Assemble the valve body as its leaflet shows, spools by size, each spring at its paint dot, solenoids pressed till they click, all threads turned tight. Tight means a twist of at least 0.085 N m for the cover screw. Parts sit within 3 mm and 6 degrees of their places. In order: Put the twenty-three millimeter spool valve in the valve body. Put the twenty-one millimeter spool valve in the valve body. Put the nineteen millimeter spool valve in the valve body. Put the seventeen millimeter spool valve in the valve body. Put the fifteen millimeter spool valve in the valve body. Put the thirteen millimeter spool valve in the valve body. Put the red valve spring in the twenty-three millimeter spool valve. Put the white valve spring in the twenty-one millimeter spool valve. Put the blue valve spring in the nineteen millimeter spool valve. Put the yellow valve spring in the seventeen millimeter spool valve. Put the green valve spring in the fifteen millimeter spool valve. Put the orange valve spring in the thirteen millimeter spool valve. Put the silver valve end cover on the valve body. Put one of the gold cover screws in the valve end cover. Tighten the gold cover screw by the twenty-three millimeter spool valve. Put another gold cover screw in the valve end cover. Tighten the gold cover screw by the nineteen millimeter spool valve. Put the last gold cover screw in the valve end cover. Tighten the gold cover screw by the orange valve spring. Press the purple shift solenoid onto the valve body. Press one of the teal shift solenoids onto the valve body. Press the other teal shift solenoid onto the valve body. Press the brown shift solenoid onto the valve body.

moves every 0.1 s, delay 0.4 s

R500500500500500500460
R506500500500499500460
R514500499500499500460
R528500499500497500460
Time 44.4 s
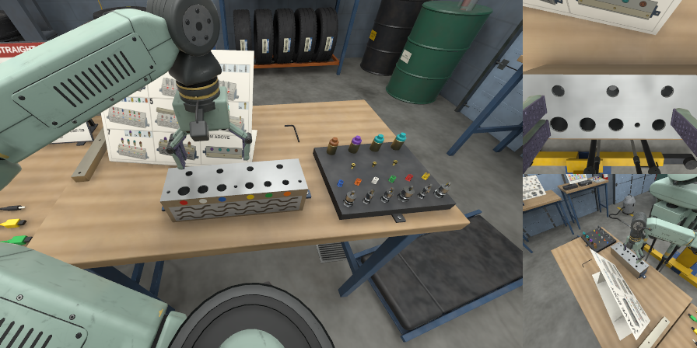C547 R475578335500600500599500510120e417542270

R542500499500496500460
R551500499500495500460e517488532
R554500498500495500460e519495541
R555500498500494500460e522501547
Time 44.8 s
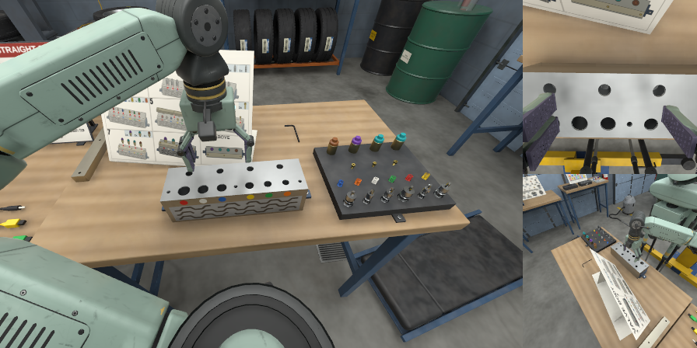C547 R479578334500600500599500512102e418541271

R555500498500494499460e526499545
R555500498500494499500e530500545
R554499498500494499500e535504547
R556500499500495499500e539503545
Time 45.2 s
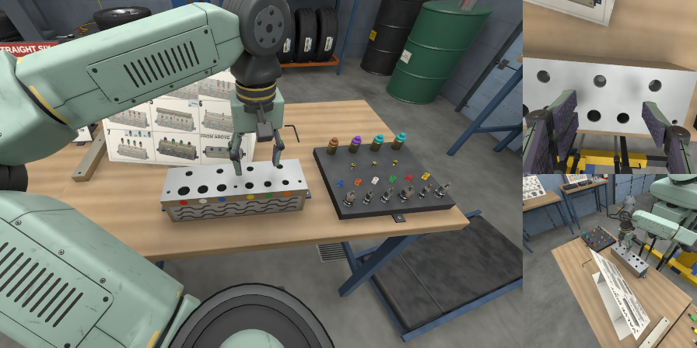C547 R501578334499600500598501519065e425536284

R557500499500495499500e543503542
R556499498501494500500e546501537
R554500498501494499500e547505534
R555500498500494499500e549504530
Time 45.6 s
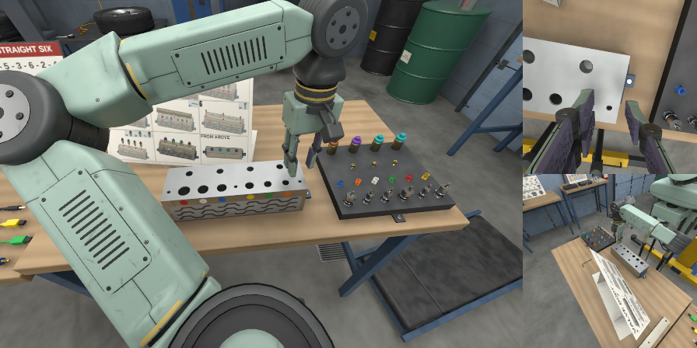C547 R524578333500600500596500528030e438536303

R554500499500495499500e549497522
R556499499501495499500e553501521
R554499498501494499500e553506519
R553501498500494499500
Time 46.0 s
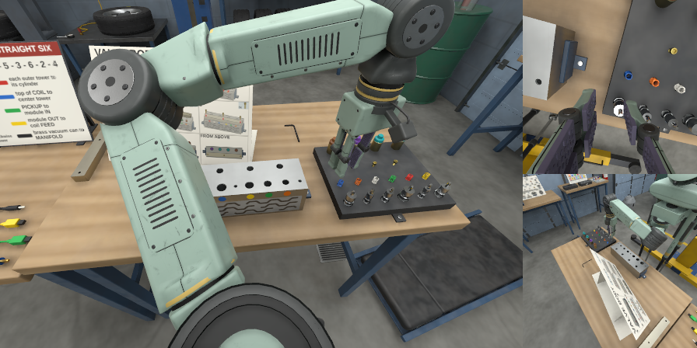C547 R547578332500600500594500535030e457536320

R552501499500494499500
R540505499501496499500
R523511500
R508511501
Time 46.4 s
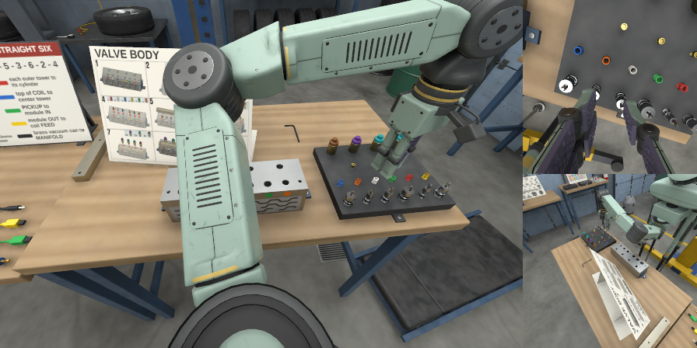C547 R570578331499600500590501543030e480537329

R502506501
hold
hold
R500501500500500500491
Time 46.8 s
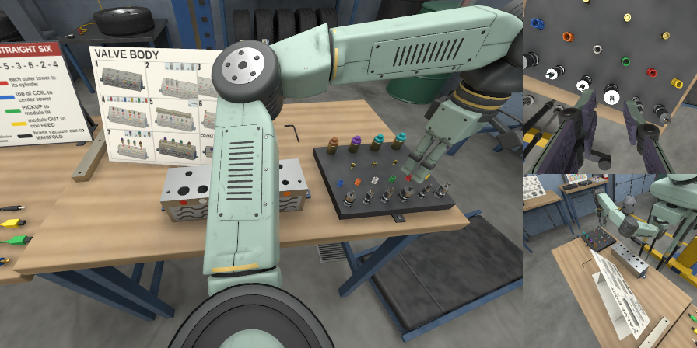C547 R585581330500600500588500547030e496537331

R500506500
R500512500
R500516501
R501518500
R501517500
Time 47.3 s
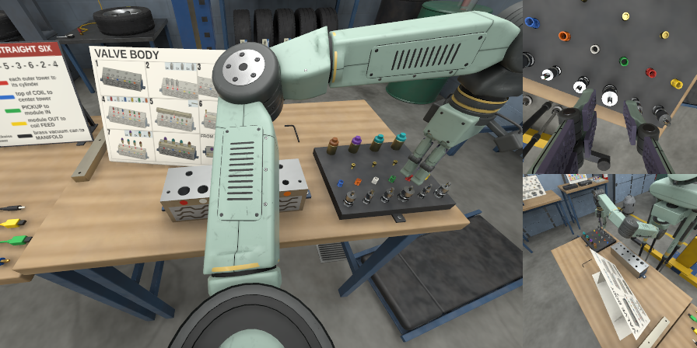C547 R585582330500600500588500547028e496538331

R500514500499500500500
R500508500
hold
hold
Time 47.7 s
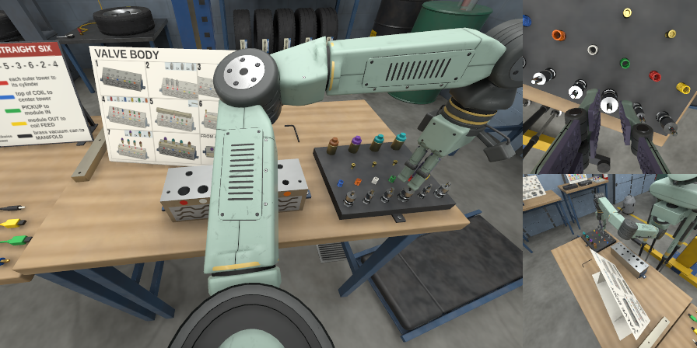C547 R585588330500600500588500547021e496540332

R500500500500500500479
hold
hold
hold
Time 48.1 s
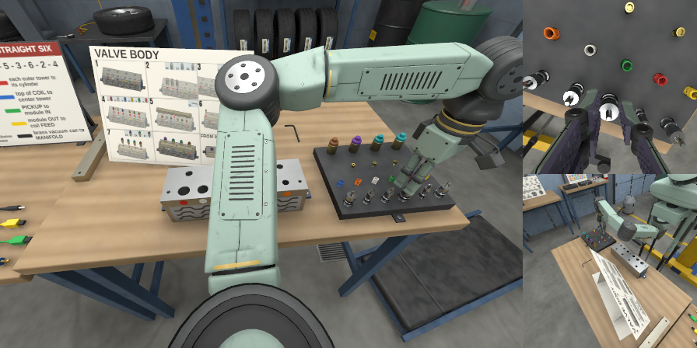C547 R585592330500600499588500547021e495542333

hold
hold
hold
hold
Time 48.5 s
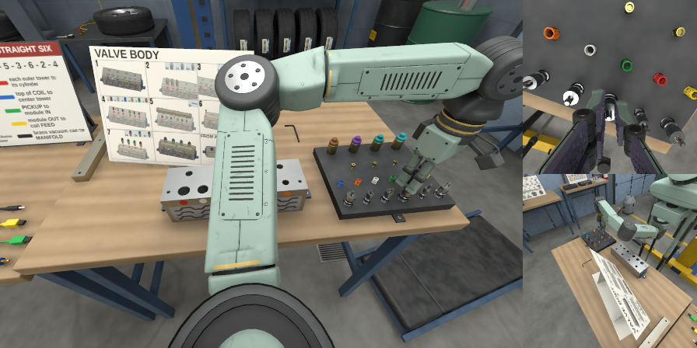C547 R585592330500600499588500547007e495542333

hold
hold
R500491500
R500480500
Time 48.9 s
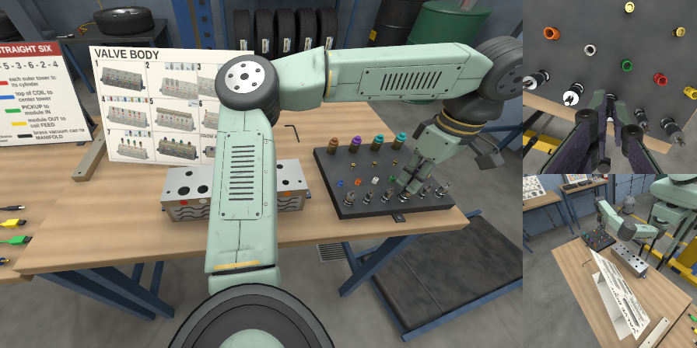C547 R585592330500600499588500547006e495542333

R500466499
R498455499
R489453499
R477458499
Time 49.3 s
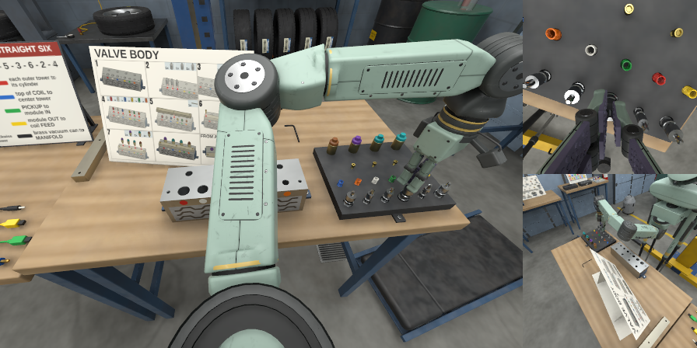C547 R585590330500600499588500547006e495542333

R462475498
R451490497
R445499497
R445500497
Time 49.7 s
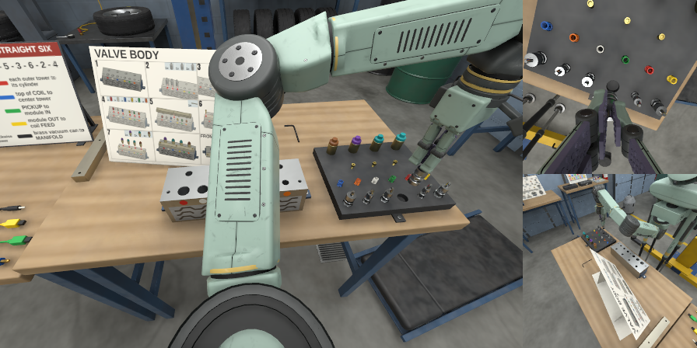C547 R582572330500600500588500547006e495535330

R446500497
R446500497
R445501496
R444501496
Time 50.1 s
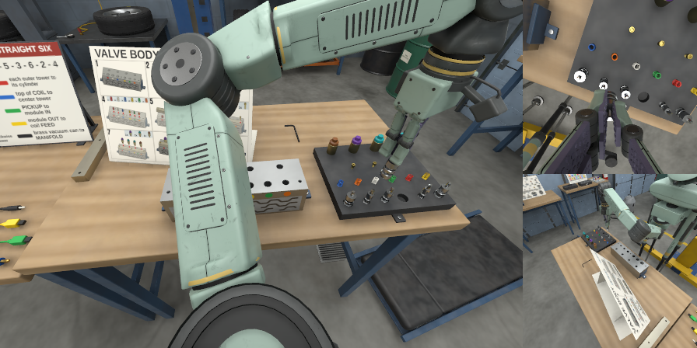C547 R562568329501600500588499547006e478534327

R445500497e453506471
R446500497e453501463
R446500497e455499458
R445501496e458500454
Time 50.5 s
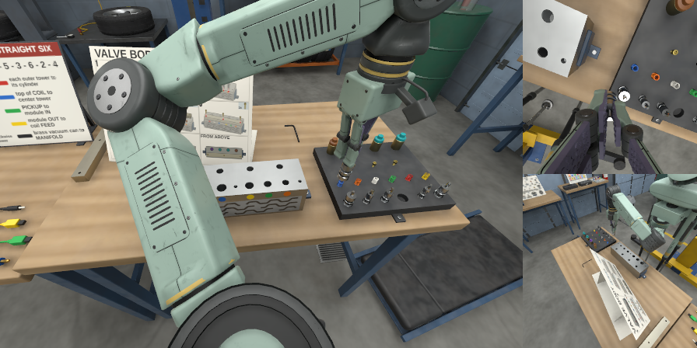C547 R539568328501600500588499547006e457539321

R444500497e461498448
R446500497e466498446
R446500497e471499446
R446500496e476499446
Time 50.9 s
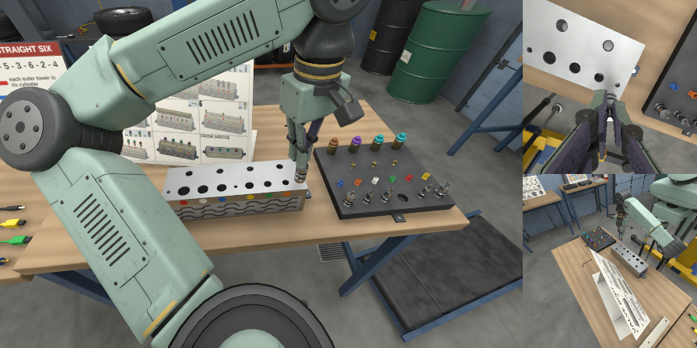C547 R516568326501600500588500547006e438542307

R445500496e481498445
R446500497e486498448
R447500497e491496450
R450499497e493501459
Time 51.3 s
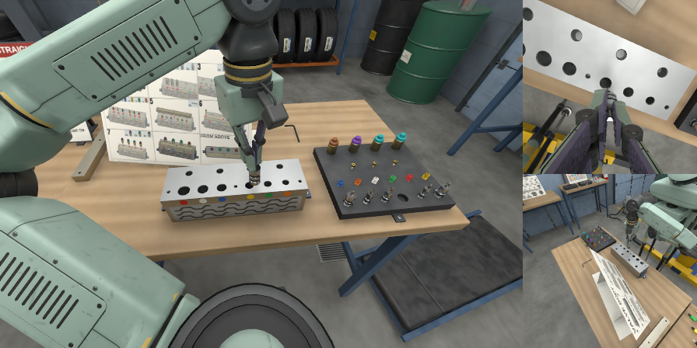C547 R493568325501600500588500547006e423541285

R459500498e497499468
R471503499e500497476
R481507499e500499484
R488509499e498504491
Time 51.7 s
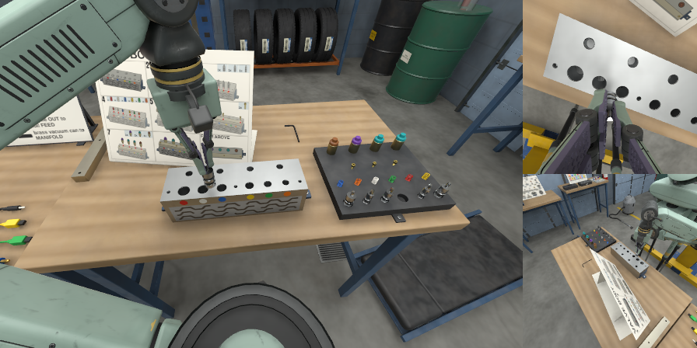C547 R470568324501600500588500547006e416541263

R494507500
hold
hold
hold
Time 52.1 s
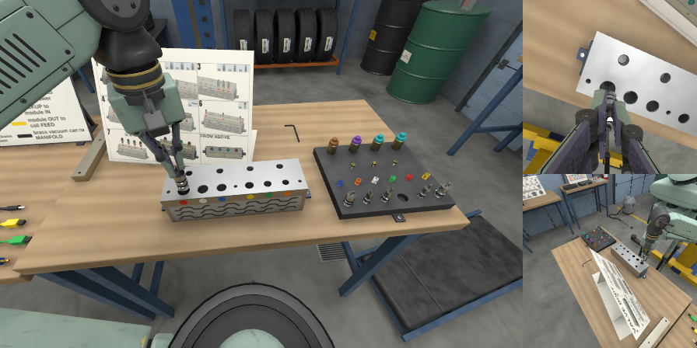C547 R459570323500600500588500547006e415541252

R501502503
R501505505
R500508504
R500509501
R500512500
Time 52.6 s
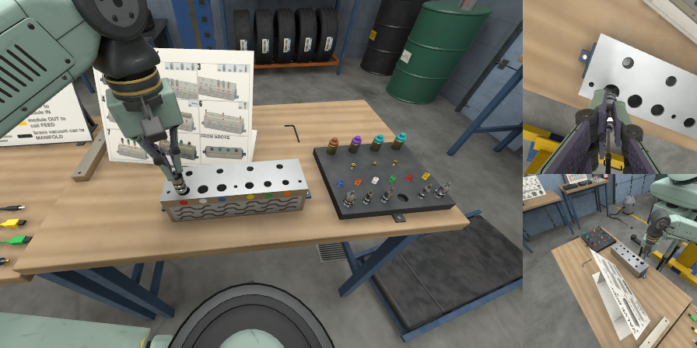C547 R458571323500600500588500547006e414542251

R500515500
R500518500
R500518500
R500517500
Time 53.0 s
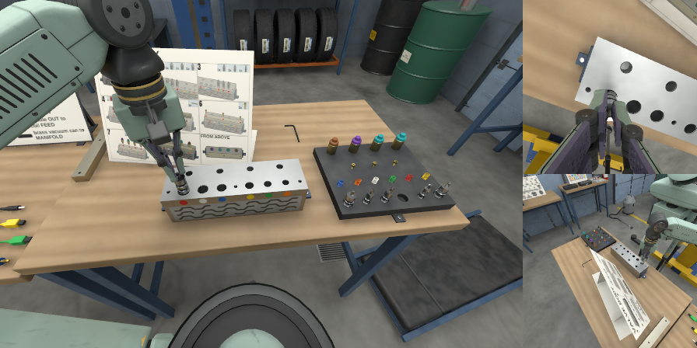C547 R458574325500600500588500547006e414544252

R500513500
R500508500
hold
hold
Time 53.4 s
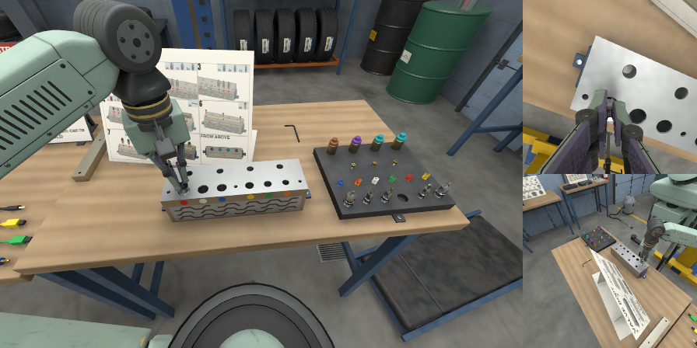C547 R458581325500600500588500547006e412547252

hold
R500500500500500500513
hold
hold
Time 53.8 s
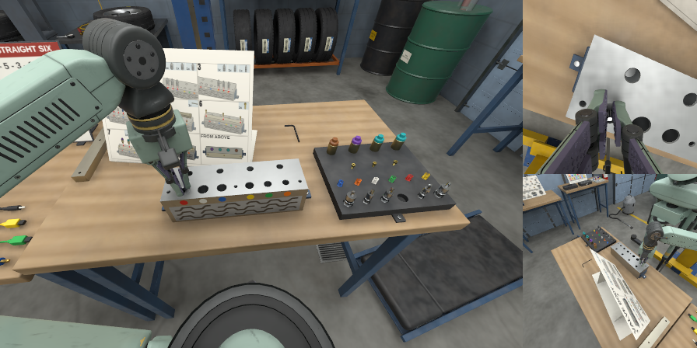C547 R458585324500600500588500547006e412550251

hold
hold
hold
R501496500
R503488500
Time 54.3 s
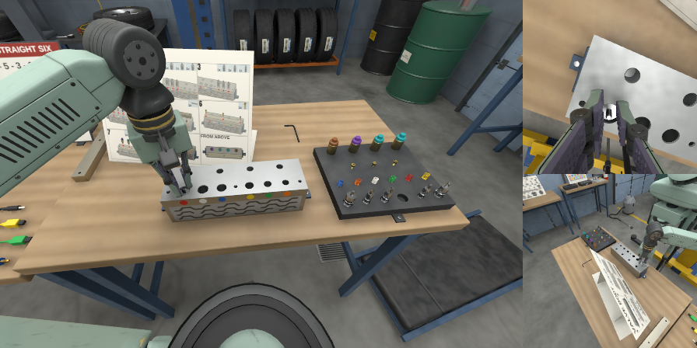C547 R458585325500600500588500547017e412550251

R516485500e505485506
R535491501500499500503e508480515
R550497501e510478524
R556500502e512478530
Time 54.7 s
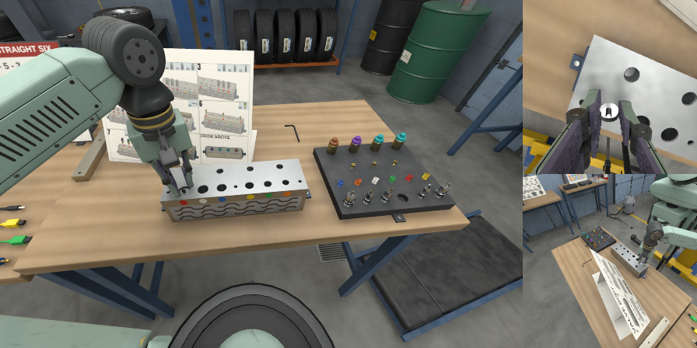C547 R458584324500600500588500547019e412549251

R556500502e514480534
R556500502e513491544
R557500501e514501553
R556500501501500499500e518501554
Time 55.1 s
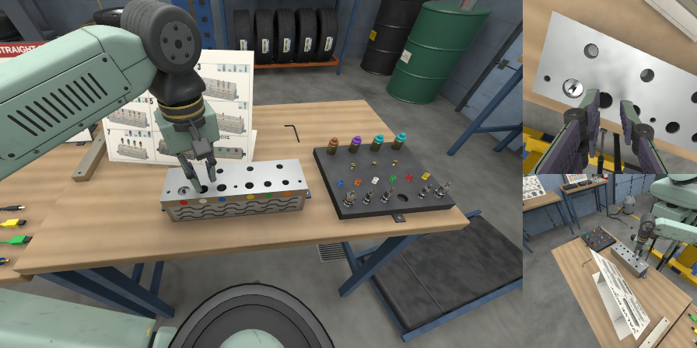C547 R473580325499600500588501548022e415542257

R556500501e524499553
R556500502e529499554
R556501502e534504556
R557500502e539507556
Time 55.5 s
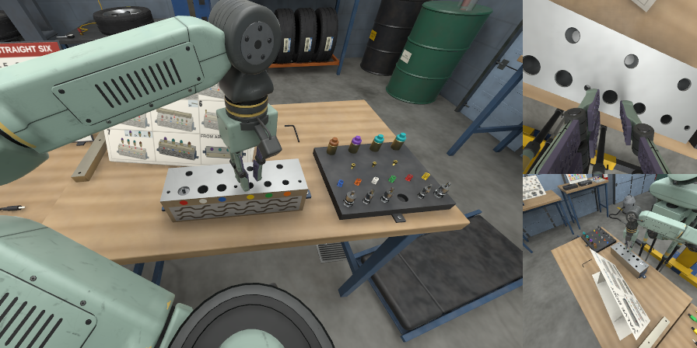C547 R497580325499600500588501548022e421536276

R557500501e544505551
R555500502e546504544
R553502502e547505539
R549505501e543502530
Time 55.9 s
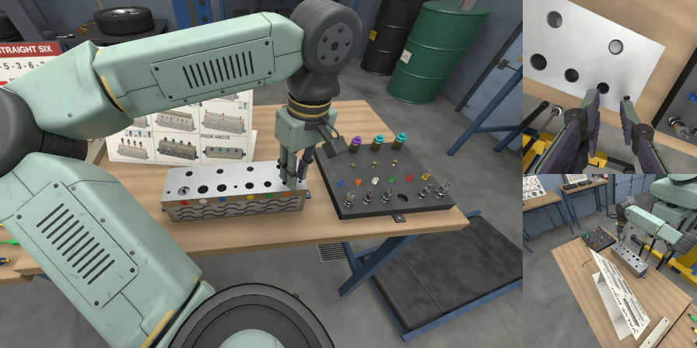C547 R521580326499600500588500548022e433536298

R536510501
R519516501
R506515501
R501508501
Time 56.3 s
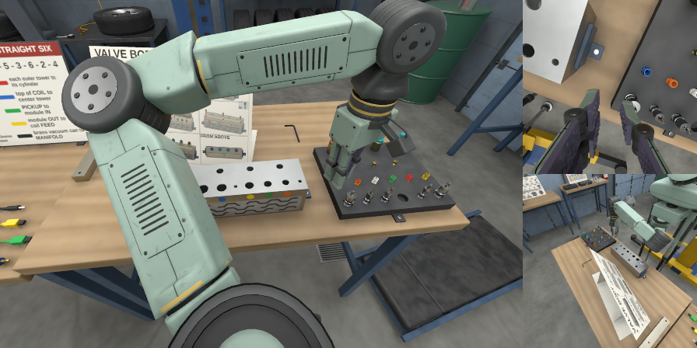C547 R543581326499600500588501548022e453538318

hold
hold
hold
R499506500
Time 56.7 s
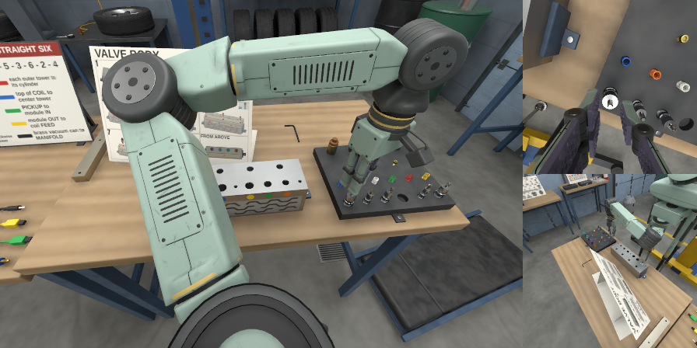C547 R551586326500600500588500548022e462538323

R499511500
R500514501
R500513501
R500508501
hold
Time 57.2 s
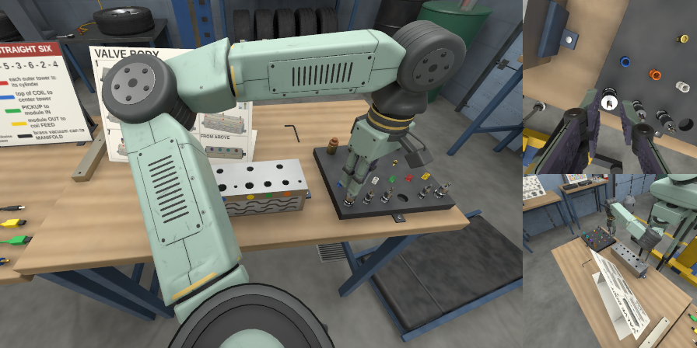C547 R551587326500600500588500548022e461539323

hold
R500500500500499500478
hold
R500500500500500500500
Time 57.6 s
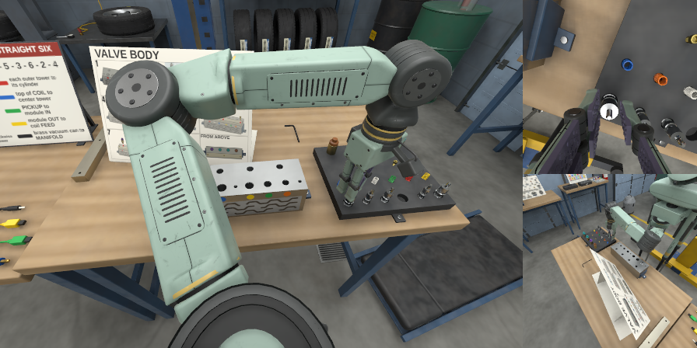C547 R551592327500600500588500548022e461541324

hold
hold
hold
hold
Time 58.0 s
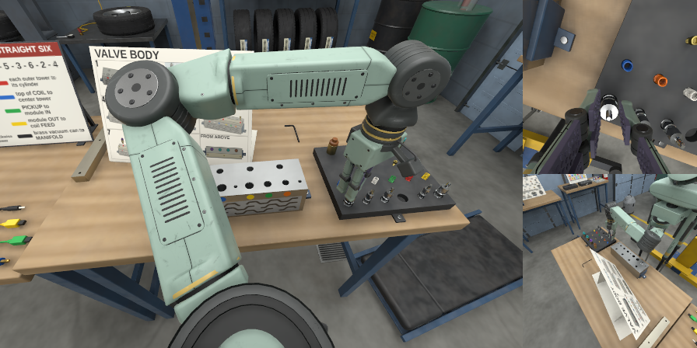C547 R551592327500600500587500549017e461541324

hold
hold
hold
R500491500
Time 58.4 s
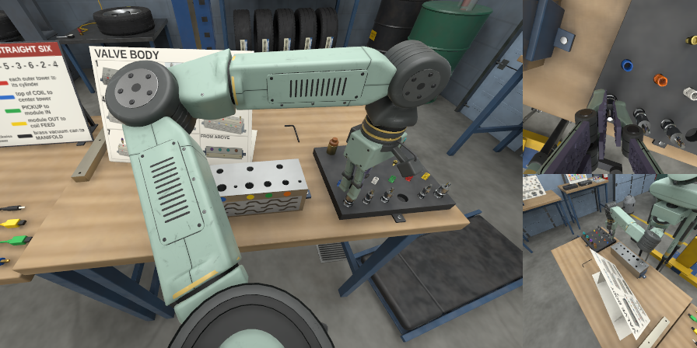C547 R551592327500600500587500548006e461541324

R500481500
R500466500
R498455500
R488454499
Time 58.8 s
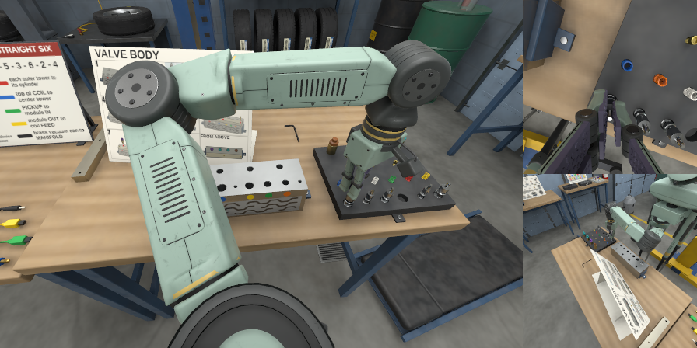C547 R551592327500600500587500548006e461541324

R475459499
R460477500
R450491500
R445500499
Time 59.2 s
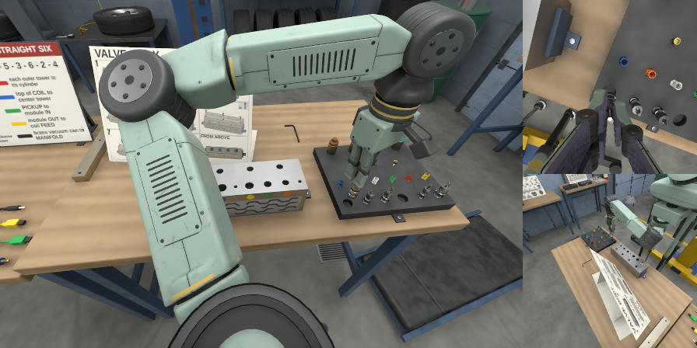C547 R550579327500600500587500549006e462536322

R444501499
R445501499e458511466
R444500499e459502455
R445500498e462497448
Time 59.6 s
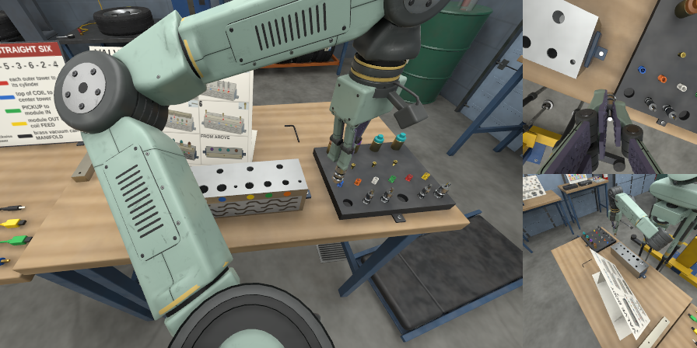C547 R536568327501600501587499548006e451537315

R444500499e466497445
R444500499e472499446
R445500499e477499447
R446500499e483497447
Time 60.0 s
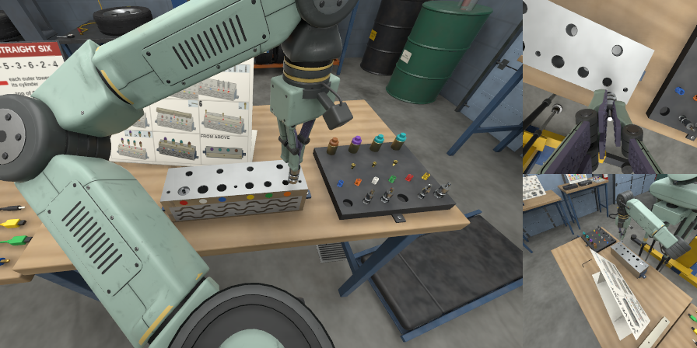C547 R513568326501600501587499548006e433542302

R448500499e487497451
R457502499e492498461
R469503499e496497471
R480507500e498499482
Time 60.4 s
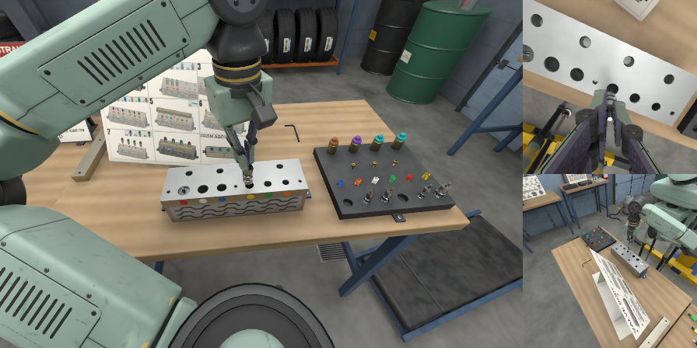C547 R489568326501600501587499548006e420542279

R488510500
R494508500
hold
hold
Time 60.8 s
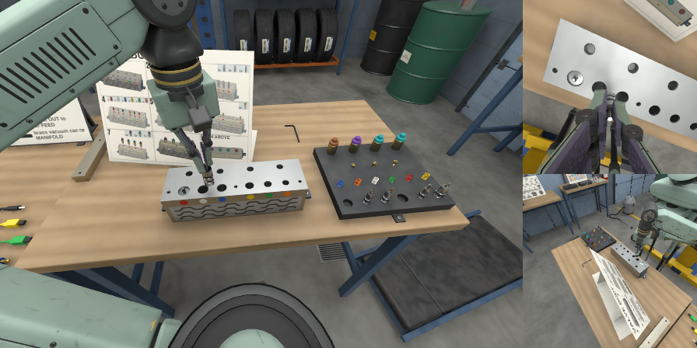C547 R471569326501600500587499548006e416541262

hold
R501503500
R501508500
R501513500
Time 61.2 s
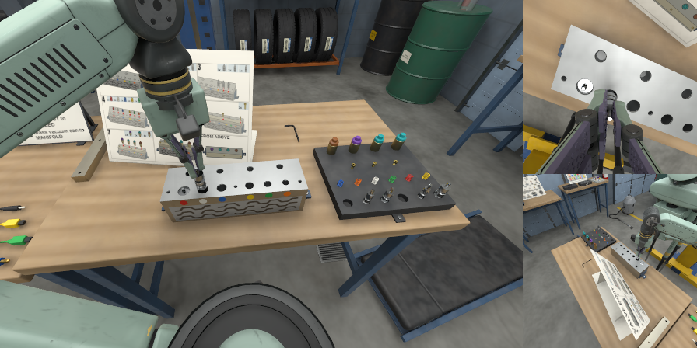C547 R468572326500600500587500548006e415543259

R500515500
R500518500
R500519499
R500518499
R500515500
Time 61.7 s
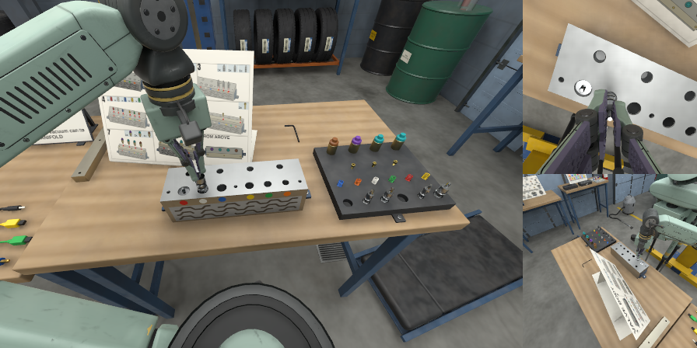C547 R468575326500600500587500548006e414544259

R500509500e500501499
R500503500499500500500
hold
hold
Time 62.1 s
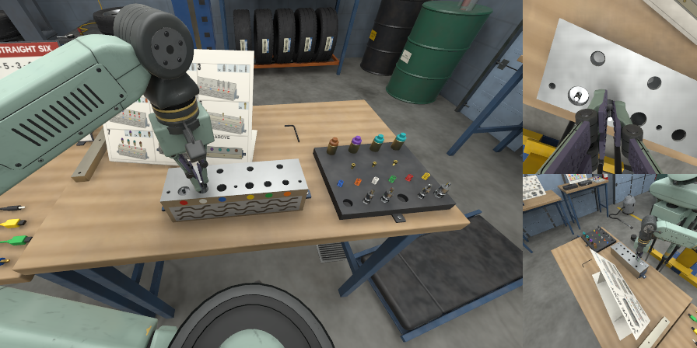C547 R468583325500600501587500549006e413548259

R500500500500500500513
hold
hold
hold
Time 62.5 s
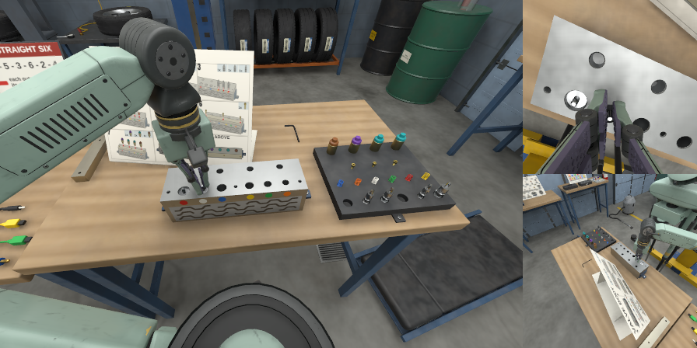C547 R468585325500600500587500549006e412549258

hold
hold
R501495500
R503488500
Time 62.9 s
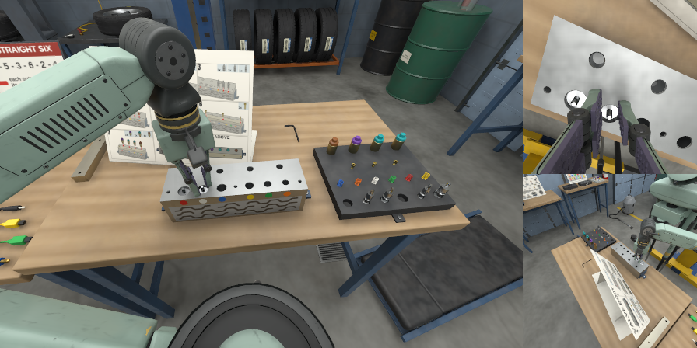C547 R468585325500600500587500549019e412549258

R516486501500500500503
R535491502
R549497503
R554499503e519475533
R555500503e520482541
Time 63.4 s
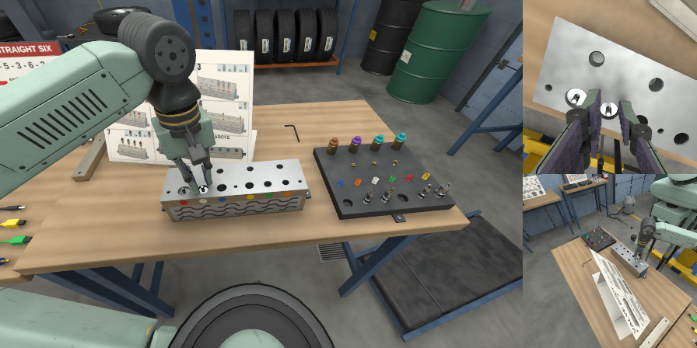C547 R468583325500600500587500549019e413547259

R556500503e521491548
R557501503e524498553
R556500503e528501554
R555500503e532505556
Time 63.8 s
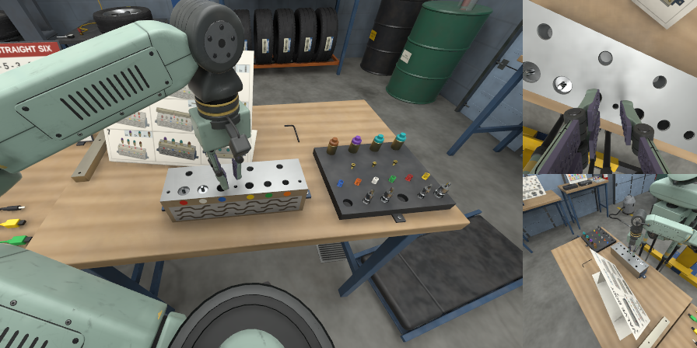C547 R486580326500600500587500549022e419539270

R555500504e537501551
R556501504e542503549
R556500503e545502543
R557500503e549507543
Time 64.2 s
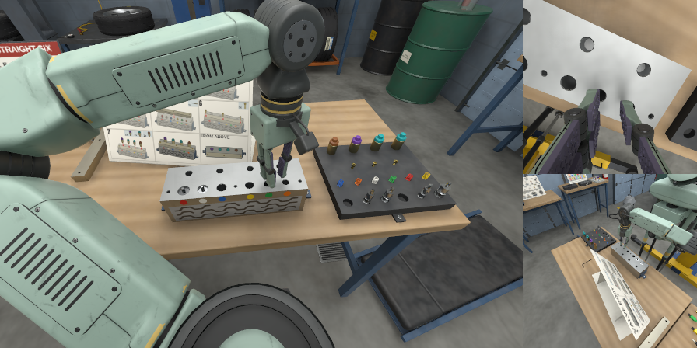C547 R510580327499600500587501549022e429536292

R555500503e550503535
R556500504
R556500504e553500524
R556500504e555508524
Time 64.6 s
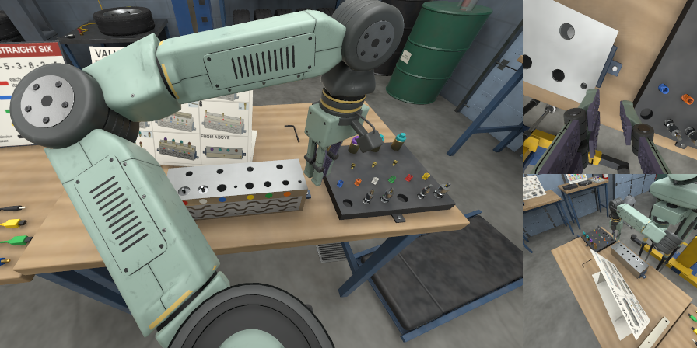C547 R534580329500600499587501549022e447537313

R555501503
R555500503
R555499504
R557500504
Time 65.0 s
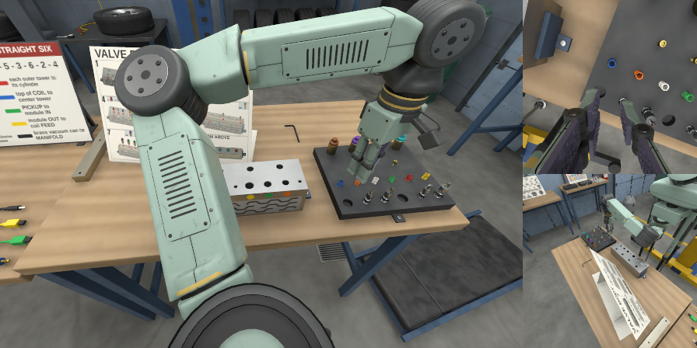C547 R557580330499600499587501549022e469537326

R557500504
R553501504
R548504504
R534510503
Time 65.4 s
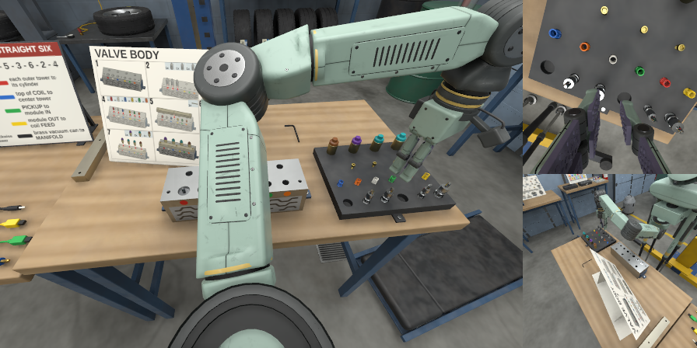C547 R581580331499600499587501549022e493538331

R518516502
R506515502
R501508502
hold
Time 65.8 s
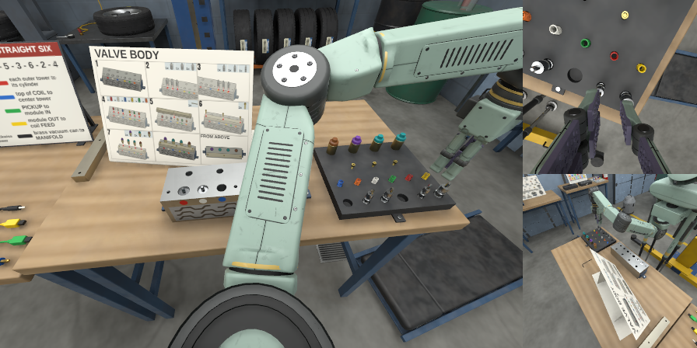C547 R603581332499600499587501549022e515539330

hold
R499505501
R499511501
R500514500
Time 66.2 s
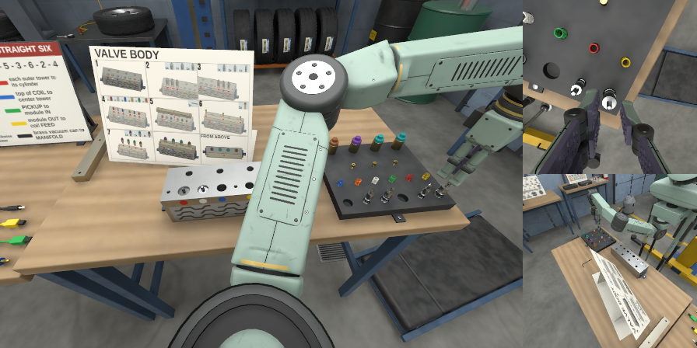C547 R608586332500600500587500549022e519541330

R500512500
R500508500
hold
hold
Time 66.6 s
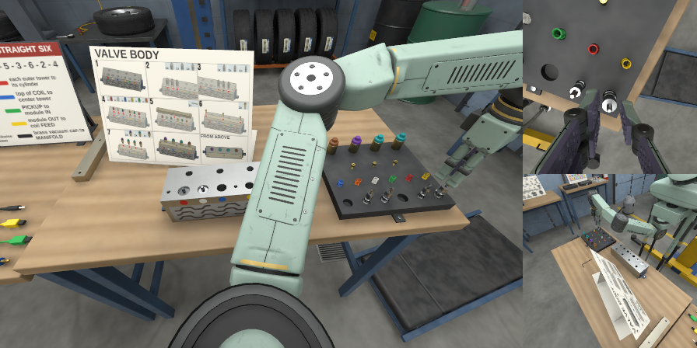C547 R608588333500600500587500549022e519542331

R500499500500500500478
hold
R500500500
hold
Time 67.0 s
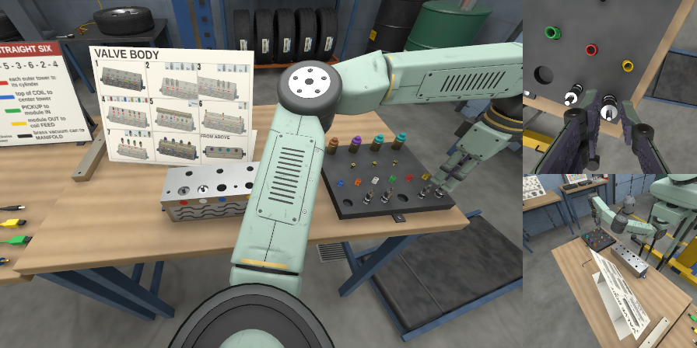C547 R608592333500600500587500549022e518544331

hold
hold
hold
hold
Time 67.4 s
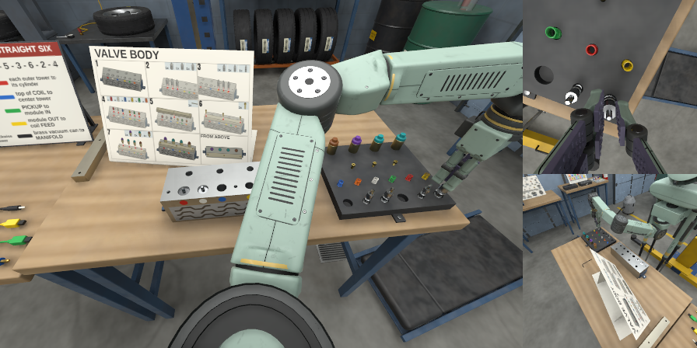C547 R608592333500600500587500549008e518544331

hold
hold
R500491500
R500480500
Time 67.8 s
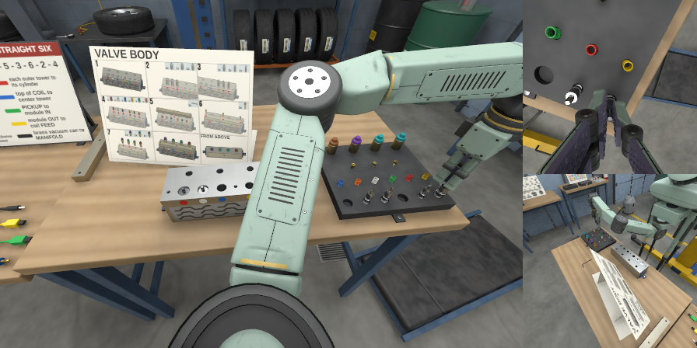C547 R608592333500600500587500549006e518544331

R500464500
R498454500
R487453499
R474461498
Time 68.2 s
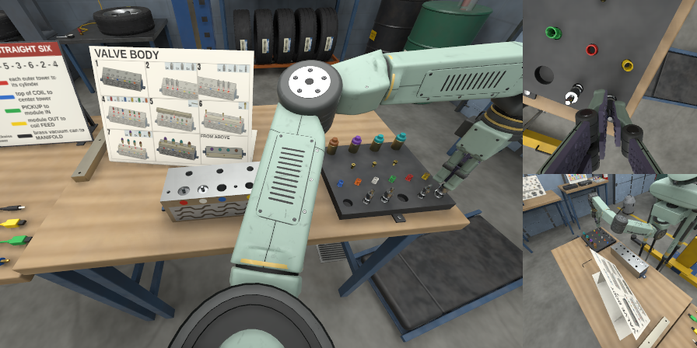C547 R608591333500600500587500549006e518543331

R458477498
R449492498
R445499498
R445500497
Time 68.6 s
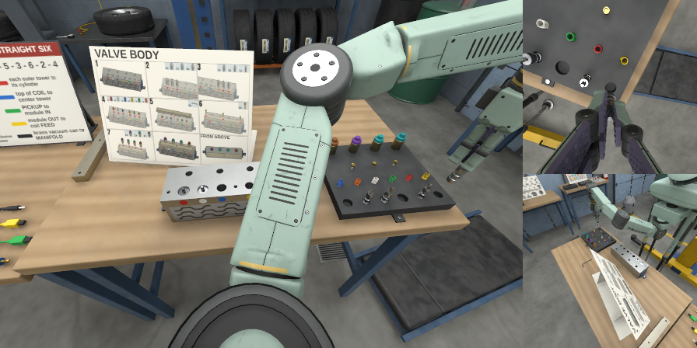C547 R606574333500600500587500549006e518536328

R445501497
R443501497
R444500497
R444500497
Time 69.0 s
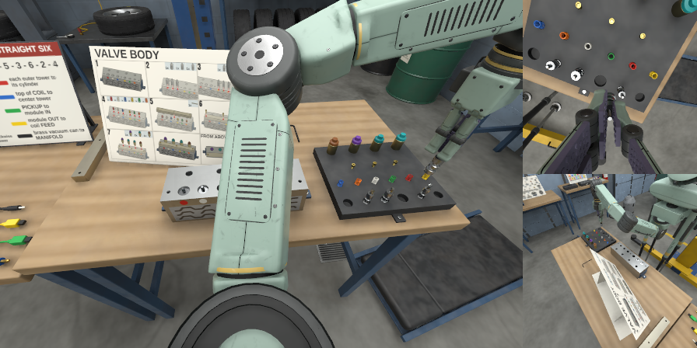C547 R586568332501600501587499548006e499533328

R443500497
R444501498
R444501498
R444501497e452511476
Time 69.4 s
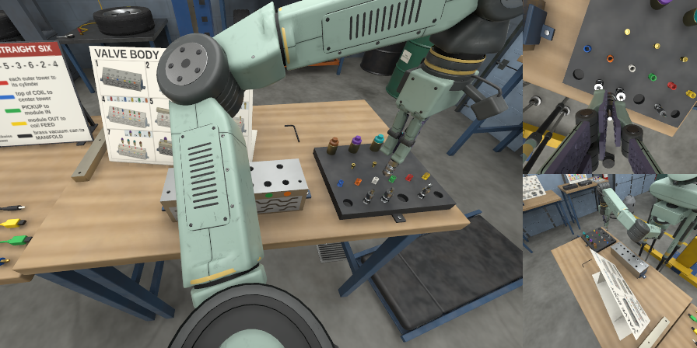C547 R563568331501600501587499549006e477535327

R444500497e452502466
R444500497e453501461
R444500497e456500456
R445500498e460497451
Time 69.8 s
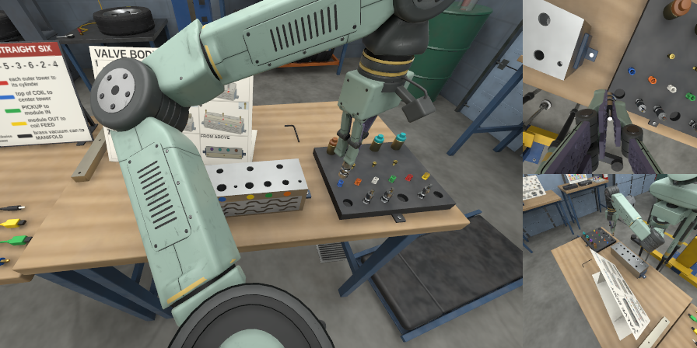C547 R539568330501600500587499549006e455540321

R444500498e463498448
R444500497e468498446
R445500497e473503450
R450500497e480501454
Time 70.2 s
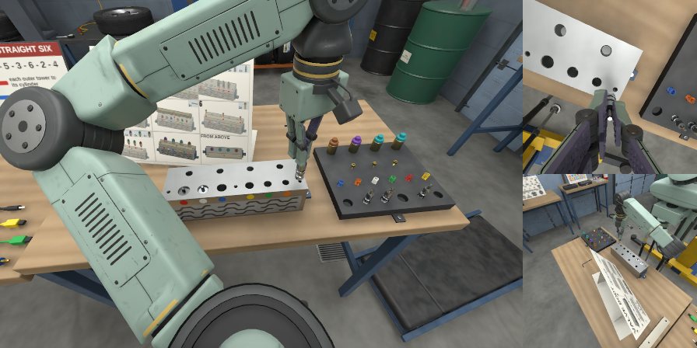C547 R516568328501600500587499549006e436542305

R460501498e486501463
R470503499e492497470
R481507500e496495477
R487510500e497498484
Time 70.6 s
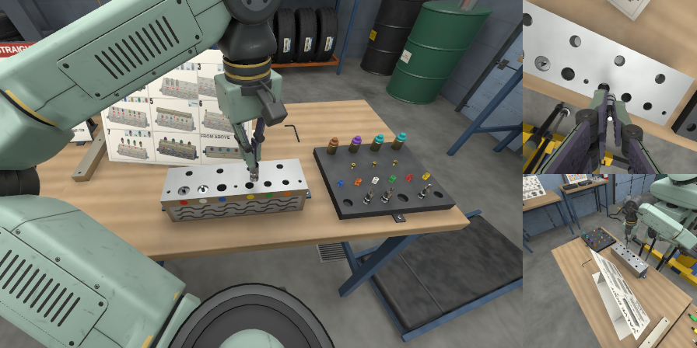C547 R493568327501600500587499549006e422542283

R494507500
hold
hold
hold
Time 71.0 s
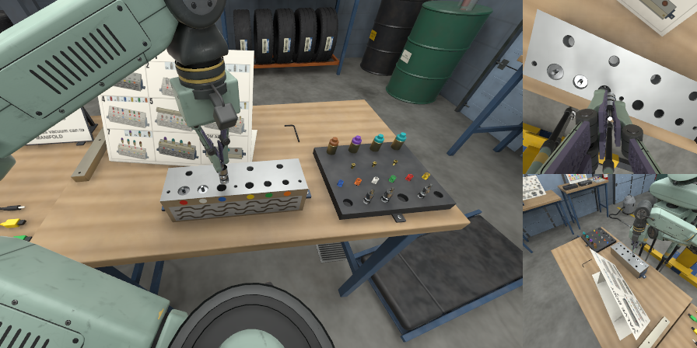C547 R479569327500600500587500549006e417541270

R501504499
R501509498
R501513498
R500515500
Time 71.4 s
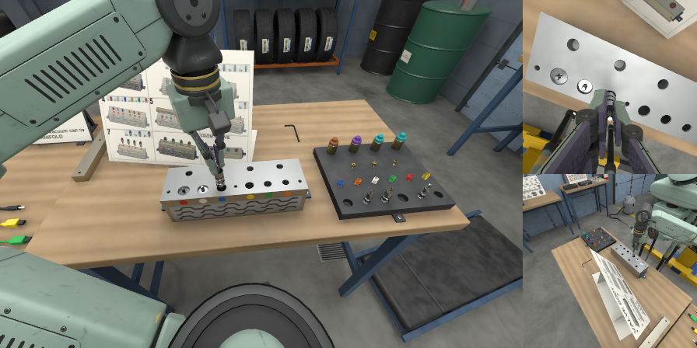C547 R478571327500600500587500549006e417541268

R500518500
R500520500
R500519500
R500516500
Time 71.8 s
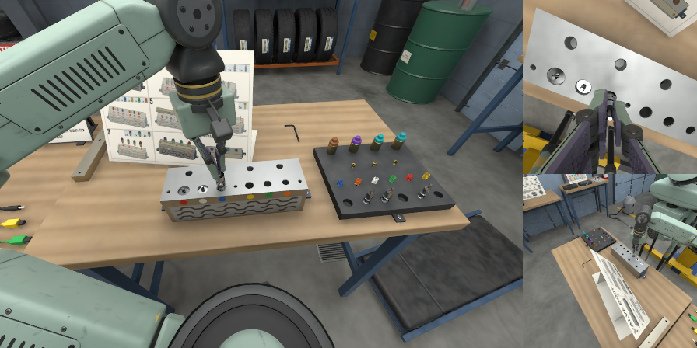C547 R478574326500600500587500549006e416543268

R500510499
hold
R500500500
hold
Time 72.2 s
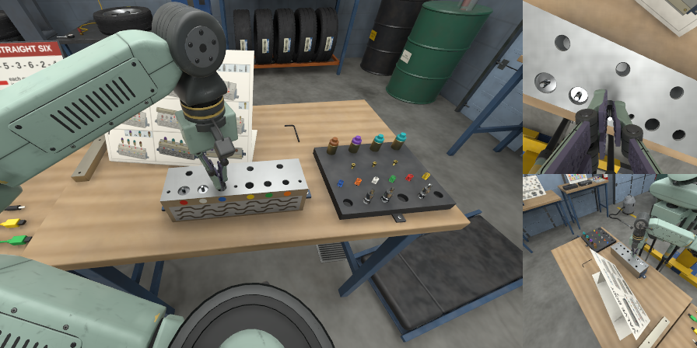C547 R478582326500600500587500549005e414547268

R500500500500500500513
hold
hold
hold
R501499500
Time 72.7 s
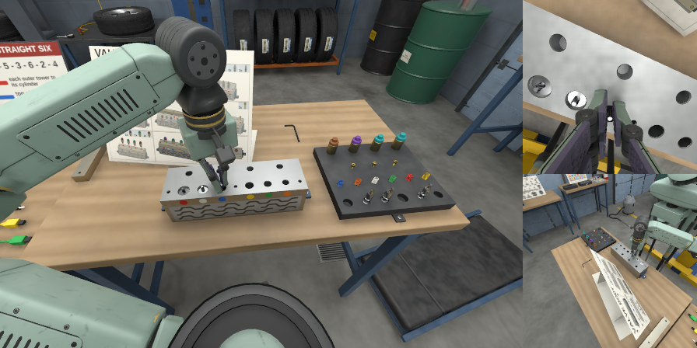C547 R478585326500600500587500549005e414549267

R503491500e503492501
R508485500e506486504
R525487501e511481515
R544495502500500500503e517478528
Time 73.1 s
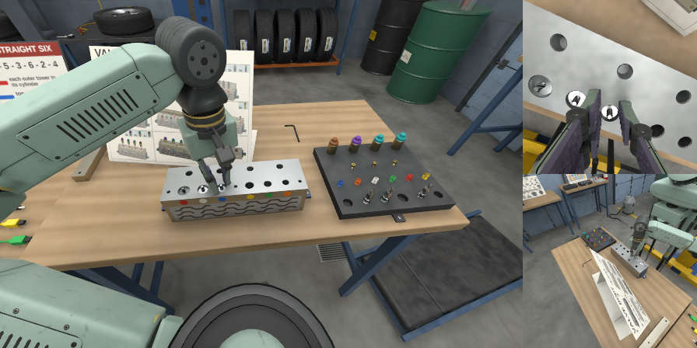C547 R478585326500600500587500549019e414549267

R556499502e523475537
R557500502e524485544
R557500501e527492549
R557500502e530499553
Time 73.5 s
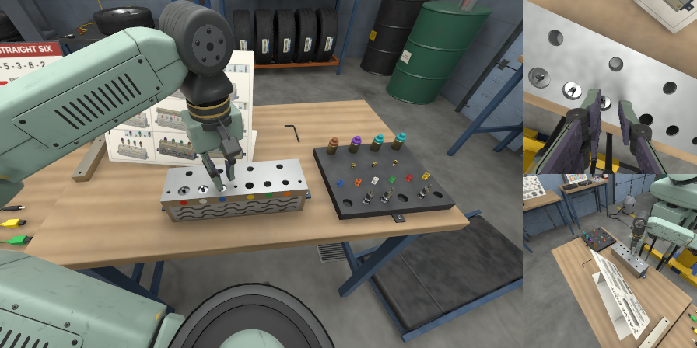C547 R482581326500600500587500549019e416544270

R558500502e536501555
R558500502e540506555
R558501502500501499500e544502548
R558500502e548505545
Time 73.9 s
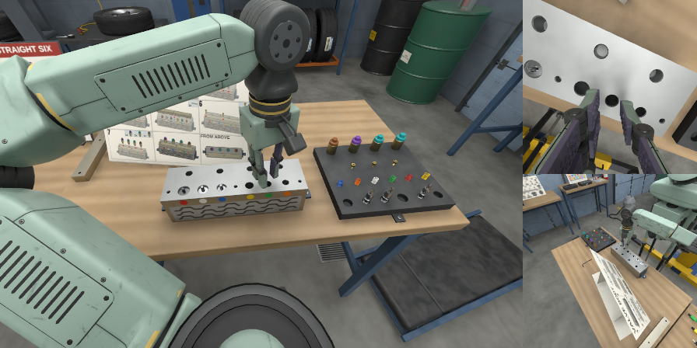C547 R506580327499600500587501549022e427536288

R557500502e550501537
R558500502e553504535
R557500502e555505531
R556501502e553503524
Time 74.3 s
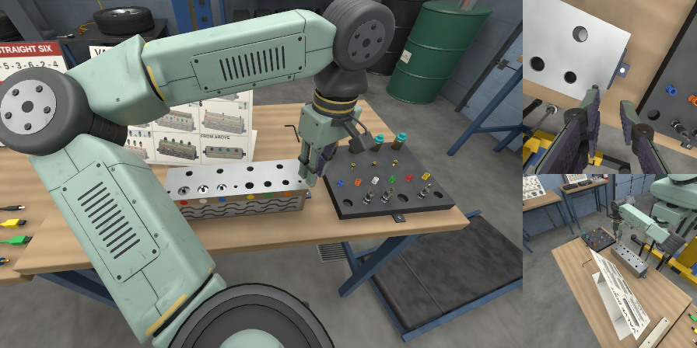C547 R530580328500600500588501548022e444537310

R552504502
R546506502
R528512502
R513517501
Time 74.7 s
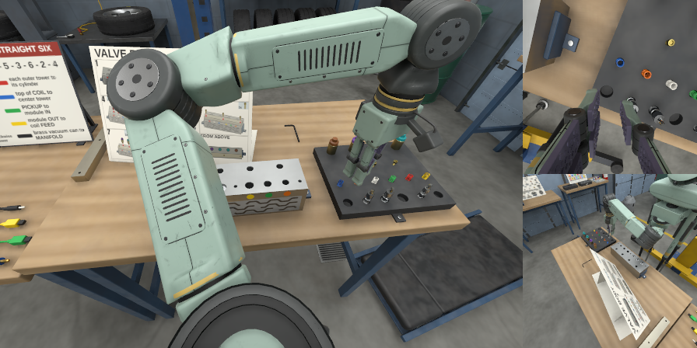C547 R555580328499600499588501548022e467538325

R503513501
hold
hold
hold
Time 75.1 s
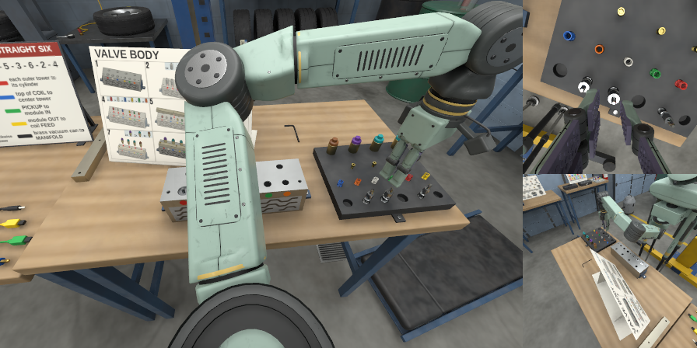C547 R573583329499600500588501548022e484538330

R499506501
R499511501
R500514501
R500512500
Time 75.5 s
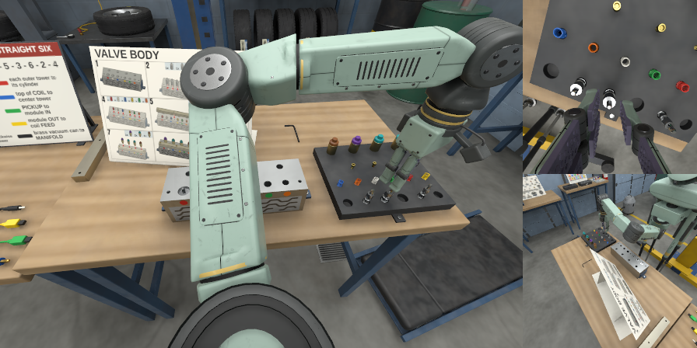C547 R574586329500600500588500548022e484539331

R500508500
hold
R500500500
R500500500500500500478
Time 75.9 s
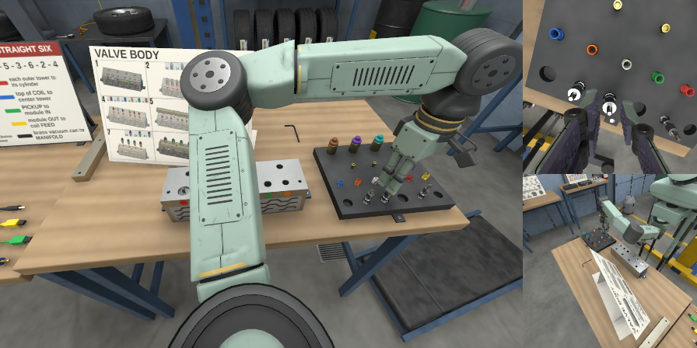C547 R574590329500600500588500548022e484541331

hold
R500500500
hold
hold
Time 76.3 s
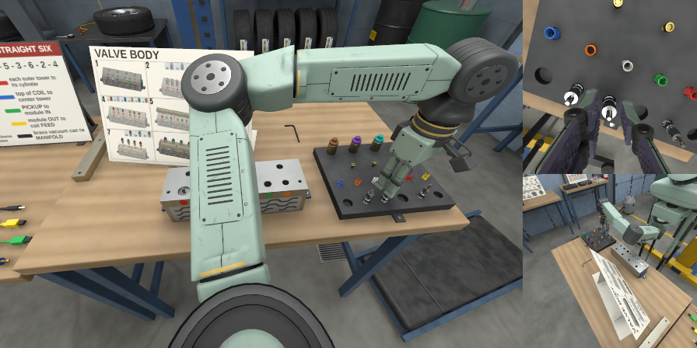C547 R574592329500600500588500548022e484542332

hold
hold
hold
hold
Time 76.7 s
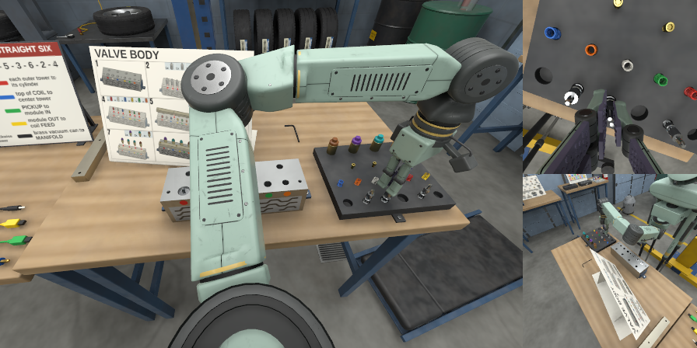C547 R574592329500600500588500548006e484542332

hold
R500491500
R500481500
R500466500
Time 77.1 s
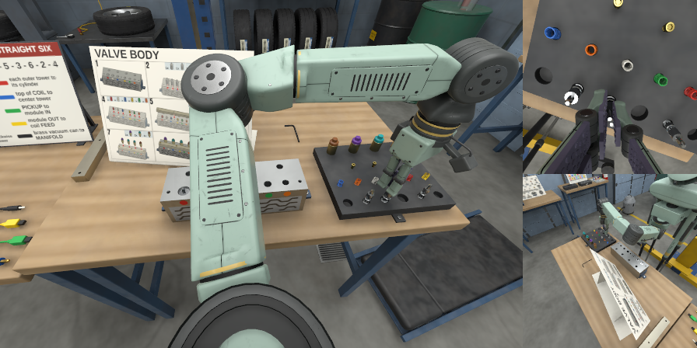C547 R574592329500600500588500548005e484542332

R498456500
R489455499
R477460499
R462476500
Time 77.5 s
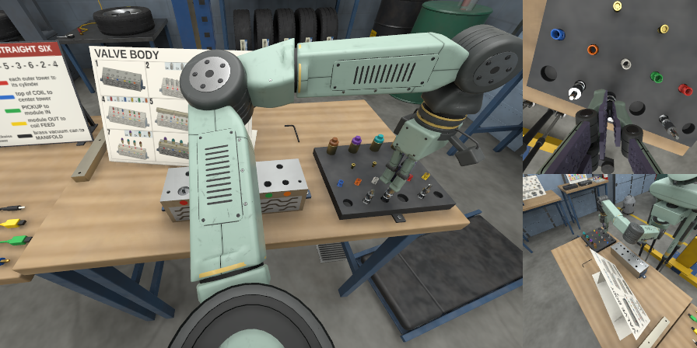C547 R573587329500600500588500548005e484540331

R452491500
R447500500
R444501499
R445500499
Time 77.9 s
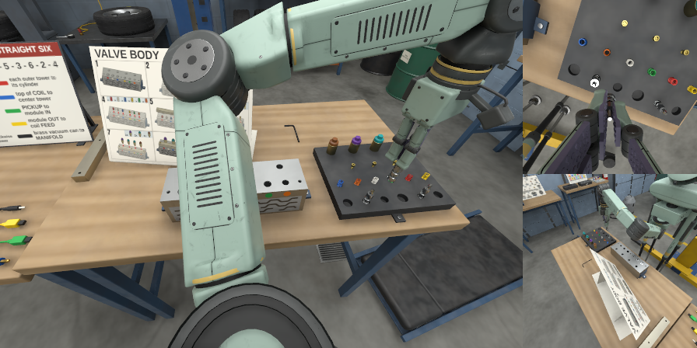C547 R567569329501600500588499548005e481533327

R446500499
R447501499e456513477
R446501499e454503465
R446500499e456501461
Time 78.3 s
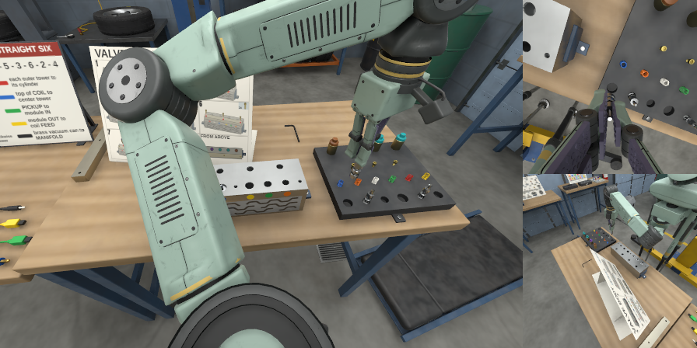C547 R545568329501600500588499548005e462537322

R447500499e460500457
R447501500e463498452
R448501499e468498452
R458501499e477502464
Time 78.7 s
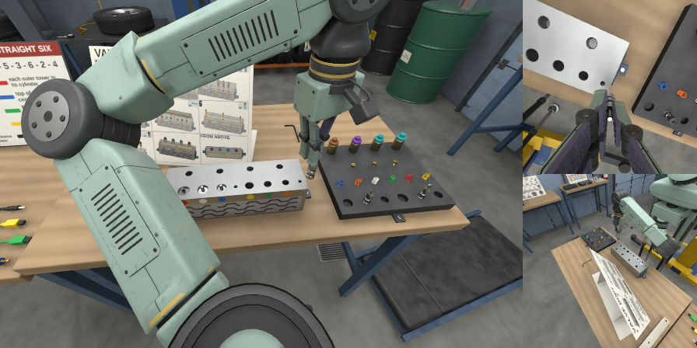C547 R522568329501600500588499548005e442541312

R469503500e484503473
R480507501e490498478
R489510500e494497484
R495507500e497500493
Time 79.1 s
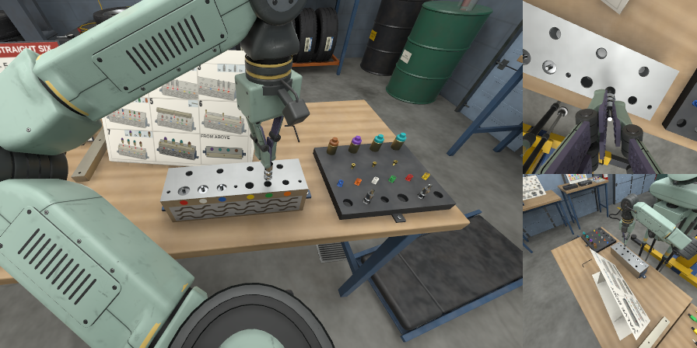C547 R500568328501600500588499548005e427542293

hold
R500500500
hold
hold
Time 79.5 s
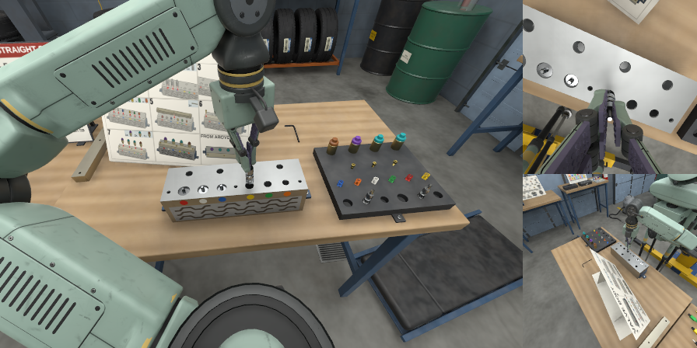C547 R493572328500600500588500548005e421542283

R501504499
R501508498
R500512499
R500515500
R500518500
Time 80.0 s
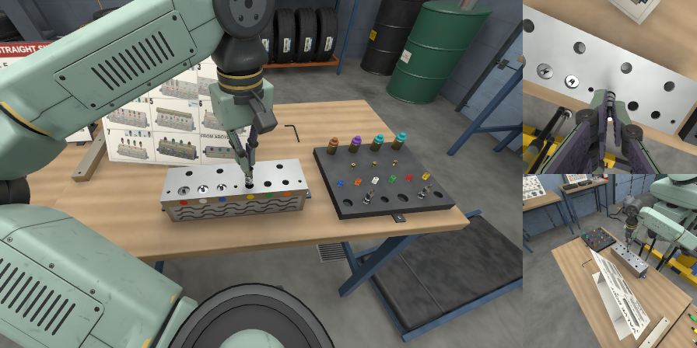C547 R493572328500600500588500548005e421542283

R500520500
R500519499
R500517500
R500509500
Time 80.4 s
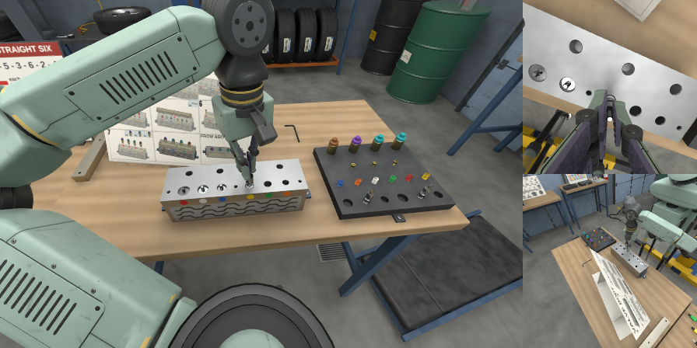C547 R493577328500600500588500548005e420545283

hold
R500500500
hold
R500500500500500500513
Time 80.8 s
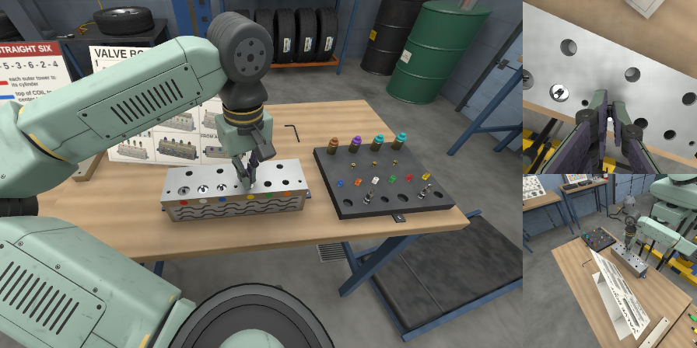C547 R493585328500600500588500548005e419549283

hold
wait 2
R501499500
R502492500
R507486500
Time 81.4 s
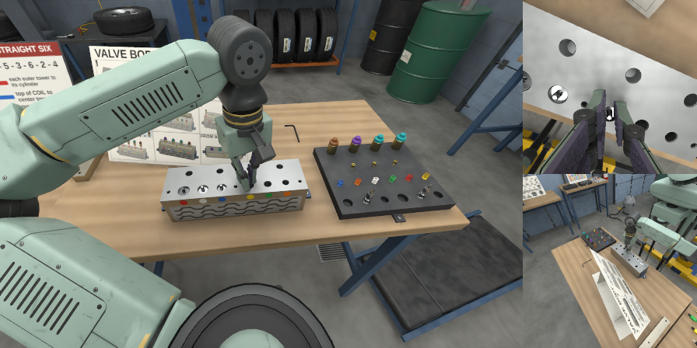C547 R493585328500600500588500548012e418549283

R524488500e514481514
R543494500500500500503
R554498500
R556500500
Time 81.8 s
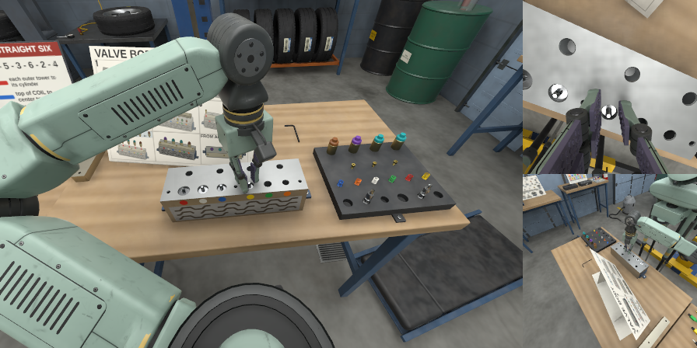C547 R493584328500600500588500548019e419548283

R556500500e537492544
R556500500e540498546
R556500501e543504546
R556500501e546502541
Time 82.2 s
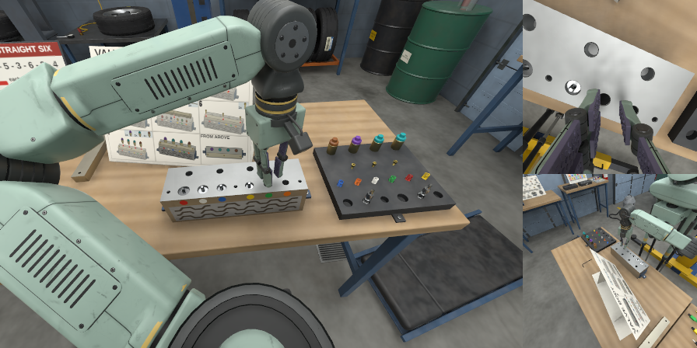C547 R508580328500600500588500548022e428540293

R557500500e550507540
R556501500e551504533
R552504500
R544507500
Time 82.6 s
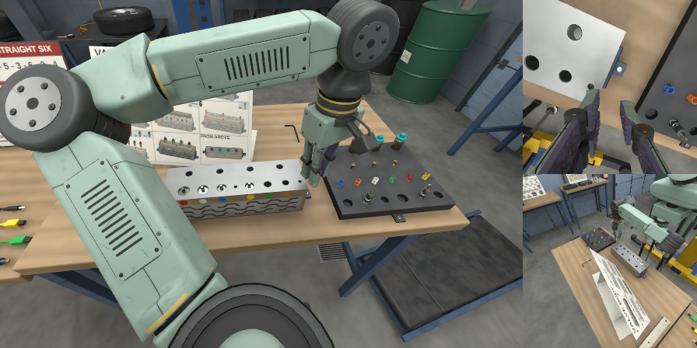C547 R532580328499600500588501548022e445537311

R527512500
R512516501
R503513501
hold
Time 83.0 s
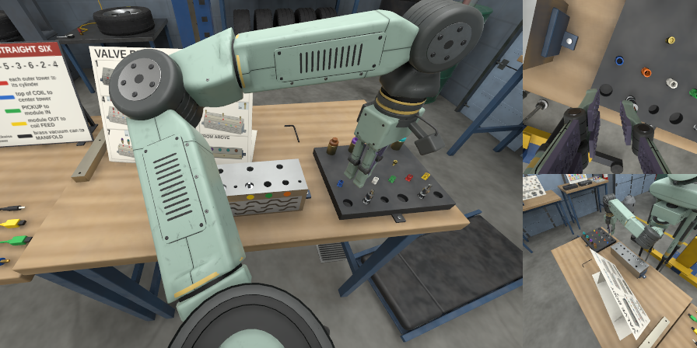C547 R555581328499600500588501548022e466537325

hold
hold
R500505501
R499510501
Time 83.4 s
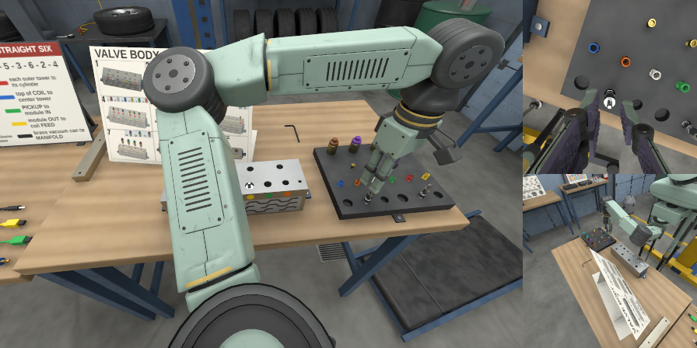C547 R562586328500600500588500548022e473538328

R499513501
R499513500
R500508500
hold
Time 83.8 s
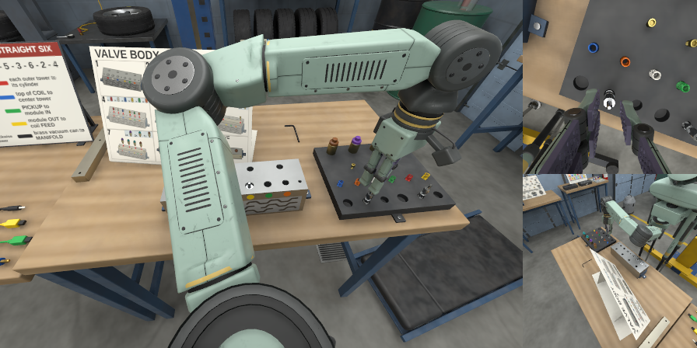C547 R562587328500600500588500548022e473539328

hold
R500500500500499500478
hold
hold
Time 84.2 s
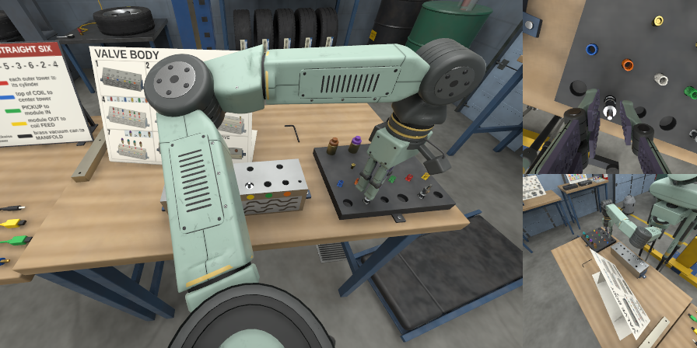C547 R562592328500600500588500548022e472541328

hold
hold
hold
hold
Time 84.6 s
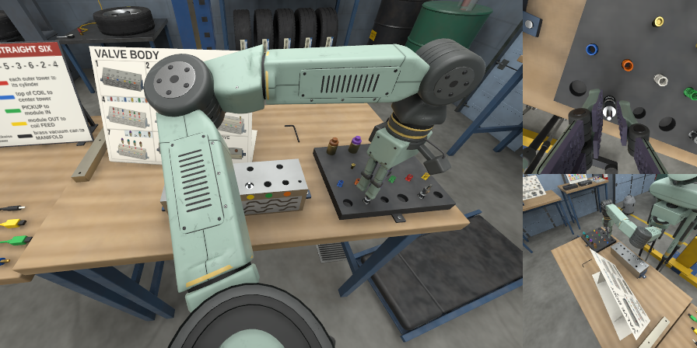C547 R562592328500600500587500549012e472541328

hold
hold
hold
R500491500
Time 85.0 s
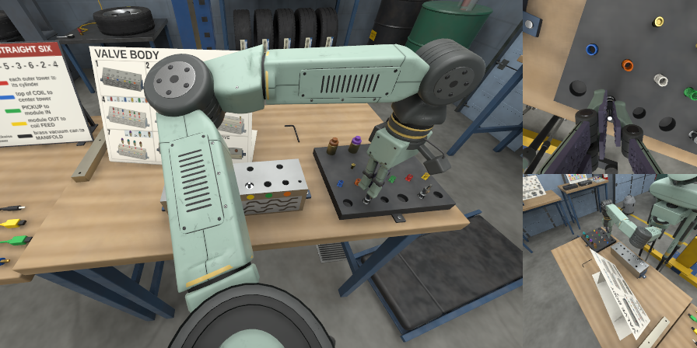C547 R562592328500600500587500549006e472541328

R500481500
R500466500
R498456500
R489454500
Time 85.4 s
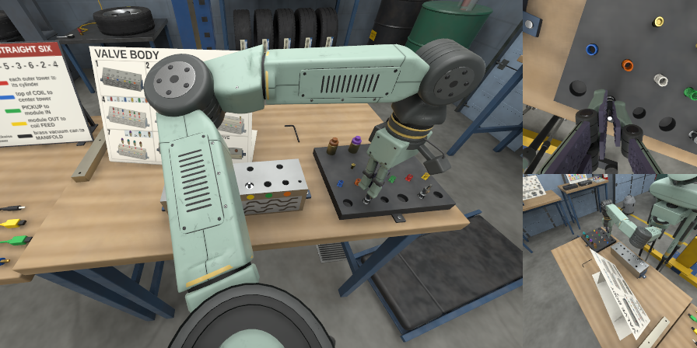C547 R562592328500600500587500549005e472541328

R477459500
R461475501500500500500
R450491501
R446500501
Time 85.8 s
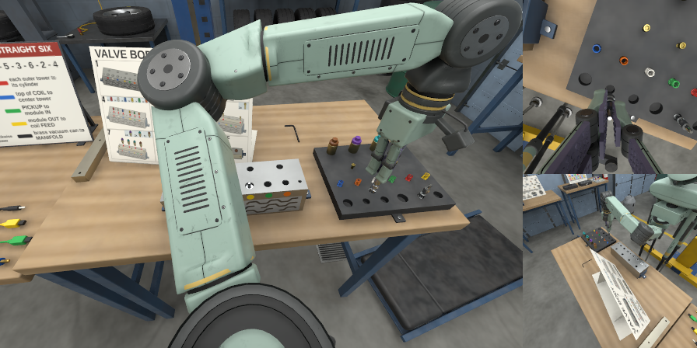C547 R561577328500600500587500549005e473536326

R444501501
R444501501
R445501501e457508469
R446501501e458502461
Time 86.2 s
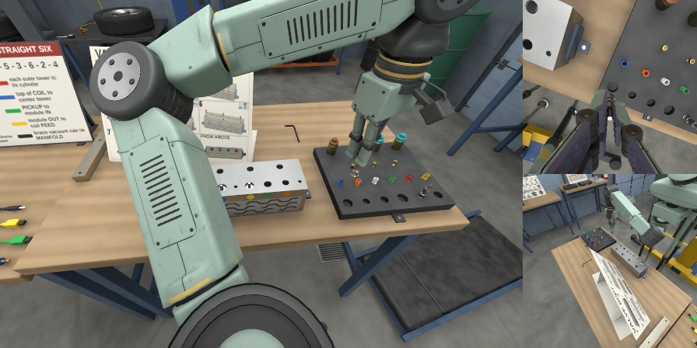C547 R545568328501600501587499549005e461535321

R448500501e462500459
R456501501e470500463
R466504501e478502472
R479508500e487505484
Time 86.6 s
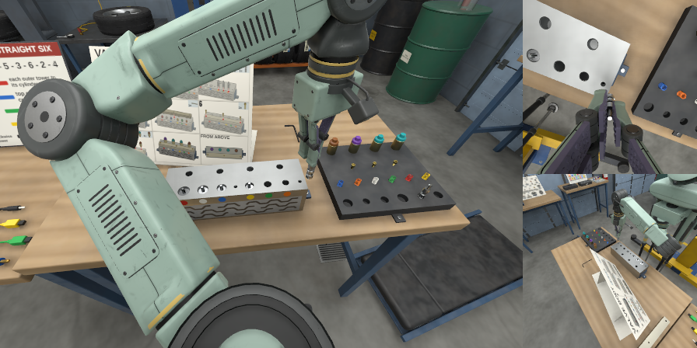C547 R521568329501600500587499549005e442541311

R488510500e491502487
R495507500e496498491
R498503500500499500500
hold
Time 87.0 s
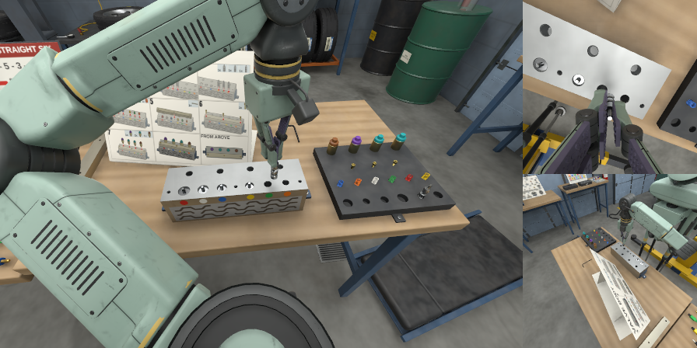C547 R505569329501600500587499549005e429542296

hold
R501504499
R501509499
R501513499
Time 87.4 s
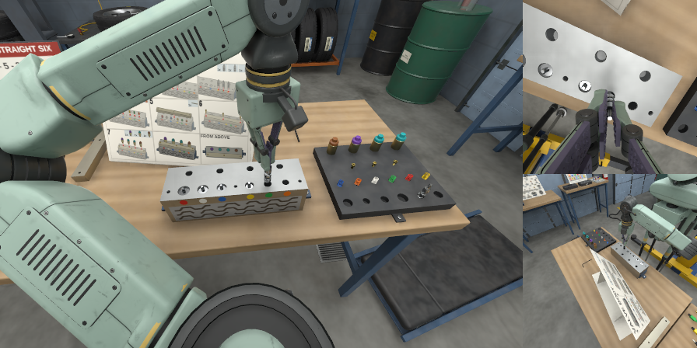C547 R502571329500600500587500549005e426542292

R500515500
R500518500
R500519500
R500520500
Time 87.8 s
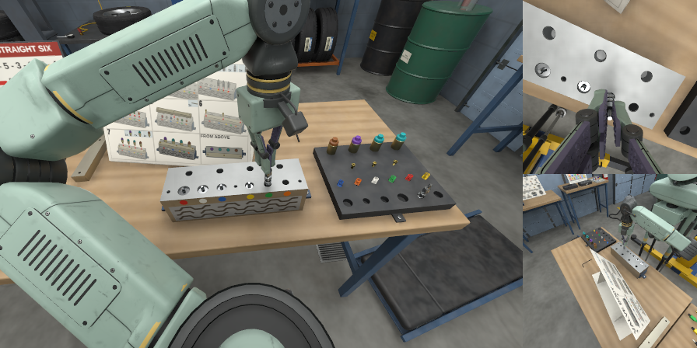C547 R503574329500600500587500549005e426543292

R500516500
R500509500
hold
R500500500
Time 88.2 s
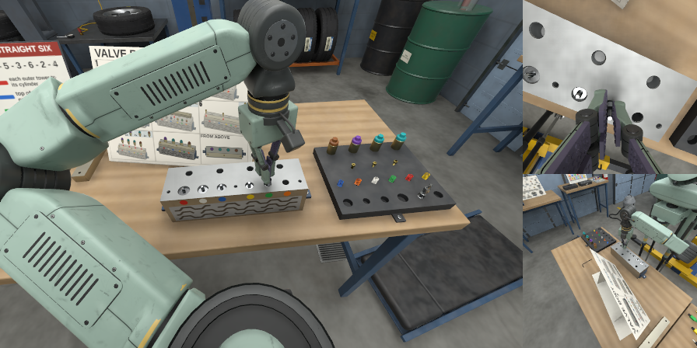C547 R503582329500600500587500549005e424547293

R500500500
R500500500500500500513
hold
hold
hold
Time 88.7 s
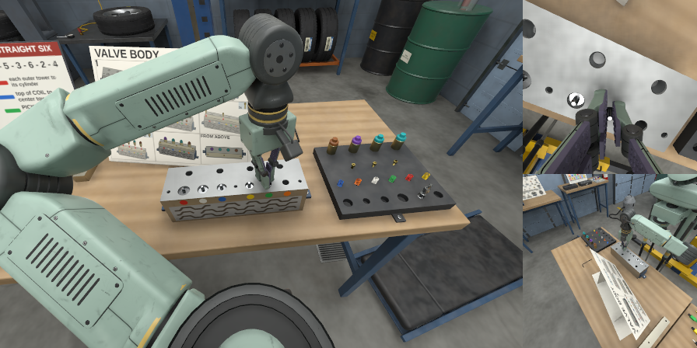C547 R503585329500600500587500549005e423549293

hold
hold
R500499500
R502492500
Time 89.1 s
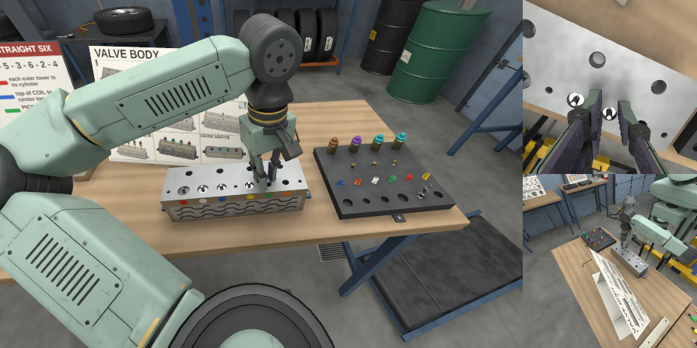C547 R503585329500600500587500549019e423549293

R508485500
R525487501500500500503
R543495502500500500503e530477527
R554499502e537475532
R556500501500501500500e541478532
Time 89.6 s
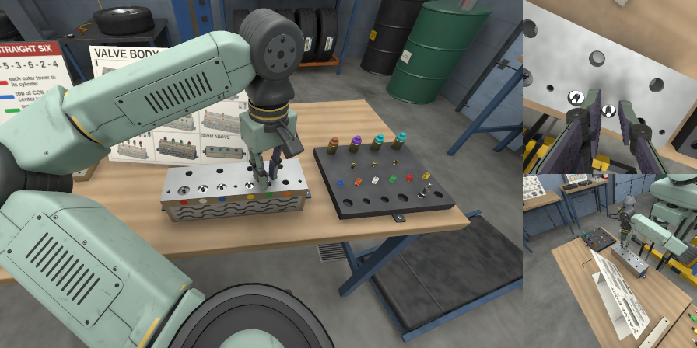C547 R503583329500600500587499549019e424548293

R558500501e545490539
R556500502e546500540
R556500502e549500536
R556500502e552505534
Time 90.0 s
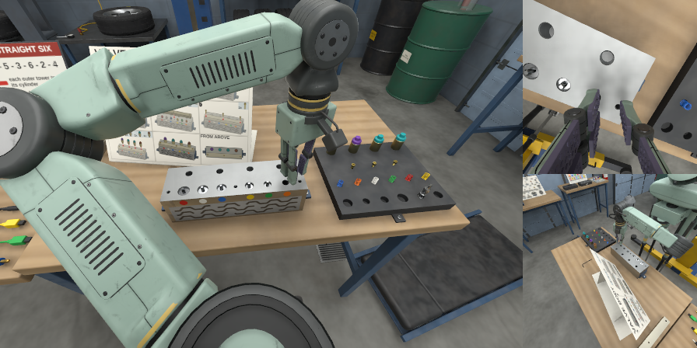C547 R521581329500600500587500549022e434540302

R557500502e554504530
R558501502
R557501502
R557500502e557508518
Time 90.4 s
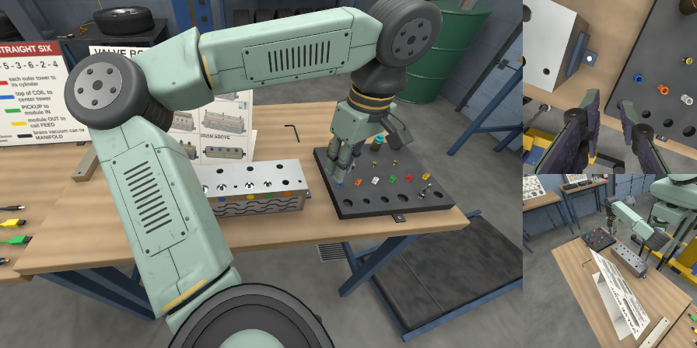C547 R545580330500600500587501548022e454537318

R557500502e558512515
R555502502
R551503502
R543506502
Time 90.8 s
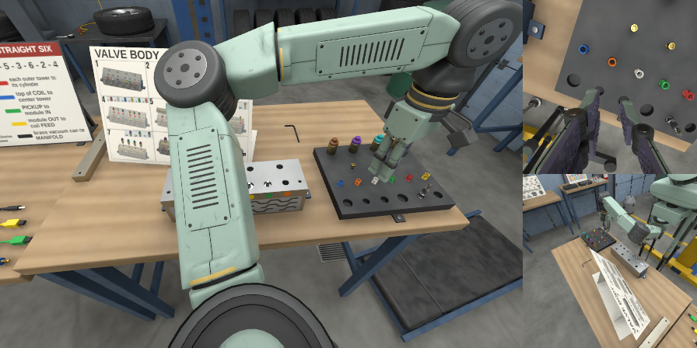C547 R569580331499600500587501549022e477536328

R527513502
R513517501
R503513501
hold
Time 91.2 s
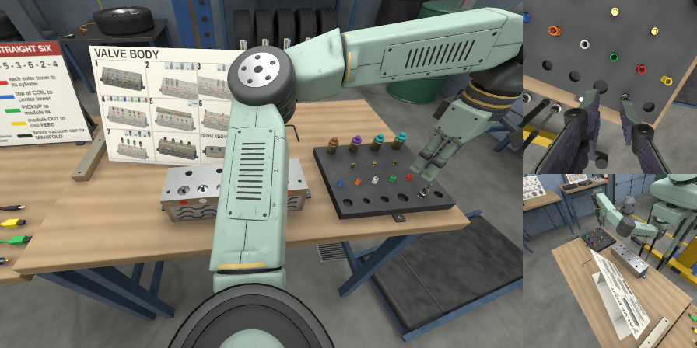C547 R591581331499600499587501549022e501539332

hold
R499499500500501500500
hold
R500500500
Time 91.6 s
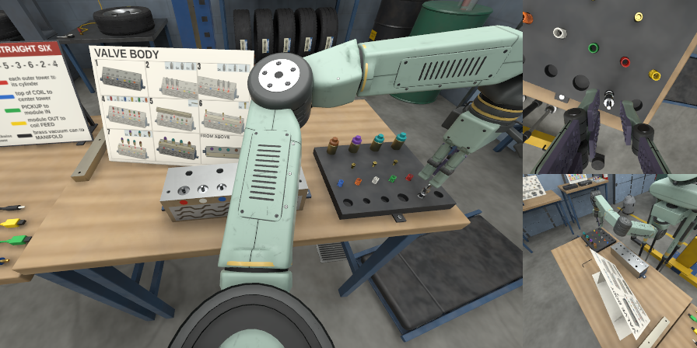C547 R597586331500600500587500548022e508541332

R500501500
R500506500
R500511500
R500513500
R500512500
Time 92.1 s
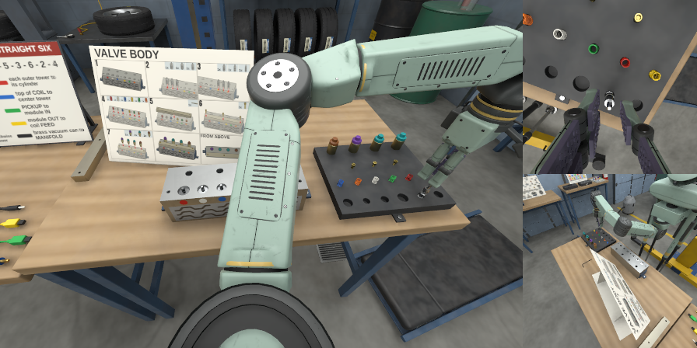C547 R596586331500600500588500548022e508542332

R500508500
hold
hold
R500500500500500500478
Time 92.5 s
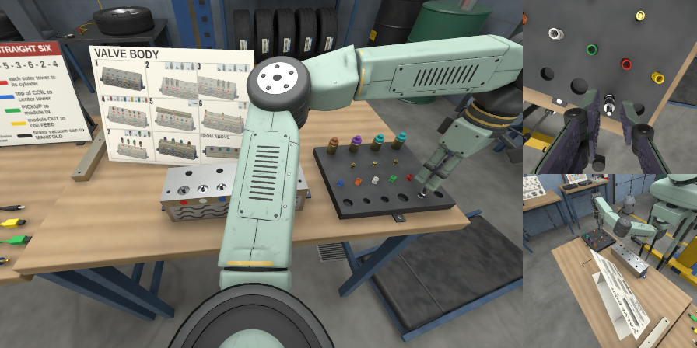C547 R596590331500600500588500548022e507543333

hold
hold
hold
hold
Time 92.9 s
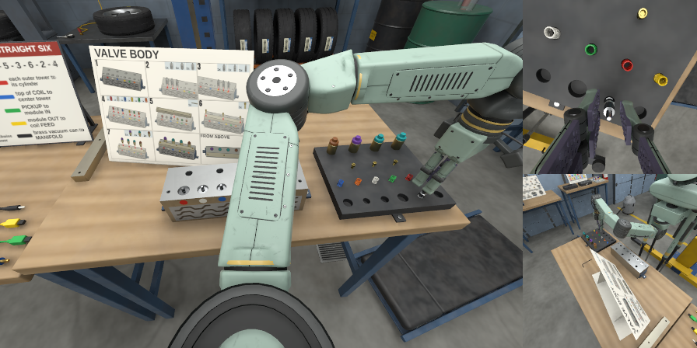C547 R596592331500600500588500548022e507544334

hold
hold
hold
hold
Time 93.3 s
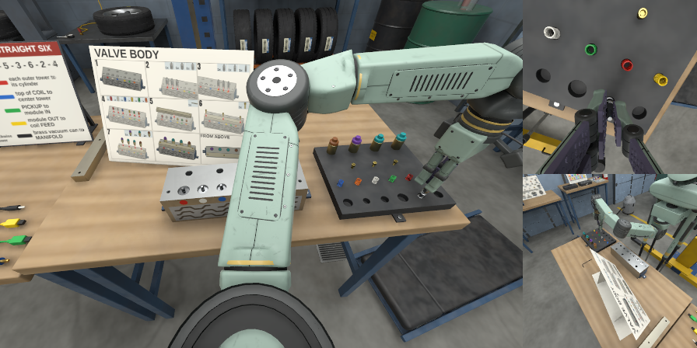C547 R597592331500600500588500548006e507544334

hold
R500491500
R500480500
R500465500
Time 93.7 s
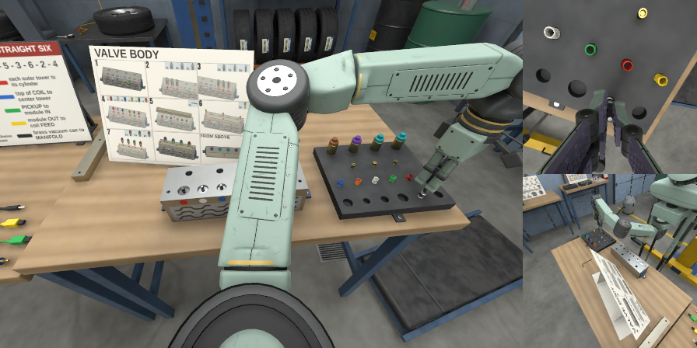C547 R597592331500600500588500548005e507544333

R498455499
R488453500
R474461499
R459477500
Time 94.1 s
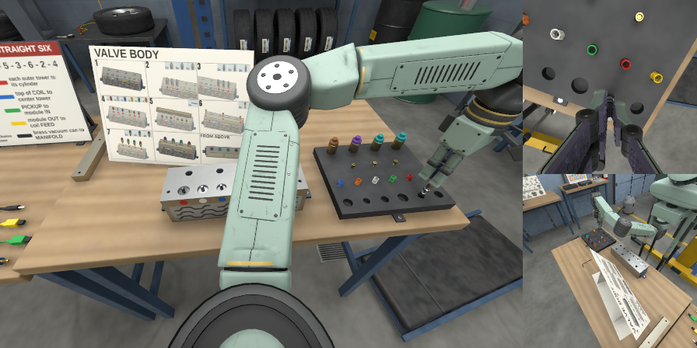C547 R596586332500600500588500548005e507542333

R450492500
R446500499
R444501499
R444501499
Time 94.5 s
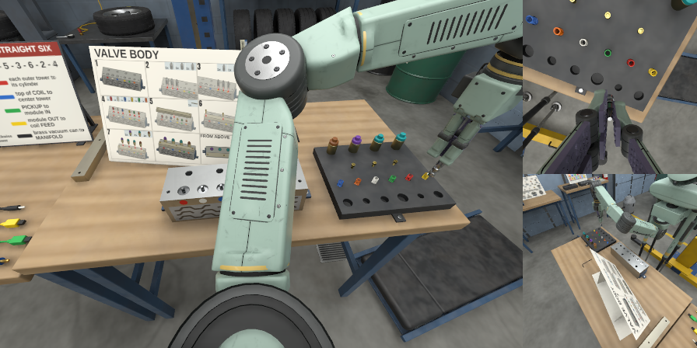C547 R589569331501600500588499548005e504535329

R444501499
R444501499
R443501499
R444501499e452510481
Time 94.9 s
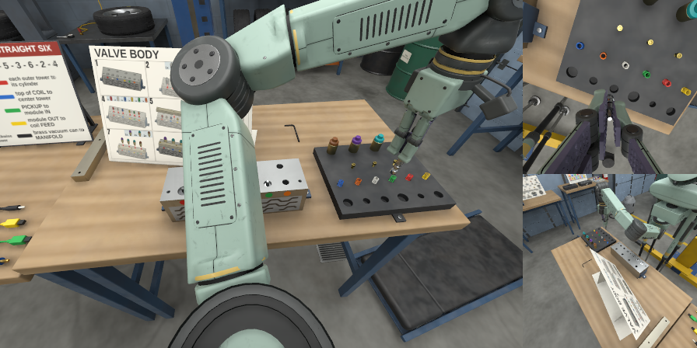C547 R567568331501600500588499548005e483535329

R445500499e451500471
R445500499e453501468
R446500499e456503466
R456503500e465500467
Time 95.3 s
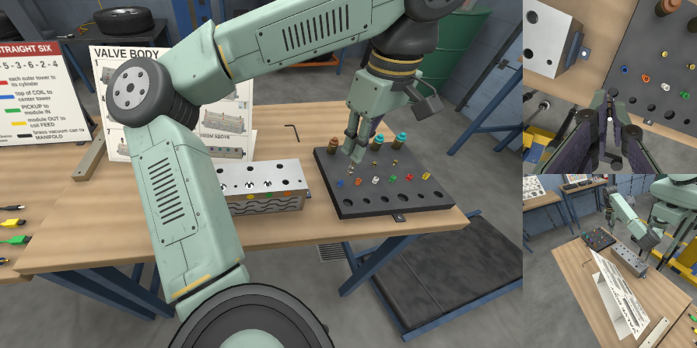C547 R543568331501600500588499548005e462540324

R467504500e474501474
R479508499e484505485
R487510500e489502488
R494508500e494498492
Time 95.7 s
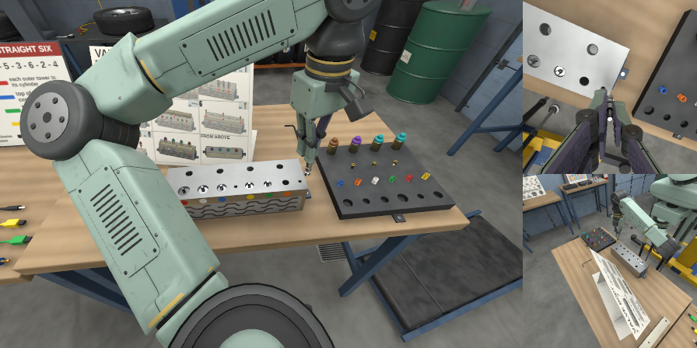C547 R521568330501600500588499548005e442542311

R498503500
hold
hold
R500504499
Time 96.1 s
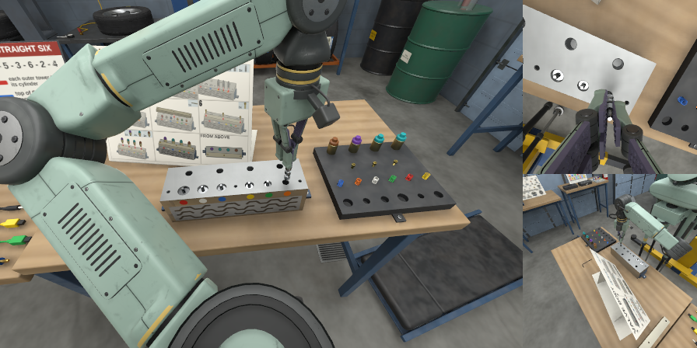C547 R513571330500600500588500548005e433542303

R500508499
R500512499
R500515499
R500519500
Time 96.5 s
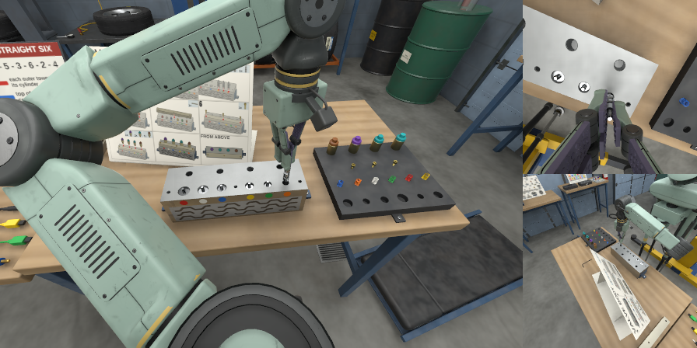C547 R513572330500600500588500548005e433542302

R500520500
R500519500
R500516500
R500509500
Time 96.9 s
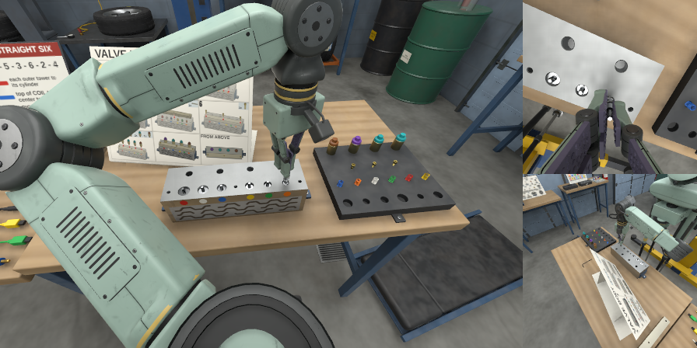C547 R513578330500600500588500548005e432545302

hold
R500500500
hold
R500500500500500500513
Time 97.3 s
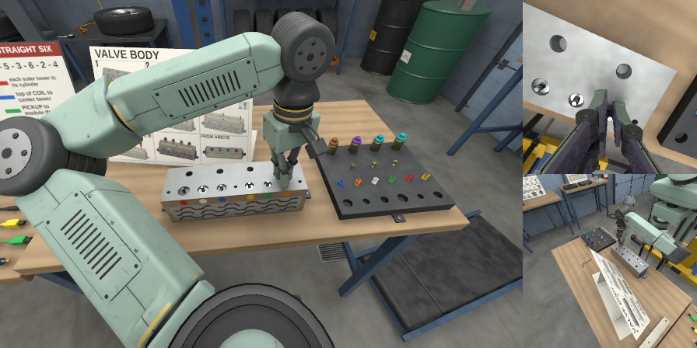C547 R513585330500600500588500548005e430549303

hold
hold
hold
R500500500
R502493501
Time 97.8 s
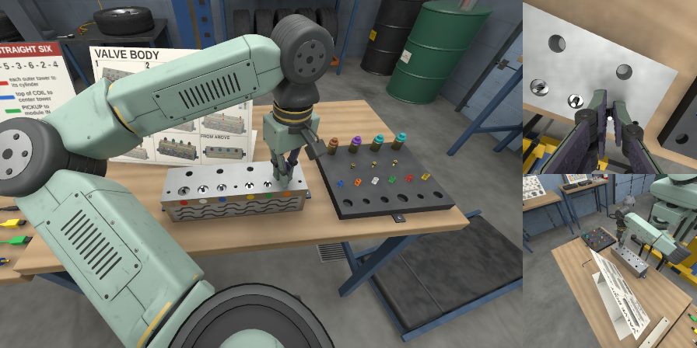C547 R513585330500600500588500548009e430549303

R507485502
R524486504
R541494507500500500503
R552499510
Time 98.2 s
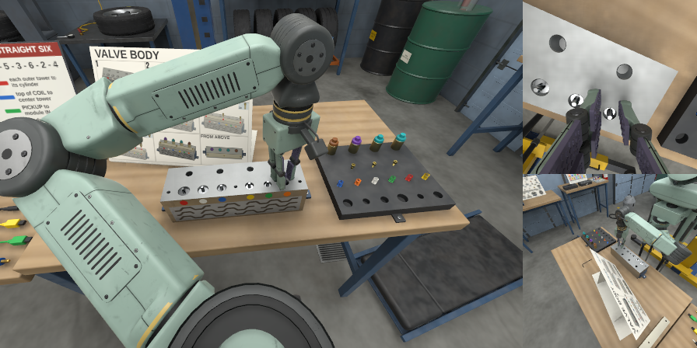C547 R513585330500600500588500548019e430549303

R555500511501499500500
R556500511e548482526
R556500510e549488525
R555500510e551504529
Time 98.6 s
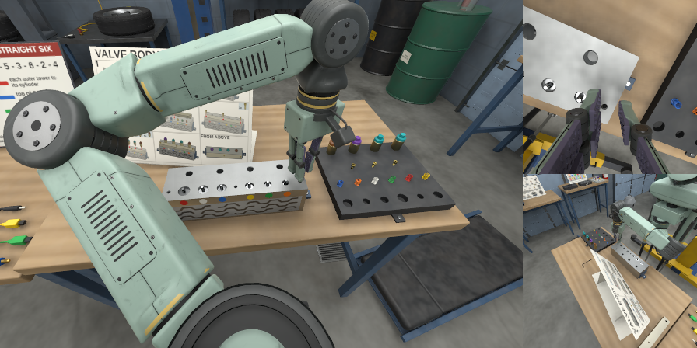C547 R525581332500600500588500548021e438544309

R555500510e552508527
R556501511
R555500511
R555500510
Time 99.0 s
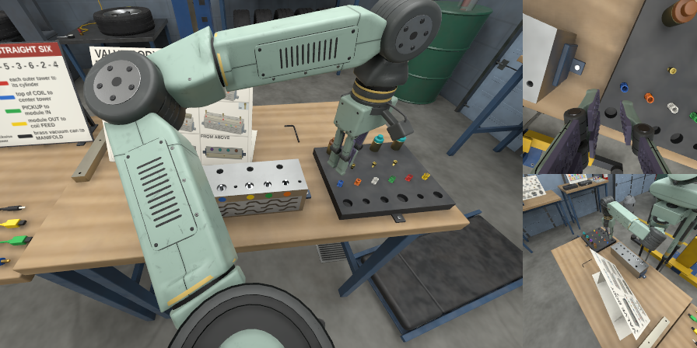C547 R548581336499600500587501548022e458537321

R555501511
R551504510
R545508509
R532518507
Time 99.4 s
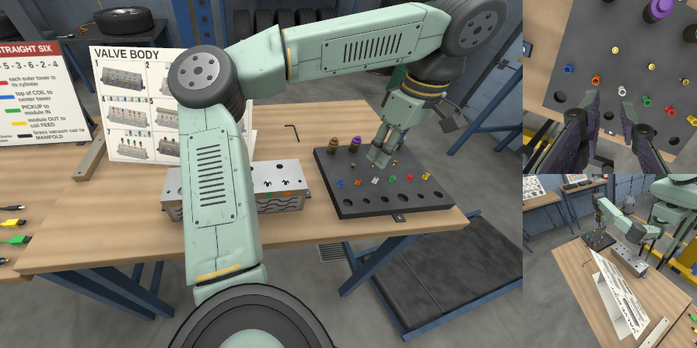C547 R571580341499600500587501548022e481538330

R521526504
R510528503
R503523501
R500513500
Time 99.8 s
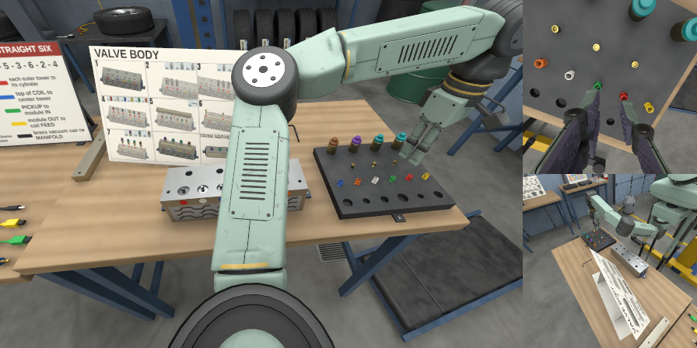C547 R591583344499600500587501548022e502539332

R499505500
hold
hold
R500506500
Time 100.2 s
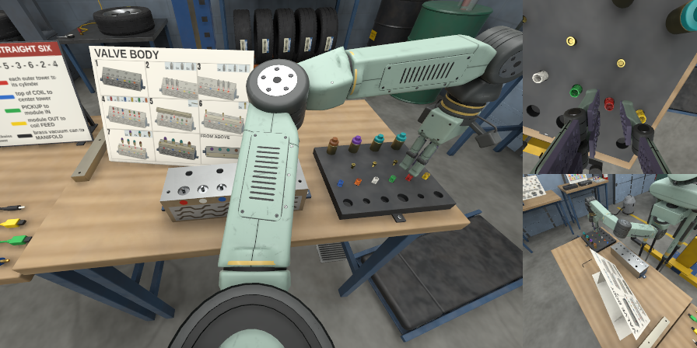C547 R595593345500600500588500548022e507544333

R501512500
R501515500
R500514500499500500500
R500509500
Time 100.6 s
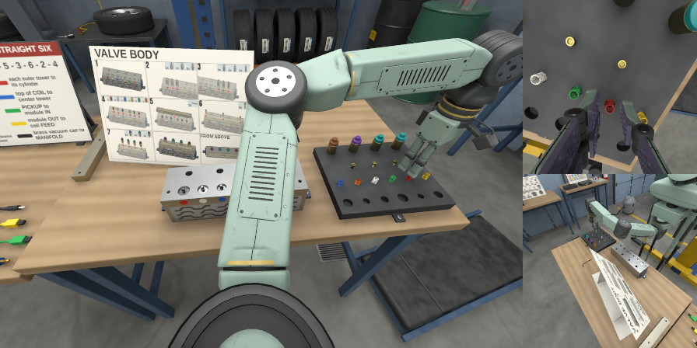C547 R595594345500600500587500548022e506545334

hold
hold
R500499500500500500487
hold
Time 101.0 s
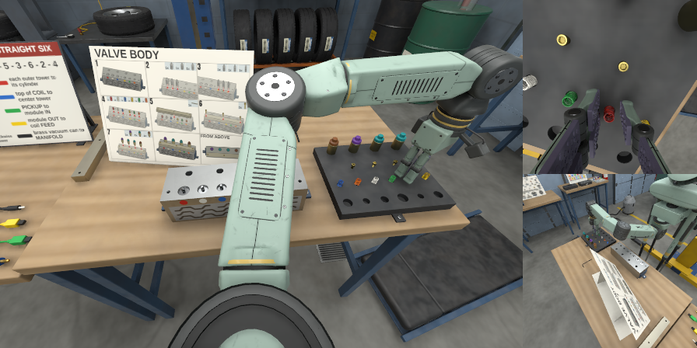C547 R595600345500600500587500549022e506547335

hold
hold
hold
R500500500500500500497
R500500500500500500497
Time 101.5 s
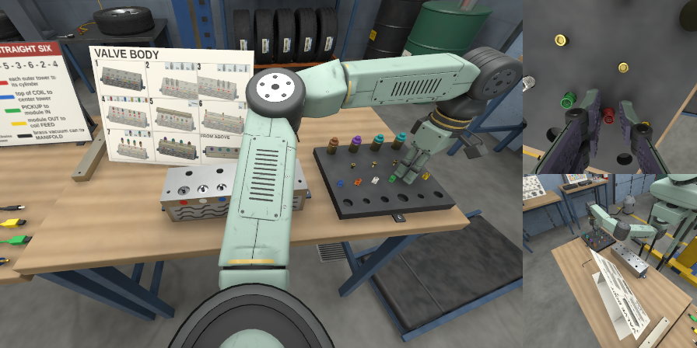C547 R595600345500600500587500548017e506548335

hold
hold
hold
R500491500
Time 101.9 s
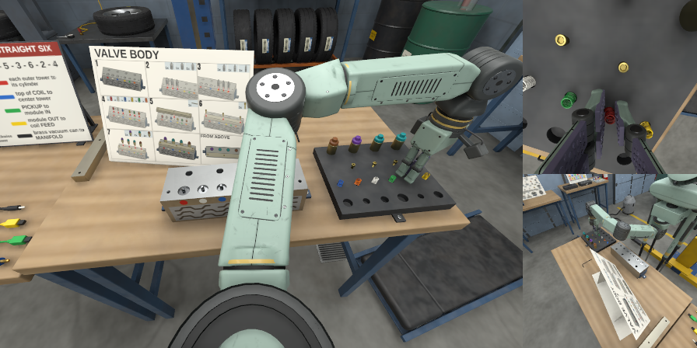C547 R595600345500600499587500548011e506548335

R500479500
R499462500
R495452499
R482454497
R467463495
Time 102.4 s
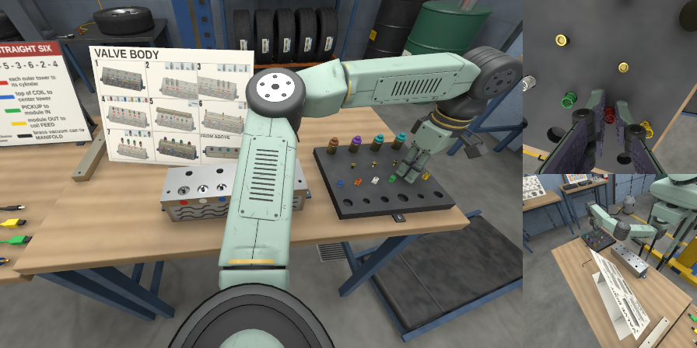C547 R595599345500600499587500548010e506547335

R452478493
R446492491500500500500
R443499491
R443501491
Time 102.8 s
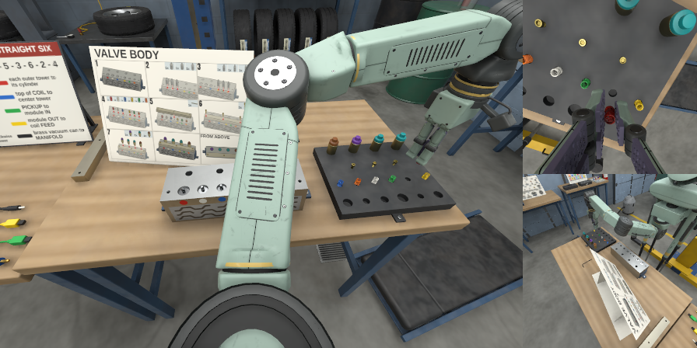C547 R592581345500600500587500548010e505539332

R442501491
R441501491
R442501491
R443501491
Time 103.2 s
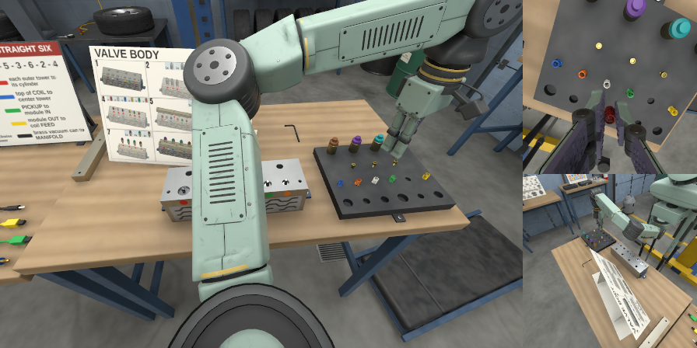C547 R571575341501600501587499548010e484536329

R441501491e450510474
R440501491
R441501490e452506463
R442501490e455502457
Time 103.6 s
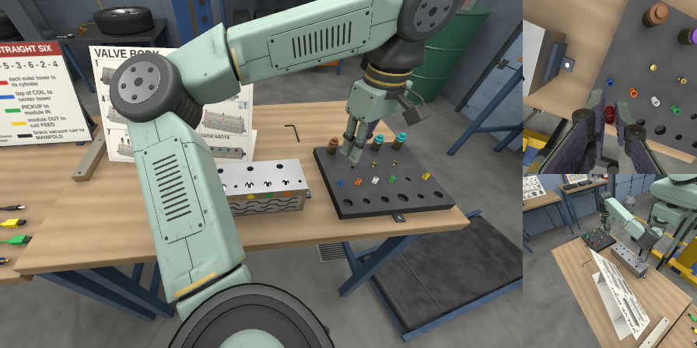C547 R547575338501600501587499548010e461539323

R443500491e459498451
R442501491e462501449
R441500491e466502446
R442501491e472500444
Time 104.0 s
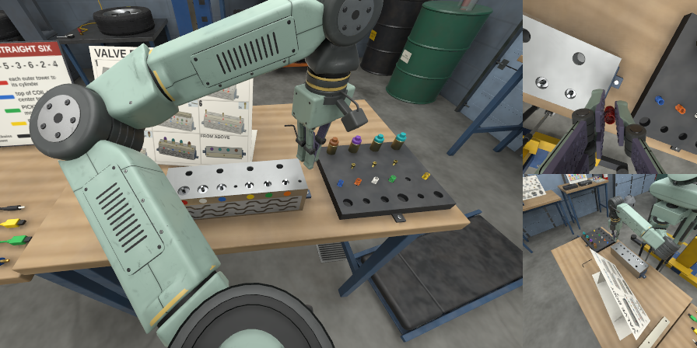C547 R522575334501600500587499549010e440544310

R443501491e477497440
R443500491e483494440
R443500490e487498444
R446500491e492500451
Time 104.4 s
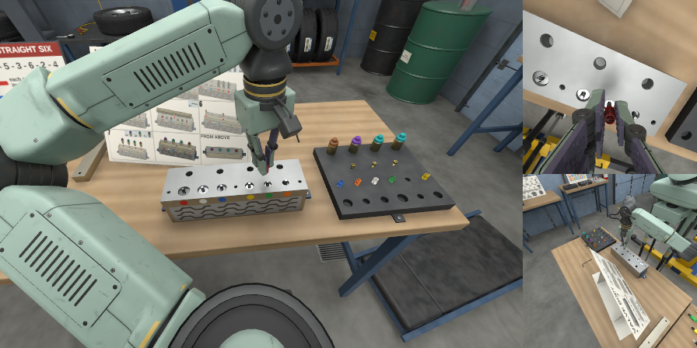C547 R498575330501600500587499549010e423545289

R457502493e497498462
R468503495e498500474
R478507497e497505485
R487510499e497508493
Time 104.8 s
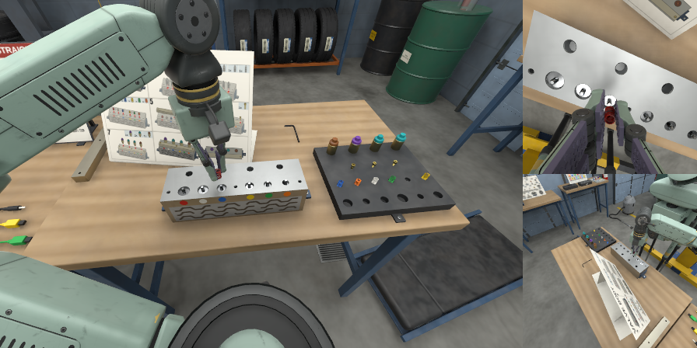C547 R474576327501600500587499549010e415544265

R494508500
hold
hold
hold
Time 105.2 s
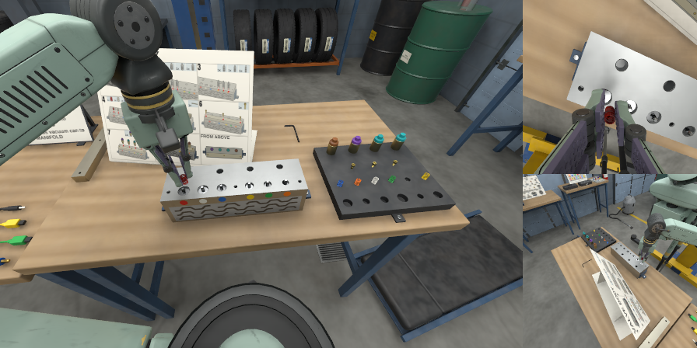C547 R460577324501600500587499549010e413545252

R500505500
R500510500
R499513500
R500512500
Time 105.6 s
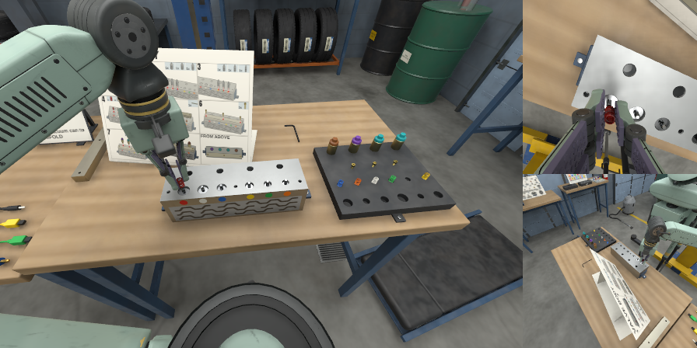C547 R458579324500600500587500549010e413546251

R500507499
hold
R500500500
hold
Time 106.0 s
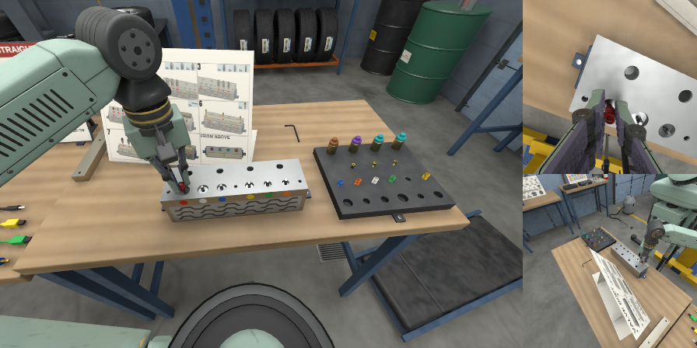C547 R458583324500600500587500549010e412548251

R500500500500500500508
R500500500
hold
hold
R500498500
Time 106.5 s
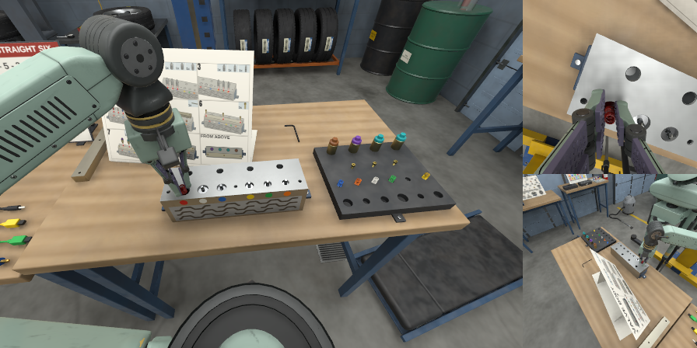C547 R458584324500600500587500549010e412549251

R501491500
R506484501
R523486504
R541492507500500500503e510478525
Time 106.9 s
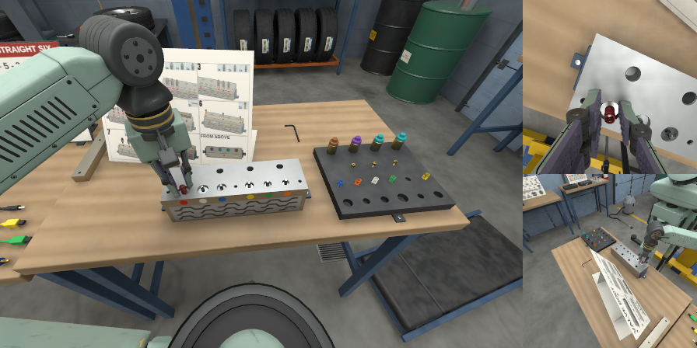C547 R458584324500600500587500549019e412549251

R552497509e513475532
R554499509e516476535
R555500509e518480539
R556500510e518491549
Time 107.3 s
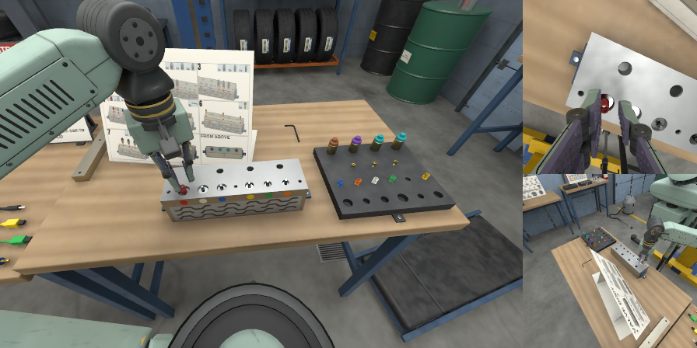C547 R462579325500600500587500549019e413546254

R556500509e517502556
R555501509e521504556
R555501509e527503555
R556500510e532501553
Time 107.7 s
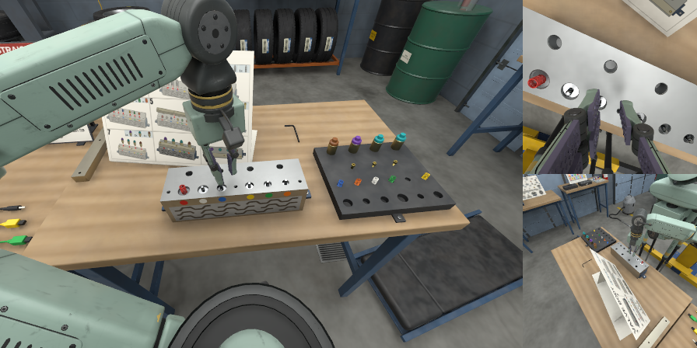C547 R484578328499600500587501549022e420536268

R555500510e536503551
R555500509e540503547
R555500509e542501541
R556500509e546505541
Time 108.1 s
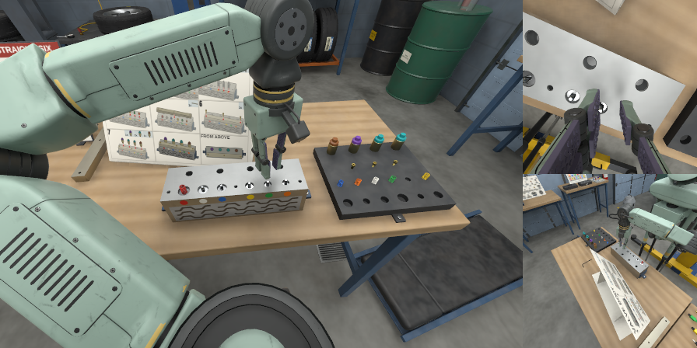C547 R507579332499600500587501549022e429536292

R554500509e547504535
R555501510
R555500510
R555501509e552508525
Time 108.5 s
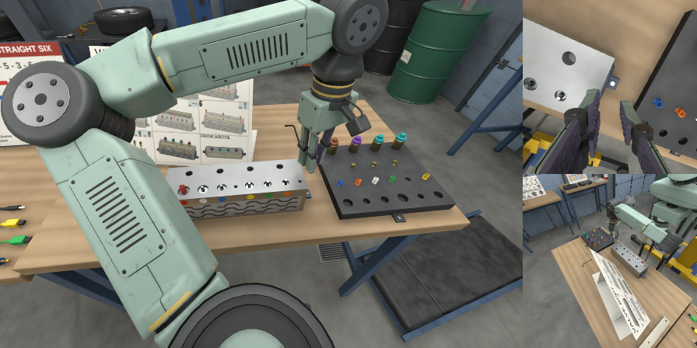C547 R531578336499600499587501549022e446536312

R548507508e546515523
R537515507
R525523505
R516529504
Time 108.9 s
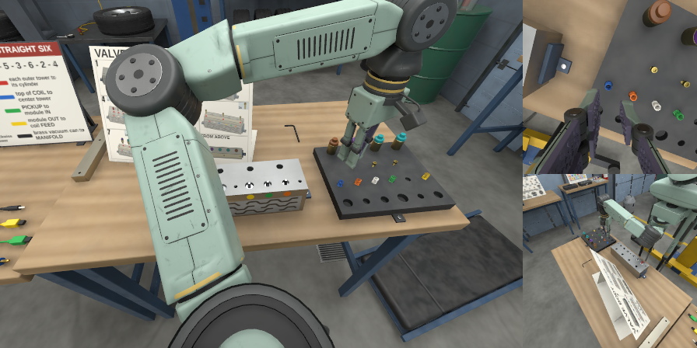C547 R554578340499600499587501549022e467536324

R507529503
R502523501
R499513500
hold
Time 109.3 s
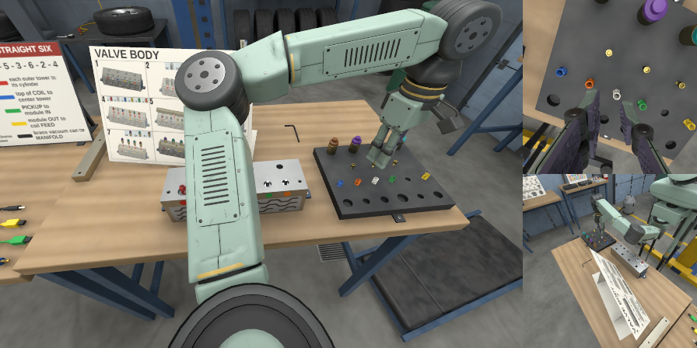C547 R570584342499600499587501549022e483541331

hold
hold
R500506501
R501512501
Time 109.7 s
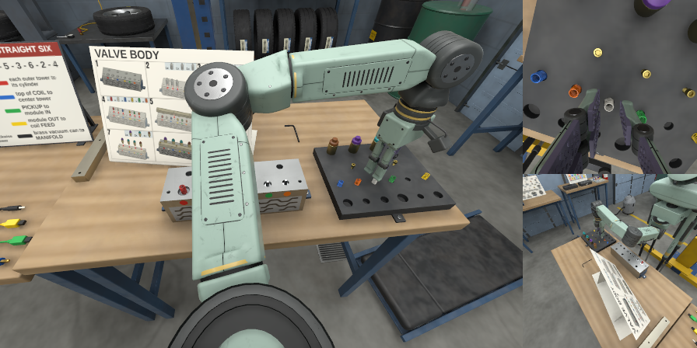C547 R572594343500600500587500549022e483545333

R501515501
R500514500
R500509499
R500503500
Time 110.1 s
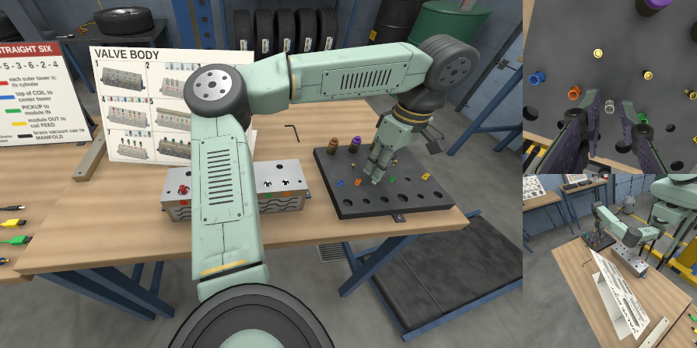C547 R572595343500600500587500549022e483546333

hold
R500500500500500500487
R500500500
hold
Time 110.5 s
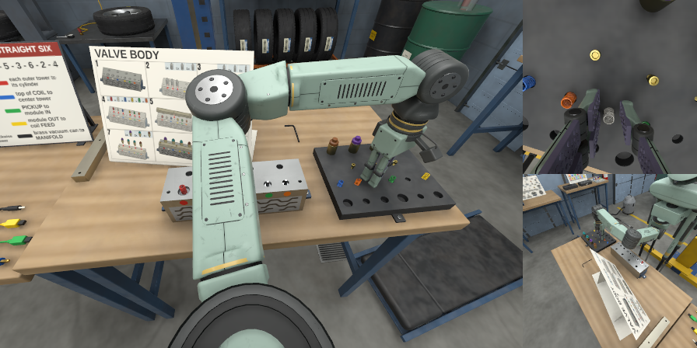C547 R572600343500600500587500549022e483548334

hold
hold
hold
R500500500500500500497
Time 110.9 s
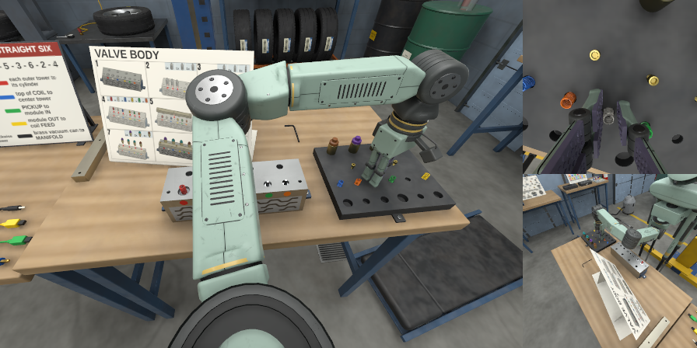C547 R572600343500600500587500549012e483548334

hold
hold
hold
hold
R500491500
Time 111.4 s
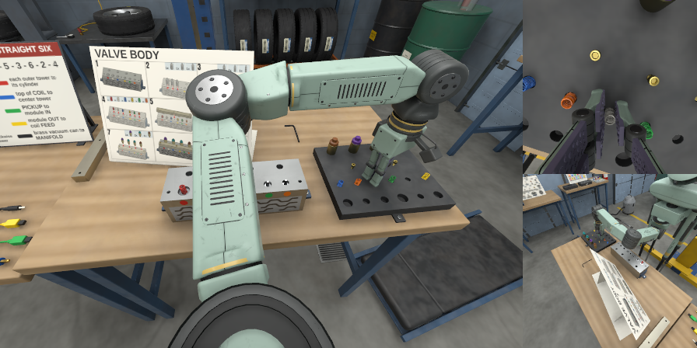C547 R572600343500600500587500549011e483548334

R500480500
R500466500
R497456499
R486454497
R473460495
R459475494
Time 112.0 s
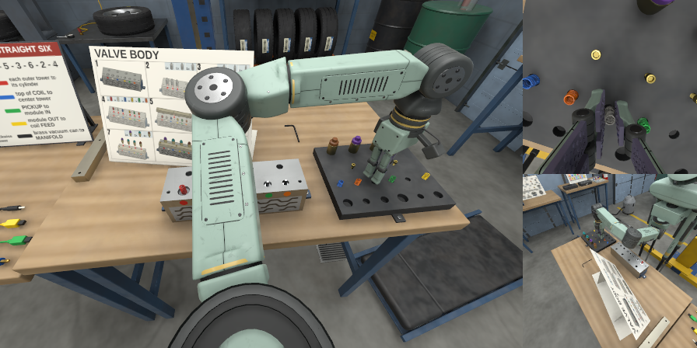C547 R572596343500600500587500549010e483546334

R451489492
R445498491
R445501491
R445501491
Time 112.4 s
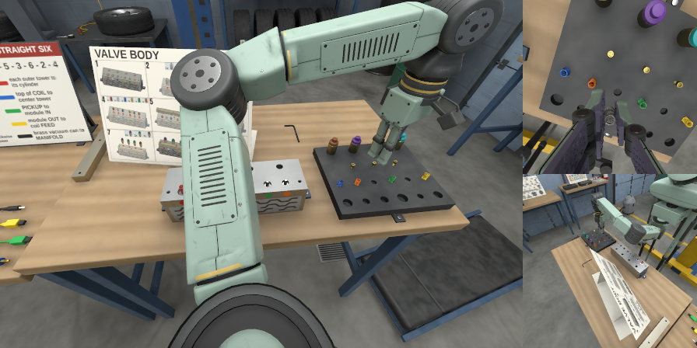C547 R567578342500600500587500549010e479539330

R445501490
R446501490e455510472
R446501491e456500462
R446501491e457501459
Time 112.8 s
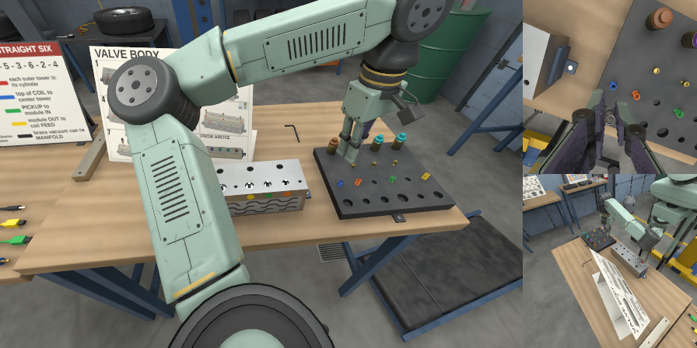C547 R545575338501600501587499549010e460540323

R446500491e460501456
R446501491e463502453
R446500490e467499448
R445500490e471499445
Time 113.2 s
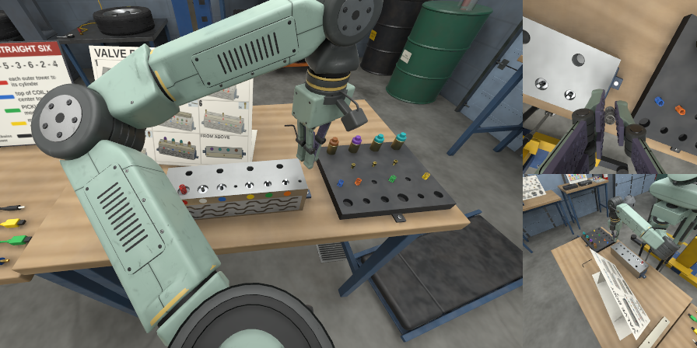C547 R523575334501600500587499549010e440543311

R446500491e476496442
R447501491e481500447
R450500491e487497449
R459501493e491500461
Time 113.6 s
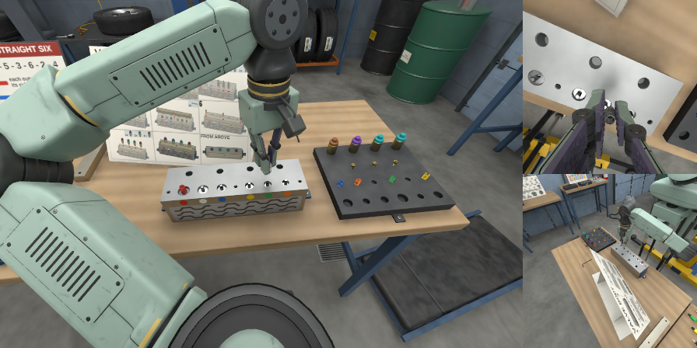C547 R500576331501600500587499548010e424545291

R469504495e494504474
R481508497e497501481
R489510499e501493483
R495507499e502492489
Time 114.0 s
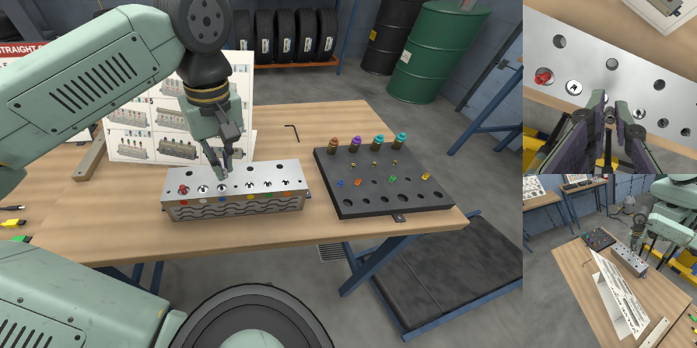C547 R478575327501600500587499548010e416544268

hold
hold
hold
R499504500
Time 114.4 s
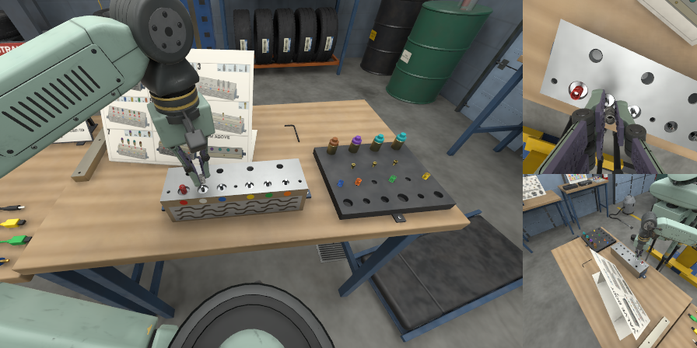C547 R468578326500600500587500549010e414544258

R499509500
R499513500
R499512500
R499507500
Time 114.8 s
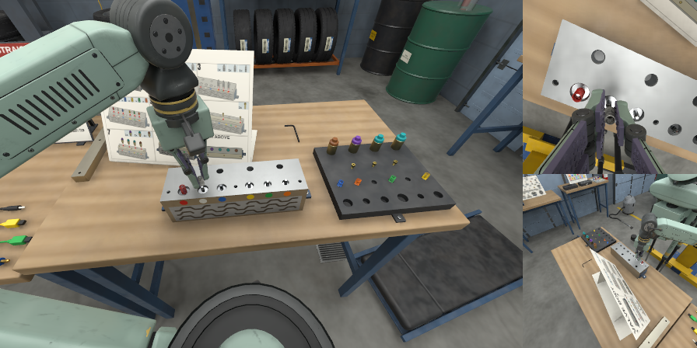C547 R468579325500600500587500549010e414543257

hold
hold
R500500500500501500508
hold
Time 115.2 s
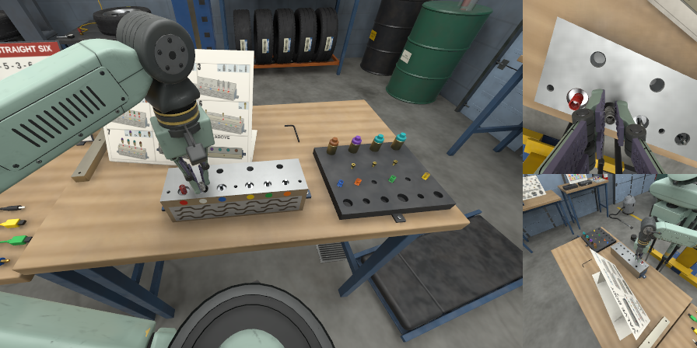C547 R468584325500600500587500549010e413546257

R500500500500500500500
hold
R501499500
R502491501
R506484501
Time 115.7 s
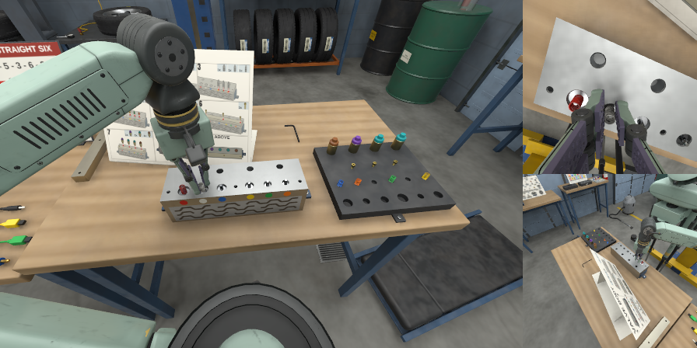C547 R467584325500600500588500548014e413546257

R523485504
R542492508500500500503e514477527
R554497511e518476537
R557499510e517489549
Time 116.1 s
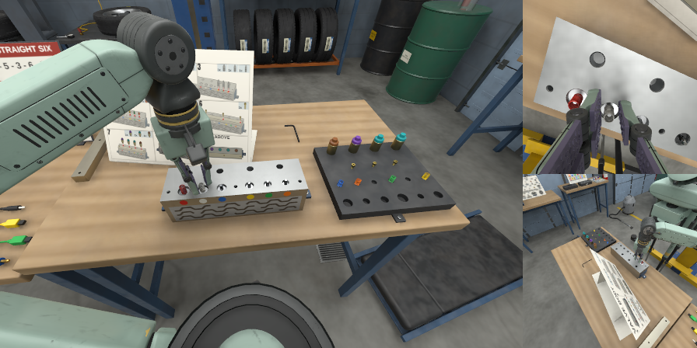C547 R468583326500600500588500548019e413545257

R556500510e518496552
R555501511e522501555
R556500511e527499554
R556500510e531503554
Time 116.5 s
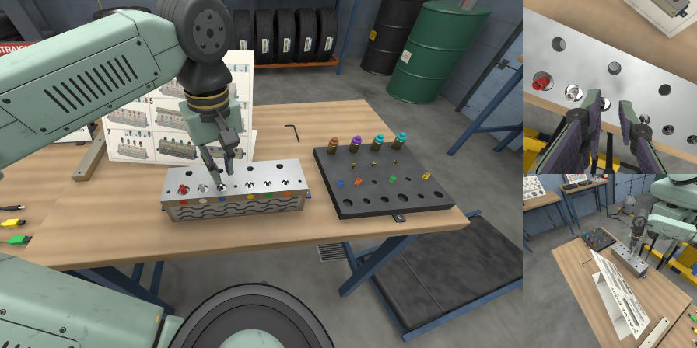C547 R483578328499600500588501548021e419537268

R557500510e536501551
R556501510e539506550
R557500511e543502544
R556502510e545504540
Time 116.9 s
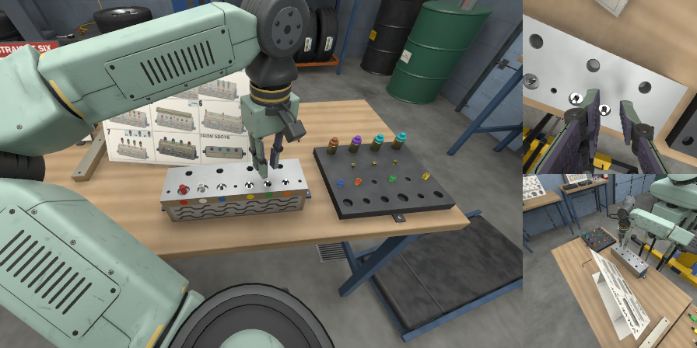C547 R506578333499600500588501548022e429536291

R550506509e541510536
R540513508e532511527
R528523506
R517530504
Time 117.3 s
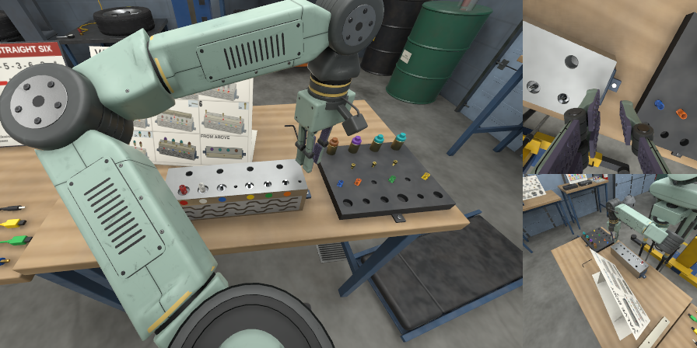C547 R530578337499600499588501548022e445536311

R508530502
R503524501
R500513500
hold
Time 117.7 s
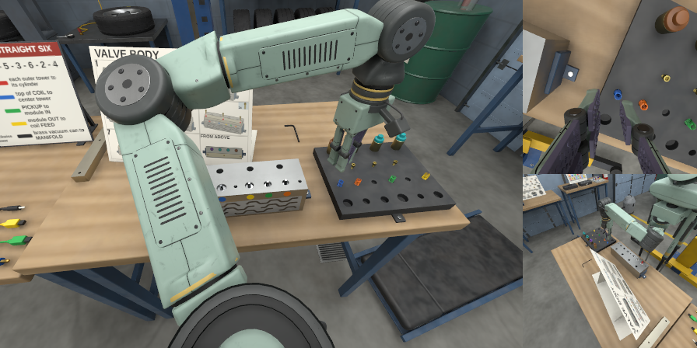C547 R547584340499600499588501548022e460539323

hold
hold
R500506500
R500512500
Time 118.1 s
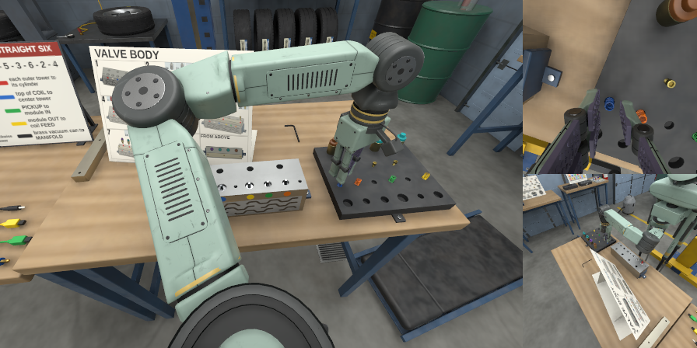C547 R549593340500600500588500548022e461544325

R500515500
R500514500500500499500
R500509500
hold
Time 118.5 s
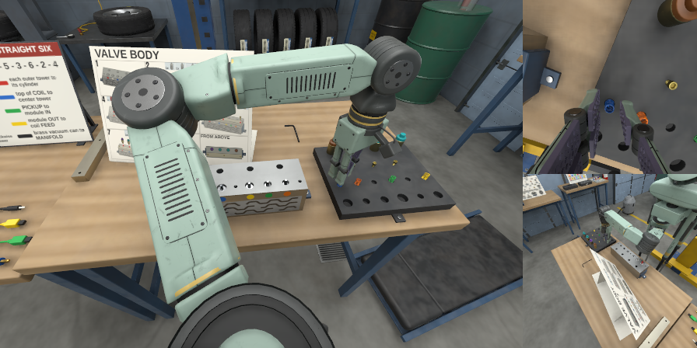C547 R549595340500600500588500548022e461544325

hold
R500499500501500500487
hold
R500500500
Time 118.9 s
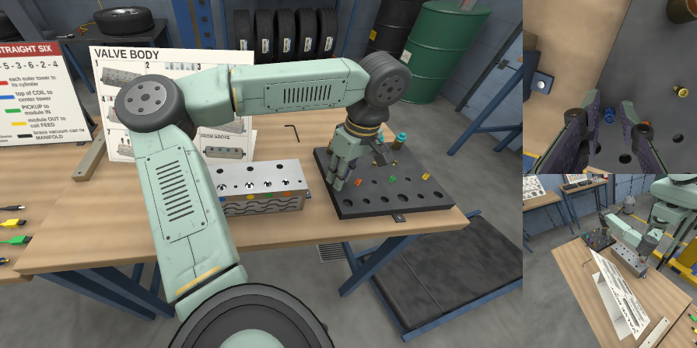C547 R549600340501600500588500548022e460547326

hold
hold
hold
R500500500499500500497
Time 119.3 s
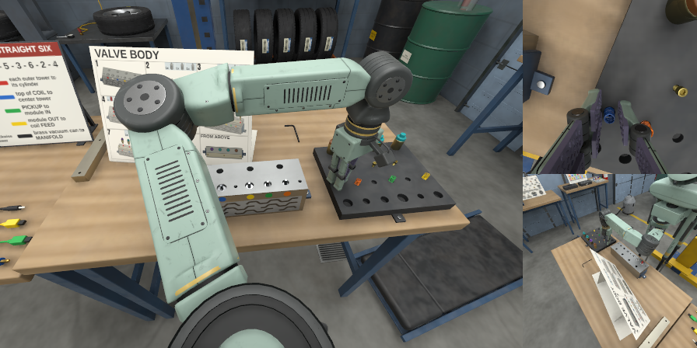C547 R549600340501600501588499548014e460546326

hold
hold
hold
hold
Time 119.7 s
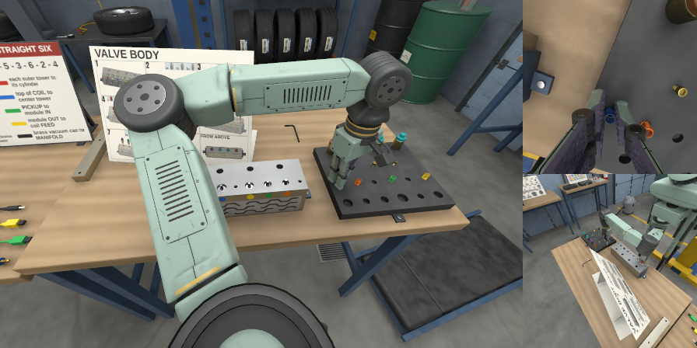C547 R549600340501600501588499548011e460546326

R500492500
R500481500
R499465500
R497455500
R486453497
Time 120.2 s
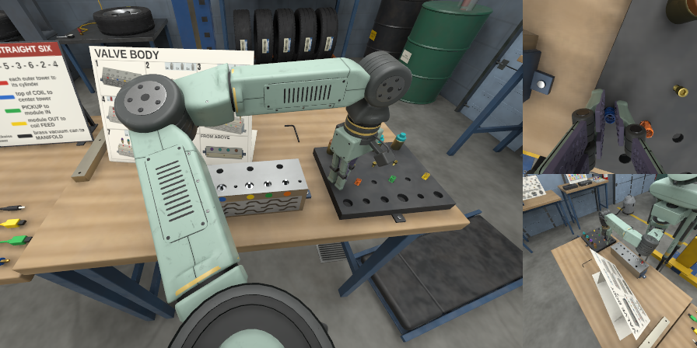C547 R549600340501600500588500548010e460547326

R472461494
R459476492
R450490491
R446499490
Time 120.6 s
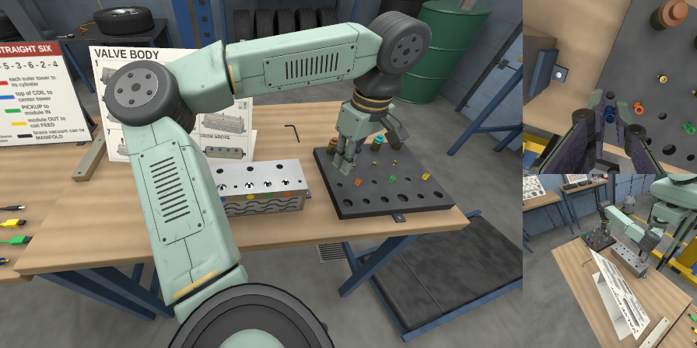C547 R548584340501600500588499548010e461541324

R445500489
R445501489e459513466
R445501489e460503455
R446501489e464500451
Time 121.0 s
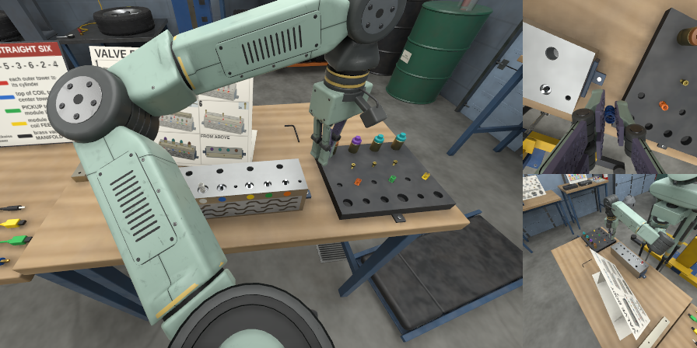C547 R531575337501600500588499548010e449540316

R445500488e468498446
R446501489e472502448
R448500489e477499446
R458502491e484500456
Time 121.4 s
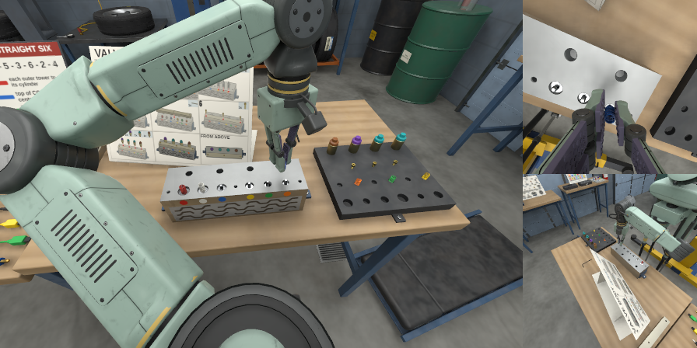C547 R508575332501600500588499548010e431544301

R468504493e490498464
R480508497e495496474
R487510498e497498483
R494507499e498501493
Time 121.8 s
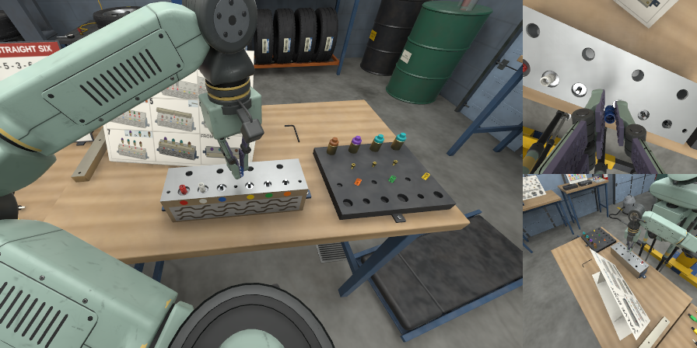C547 R486575328501600500588499548010e418545279

hold
hold
hold
R500505500
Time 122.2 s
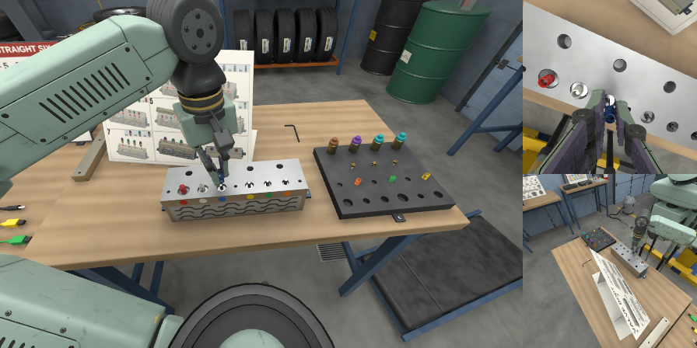C547 R478578326501600500588499548010e415544267

R500510500
R500512500
R500512500
hold
R501503500
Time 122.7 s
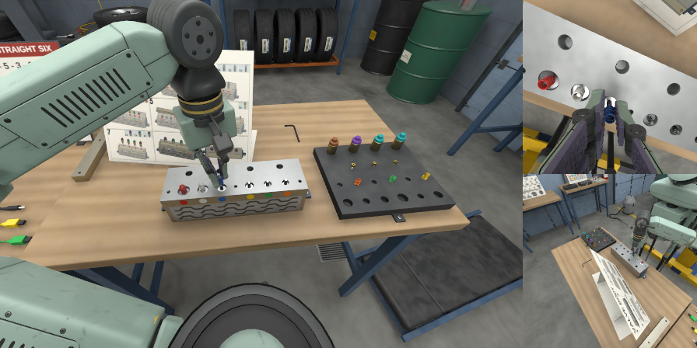C547 R478580326501600500588500548010e415545266

hold
R500500500
R500500500500500501508
hold
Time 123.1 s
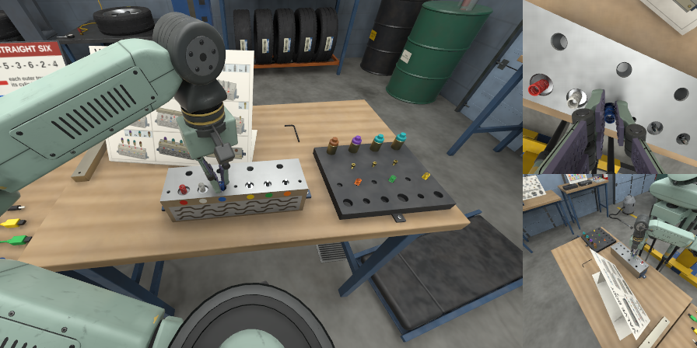C547 R478584326501600500588500548010e414547266

hold
hold
R500498500
R501491500
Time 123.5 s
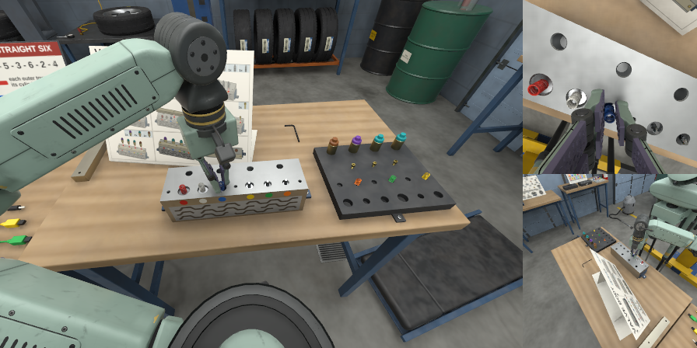C547 R478584326500600500588500548014e414547267

R505484501
R523485504
R542492507500500500503e517477528
R554497509e523473535
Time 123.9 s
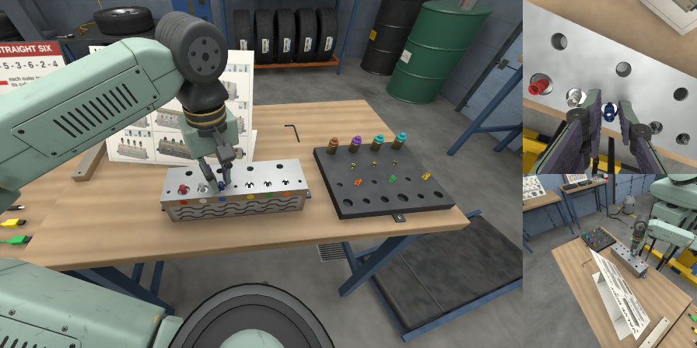C547 R478583326500600500588500548019e414546267

R556499509e525483545
R556500509e526496553
R555501509e529505557
R556501509e534503553
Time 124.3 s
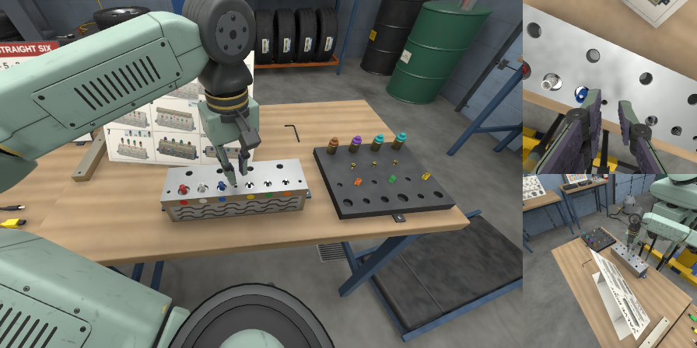C547 R490578328499600500588500548020e419540273

R557500509e539504551
R556500509e542500544
R555500509e544503541
R557500510e549504539
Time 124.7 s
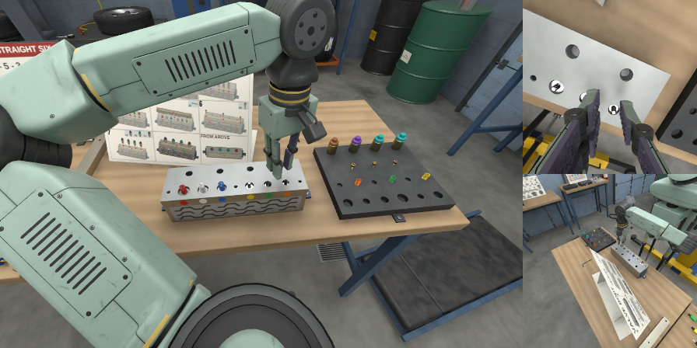C547 R514579332499600500588501548022e431536294

R556501510e549501531
R557500509
R557500509e553502524
R556500509e554510524
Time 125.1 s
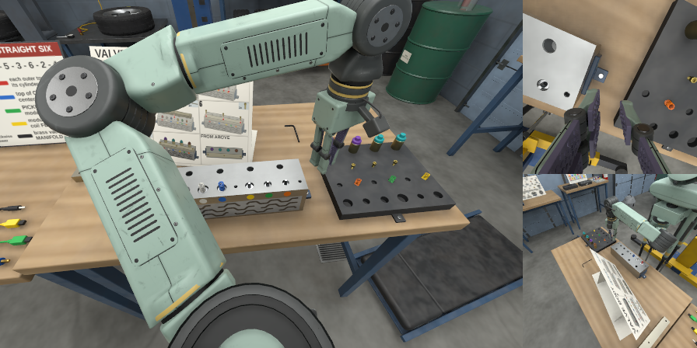C547 R537578335499600500588501548022e449536314

R556501510e555508518
R555501510e553502510
R555500509
R557500510
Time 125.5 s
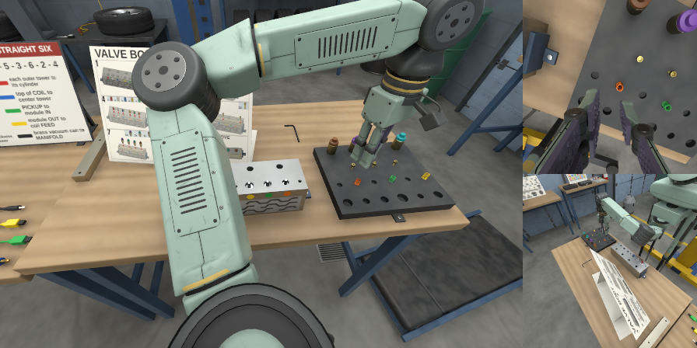C547 R561578339499600499588501548022e471536326

R554501510
R547506509
R538513507
R527523506
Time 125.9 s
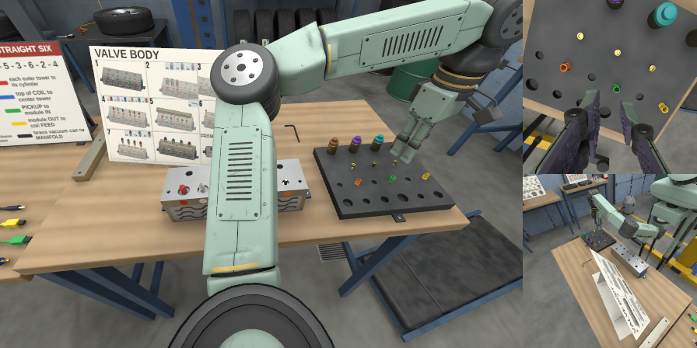C547 R585578343499600499588501548022e495538331

R516530504
R507530503
R502524501
R500514501
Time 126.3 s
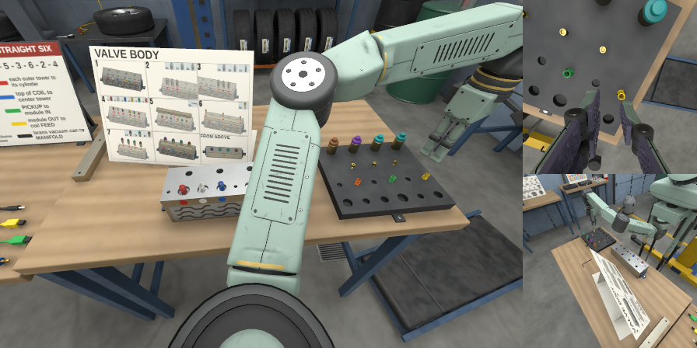C547 R603582345499600499588501548022e516540330

hold
hold
hold
R500506500
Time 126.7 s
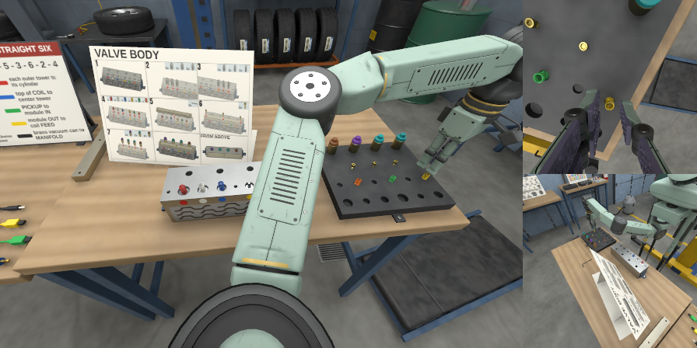C547 R606593346499600500588501548022e519546332

R501513500
R501516500
R500514500
R500508499
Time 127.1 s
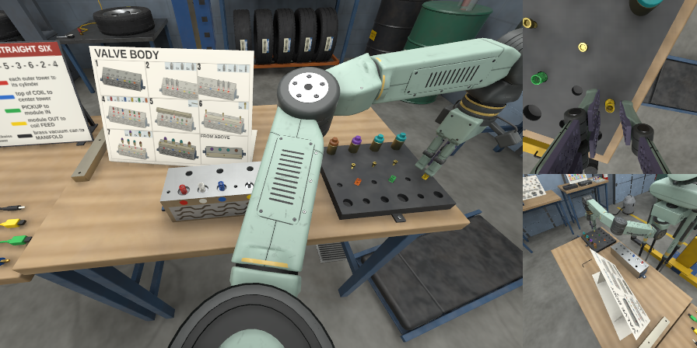C547 R606594346500600500588500548022e518546332

hold
hold
R500500500500501500487
hold
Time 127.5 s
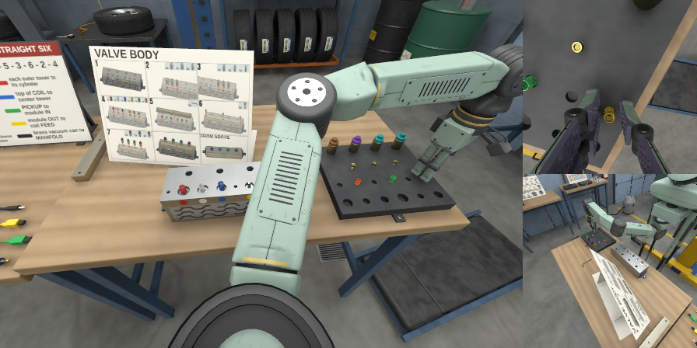C547 R606599346500600500588500548022e518549333

hold
hold
hold
hold
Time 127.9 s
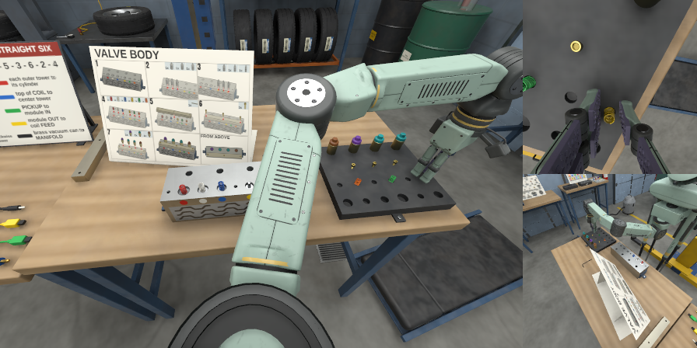C547 R607600346500600500588500548018e518549334

R500490500500500500497
R500478500
R499463500
R495453499
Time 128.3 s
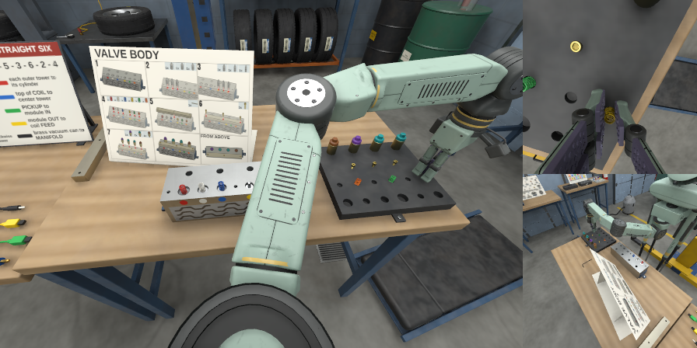C547 R607600346500600500588500547011e518549334

R482453497
R466462495
R453479493
R446493492
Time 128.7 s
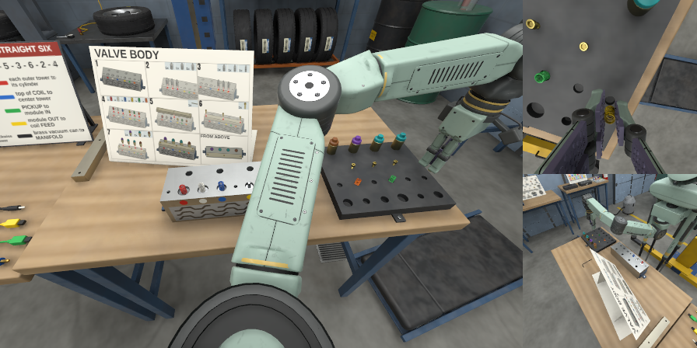C547 R606589346500600500588500547010e518546332

R443500491
R441501490
R442501490
R441501490
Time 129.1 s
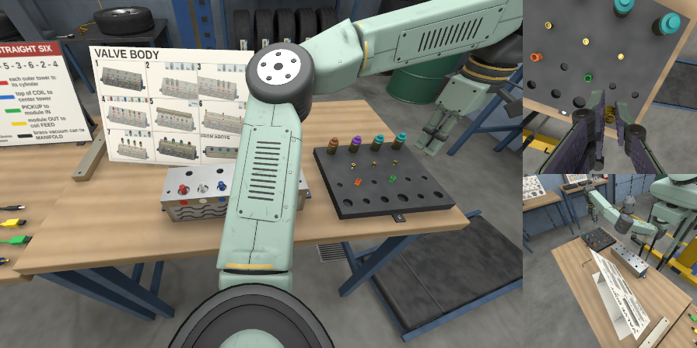C547 R591575344500600501588499547010e508538331

R442501491
R441501491
R442501491
R443501490
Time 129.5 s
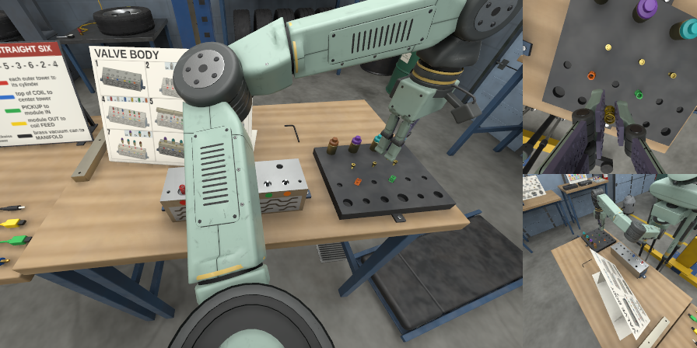C547 R567575340501600501588499547010e483537330

R441501490
R441501490e450511469
R442500491e451501459
R441500490e453500453
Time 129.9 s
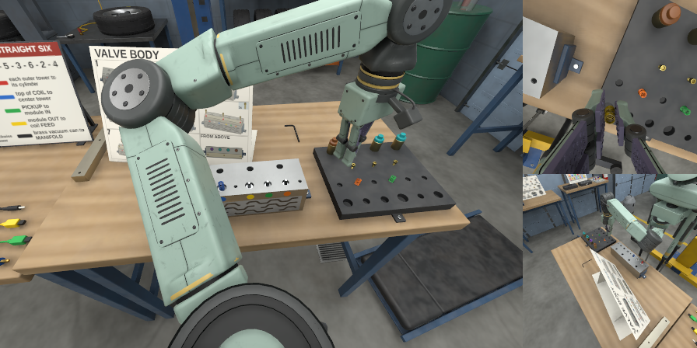C547 R543575336500600501588499547010e460541323

R443500490e458498449
R444501491e463496445
R454502493e472494450
R467504494500501501500e481502467
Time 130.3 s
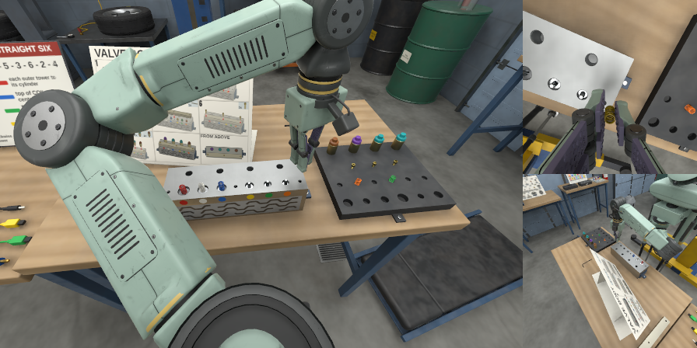C547 R519575332501600501588499547010e439544310

R478508496e487508481
R485510498e491510490
R493508499e496506496
Re499501499
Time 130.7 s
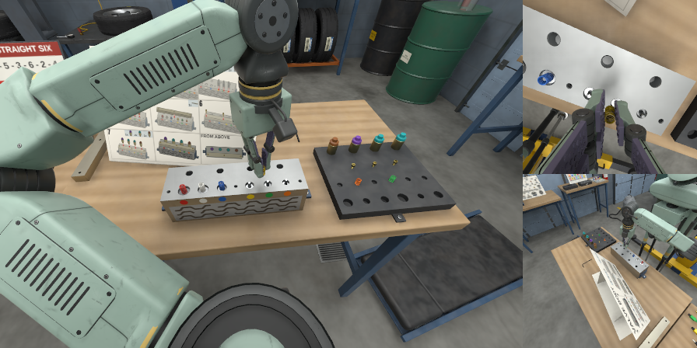C547 R498576329500600501588499547010e424543289

hold
hold
R500505499e499498496
R500509499499500500500e499496494
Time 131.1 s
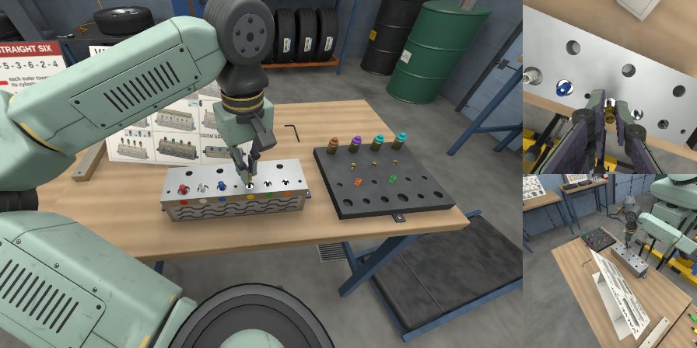C547 R493579328500600501588500547010e420547283

R500512499e497496491
R500512500e498496492
R500508500e499497495
hold
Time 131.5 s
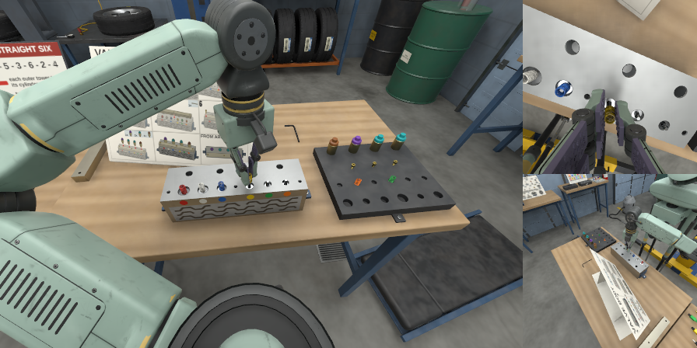C547 R493580328499600501588500547010e419546283

hold
hold
R500500500500500499508
hold
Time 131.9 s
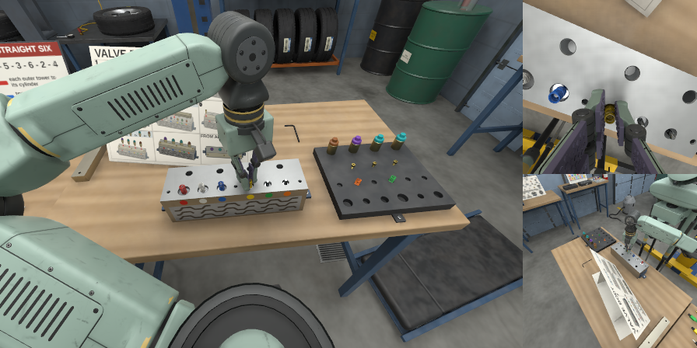C547 R493584328499600500588501547010e419545280

hold
hold
R500495500
R501487501
R513484503
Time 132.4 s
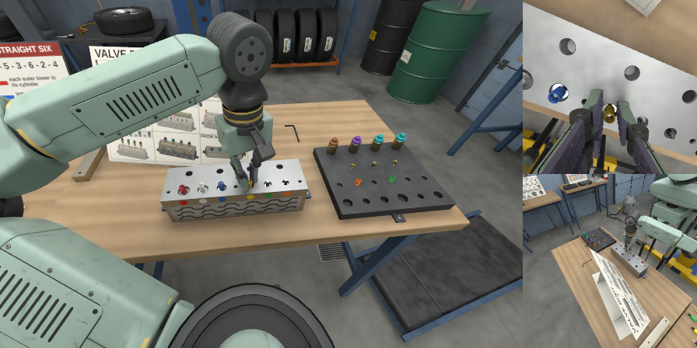C547 R493584328500600500588500547018e419545280

R532488506500500501503
R547494508
R553498510500499500500e532485541
R555499510e535493546
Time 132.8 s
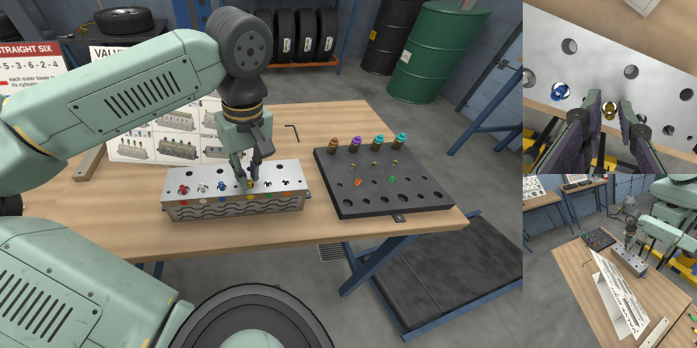C547 R493582328500600500588500547019e419544280

R556500510e538501549
R555500510501500499500e540503546
R555501510e543501541
R555500510e547506540
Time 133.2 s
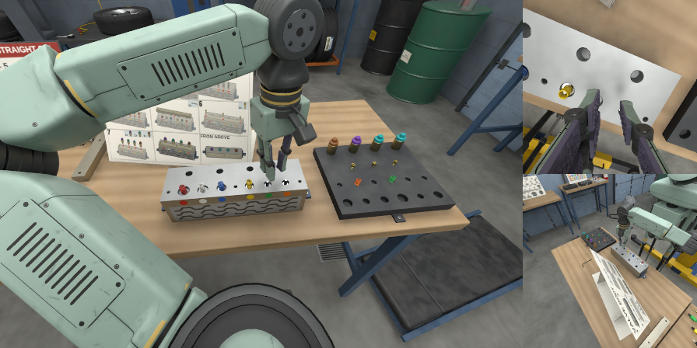C547 R510578331499600500588501547022e430536294

R555500510e549505535
R556501511
R555500511501499499500
R556500510e553508524
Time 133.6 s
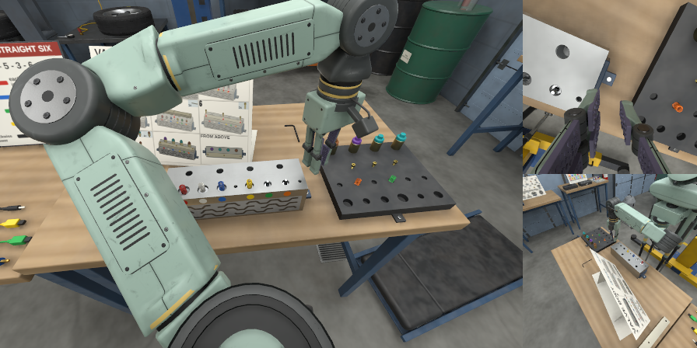C547 R533578335500600500588500547022e448536313

R556501510e555512522
R551506510
R542510508
R532518506
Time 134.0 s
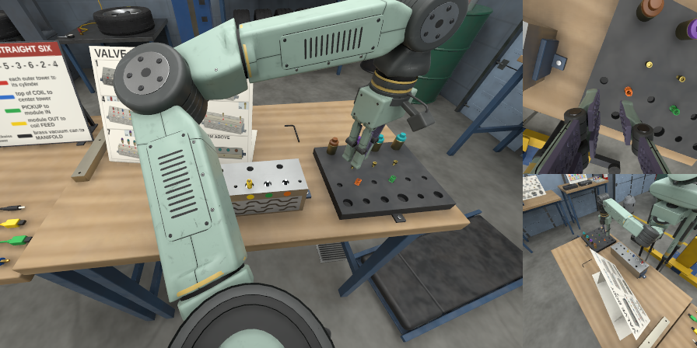C547 R556578339500600500588500548022e469536325

R521528505
R511531503
R504526502
R501518500
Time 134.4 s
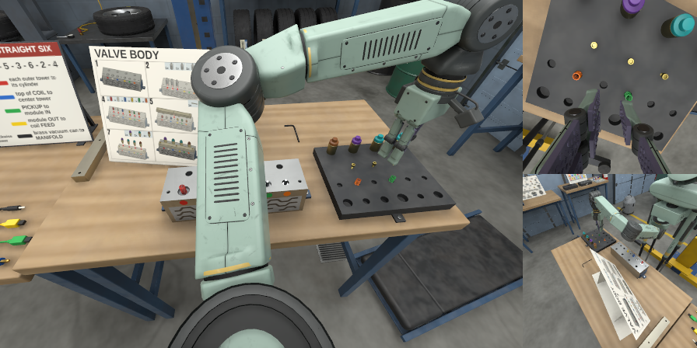C547 R577580343500600500588500548022e490539332

hold
R500502500
hold
hold
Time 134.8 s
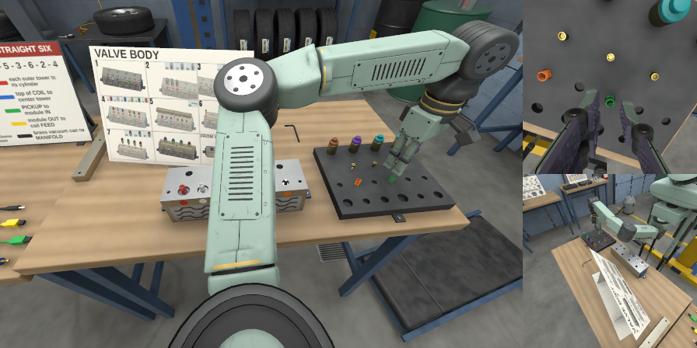C547 R584591344500600500588500548022e495544334

R500506500
R500513501
R500516501499500500500
R500515500
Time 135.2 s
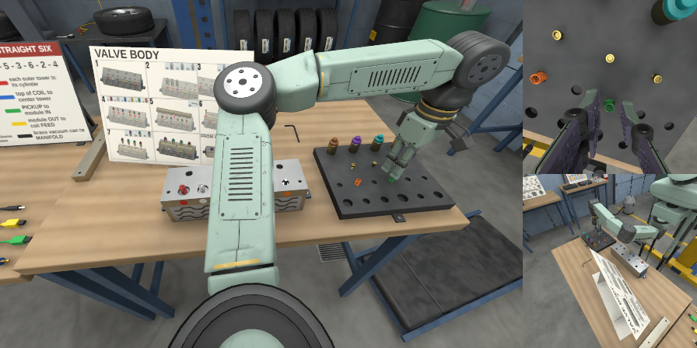C547 R584593344501600501588499548022e494545334

R500508500
R500503500
hold
R500500500500500501487
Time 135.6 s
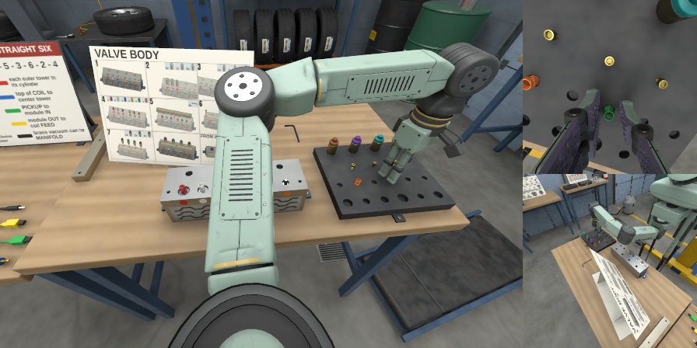C547 R584599344501600500588500548021e494547335

hold
hold
hold
hold
hold
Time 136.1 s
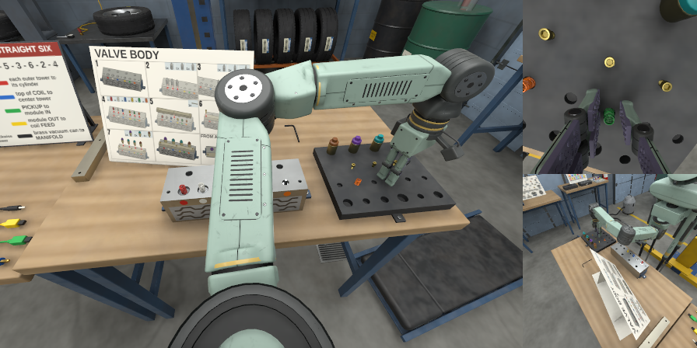C547 R584600344500600500588500548021e494548335

R500500500500500500497
hold
hold
hold
hold
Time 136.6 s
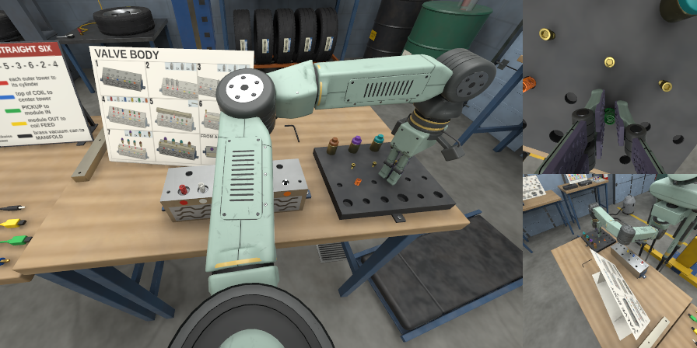C547 R584600344500600500588500548011e494548335

R500492500
R500481500
R500466500
R498456499
R487454497
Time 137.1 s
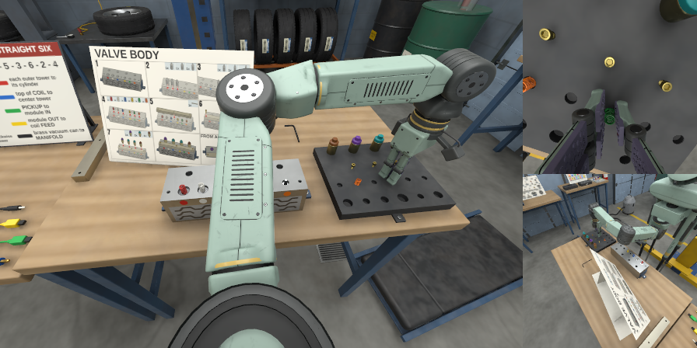C547 R584600344500600500588501548010e494548335

R473460495
R459473493
R451488491
R447498491
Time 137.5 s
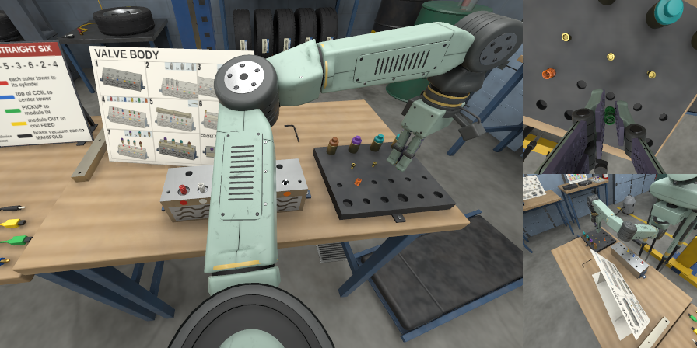C547 R583585344500600500588500548010e495543333

R445501491
R446501490
R446501490
R447501490
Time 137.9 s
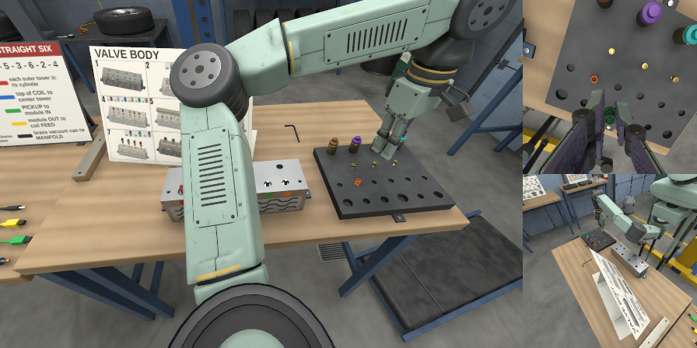C547 R565575341500600500588500548010e482538330

R446501490
R447501490e455510473
R446501490e454500462
R448500490e458500460
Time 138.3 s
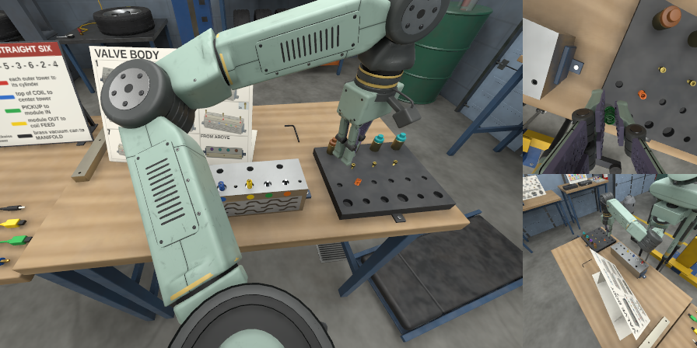C547 R543575337500600501588499548010e460540323

R449500491e461502458
R458502492e470500462
R469505494e478501470
R480508496e486505483
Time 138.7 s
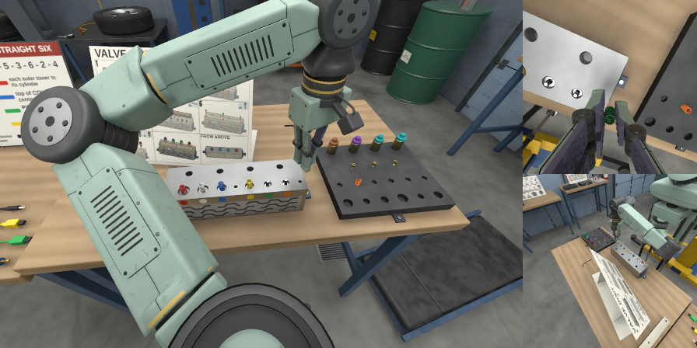C547 R521576333500600500588500548010e441544311

R488510498
R495507500
R498503500
hold
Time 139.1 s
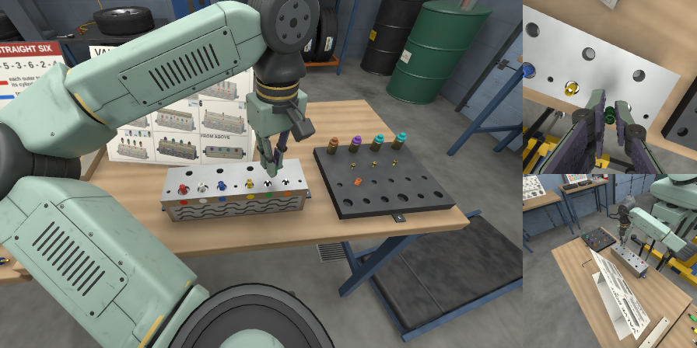C547 R505576330500600500588500548010e427544296

R500500500
R500501500
R500503499
R500506498
R500507499e498499496
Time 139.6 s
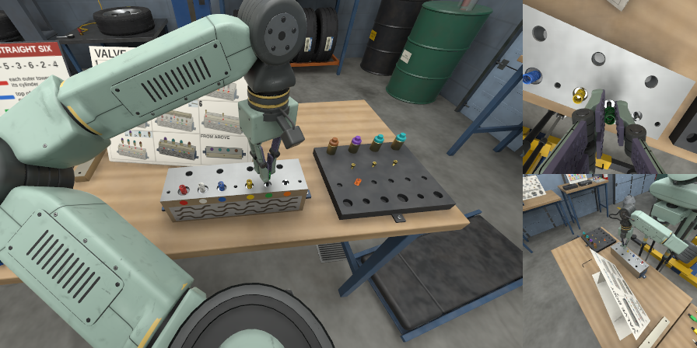C547 R503579329500600500588500548010e425547294

R500508500e498495493
R500508500e498494492
R500508500e498493492
R500505500
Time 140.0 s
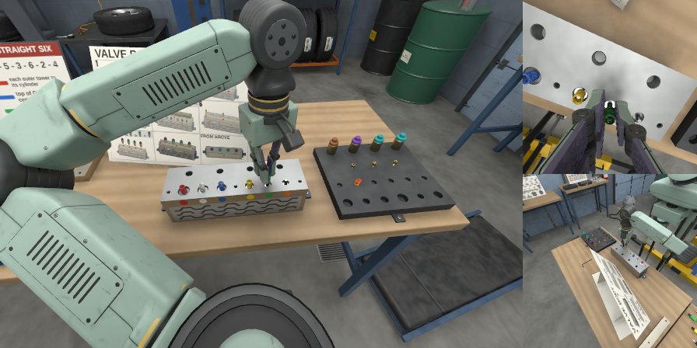C547 R503581329500600500588500548010e424547294

hold
hold
hold
R500500500500500499508
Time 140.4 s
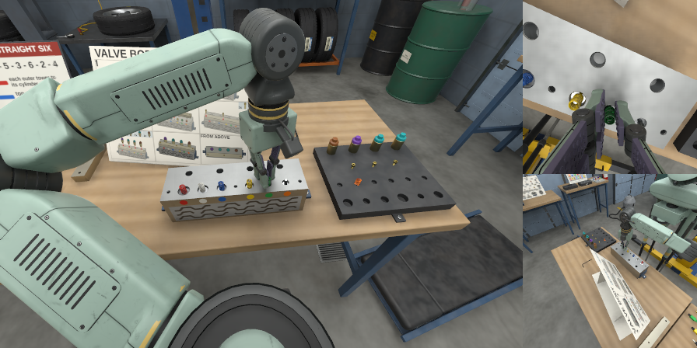C547 R503584329500600500588500548010e424545291

hold
hold
hold
R501495500
R502487500
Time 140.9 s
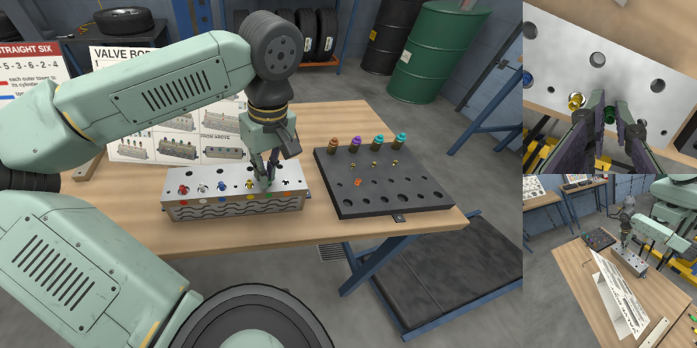C547 R502584329500600500588500548013e424545290

R514483503
R533488508
R548495511500500500503
R555498512e540487541
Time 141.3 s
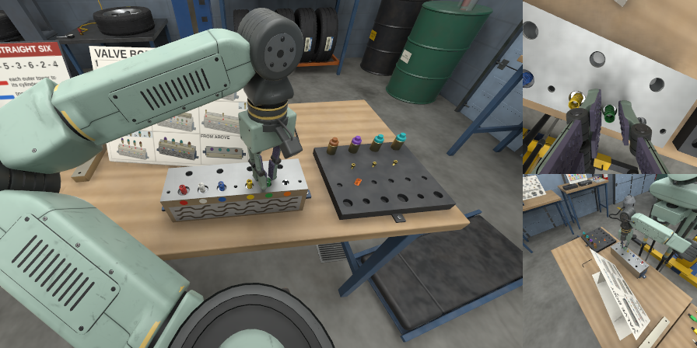C547 R503583329501600500588500548019e424545290

R556500512e543495544
R557501512e546498542
R556500512e548506542
R556500512e550505537
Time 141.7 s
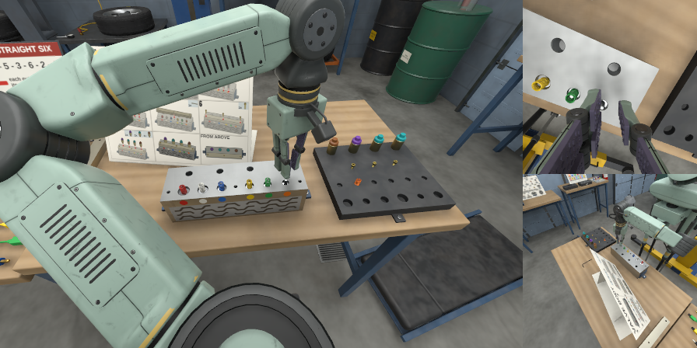C547 R517578332500600500588500548020e432538299

R554504512
R548510511
R536518508
R524527506
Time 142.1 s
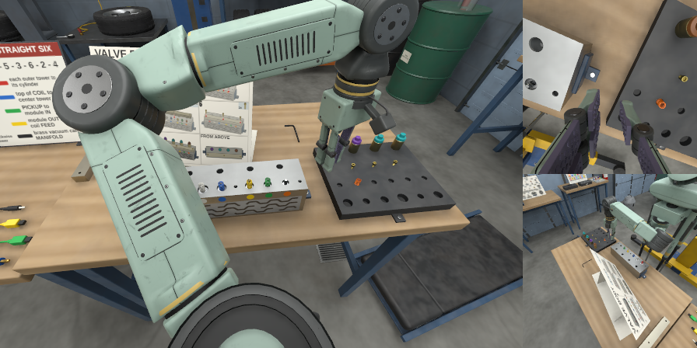C547 R541578337500600499588500548022e452537317

R512531503
R505527501
R501519500
R500509500
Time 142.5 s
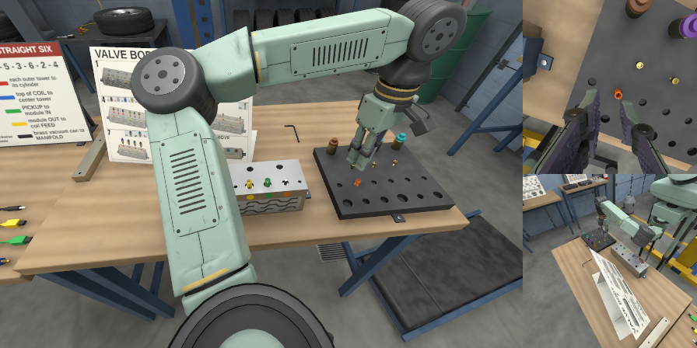C547 R559584341500600499588500548022e470538326

hold
R500500500
hold
R500503501
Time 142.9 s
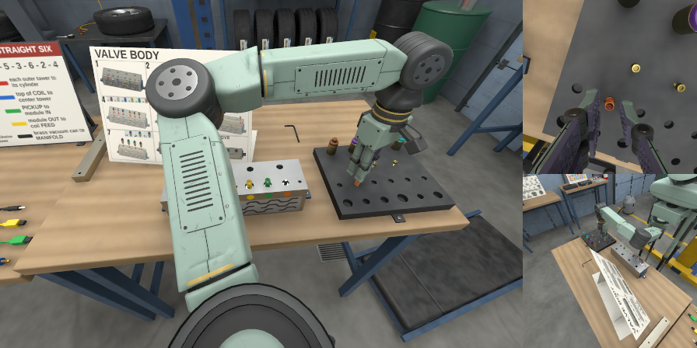C547 R561594341500600500588500548022e472542329

R500509501
R500514500
R500516500
R500512501
hold
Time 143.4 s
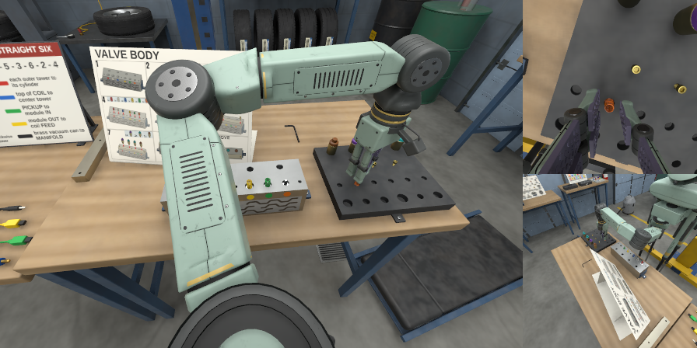C547 R561595342501600500588499548022e471543329

hold
R499500500500500501487
hold
R500500500
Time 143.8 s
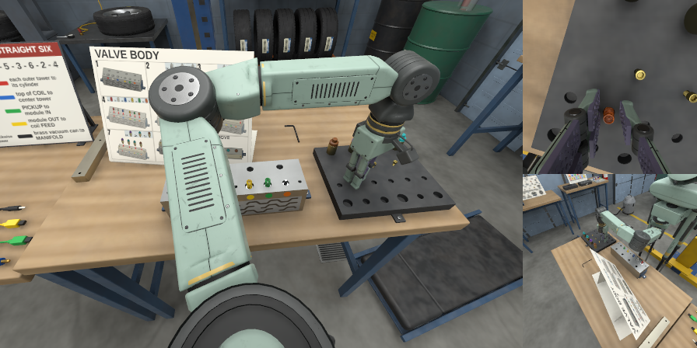C547 R561600342501600500588500548022e471545330

hold
hold
hold
R500500500500500500497
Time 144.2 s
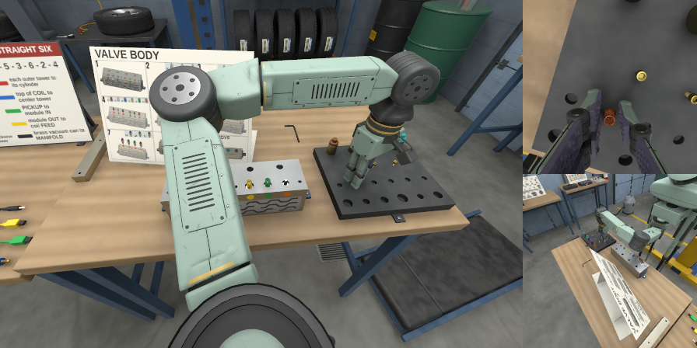C547 R561600342500600500588500548015e471545330

hold
hold
R500491500
R500481500
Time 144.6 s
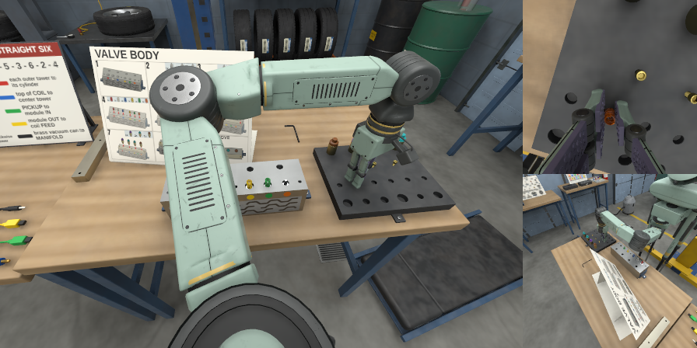C547 R561600342500600500588500548010e471545330

R500466500
R497456499
R486454496
R473461494500500500500
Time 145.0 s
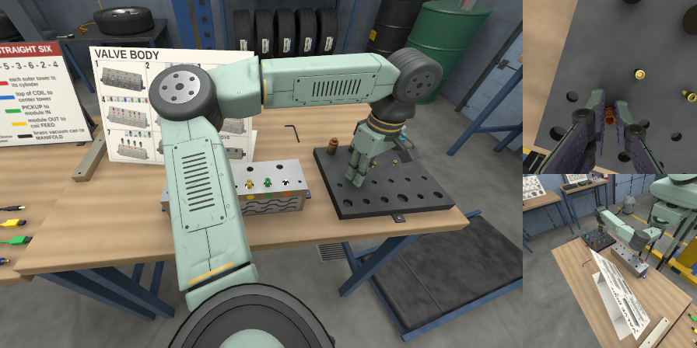C547 R561598342500600500588500548010e471545330

R460475491
R451489488
R446498487
R446500488
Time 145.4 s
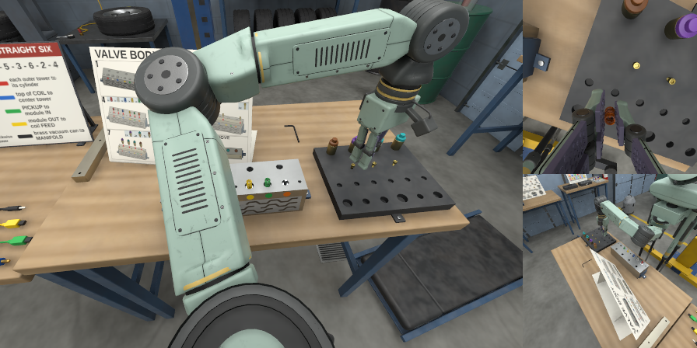C547 R557580341500600500588500548010e470538327

R447501488
R450501488e459512471
R457503490
R467504492
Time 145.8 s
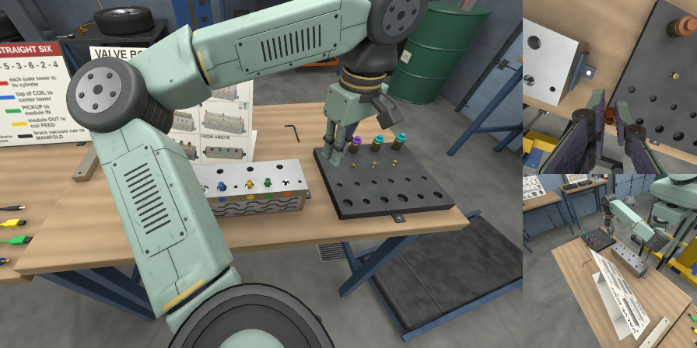C547 R537576336501600501588499548010e454538318

R478508495
R487511497e488502487
R494508499e494496490
hold
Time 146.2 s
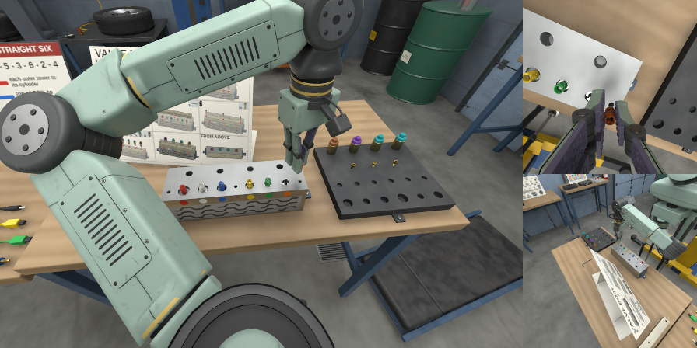C547 R518576332501600501588499548010e437543307

hold
R501503499
R501506497
R500508498
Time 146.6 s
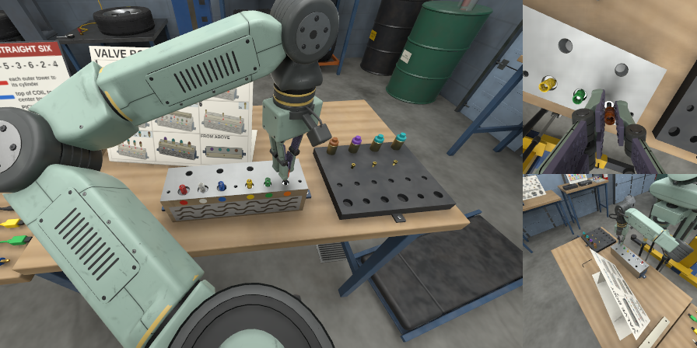C547 R512579331500600500588500548010e431545302

R499509499
R500509500
R500508500
R500505501
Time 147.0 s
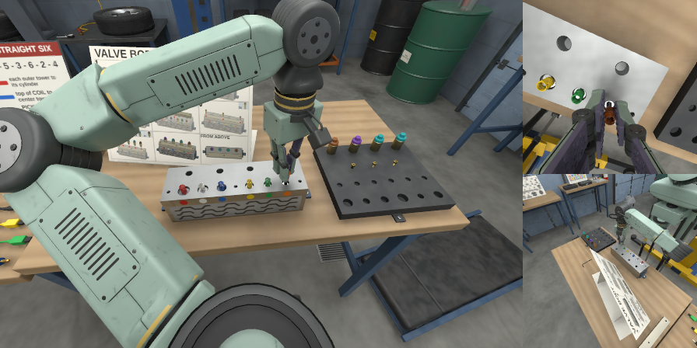C547 R513580330500600500588500548010e431545302

hold
R500500500
hold
R500500500500500500508
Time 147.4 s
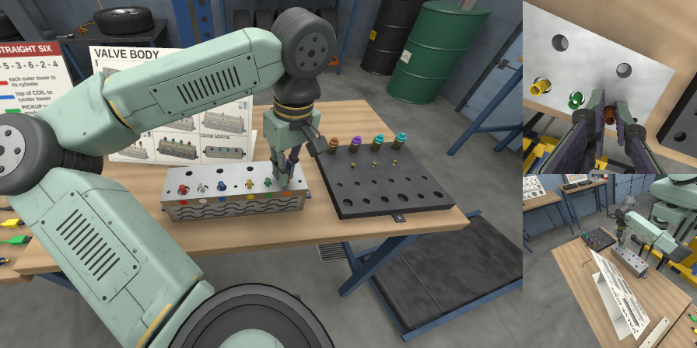C547 R513584330500600500588500548010e430547302

hold
hold
hold
R500499500
R500492500
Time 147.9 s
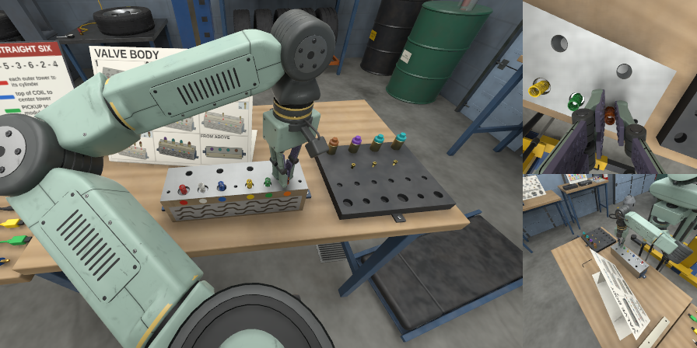C547 R513584330500600500588500548012e430547302

R500484500500500500526
R500481500
R500481499
R500489500
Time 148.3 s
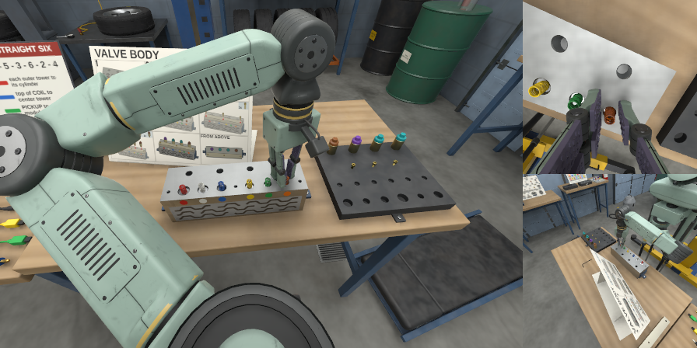C547 R512584330500600500588500548019e430547302

R500496500
hold
hold
hold
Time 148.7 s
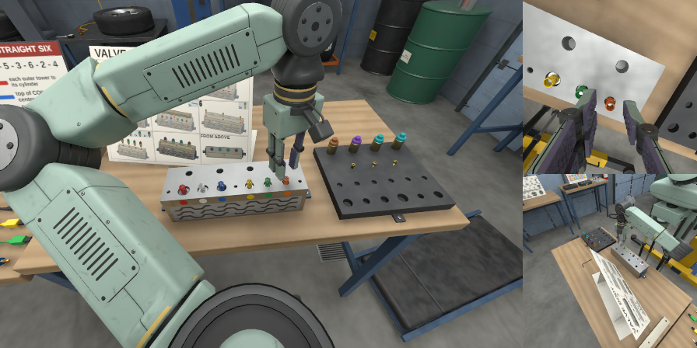C547 R512576330500600500588500548033e431544302

hold
B501502500
B505509500
B511519500
B516528500
B519533500
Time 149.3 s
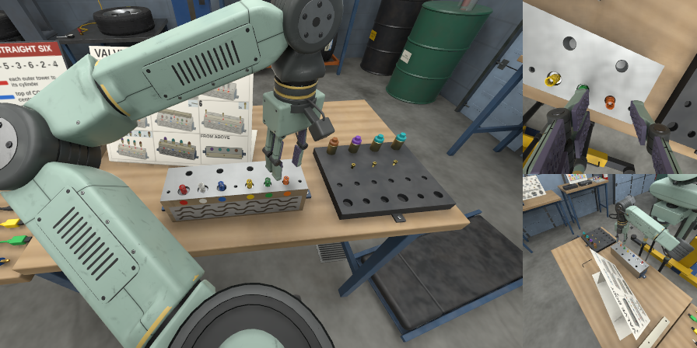C547 R512576330500600500588500548045e432544302

B520534500
B519532500
B516527500
B511519500
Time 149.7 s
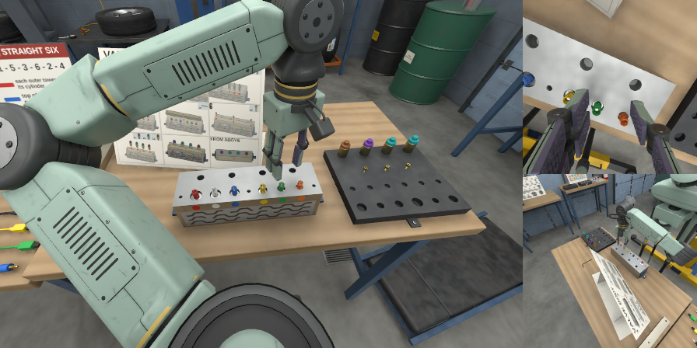C547 R512576330500600500588500548045e434543301

B505509500
hold
hold
hold
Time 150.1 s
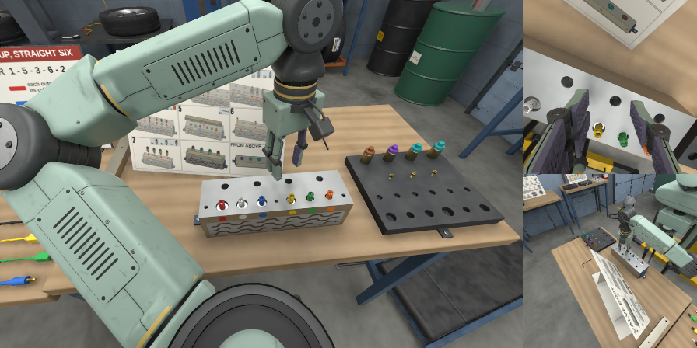C547 R513576330500600500588500548045e433544301

hold
hold
R492500500500496500500
R482500501500490500500
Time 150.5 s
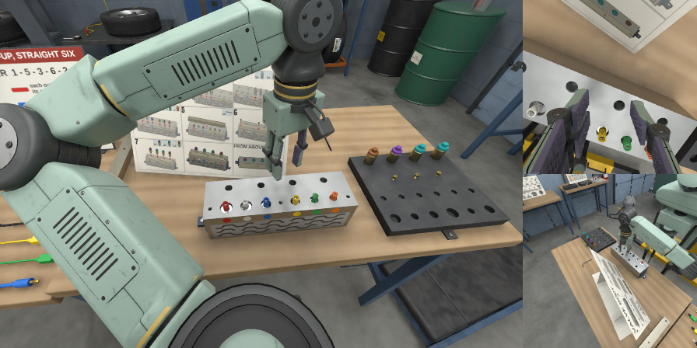C547 R512576330500600500588500548045e431544302

R468501501500483500500
R458501502500477500500
R452501502500473500500e476501457
R451501502500473500500e481489448
R451501502500473500500e485488449
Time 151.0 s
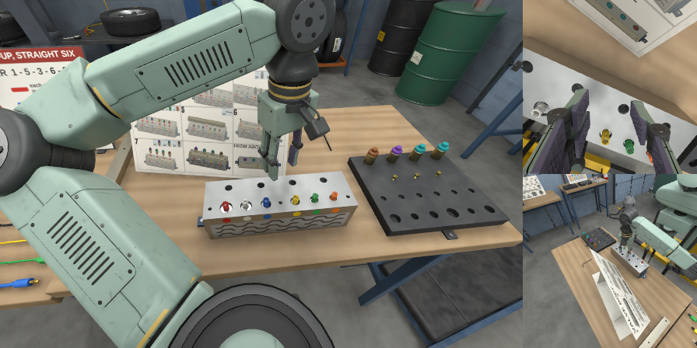C547 R509576330500600500584500554045e429544299

R449501502500472501500e488494455
R449501502500472501500e490501462
R450501502500472501500e492502466
R450500502500472500500e494501469
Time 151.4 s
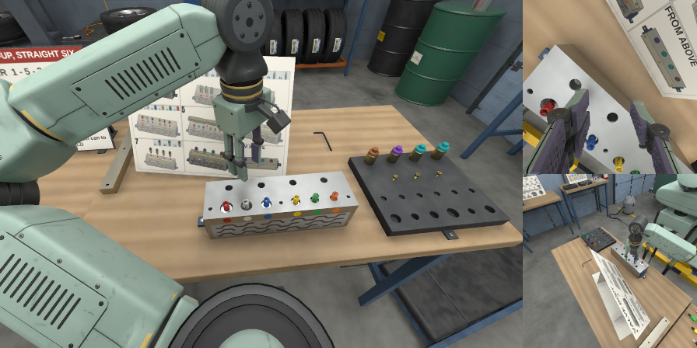C547 R490576331501600500560500580045e420544281

R450501502500473500500e496500471
R450502502500473501500
R451501502500473501500
R450500503500472501500
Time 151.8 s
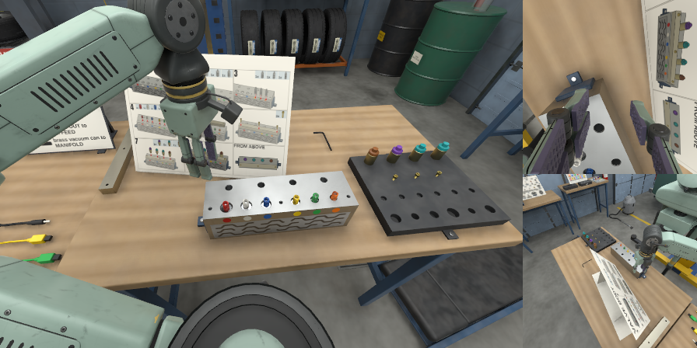C547 R469577332500600500523500597045e415543264

R450501503500472501500
R451501502500473501500
R452501502500473501500
R452501503501473501500
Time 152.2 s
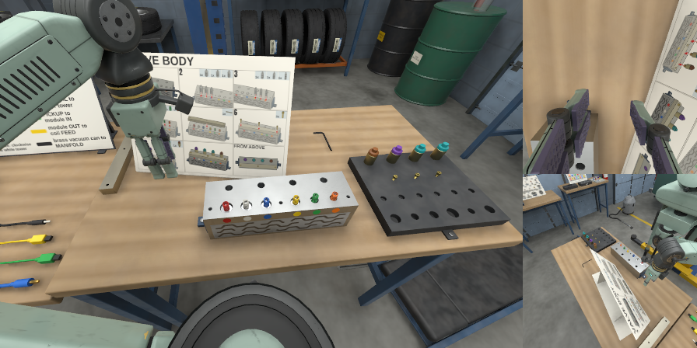C547 R448577333501600500483500599045e414543253

R456501504501473501500
R462502505500472501500
R467502507500472501500
R470503511500475501500e500500512
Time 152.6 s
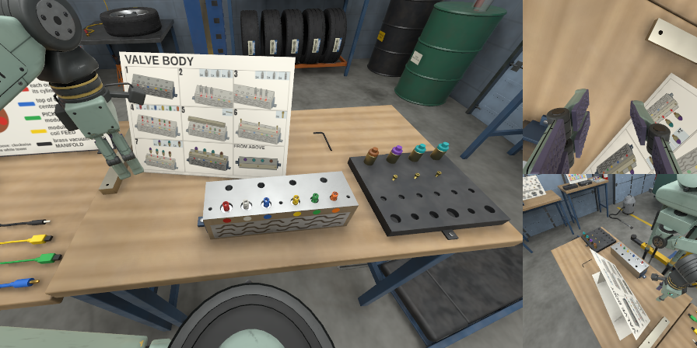C547 R427578334501600499445501584045e414543248

R470504516500477501500e499503518
R471507526500478501500
R473510535500477501500
R481513543500477501500
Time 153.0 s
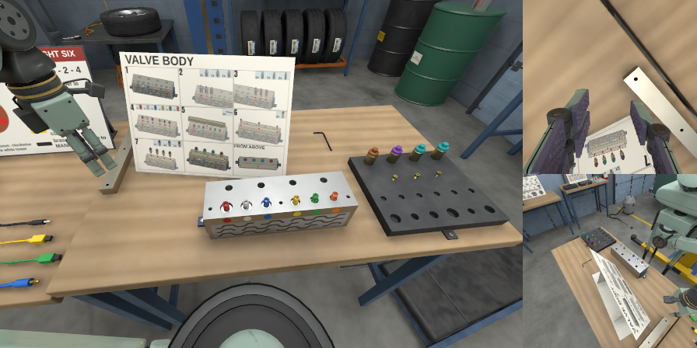C547 R410579336501600500417501555045e415542249

R489514547501477501500
R495513545501477501500
R498513538501479501500
R500516533501487501500
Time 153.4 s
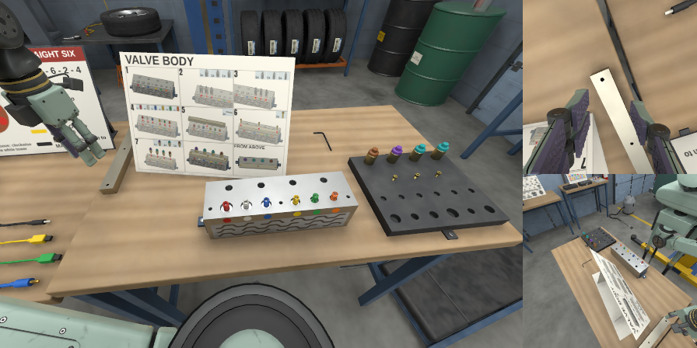C547 R398581346501600499403501524045e415543260

R502519531
R503518526e508506524
R503515519
R502508511
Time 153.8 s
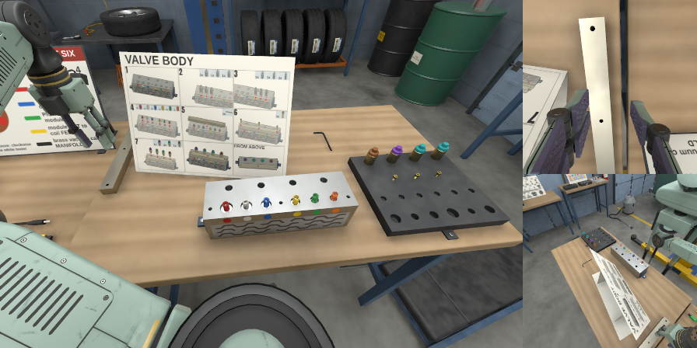C547 R394587363501600499400501491045e418546279

hold
hold
hold
hold
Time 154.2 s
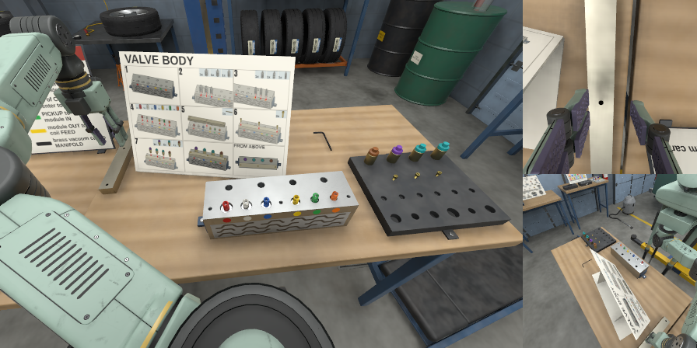C547 R394594374500600500401500487045e421548289

R503506500
R506512501
R506518501
R503520500
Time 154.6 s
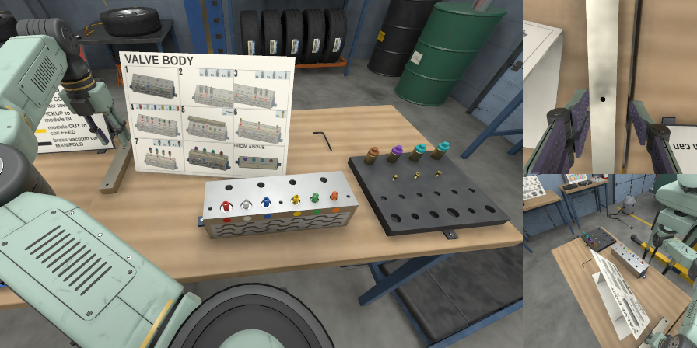C547 R395595375500600500401500487045e422549290

R501519500
R500515500
R501509500
hold
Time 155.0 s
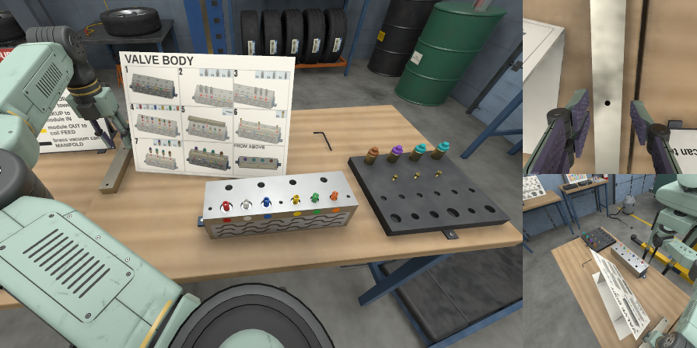C547 R397599375500600500401500487045e420550288

hold
R500499500500500500460
R500500500500500500460
R500500500500500500460
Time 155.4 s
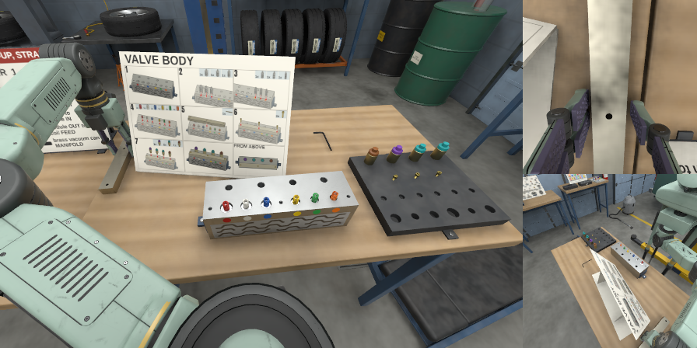C547 R397605375500600500401500487045e419553287

R500500500500500500461
hold
hold
hold
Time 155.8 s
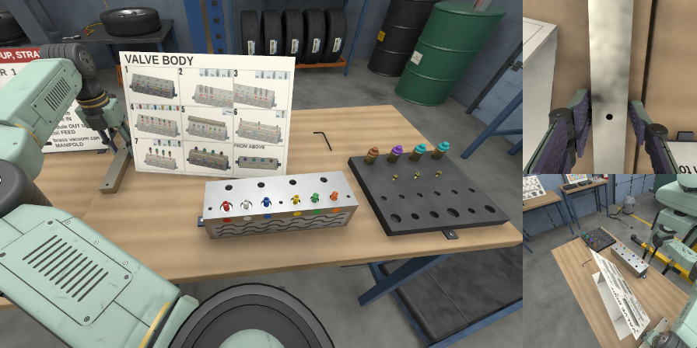C547 R397605375500600500401500487039e419553287

hold
hold
hold
R499490500
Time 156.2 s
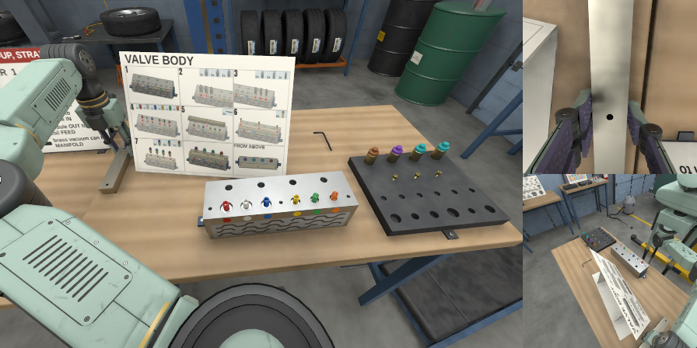C547 R397605375500600500401500488034e419553287

R499479499
R499465496
R499456490
R500458478
R501467465
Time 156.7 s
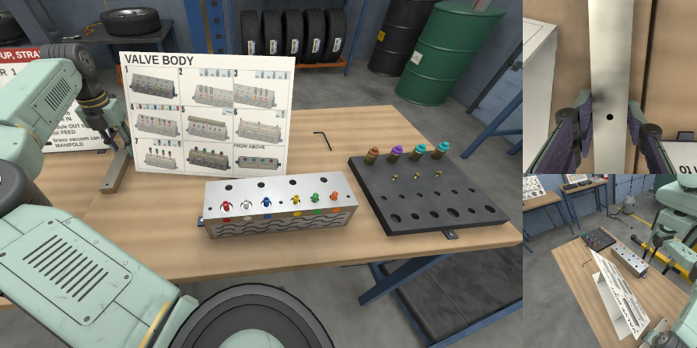C547 R397605375500600500401500487033e419553287

R502477455
R503483451
R503486450
R503487448e491501452
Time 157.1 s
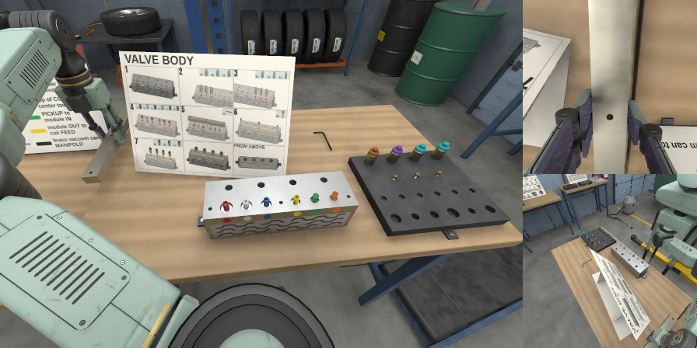C547 R397589370500600500401500488033e420546285

R505486450e493505455
R507487451e497503456
R513488454499503500500e499503459
R518490460499506500500
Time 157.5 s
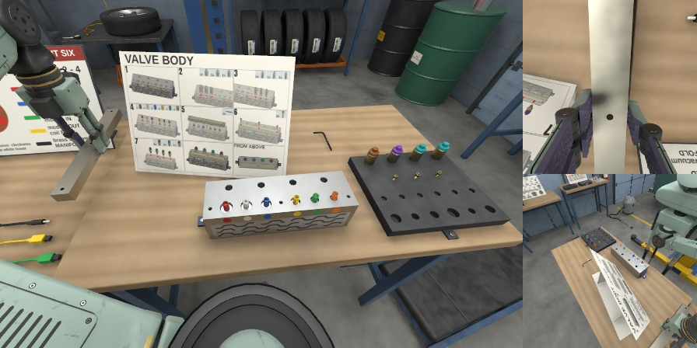C547 R397582351499600501401499487033e417540264

R521494470499511499500
R522496478499516499500
R523497484499518499500
R524497487499518500500
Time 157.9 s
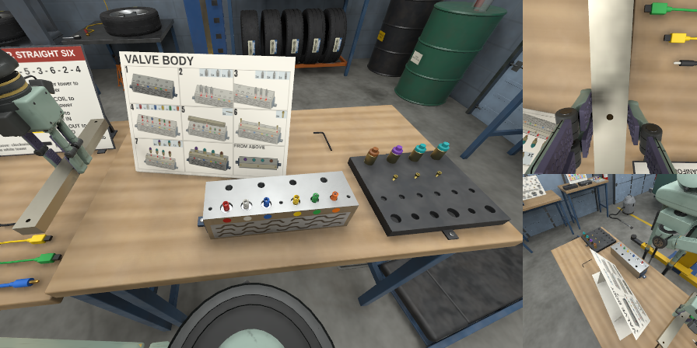C547 R400577331499600501401499489033e415542245

R526498489500517499500
R527498490500517499500
R529498492500517499500
R531498493500517500500e504495494
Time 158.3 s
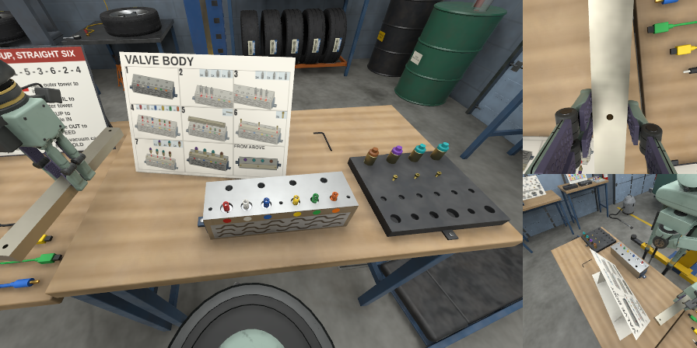C547 R409576320499600500400499509033e415543235

R532499493500517500500e507488492
R534498493500518500500e505491495
R537498495499518499500e501496501
R540499496499517499500
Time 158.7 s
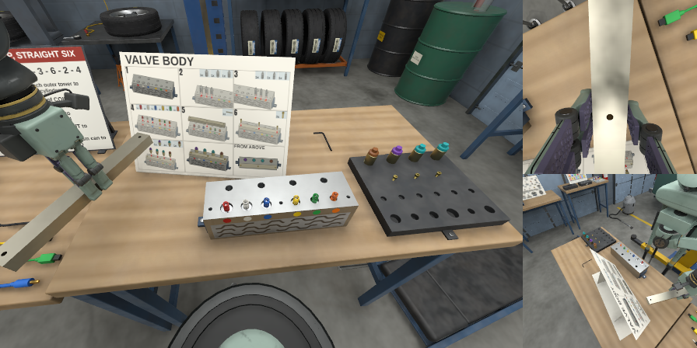C547 R421575316500600500406500534033e415545231

R542498498500517499500
R546498498500518500500
R548498500500517500500
R552499502500517499500
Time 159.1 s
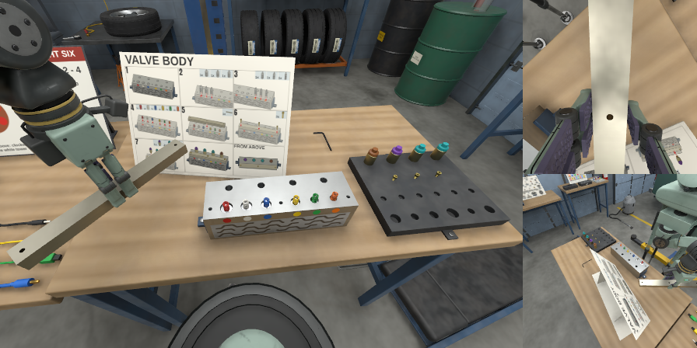C547 R435575313499600500418499558033e417542229

R553498503500516499500e498494532
R552498502500516499500e498496538
R551498503500515499500e499499545
R553499503500516499500e502499551
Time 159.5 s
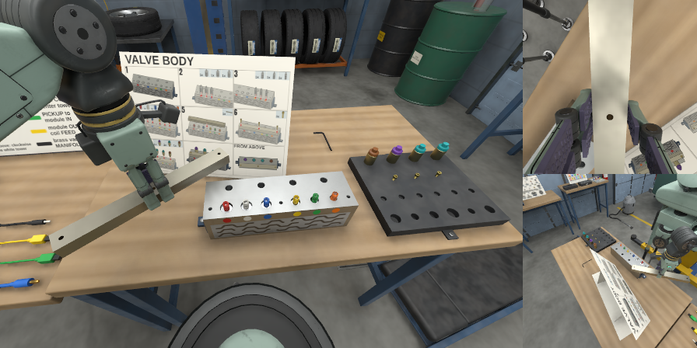C547 R454575313499600500435499576033e416541235

R552499503500516499500e508493549
R551498503500515500500
R552497503500515500500
R550498502500515499500e518495554
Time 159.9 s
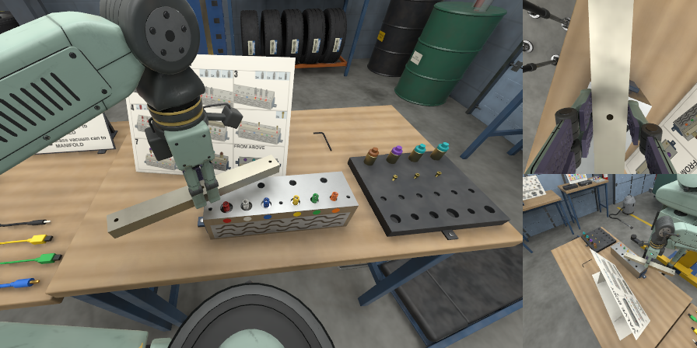C547 R476575313499600500454499589033e416539251

R538500502500512499500e514503546
R523502502500508499500
R512506502500504499500
R507509501e501508513
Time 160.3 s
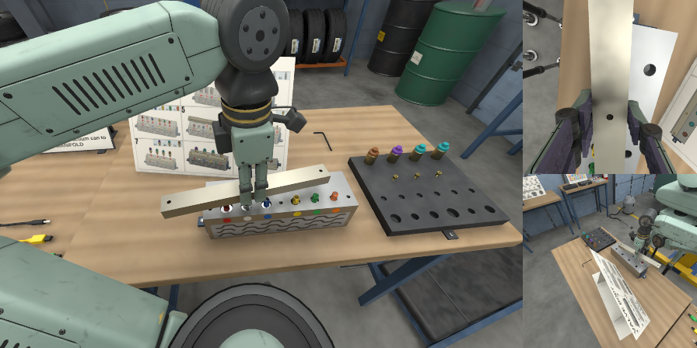C547 R497575314499600500476500597033e422533270

R503507500e499510510
hold
hold
hold
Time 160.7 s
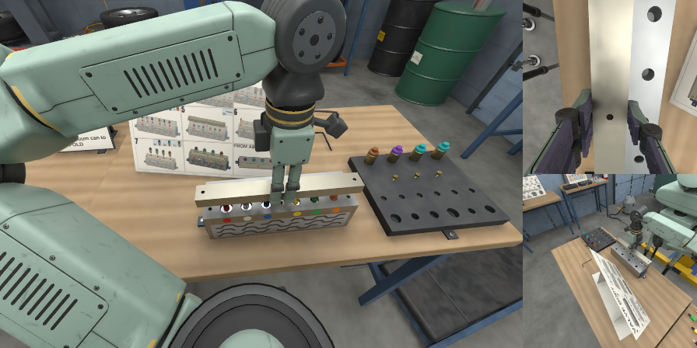C547 R509577315499600500489500599033e426533284

R500502500
R499505499500501500500
R499507499
R500506499
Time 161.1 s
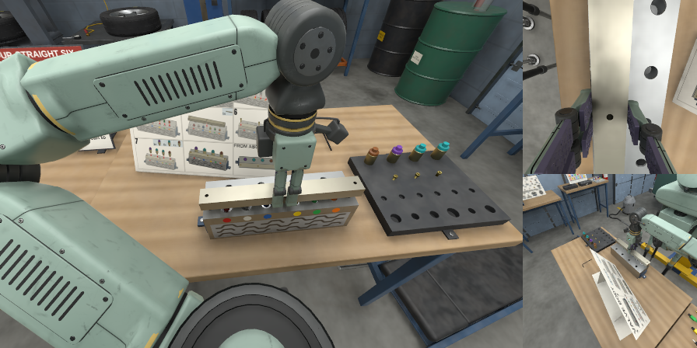C547 R510579315500600500489500599033e426536287

R500506500
R500505500
R500503500
hold
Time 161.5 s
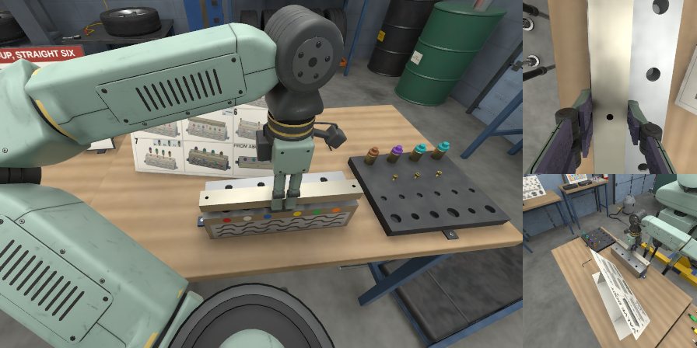C547 R510581315500600500490500599033e426537287

hold
R500500500500500500511
R500498500
R500491500
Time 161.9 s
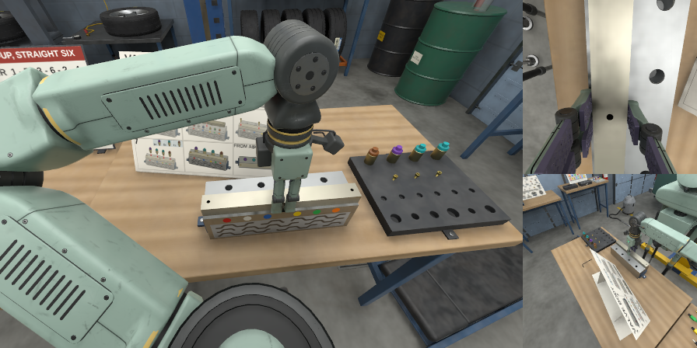C547 R510584315500600500490500599033e425538287

R503484501500501500481
R515483506500508500500
R529486511500517500500
R541493516500524501500
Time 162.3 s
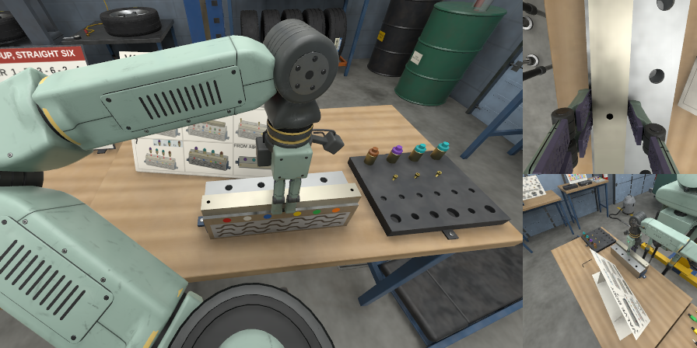C547 R510583315500600500490500599042e425538287

R547497519500528500500
R550500520500530500500
R551500520501530499500
R550500520501530499500
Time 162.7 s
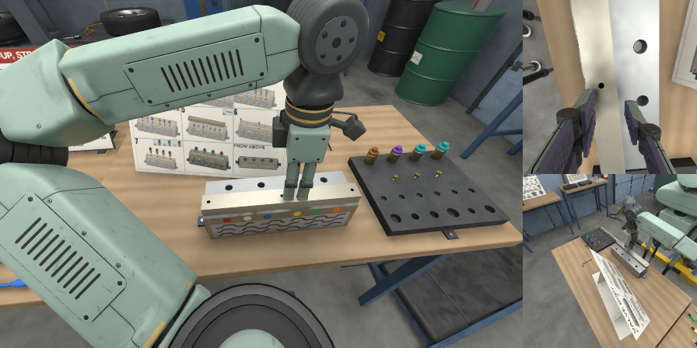C547 R518577318500600500506500600028e431535293

R551500521501530499500
R551501521501530499500
R550501520501530499500
R550500520501530499500
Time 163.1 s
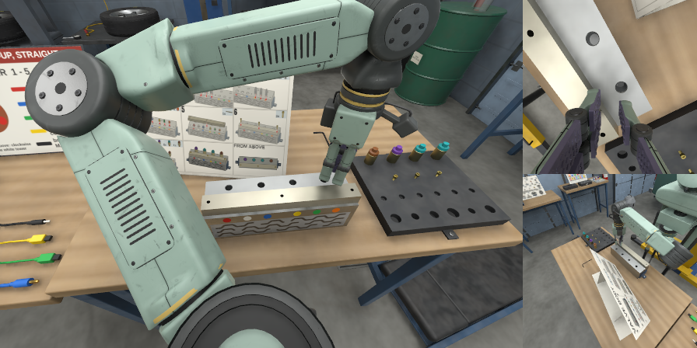C547 R539576326500600500547500588020e449534313

R550500520500530499500
R547502519500532499500
R543506518501533499500
R535512515501524499500
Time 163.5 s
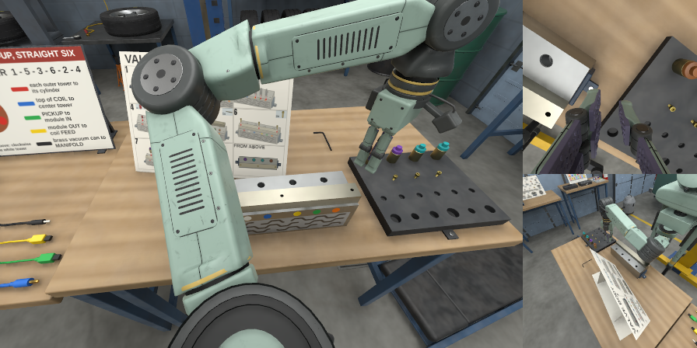C547 R560576335500600500580500559020e470537326

R526519511501513499500
R516526507501505499500
R510531505
R504529503
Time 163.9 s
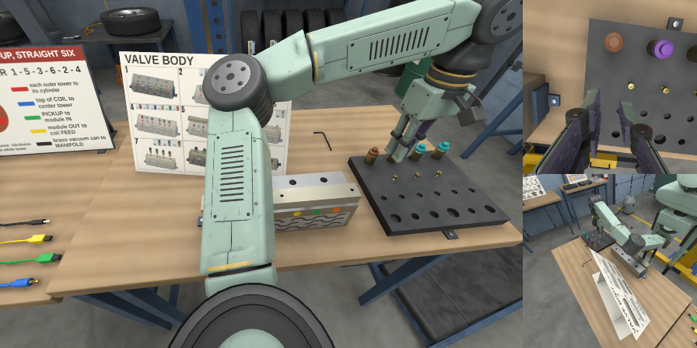C547 R580578342500600499598500518020e491542333

R501523501
R500512500
R499505500
hold
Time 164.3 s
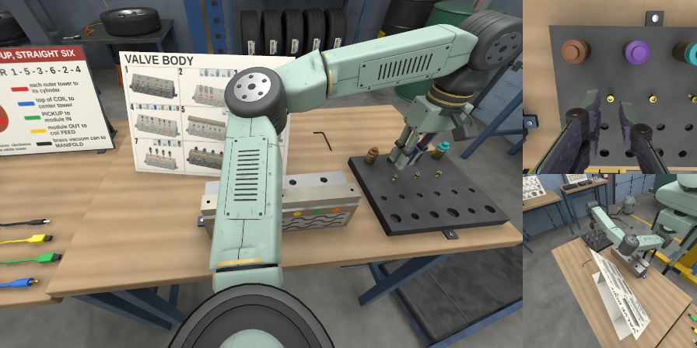C547 R586589345500600500599500511020e498548335

hold
R500504500
R501509500
R501512501
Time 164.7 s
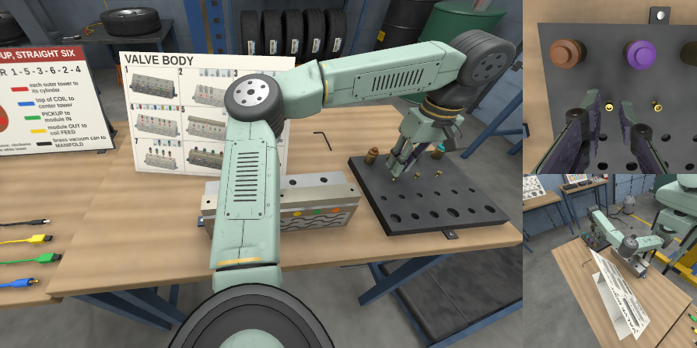C547 R586594345500600500599500511020e498551336

R500511501
R500507500
hold
hold
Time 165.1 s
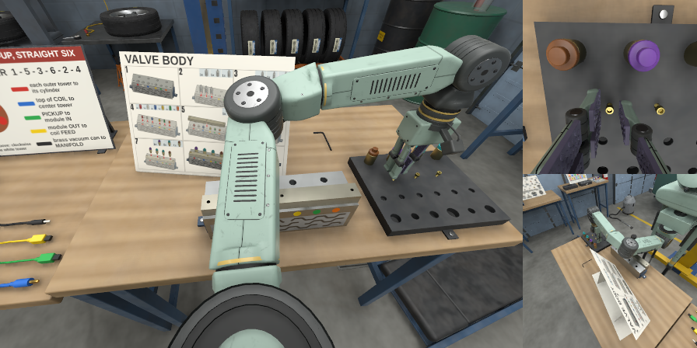C547 R586596345500600500599500511020e497551337

R500500500500500501480
hold
hold
hold
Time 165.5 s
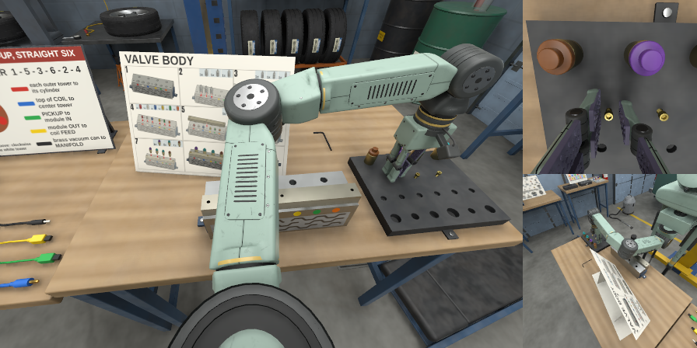C547 R586598345501600500599499511020e497553337

hold
hold
hold
hold
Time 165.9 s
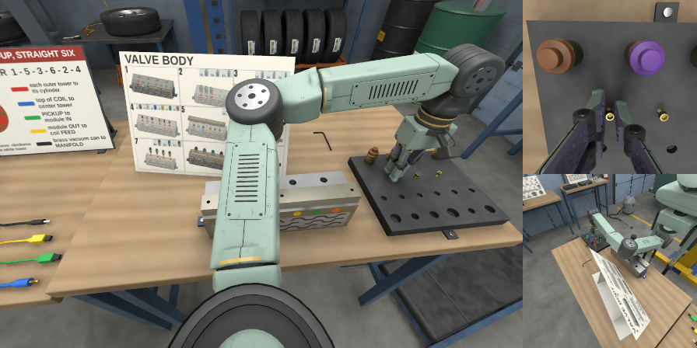C547 R586598345500600500599500511009e498553337

hold
hold
R500491500
R500480500
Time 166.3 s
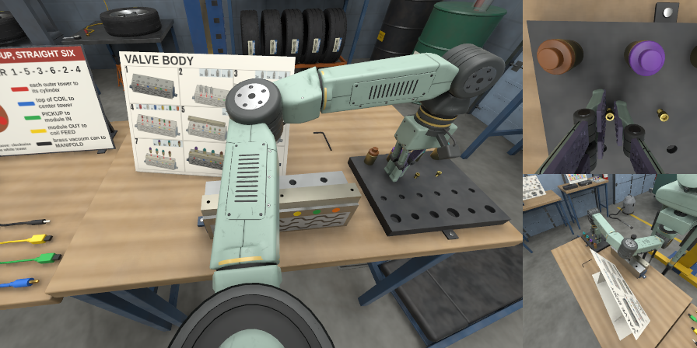C547 R586598345500600500599500511008e498553337

R500465500
R499454500
R494448498
R489450496500498500500
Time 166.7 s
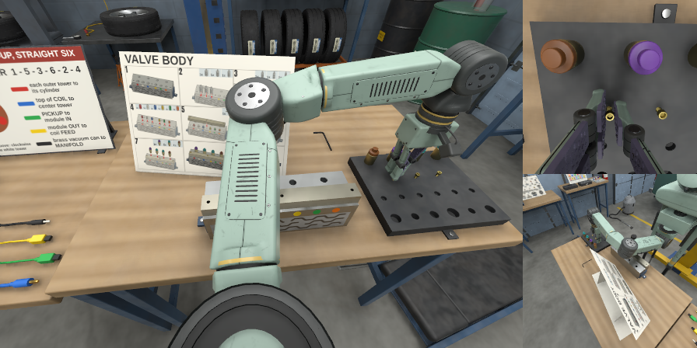C547 R586596345500600500599500511008e498552337

R481463494500484500500
R475479492500469500500
R467491490500457500500e464480488
R460496488499450500500
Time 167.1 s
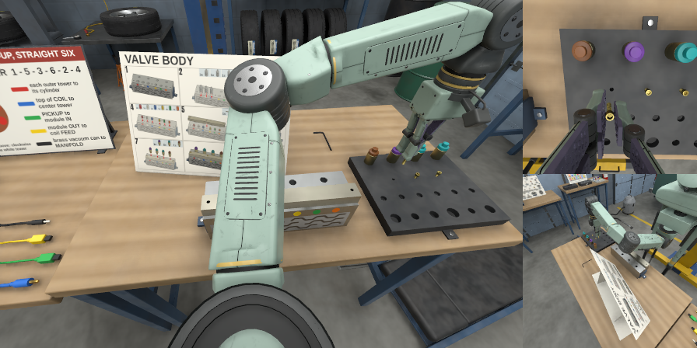C547 R585577344500600500599500511008e499544334

R456499486499448500500e455493488
R453500485499447500500e453497486
R452501485499447501500e454503487
R453500485499448501500e455499481
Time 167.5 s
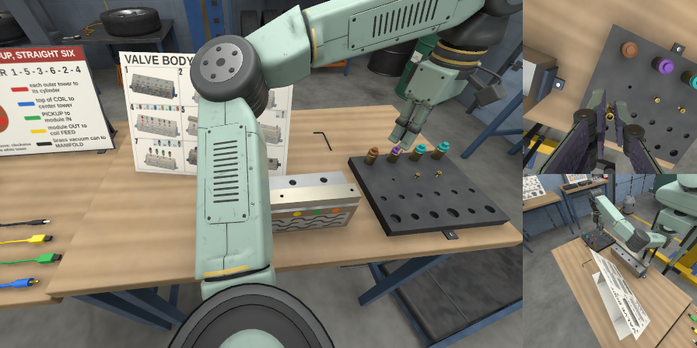C547 R573569341500600501583499556008e489535329

R453501485499447501500e455500478
R452500485499447500500e455499474
R452500485499448500500e456498470
R452500485499448501500e458502469
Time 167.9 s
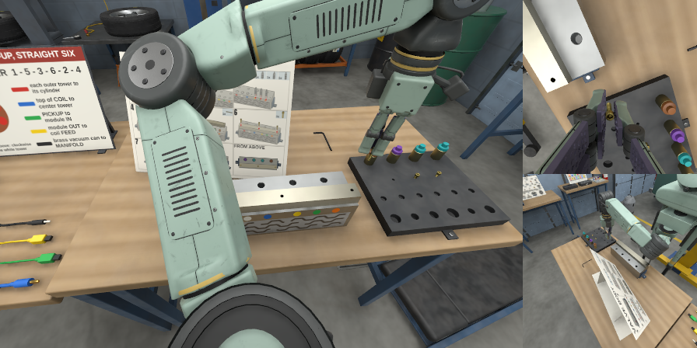C547 R553569335501600501521499598008e470533324

R452500485499447501500e460499462
R452500485499446500500e460496454
R452500485500446500500e463501455
R452500485500447501500e466502451
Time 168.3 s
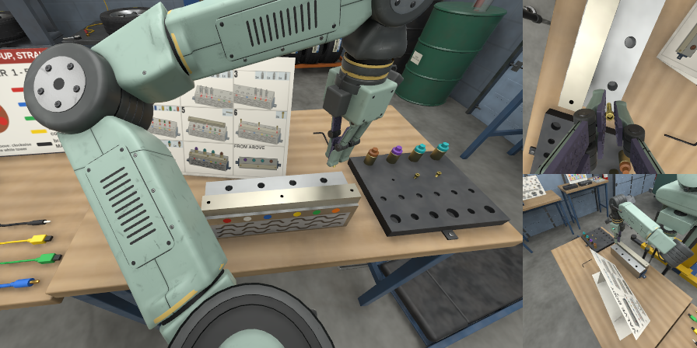C547 R534569328501600500448500585008e450533312

R451501485499447501500e470497442
R452500485499447500500e476492435
R453499485499448500500e478504445
R453500486500447501500e479516456
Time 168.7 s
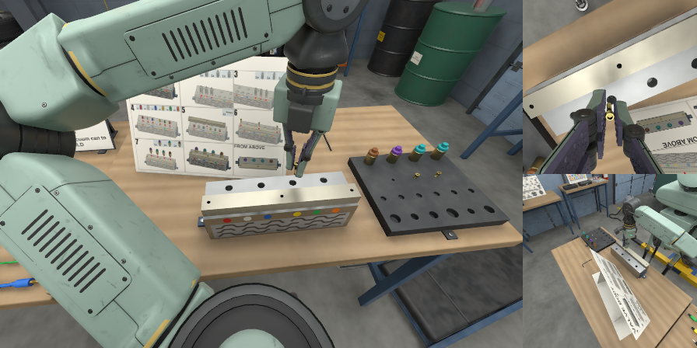C547 R514569322501600501403500524008e433533295

R458501487499449501500e484516463
R463500489499451501500e489509462
R473501491500463500500e493508472
R482503494500479501500
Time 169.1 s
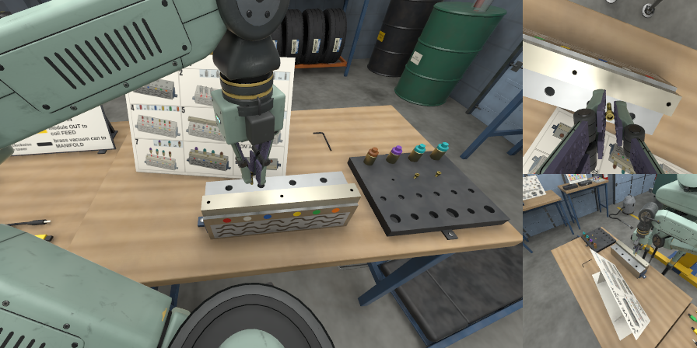C547 R494569316501600500413501450008e422533271

R487507496500490501500e499501482
R490510497e499502485
R494507499
hold
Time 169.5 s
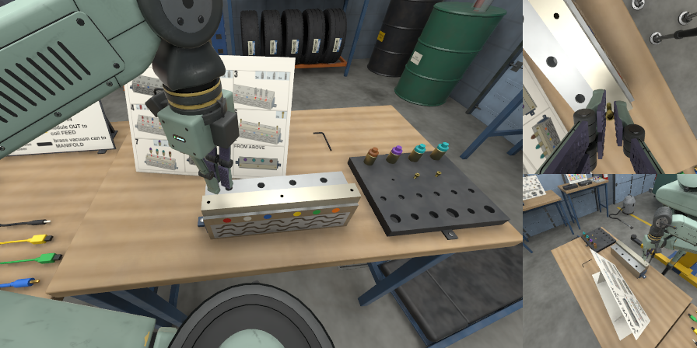C547 R480569312501600501458501409008e416538256

R500500500
hold
hold
hold
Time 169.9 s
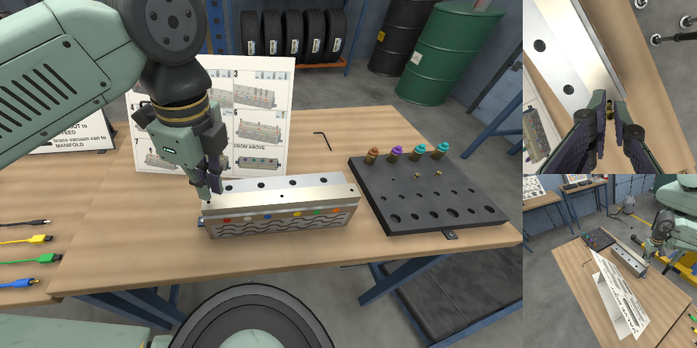C547 R476572311500600500463500407008e416539250

R500504500
R500508499
R500511499
R500512500
R500512501
R500511501
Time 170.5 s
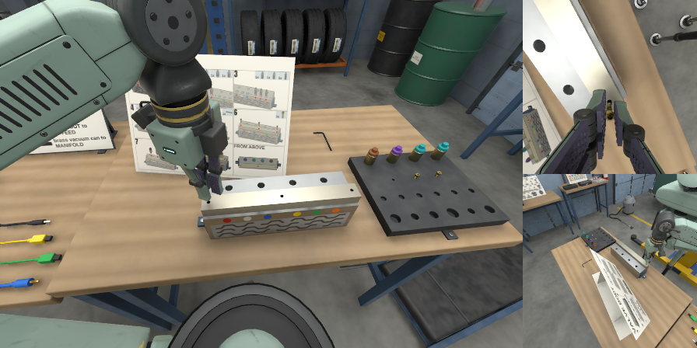C547 R476573311500600500462500407008e415540250

R500506500
hold
R500501500500500499500
hold
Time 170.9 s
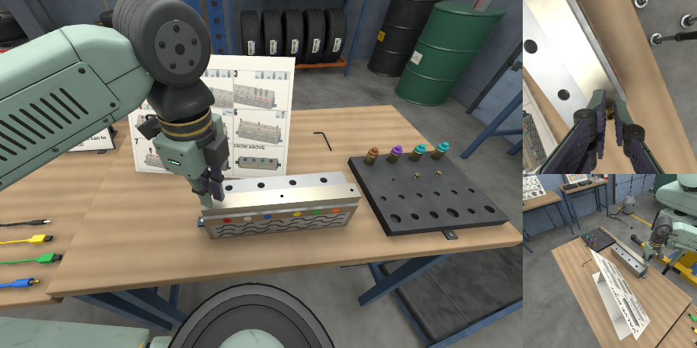C547 R476578310500600500462500407008e415542249

R500501500500504500500
R500501499500524500500e496510507
R499501497500546500500e497508503
R498501497500557500500e498506500
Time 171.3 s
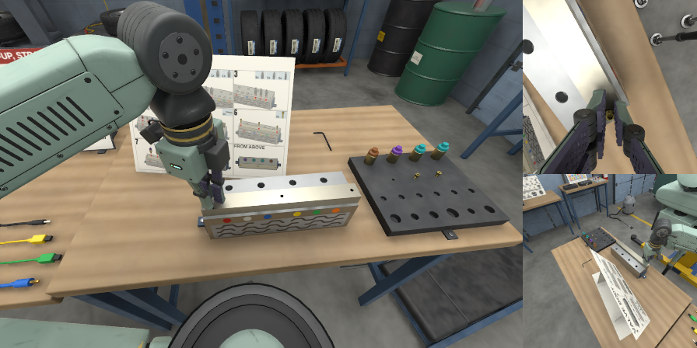C547 R476579310500600500462500407008e414542249

R498501498500559500500e500501497
R497501499499560500500e501498495
R497501499499560500500e501499497
R497501500500559500500e500501497
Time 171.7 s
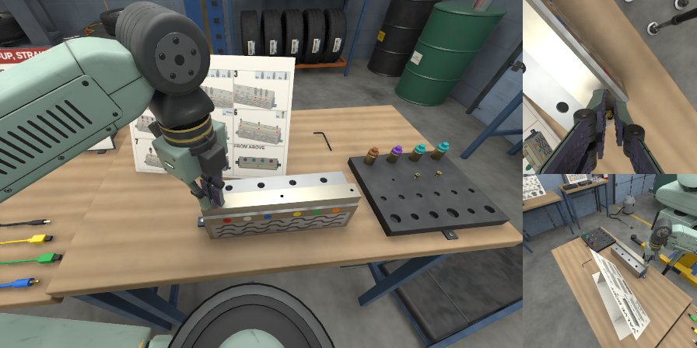C547 R476579310500600500434500425008e413545251

R498501501500560500500e499502500
R498501502500560500500e501499500
R499501502500559500500e501500501
R499501502500560500500e502498500
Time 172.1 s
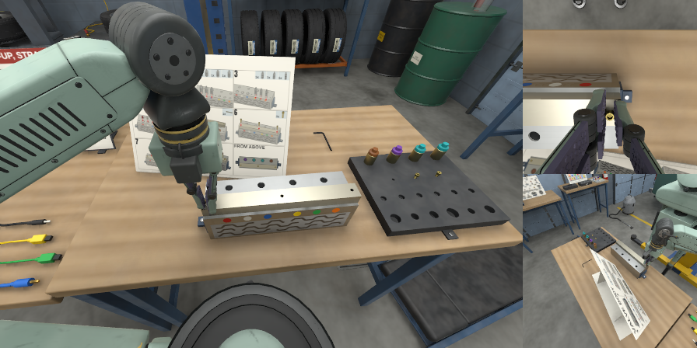C547 R475579309500600500400500501008e413545249

R500501503499561500500e500500502
R501501503499561500500e499501505
R502501503500561500500e500500503
R503501502500559499500e501499502
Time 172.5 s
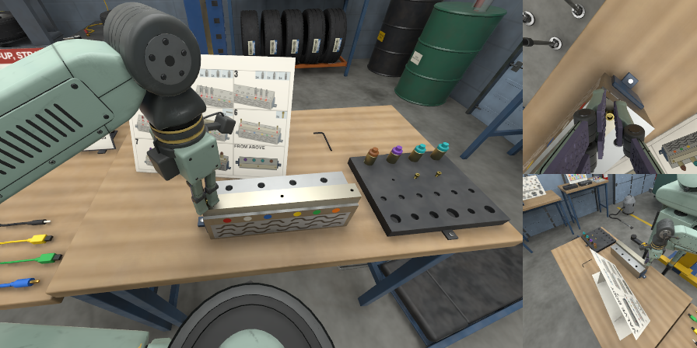C547 R473579310499600500435499576008e413545248

R503501502499559500500e500501505
R504501502499561500500e499503508
R504501501499561500500e500500504
R504501500499560499500e500499502
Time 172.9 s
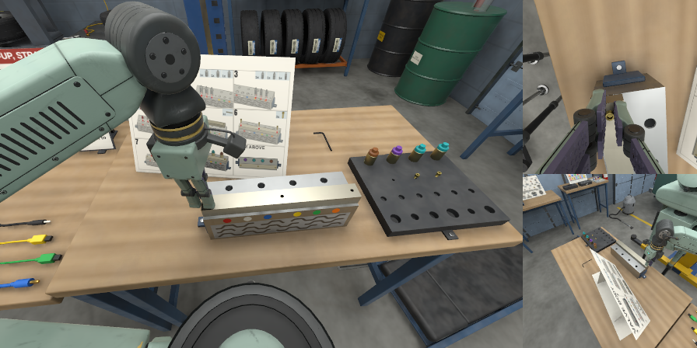C547 R473579311499600501517499599008e413546249

R505501499499559499500e499502504
R505501499499560500500e498504507
R504501498499556500500e497510512
R503501498499536500500e496511510
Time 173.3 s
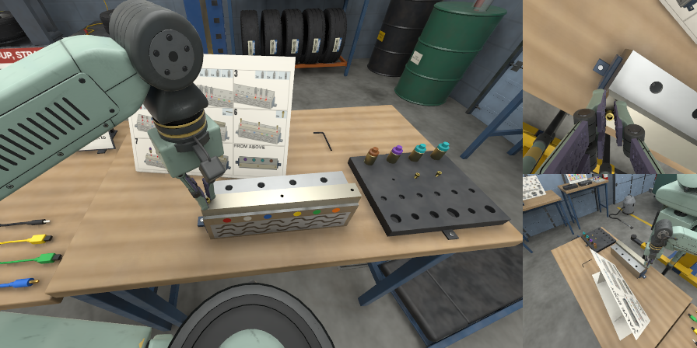C547 R474579313499600501586500552008e413545251

hold
hold
hold
R501501499499500500510
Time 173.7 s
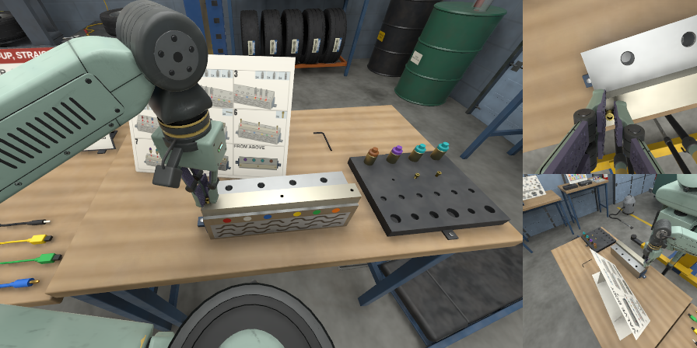C547 R475579313500600501596500471008e412548254

hold
hold
hold
R499499500500487499500
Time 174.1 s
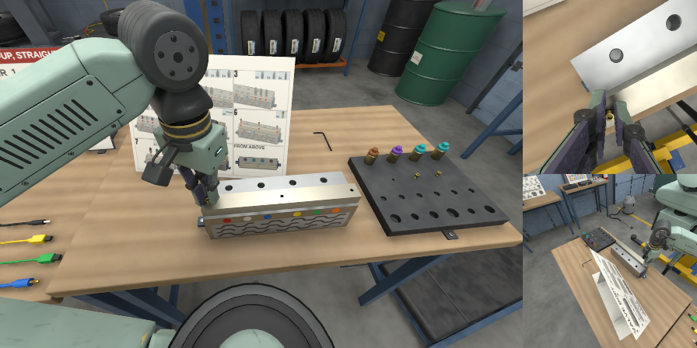C547 R475579313500600501591500459008e412549256

R498498500500464500500e507477478
R497498500500446500500
R497499499500441500500e507483482
R496500499501440500500e502497492
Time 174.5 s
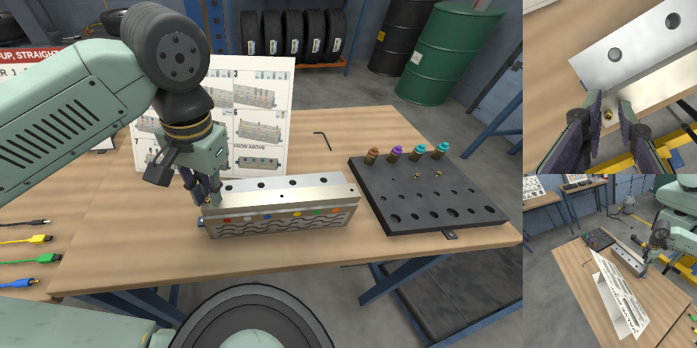C547 R476579312500600500592500460018e412549256

R496501499501440500500e500501494
R498500498500440500500e502497494
R499500497500440500500e501499496
R498500497500441500500e500501498
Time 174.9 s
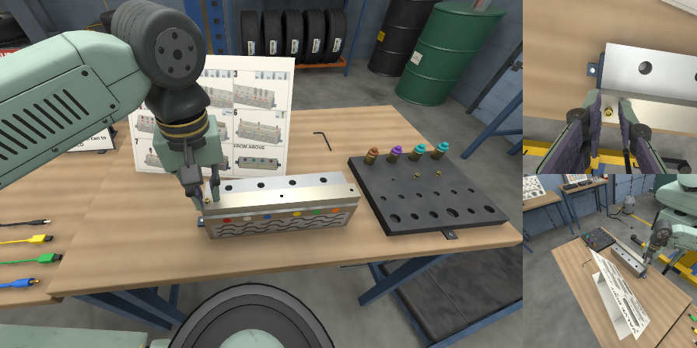C547 R474579312500600500594500534018e415540248

R499500497500439500500e499503499
R500500497500439500500e499502499
R501500497500440500500e501499498
R501500497500440500500e501498497
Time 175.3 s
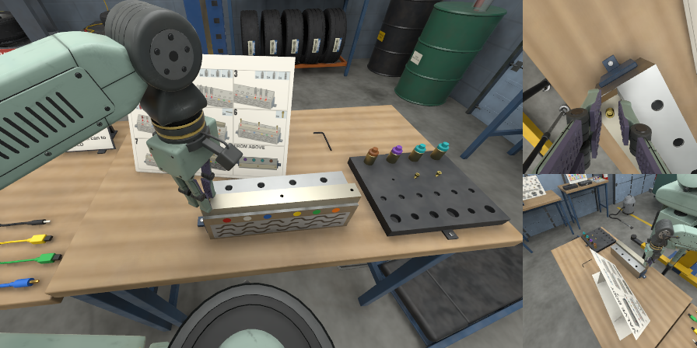C547 R473579311500600500535500594018e416539245

R502500497500440500500e500500500
R503500498500441500500e499501501
R503500498500439500500e500500502
R503500499500439500500e499502504
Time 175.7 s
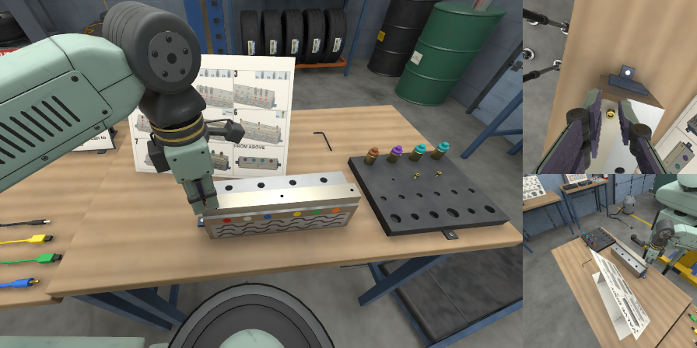C547 R473579310500600500450500586018e416540244

R503500500500440500500e500500503
R503500501500440500500e500500503
R503500501500440500500e499502505
R503500502500441500500e500500505
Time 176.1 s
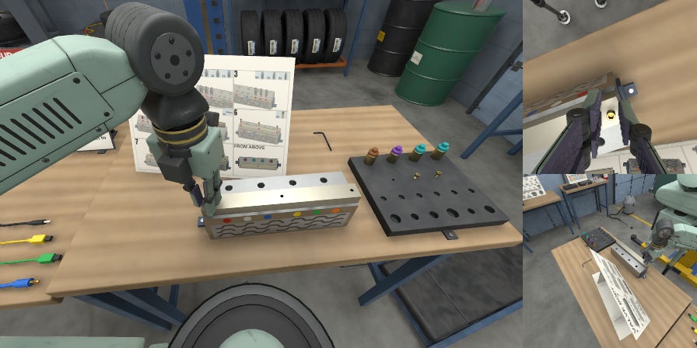C547 R474579309500600500401500517018e416540244

R502500503500439500500e500500505
R502500503500439500500e501497502
R501500503500440500500e501498502
R500500502500453500482e502496500
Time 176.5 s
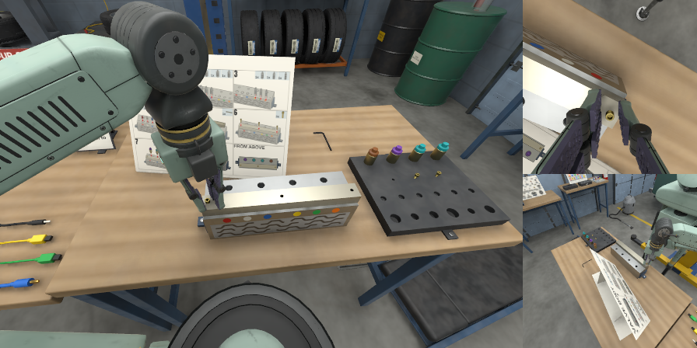C547 R476579310500600500423500436018e415540246

R500500501500476500500
hold
hold
hold
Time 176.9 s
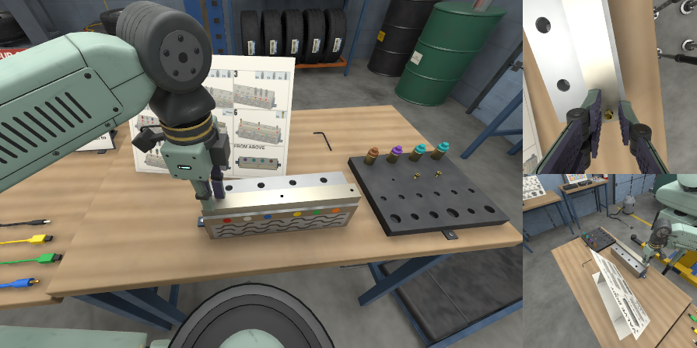C547 R476579311500600500498500400018e416539247

hold
hold
hold
R500500498500513500500
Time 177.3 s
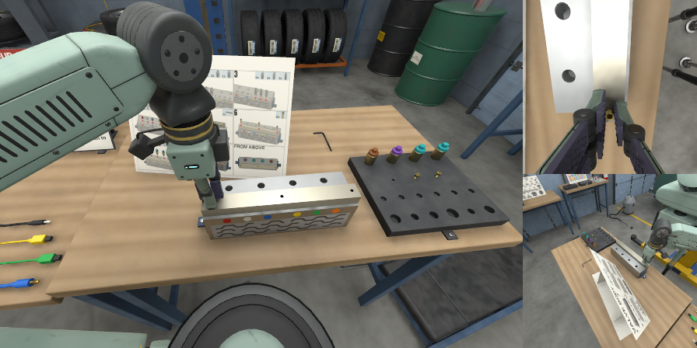C547 R476579311500600500510500401008e416538246

R500500497500536500500
R500500496499554500500e490524517
R499500496499560500500e495513508
R498500497499560500500e499501497
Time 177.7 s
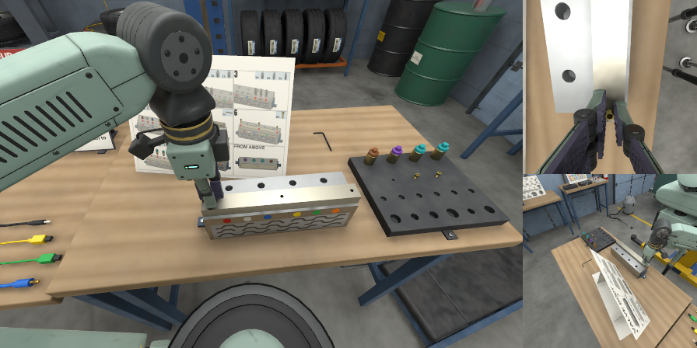C547 R476579311500600500509500400008e416538246

R498500497500560500500e500500496
R497500498500559500500e500500496
R497500499499561500500e501497495
R497500500499561500500e500499497
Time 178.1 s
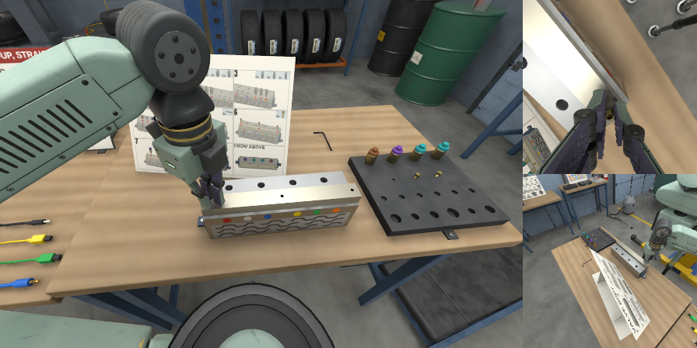C547 R476579310500600500438500422008e413546251

R497500500500561500500e501500498
R498500501500561500500e499503500
R498500502500561500500e500500499
R499500502500560499500e502496497
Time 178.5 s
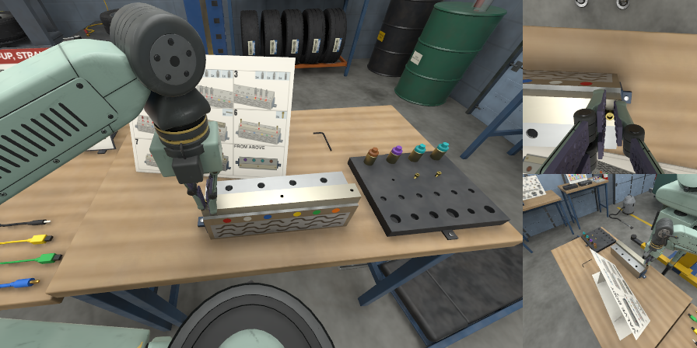C547 R475579309500600500400500496008e413545250

R500500503500560500500e500498499
R500500503500560500500e499503505
R501500503499560499500e500501503
R502500503499561499500e500500503
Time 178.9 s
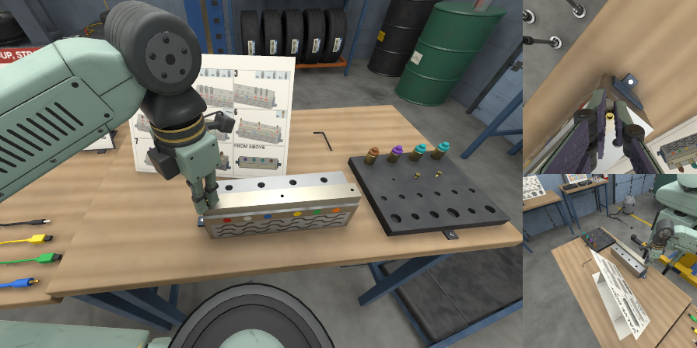C547 R473579310499600500434499575008e413546249

R503500502500561500500e499503506
R503500502500561500500e500500505
R504500501499561500500e501497503
R504500501499560499500e500500504
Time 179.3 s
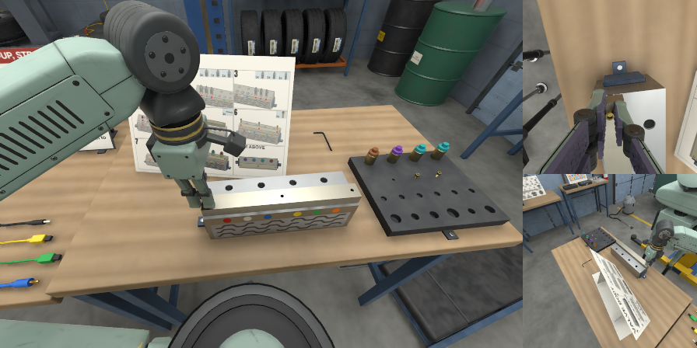C547 R473579311500600500513500599008e413545249

R505500500499560499500e499502505
R505500499499560500500e500500505
R505500498499560500500e497510513
R504500498499547500500e494519518
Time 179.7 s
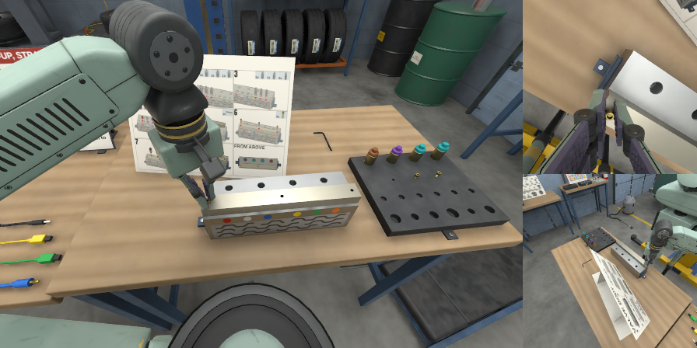C547 R474579313499600501585500553008e413545251

R502500498499523499500e496514512
hold
hold
R501500498500500500500
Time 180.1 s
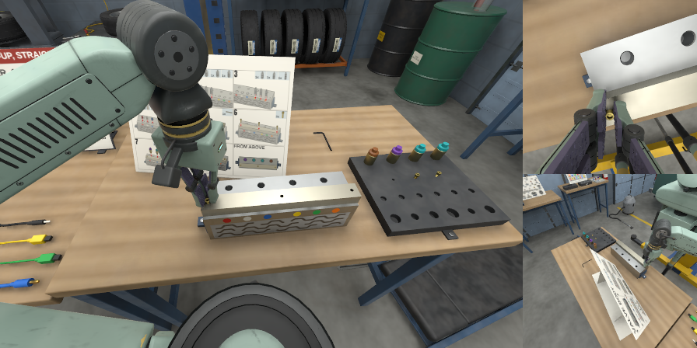C547 R475579313500600501595500470008e413547254

hold
hold
R501500499499500500510
hold
hold
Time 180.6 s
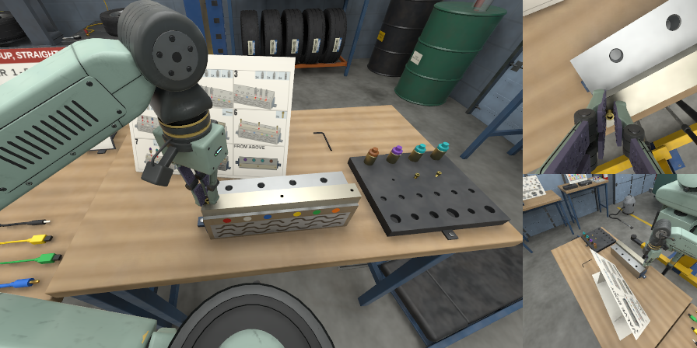C547 R475579313500600501591500459008e412551257

hold
hold
hold
R499500500500486500500
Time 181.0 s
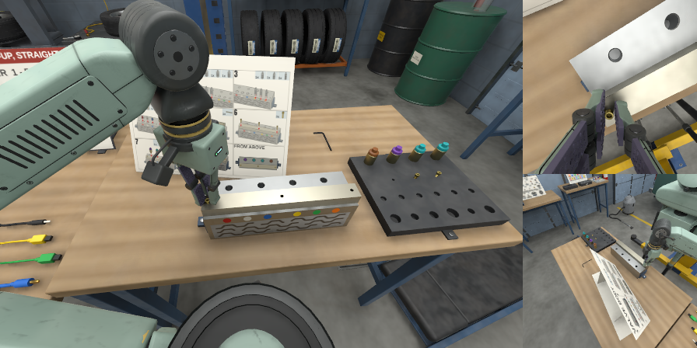C547 R476579313500600500591500458013e412550257

R498500500500463500500e507477478
R497500500500447500500
R496500500501441500500e510475475
R497500499501440500500e505489486
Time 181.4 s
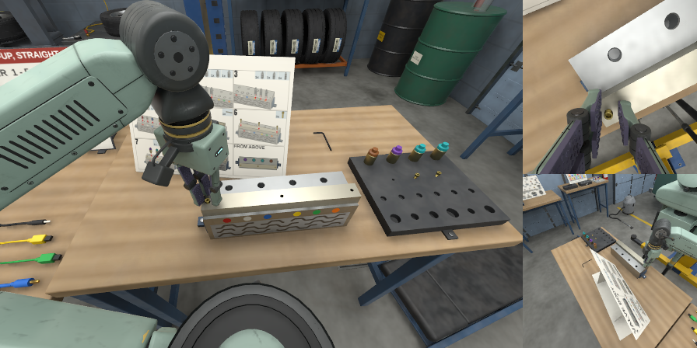C547 R476579312500600500592500460018e412550257

R497500498500439500500e501497492
R498500498500439500500e499502497
R498499498500439500500e499502497
R498500497500440500500e500500495
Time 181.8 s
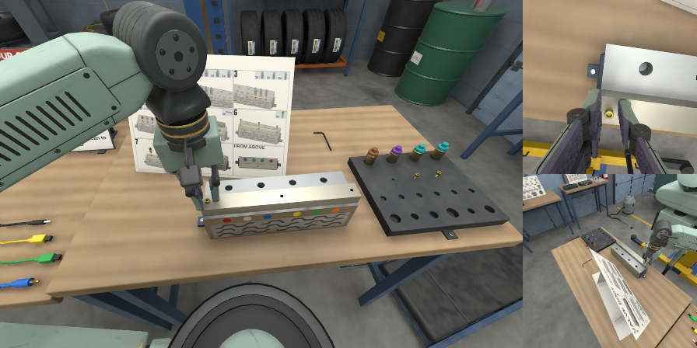C547 R474579313500600501594500533018e415540248

R499500496500440500500e499501496
R500500496500439500500e500501497
R501500497500440500500e499502499
R502500498500439500500e500500499
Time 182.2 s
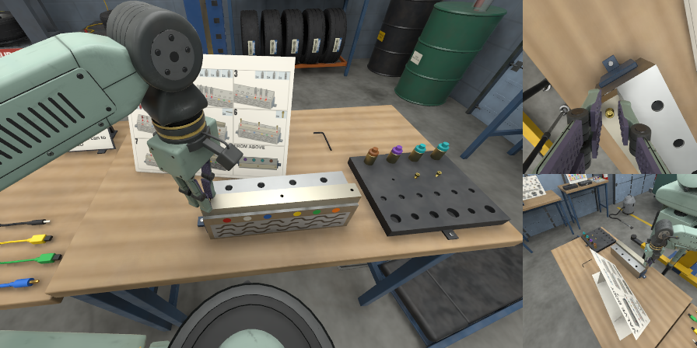C547 R473579312500600500535500594018e416540246

R502500498500439501500e500500502
R502500498500441501500e500499499
R503500498500441500500e500500500
R504500499500440500500e499501503
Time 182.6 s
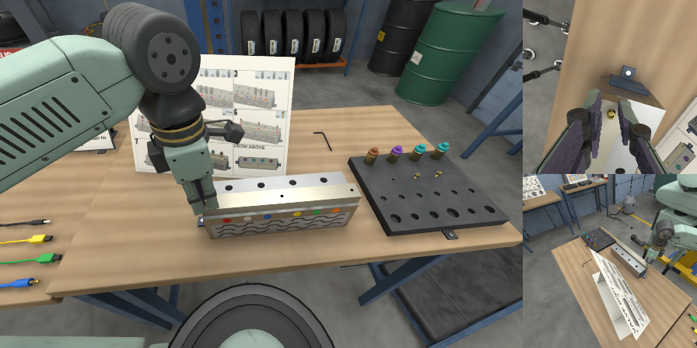C547 R473579310500600500450500587018e415540244

R504500500500440500500e500500503
R503500501500440500500e500500503
R502500501500439500500e499501504
R502500502500439500500e500500504
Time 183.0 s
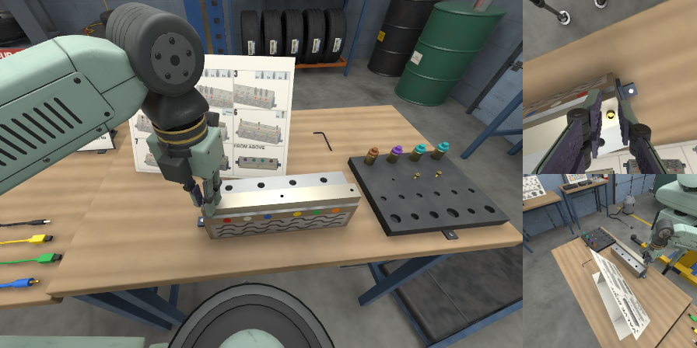C547 R474579309500600500402500517018e416540244

R502500503500440500500e501499503
R502500503500441500500e501498503
R501500503500440500500e499501504
R500500502500452500482e498504505
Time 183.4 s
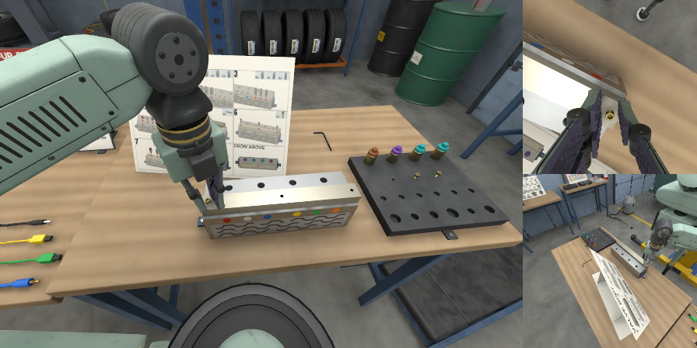C547 R476579310500600500424500435018e415540246

R500500501500476500500
hold
hold
hold
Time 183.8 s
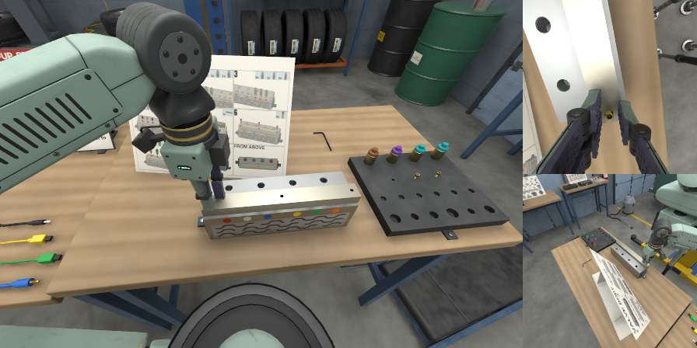C547 R476579311501600500498500400018e416539247

hold
hold
hold
R500500498500513500500
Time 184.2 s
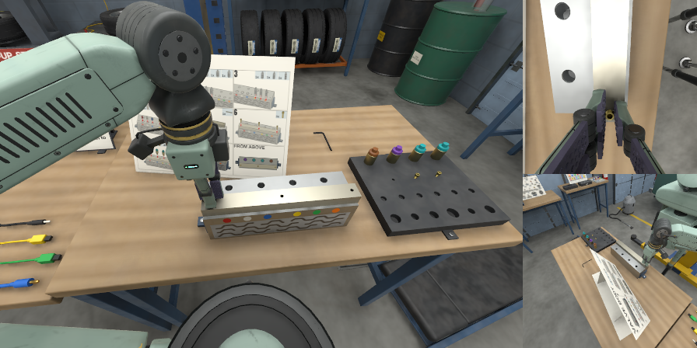C547 R476579311501600500510500401008e415540248

R500500497500536500500
R500500496499554500500e493515510
R499500496499559500500e499504503
R498500497500561500500e500500496
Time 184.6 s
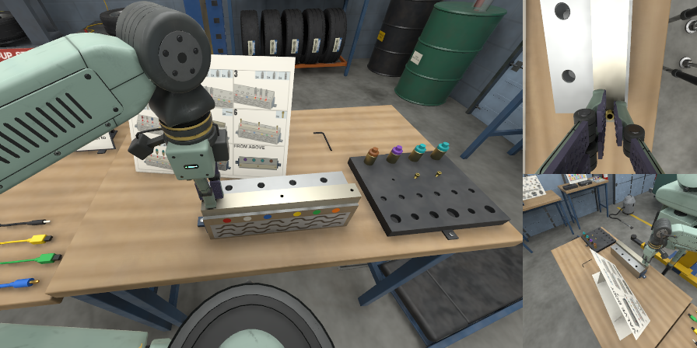C547 R476579311501600500509500400008e415540248

R498500497500562500500e501498494
R498500498500561500500e500499496
R497500499500561500500e500500497
R497500499500561500500e501499496
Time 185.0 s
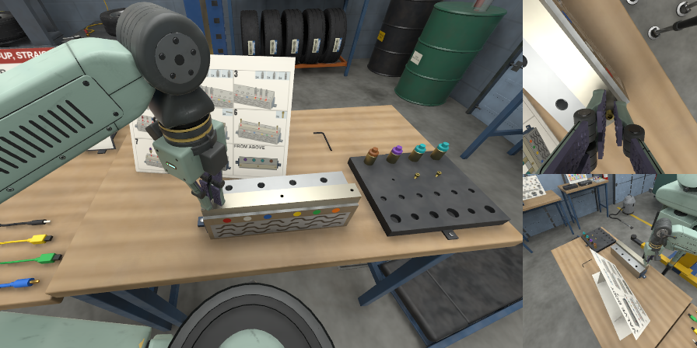C547 R476579310500600500439500421008e413545251

R497500500500561500500e500501497
R498500501500561500500e500501499
R498500502499560500500e499501501
R499500502499561500500e500499500
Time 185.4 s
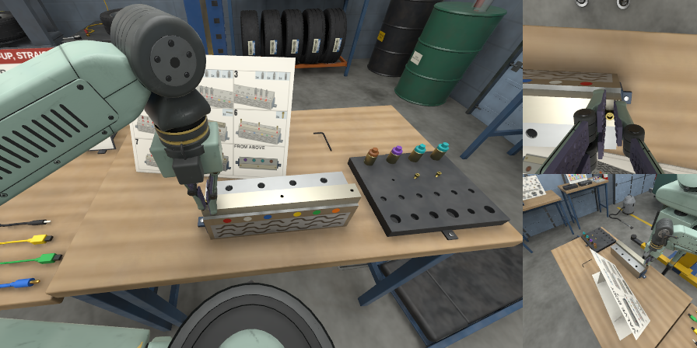C547 R475579309500600500400500496008e413545250

R500500503500561500500e500500501
R500500503500560499500e500499500
R501500503500561499500e500500502
R502500503499562500500e499501504
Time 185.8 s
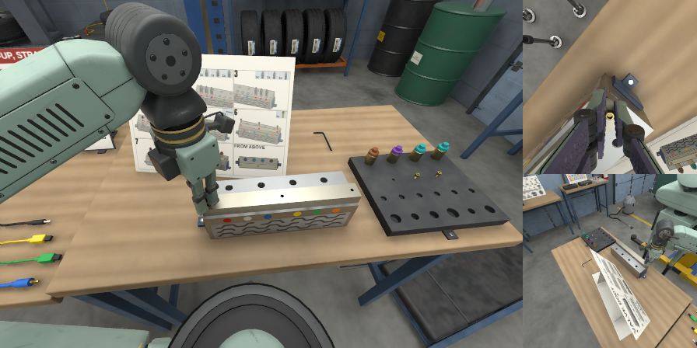C547 R473579310499600500433500574008e413545249

R503500502499561500500e501498504
R503500502499561499500e500499503
R504500501500560499500e499503505
R504500501499561499500e498505507
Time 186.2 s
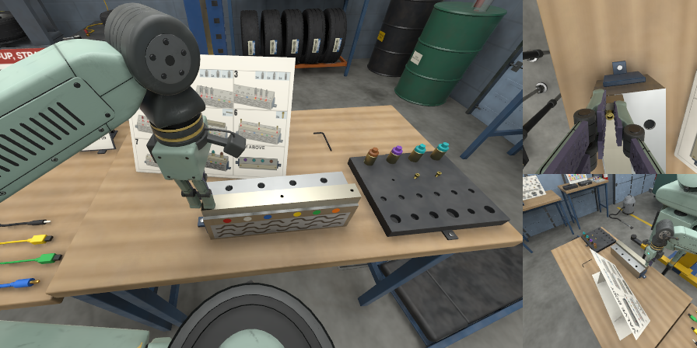C547 R473579311499600501514500599008e413545249

R505500500499560500500e500499503
R505500499499561500500e499502505
R505500498500560500500e497507508
R504500498499548499500e497508508
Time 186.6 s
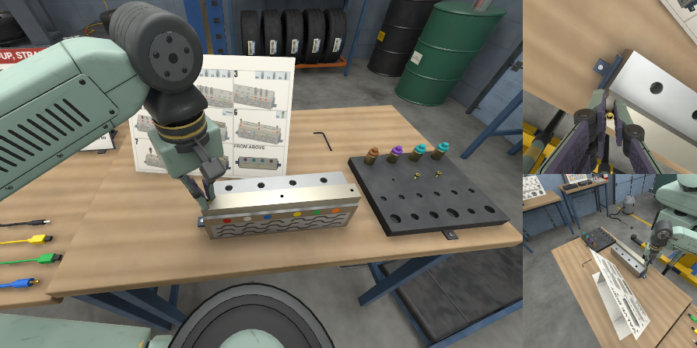C547 R474579313500600501585500553008e413545251

R502500498499525499500e499504504
hold
hold
hold
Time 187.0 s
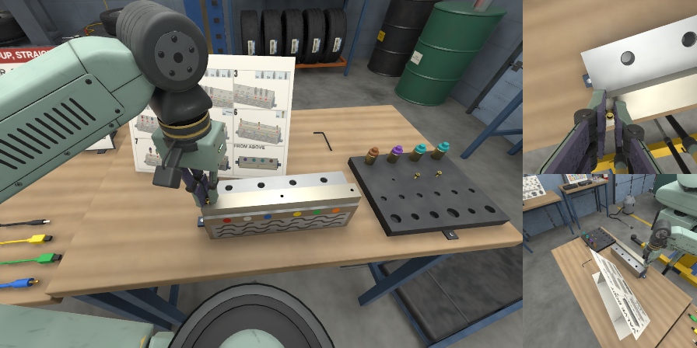C547 R475579313500600501595501470008e413547253

R501500499500500500510
hold
hold
R500501499499499500500
hold
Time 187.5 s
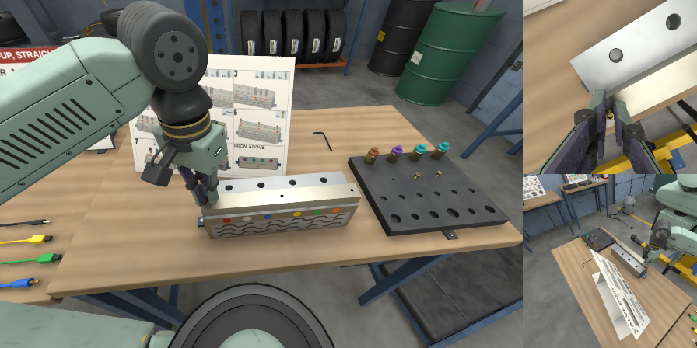C547 R475579313500600501591500459008e412548254

hold
R499500501500487500500
R498500501500464500500e508477479
R497500500500446500500e511473475
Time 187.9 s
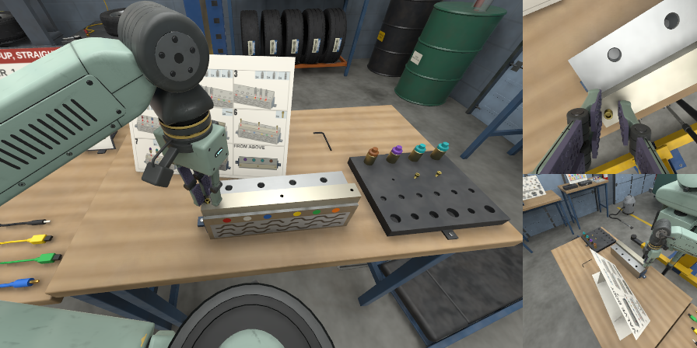C547 R475579312500600500591500459018e412548254

R497499499501440500500e505488486
R497500500501440500500e500499495
R497500499500439500500e500500495
R498500497500440500500e502497493
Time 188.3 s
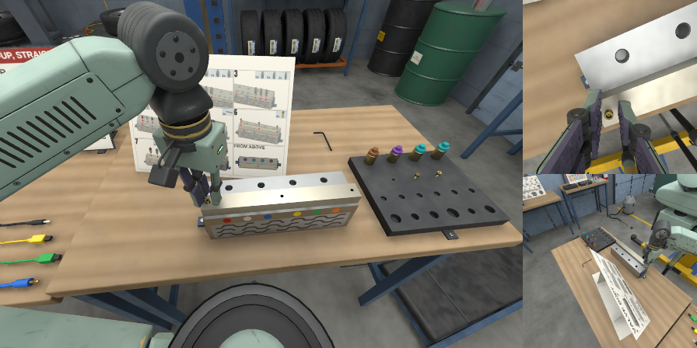C547 R475579312500600500598500481018e414543251

R498500497500440500500e500501496
R498500497500440500500e499501497
R499500497500440500500e501499496
R500500497500441500500e501499497
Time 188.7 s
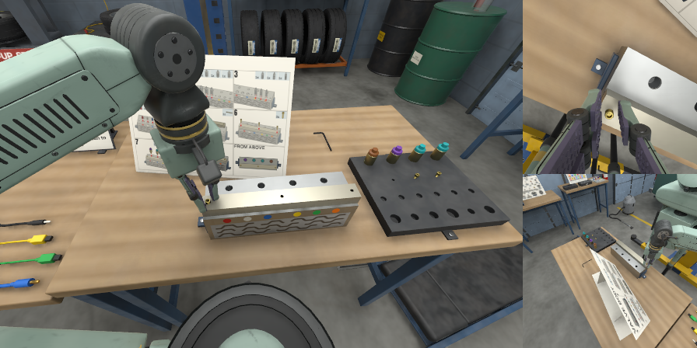C547 R474580312500600500578500563018e415540247

R501500497500440500500e501500498
R502500497500440500500e500501499
R502500497500441500500e500500498
R502500498500440500500e500500501
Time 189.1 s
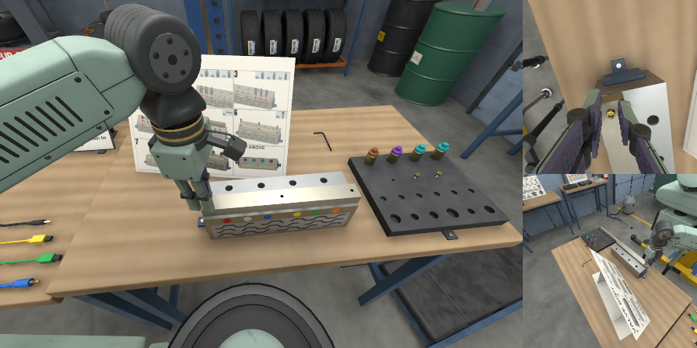C547 R473580311500600500502500600018e416540244

R503500499500440500500e498503504
R504500499500439500500e500500503
R503500500500439501500e500499503
R503500500500439501500e499502506
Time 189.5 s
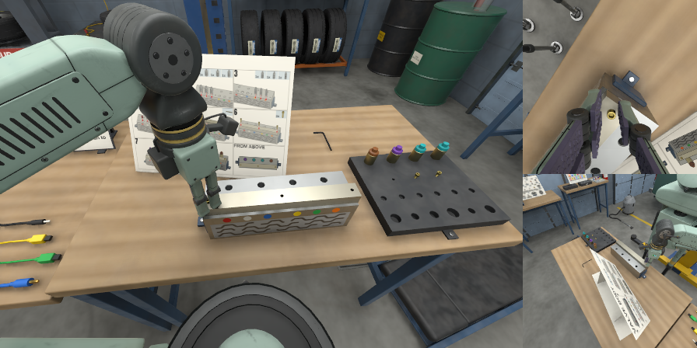C547 R474579310500600500425500566018e416539244

R503500501500440500500e499502505
R503500502500439500500e500499504
R502500503500440500500e499501505
R502500503500439500500e500500504
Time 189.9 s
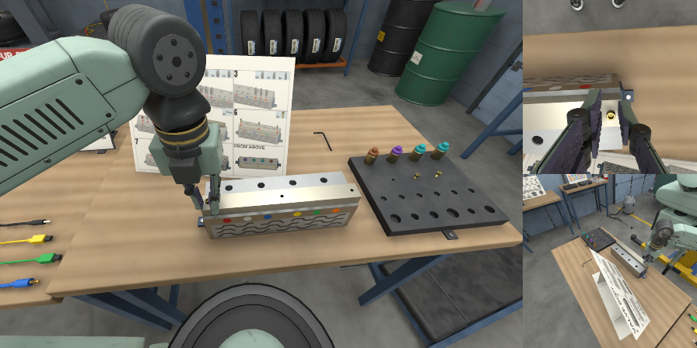C547 R475579309500600500401500485018e416539245

R501500503500440500500e501498502
R500500503500453500482e500499502
R500500502500476500500
hold
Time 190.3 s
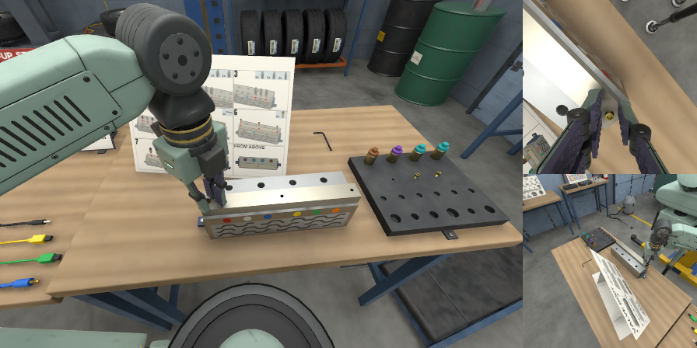C547 R476579310500600500448500415018e415540247

hold
hold
hold
hold
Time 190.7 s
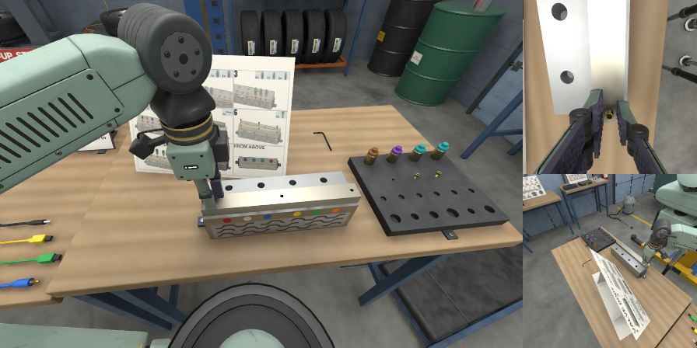C547 R476579311500600500510500400011e416539248

hold
R500500498500513500500
R500500497500536500500
R499500496500553500500e492520513
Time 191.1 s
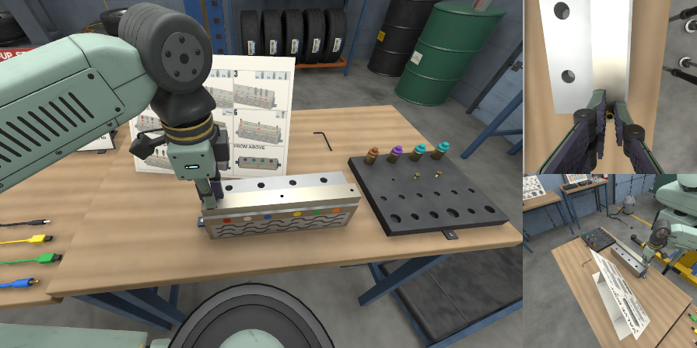C547 R476579311500600500510500401008e416539248

R499500496499561500500e497507503
R498500497499560500500e499502498
R498500497499560500500e499501496
R497500498500560500500e501498494
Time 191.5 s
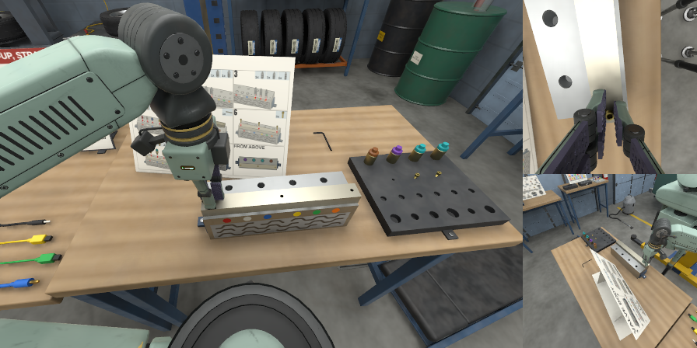C547 R476579311500600500488500401008e414543250

R497500499500561500500e500500496
R497500500500561500500e500500497
R497500500499559500500e501497496
R498500501499561500500e500499499
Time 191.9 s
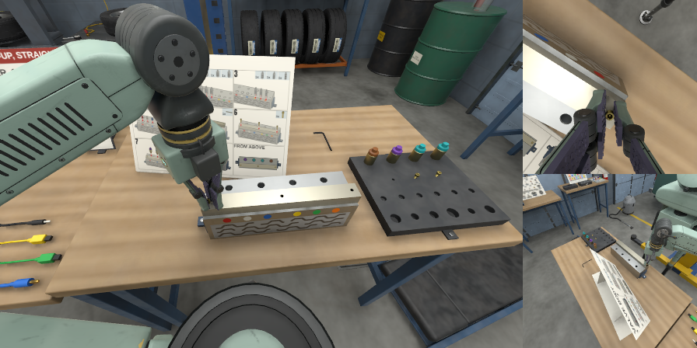C547 R476579310500600500417500445008e413546251

R498500502500561500500e500500498
R499500502500561499500e500501500
R500500503500560499500e501499500
R500500503500560500500e500500502
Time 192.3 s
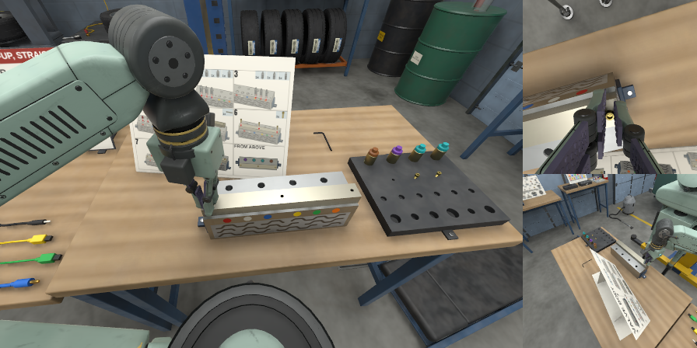C547 R474580309500600500404500528008e413545249

R501500503500561500500e501498501
R502500503499559500500e500499503
R503500502499561499500e500501505
R503500502499560499500e498504507
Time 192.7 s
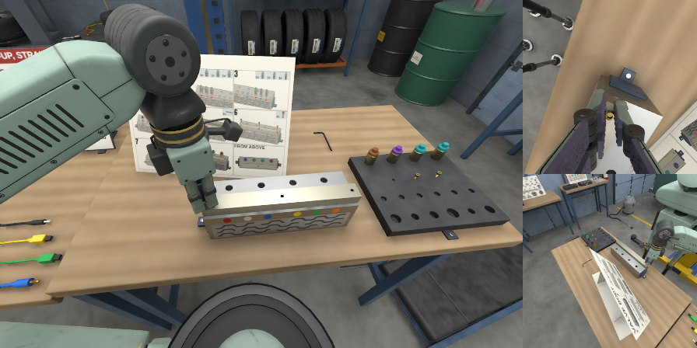C547 R473579310499600500460500592008e413545249

R504500501499561499500e500500505
R504500501500561500500e500499503
R505500500500560500500e500500504
R505500499499560500500e499502505
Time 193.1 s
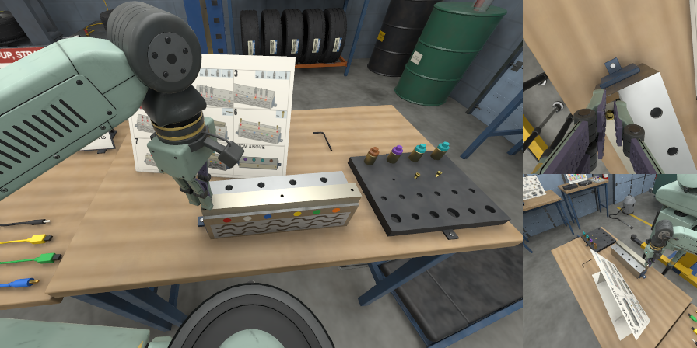C547 R473579312499600501545500589008e413545250

R505500498499561500500e497509510
R504500498499548500500e498506507
R502500498499525499500e500501502
hold
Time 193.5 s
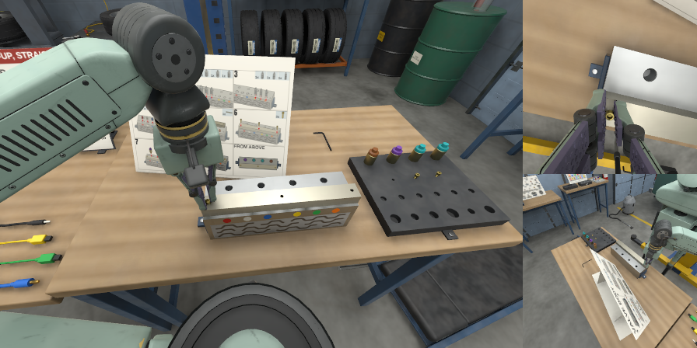C547 R474580313500600501597500523008e413546252

hold
hold
R501500499499499500510
hold
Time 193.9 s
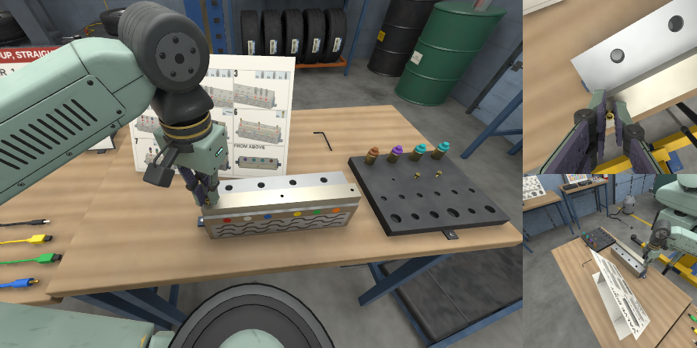C547 R475579313500600501591500459008e413547254

hold
hold
hold
hold
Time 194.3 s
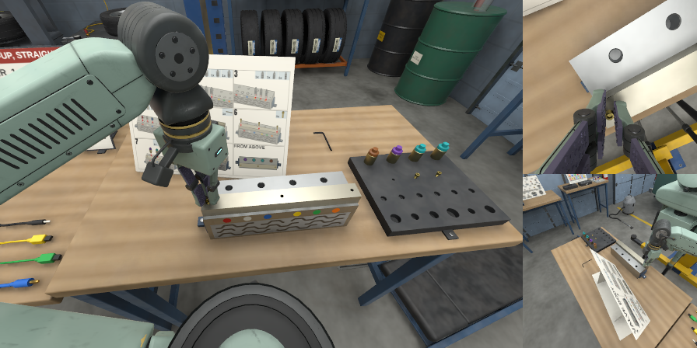C547 R475579313500600500591500459010e413547254

R499500500500487500500
R498500500500464500500e508478479
R497500500500447500500e509478478
R497500499501440500500e505489486
R496500499501440500500e502497493
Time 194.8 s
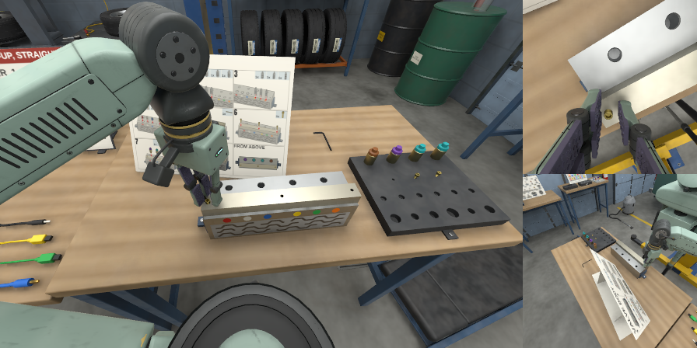C547 R476579312500600500591500459018e413547254

R497500499500439500500e499501497
R498500498500440500500e500501498
R498500497500440500500e501499495
R498500497500439500500e502496493
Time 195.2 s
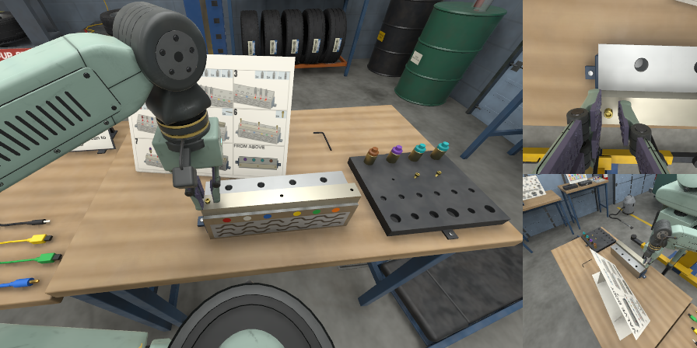C547 R474579312500600500597500523018e415540247

R499500497500440500500e500500497
R500500497500441500500e500501498
R501500497500440500500e499502499
R502500497500440500500e501499498
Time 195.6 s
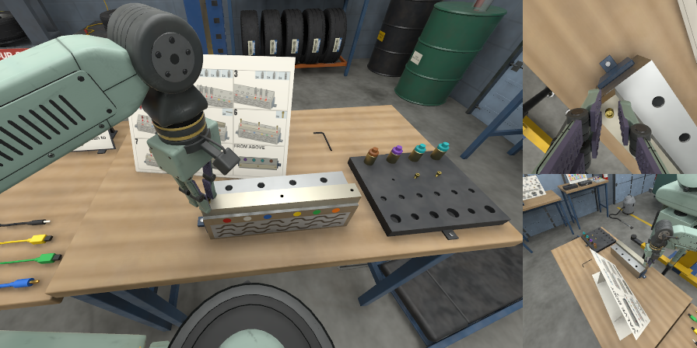C547 R473580312500600500544500590018e416540245

R502500497500439500500e500501500
R502500498500440500500e501499500
R503500499500440500500e500500502
R503500499500439500500e499502505
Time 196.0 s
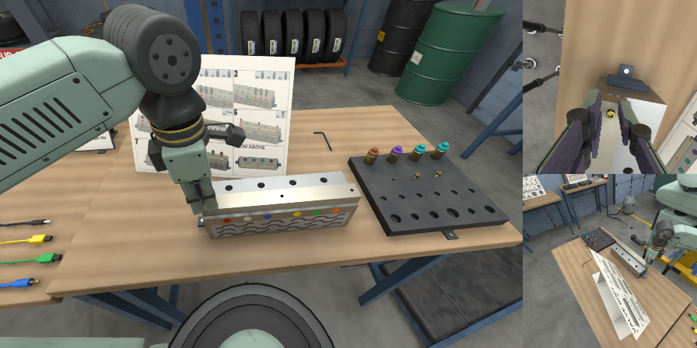C547 R473580310500600500460500592018e416540244

R504500499500439500500e500500503
R503501500500440500500e500500504
R503501501500441500500e499502506
R502500503500440500500e500500505
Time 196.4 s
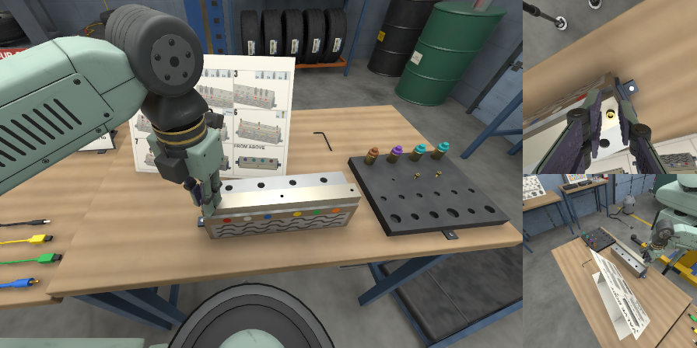C547 R474579310500600500404500528018e416539244

R502500503500440500500e500500504
R502500503500440500500e499502505
R501500503500440500500e501498502
R500500502500453500482e502496500
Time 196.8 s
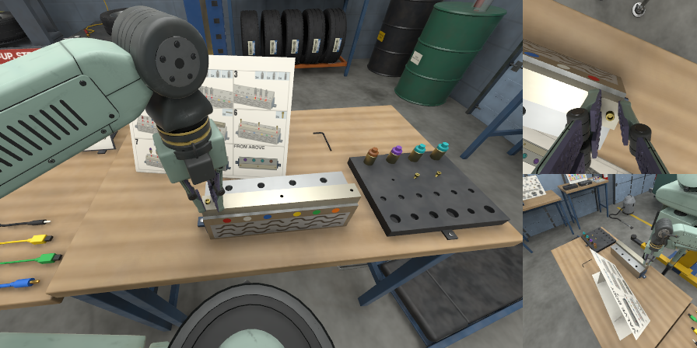C547 R476580310500600500417500445018e415540246

R500500501500475500500
hold
hold
hold
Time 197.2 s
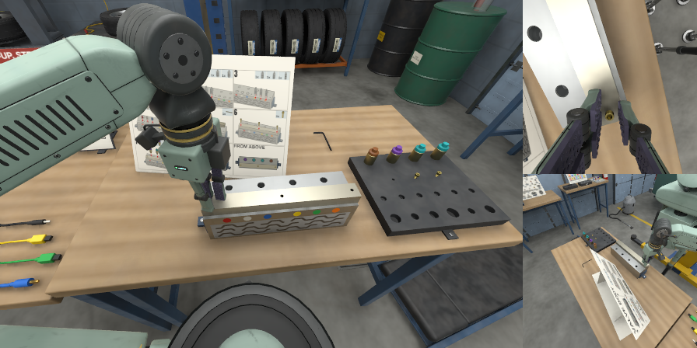C547 R476579311500600500488500401018e416540247

hold
hold
hold
R500500498500513500500
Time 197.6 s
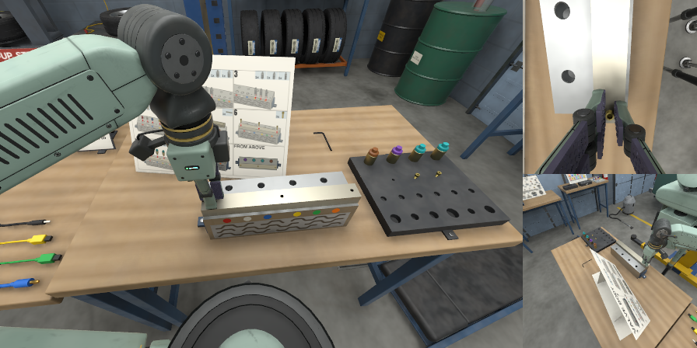C547 R476580311500600500510500401009e416539247

R500500497500536500500
R500500496499554500500e491522516
R499500496499560500500e496511507
R498500497500560500500e499503498
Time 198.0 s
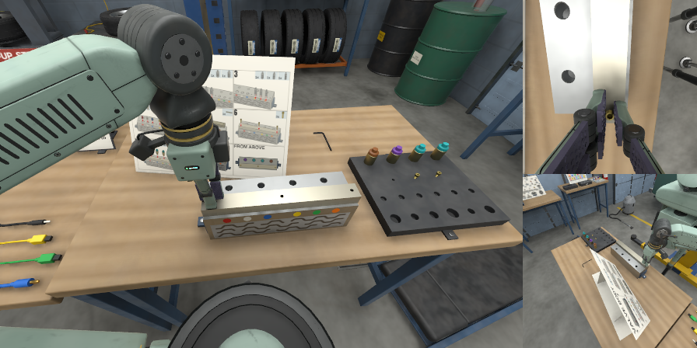C547 R476580311500600500510500401008e416539247

R498500497500560500500e501497494
R497500498500561500500e500500495
R497500499499560500500e500499496
R497500500499560500500e500501500
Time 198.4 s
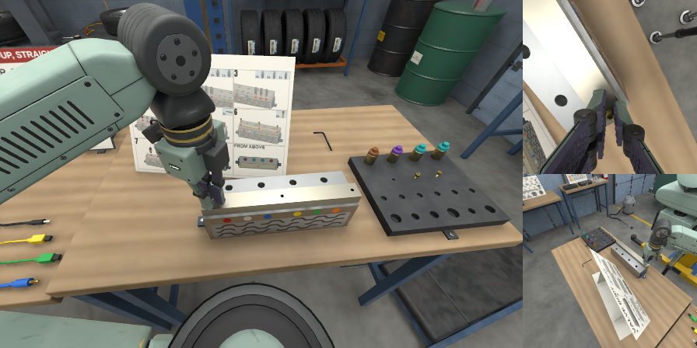C547 R476579310500600500448500415008e413545251

R498500500500560500500e500499497
R498500501500559500500e501497495
R498500502500559500500e501498498
R499500502500561500500e501498498
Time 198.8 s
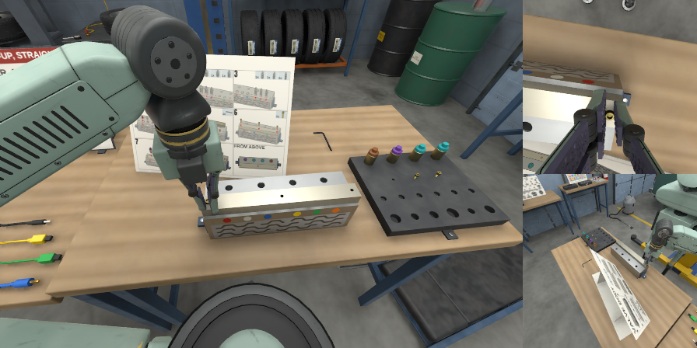C547 R475580309500600500401500485008e413546249

R499500503500561499500e500500501
R500500503499561499500e499503505
R501500503500561500500e500501503
R502500503500560500500e500500503
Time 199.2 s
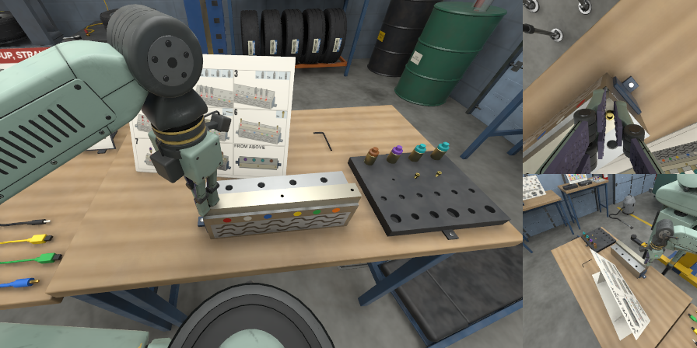C547 R473580310499600500424499565008e413545248

R503500502500560500500e499502505
R503500502499560499500e499502506
R504500501499559499500e500501505
R504500501499559500500e500500505
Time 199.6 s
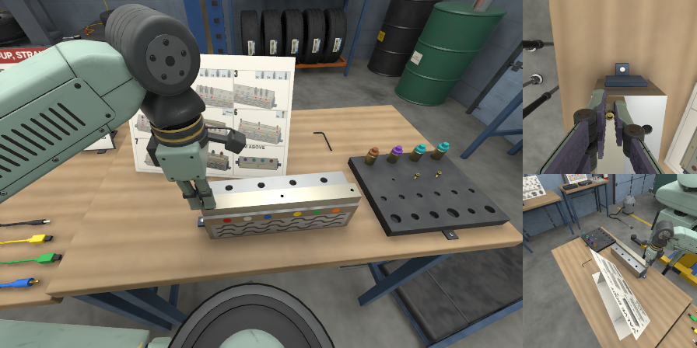C547 R473580311499600500501500600008e413545249

R505500500499560500500e501497503
R505500499499560500500e501496501
R504500498499559499500e497510510
R504500498499548499500e494519517
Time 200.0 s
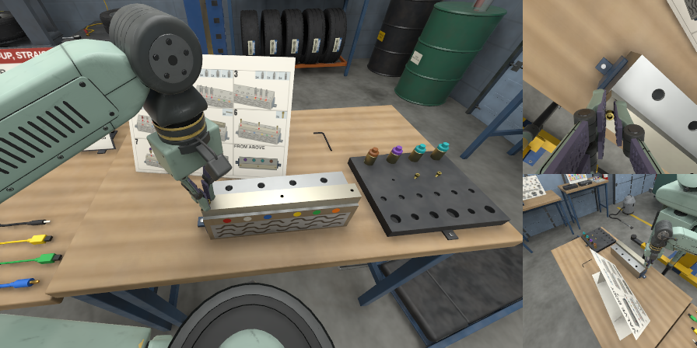C547 R473580312500600501577500564008e413546251

R502500498499525500500
hold
hold
R501500499500501499512
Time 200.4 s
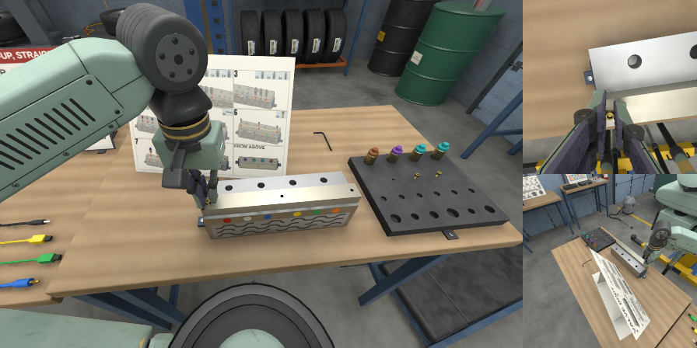C547 R475580313500600501599500484008e413547253

hold
hold
hold
R500499500
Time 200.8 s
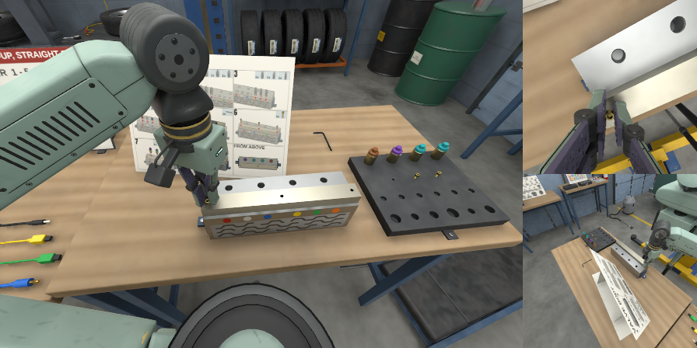C547 R475580313500600500593500463008e412550256

R503493500
R509486502500499500500
R526488507500497500500
R544495513500494500500e518465530
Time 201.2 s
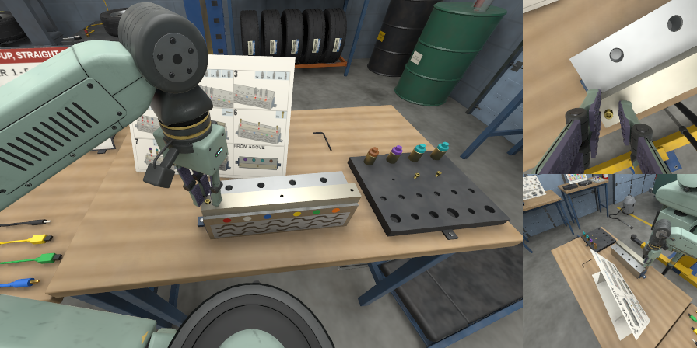C547 R475580313500600501592500462020e412550256

R553500515500493500500e524461535
R555500515500493500500e526471545
R557500516500493500500e527488561
R556500516500494499500e529503569
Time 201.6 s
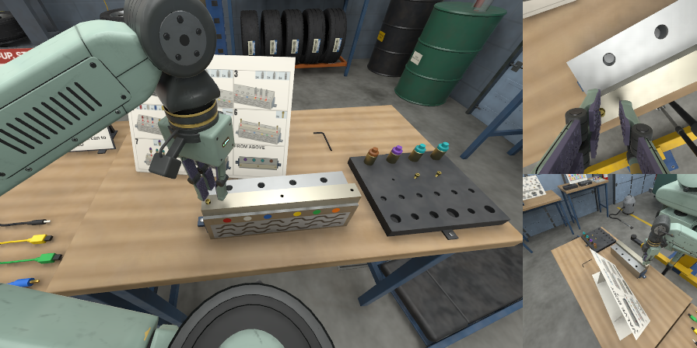C547 R480575314501600500593500463020e414546261

R556501516501494499500e534504565
R556501515501493499500e539503558
R556500515501493499500e544504555
R556500516501494499500e547505550
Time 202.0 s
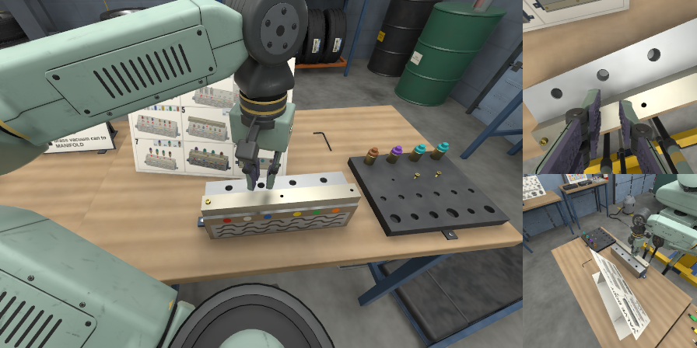C547 R503575320499600500596501473020e425533280

R557500516501494499500e551508547
R558500516500493499500e553503538
R556501516500493499500e551497528
R556500516501493499500e554503527
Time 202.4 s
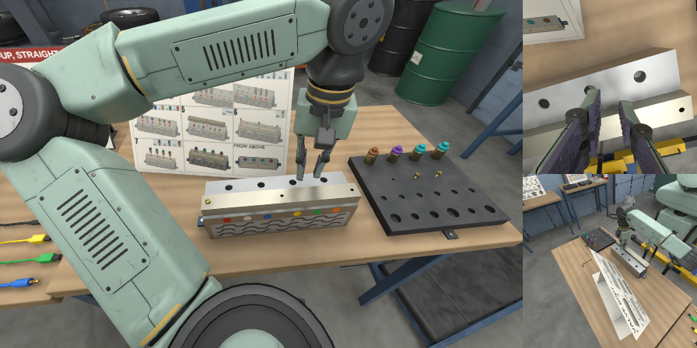C547 R527575326499600500598501482020e441534306

R556500515501494499500e554506523
R558501516501494499500
R556501517501493500500
R556501516501493499500
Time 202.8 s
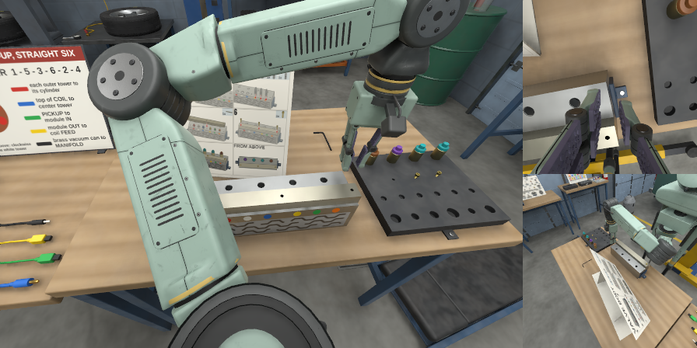C547 R551575333500600499600500491020e464535322

R556502516501492499500
R552505515501492499500
R543512513501494499500
R532521510
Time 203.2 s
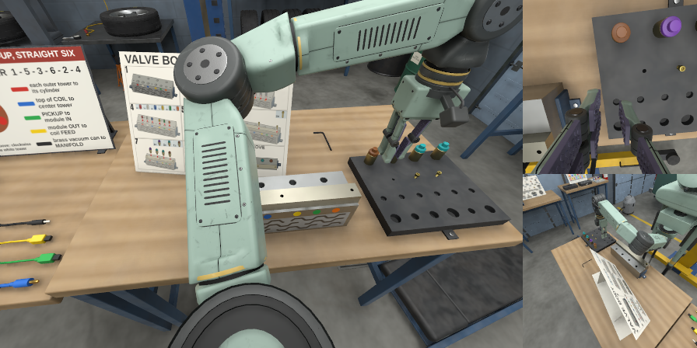C547 R574575339499600499600501500020e487535329

R519530507
R510535504
R504532502
R501524501
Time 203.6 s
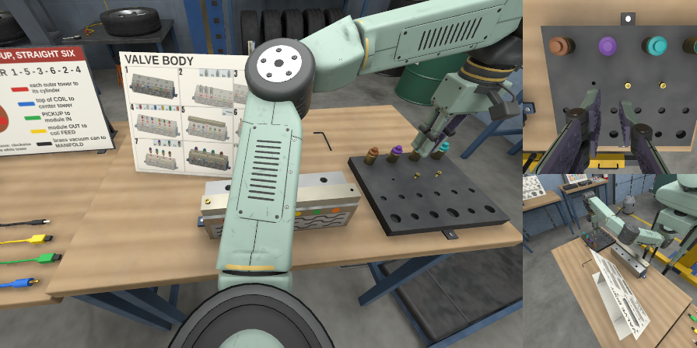C547 R595577345499600499599501510020e509537330

R500514500
hold
hold
hold
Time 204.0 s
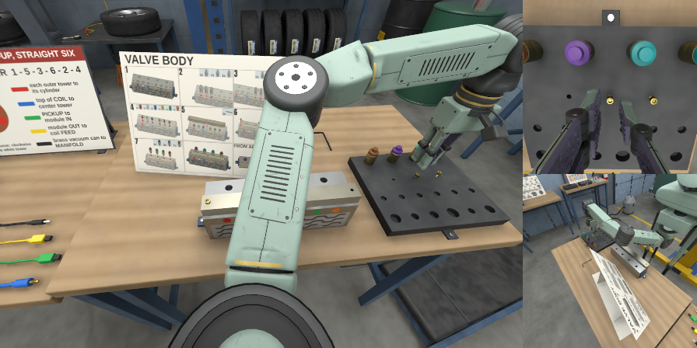C547 R601590346500600500599500511020e513543332

R500505500
R500510500
R500513501
R500511501
R500507501
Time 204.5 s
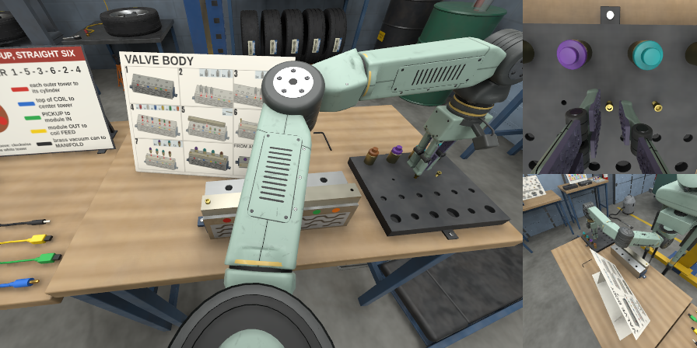C547 R601594346500600500599500511020e512545333

hold
hold
R500500499500500500480
hold
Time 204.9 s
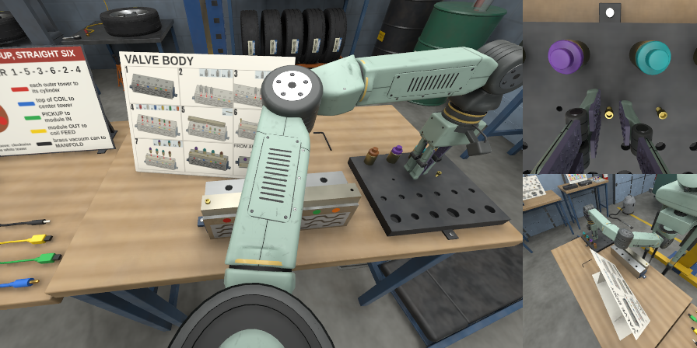C547 R601598346500600500599500511020e512546334

R500500500
hold
hold
hold
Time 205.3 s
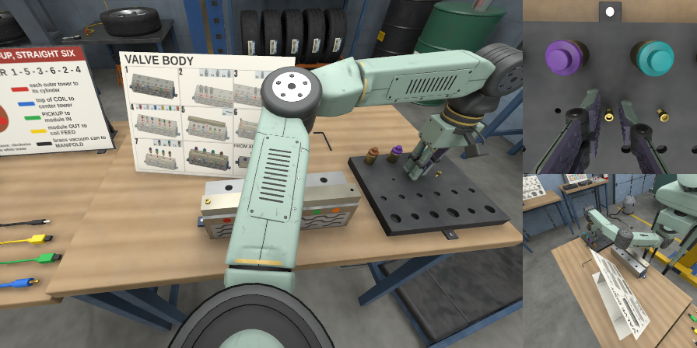C547 R601599346500600500599500511018e512547334

hold
hold
hold
hold
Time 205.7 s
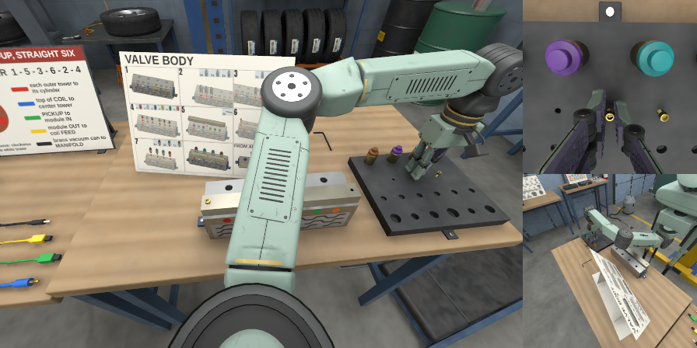C547 R601599347500600500599500511009e512547334

R500490500
R500478500
R500462500
R498451499
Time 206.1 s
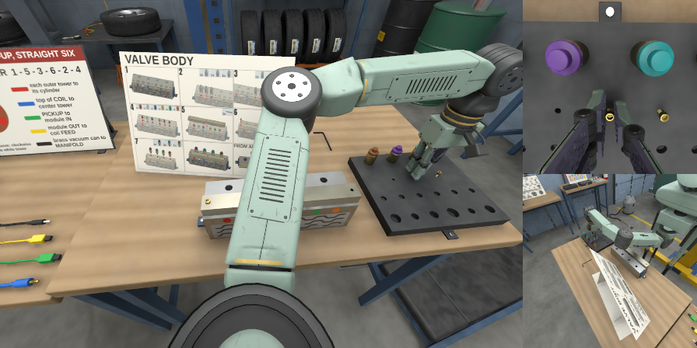C547 R601599347500600500599500511008e512547334

R492447497
R485450494500496501500
R478465492500479501500e485482494
R474481490500461500500e476489498
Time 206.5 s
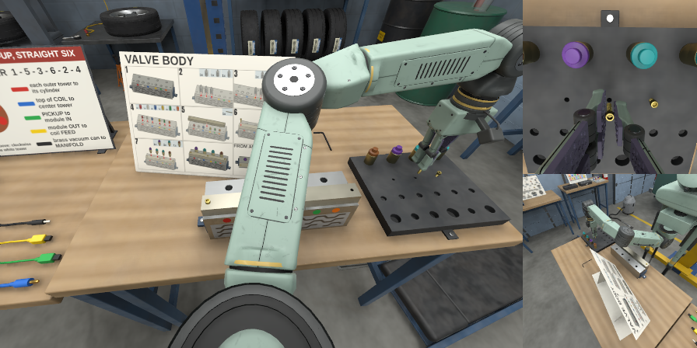C547 R601588347500600500599500511008e512543332

R467494489500450500500e466497501
R460499486499447500500e459499501
R455500484499445501500e455503501
R454500483499445501500e454499496
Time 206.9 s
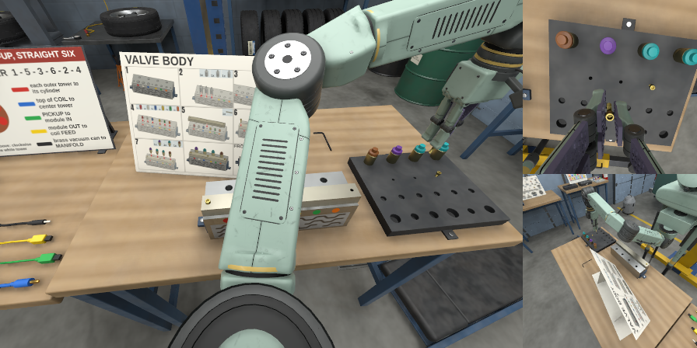C547 R594570344500600501595500531008e510535329

R453501482499444501500e453501494
R453501483499445500500e453497489
R452501483499444500500e453502489
R454500483499446500500e455498483
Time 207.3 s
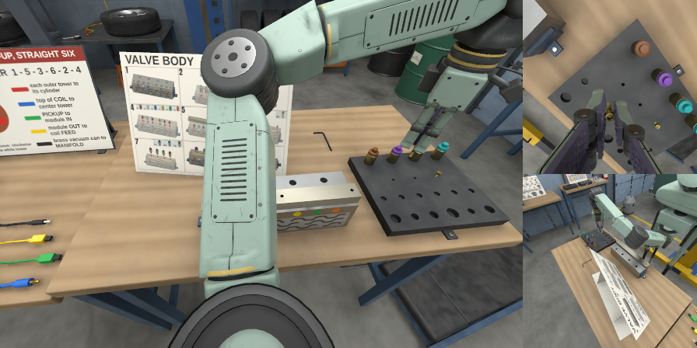C547 R577569338500600501547499588008e493533329

R453501483499445501500e455501482
R453500483499444501500e455498476
R453501483499444500500e456503475
R453501483499444500500e455499468
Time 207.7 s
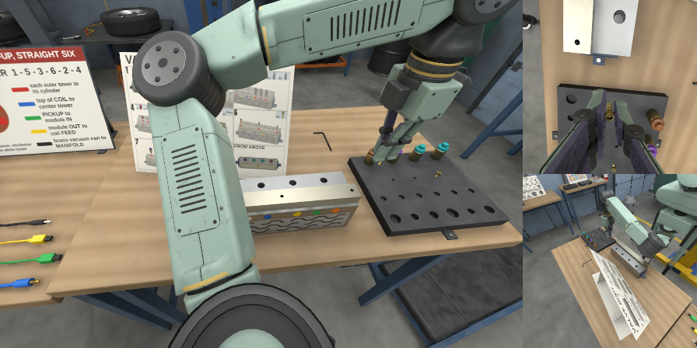C547 R558569331501600501470499596008e473533325

R454501483499446500500e457500466
R453500482499444501500e459499461
R457500484499445501500e463495454
R462501486499448501500e469499460
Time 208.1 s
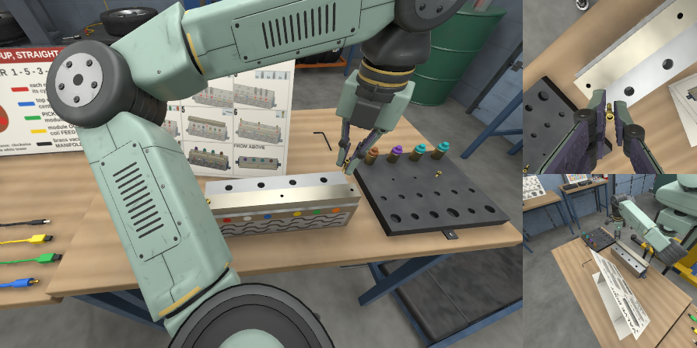C547 R538569324501600501411500546008e454533315

R473501489499461500500e479504474
R480504493499474500500
R486507496499487501500
R490510496
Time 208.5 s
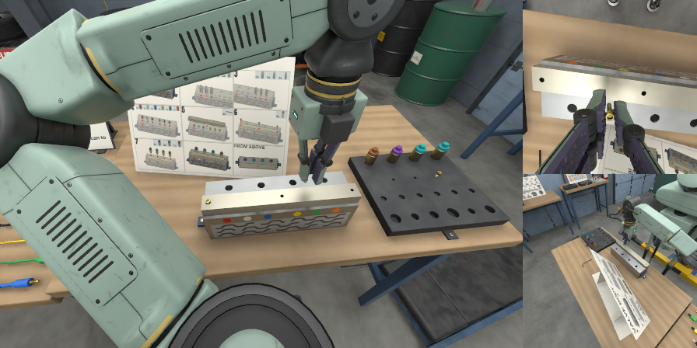C547 R520569317500600501405500469008e436532298

R494508498500500500500
hold
hold
hold
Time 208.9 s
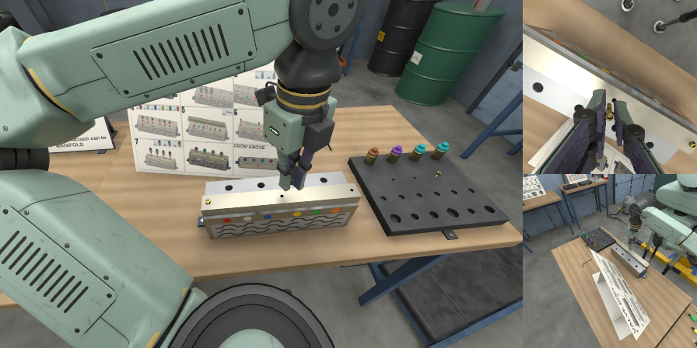C547 R512571314500600500421500439008e429533289

hold
R501503499
R501506498
R500510499
R500512500
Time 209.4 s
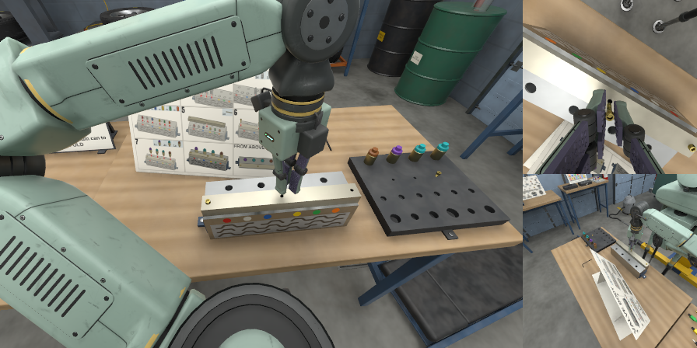C547 R511573314500600500420500440008e427535288

R500512500
R500511499
hold
hold
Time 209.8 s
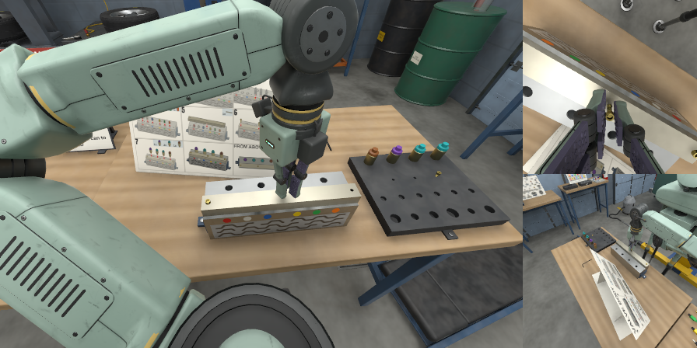C547 R511576313500600500420500440008e427536288

R500500500
hold
R500500500500504500500
R499500499500524500500
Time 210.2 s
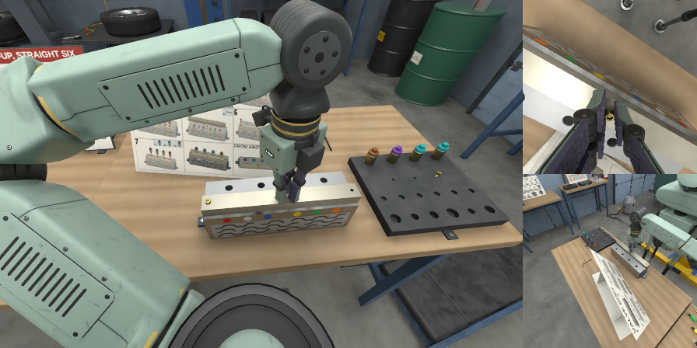C547 R511579313500600500420500440008e426537288

R498500499500546499500
R497500499500556499500e498521514
R497500500500558500500e498509504
R497500500500560500500e498500497
R497500501500561500500e498503499
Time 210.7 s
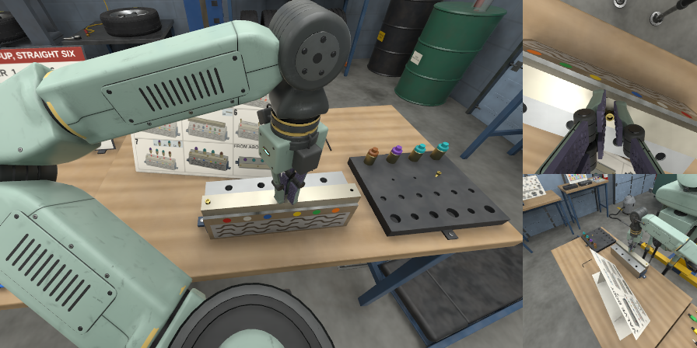C547 R511579313500600500408500460008e426540290

R498500502500559500500e499499497
R499500502500559500500e499496495
R500500503500560500500e499497497
R500500503500561500500e500503503
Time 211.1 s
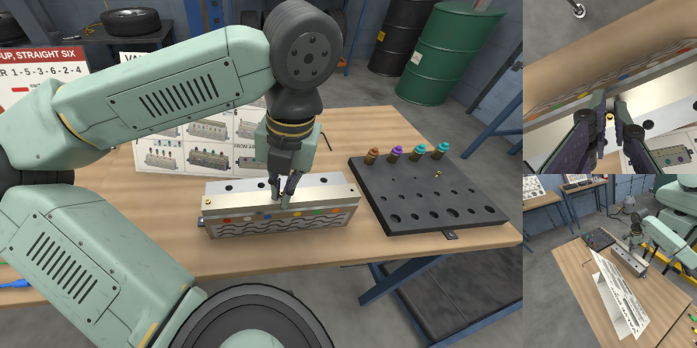C547 R509579313500600500409500542008e425546294

R501500503499561500500e501501503
R502500502499559500500e501500502
R503500502500559499500e502501503
R503500502499560499500e502499502
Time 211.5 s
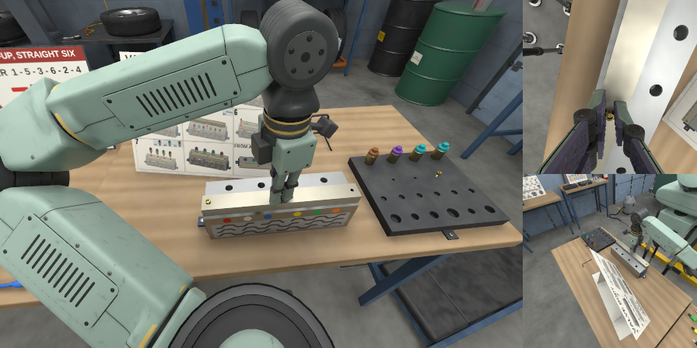C547 R508579314500600500473500596008e425545293

R504500501499559500500e502497502
R504500500500559500500e502500504
R504500499500560500500e502502505
R504500499499560500500e502501504
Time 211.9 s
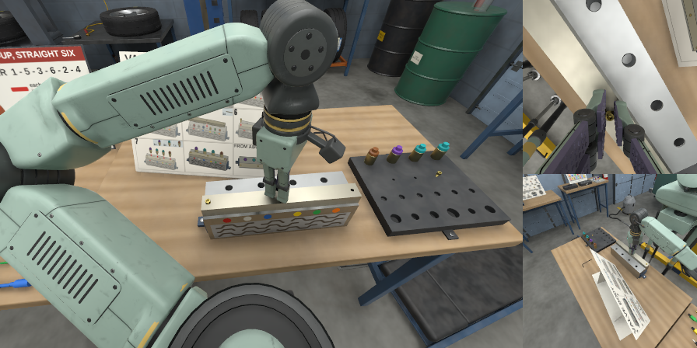C547 R508579316500600500556500583008e425546294

R504500498499560500500e502500503
R504500497499559500500e502500503
R503500497499560500500e503506508
R503500496499555500500e502506507
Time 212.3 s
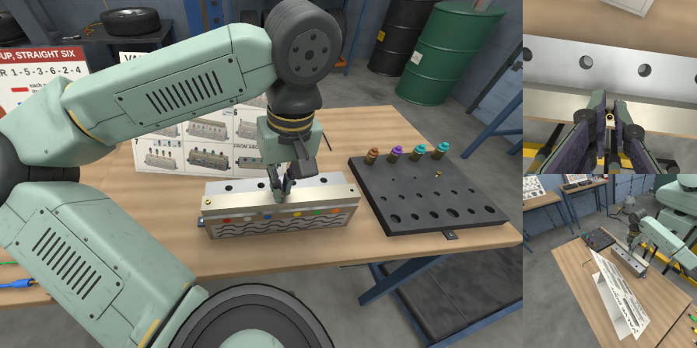C547 R510579316500600501599500511008e426546295

R501500497499536500500e501503504
hold
hold
hold
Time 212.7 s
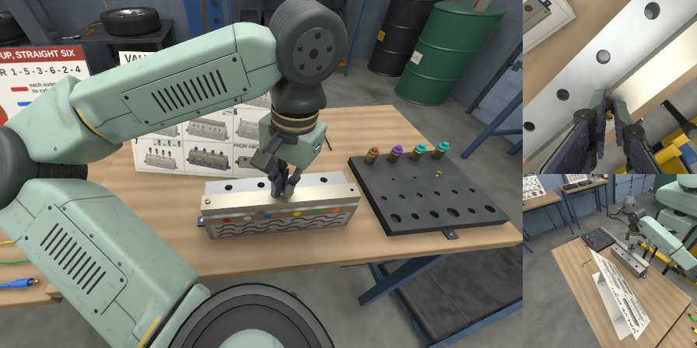C547 R511579316500600501573500432008e427547297

R500500499500500501510
hold
R500500499
R500500499499499500500
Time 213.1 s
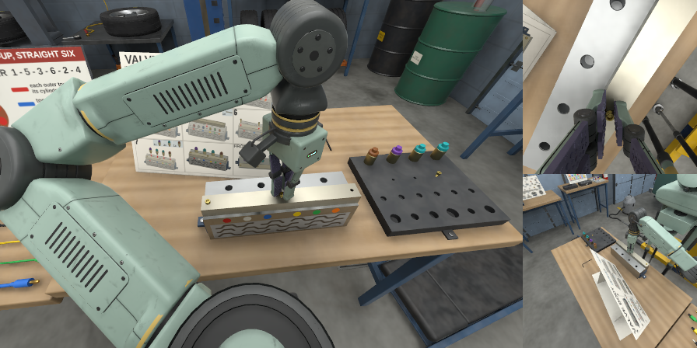C547 R511579316500600501557500418008e427548298

R499500500499486499500
R498499502500463500500e496476477
R497498502500446500500
R497498501500440500500e499471471
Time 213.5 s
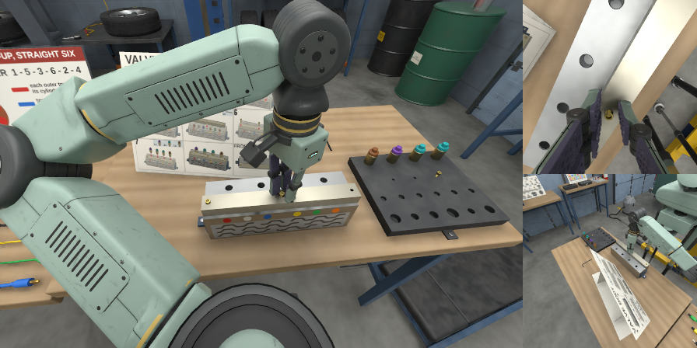C547 R511579315499600501557501418018e428547299

R497500501501440500500e499486483
R497500501501441500500e498499495
R497500499500440500500e497502497
R497500498500439499500e499499495
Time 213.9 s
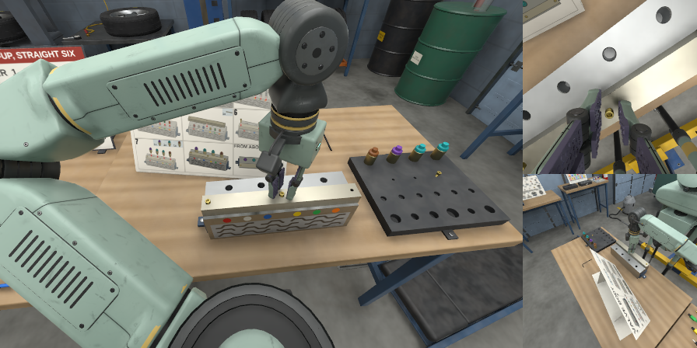C547 R511579316500600500592500461018e427539291

R498500498500440500500e498496492
R498500498500441500500e498500497
R498500498500441500500e498501497
R499500497500439500500e498502499
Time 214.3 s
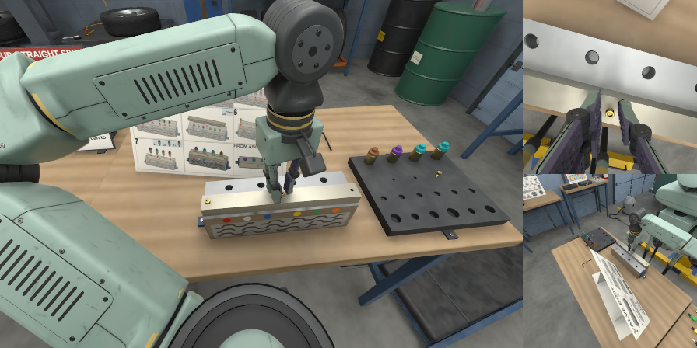C547 R509579316500600500589500545018e426536286

R500500496500440500500e500499497
R501500497500439500500e499501500
R501500497500440500500e500499499
R502500497500440500500e501500501
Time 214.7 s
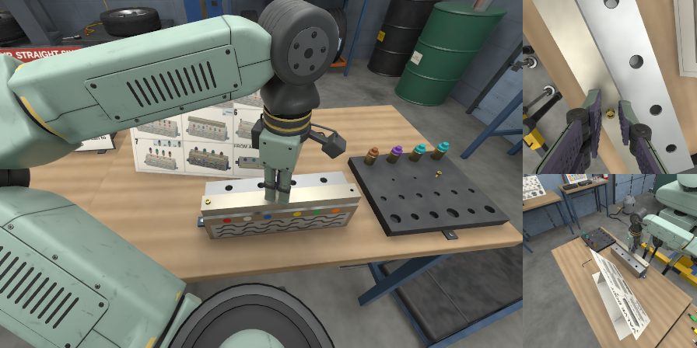C547 R508579315500600500524500597018e425535284

R502500498500440500500e501503504
R503500498500441500500e501500502
R503500499500440500500e502498502
R503500499500440501500e502500505
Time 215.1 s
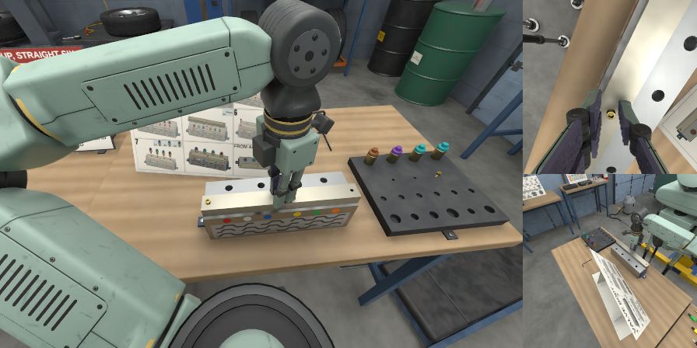C547 R509579313500600500439500580018e425535284

R503500500500441500500e503499503
R503500502500440500500e502499503
R503500502500439500500e502501505
R502500502500441500500e502502506
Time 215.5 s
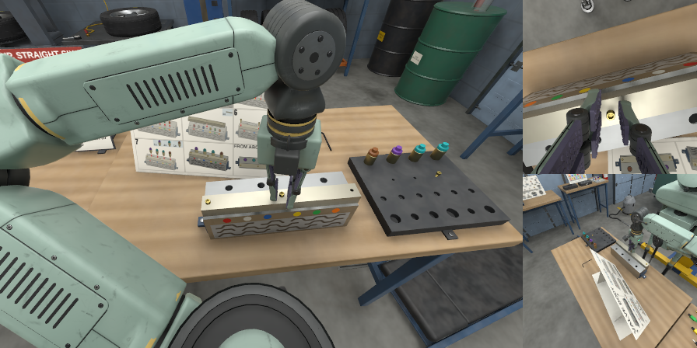C547 R510579313500600500400500505018e425535284

R502500502500454500482e502497500
R501500501500477500500
R500500500500493500500
hold
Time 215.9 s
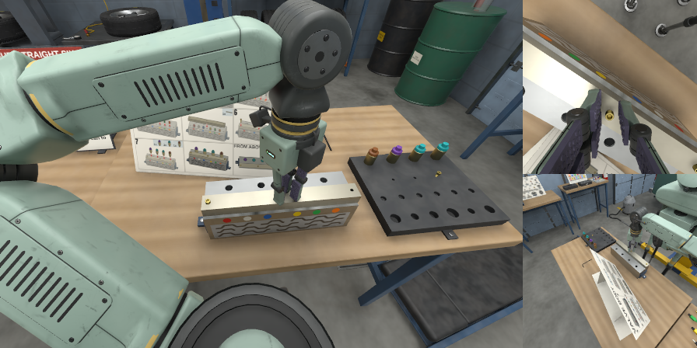C547 R511579313500600500432500427018e426535286

hold
hold
hold
hold
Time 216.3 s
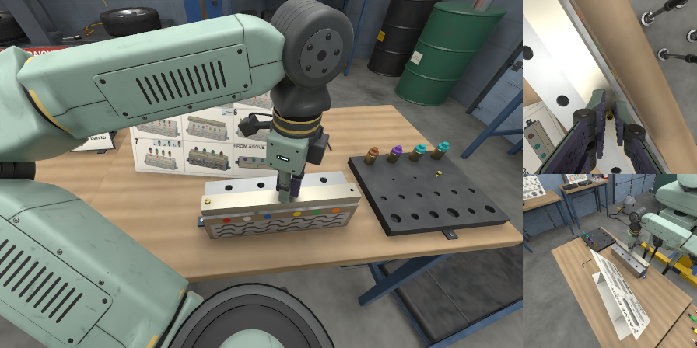C547 R512579314500600500458500409009e427534286

R499500499500513500500
R498500498500536500500e498526523
R497500497500553500500
R497500498500560500500e500528523
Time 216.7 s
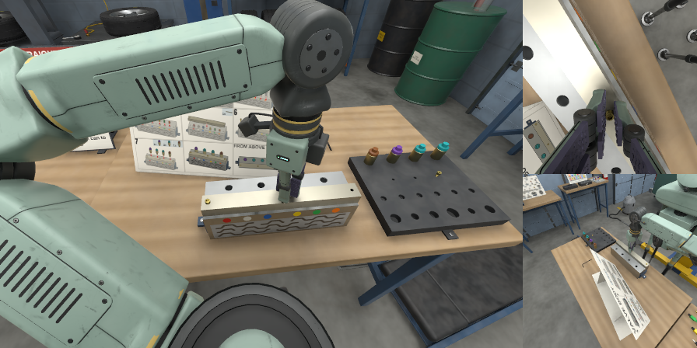C547 R512579314500600500458500409008e427534286

R497500499500561500500e499509505
R497500500500560500500e498502498
R497500500500561500500e498500496
R497500501500561500500e498497494
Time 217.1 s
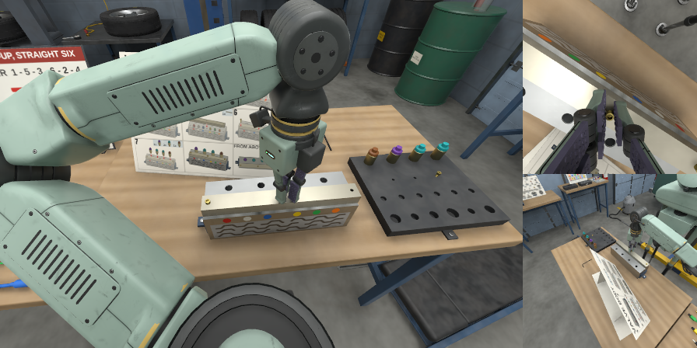C547 R511579313500600500417501445008e426543293

R498500502500561500500e499499497
R498500502500560500500e499499498
R499500503500560500500e500501501
R500500503500561500500e500498499
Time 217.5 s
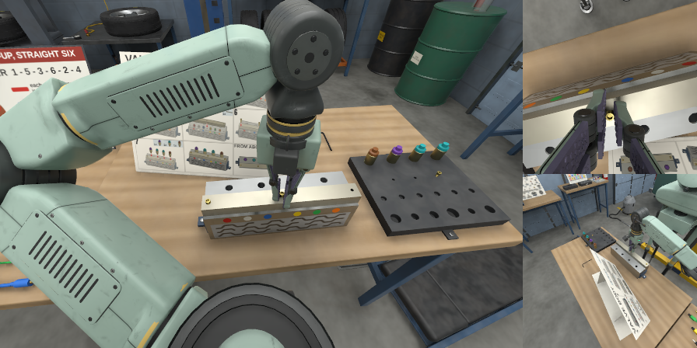C547 R509579313500600500404500528008e426546294

R501500503500560500500e501500501
R502500503500561500500e501498500
R502500502499560500500e501499502
R503500502499560499500e501497500
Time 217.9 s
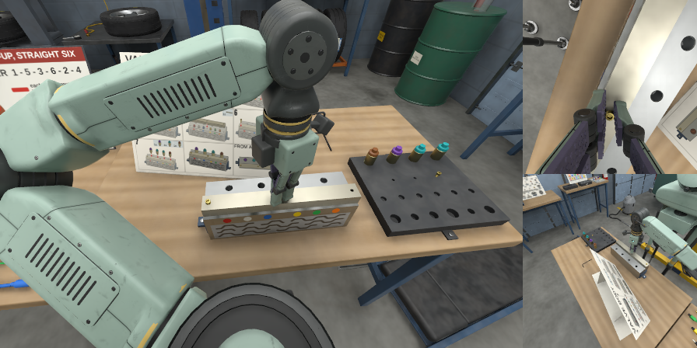C547 R508579314500600500460500591008e425546293

R504500501499560499500e502499502
R504500501499561500500e502500504
R504500500499561500500e503502506
R504500499499560500500e502500504
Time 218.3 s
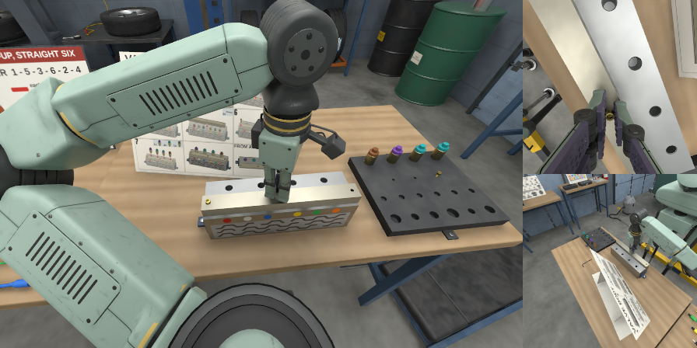C547 R508579315499600500544500590008e425546294

R504500498499561500500e502498502
R504500497499559500500e502498502
R504500496499560500500e502499502
R503500496499560500500e503511512
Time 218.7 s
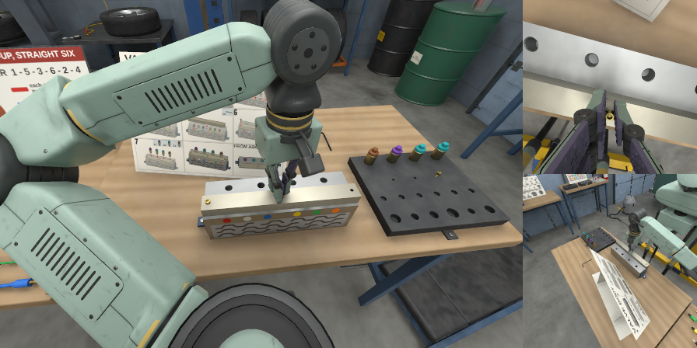C547 R509579316500600500597500523008e426546295

R502500496499547500500e504517517
R501500497499524500500
R500500498
hold
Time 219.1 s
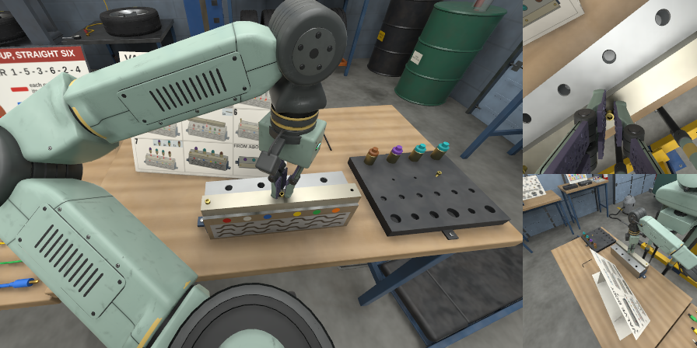C547 R511579316500600501581500441008e427545296

hold
R499500498499500500510
hold
hold
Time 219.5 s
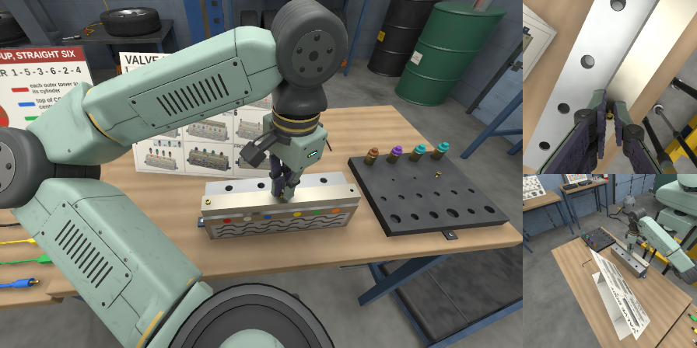C547 R511579316500600501558500418008e428550301

R500501500500499501500
hold
hold
R500500500500487500500
R499500501500464500500
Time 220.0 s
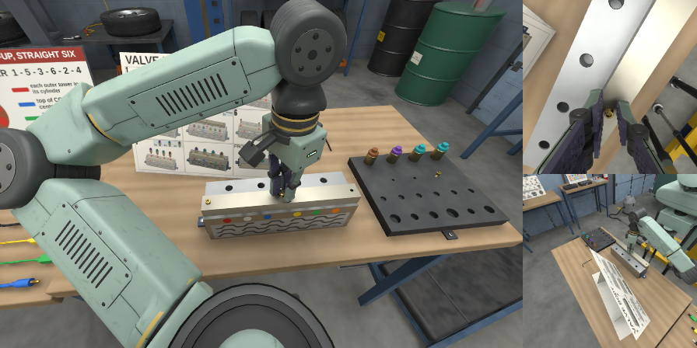C547 R511579315500600500557500418018e428551301

R498499501500447500500e495466467
R496499501500440500500
R496500501501441499500e498478474
R497500501501440499500e497492487
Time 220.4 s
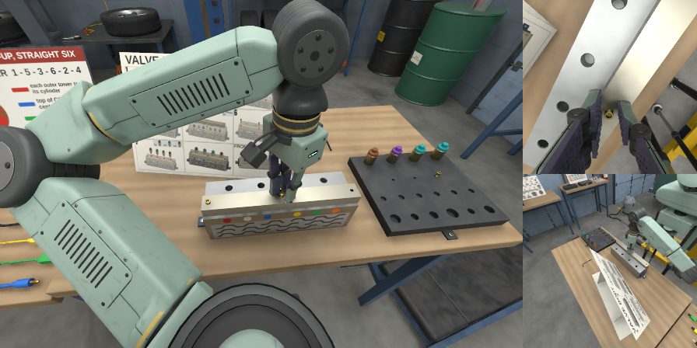C547 R511579315500600500563500422018e428549300

R497500499500440500500e498498494
R497500498500439500500e498499495
R497500498500440500500e498501497
R498500498500440500500e498501497
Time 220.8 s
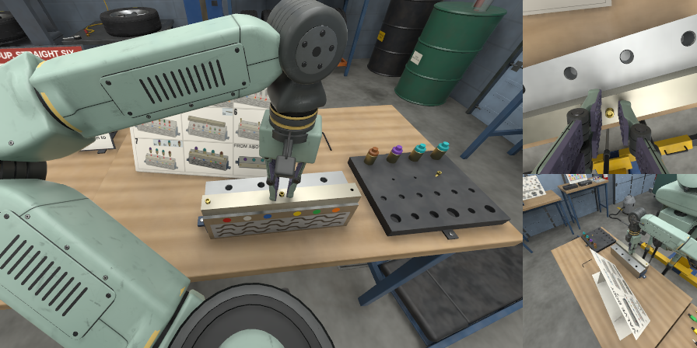C547 R510579316499600500600501492018e426536288

R499500498500440500500e499499496
R499500497500441500500e498501498
R500500497500441500500e498500498
R500500497500440500500e499501499
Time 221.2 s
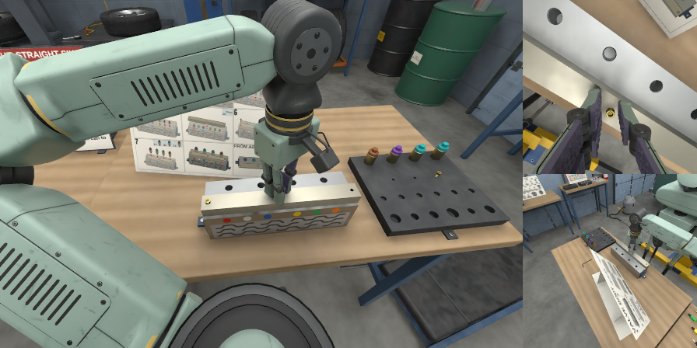C547 R509579315500600500570500572018e426536285

R501500497500439500500e500499498
R502500497500439500500e500499500
R503500497500439500500e501500502
R503500498500440500500e502499502
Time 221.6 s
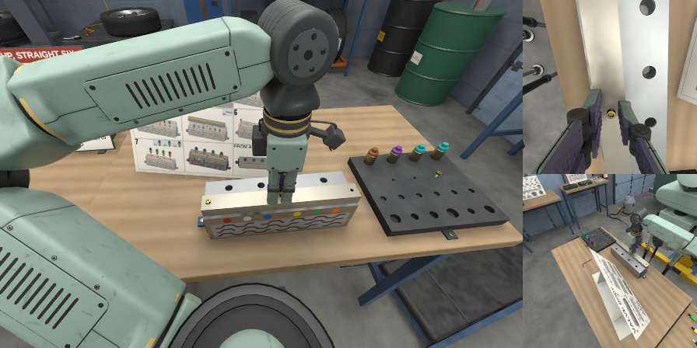C547 R508579314500600500491500600018e425536284

R503500499500440500500e502500503
R503500500500439500500e502502506
R503500500500441500500e502501505
R503500501500440500500e503499503
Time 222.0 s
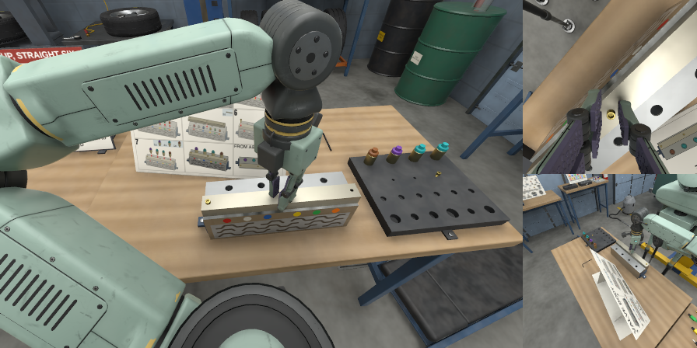C547 R509579313501600500417501556018e425535284

R503500502500440500500e503500505
R502500502500440500500e503498503
R501500502500454500482e503492495
R501500501500475500500
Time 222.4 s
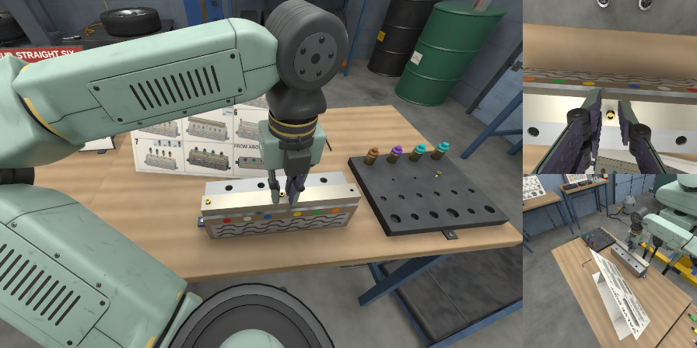C547 R511579313501600500404501473018e426536285

hold
hold
hold
hold
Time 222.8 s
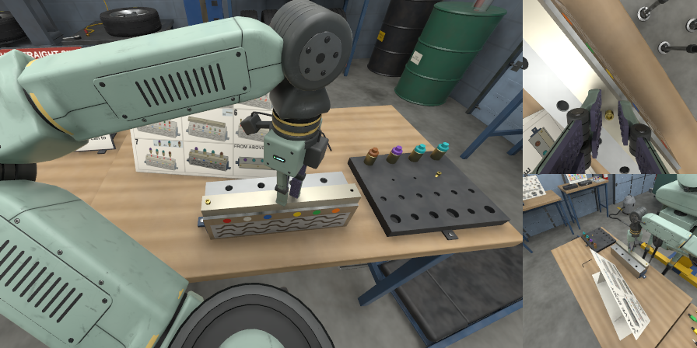C547 R511579314500600500453500412018e427534285

hold
hold
R499500499500513500500
R498500498500536500500
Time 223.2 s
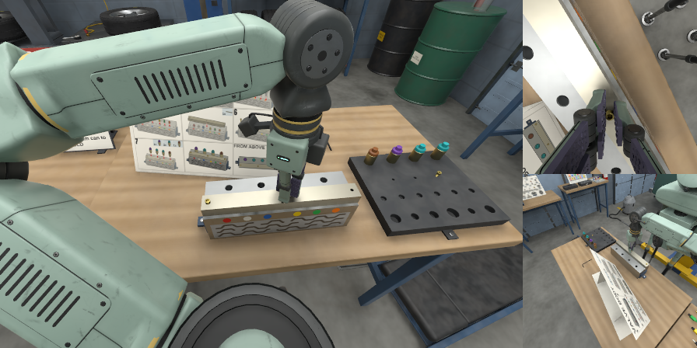C547 R512579314500600500458500409008e427533284

R497500498500553500500e498538533
R497500498500559501500e499533528
R497501499500560500500e499515510
R497501500500560500500e498502498
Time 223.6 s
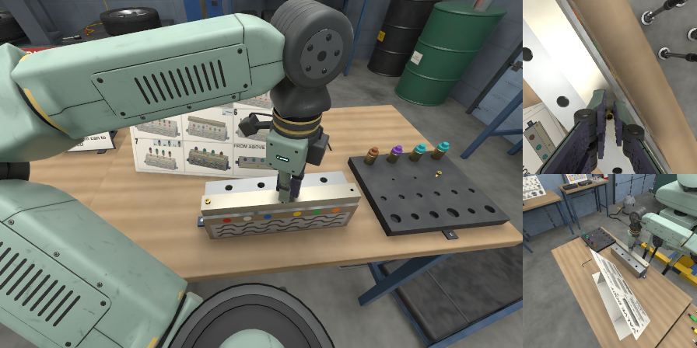C547 R512579314500600501452501412008e427534285

R497501501500560500500e498500497
R497501501500560500500e498500496
R498501502500560500500e499499497
R498501502500560500500e499499497
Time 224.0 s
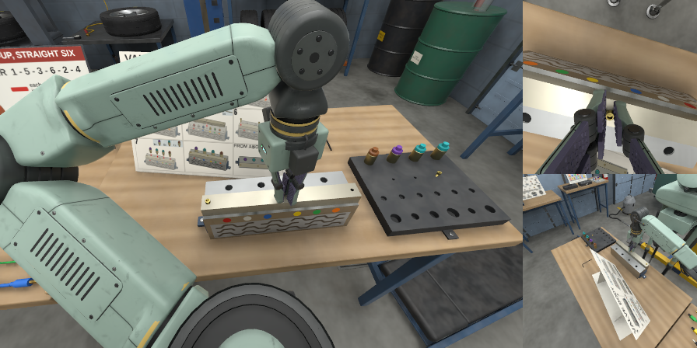C547 R510579313500600500403500474008e426545295

R499501503500560500500e500501500
R500501503500560500500e500500500
R501501503499560500500e501499501
R502501503499561500500e501498501
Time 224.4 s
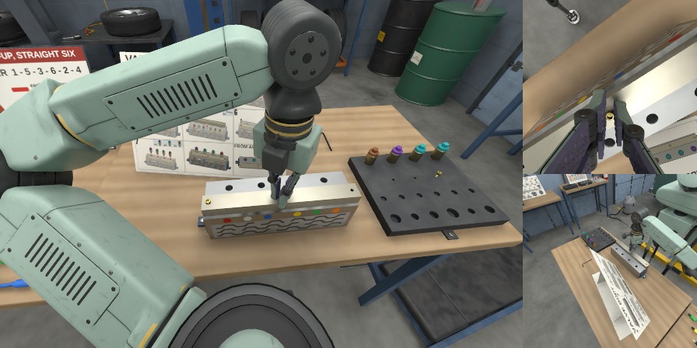C547 R509579313500600500418500558007e425546293

R503501503499561500500e501499502
R503501502500561499500e502500502
R504501501500561499500e502501503
R504501500499561500500e502498502
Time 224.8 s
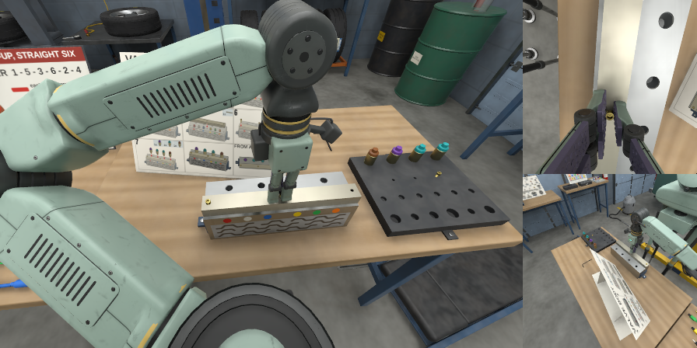C547 R508579314500600500491500600007e425546293

R504501500499560500500e503497502
R504501499499560500500e502499503
R504501498499560500500e503501505
R504501497499560500500e502503505
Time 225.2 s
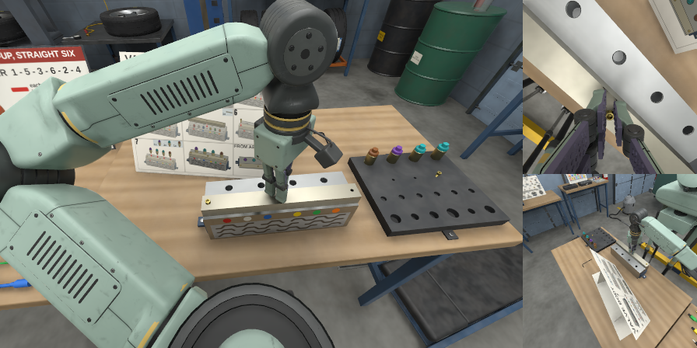C547 R509579316500600501571500570007e426546294

R504501496499561500500e502503505
R503501496499560500500e502505507
R502501496499547500500e502509509
R501501497499525500500
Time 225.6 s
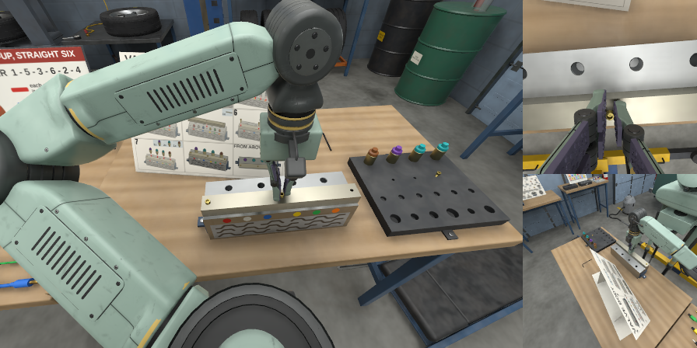C547 R510579317500600501600500491007e427545296

hold
hold
R499501498499499500510
hold
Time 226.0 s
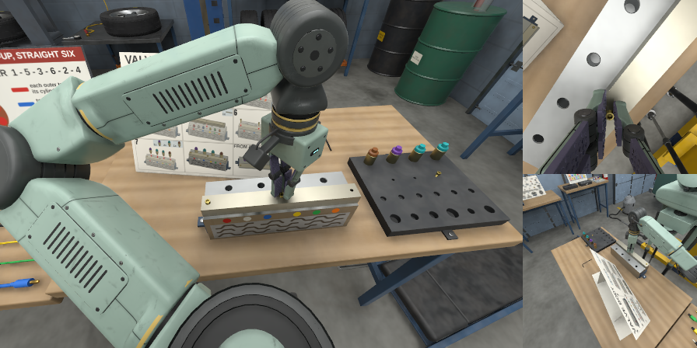C547 R511579316500600501563501422007e427548299

hold
hold
R500500500500496500500
R499500501500476500500
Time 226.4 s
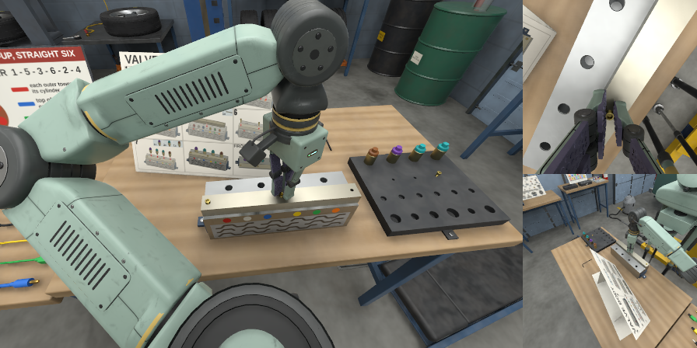C547 R511579316500600500557500418009e428549300

R498500502500454501500e497468472
R498499502500442501500
R497499501501439500500e499472472
R497500500501439499500e497490485
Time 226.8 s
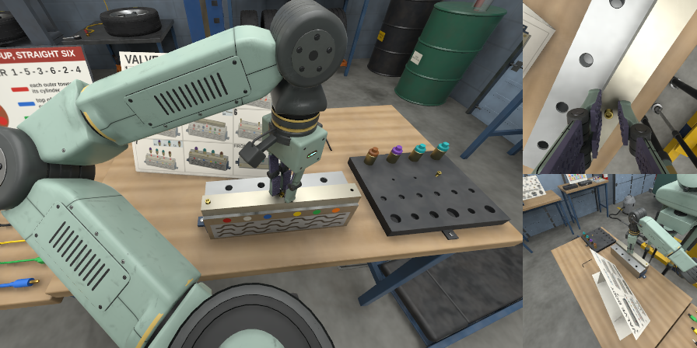C547 R511579315500600500559500419018e428549299

R497500500500440499500e497501496
R497500499500439500500e497503498
R497500499500440500500e498500496
R497500498500441500500e498498493
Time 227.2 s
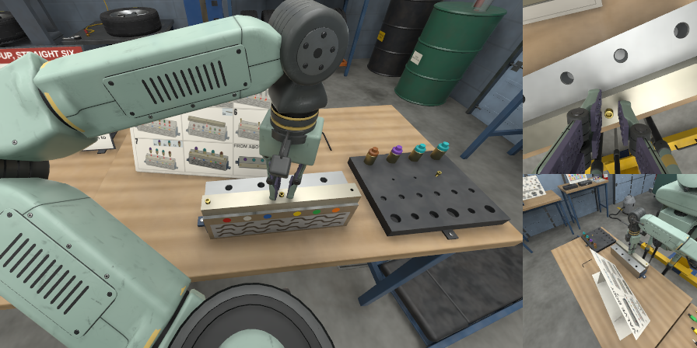C547 R510579316499600500598501482018e427536288

R498500497500440500500e498500496
R499500497500439500500e499500497
R500500497500440500500e499502500
R500500497500440500500e499500498
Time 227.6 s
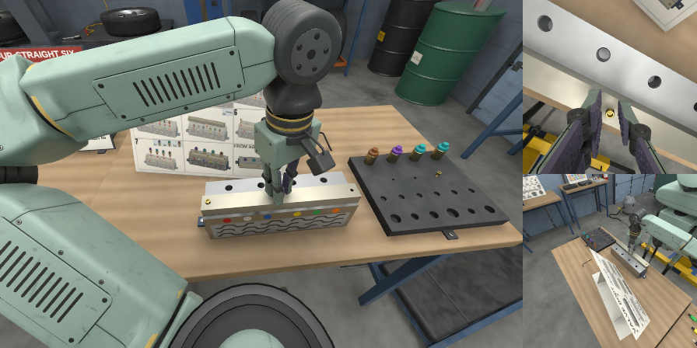C547 R509579316500600500577500563018e426536286

R501500497500439500500e500501500
R501500497500439500500e501498499
R502500497500440500500e501500501
R503500498500441500500e501501504
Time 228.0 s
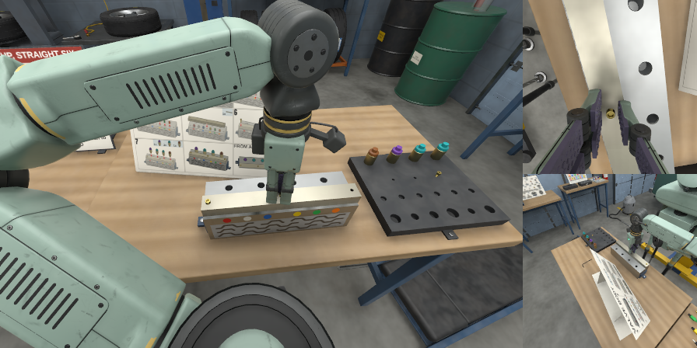C547 R508579314500600500502500600018e425536284

R503500499500441500500e502500503
R503500499500440500500e502499503
R503500499500440500500e502500503
R503500501500439500500e503498503
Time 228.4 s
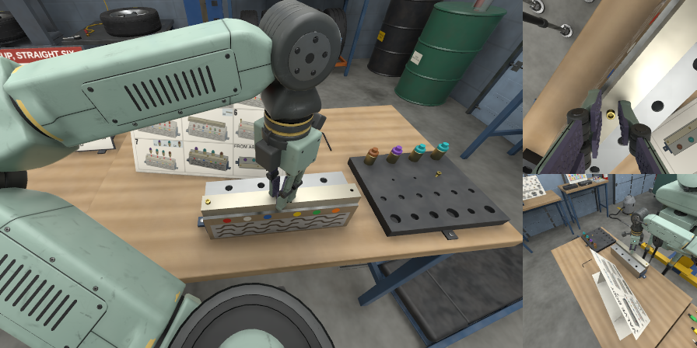C547 R509579313500600500424500565018e425536284

R503500502500440500500e503499504
R503500502500440500500e503500505
R502500502500444500482e502502505
R501500502500465500500e501502504
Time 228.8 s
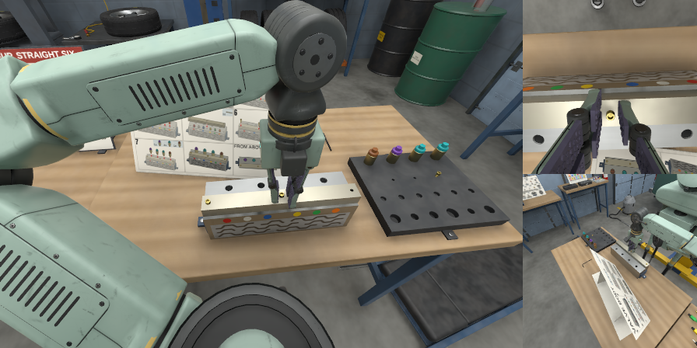C547 R510579313501600500401501484018e426536285

R500500501500486500500
hold
hold
hold
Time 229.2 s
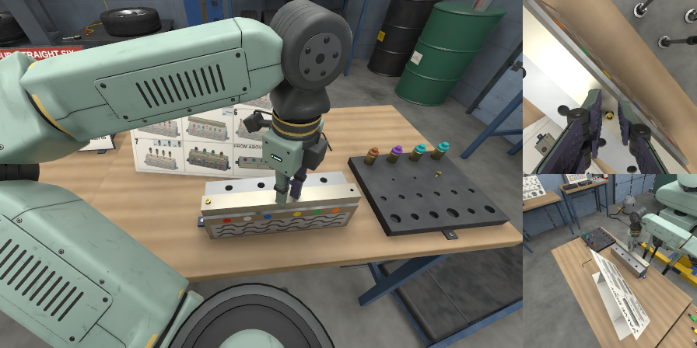C547 R511579314500600500447500415017e427535287

hold
hold
R500500499500504500500
R499500498500525500500
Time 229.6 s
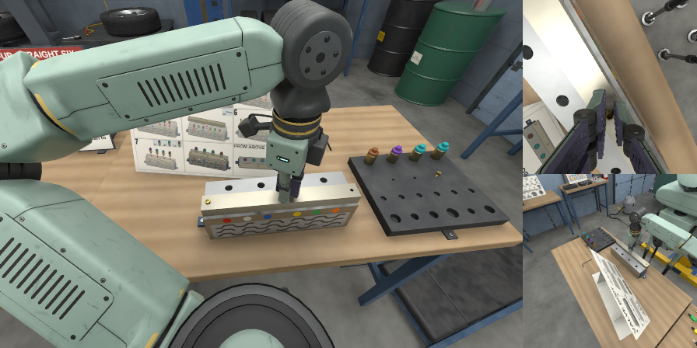C547 R512579314500600500458500409008e427535287

R498500497500547500500e499533528
R497500498499558500500e499529524
R497500498499560500500e500514510
R497500499500560500500e498504500
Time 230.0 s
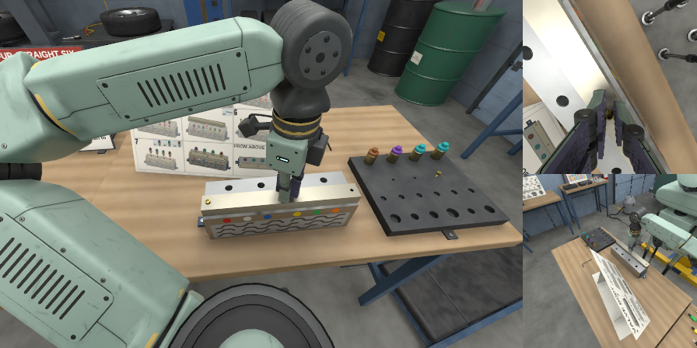C547 R512579314500600500456501410008e427536287

R497501500500561500500e498502498
R497501501500561500500e498499495
R497501501500561500500e498500496
R498501502500560500500e498500497
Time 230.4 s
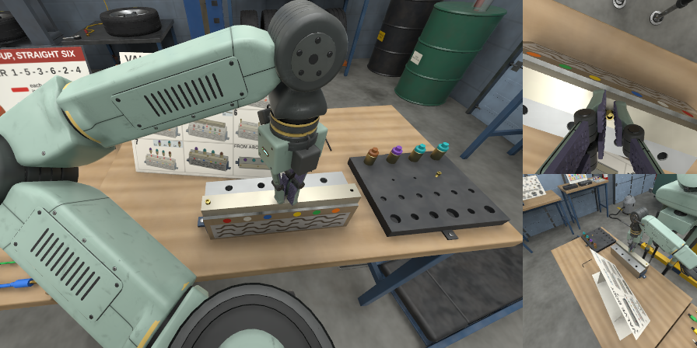C547 R511579313500600500407500464008e426546295

R499501502500560500500e499497496
R499501503500559500500e499499498
R500501503499560500500e500498499
R501501503499561500500e501500502
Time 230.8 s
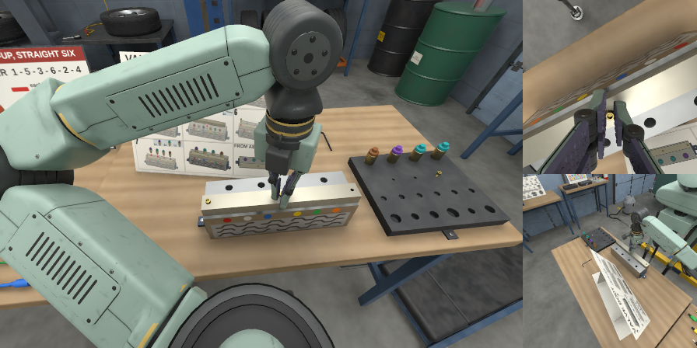C547 R509579313500600500413500549008e425546294

R502501503499561500500e501502504
R503501502500560500500e501501503
R503501502500560499500e502499501
R504501501499561499500e502500503
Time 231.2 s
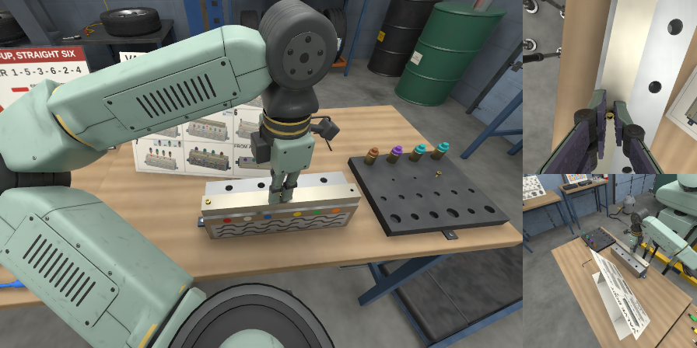C547 R508579314500600500480500598008e425545293

R504501500499560500500e503501505
R504501499499560500500e504500505
R504501499499559500500e502498502
R504501498499559500500e502497501
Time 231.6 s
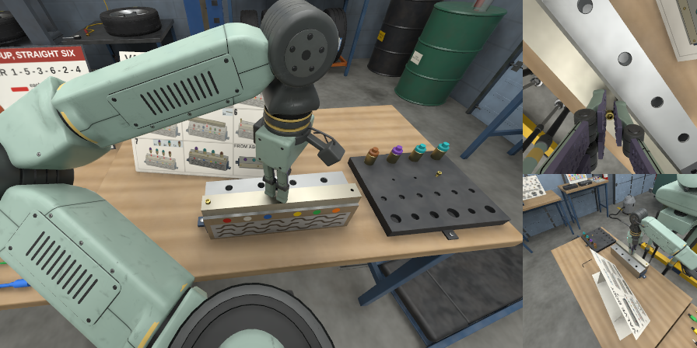C547 R509579316500600501563500578008e425545294

R504501497499561500500e501499502
R503501496499561500500e503509510
R503501496499556500500e502508509
R501501497499535500500e501502503
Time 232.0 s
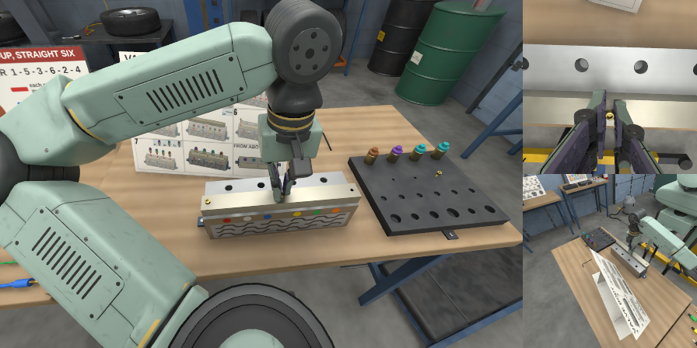C547 R510579316500600500600500502007e426545295

R500501498499514500500
hold
hold
R500501498500499500510
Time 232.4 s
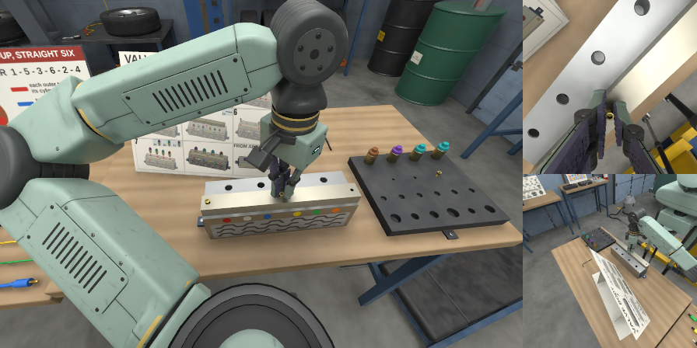C547 R511579316500600501567501426007e427547298

hold
hold
hold
R500500501500496500500
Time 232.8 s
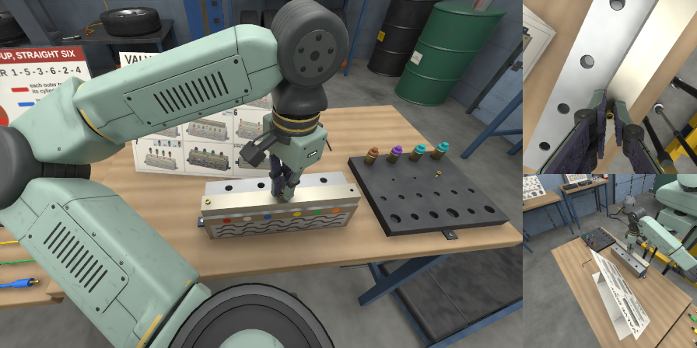C547 R511579316500600500557500418007e427547298

R499500501500476500500
R498500502500454500500e497469471
R497500502500442500500e498468469
R497500501500440500500e499482480
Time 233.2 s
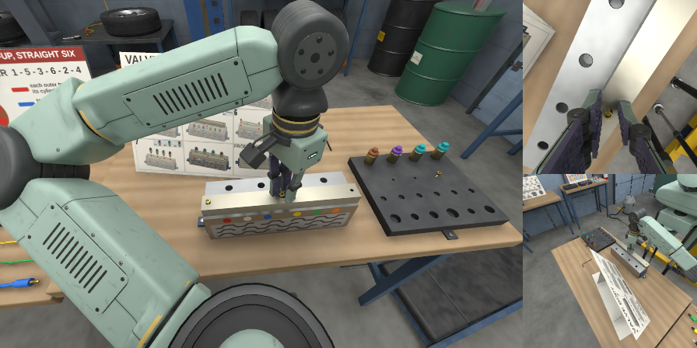C547 R511580315500600500558500418018e427547298

R497500501500439500500e498493489
R496500500500440500500e498497493
R497500499500441500500e497500496
R497500498500440500500e497502497
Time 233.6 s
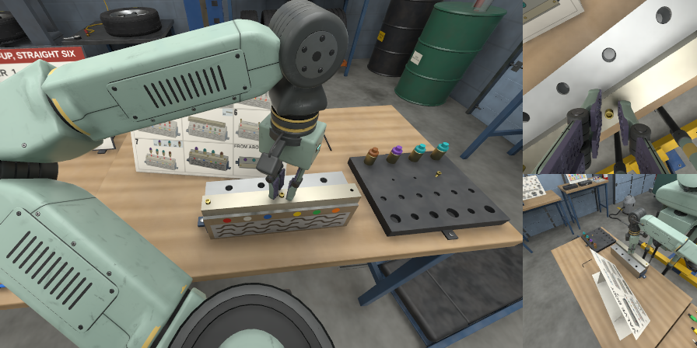C547 R511580316500600500592500460018e427538289

R498500498500439500500e498501496
R498500497500440500500e498500496
R499500497501441500500e498501497
R499500497501440500500e499500498
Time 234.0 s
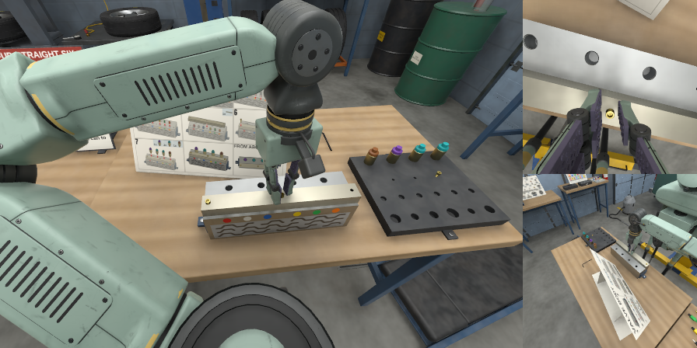C547 R509580316500600500590500545018e426536286

R500500497500440500500e500498497
R501500497500440500500e500500500
R502500497500439500500e500501501
R502500497500439500500e501500501
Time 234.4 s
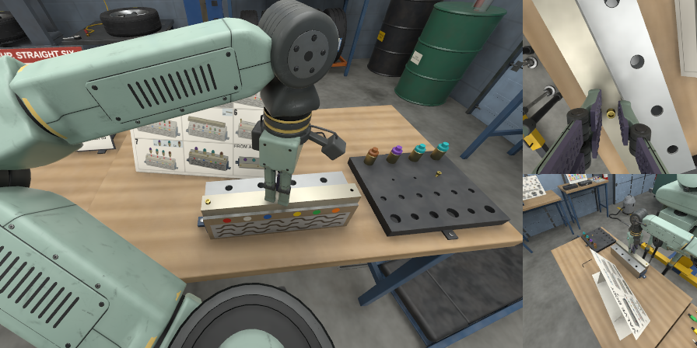C547 R508579315500600500523500597018e425536284

R502500498500440500500e501501503
R503500499500440500500e501500503
R503500499500440500500e502499503
R503500500500440500500e502501505
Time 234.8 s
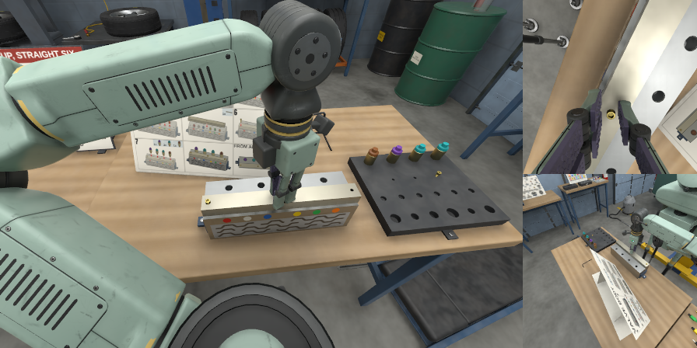C547 R509579313500600500440500580018e425536284

R503500501500440500500e502500504
R503500502500439500500e502499503
R503500502500440500500e502502506
R502500502500443500482e502499502
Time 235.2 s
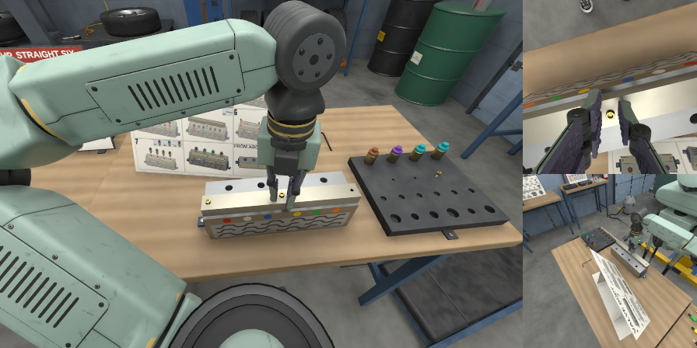C547 R510579313500600500400500506018e426535285

R501500501500464500500
hold
R500500500500498500500
hold
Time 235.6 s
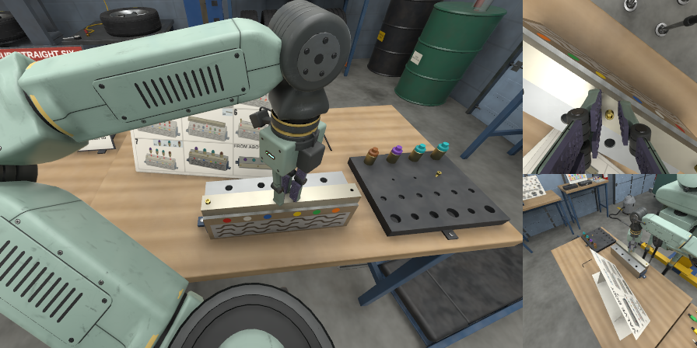C547 R511579313500600500431500427018e426536287

R500501499500500500500
hold
hold
R500501499500504500500
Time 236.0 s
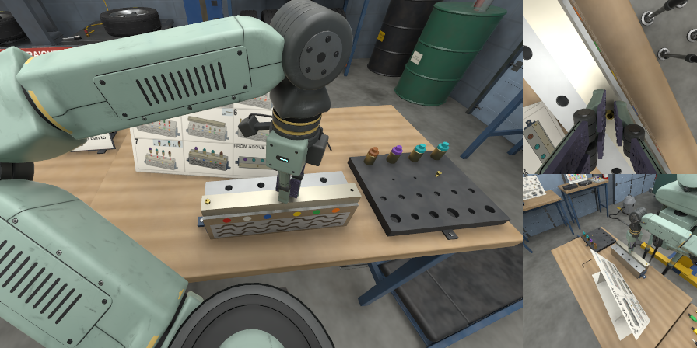C547 R511579314500600500458500409008e427534285

R499501498500524500500e498519517
R498501497499547500500
R497501497499559500500e499536529
R497501498499560500500e499518512
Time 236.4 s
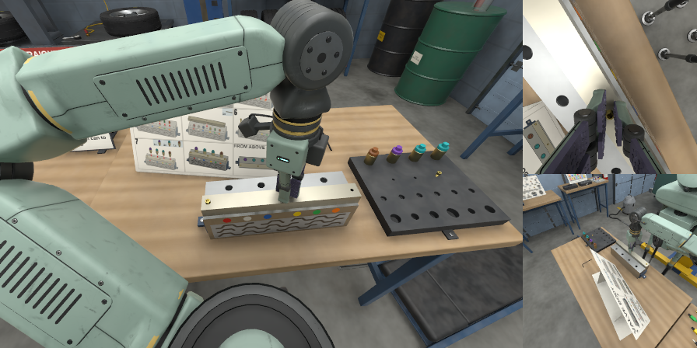C547 R512579314500600500458501409008e427534285

R497501499500560500500e498508503
R497501500500560500500e497502498
R497501500500559500500e498499495
R497501501500560500500e498500496
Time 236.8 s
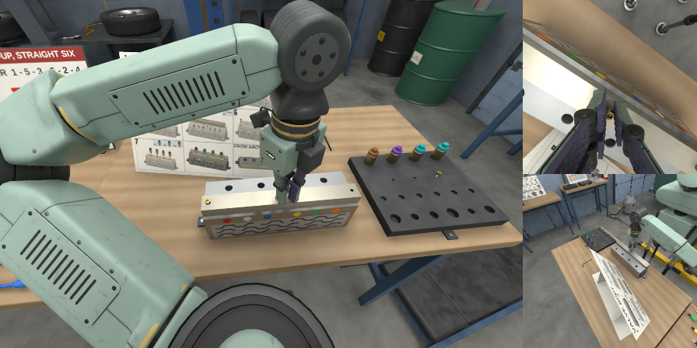C547 R511579313500600500417500444008e426544294

R498501502499561500500e499500498
R498501502499561500500e499502500
R499501502500560500500e500500499
R500501503500560500500e500500500
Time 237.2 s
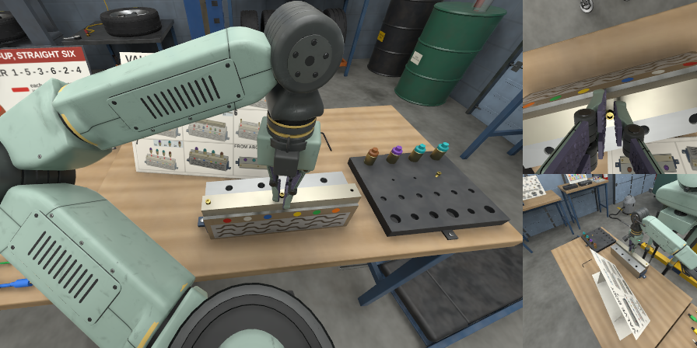C547 R510579313500600500404500526007e425546294

R501501503500560500500e500498499
R502501503499561500500e500499501
R502501502499561500500e501498501
R503501502499560500500e502499503
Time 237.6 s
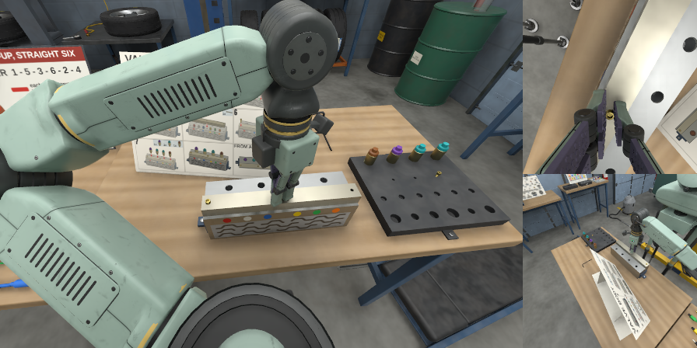C547 R508579314500600500459500591007e425546293

R504501501500561500500e502501504
R504501501500561500500e502503506
R504501500499560500500e502504507
R504501499499560500500e502500503
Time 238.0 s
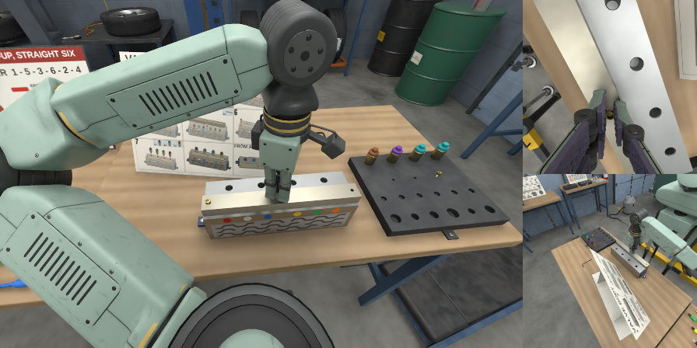C547 R508579315500600500542500591007e425545293

R504501498499560500500e502498501
R504501497499561500500e502499502
R504501497499561500500e502501504
R503501496499556500500e503511512
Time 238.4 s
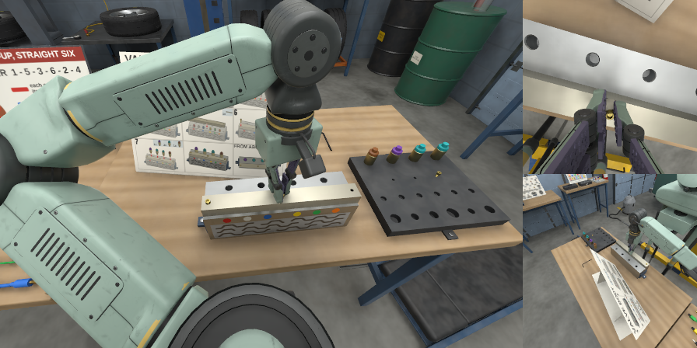C547 R509579316499600501596500526007e426546295

R502501497499536500500
R500501498499515500500
hold
hold
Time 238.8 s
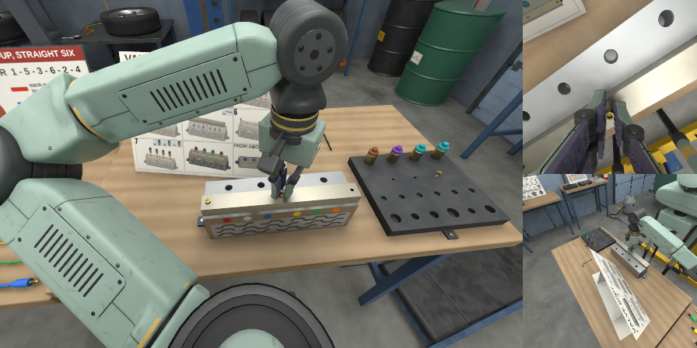C547 R511579316500600501582501443008e427545296

R500500498500501500512
R500499498
R503492500
R509486503499499500500
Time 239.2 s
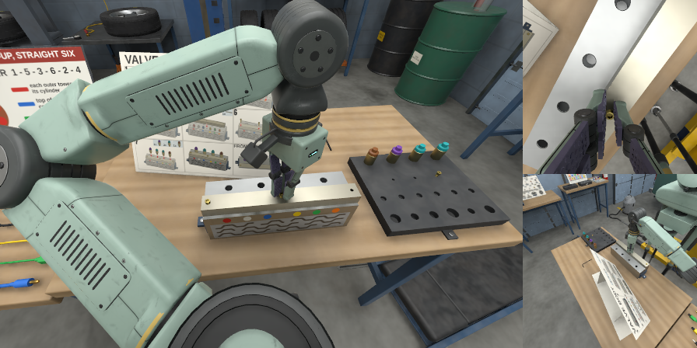C547 R511579316500600501561500421008e428549300

R524489508499493500500
R538496512500487500500e529471516
R549500515501485500500e537467519
R553500517501485500500e544477528
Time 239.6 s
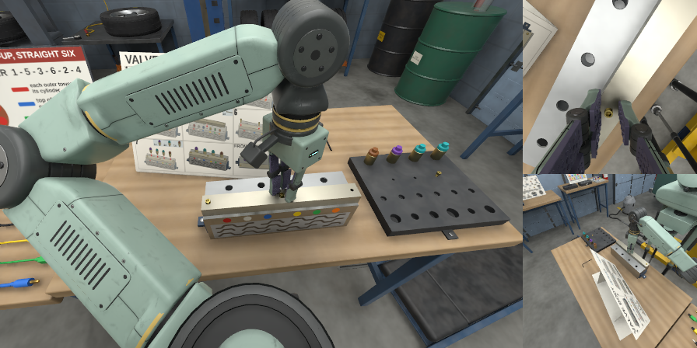C547 R512578316500600501560501420020e428548300

R555500518500484499500e549490535
R554500518500484499500e550502537
R554500518501484499500e551501532
R554500517501485499500e552504529
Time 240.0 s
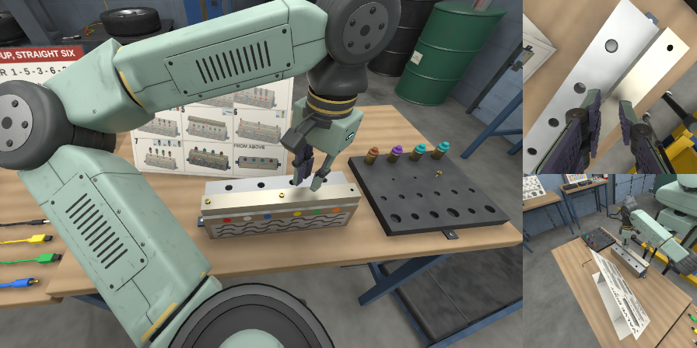C547 R526575320499600500571500429020e440537306

R556500517501484499500e554501523
R555501517501484499500e553499516
R554501517501484499500e553505515
R553500517501485499500e555507513
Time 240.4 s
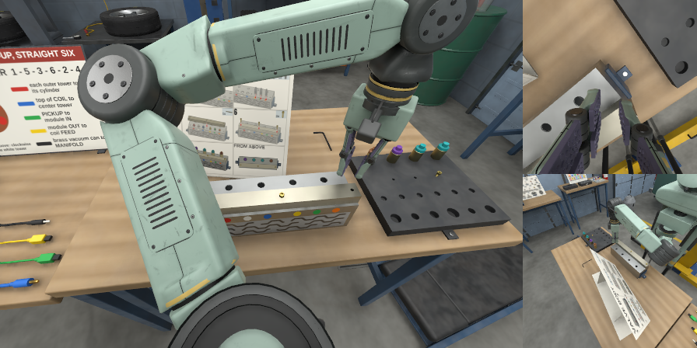C547 R548575327499600499585500447020e461535321

R553501517501485499500e553502506
R554501517501484499500
R556500518501484499500
R553501517501484500500
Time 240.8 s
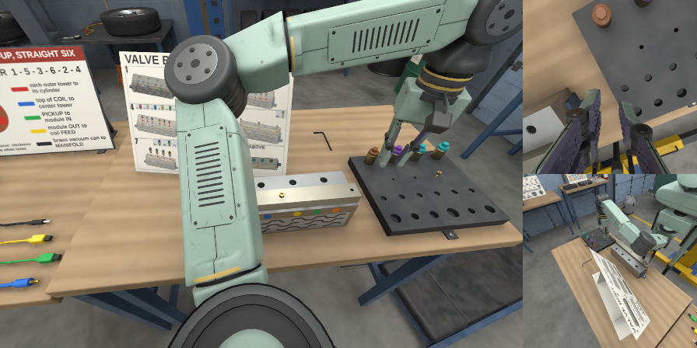C547 R571575334499600499595500468020e484536329

R547503515501483500500
R539506513501484499500
R532513511501489499500
R526521509501495499500
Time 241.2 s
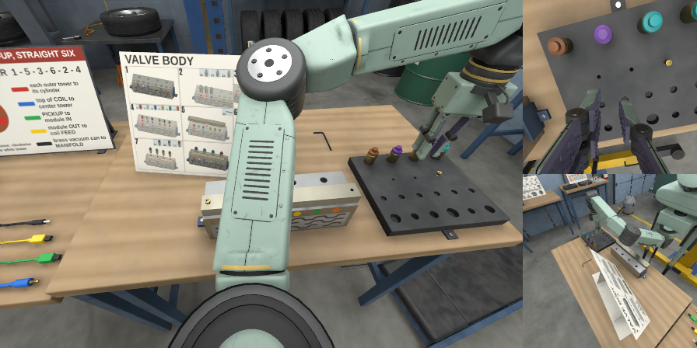C547 R594575341499600499599501489020e507536330

R517530506
R508533504
R503532501
R501524500
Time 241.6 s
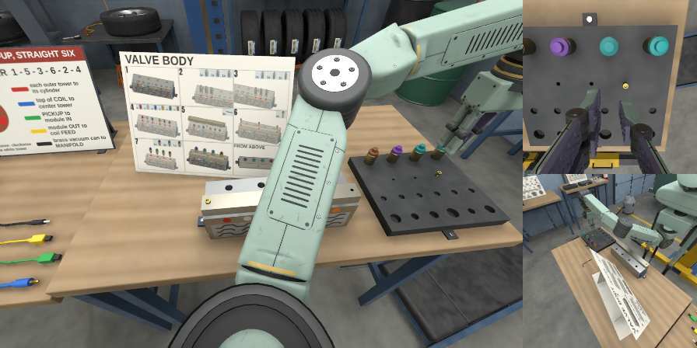C547 R611577346499600499599501510020e527539327

R500513500
hold
R500501500
hold
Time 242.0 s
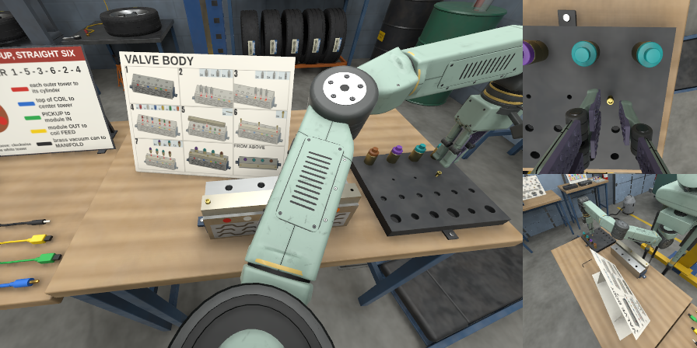C547 R616590348499600500599501511020e529545328

hold
hold
R500504500
R500509501
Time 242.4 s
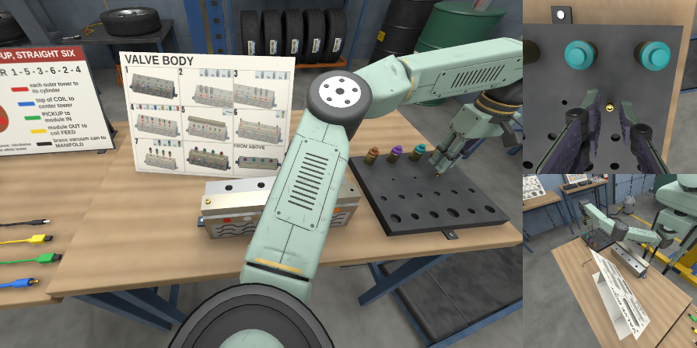C547 R616594348500600500599500511020e529546329

R500512501
R500511500
R500507500
hold
R500500500
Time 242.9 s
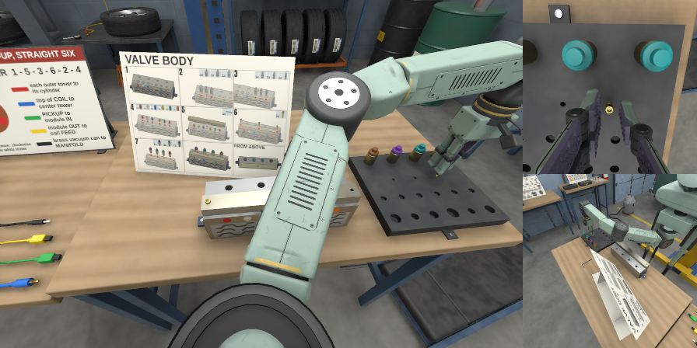C547 R616595348500600500599500511020e529547329

R500500500501500499480
hold
R500500500500500500500
hold
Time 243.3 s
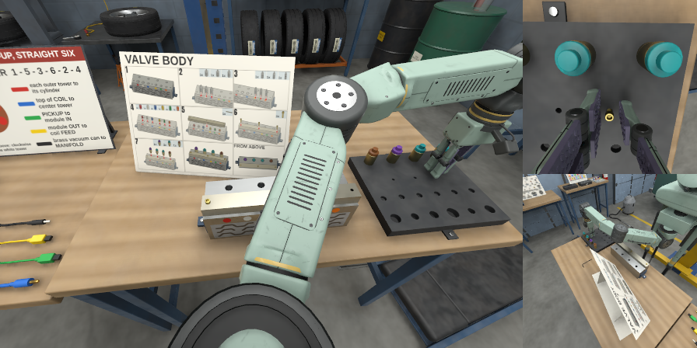C547 R616599348500600500599500511020e528549330

hold
R500500500
hold
hold
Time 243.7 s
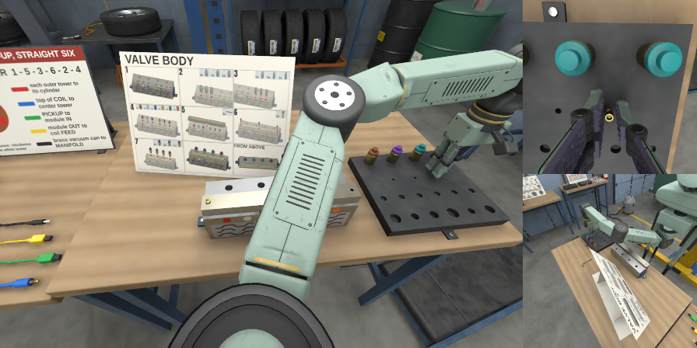C547 R616599348500600500599500511009e528549330

hold
hold
R500490500
R500479500
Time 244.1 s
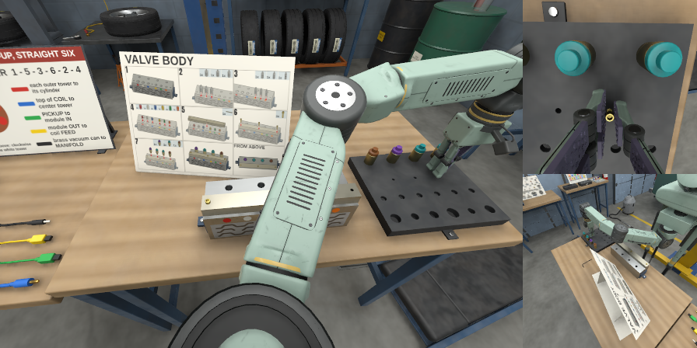C547 R616599348500600500599500511008e528549330

R500462500
R499452499
R493446496
R486450493500496500500
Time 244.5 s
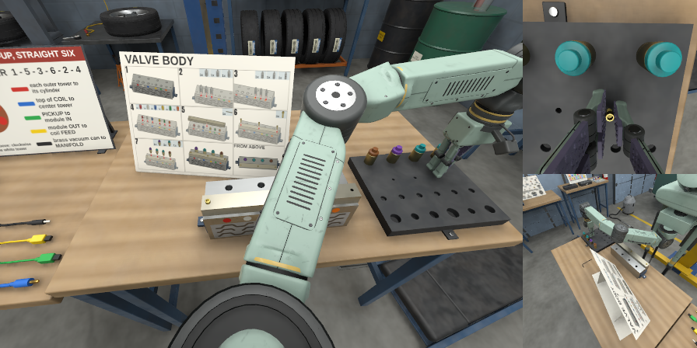C547 R616597348500600500599500511008e528548330

R480464491500479500500
R476482490500459501500
R471494488499449501500e468490505
R466498485499446500500e462497509
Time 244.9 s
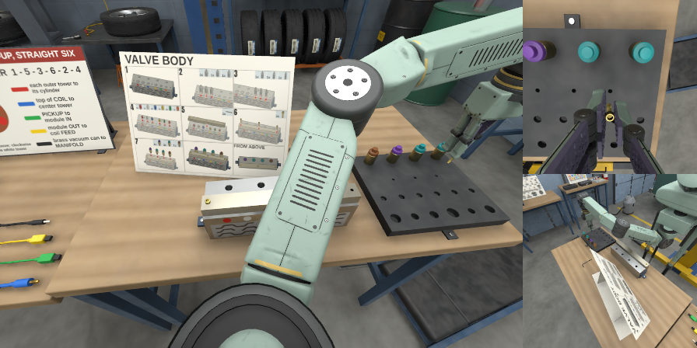C547 R615579348500600500599500511008e530540326

R461500484499445500500e458498508
R460500483499446501500e460502507
R461500482499446501500e461502505
R460501482499445500500e460502503
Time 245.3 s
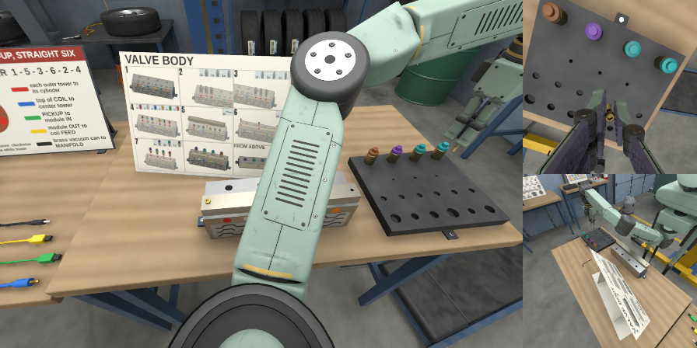C547 R605569343500600501583499556008e520533325

R460501483499445500500e461503501
R460500483499445500500e461500498
R460500482499445501500e462502497
R459500482499444501500e461498492
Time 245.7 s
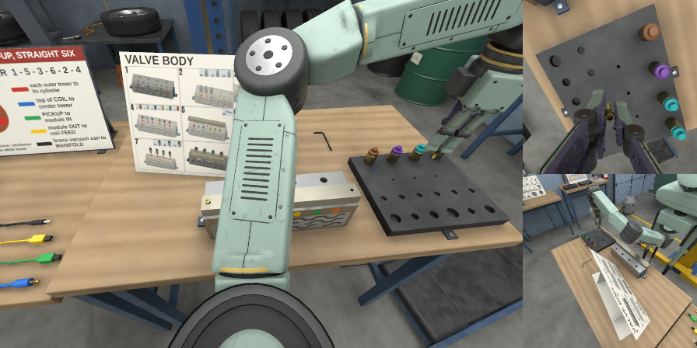C547 R589569336500600501518499598008e502533328

R460501482499444501500e461500491
R461500483499446500500e462499488
R464500484499446500500e464501488
R467501485499447500500e468501487
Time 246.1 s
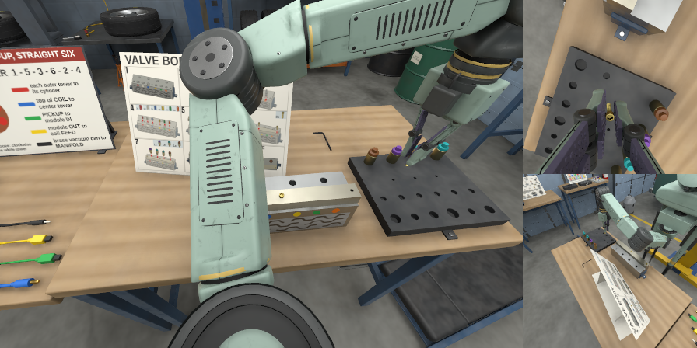C547 R572569329500600501442500582008e485533328

R475502489499458501500e477504492
R482503492499472501500e483502493
R488507495499486500500
R490510496500495500500
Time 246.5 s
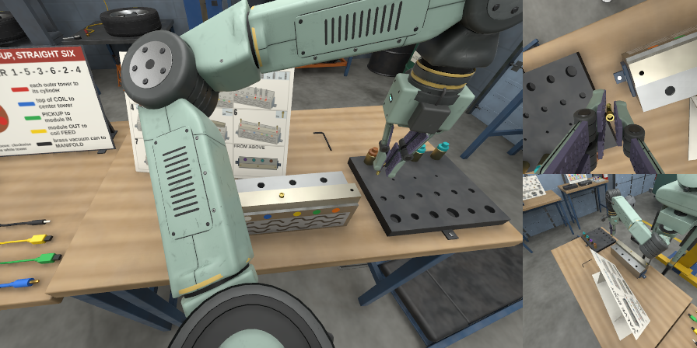C547 R556569322500600501401500516008e469533323

R494508498
hold
hold
hold
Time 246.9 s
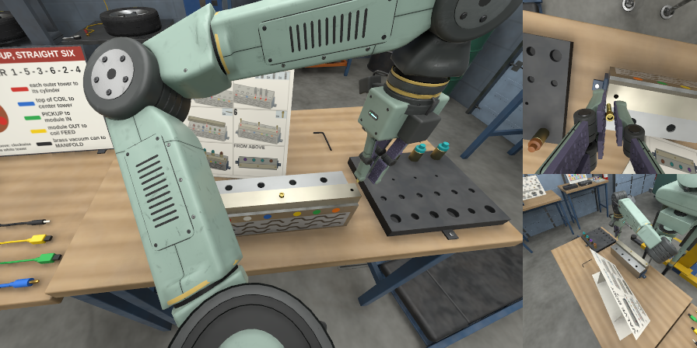C547 R547570318500600500404500471008e460533319

R500502497
R500505495
R501509497
R501512499
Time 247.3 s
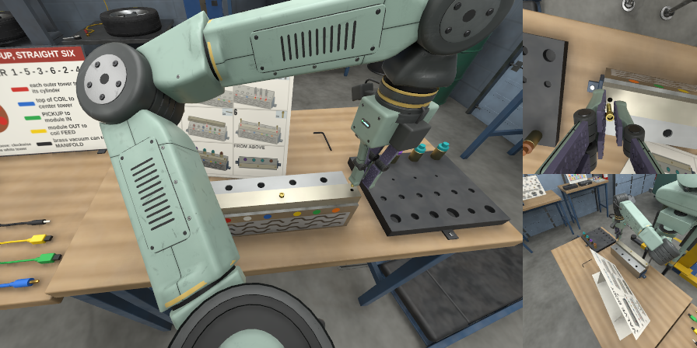C547 R546572317500600500404500471008e458534319

R501513500
R500512500
R500508500
hold
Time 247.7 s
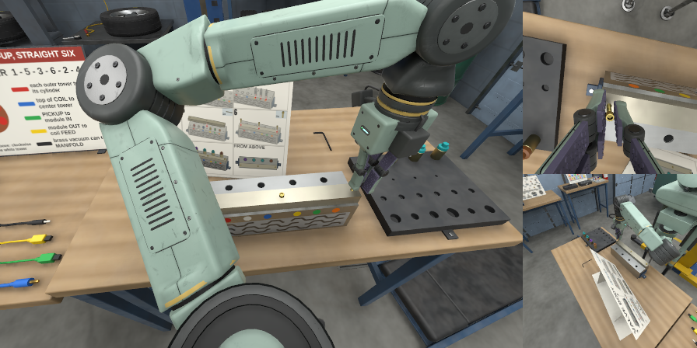C547 R546575316500600500404500471008e458535319

hold
R499501500500524500500
R497501500500548500500e506531519
R497501501499558500500e504525515
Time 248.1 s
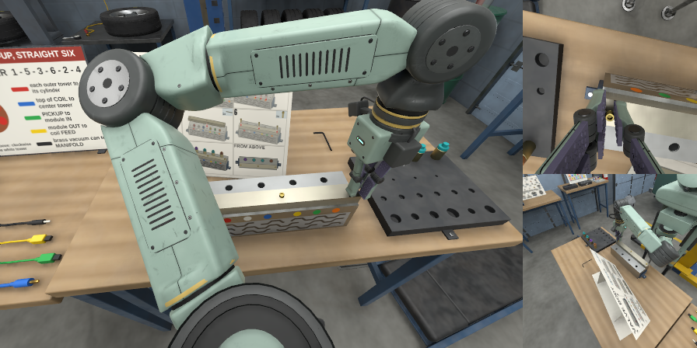C547 R546579316500600500404500471008e458536320

R497501502499559500500e501512506
R498501502500560500500e498504501
R499501503500559500500e498501499
R500501503500559500500e498500499
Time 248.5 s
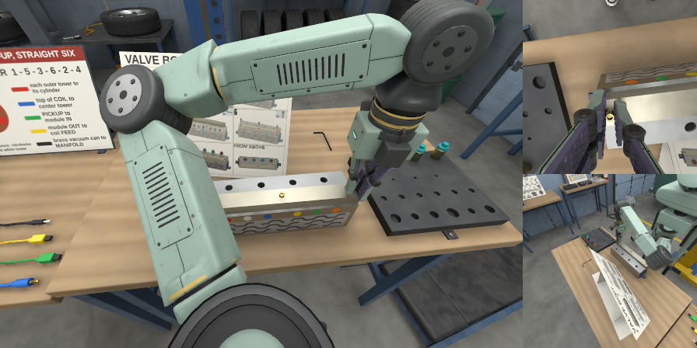C547 R545579316500600500401500514008e459542323

R500501503500561500500e498498498
R501501503499560500500e498498499
R502501503499561500500e500500500
R503501502499560499500e501502501
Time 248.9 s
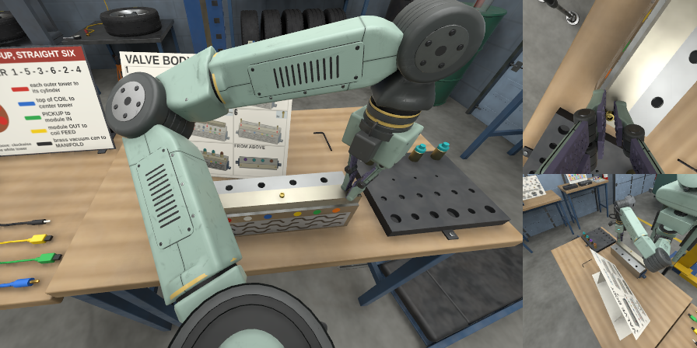C547 R544579317499600500446500584008e459545325

R504501501499560499500e503504503
R504501501499561499500e503502502
R505501500499561500500e502499501
R505501499500559500500e503500502
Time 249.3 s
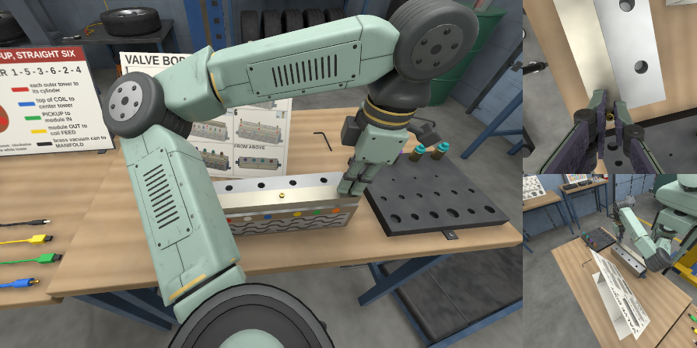C547 R543579319499600500528500596008e458545324

R505501498499561500500e503500502
R504501497499561500500e503502502
R504501496499560500500e504501502
R503501495499560500500e503501502
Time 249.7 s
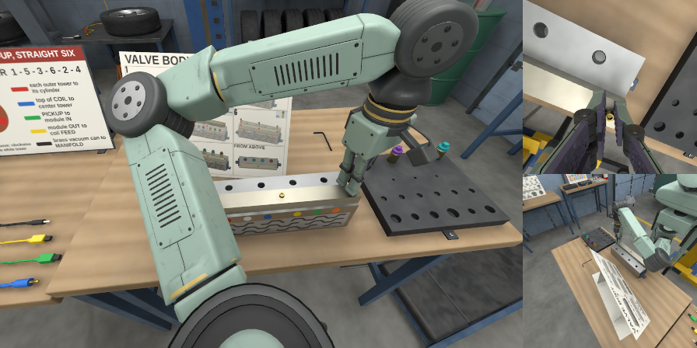C547 R544579320500600501591500541008e458545325

R503501495499561500500e504504504
R502501495499559500500e503504503
R501501495499555501500e505509506
R500501496499536501500e505509506
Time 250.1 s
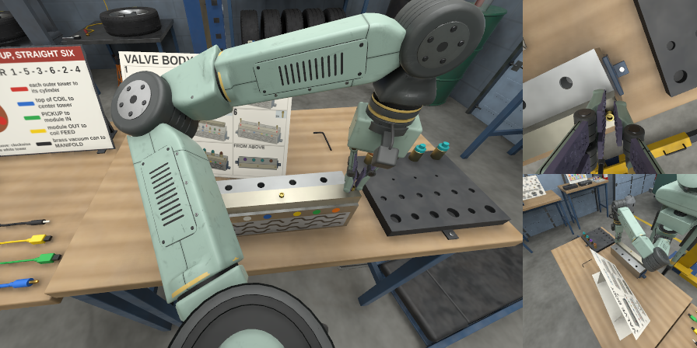C547 R546579320500600501590500456008e460545325

R499501497499515501500
hold
hold
R499501498499500500510
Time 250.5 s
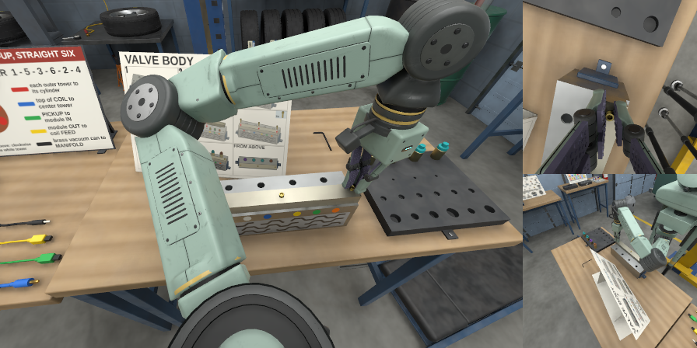C547 R547579319501600501531501405008e461547327

hold
hold
hold
R499500501500496500500
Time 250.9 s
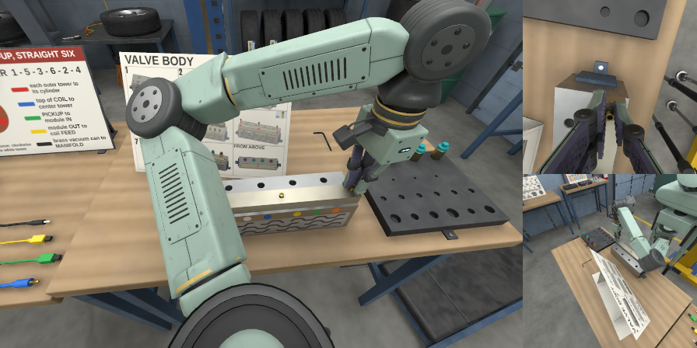C547 R547579319500600501526500403008e462548328

R499499501500476500500
R499499502500454500500
R498499502500442500500e488467478
R497499502500440500500e491475482
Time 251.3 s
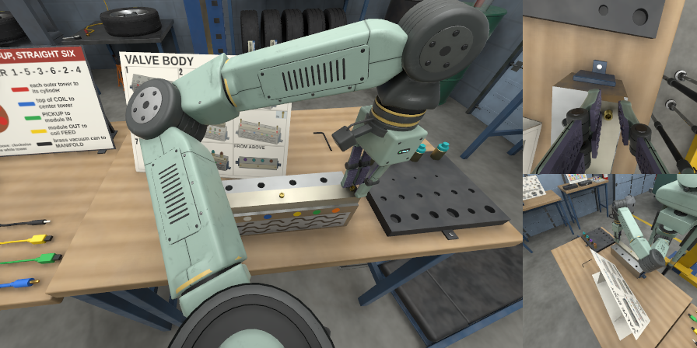C547 R547579318501600500526500403018e462549328

R497499502500439500500e493484487
R497500502500440500500e495494494
R497500500500441500500e497500498
R497500499500440500500e497504501
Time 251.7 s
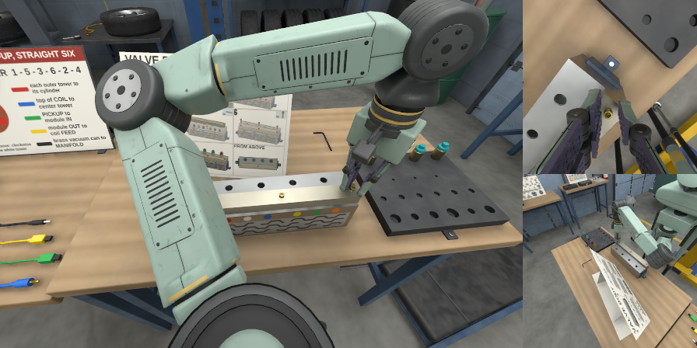C547 R546579319500600500580500440018e459540323

R497500499500440500500e497501499
R497500499500440500500e496498497
R498500498500440500500e497499498
R498500497501439500500e498501499
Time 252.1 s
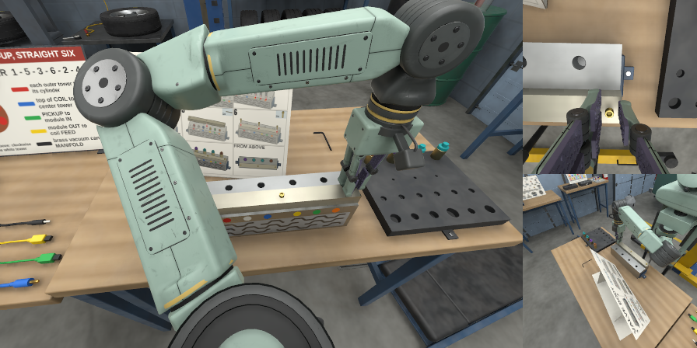C547 R545579319500600500598500522018e457536319

R499500497500440500500e499502500
R500500496500441500500e500499499
R501500496500440500500e500497499
R501500497500441500500e501497499
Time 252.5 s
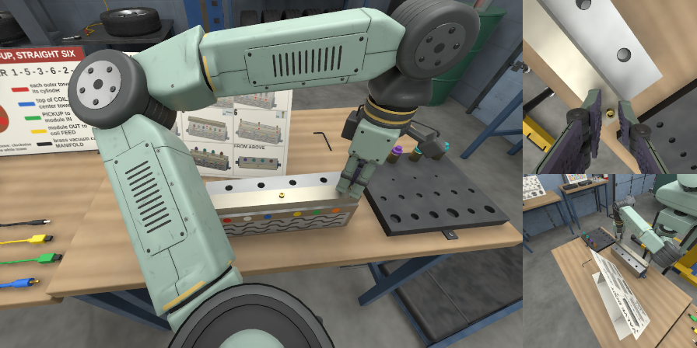C547 R544579319500600500545500589018e456536318

R501500498500439500500e502504504
R502500498500439500500e503505505
R503500498500439500500e504501503
R503500498500440500500e503499501
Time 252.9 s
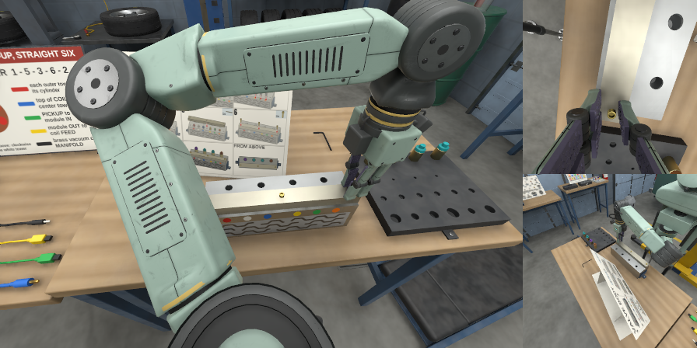C547 R544579317500600500462500592018e455536318

R503500499500439500500e503500502
R503500501500441500500e504502503
R503500501500441500500e504502503
R503500501500443500482e502495498
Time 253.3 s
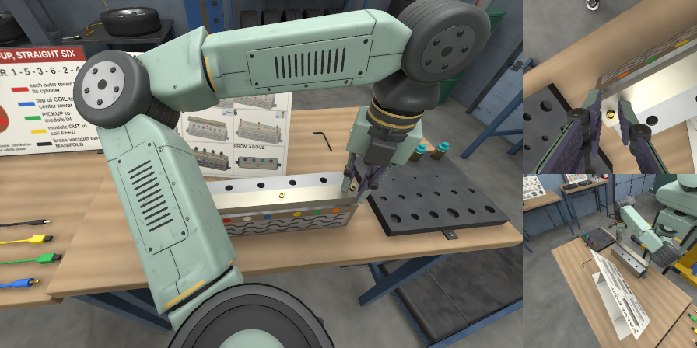C547 R545579316500600500404500529018e456536319

R502500501500464500500
R501500501500486500500
R500500500
hold
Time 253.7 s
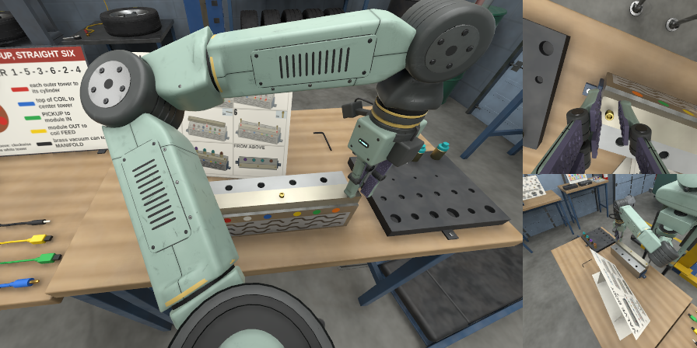C547 R546579316500600500416500446018e458537320

hold
hold
hold
R499501500500504500500
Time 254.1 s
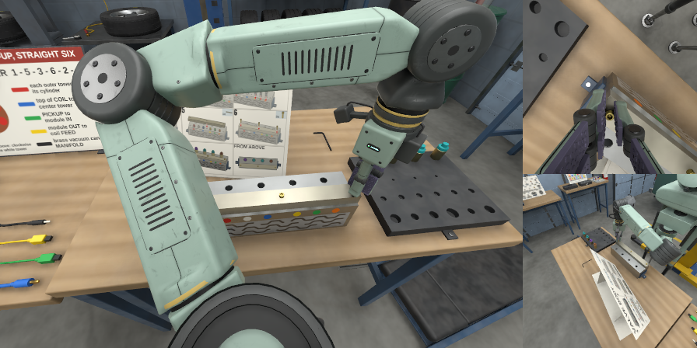C547 R547579317500600500430500429008e458534319

R498500499500525500500
R497500498500547501500e506528519
R497501499500558501500
R496501500500560500500e504522512
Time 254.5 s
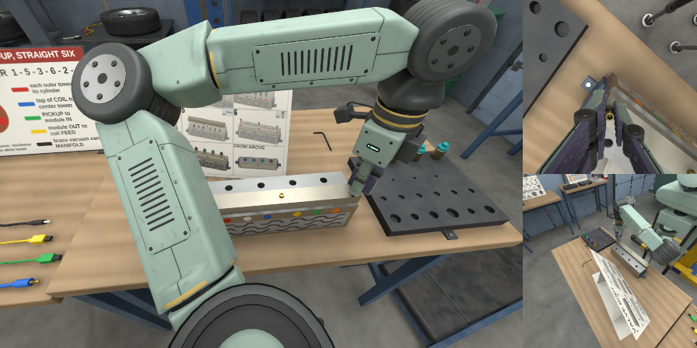C547 R547579317500600500429500429008e457534319

R497501501499561500500e498507502
R497501501499561500500e496498497
R498501502500559500500e496497497
R498501502500560500500e496498497
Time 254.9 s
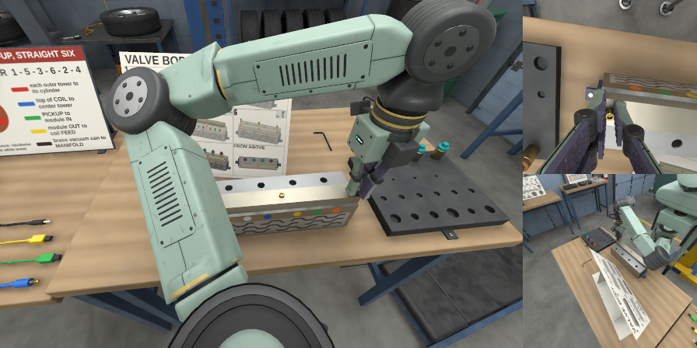C547 R546579316500600500401500487008e460543325

R499501503500560500500e499504501
R500501503499561500500e500505502
R501501503499560500500e500501501
R502501503499561500500e499498499
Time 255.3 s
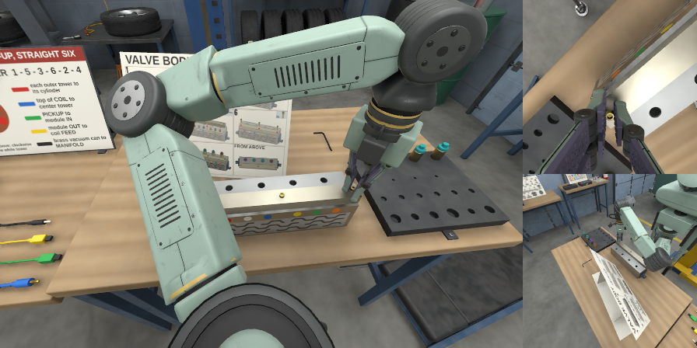C547 R544579317500600500426499568007e459545325

R503501502500559499500e499497498
R503501502500560499500e501502501
R504501501499561500500e503502503
R504501500499561500500e503501502
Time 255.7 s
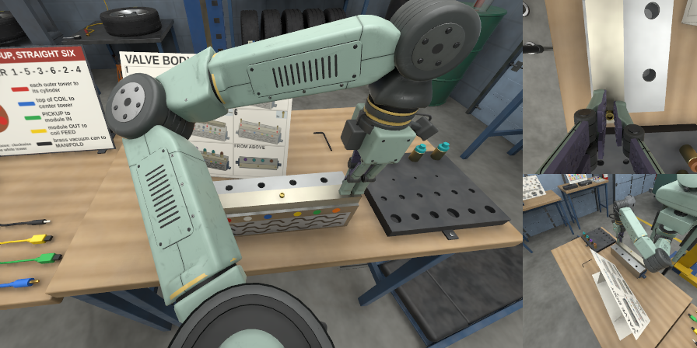C547 R543579318499600500505500600007e458546325

R505501499499560500500e503499501
R505501498499561500500e502498500
R504501497499561500500e504502503
R504501496499561500500e503503503
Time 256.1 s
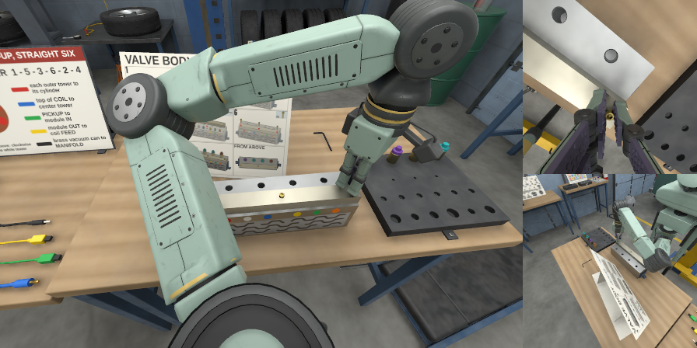C547 R544579320499600501579500561007e458546325

R504501496499561500500e502499501
R503501495499560500500e502498500
R502501495499559500500e505507505
R501501495499556501500e509517511
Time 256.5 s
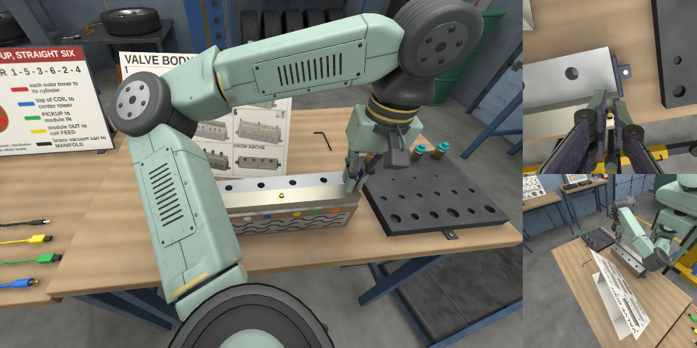C547 R546579320500600501597500477007e459545325

R500501496499537501500e508515509
hold
R499501498499502500500
hold
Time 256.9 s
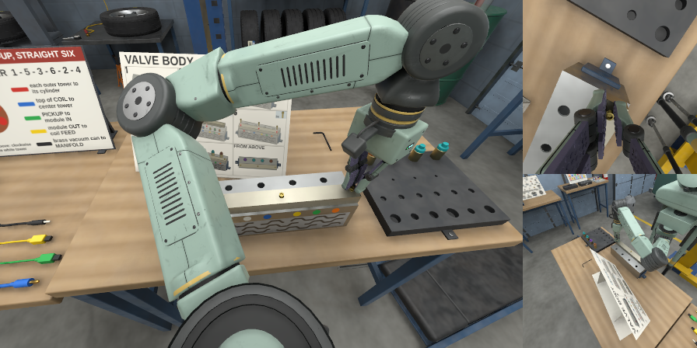C547 R547579319501600501546500411007e461546326

R499501498499499500510
hold
hold
hold
R500500501500496500500
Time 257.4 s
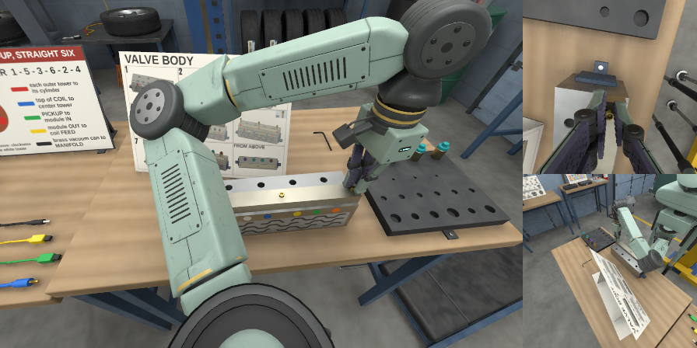C547 R547579319501600501525500403007e463550329

R500500501500476500500
R499500502500454500500
R498499502500442500500e487466479
R497499503500440500500
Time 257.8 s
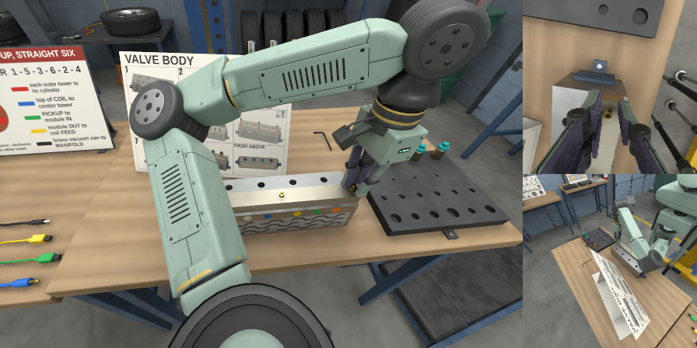C547 R547579318501600500526500403018e463550329

R497500502500440500500e492481485
R497500501500440500500e495497495
R497500500500440500500e496500498
R497500500500441500500e496498497
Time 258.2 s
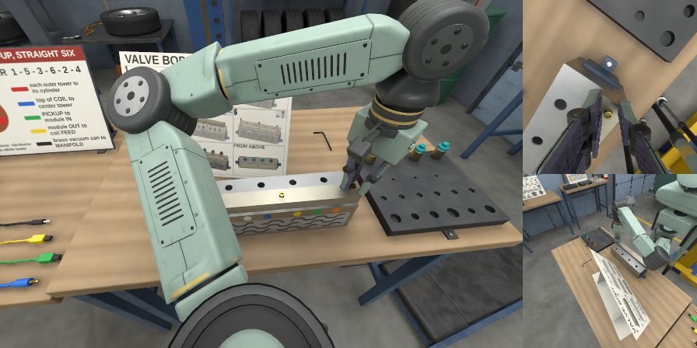C547 R547579319500600500573500432018e459541323

R497500499500441500500e496500498
R497500498500441500500e497502500
R497500497501439500500e498502500
R498500497501439500500e498500499
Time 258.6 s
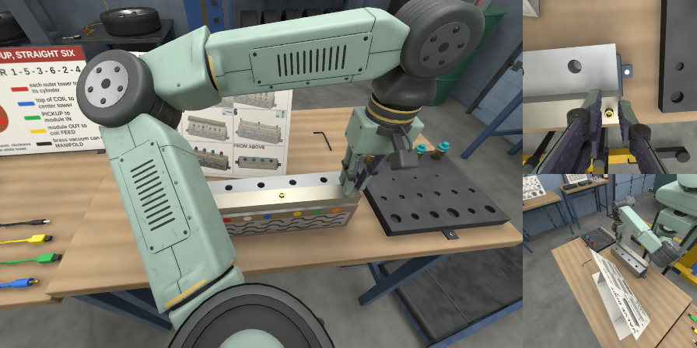C547 R545579319500600500599500512018e457536319

R499500497500440500500e499499498
R500500497500441500500e500498499
R501500497500440500500e501499500
R501500497500439500500e501499500
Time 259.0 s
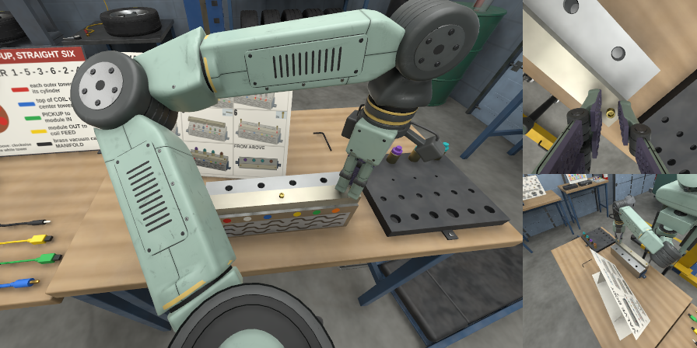C547 R544579319500600500555500583018e456537319

R502500497500440500500e502500501
R502500497500441500500e502501502
R503500498500440500500e503502503
R503500499500439500500e503502503
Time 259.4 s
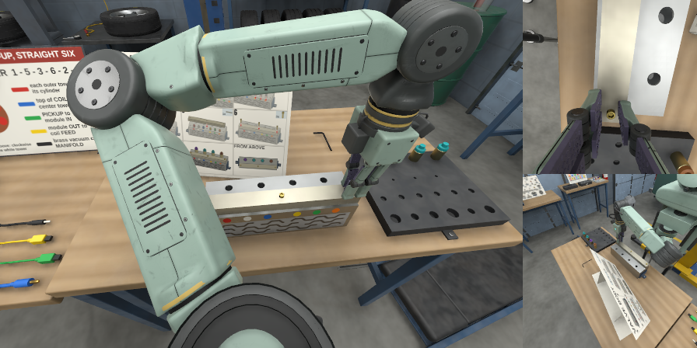C547 R544579318500600500471500596018e455536318

R503500500500439500500e503501502
R503500500500440500500e503499501
R503500501500441500500e503499501
R503500501500444500482e503501503
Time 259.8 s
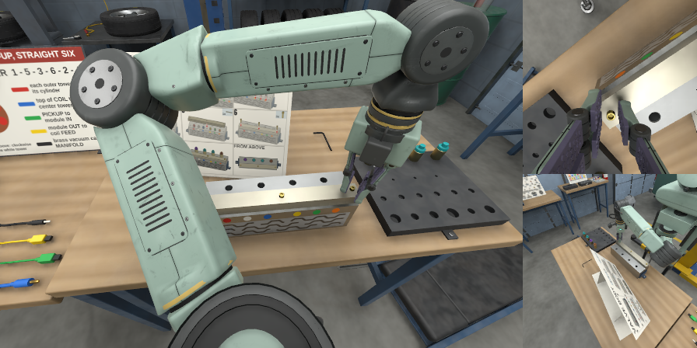C547 R545579316500600500409500540018e456536319

R502500501500464500500e502501502
hold
hold
R499500500500500500500
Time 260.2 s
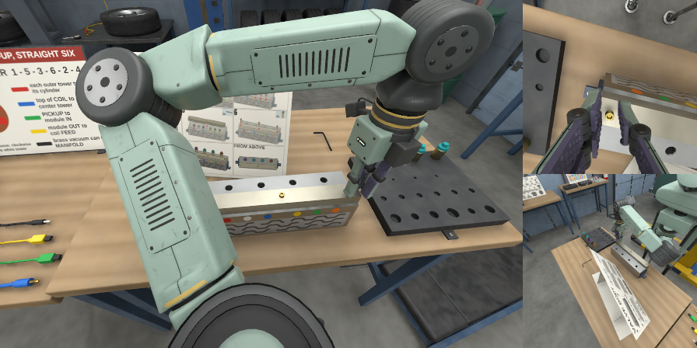C547 R546579316500600500411500455018e457536319

hold
hold
hold
R499500499500504500500
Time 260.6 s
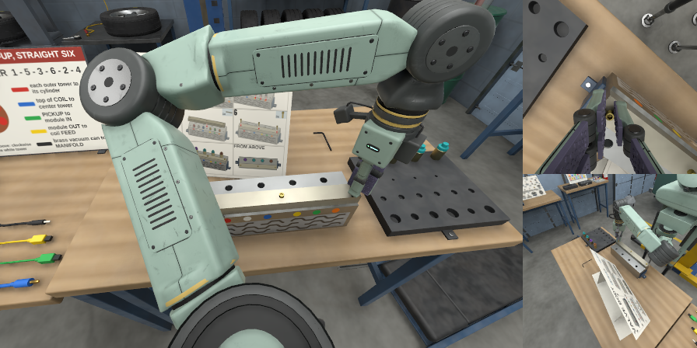C547 R547579317500600500429500429008e458536320

R498500499500524500500
R497500498500547501500e507527518
R497500499500558501500e506524515
R497500500500559500500e503515508
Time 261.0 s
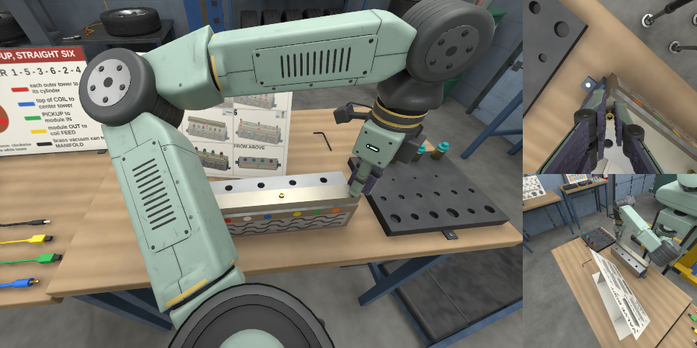C547 R547579317500600500429500429008e458536320

R497500500500560500500e499507503
R497501501500560500500e497502500
R497501502500561500500e496500498
R498501502499560500500e496498497
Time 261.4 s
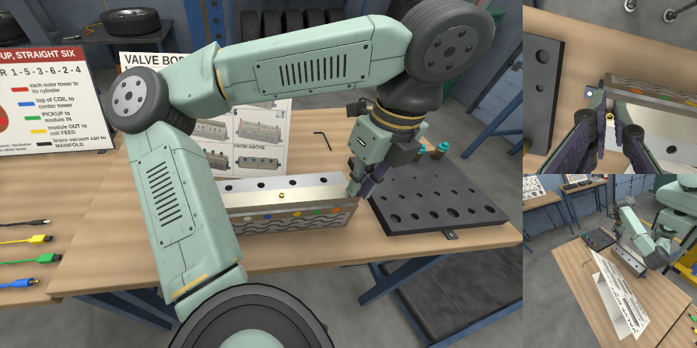C547 R546579316500600500403500477008e460544325

R499501503499561500500e497497497
R500501503500560500500e498497497
R501501503500561500500e500503501
R502501503499560500500e501503502
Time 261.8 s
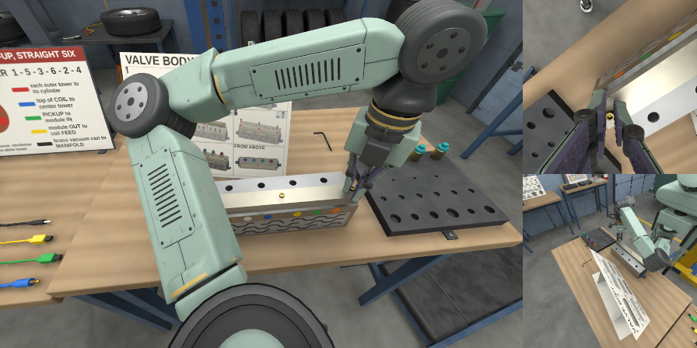C547 R544579317500600500419499559007e459546325

R503501502499559500500e501500501
R503501502499561499500e500498499
R504501501499560499500e501501501
R504501500499561500500e503501502
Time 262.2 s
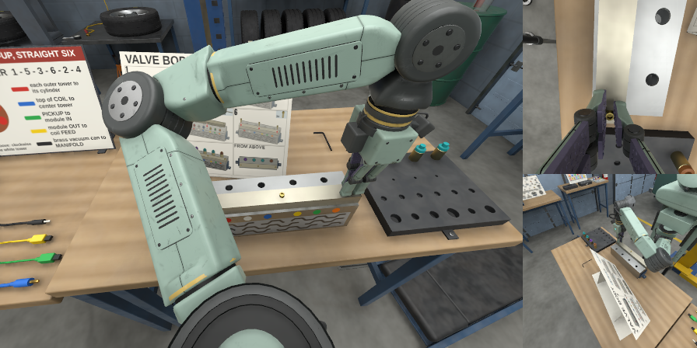C547 R543579318499600501495499600007e458545324

R505501499499560500500e504502503
R505501498499559500500e503501502
R504501497499561499500e502498500
R504501497499561500500e502501502
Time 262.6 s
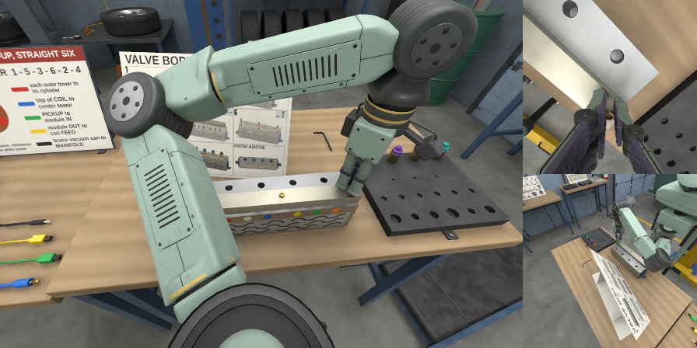C547 R544579320500600500572500569007e458545324

R504501496499560500500e503501502
R503501495499560500500e503500501
R502501495499561500500e505508506
R501501495499557500500e504507505
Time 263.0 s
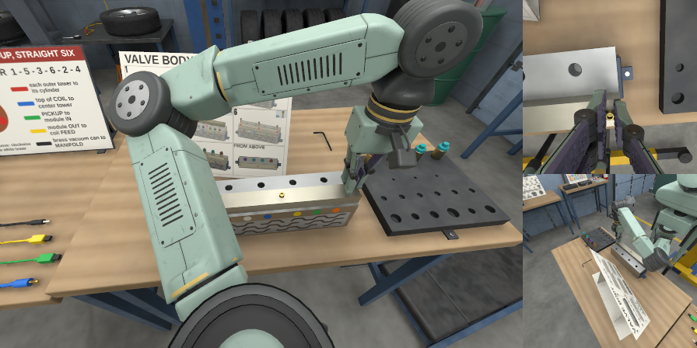C547 R545579320500600501599500489007e459545325

R500501496499536500500e503503502
Re501500500
R499501498499503501500
hold
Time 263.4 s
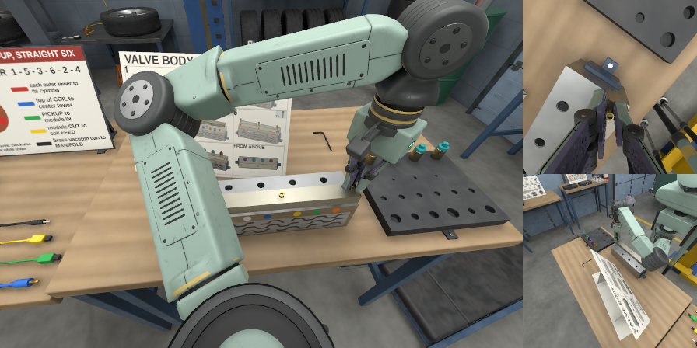C547 R547579319500600501555500417007e461546326

hold
R499501498500499500510
hold
hold
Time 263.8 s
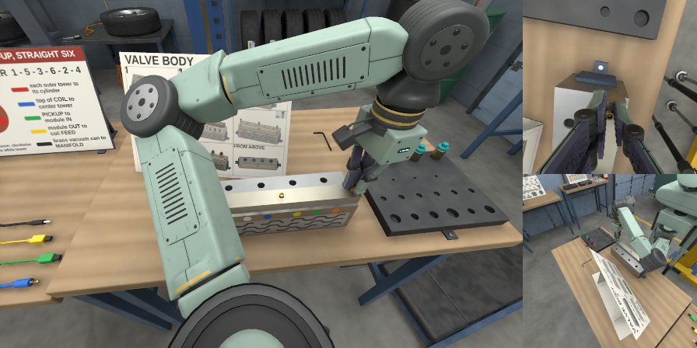C547 R547579319501600500525500403007e462547327

hold
R500500501499495500500
R500500501499475500500
R499500502500454500500e490474483
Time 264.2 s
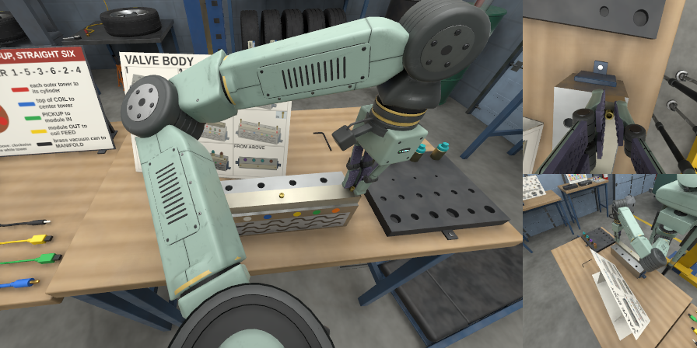C547 R547579318501600501525500403013e462547327

R498499503501443500500
R497499502500440500500e492480485
R497500502500439500500e495494494
R497501501500439500500e497501499
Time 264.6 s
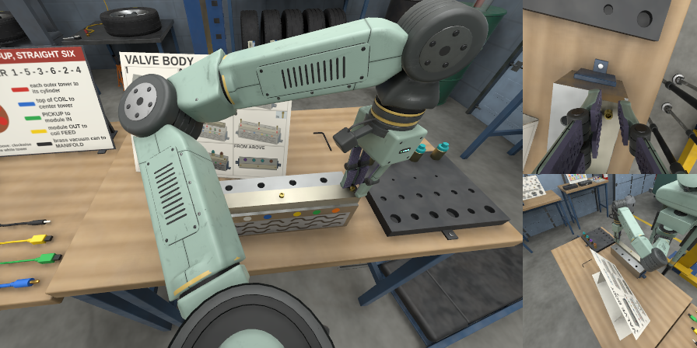C547 R547580318500600500539499408018e461545326

R497500500500440500500e496497496
R497499499500439500500e496498497
R497500499500439500500e497501499
R497500499500439500500e497504501
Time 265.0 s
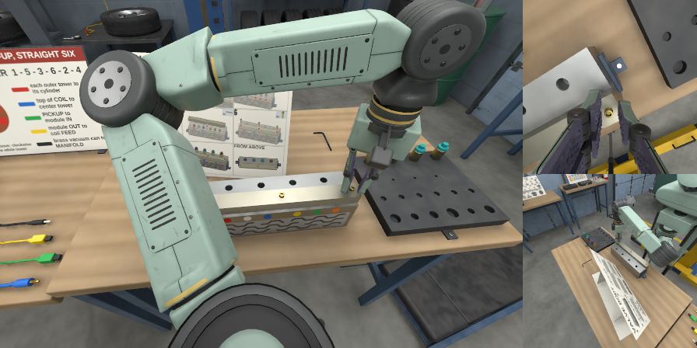C547 R546579319500600500595500469018e457537320

R497500498500440500500e497500498
R498500497501439500500e498498497
R499500497501440500500e499498498
R500500497500440500500e500499500
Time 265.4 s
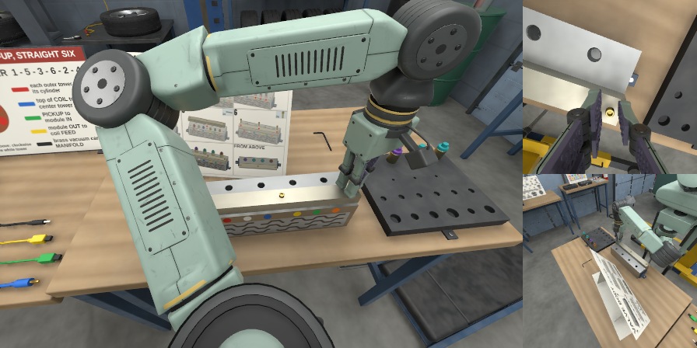C547 R545579319500600500585500552018e456536319

R501500496500440500500e501500501
R501500496500440500500e502502502
R502500497500440500500e502502502
R502500498500439500500e502501502
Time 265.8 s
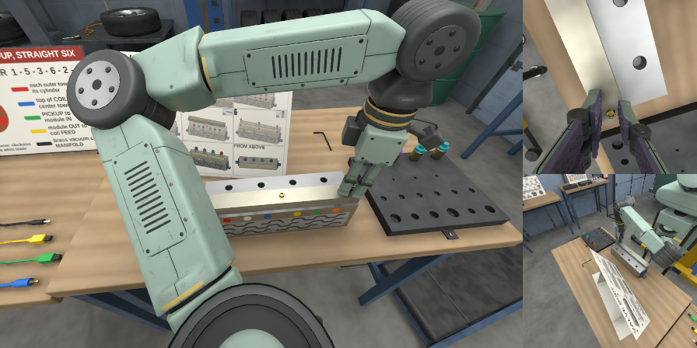C547 R544579318500600501515499599018e455536318

R503500498500439500500e503500502
R503500499500439500500e503499502
R503500500500439500500e503499501
R503500500500440500500e503500501
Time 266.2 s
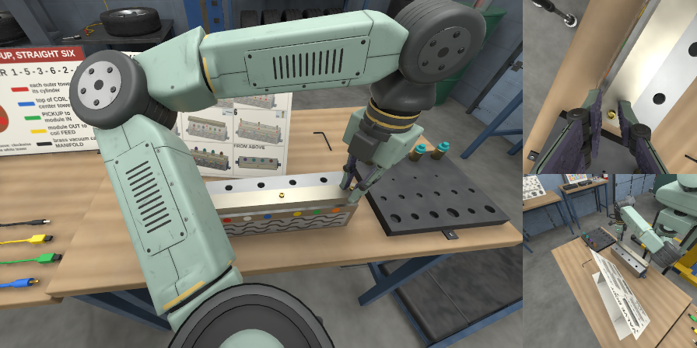C547 R544579317500600500434500575018e456536319

R503500501500439500500e503501502
R503500501500445500482e502497500
R502500501500465500500e501497499
R501500500500485500500
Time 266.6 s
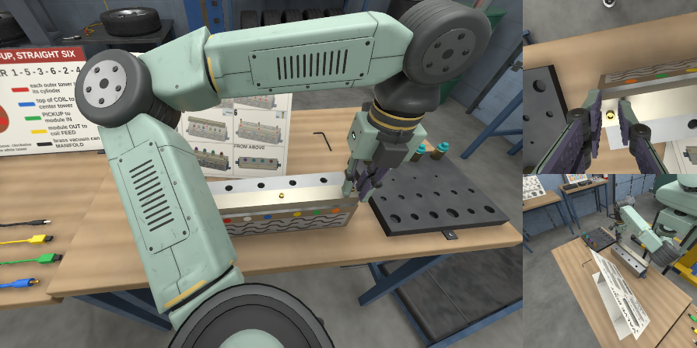C547 R545579316500600500400500498018e457536319

hold
hold
hold
hold
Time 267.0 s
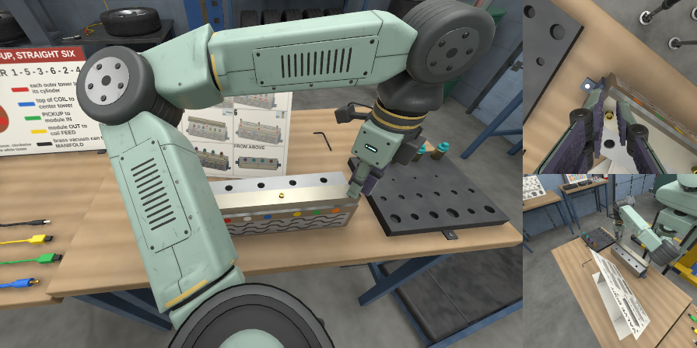C547 R547579317500600500428500431011e458535319

hold
R499501499500505500500
R498501499500525500500
R497501498500546500500e506529519
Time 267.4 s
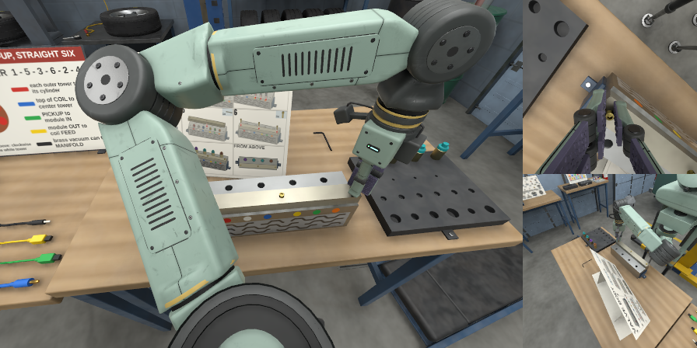C547 R547579317500600500430500429008e458535319

R497501499500558500500e506529518
R496501500499561500500e503517509
R497501500500561500500e499505501
R497501501500561500500e498502499
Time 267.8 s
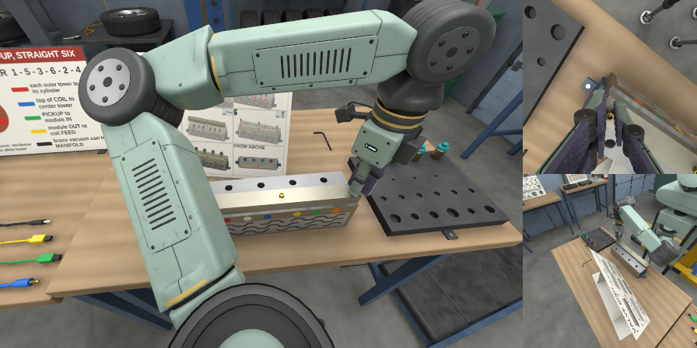C547 R546579317500600500420500440008e458537321

R498501502500560500500e498502500
R498501502499560500500e498501499
R499501503500560500500e498500499
R500501503500562500500e498500499
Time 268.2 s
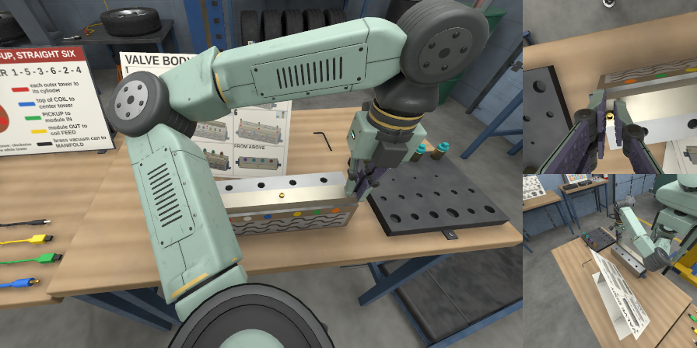C547 R545579316500600500402500520008e459545325

R501501503500560500500e499500500
R502501503499561500500e500500500
R503501502499561500500e501501501
R503501502499560500500e501499500
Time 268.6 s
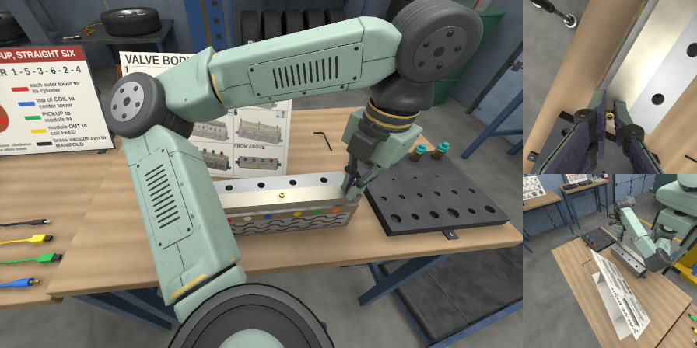C547 R544579317500600500452500588007e458545324

R504501501499561499500e501499500
R504501500499560499500e503502502
R505501499499561500500e504502503
R505501498500560500500e504502503
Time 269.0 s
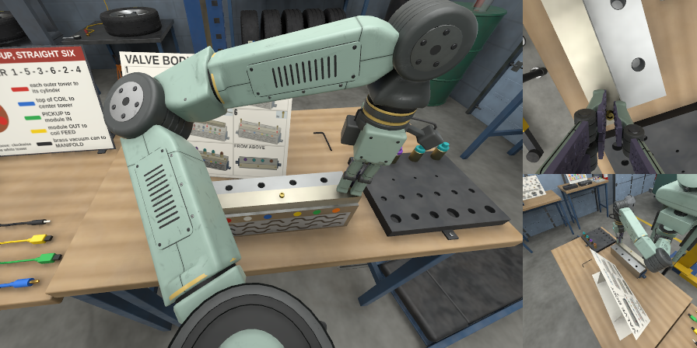C547 R543579319499600500536500593007e458545324

R504501497499560500500e503500502
R504501497499561500500e503503503
R504501496499561500500e503501502
R503501495499562500500e502498500
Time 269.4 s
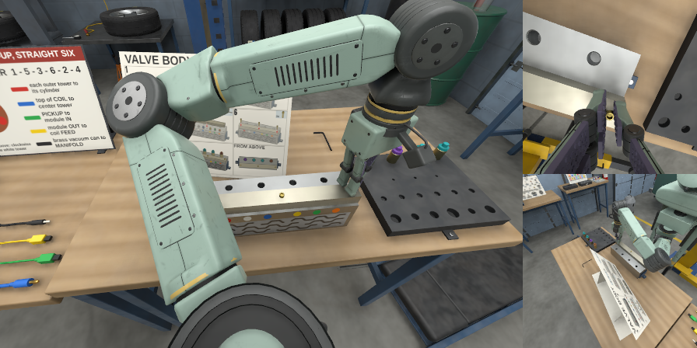C547 R545579320500600501595500532007e459545325

R502501495499561500500e504507505
R501501495499556500500e506515509
R500501496499537500500e505510506
R500501497499515501500e502502502
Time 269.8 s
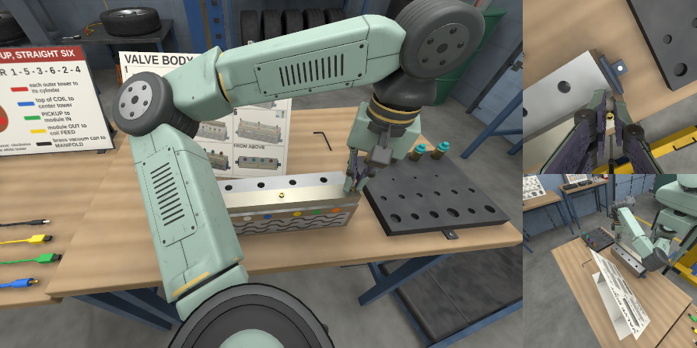C547 R546579320500600501586500448007e460545326

hold
hold
R499501498499500500510
hold
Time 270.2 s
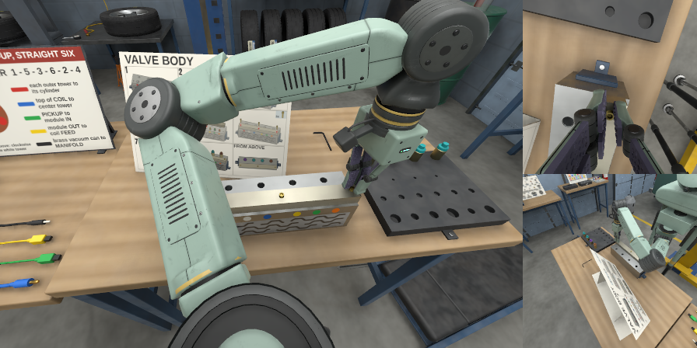C547 R547579319501600501528500404007e462548328

hold
hold
R500500501500495500500
R500500502500475500500
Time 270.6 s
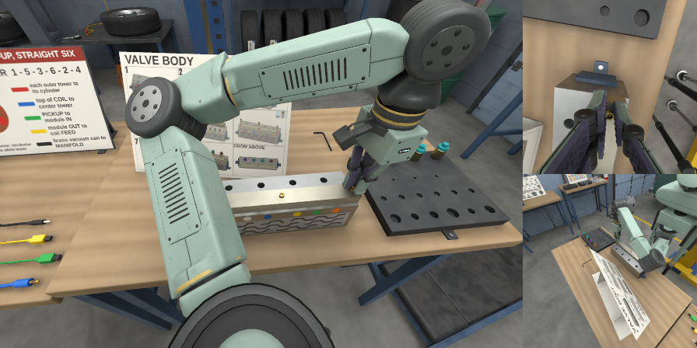C547 R547579319500600500525500403008e462548328

R499500502500454500500
R497500502500442500500e487467477
R497500502500440500500e489474481
R497500502500440500500e494489491
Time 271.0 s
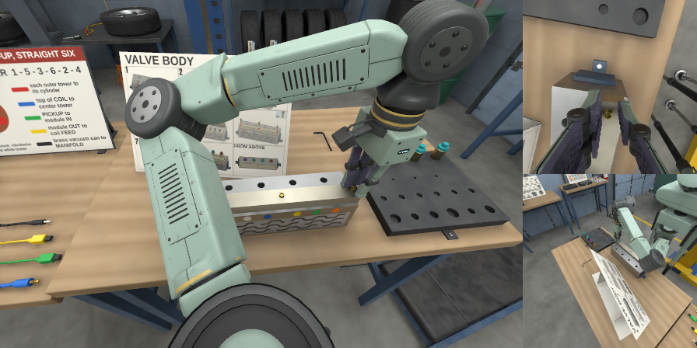C547 R547580318500600500528500404018e462548328

R497500501500440500500e496496495
R497500500500440500500e496499497
R497500500501440500500e497501499
R497500499501440500500e498503501
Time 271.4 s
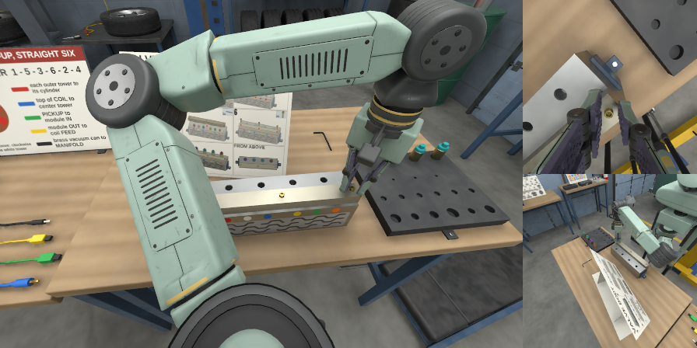C547 R546579319500600500586500449018e458537321

R497500498500440500500e497499498
R497500497500439500500e497498497
R498500497500439500500e498499498
R499500497500440500500e499501500
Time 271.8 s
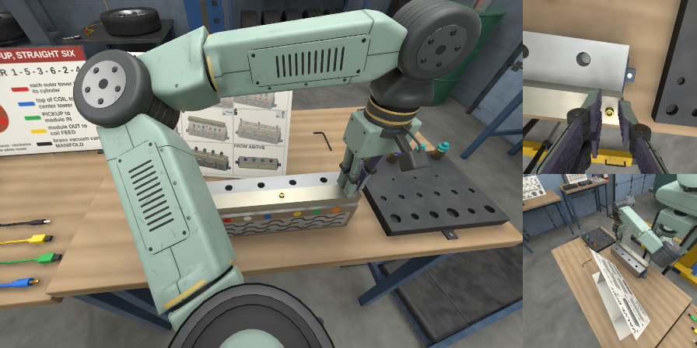C547 R545579319500600500594500533018e456537319

R500500497500440500500e500502501
R501500497500440500500e501503502
R501500497500440500500e501497499
R502500497500439500500e502499501
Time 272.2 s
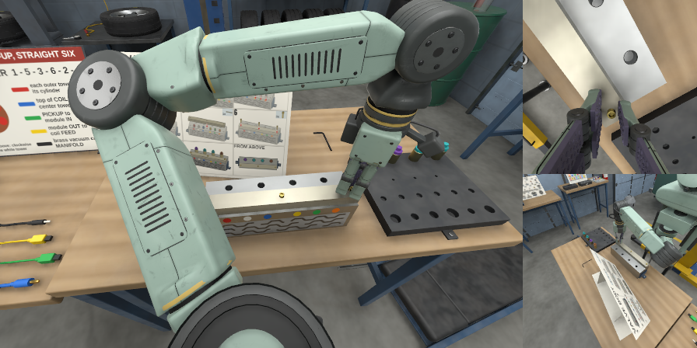C547 R544580318500600500535500594018e455536318

R502500497500440500500e503502503
R503500498500440500500e503502503
R503500499500439500500e503499501
R503500500500440500500e503500502
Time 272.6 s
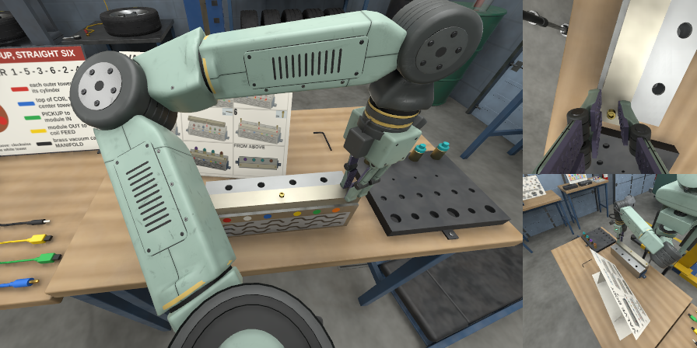C547 R544579317500600500451500587018e455536318

R503500501500440500500e504502503
R503500501500440500500e504503504
R503500501500443500482e502495498
R502500501500465500500
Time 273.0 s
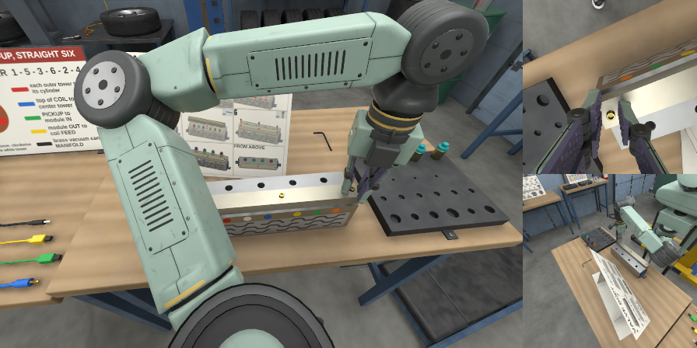C547 R545580316500600500402500519018e456536319

R501500501500485500500
R500500500
hold
hold
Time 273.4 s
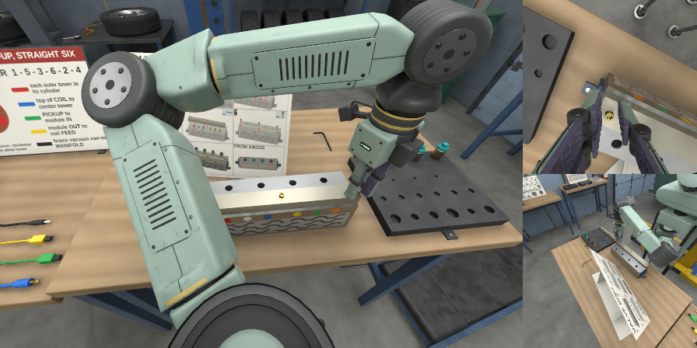C547 R546580317500600499421500439017e458536320

hold
hold
R499500500500504501500
R498500499500524501500e503516511
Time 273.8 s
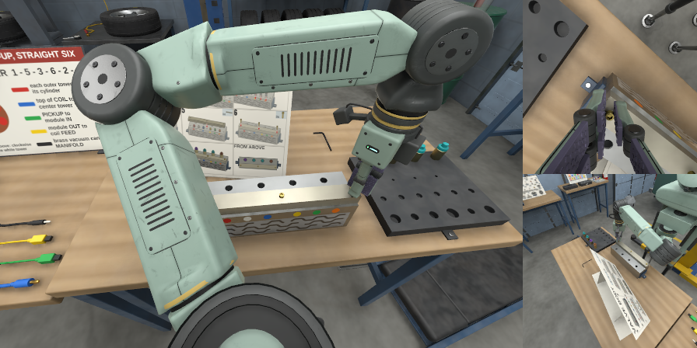C547 R547580317500600500430500429008e457535319

R497500498500546500500
R497500499500557500500
R496501500500560500500e504521512
R497501501500559500500e499506502
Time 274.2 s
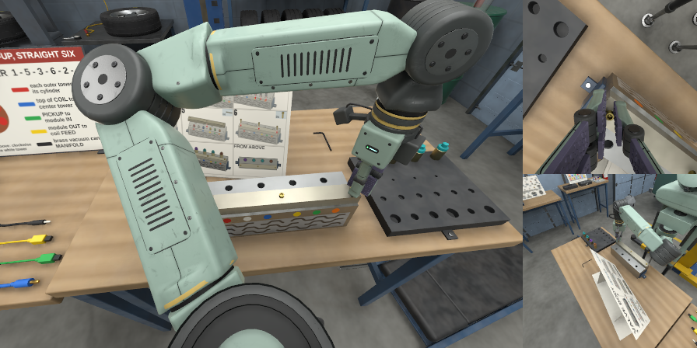C547 R547580317500600500428500431008e457535319

R497501501499560500500e496498497
R498501502499560500500e496497496
R498501502500560500500e498502500
R499501503500561500500e499503501
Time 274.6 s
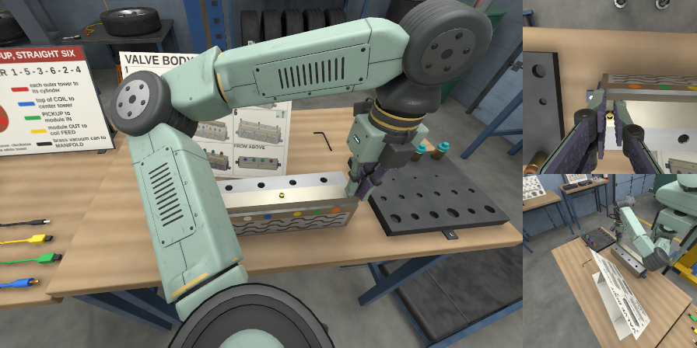C547 R545579316500600500400500497007e460545325

R500501503500560500500e499501500
R501501503499559500500e499499499
R502501503499559500500e499497498
R503501502499561500500e500499500
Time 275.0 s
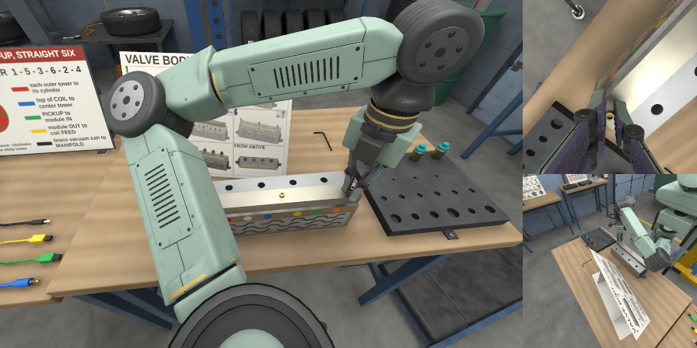C547 R544579317500600500434500575007e458545325

R503501502500559499500e502503502
R504501501499561499500e502504503
R504501500499561499500e501501501
R505501499499561500500e502497500
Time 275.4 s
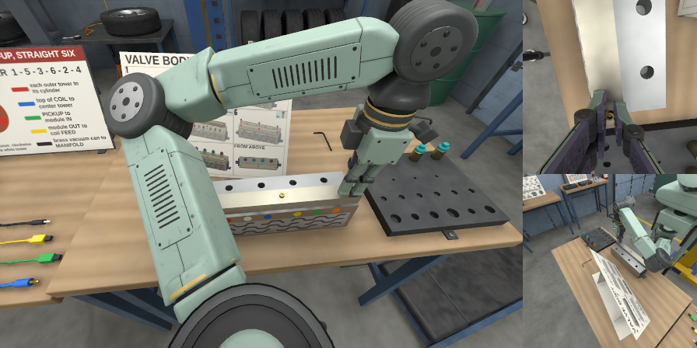C547 R543579318499600500514500599007e458545324

R505501498499560500500e503500502
R505501497499561500500e504502503
R504501497499559500500e503501502
R503501496499559500500e502499501
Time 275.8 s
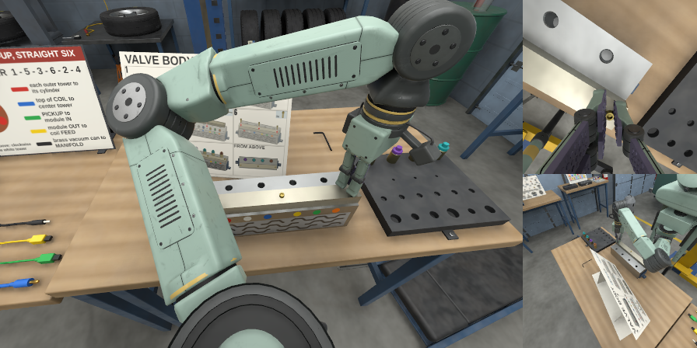C547 R544579320500600501585500553007e458545325

R503501495499561500500e503503503
R502501495499560500500e504505504
R501501495499556500500e507513508
R500501496499536500500
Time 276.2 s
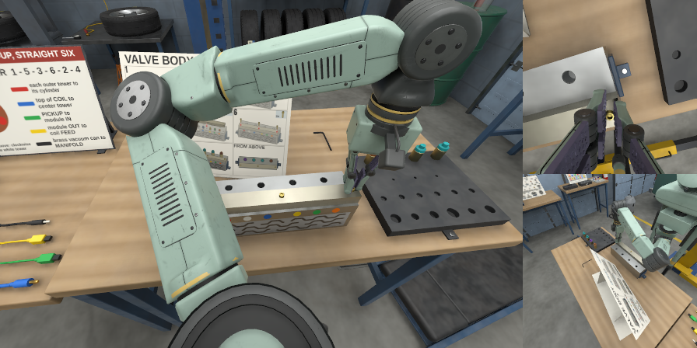C547 R546579320500600501596500471007e460545325

hold
R499501498499503501500
hold
R499501498500500501512
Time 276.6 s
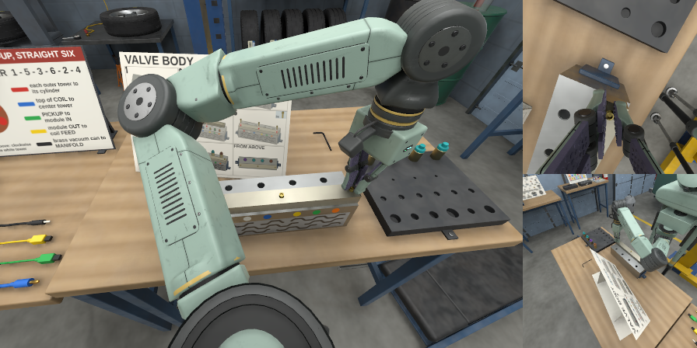C547 R547580319501600501541500409008e461548327

R499500498500500500500
R499499498
R500493500499500500500
R501487501499500500507
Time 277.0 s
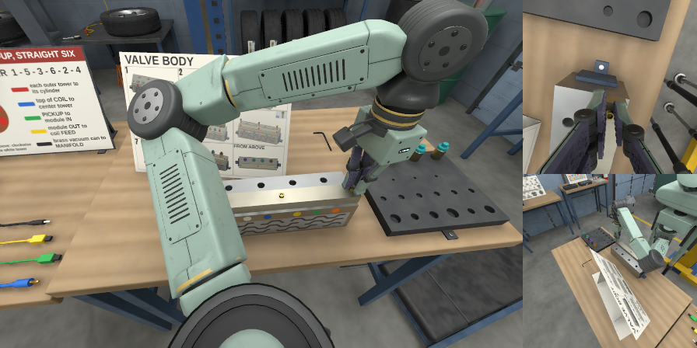C547 R547579319500600500529500404008e462549328

R501485501500499500500
R501486501
R501491501
hold
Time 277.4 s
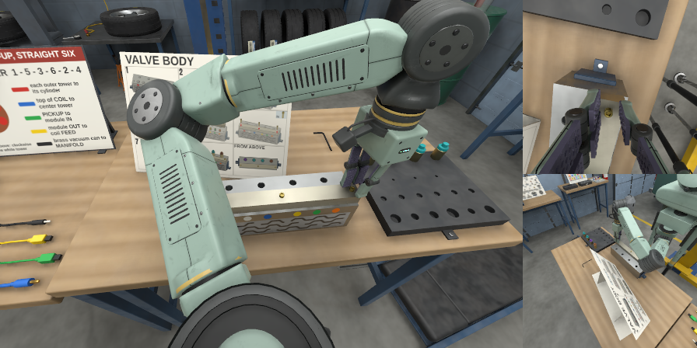C547 R547578318500600500529500404020e463549328

hold
hold
B499498500
B498494500
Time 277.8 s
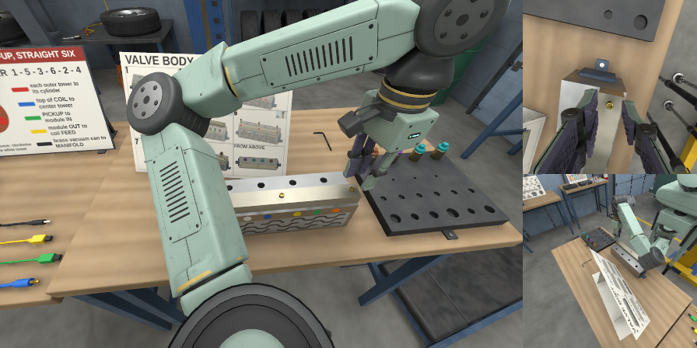C547 R547573319501600500530500405026e464546328

B497488500
B495482500
B493476500
B492470499
B491466499
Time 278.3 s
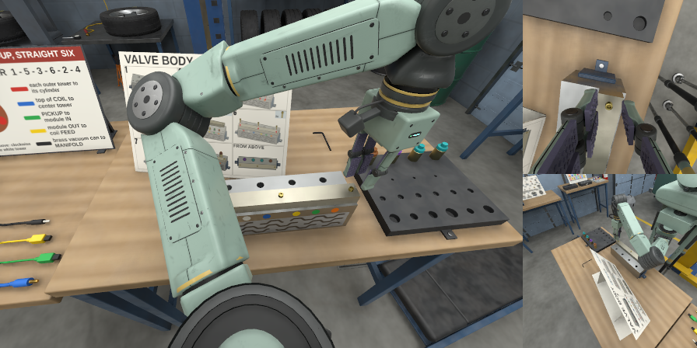C547 R547573319501600500530500405026e464546328

B490462500
B489459500
B488458500
B488458499
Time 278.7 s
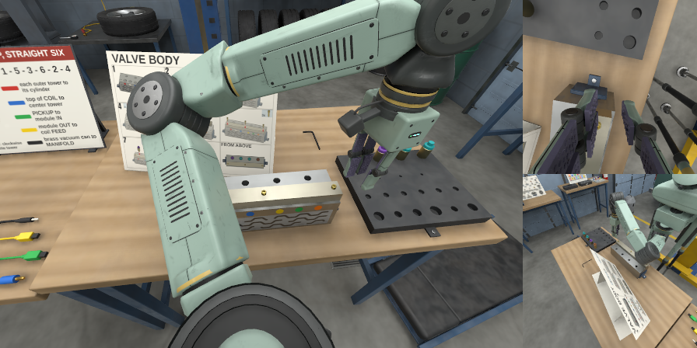C547 R547573319501600500530500405026e464546328

B488458499
B488458499
B489461500
B490463500
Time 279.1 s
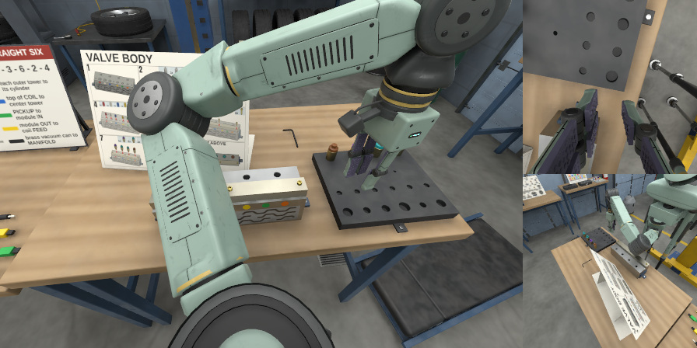C547 R547573319500600500530500405026e464546328

B491468500
B492472500
B494477500
B496483500
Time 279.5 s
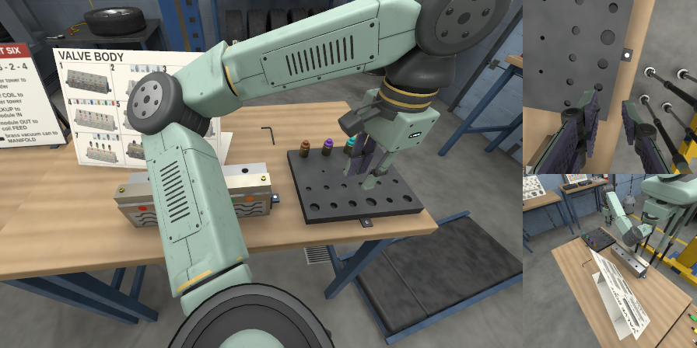C547 R547573319500600500530500405026e464546328

B497490500
hold
hold
hold
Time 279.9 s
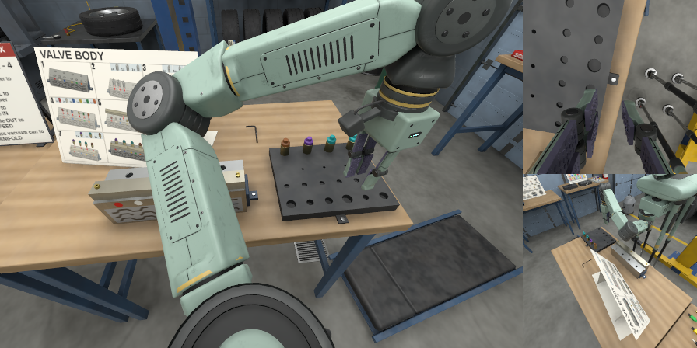C547 R547573319500600500530500405026e464546328

hold
hold
R497500508500493500500
R494501519500484500500
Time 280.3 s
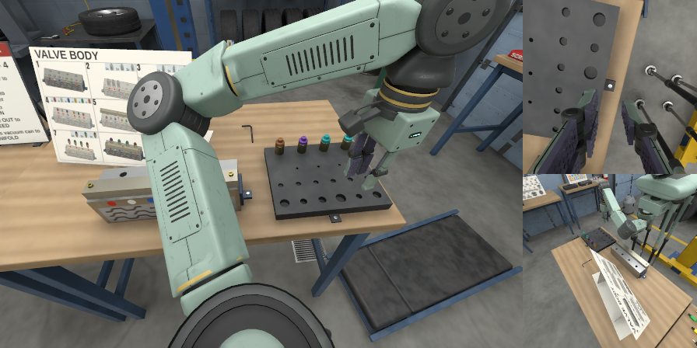C547 R547573319500600500530500405026e464546328

R489502534500473500500
R485502544500464500500
R483502550500458500500
R483503553501456500500
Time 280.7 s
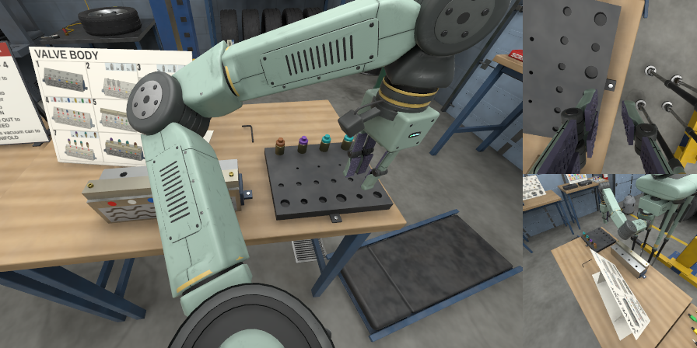C547 R547573320500600500533500406026e463546328

R483503554501456500500e494488491
R483502552501456500500
R483502552501455500500
R484504549501457500500
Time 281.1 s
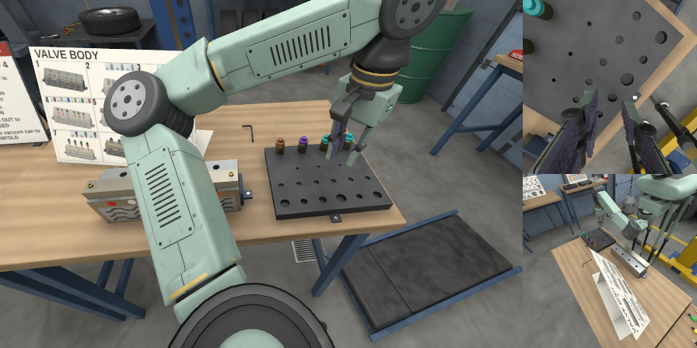C547 R541574337500600499573499432026e458544324

R488510538501468500500
R492515526501479500500
R496520513501490500500
R499519505
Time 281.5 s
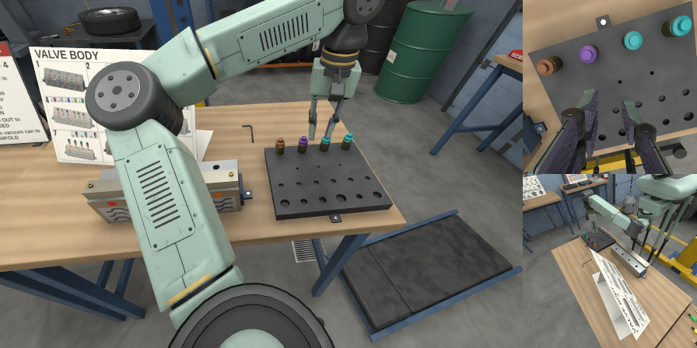C547 R534575359500600499599500490026e457540321

R499513501
hold
hold
R501500500
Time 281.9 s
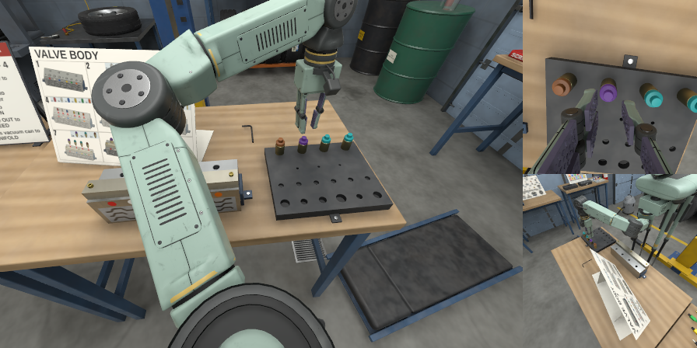C547 R530580371500600500597500524026e457541322

hold
R499505502
R498510504
R499514504
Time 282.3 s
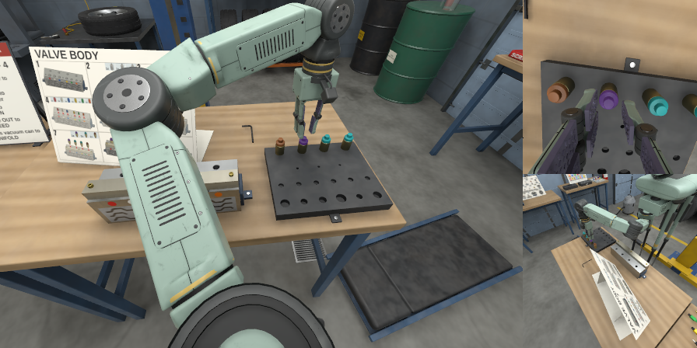C547 R530584371500600500597500524026e456543323

R500514502
R500510500
hold
R500501500499500500474
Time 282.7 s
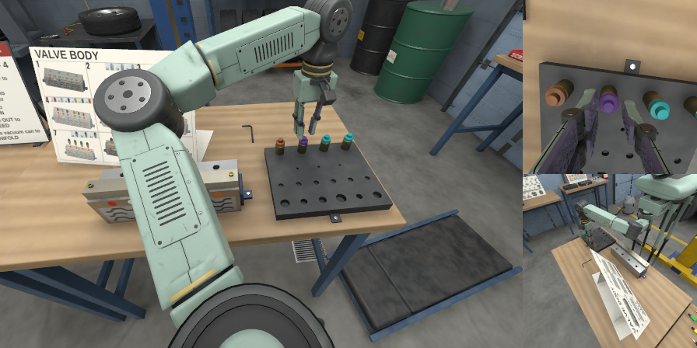C547 R530586372500600500597500524026e456544323

hold
R500501500500500500500
hold
hold
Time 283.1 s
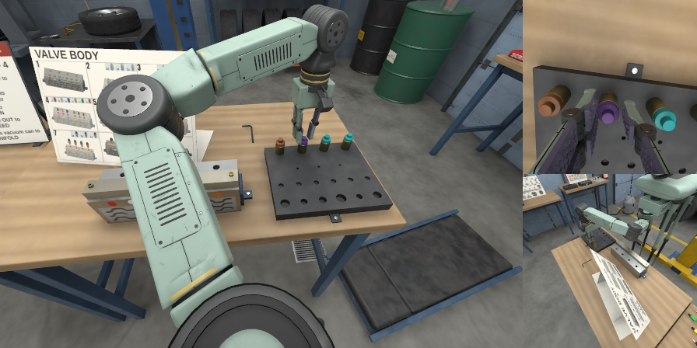C547 R530590373500600500597500524026e456546323

hold
hold
hold
hold
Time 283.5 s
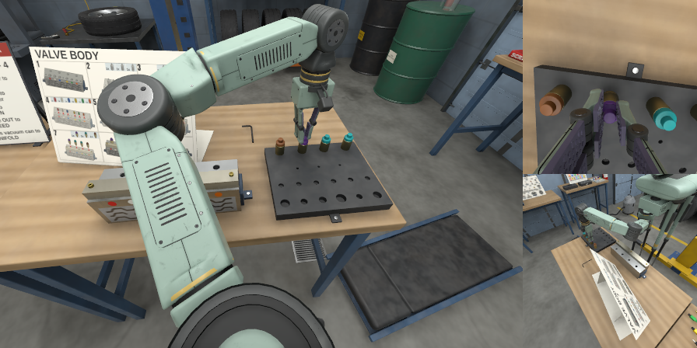C547 R530589373500600500597500524013e456546324

hold
R501493500
R501482500
R501465500
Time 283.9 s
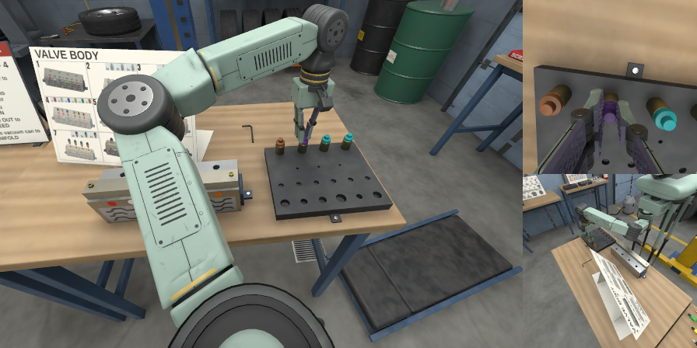C547 R530589373500600500597500524013e456546324

R499454499
R493451497
R483456495
R468472490
R456489485e468496476
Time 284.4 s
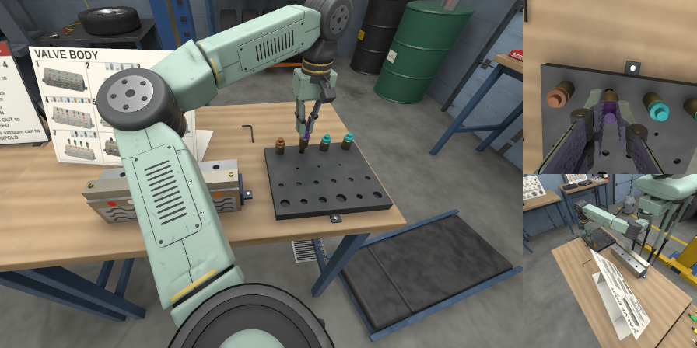C547 R530582372500600500597500524013e457542323

R449499483e461501472
R447500482
R449500482
R449500482
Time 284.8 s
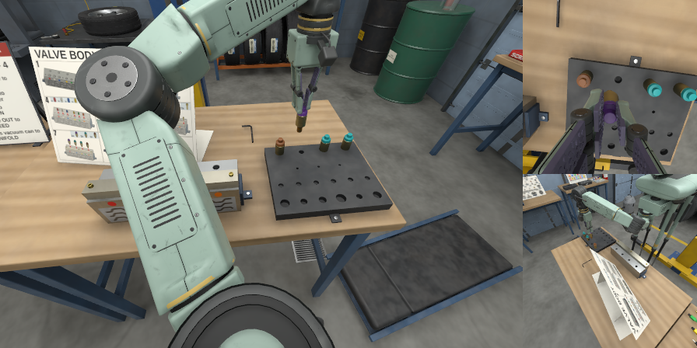C547 R523565370500600500597500524013e456535318

R448500482
R447501482
R449501483e476501464
R449500483e479494458
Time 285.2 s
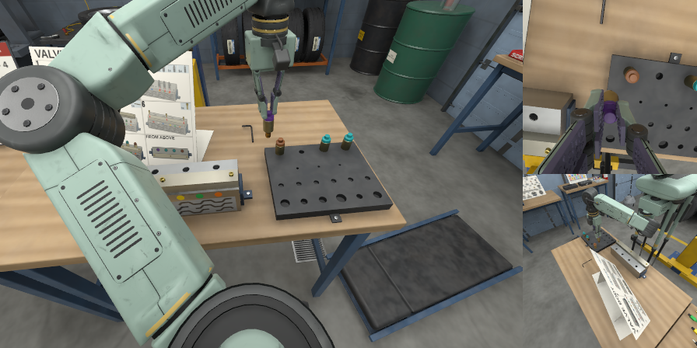C547 R501564363500600501597500524013e439537306

R449499482e481499461
R448499482e484498460
R448500482e487496459
R448500482e488501463
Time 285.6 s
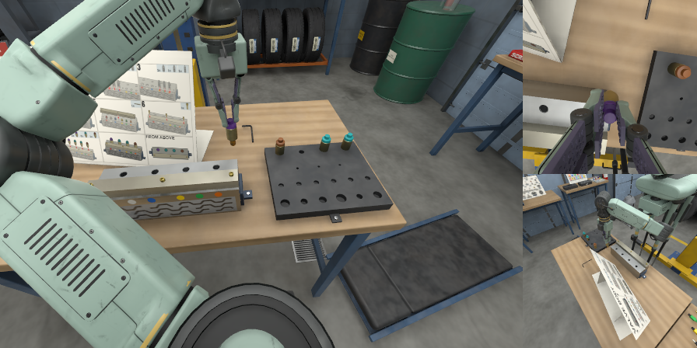C547 R480565356500600500597500524013e427540292

R449500482e489507470
R448500483e491507472
R450500483e496497469
R452500484e498495472
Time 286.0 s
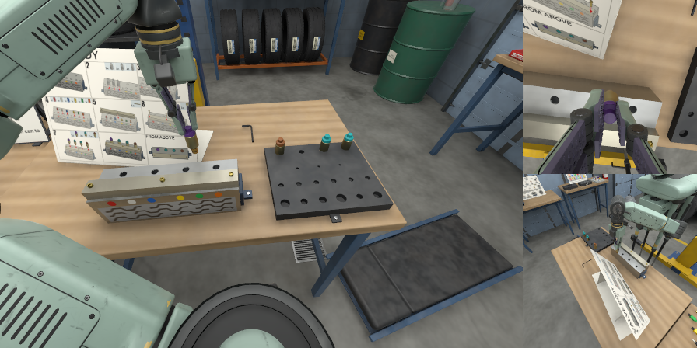C547 R458564348500600500597500524013e420539274

R462500487
R471503490
R481507494
R488509496
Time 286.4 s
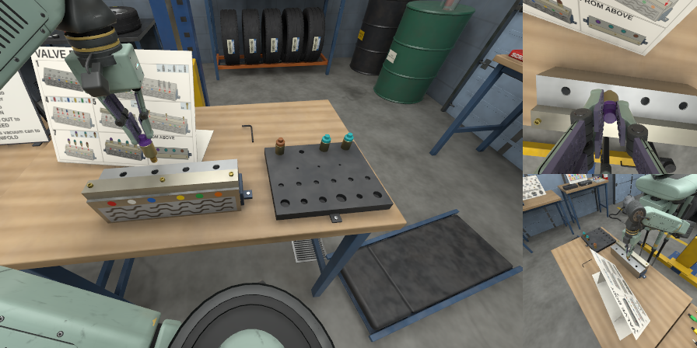C547 R436565341501600500597500524013e416541261

R495507498
hold
hold
R500499500
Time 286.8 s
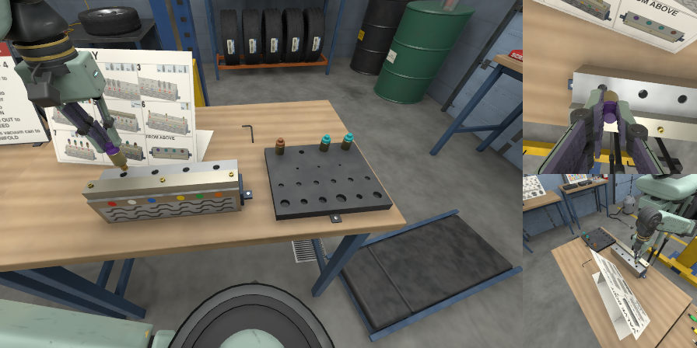C547 R423566337500600500597500524013e414543255

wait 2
R498502501
R497506502
R497509502
R499511501
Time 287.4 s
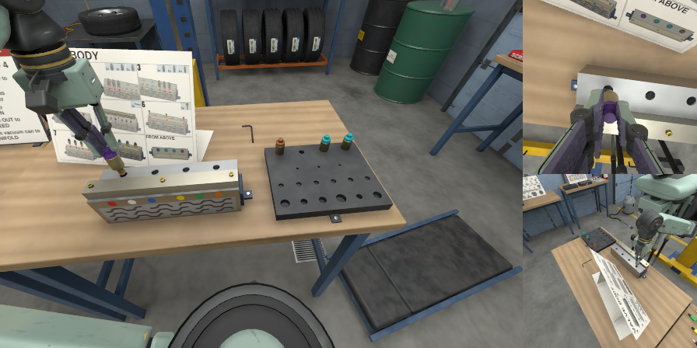C547 R422568336500600500597500524013e414544254

R500512500
R500514500
R500512500
R500509500
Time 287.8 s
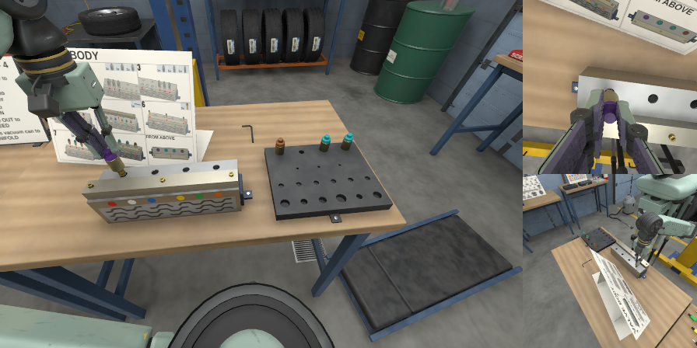C547 R421570337500600500597500524013e413545254

R500509500
R500511500
R500511500
R500510500
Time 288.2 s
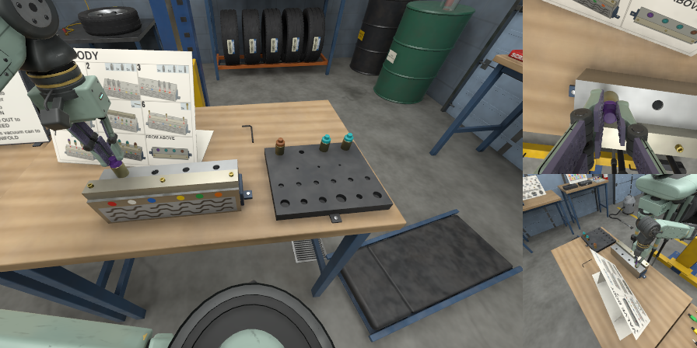C547 R421575337500600500597500524013e412548253

R500504500
R500498500
R500496500
hold
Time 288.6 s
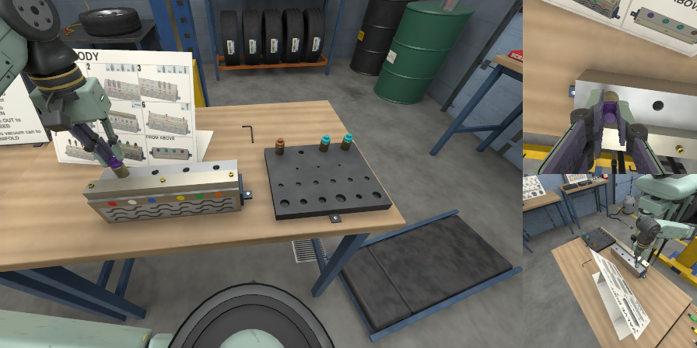C547 R421575337500600500597500524013e412548254

hold
R500498500500500500513
hold
R502491500
R507485502
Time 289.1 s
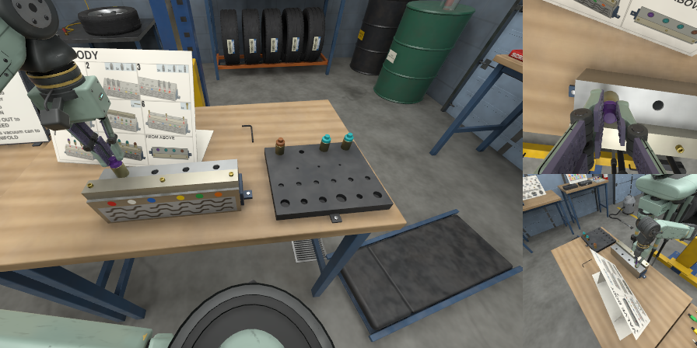C547 R421575337500600500597500524013e412548253

R523487507500501500500e506487510
R540493512
R551498516500502500500
R554500517
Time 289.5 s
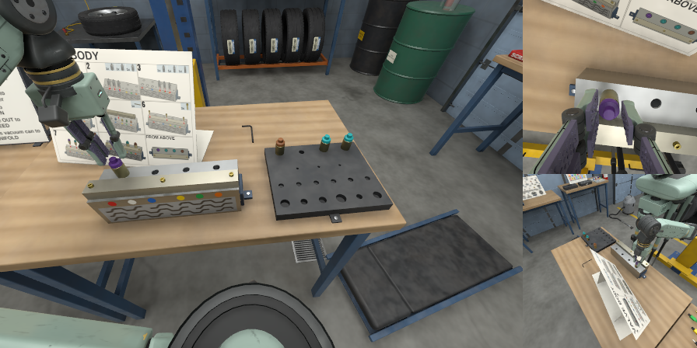C547 R421573337500600500597500524026e413547254

R554501516500501500500
R554500516500502500500e511488528
R554500517e513487529
R554500517500501499500e515487531
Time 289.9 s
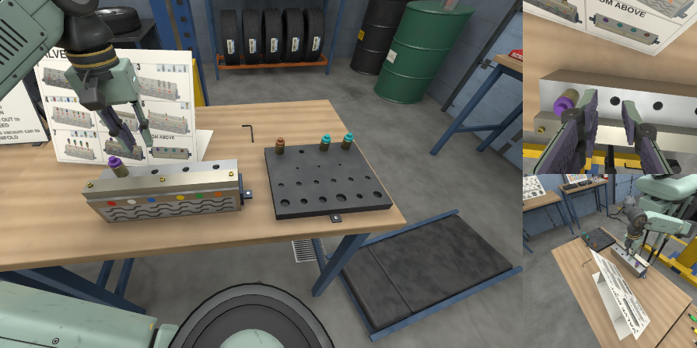C547 R438569342500600500598500522026e415542260

R552500516500501499500
R554500517500502499500
R554500517
R554500517501502500500e521502542
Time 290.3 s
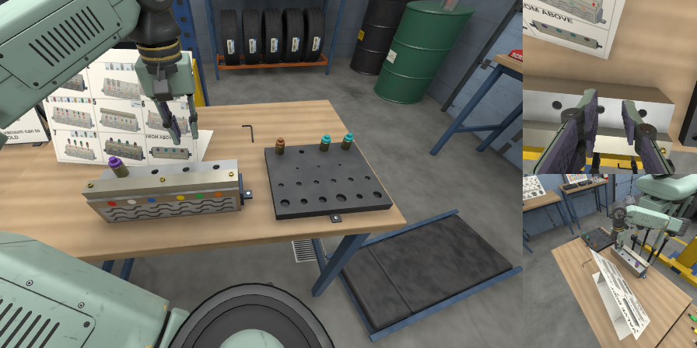C547 R461570349499600500598501520026e420537272

R552500516501502500500e523505541
R554501516e528499538
R554500517500501499500e531496535
R554499517501502499500e533505540
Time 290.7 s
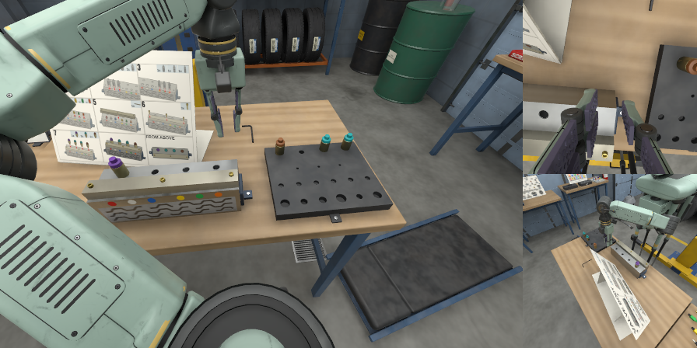C547 R484570356499600499598501518026e428533287

R554500517e536508539
R554501517501502500500e540503534
R554500517e543497528
R553501516500502499500
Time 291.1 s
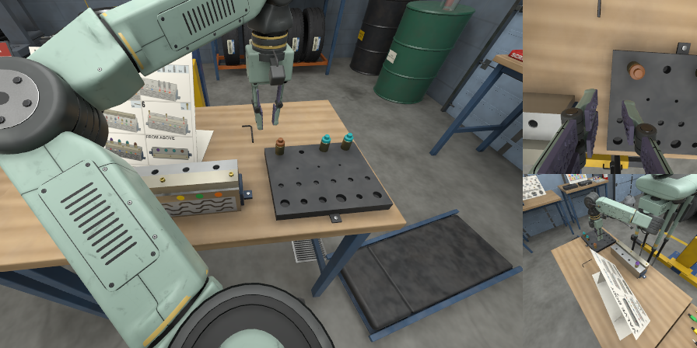C547 R506570363500600499599501516026e440533303

R548505515500502499500
R541510513
R530520510
R518528506
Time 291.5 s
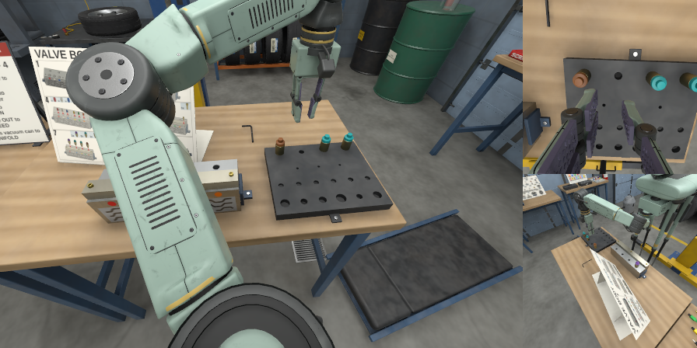C547 R529570369499600499599501513026e457534318

R507528503
R502523501
R500513500
hold
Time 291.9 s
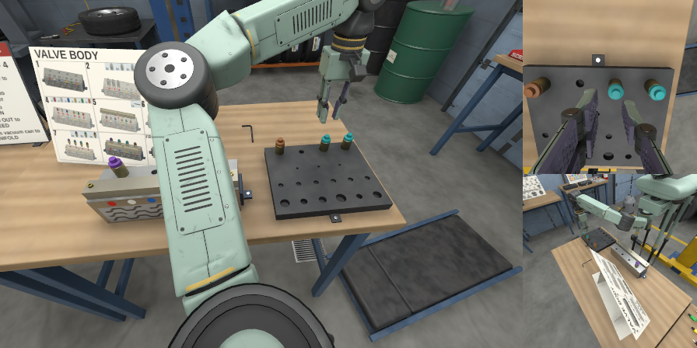C547 R545576374499600499599501512026e471536326

hold
hold
hold
R500507500
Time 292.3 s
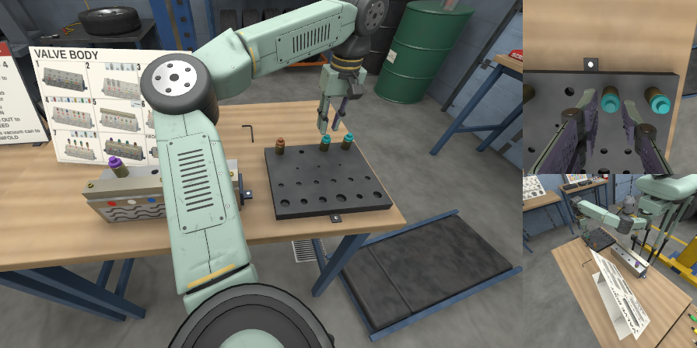C547 R546584374500600499599500512026e471540328

R501513500
R501515500501501500500
R501513500
R500508500
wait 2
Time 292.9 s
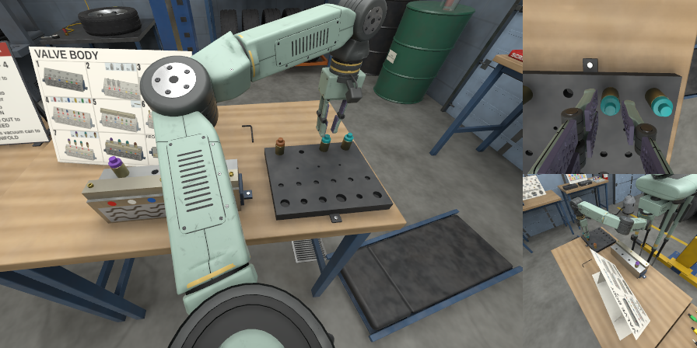C547 R546586374500600500599500512026e470541328

R500500500500500500474
hold
hold
hold
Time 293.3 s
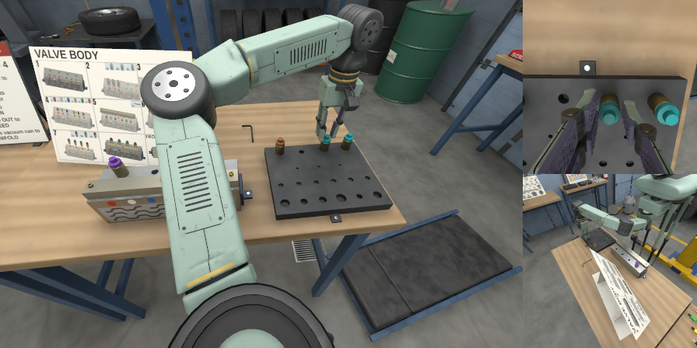C547 R546590374500600501599500511026e469543329

hold
hold
hold
hold
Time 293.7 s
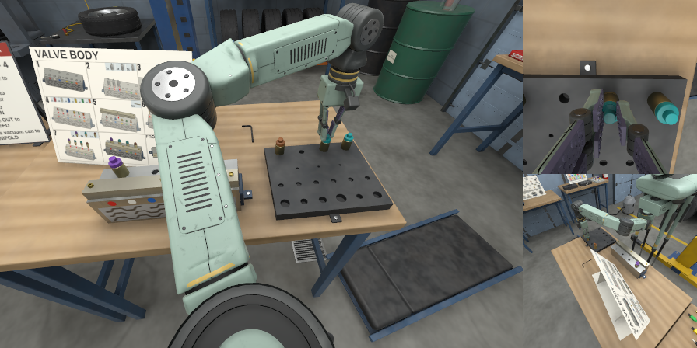C547 R546589374500600501599500511014e469543329

hold
hold
R500493500
R500483500
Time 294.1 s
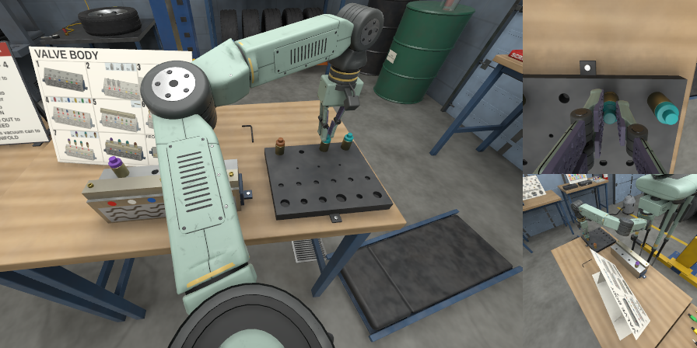C547 R546589374500600501599500511013e469543329

R501466500
R499454499
R493450497
R485456494e497479487
R469472490e480485484
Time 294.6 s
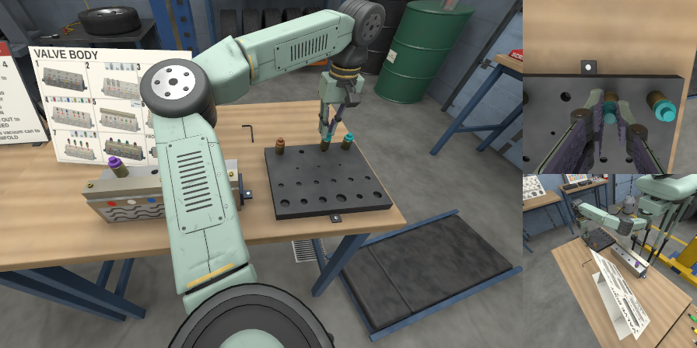C547 R546586374500600500599500511013e470542328

R456488486e463494480
R448498484e454501478
R448500483e456503476
R448501482
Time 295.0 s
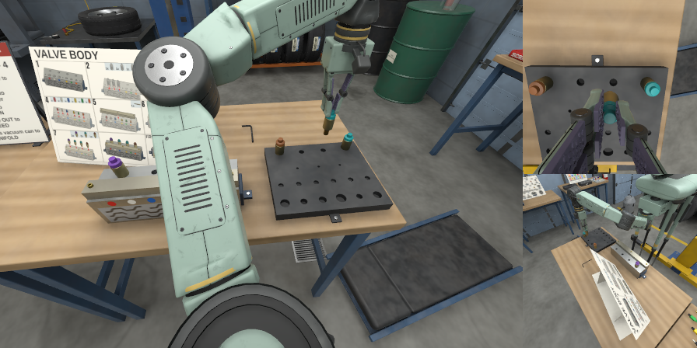C547 R543568373500600501599500511013e471533324

R448501482
R447500482
R448500483
R448500483
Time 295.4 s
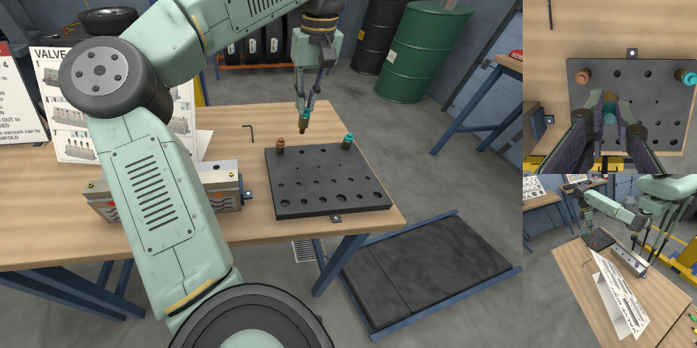C547 R524565367500600501599499511013e454532315

R448501483e470508468
R447501482
R448500482
R448500483e478504463
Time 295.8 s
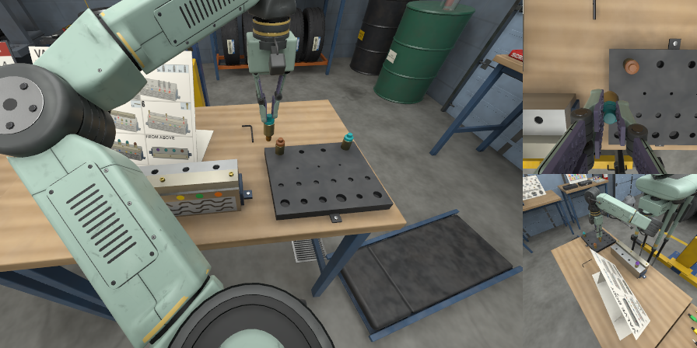C547 R502564360500600501599500511013e438536303

R449500483e483497459
R449499483e484501461
R449499483e486506466
R449500483e490499462
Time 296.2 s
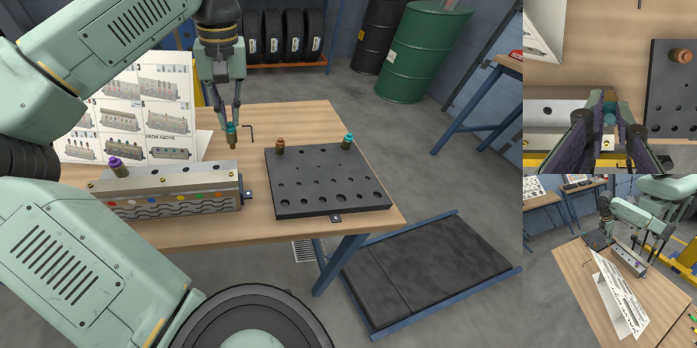C547 R480565352500600501599500511013e425540289

R452501484e493497465
R462501487e495501475
R471503491499501500500e495506485
R481506494
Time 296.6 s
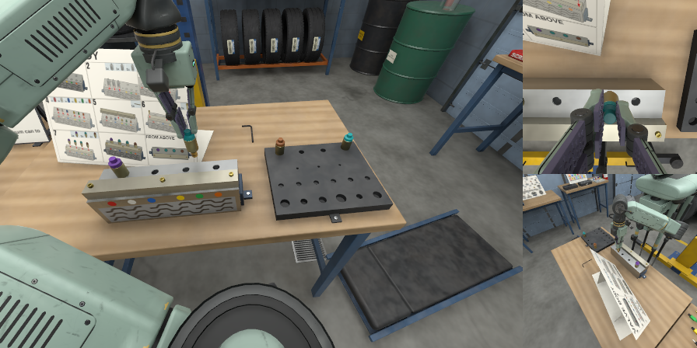C547 R458565345500600501599500511013e418541273

R488508496
R495507498
hold
hold
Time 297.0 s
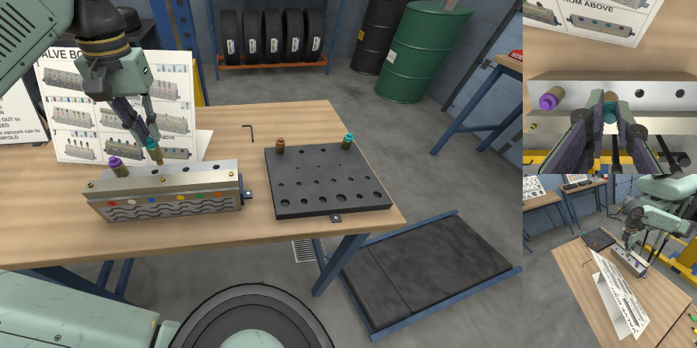C547 R442565340500600500599499510013e415542262

hold
R500504500
R500509500
R500514499
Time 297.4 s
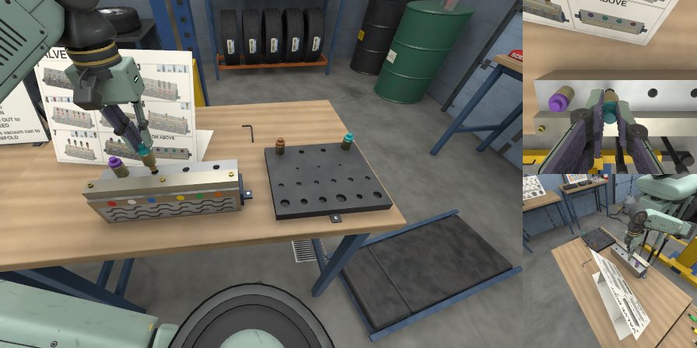C547 R438568339500600500599500510013e414544260

R500515499
R500514500e498504495
R501512500e500498493
R501510500e502493493
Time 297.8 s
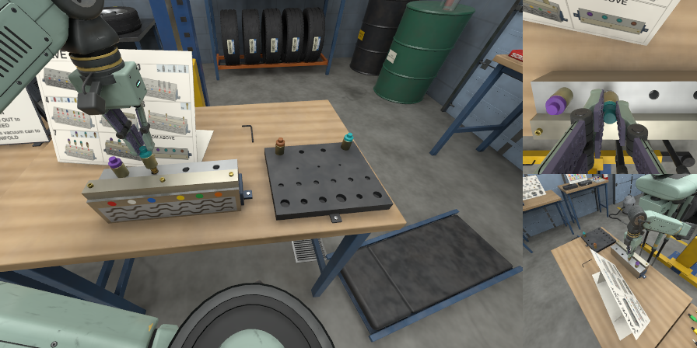C547 R438571339500600500599500510013e414545260

R500512500500500500500e501496493
R500512500e500500495
R500511500
R500505500
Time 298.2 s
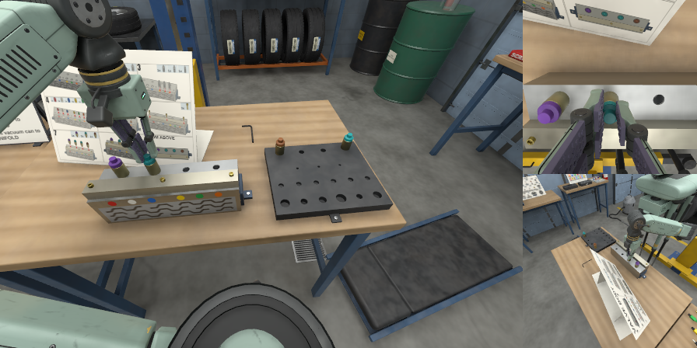C547 R438575339500600500599500510013e413546258

R501498500
R501497500
hold
hold
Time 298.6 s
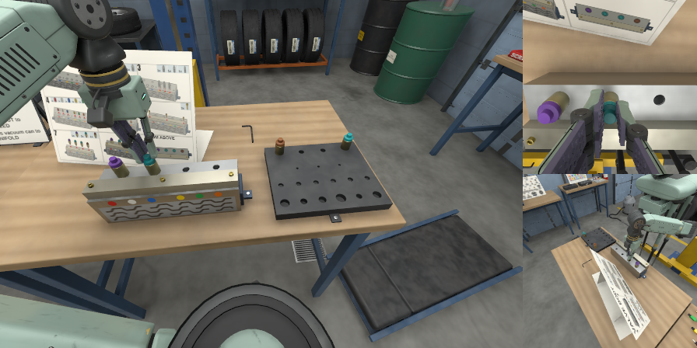C547 R438575339500600500599500510013e414544257

R501498500500500500513
hold
R502492501
R505486502
R522487507
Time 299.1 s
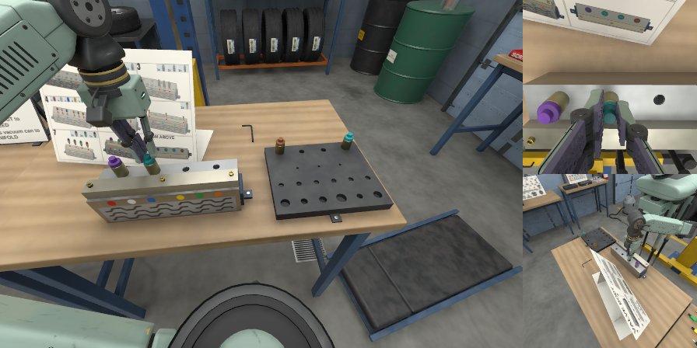C547 R439575339500600500599500510013e414543256

R540493512
R551498516e511485527
R553499517e514483529
R554500516
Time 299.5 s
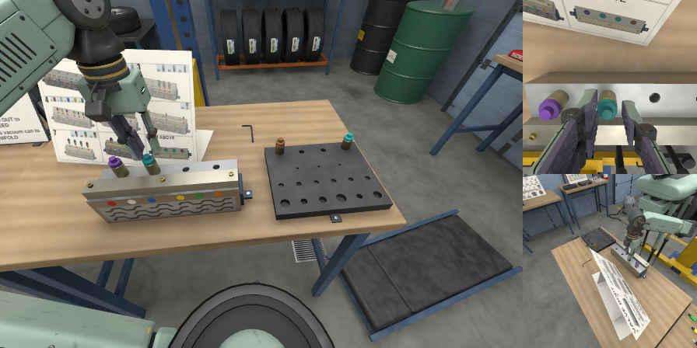C547 R440572339500600500599500510026e415542258

R554500516
R553500517e514500541
R554500517e517502543
R553501517e521499540
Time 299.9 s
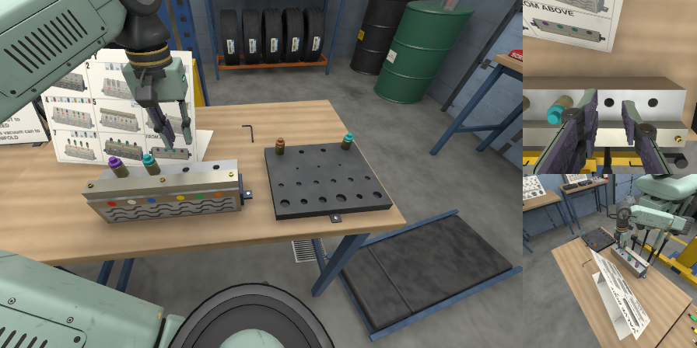C547 R459570345499600500599501510026e420536268

R552500516501499500500e522504542
R553500516e526504543
R553501517e530498538
R552500516e534495534
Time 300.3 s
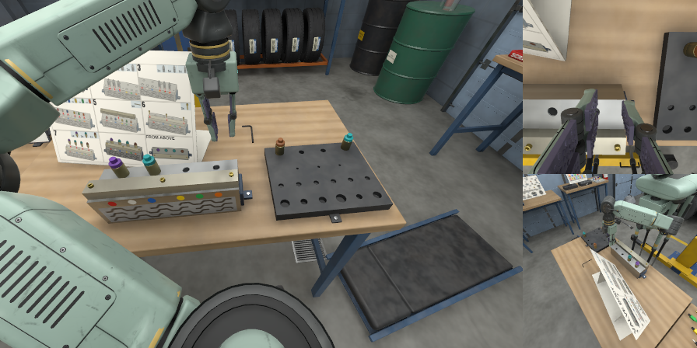C547 R481570352500600500599500510026e427534285

R554499516e536504539
R553500517e538507537
R553501517
R554500517
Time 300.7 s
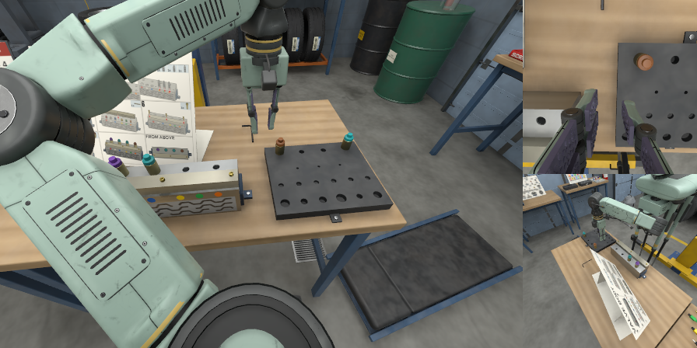C547 R504570358499600500599501511026e438534302

R554500517
R553500517
R552501516
R548504515
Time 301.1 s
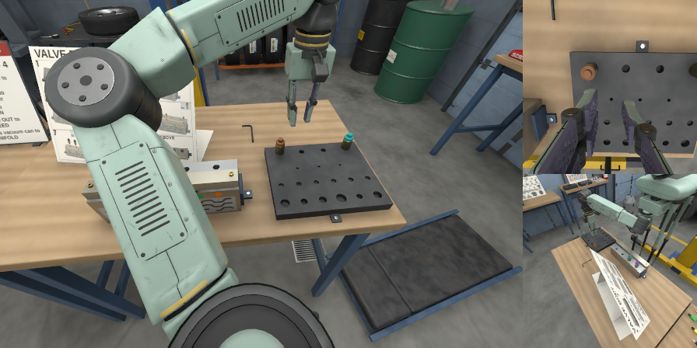C547 R526570365499600500599501511026e455534317

R540510513
R528520510
R517528506
R507528503
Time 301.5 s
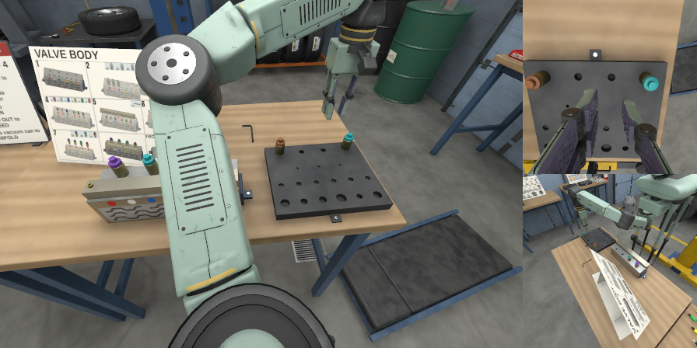C547 R549570372499600500599501511026e476534326

R503523501
R500513501
hold
R499500500500499500500
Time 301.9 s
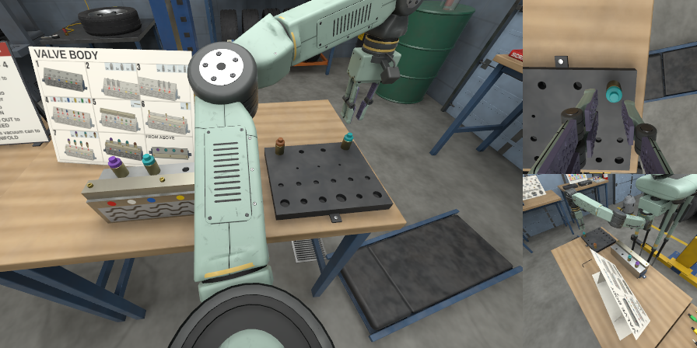C547 R561577376499600500599501511026e487538331

hold
hold
hold
hold
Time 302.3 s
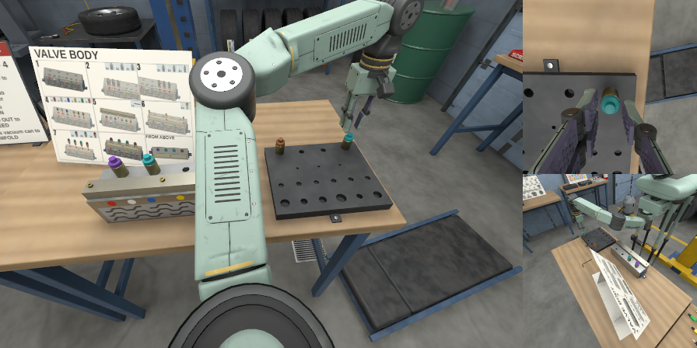C547 R562584376500600500599500511026e486541332

R500506500
R501512500
R501516500500500499500
R501514499
R500508499
hold
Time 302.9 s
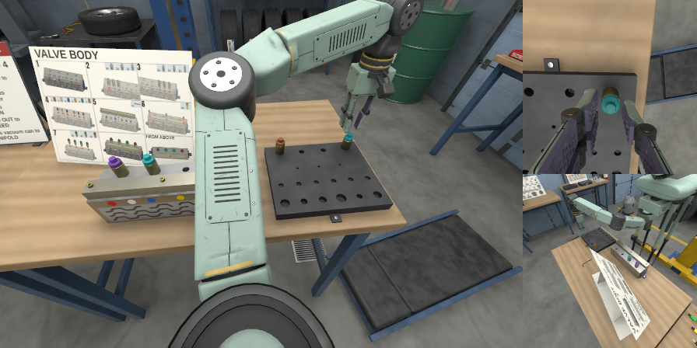C547 R562584376499600500599500512026e486541332

hold
R500500500499500500474
hold
hold
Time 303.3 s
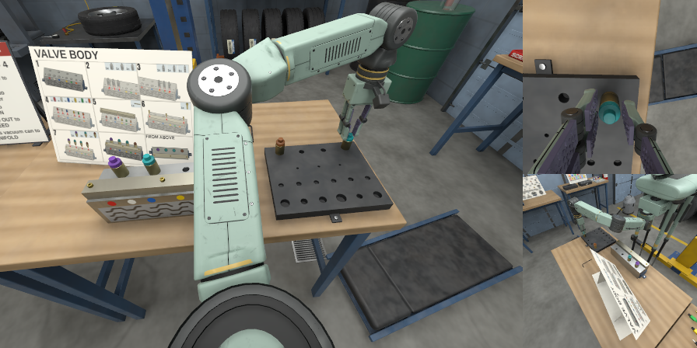C547 R563590376500600500599500512026e484544333

hold
hold
hold
hold
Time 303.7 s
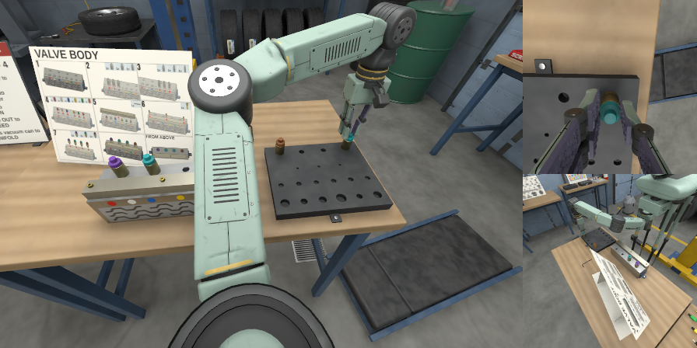C547 R563589376500600500599500512018e485544333

hold
hold
hold
R501492500
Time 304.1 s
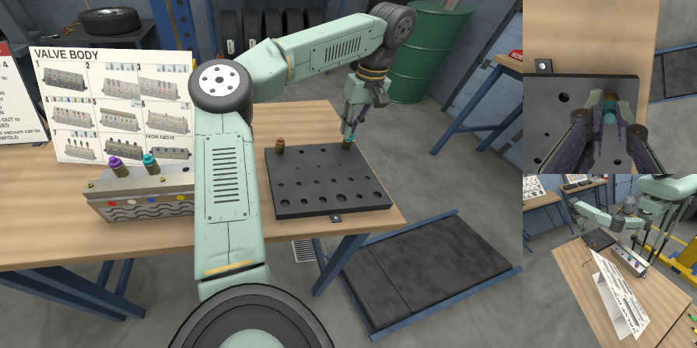C547 R563589376500600500599500512013e485544333

R501480500
R500462500
R498451499
R489450496e501475488
R477459492
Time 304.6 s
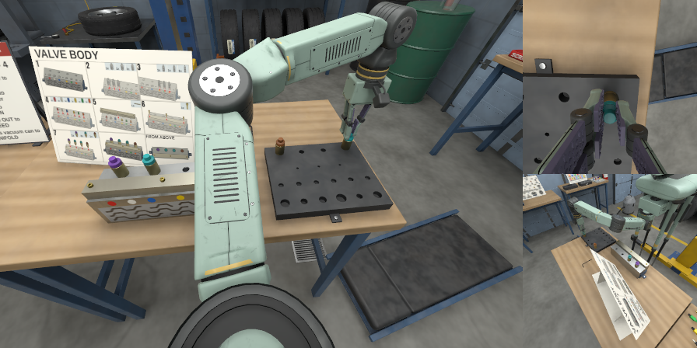C547 R563588376500600499599500512013e485543333

R460475487
R450492484
R445500482
R444500481
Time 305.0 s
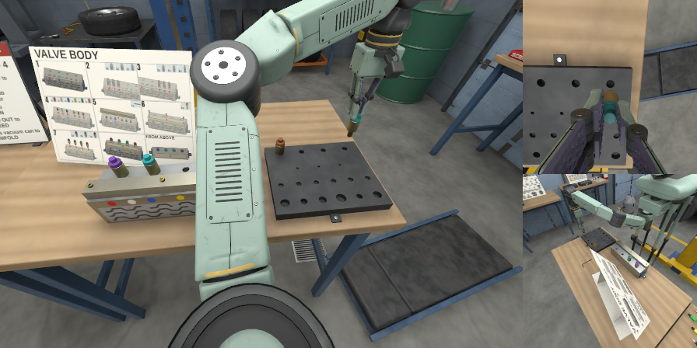C547 R561571375500600500599500512013e487536329

R445500481
R444501482
R444501482e455504471
R445500482
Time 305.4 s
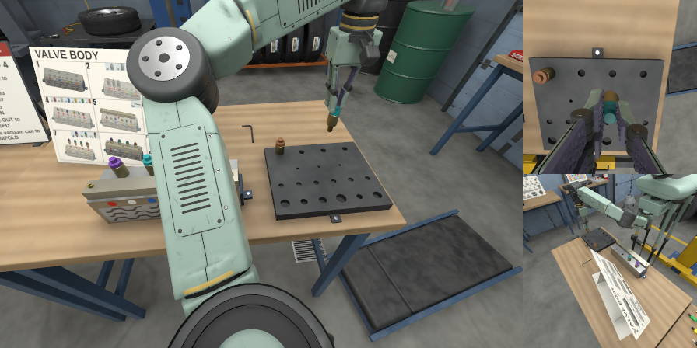C547 R542565369501600501599499512013e469532323

R445500481
R445500482
R445500482
R445500482
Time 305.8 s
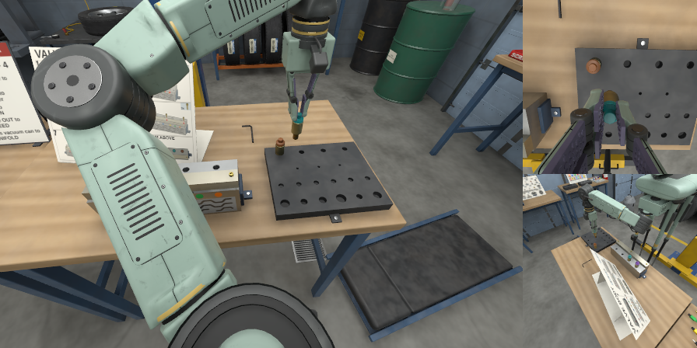C547 R519565362501600500599499512013e449533312

R445500482e472509463
R444500482e475499453
R446500481e479499454
R448500482e482505460
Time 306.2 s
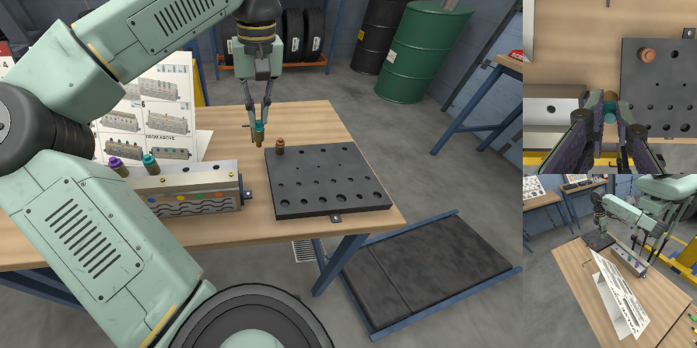C547 R495565354501600500599499512013e432538298

R456502486e488500464
R467503490e494495471
R477506492e495500480
R486509495e495506489
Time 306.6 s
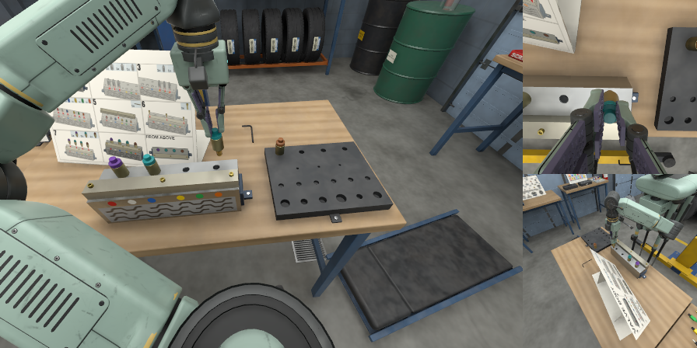C547 R473565346501600500599499512013e421540281

R494507499
hold
hold
hold
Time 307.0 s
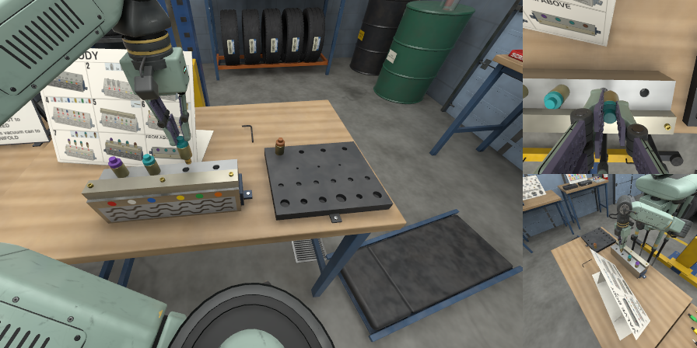C547 R457566341500600500599500512013e417540268

R500504499
R500509498
R500513498
R500515499
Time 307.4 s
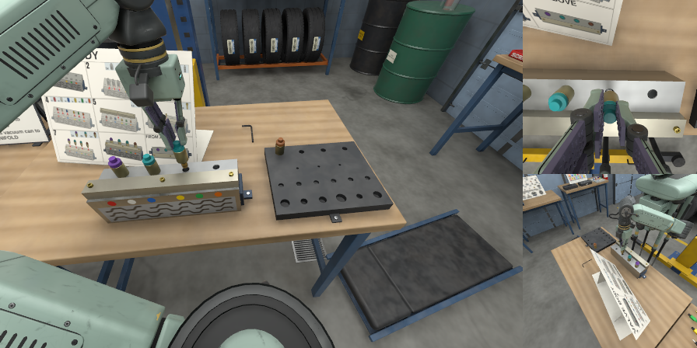C547 R456568341500600500599500512013e417541267

R500515500
R500513500
R500510500
R500511500
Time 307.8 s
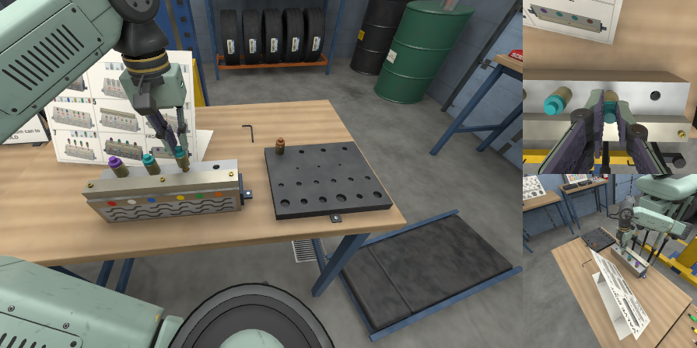C547 R456572340500600500599500512013e416543266

hold
R500510500
R500504500
R500498500
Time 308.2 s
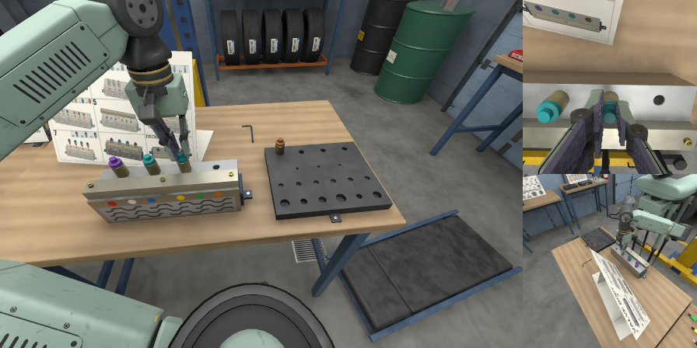C547 R456575341500600500599500512013e415546267

R500497500
hold
hold
R500498500501500500513
hold
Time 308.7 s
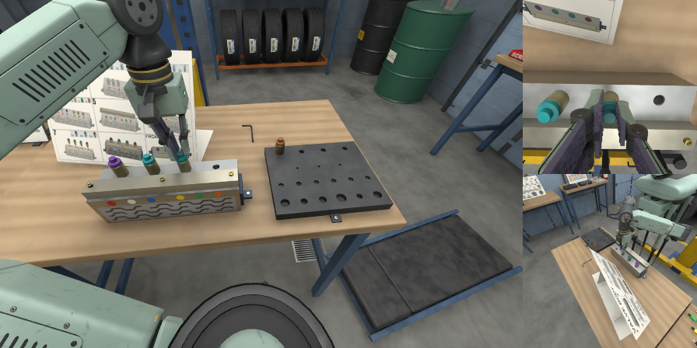C547 R456575340500600500599500512013e415545266

R501493500
R504488502
R518487509e509486515
R534492518e514483527
R543497523e517485535
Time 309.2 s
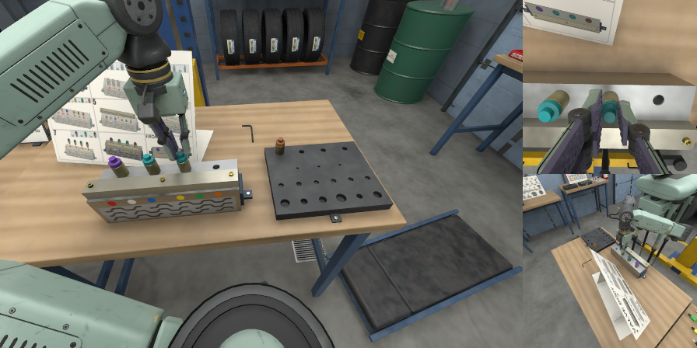C547 R456574340500600501599500512019e415545266

R545500524e519487537
R546500525500501500500e522487537
R547500525
R546500524
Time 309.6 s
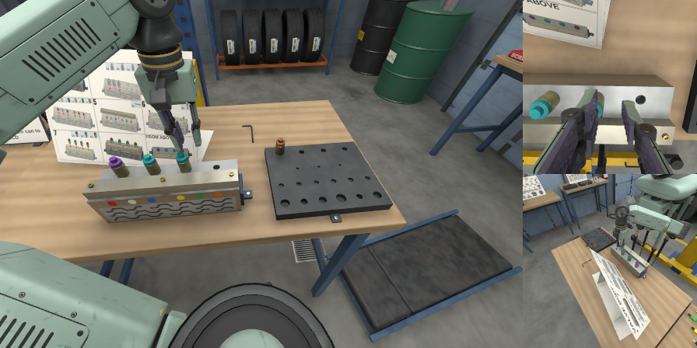C547 R463570344500600501599500512026e418540272

R545500524
R546500525
R546501525e529506540
R541506522e526511537
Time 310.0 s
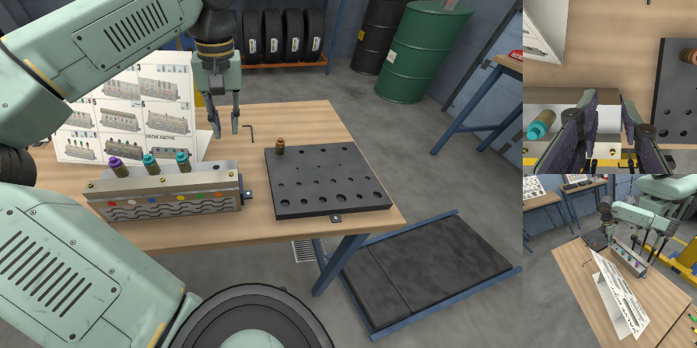C547 R483570355500600500599500511026e428535288

R533513518
R522522512
R514527508
R506526504
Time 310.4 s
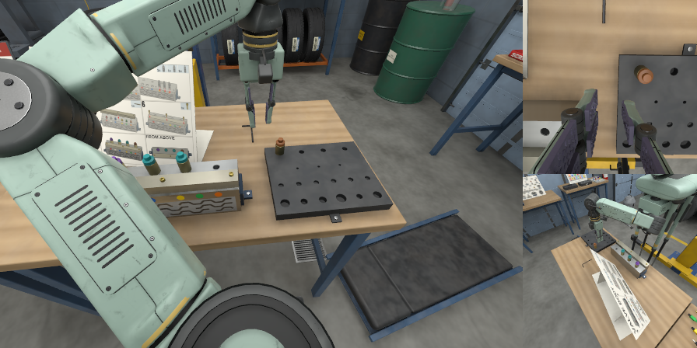C547 R502570365500600499599500511026e440534304

R502521501
R499512500
R499504500
hold
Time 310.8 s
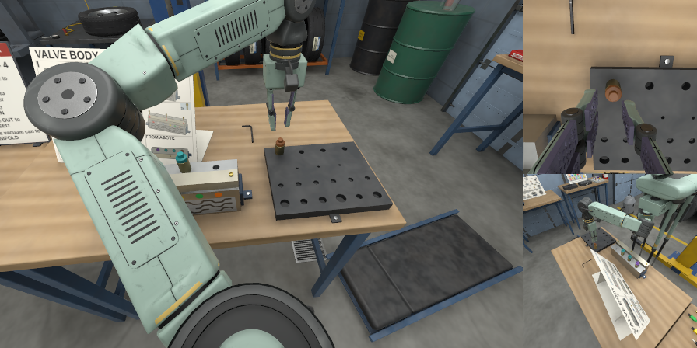C547 R513578370500600500599500511026e446538313

hold
R501505500
R501511500
R501514500
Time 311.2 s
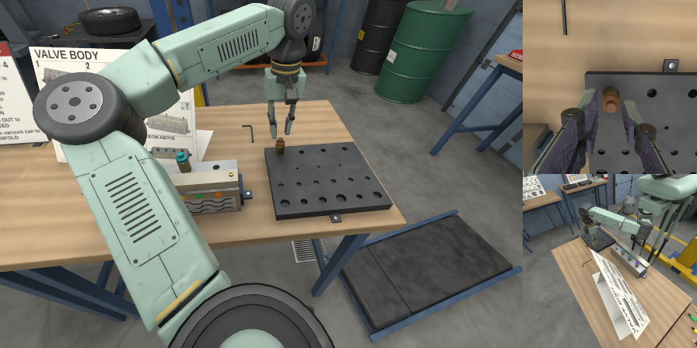C547 R513584371500600500599500511026e445541314

R501513500
R501509500
hold
hold
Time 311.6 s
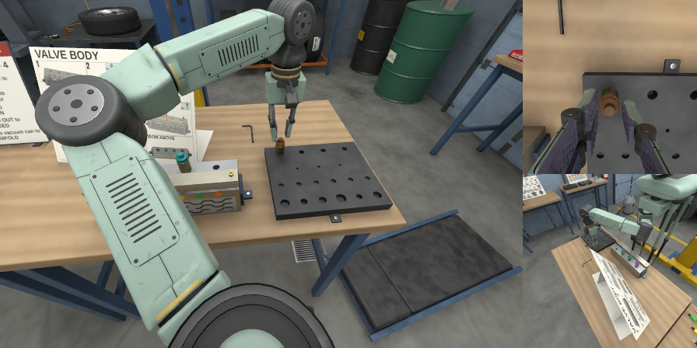C547 R513587371500600500599500511026e445542314

R500500500500500500474
hold
hold
hold
hold
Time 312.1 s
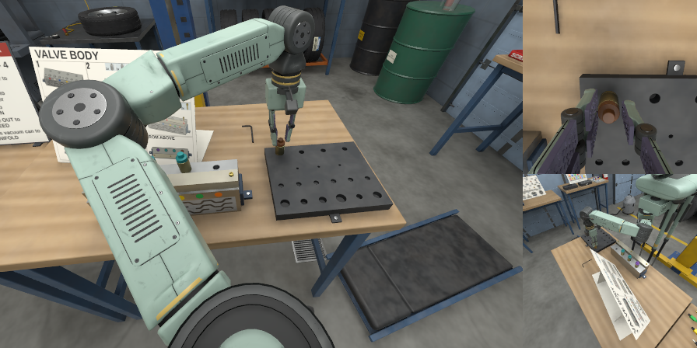C547 R514590371500600500599500511026e444544315

hold
hold
hold
hold
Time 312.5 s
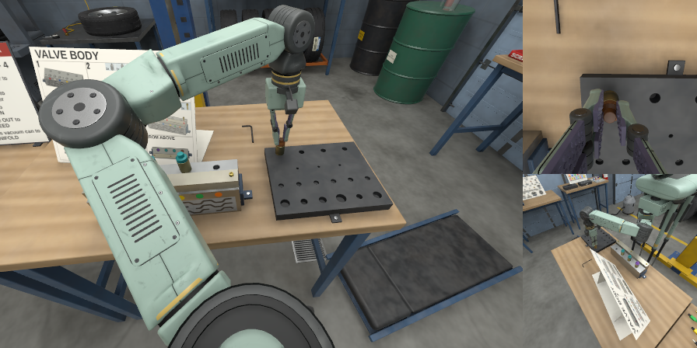C547 R514589371500600500599500511014e444543315

hold
R500492500
R500481500
R500464500
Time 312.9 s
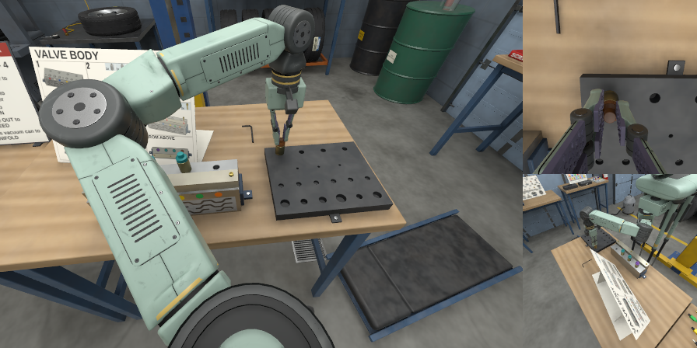C547 R514589371500600500599500511013e444543315

R499453499
R493451494
R483457488
R470474479
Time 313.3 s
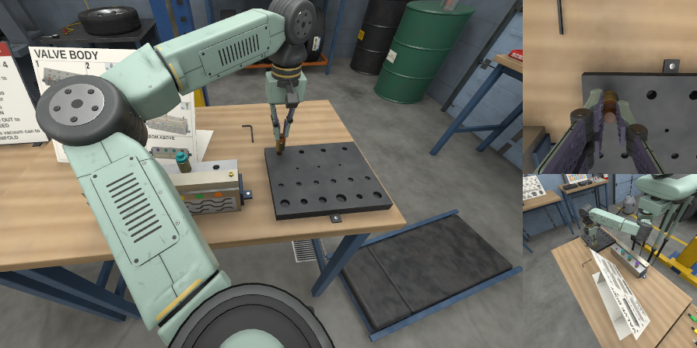C547 R514584371500600500599500511013e445542314

R459490472e469497467
R454499468
R454500467
R454500467
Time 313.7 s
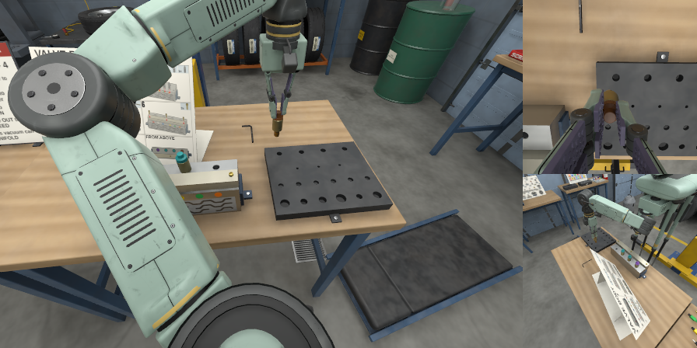C547 R509565367500600501599500511013e446534311

R455501468
R463502474
R472504480e484508474
R481507487
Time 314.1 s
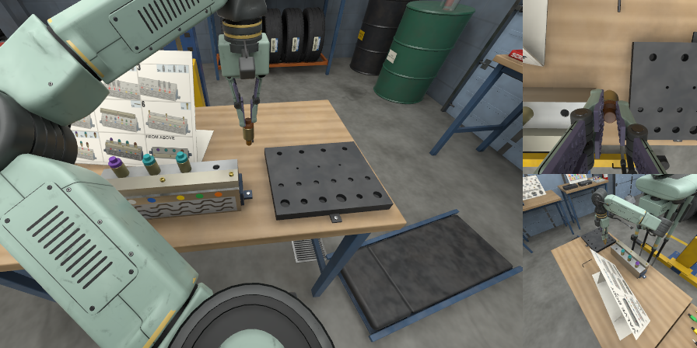C547 R490564354500600501599500511013e432535296

R488510492
R495507496
hold
R500500500
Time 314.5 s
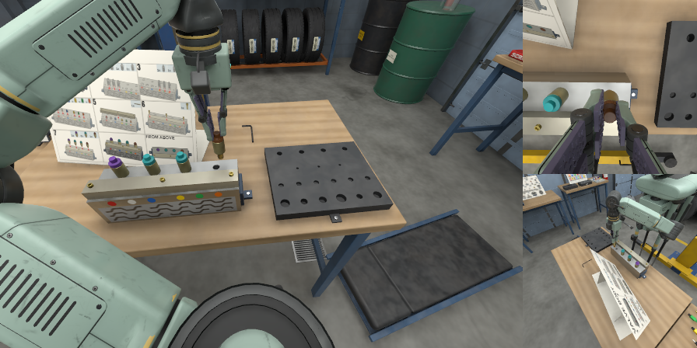C547 R475565344500600501599500511013e422540282

hold
hold
hold
R501504499
R501509498
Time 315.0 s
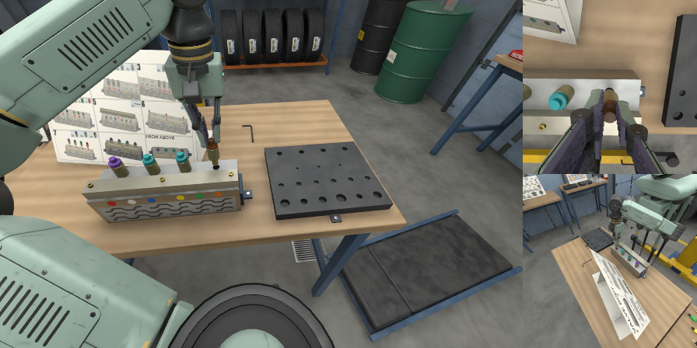C547 R473568342500600500599500511013e420542279

R500513499
R499515499
R500514500e497503495
R500513500e499497493
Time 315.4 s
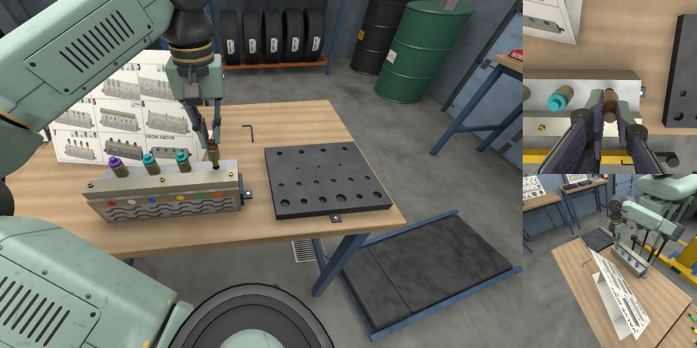C547 R474569342500600500599500511013e420542279

R500510500e500493492
R500511500e499495492
R500512500e499499495
R500510500
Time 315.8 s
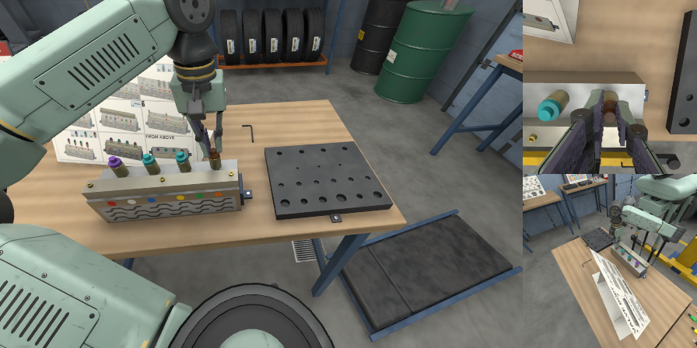C547 R474575342500600500599500511013e418545278

R500504500
R500498500
R501496500
hold
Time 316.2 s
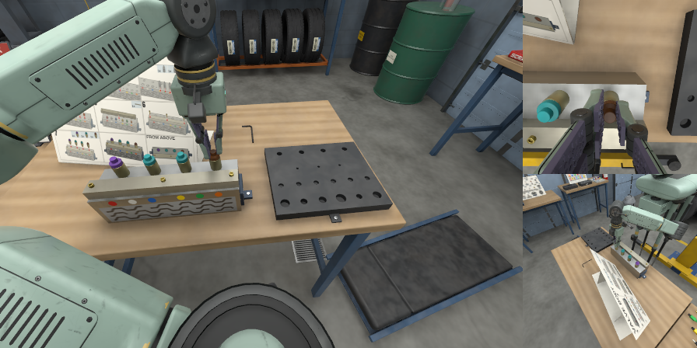C547 R473575342500600501599500511013e419542276

hold
R501498500500500500532
hold
R501491500
R502484499500500500540
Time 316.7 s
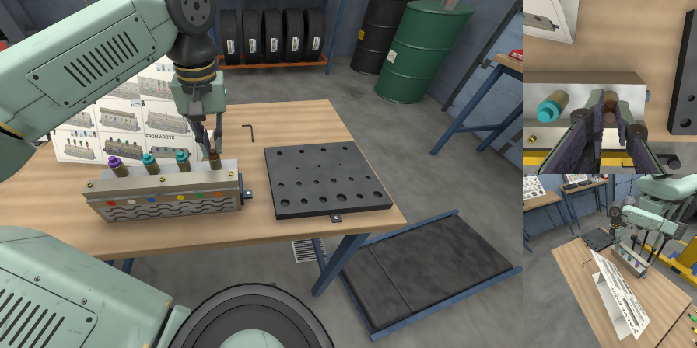C547 R473575342500600500599500511013e419541275

R514479496500500500540
R527478493500500500538
R539485490e514480510
R546492488e516480512
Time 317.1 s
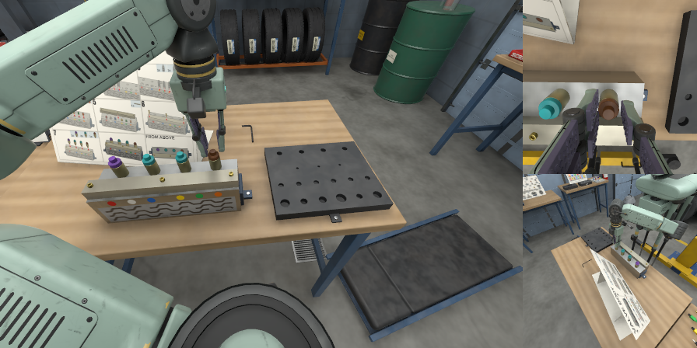C547 R474572342500600500599500511028e419540275

R547497488e515491521
R547497488e515498528
R547497488e518495528
R547497488e520497531
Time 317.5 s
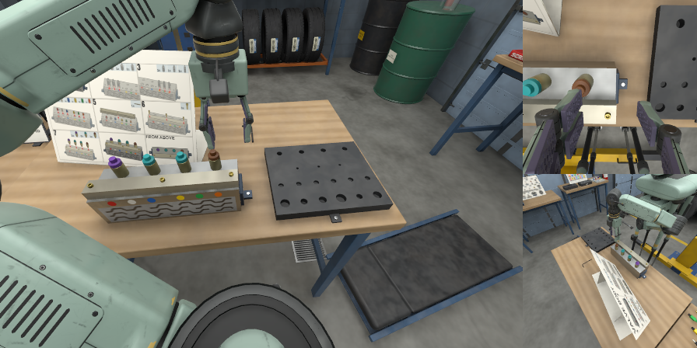C547 R486565339500600500599500511063e424534278

R547497488e522498532
R545497489e524502535
R537497491e522500527
R525499494
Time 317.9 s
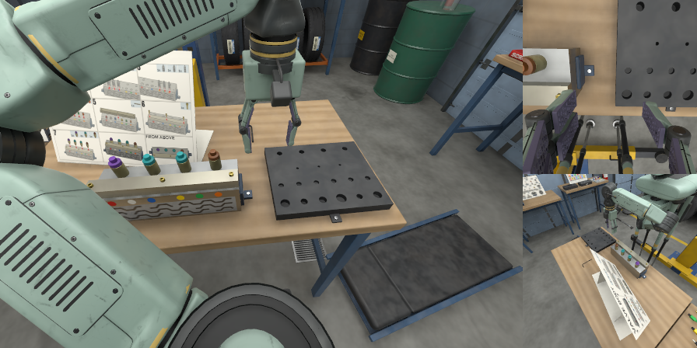C547 R506564333499600500599501511070e431530288

R512499497
R504500499
hold
hold
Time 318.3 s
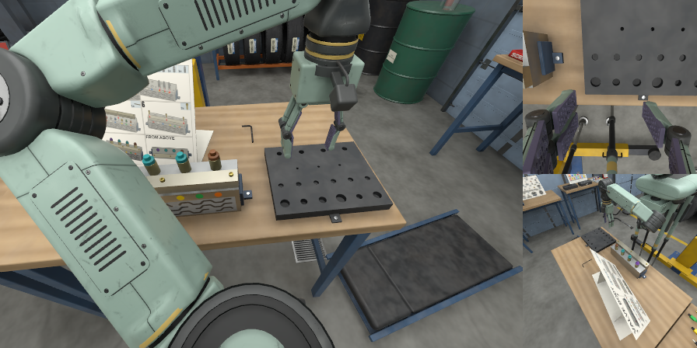C547 R523562329499600500599501511070e441529301

hold
hold
hold
hold
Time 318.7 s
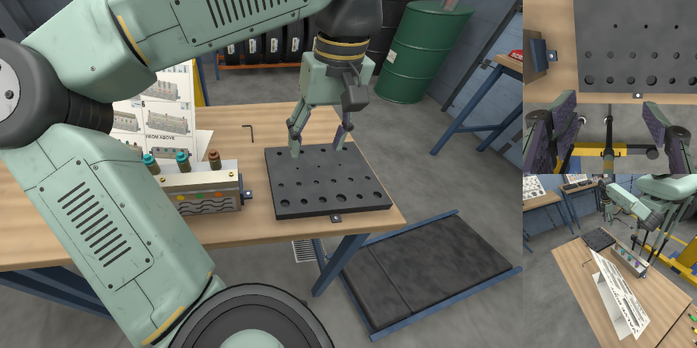C547 R525562328500600500599500511070e443529303

hold
hold
hold
hold
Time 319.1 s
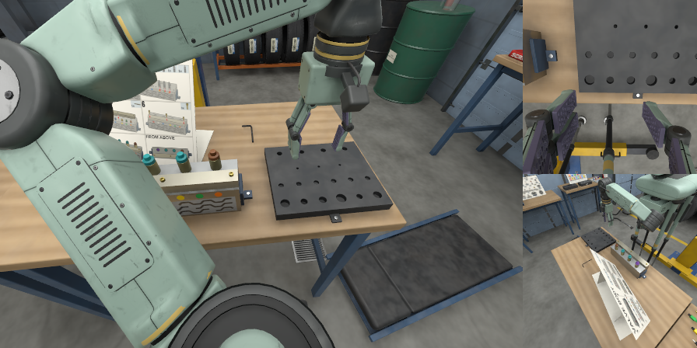C547 R525562329500600500599500511070e443529303

hold
hold
hold
hold
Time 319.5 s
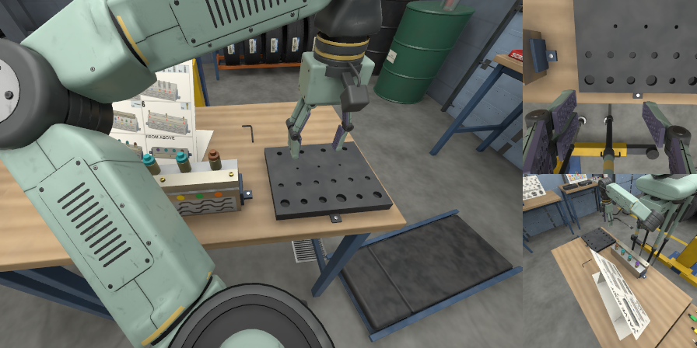C547 R525562329500600500599500511070e443529303

done
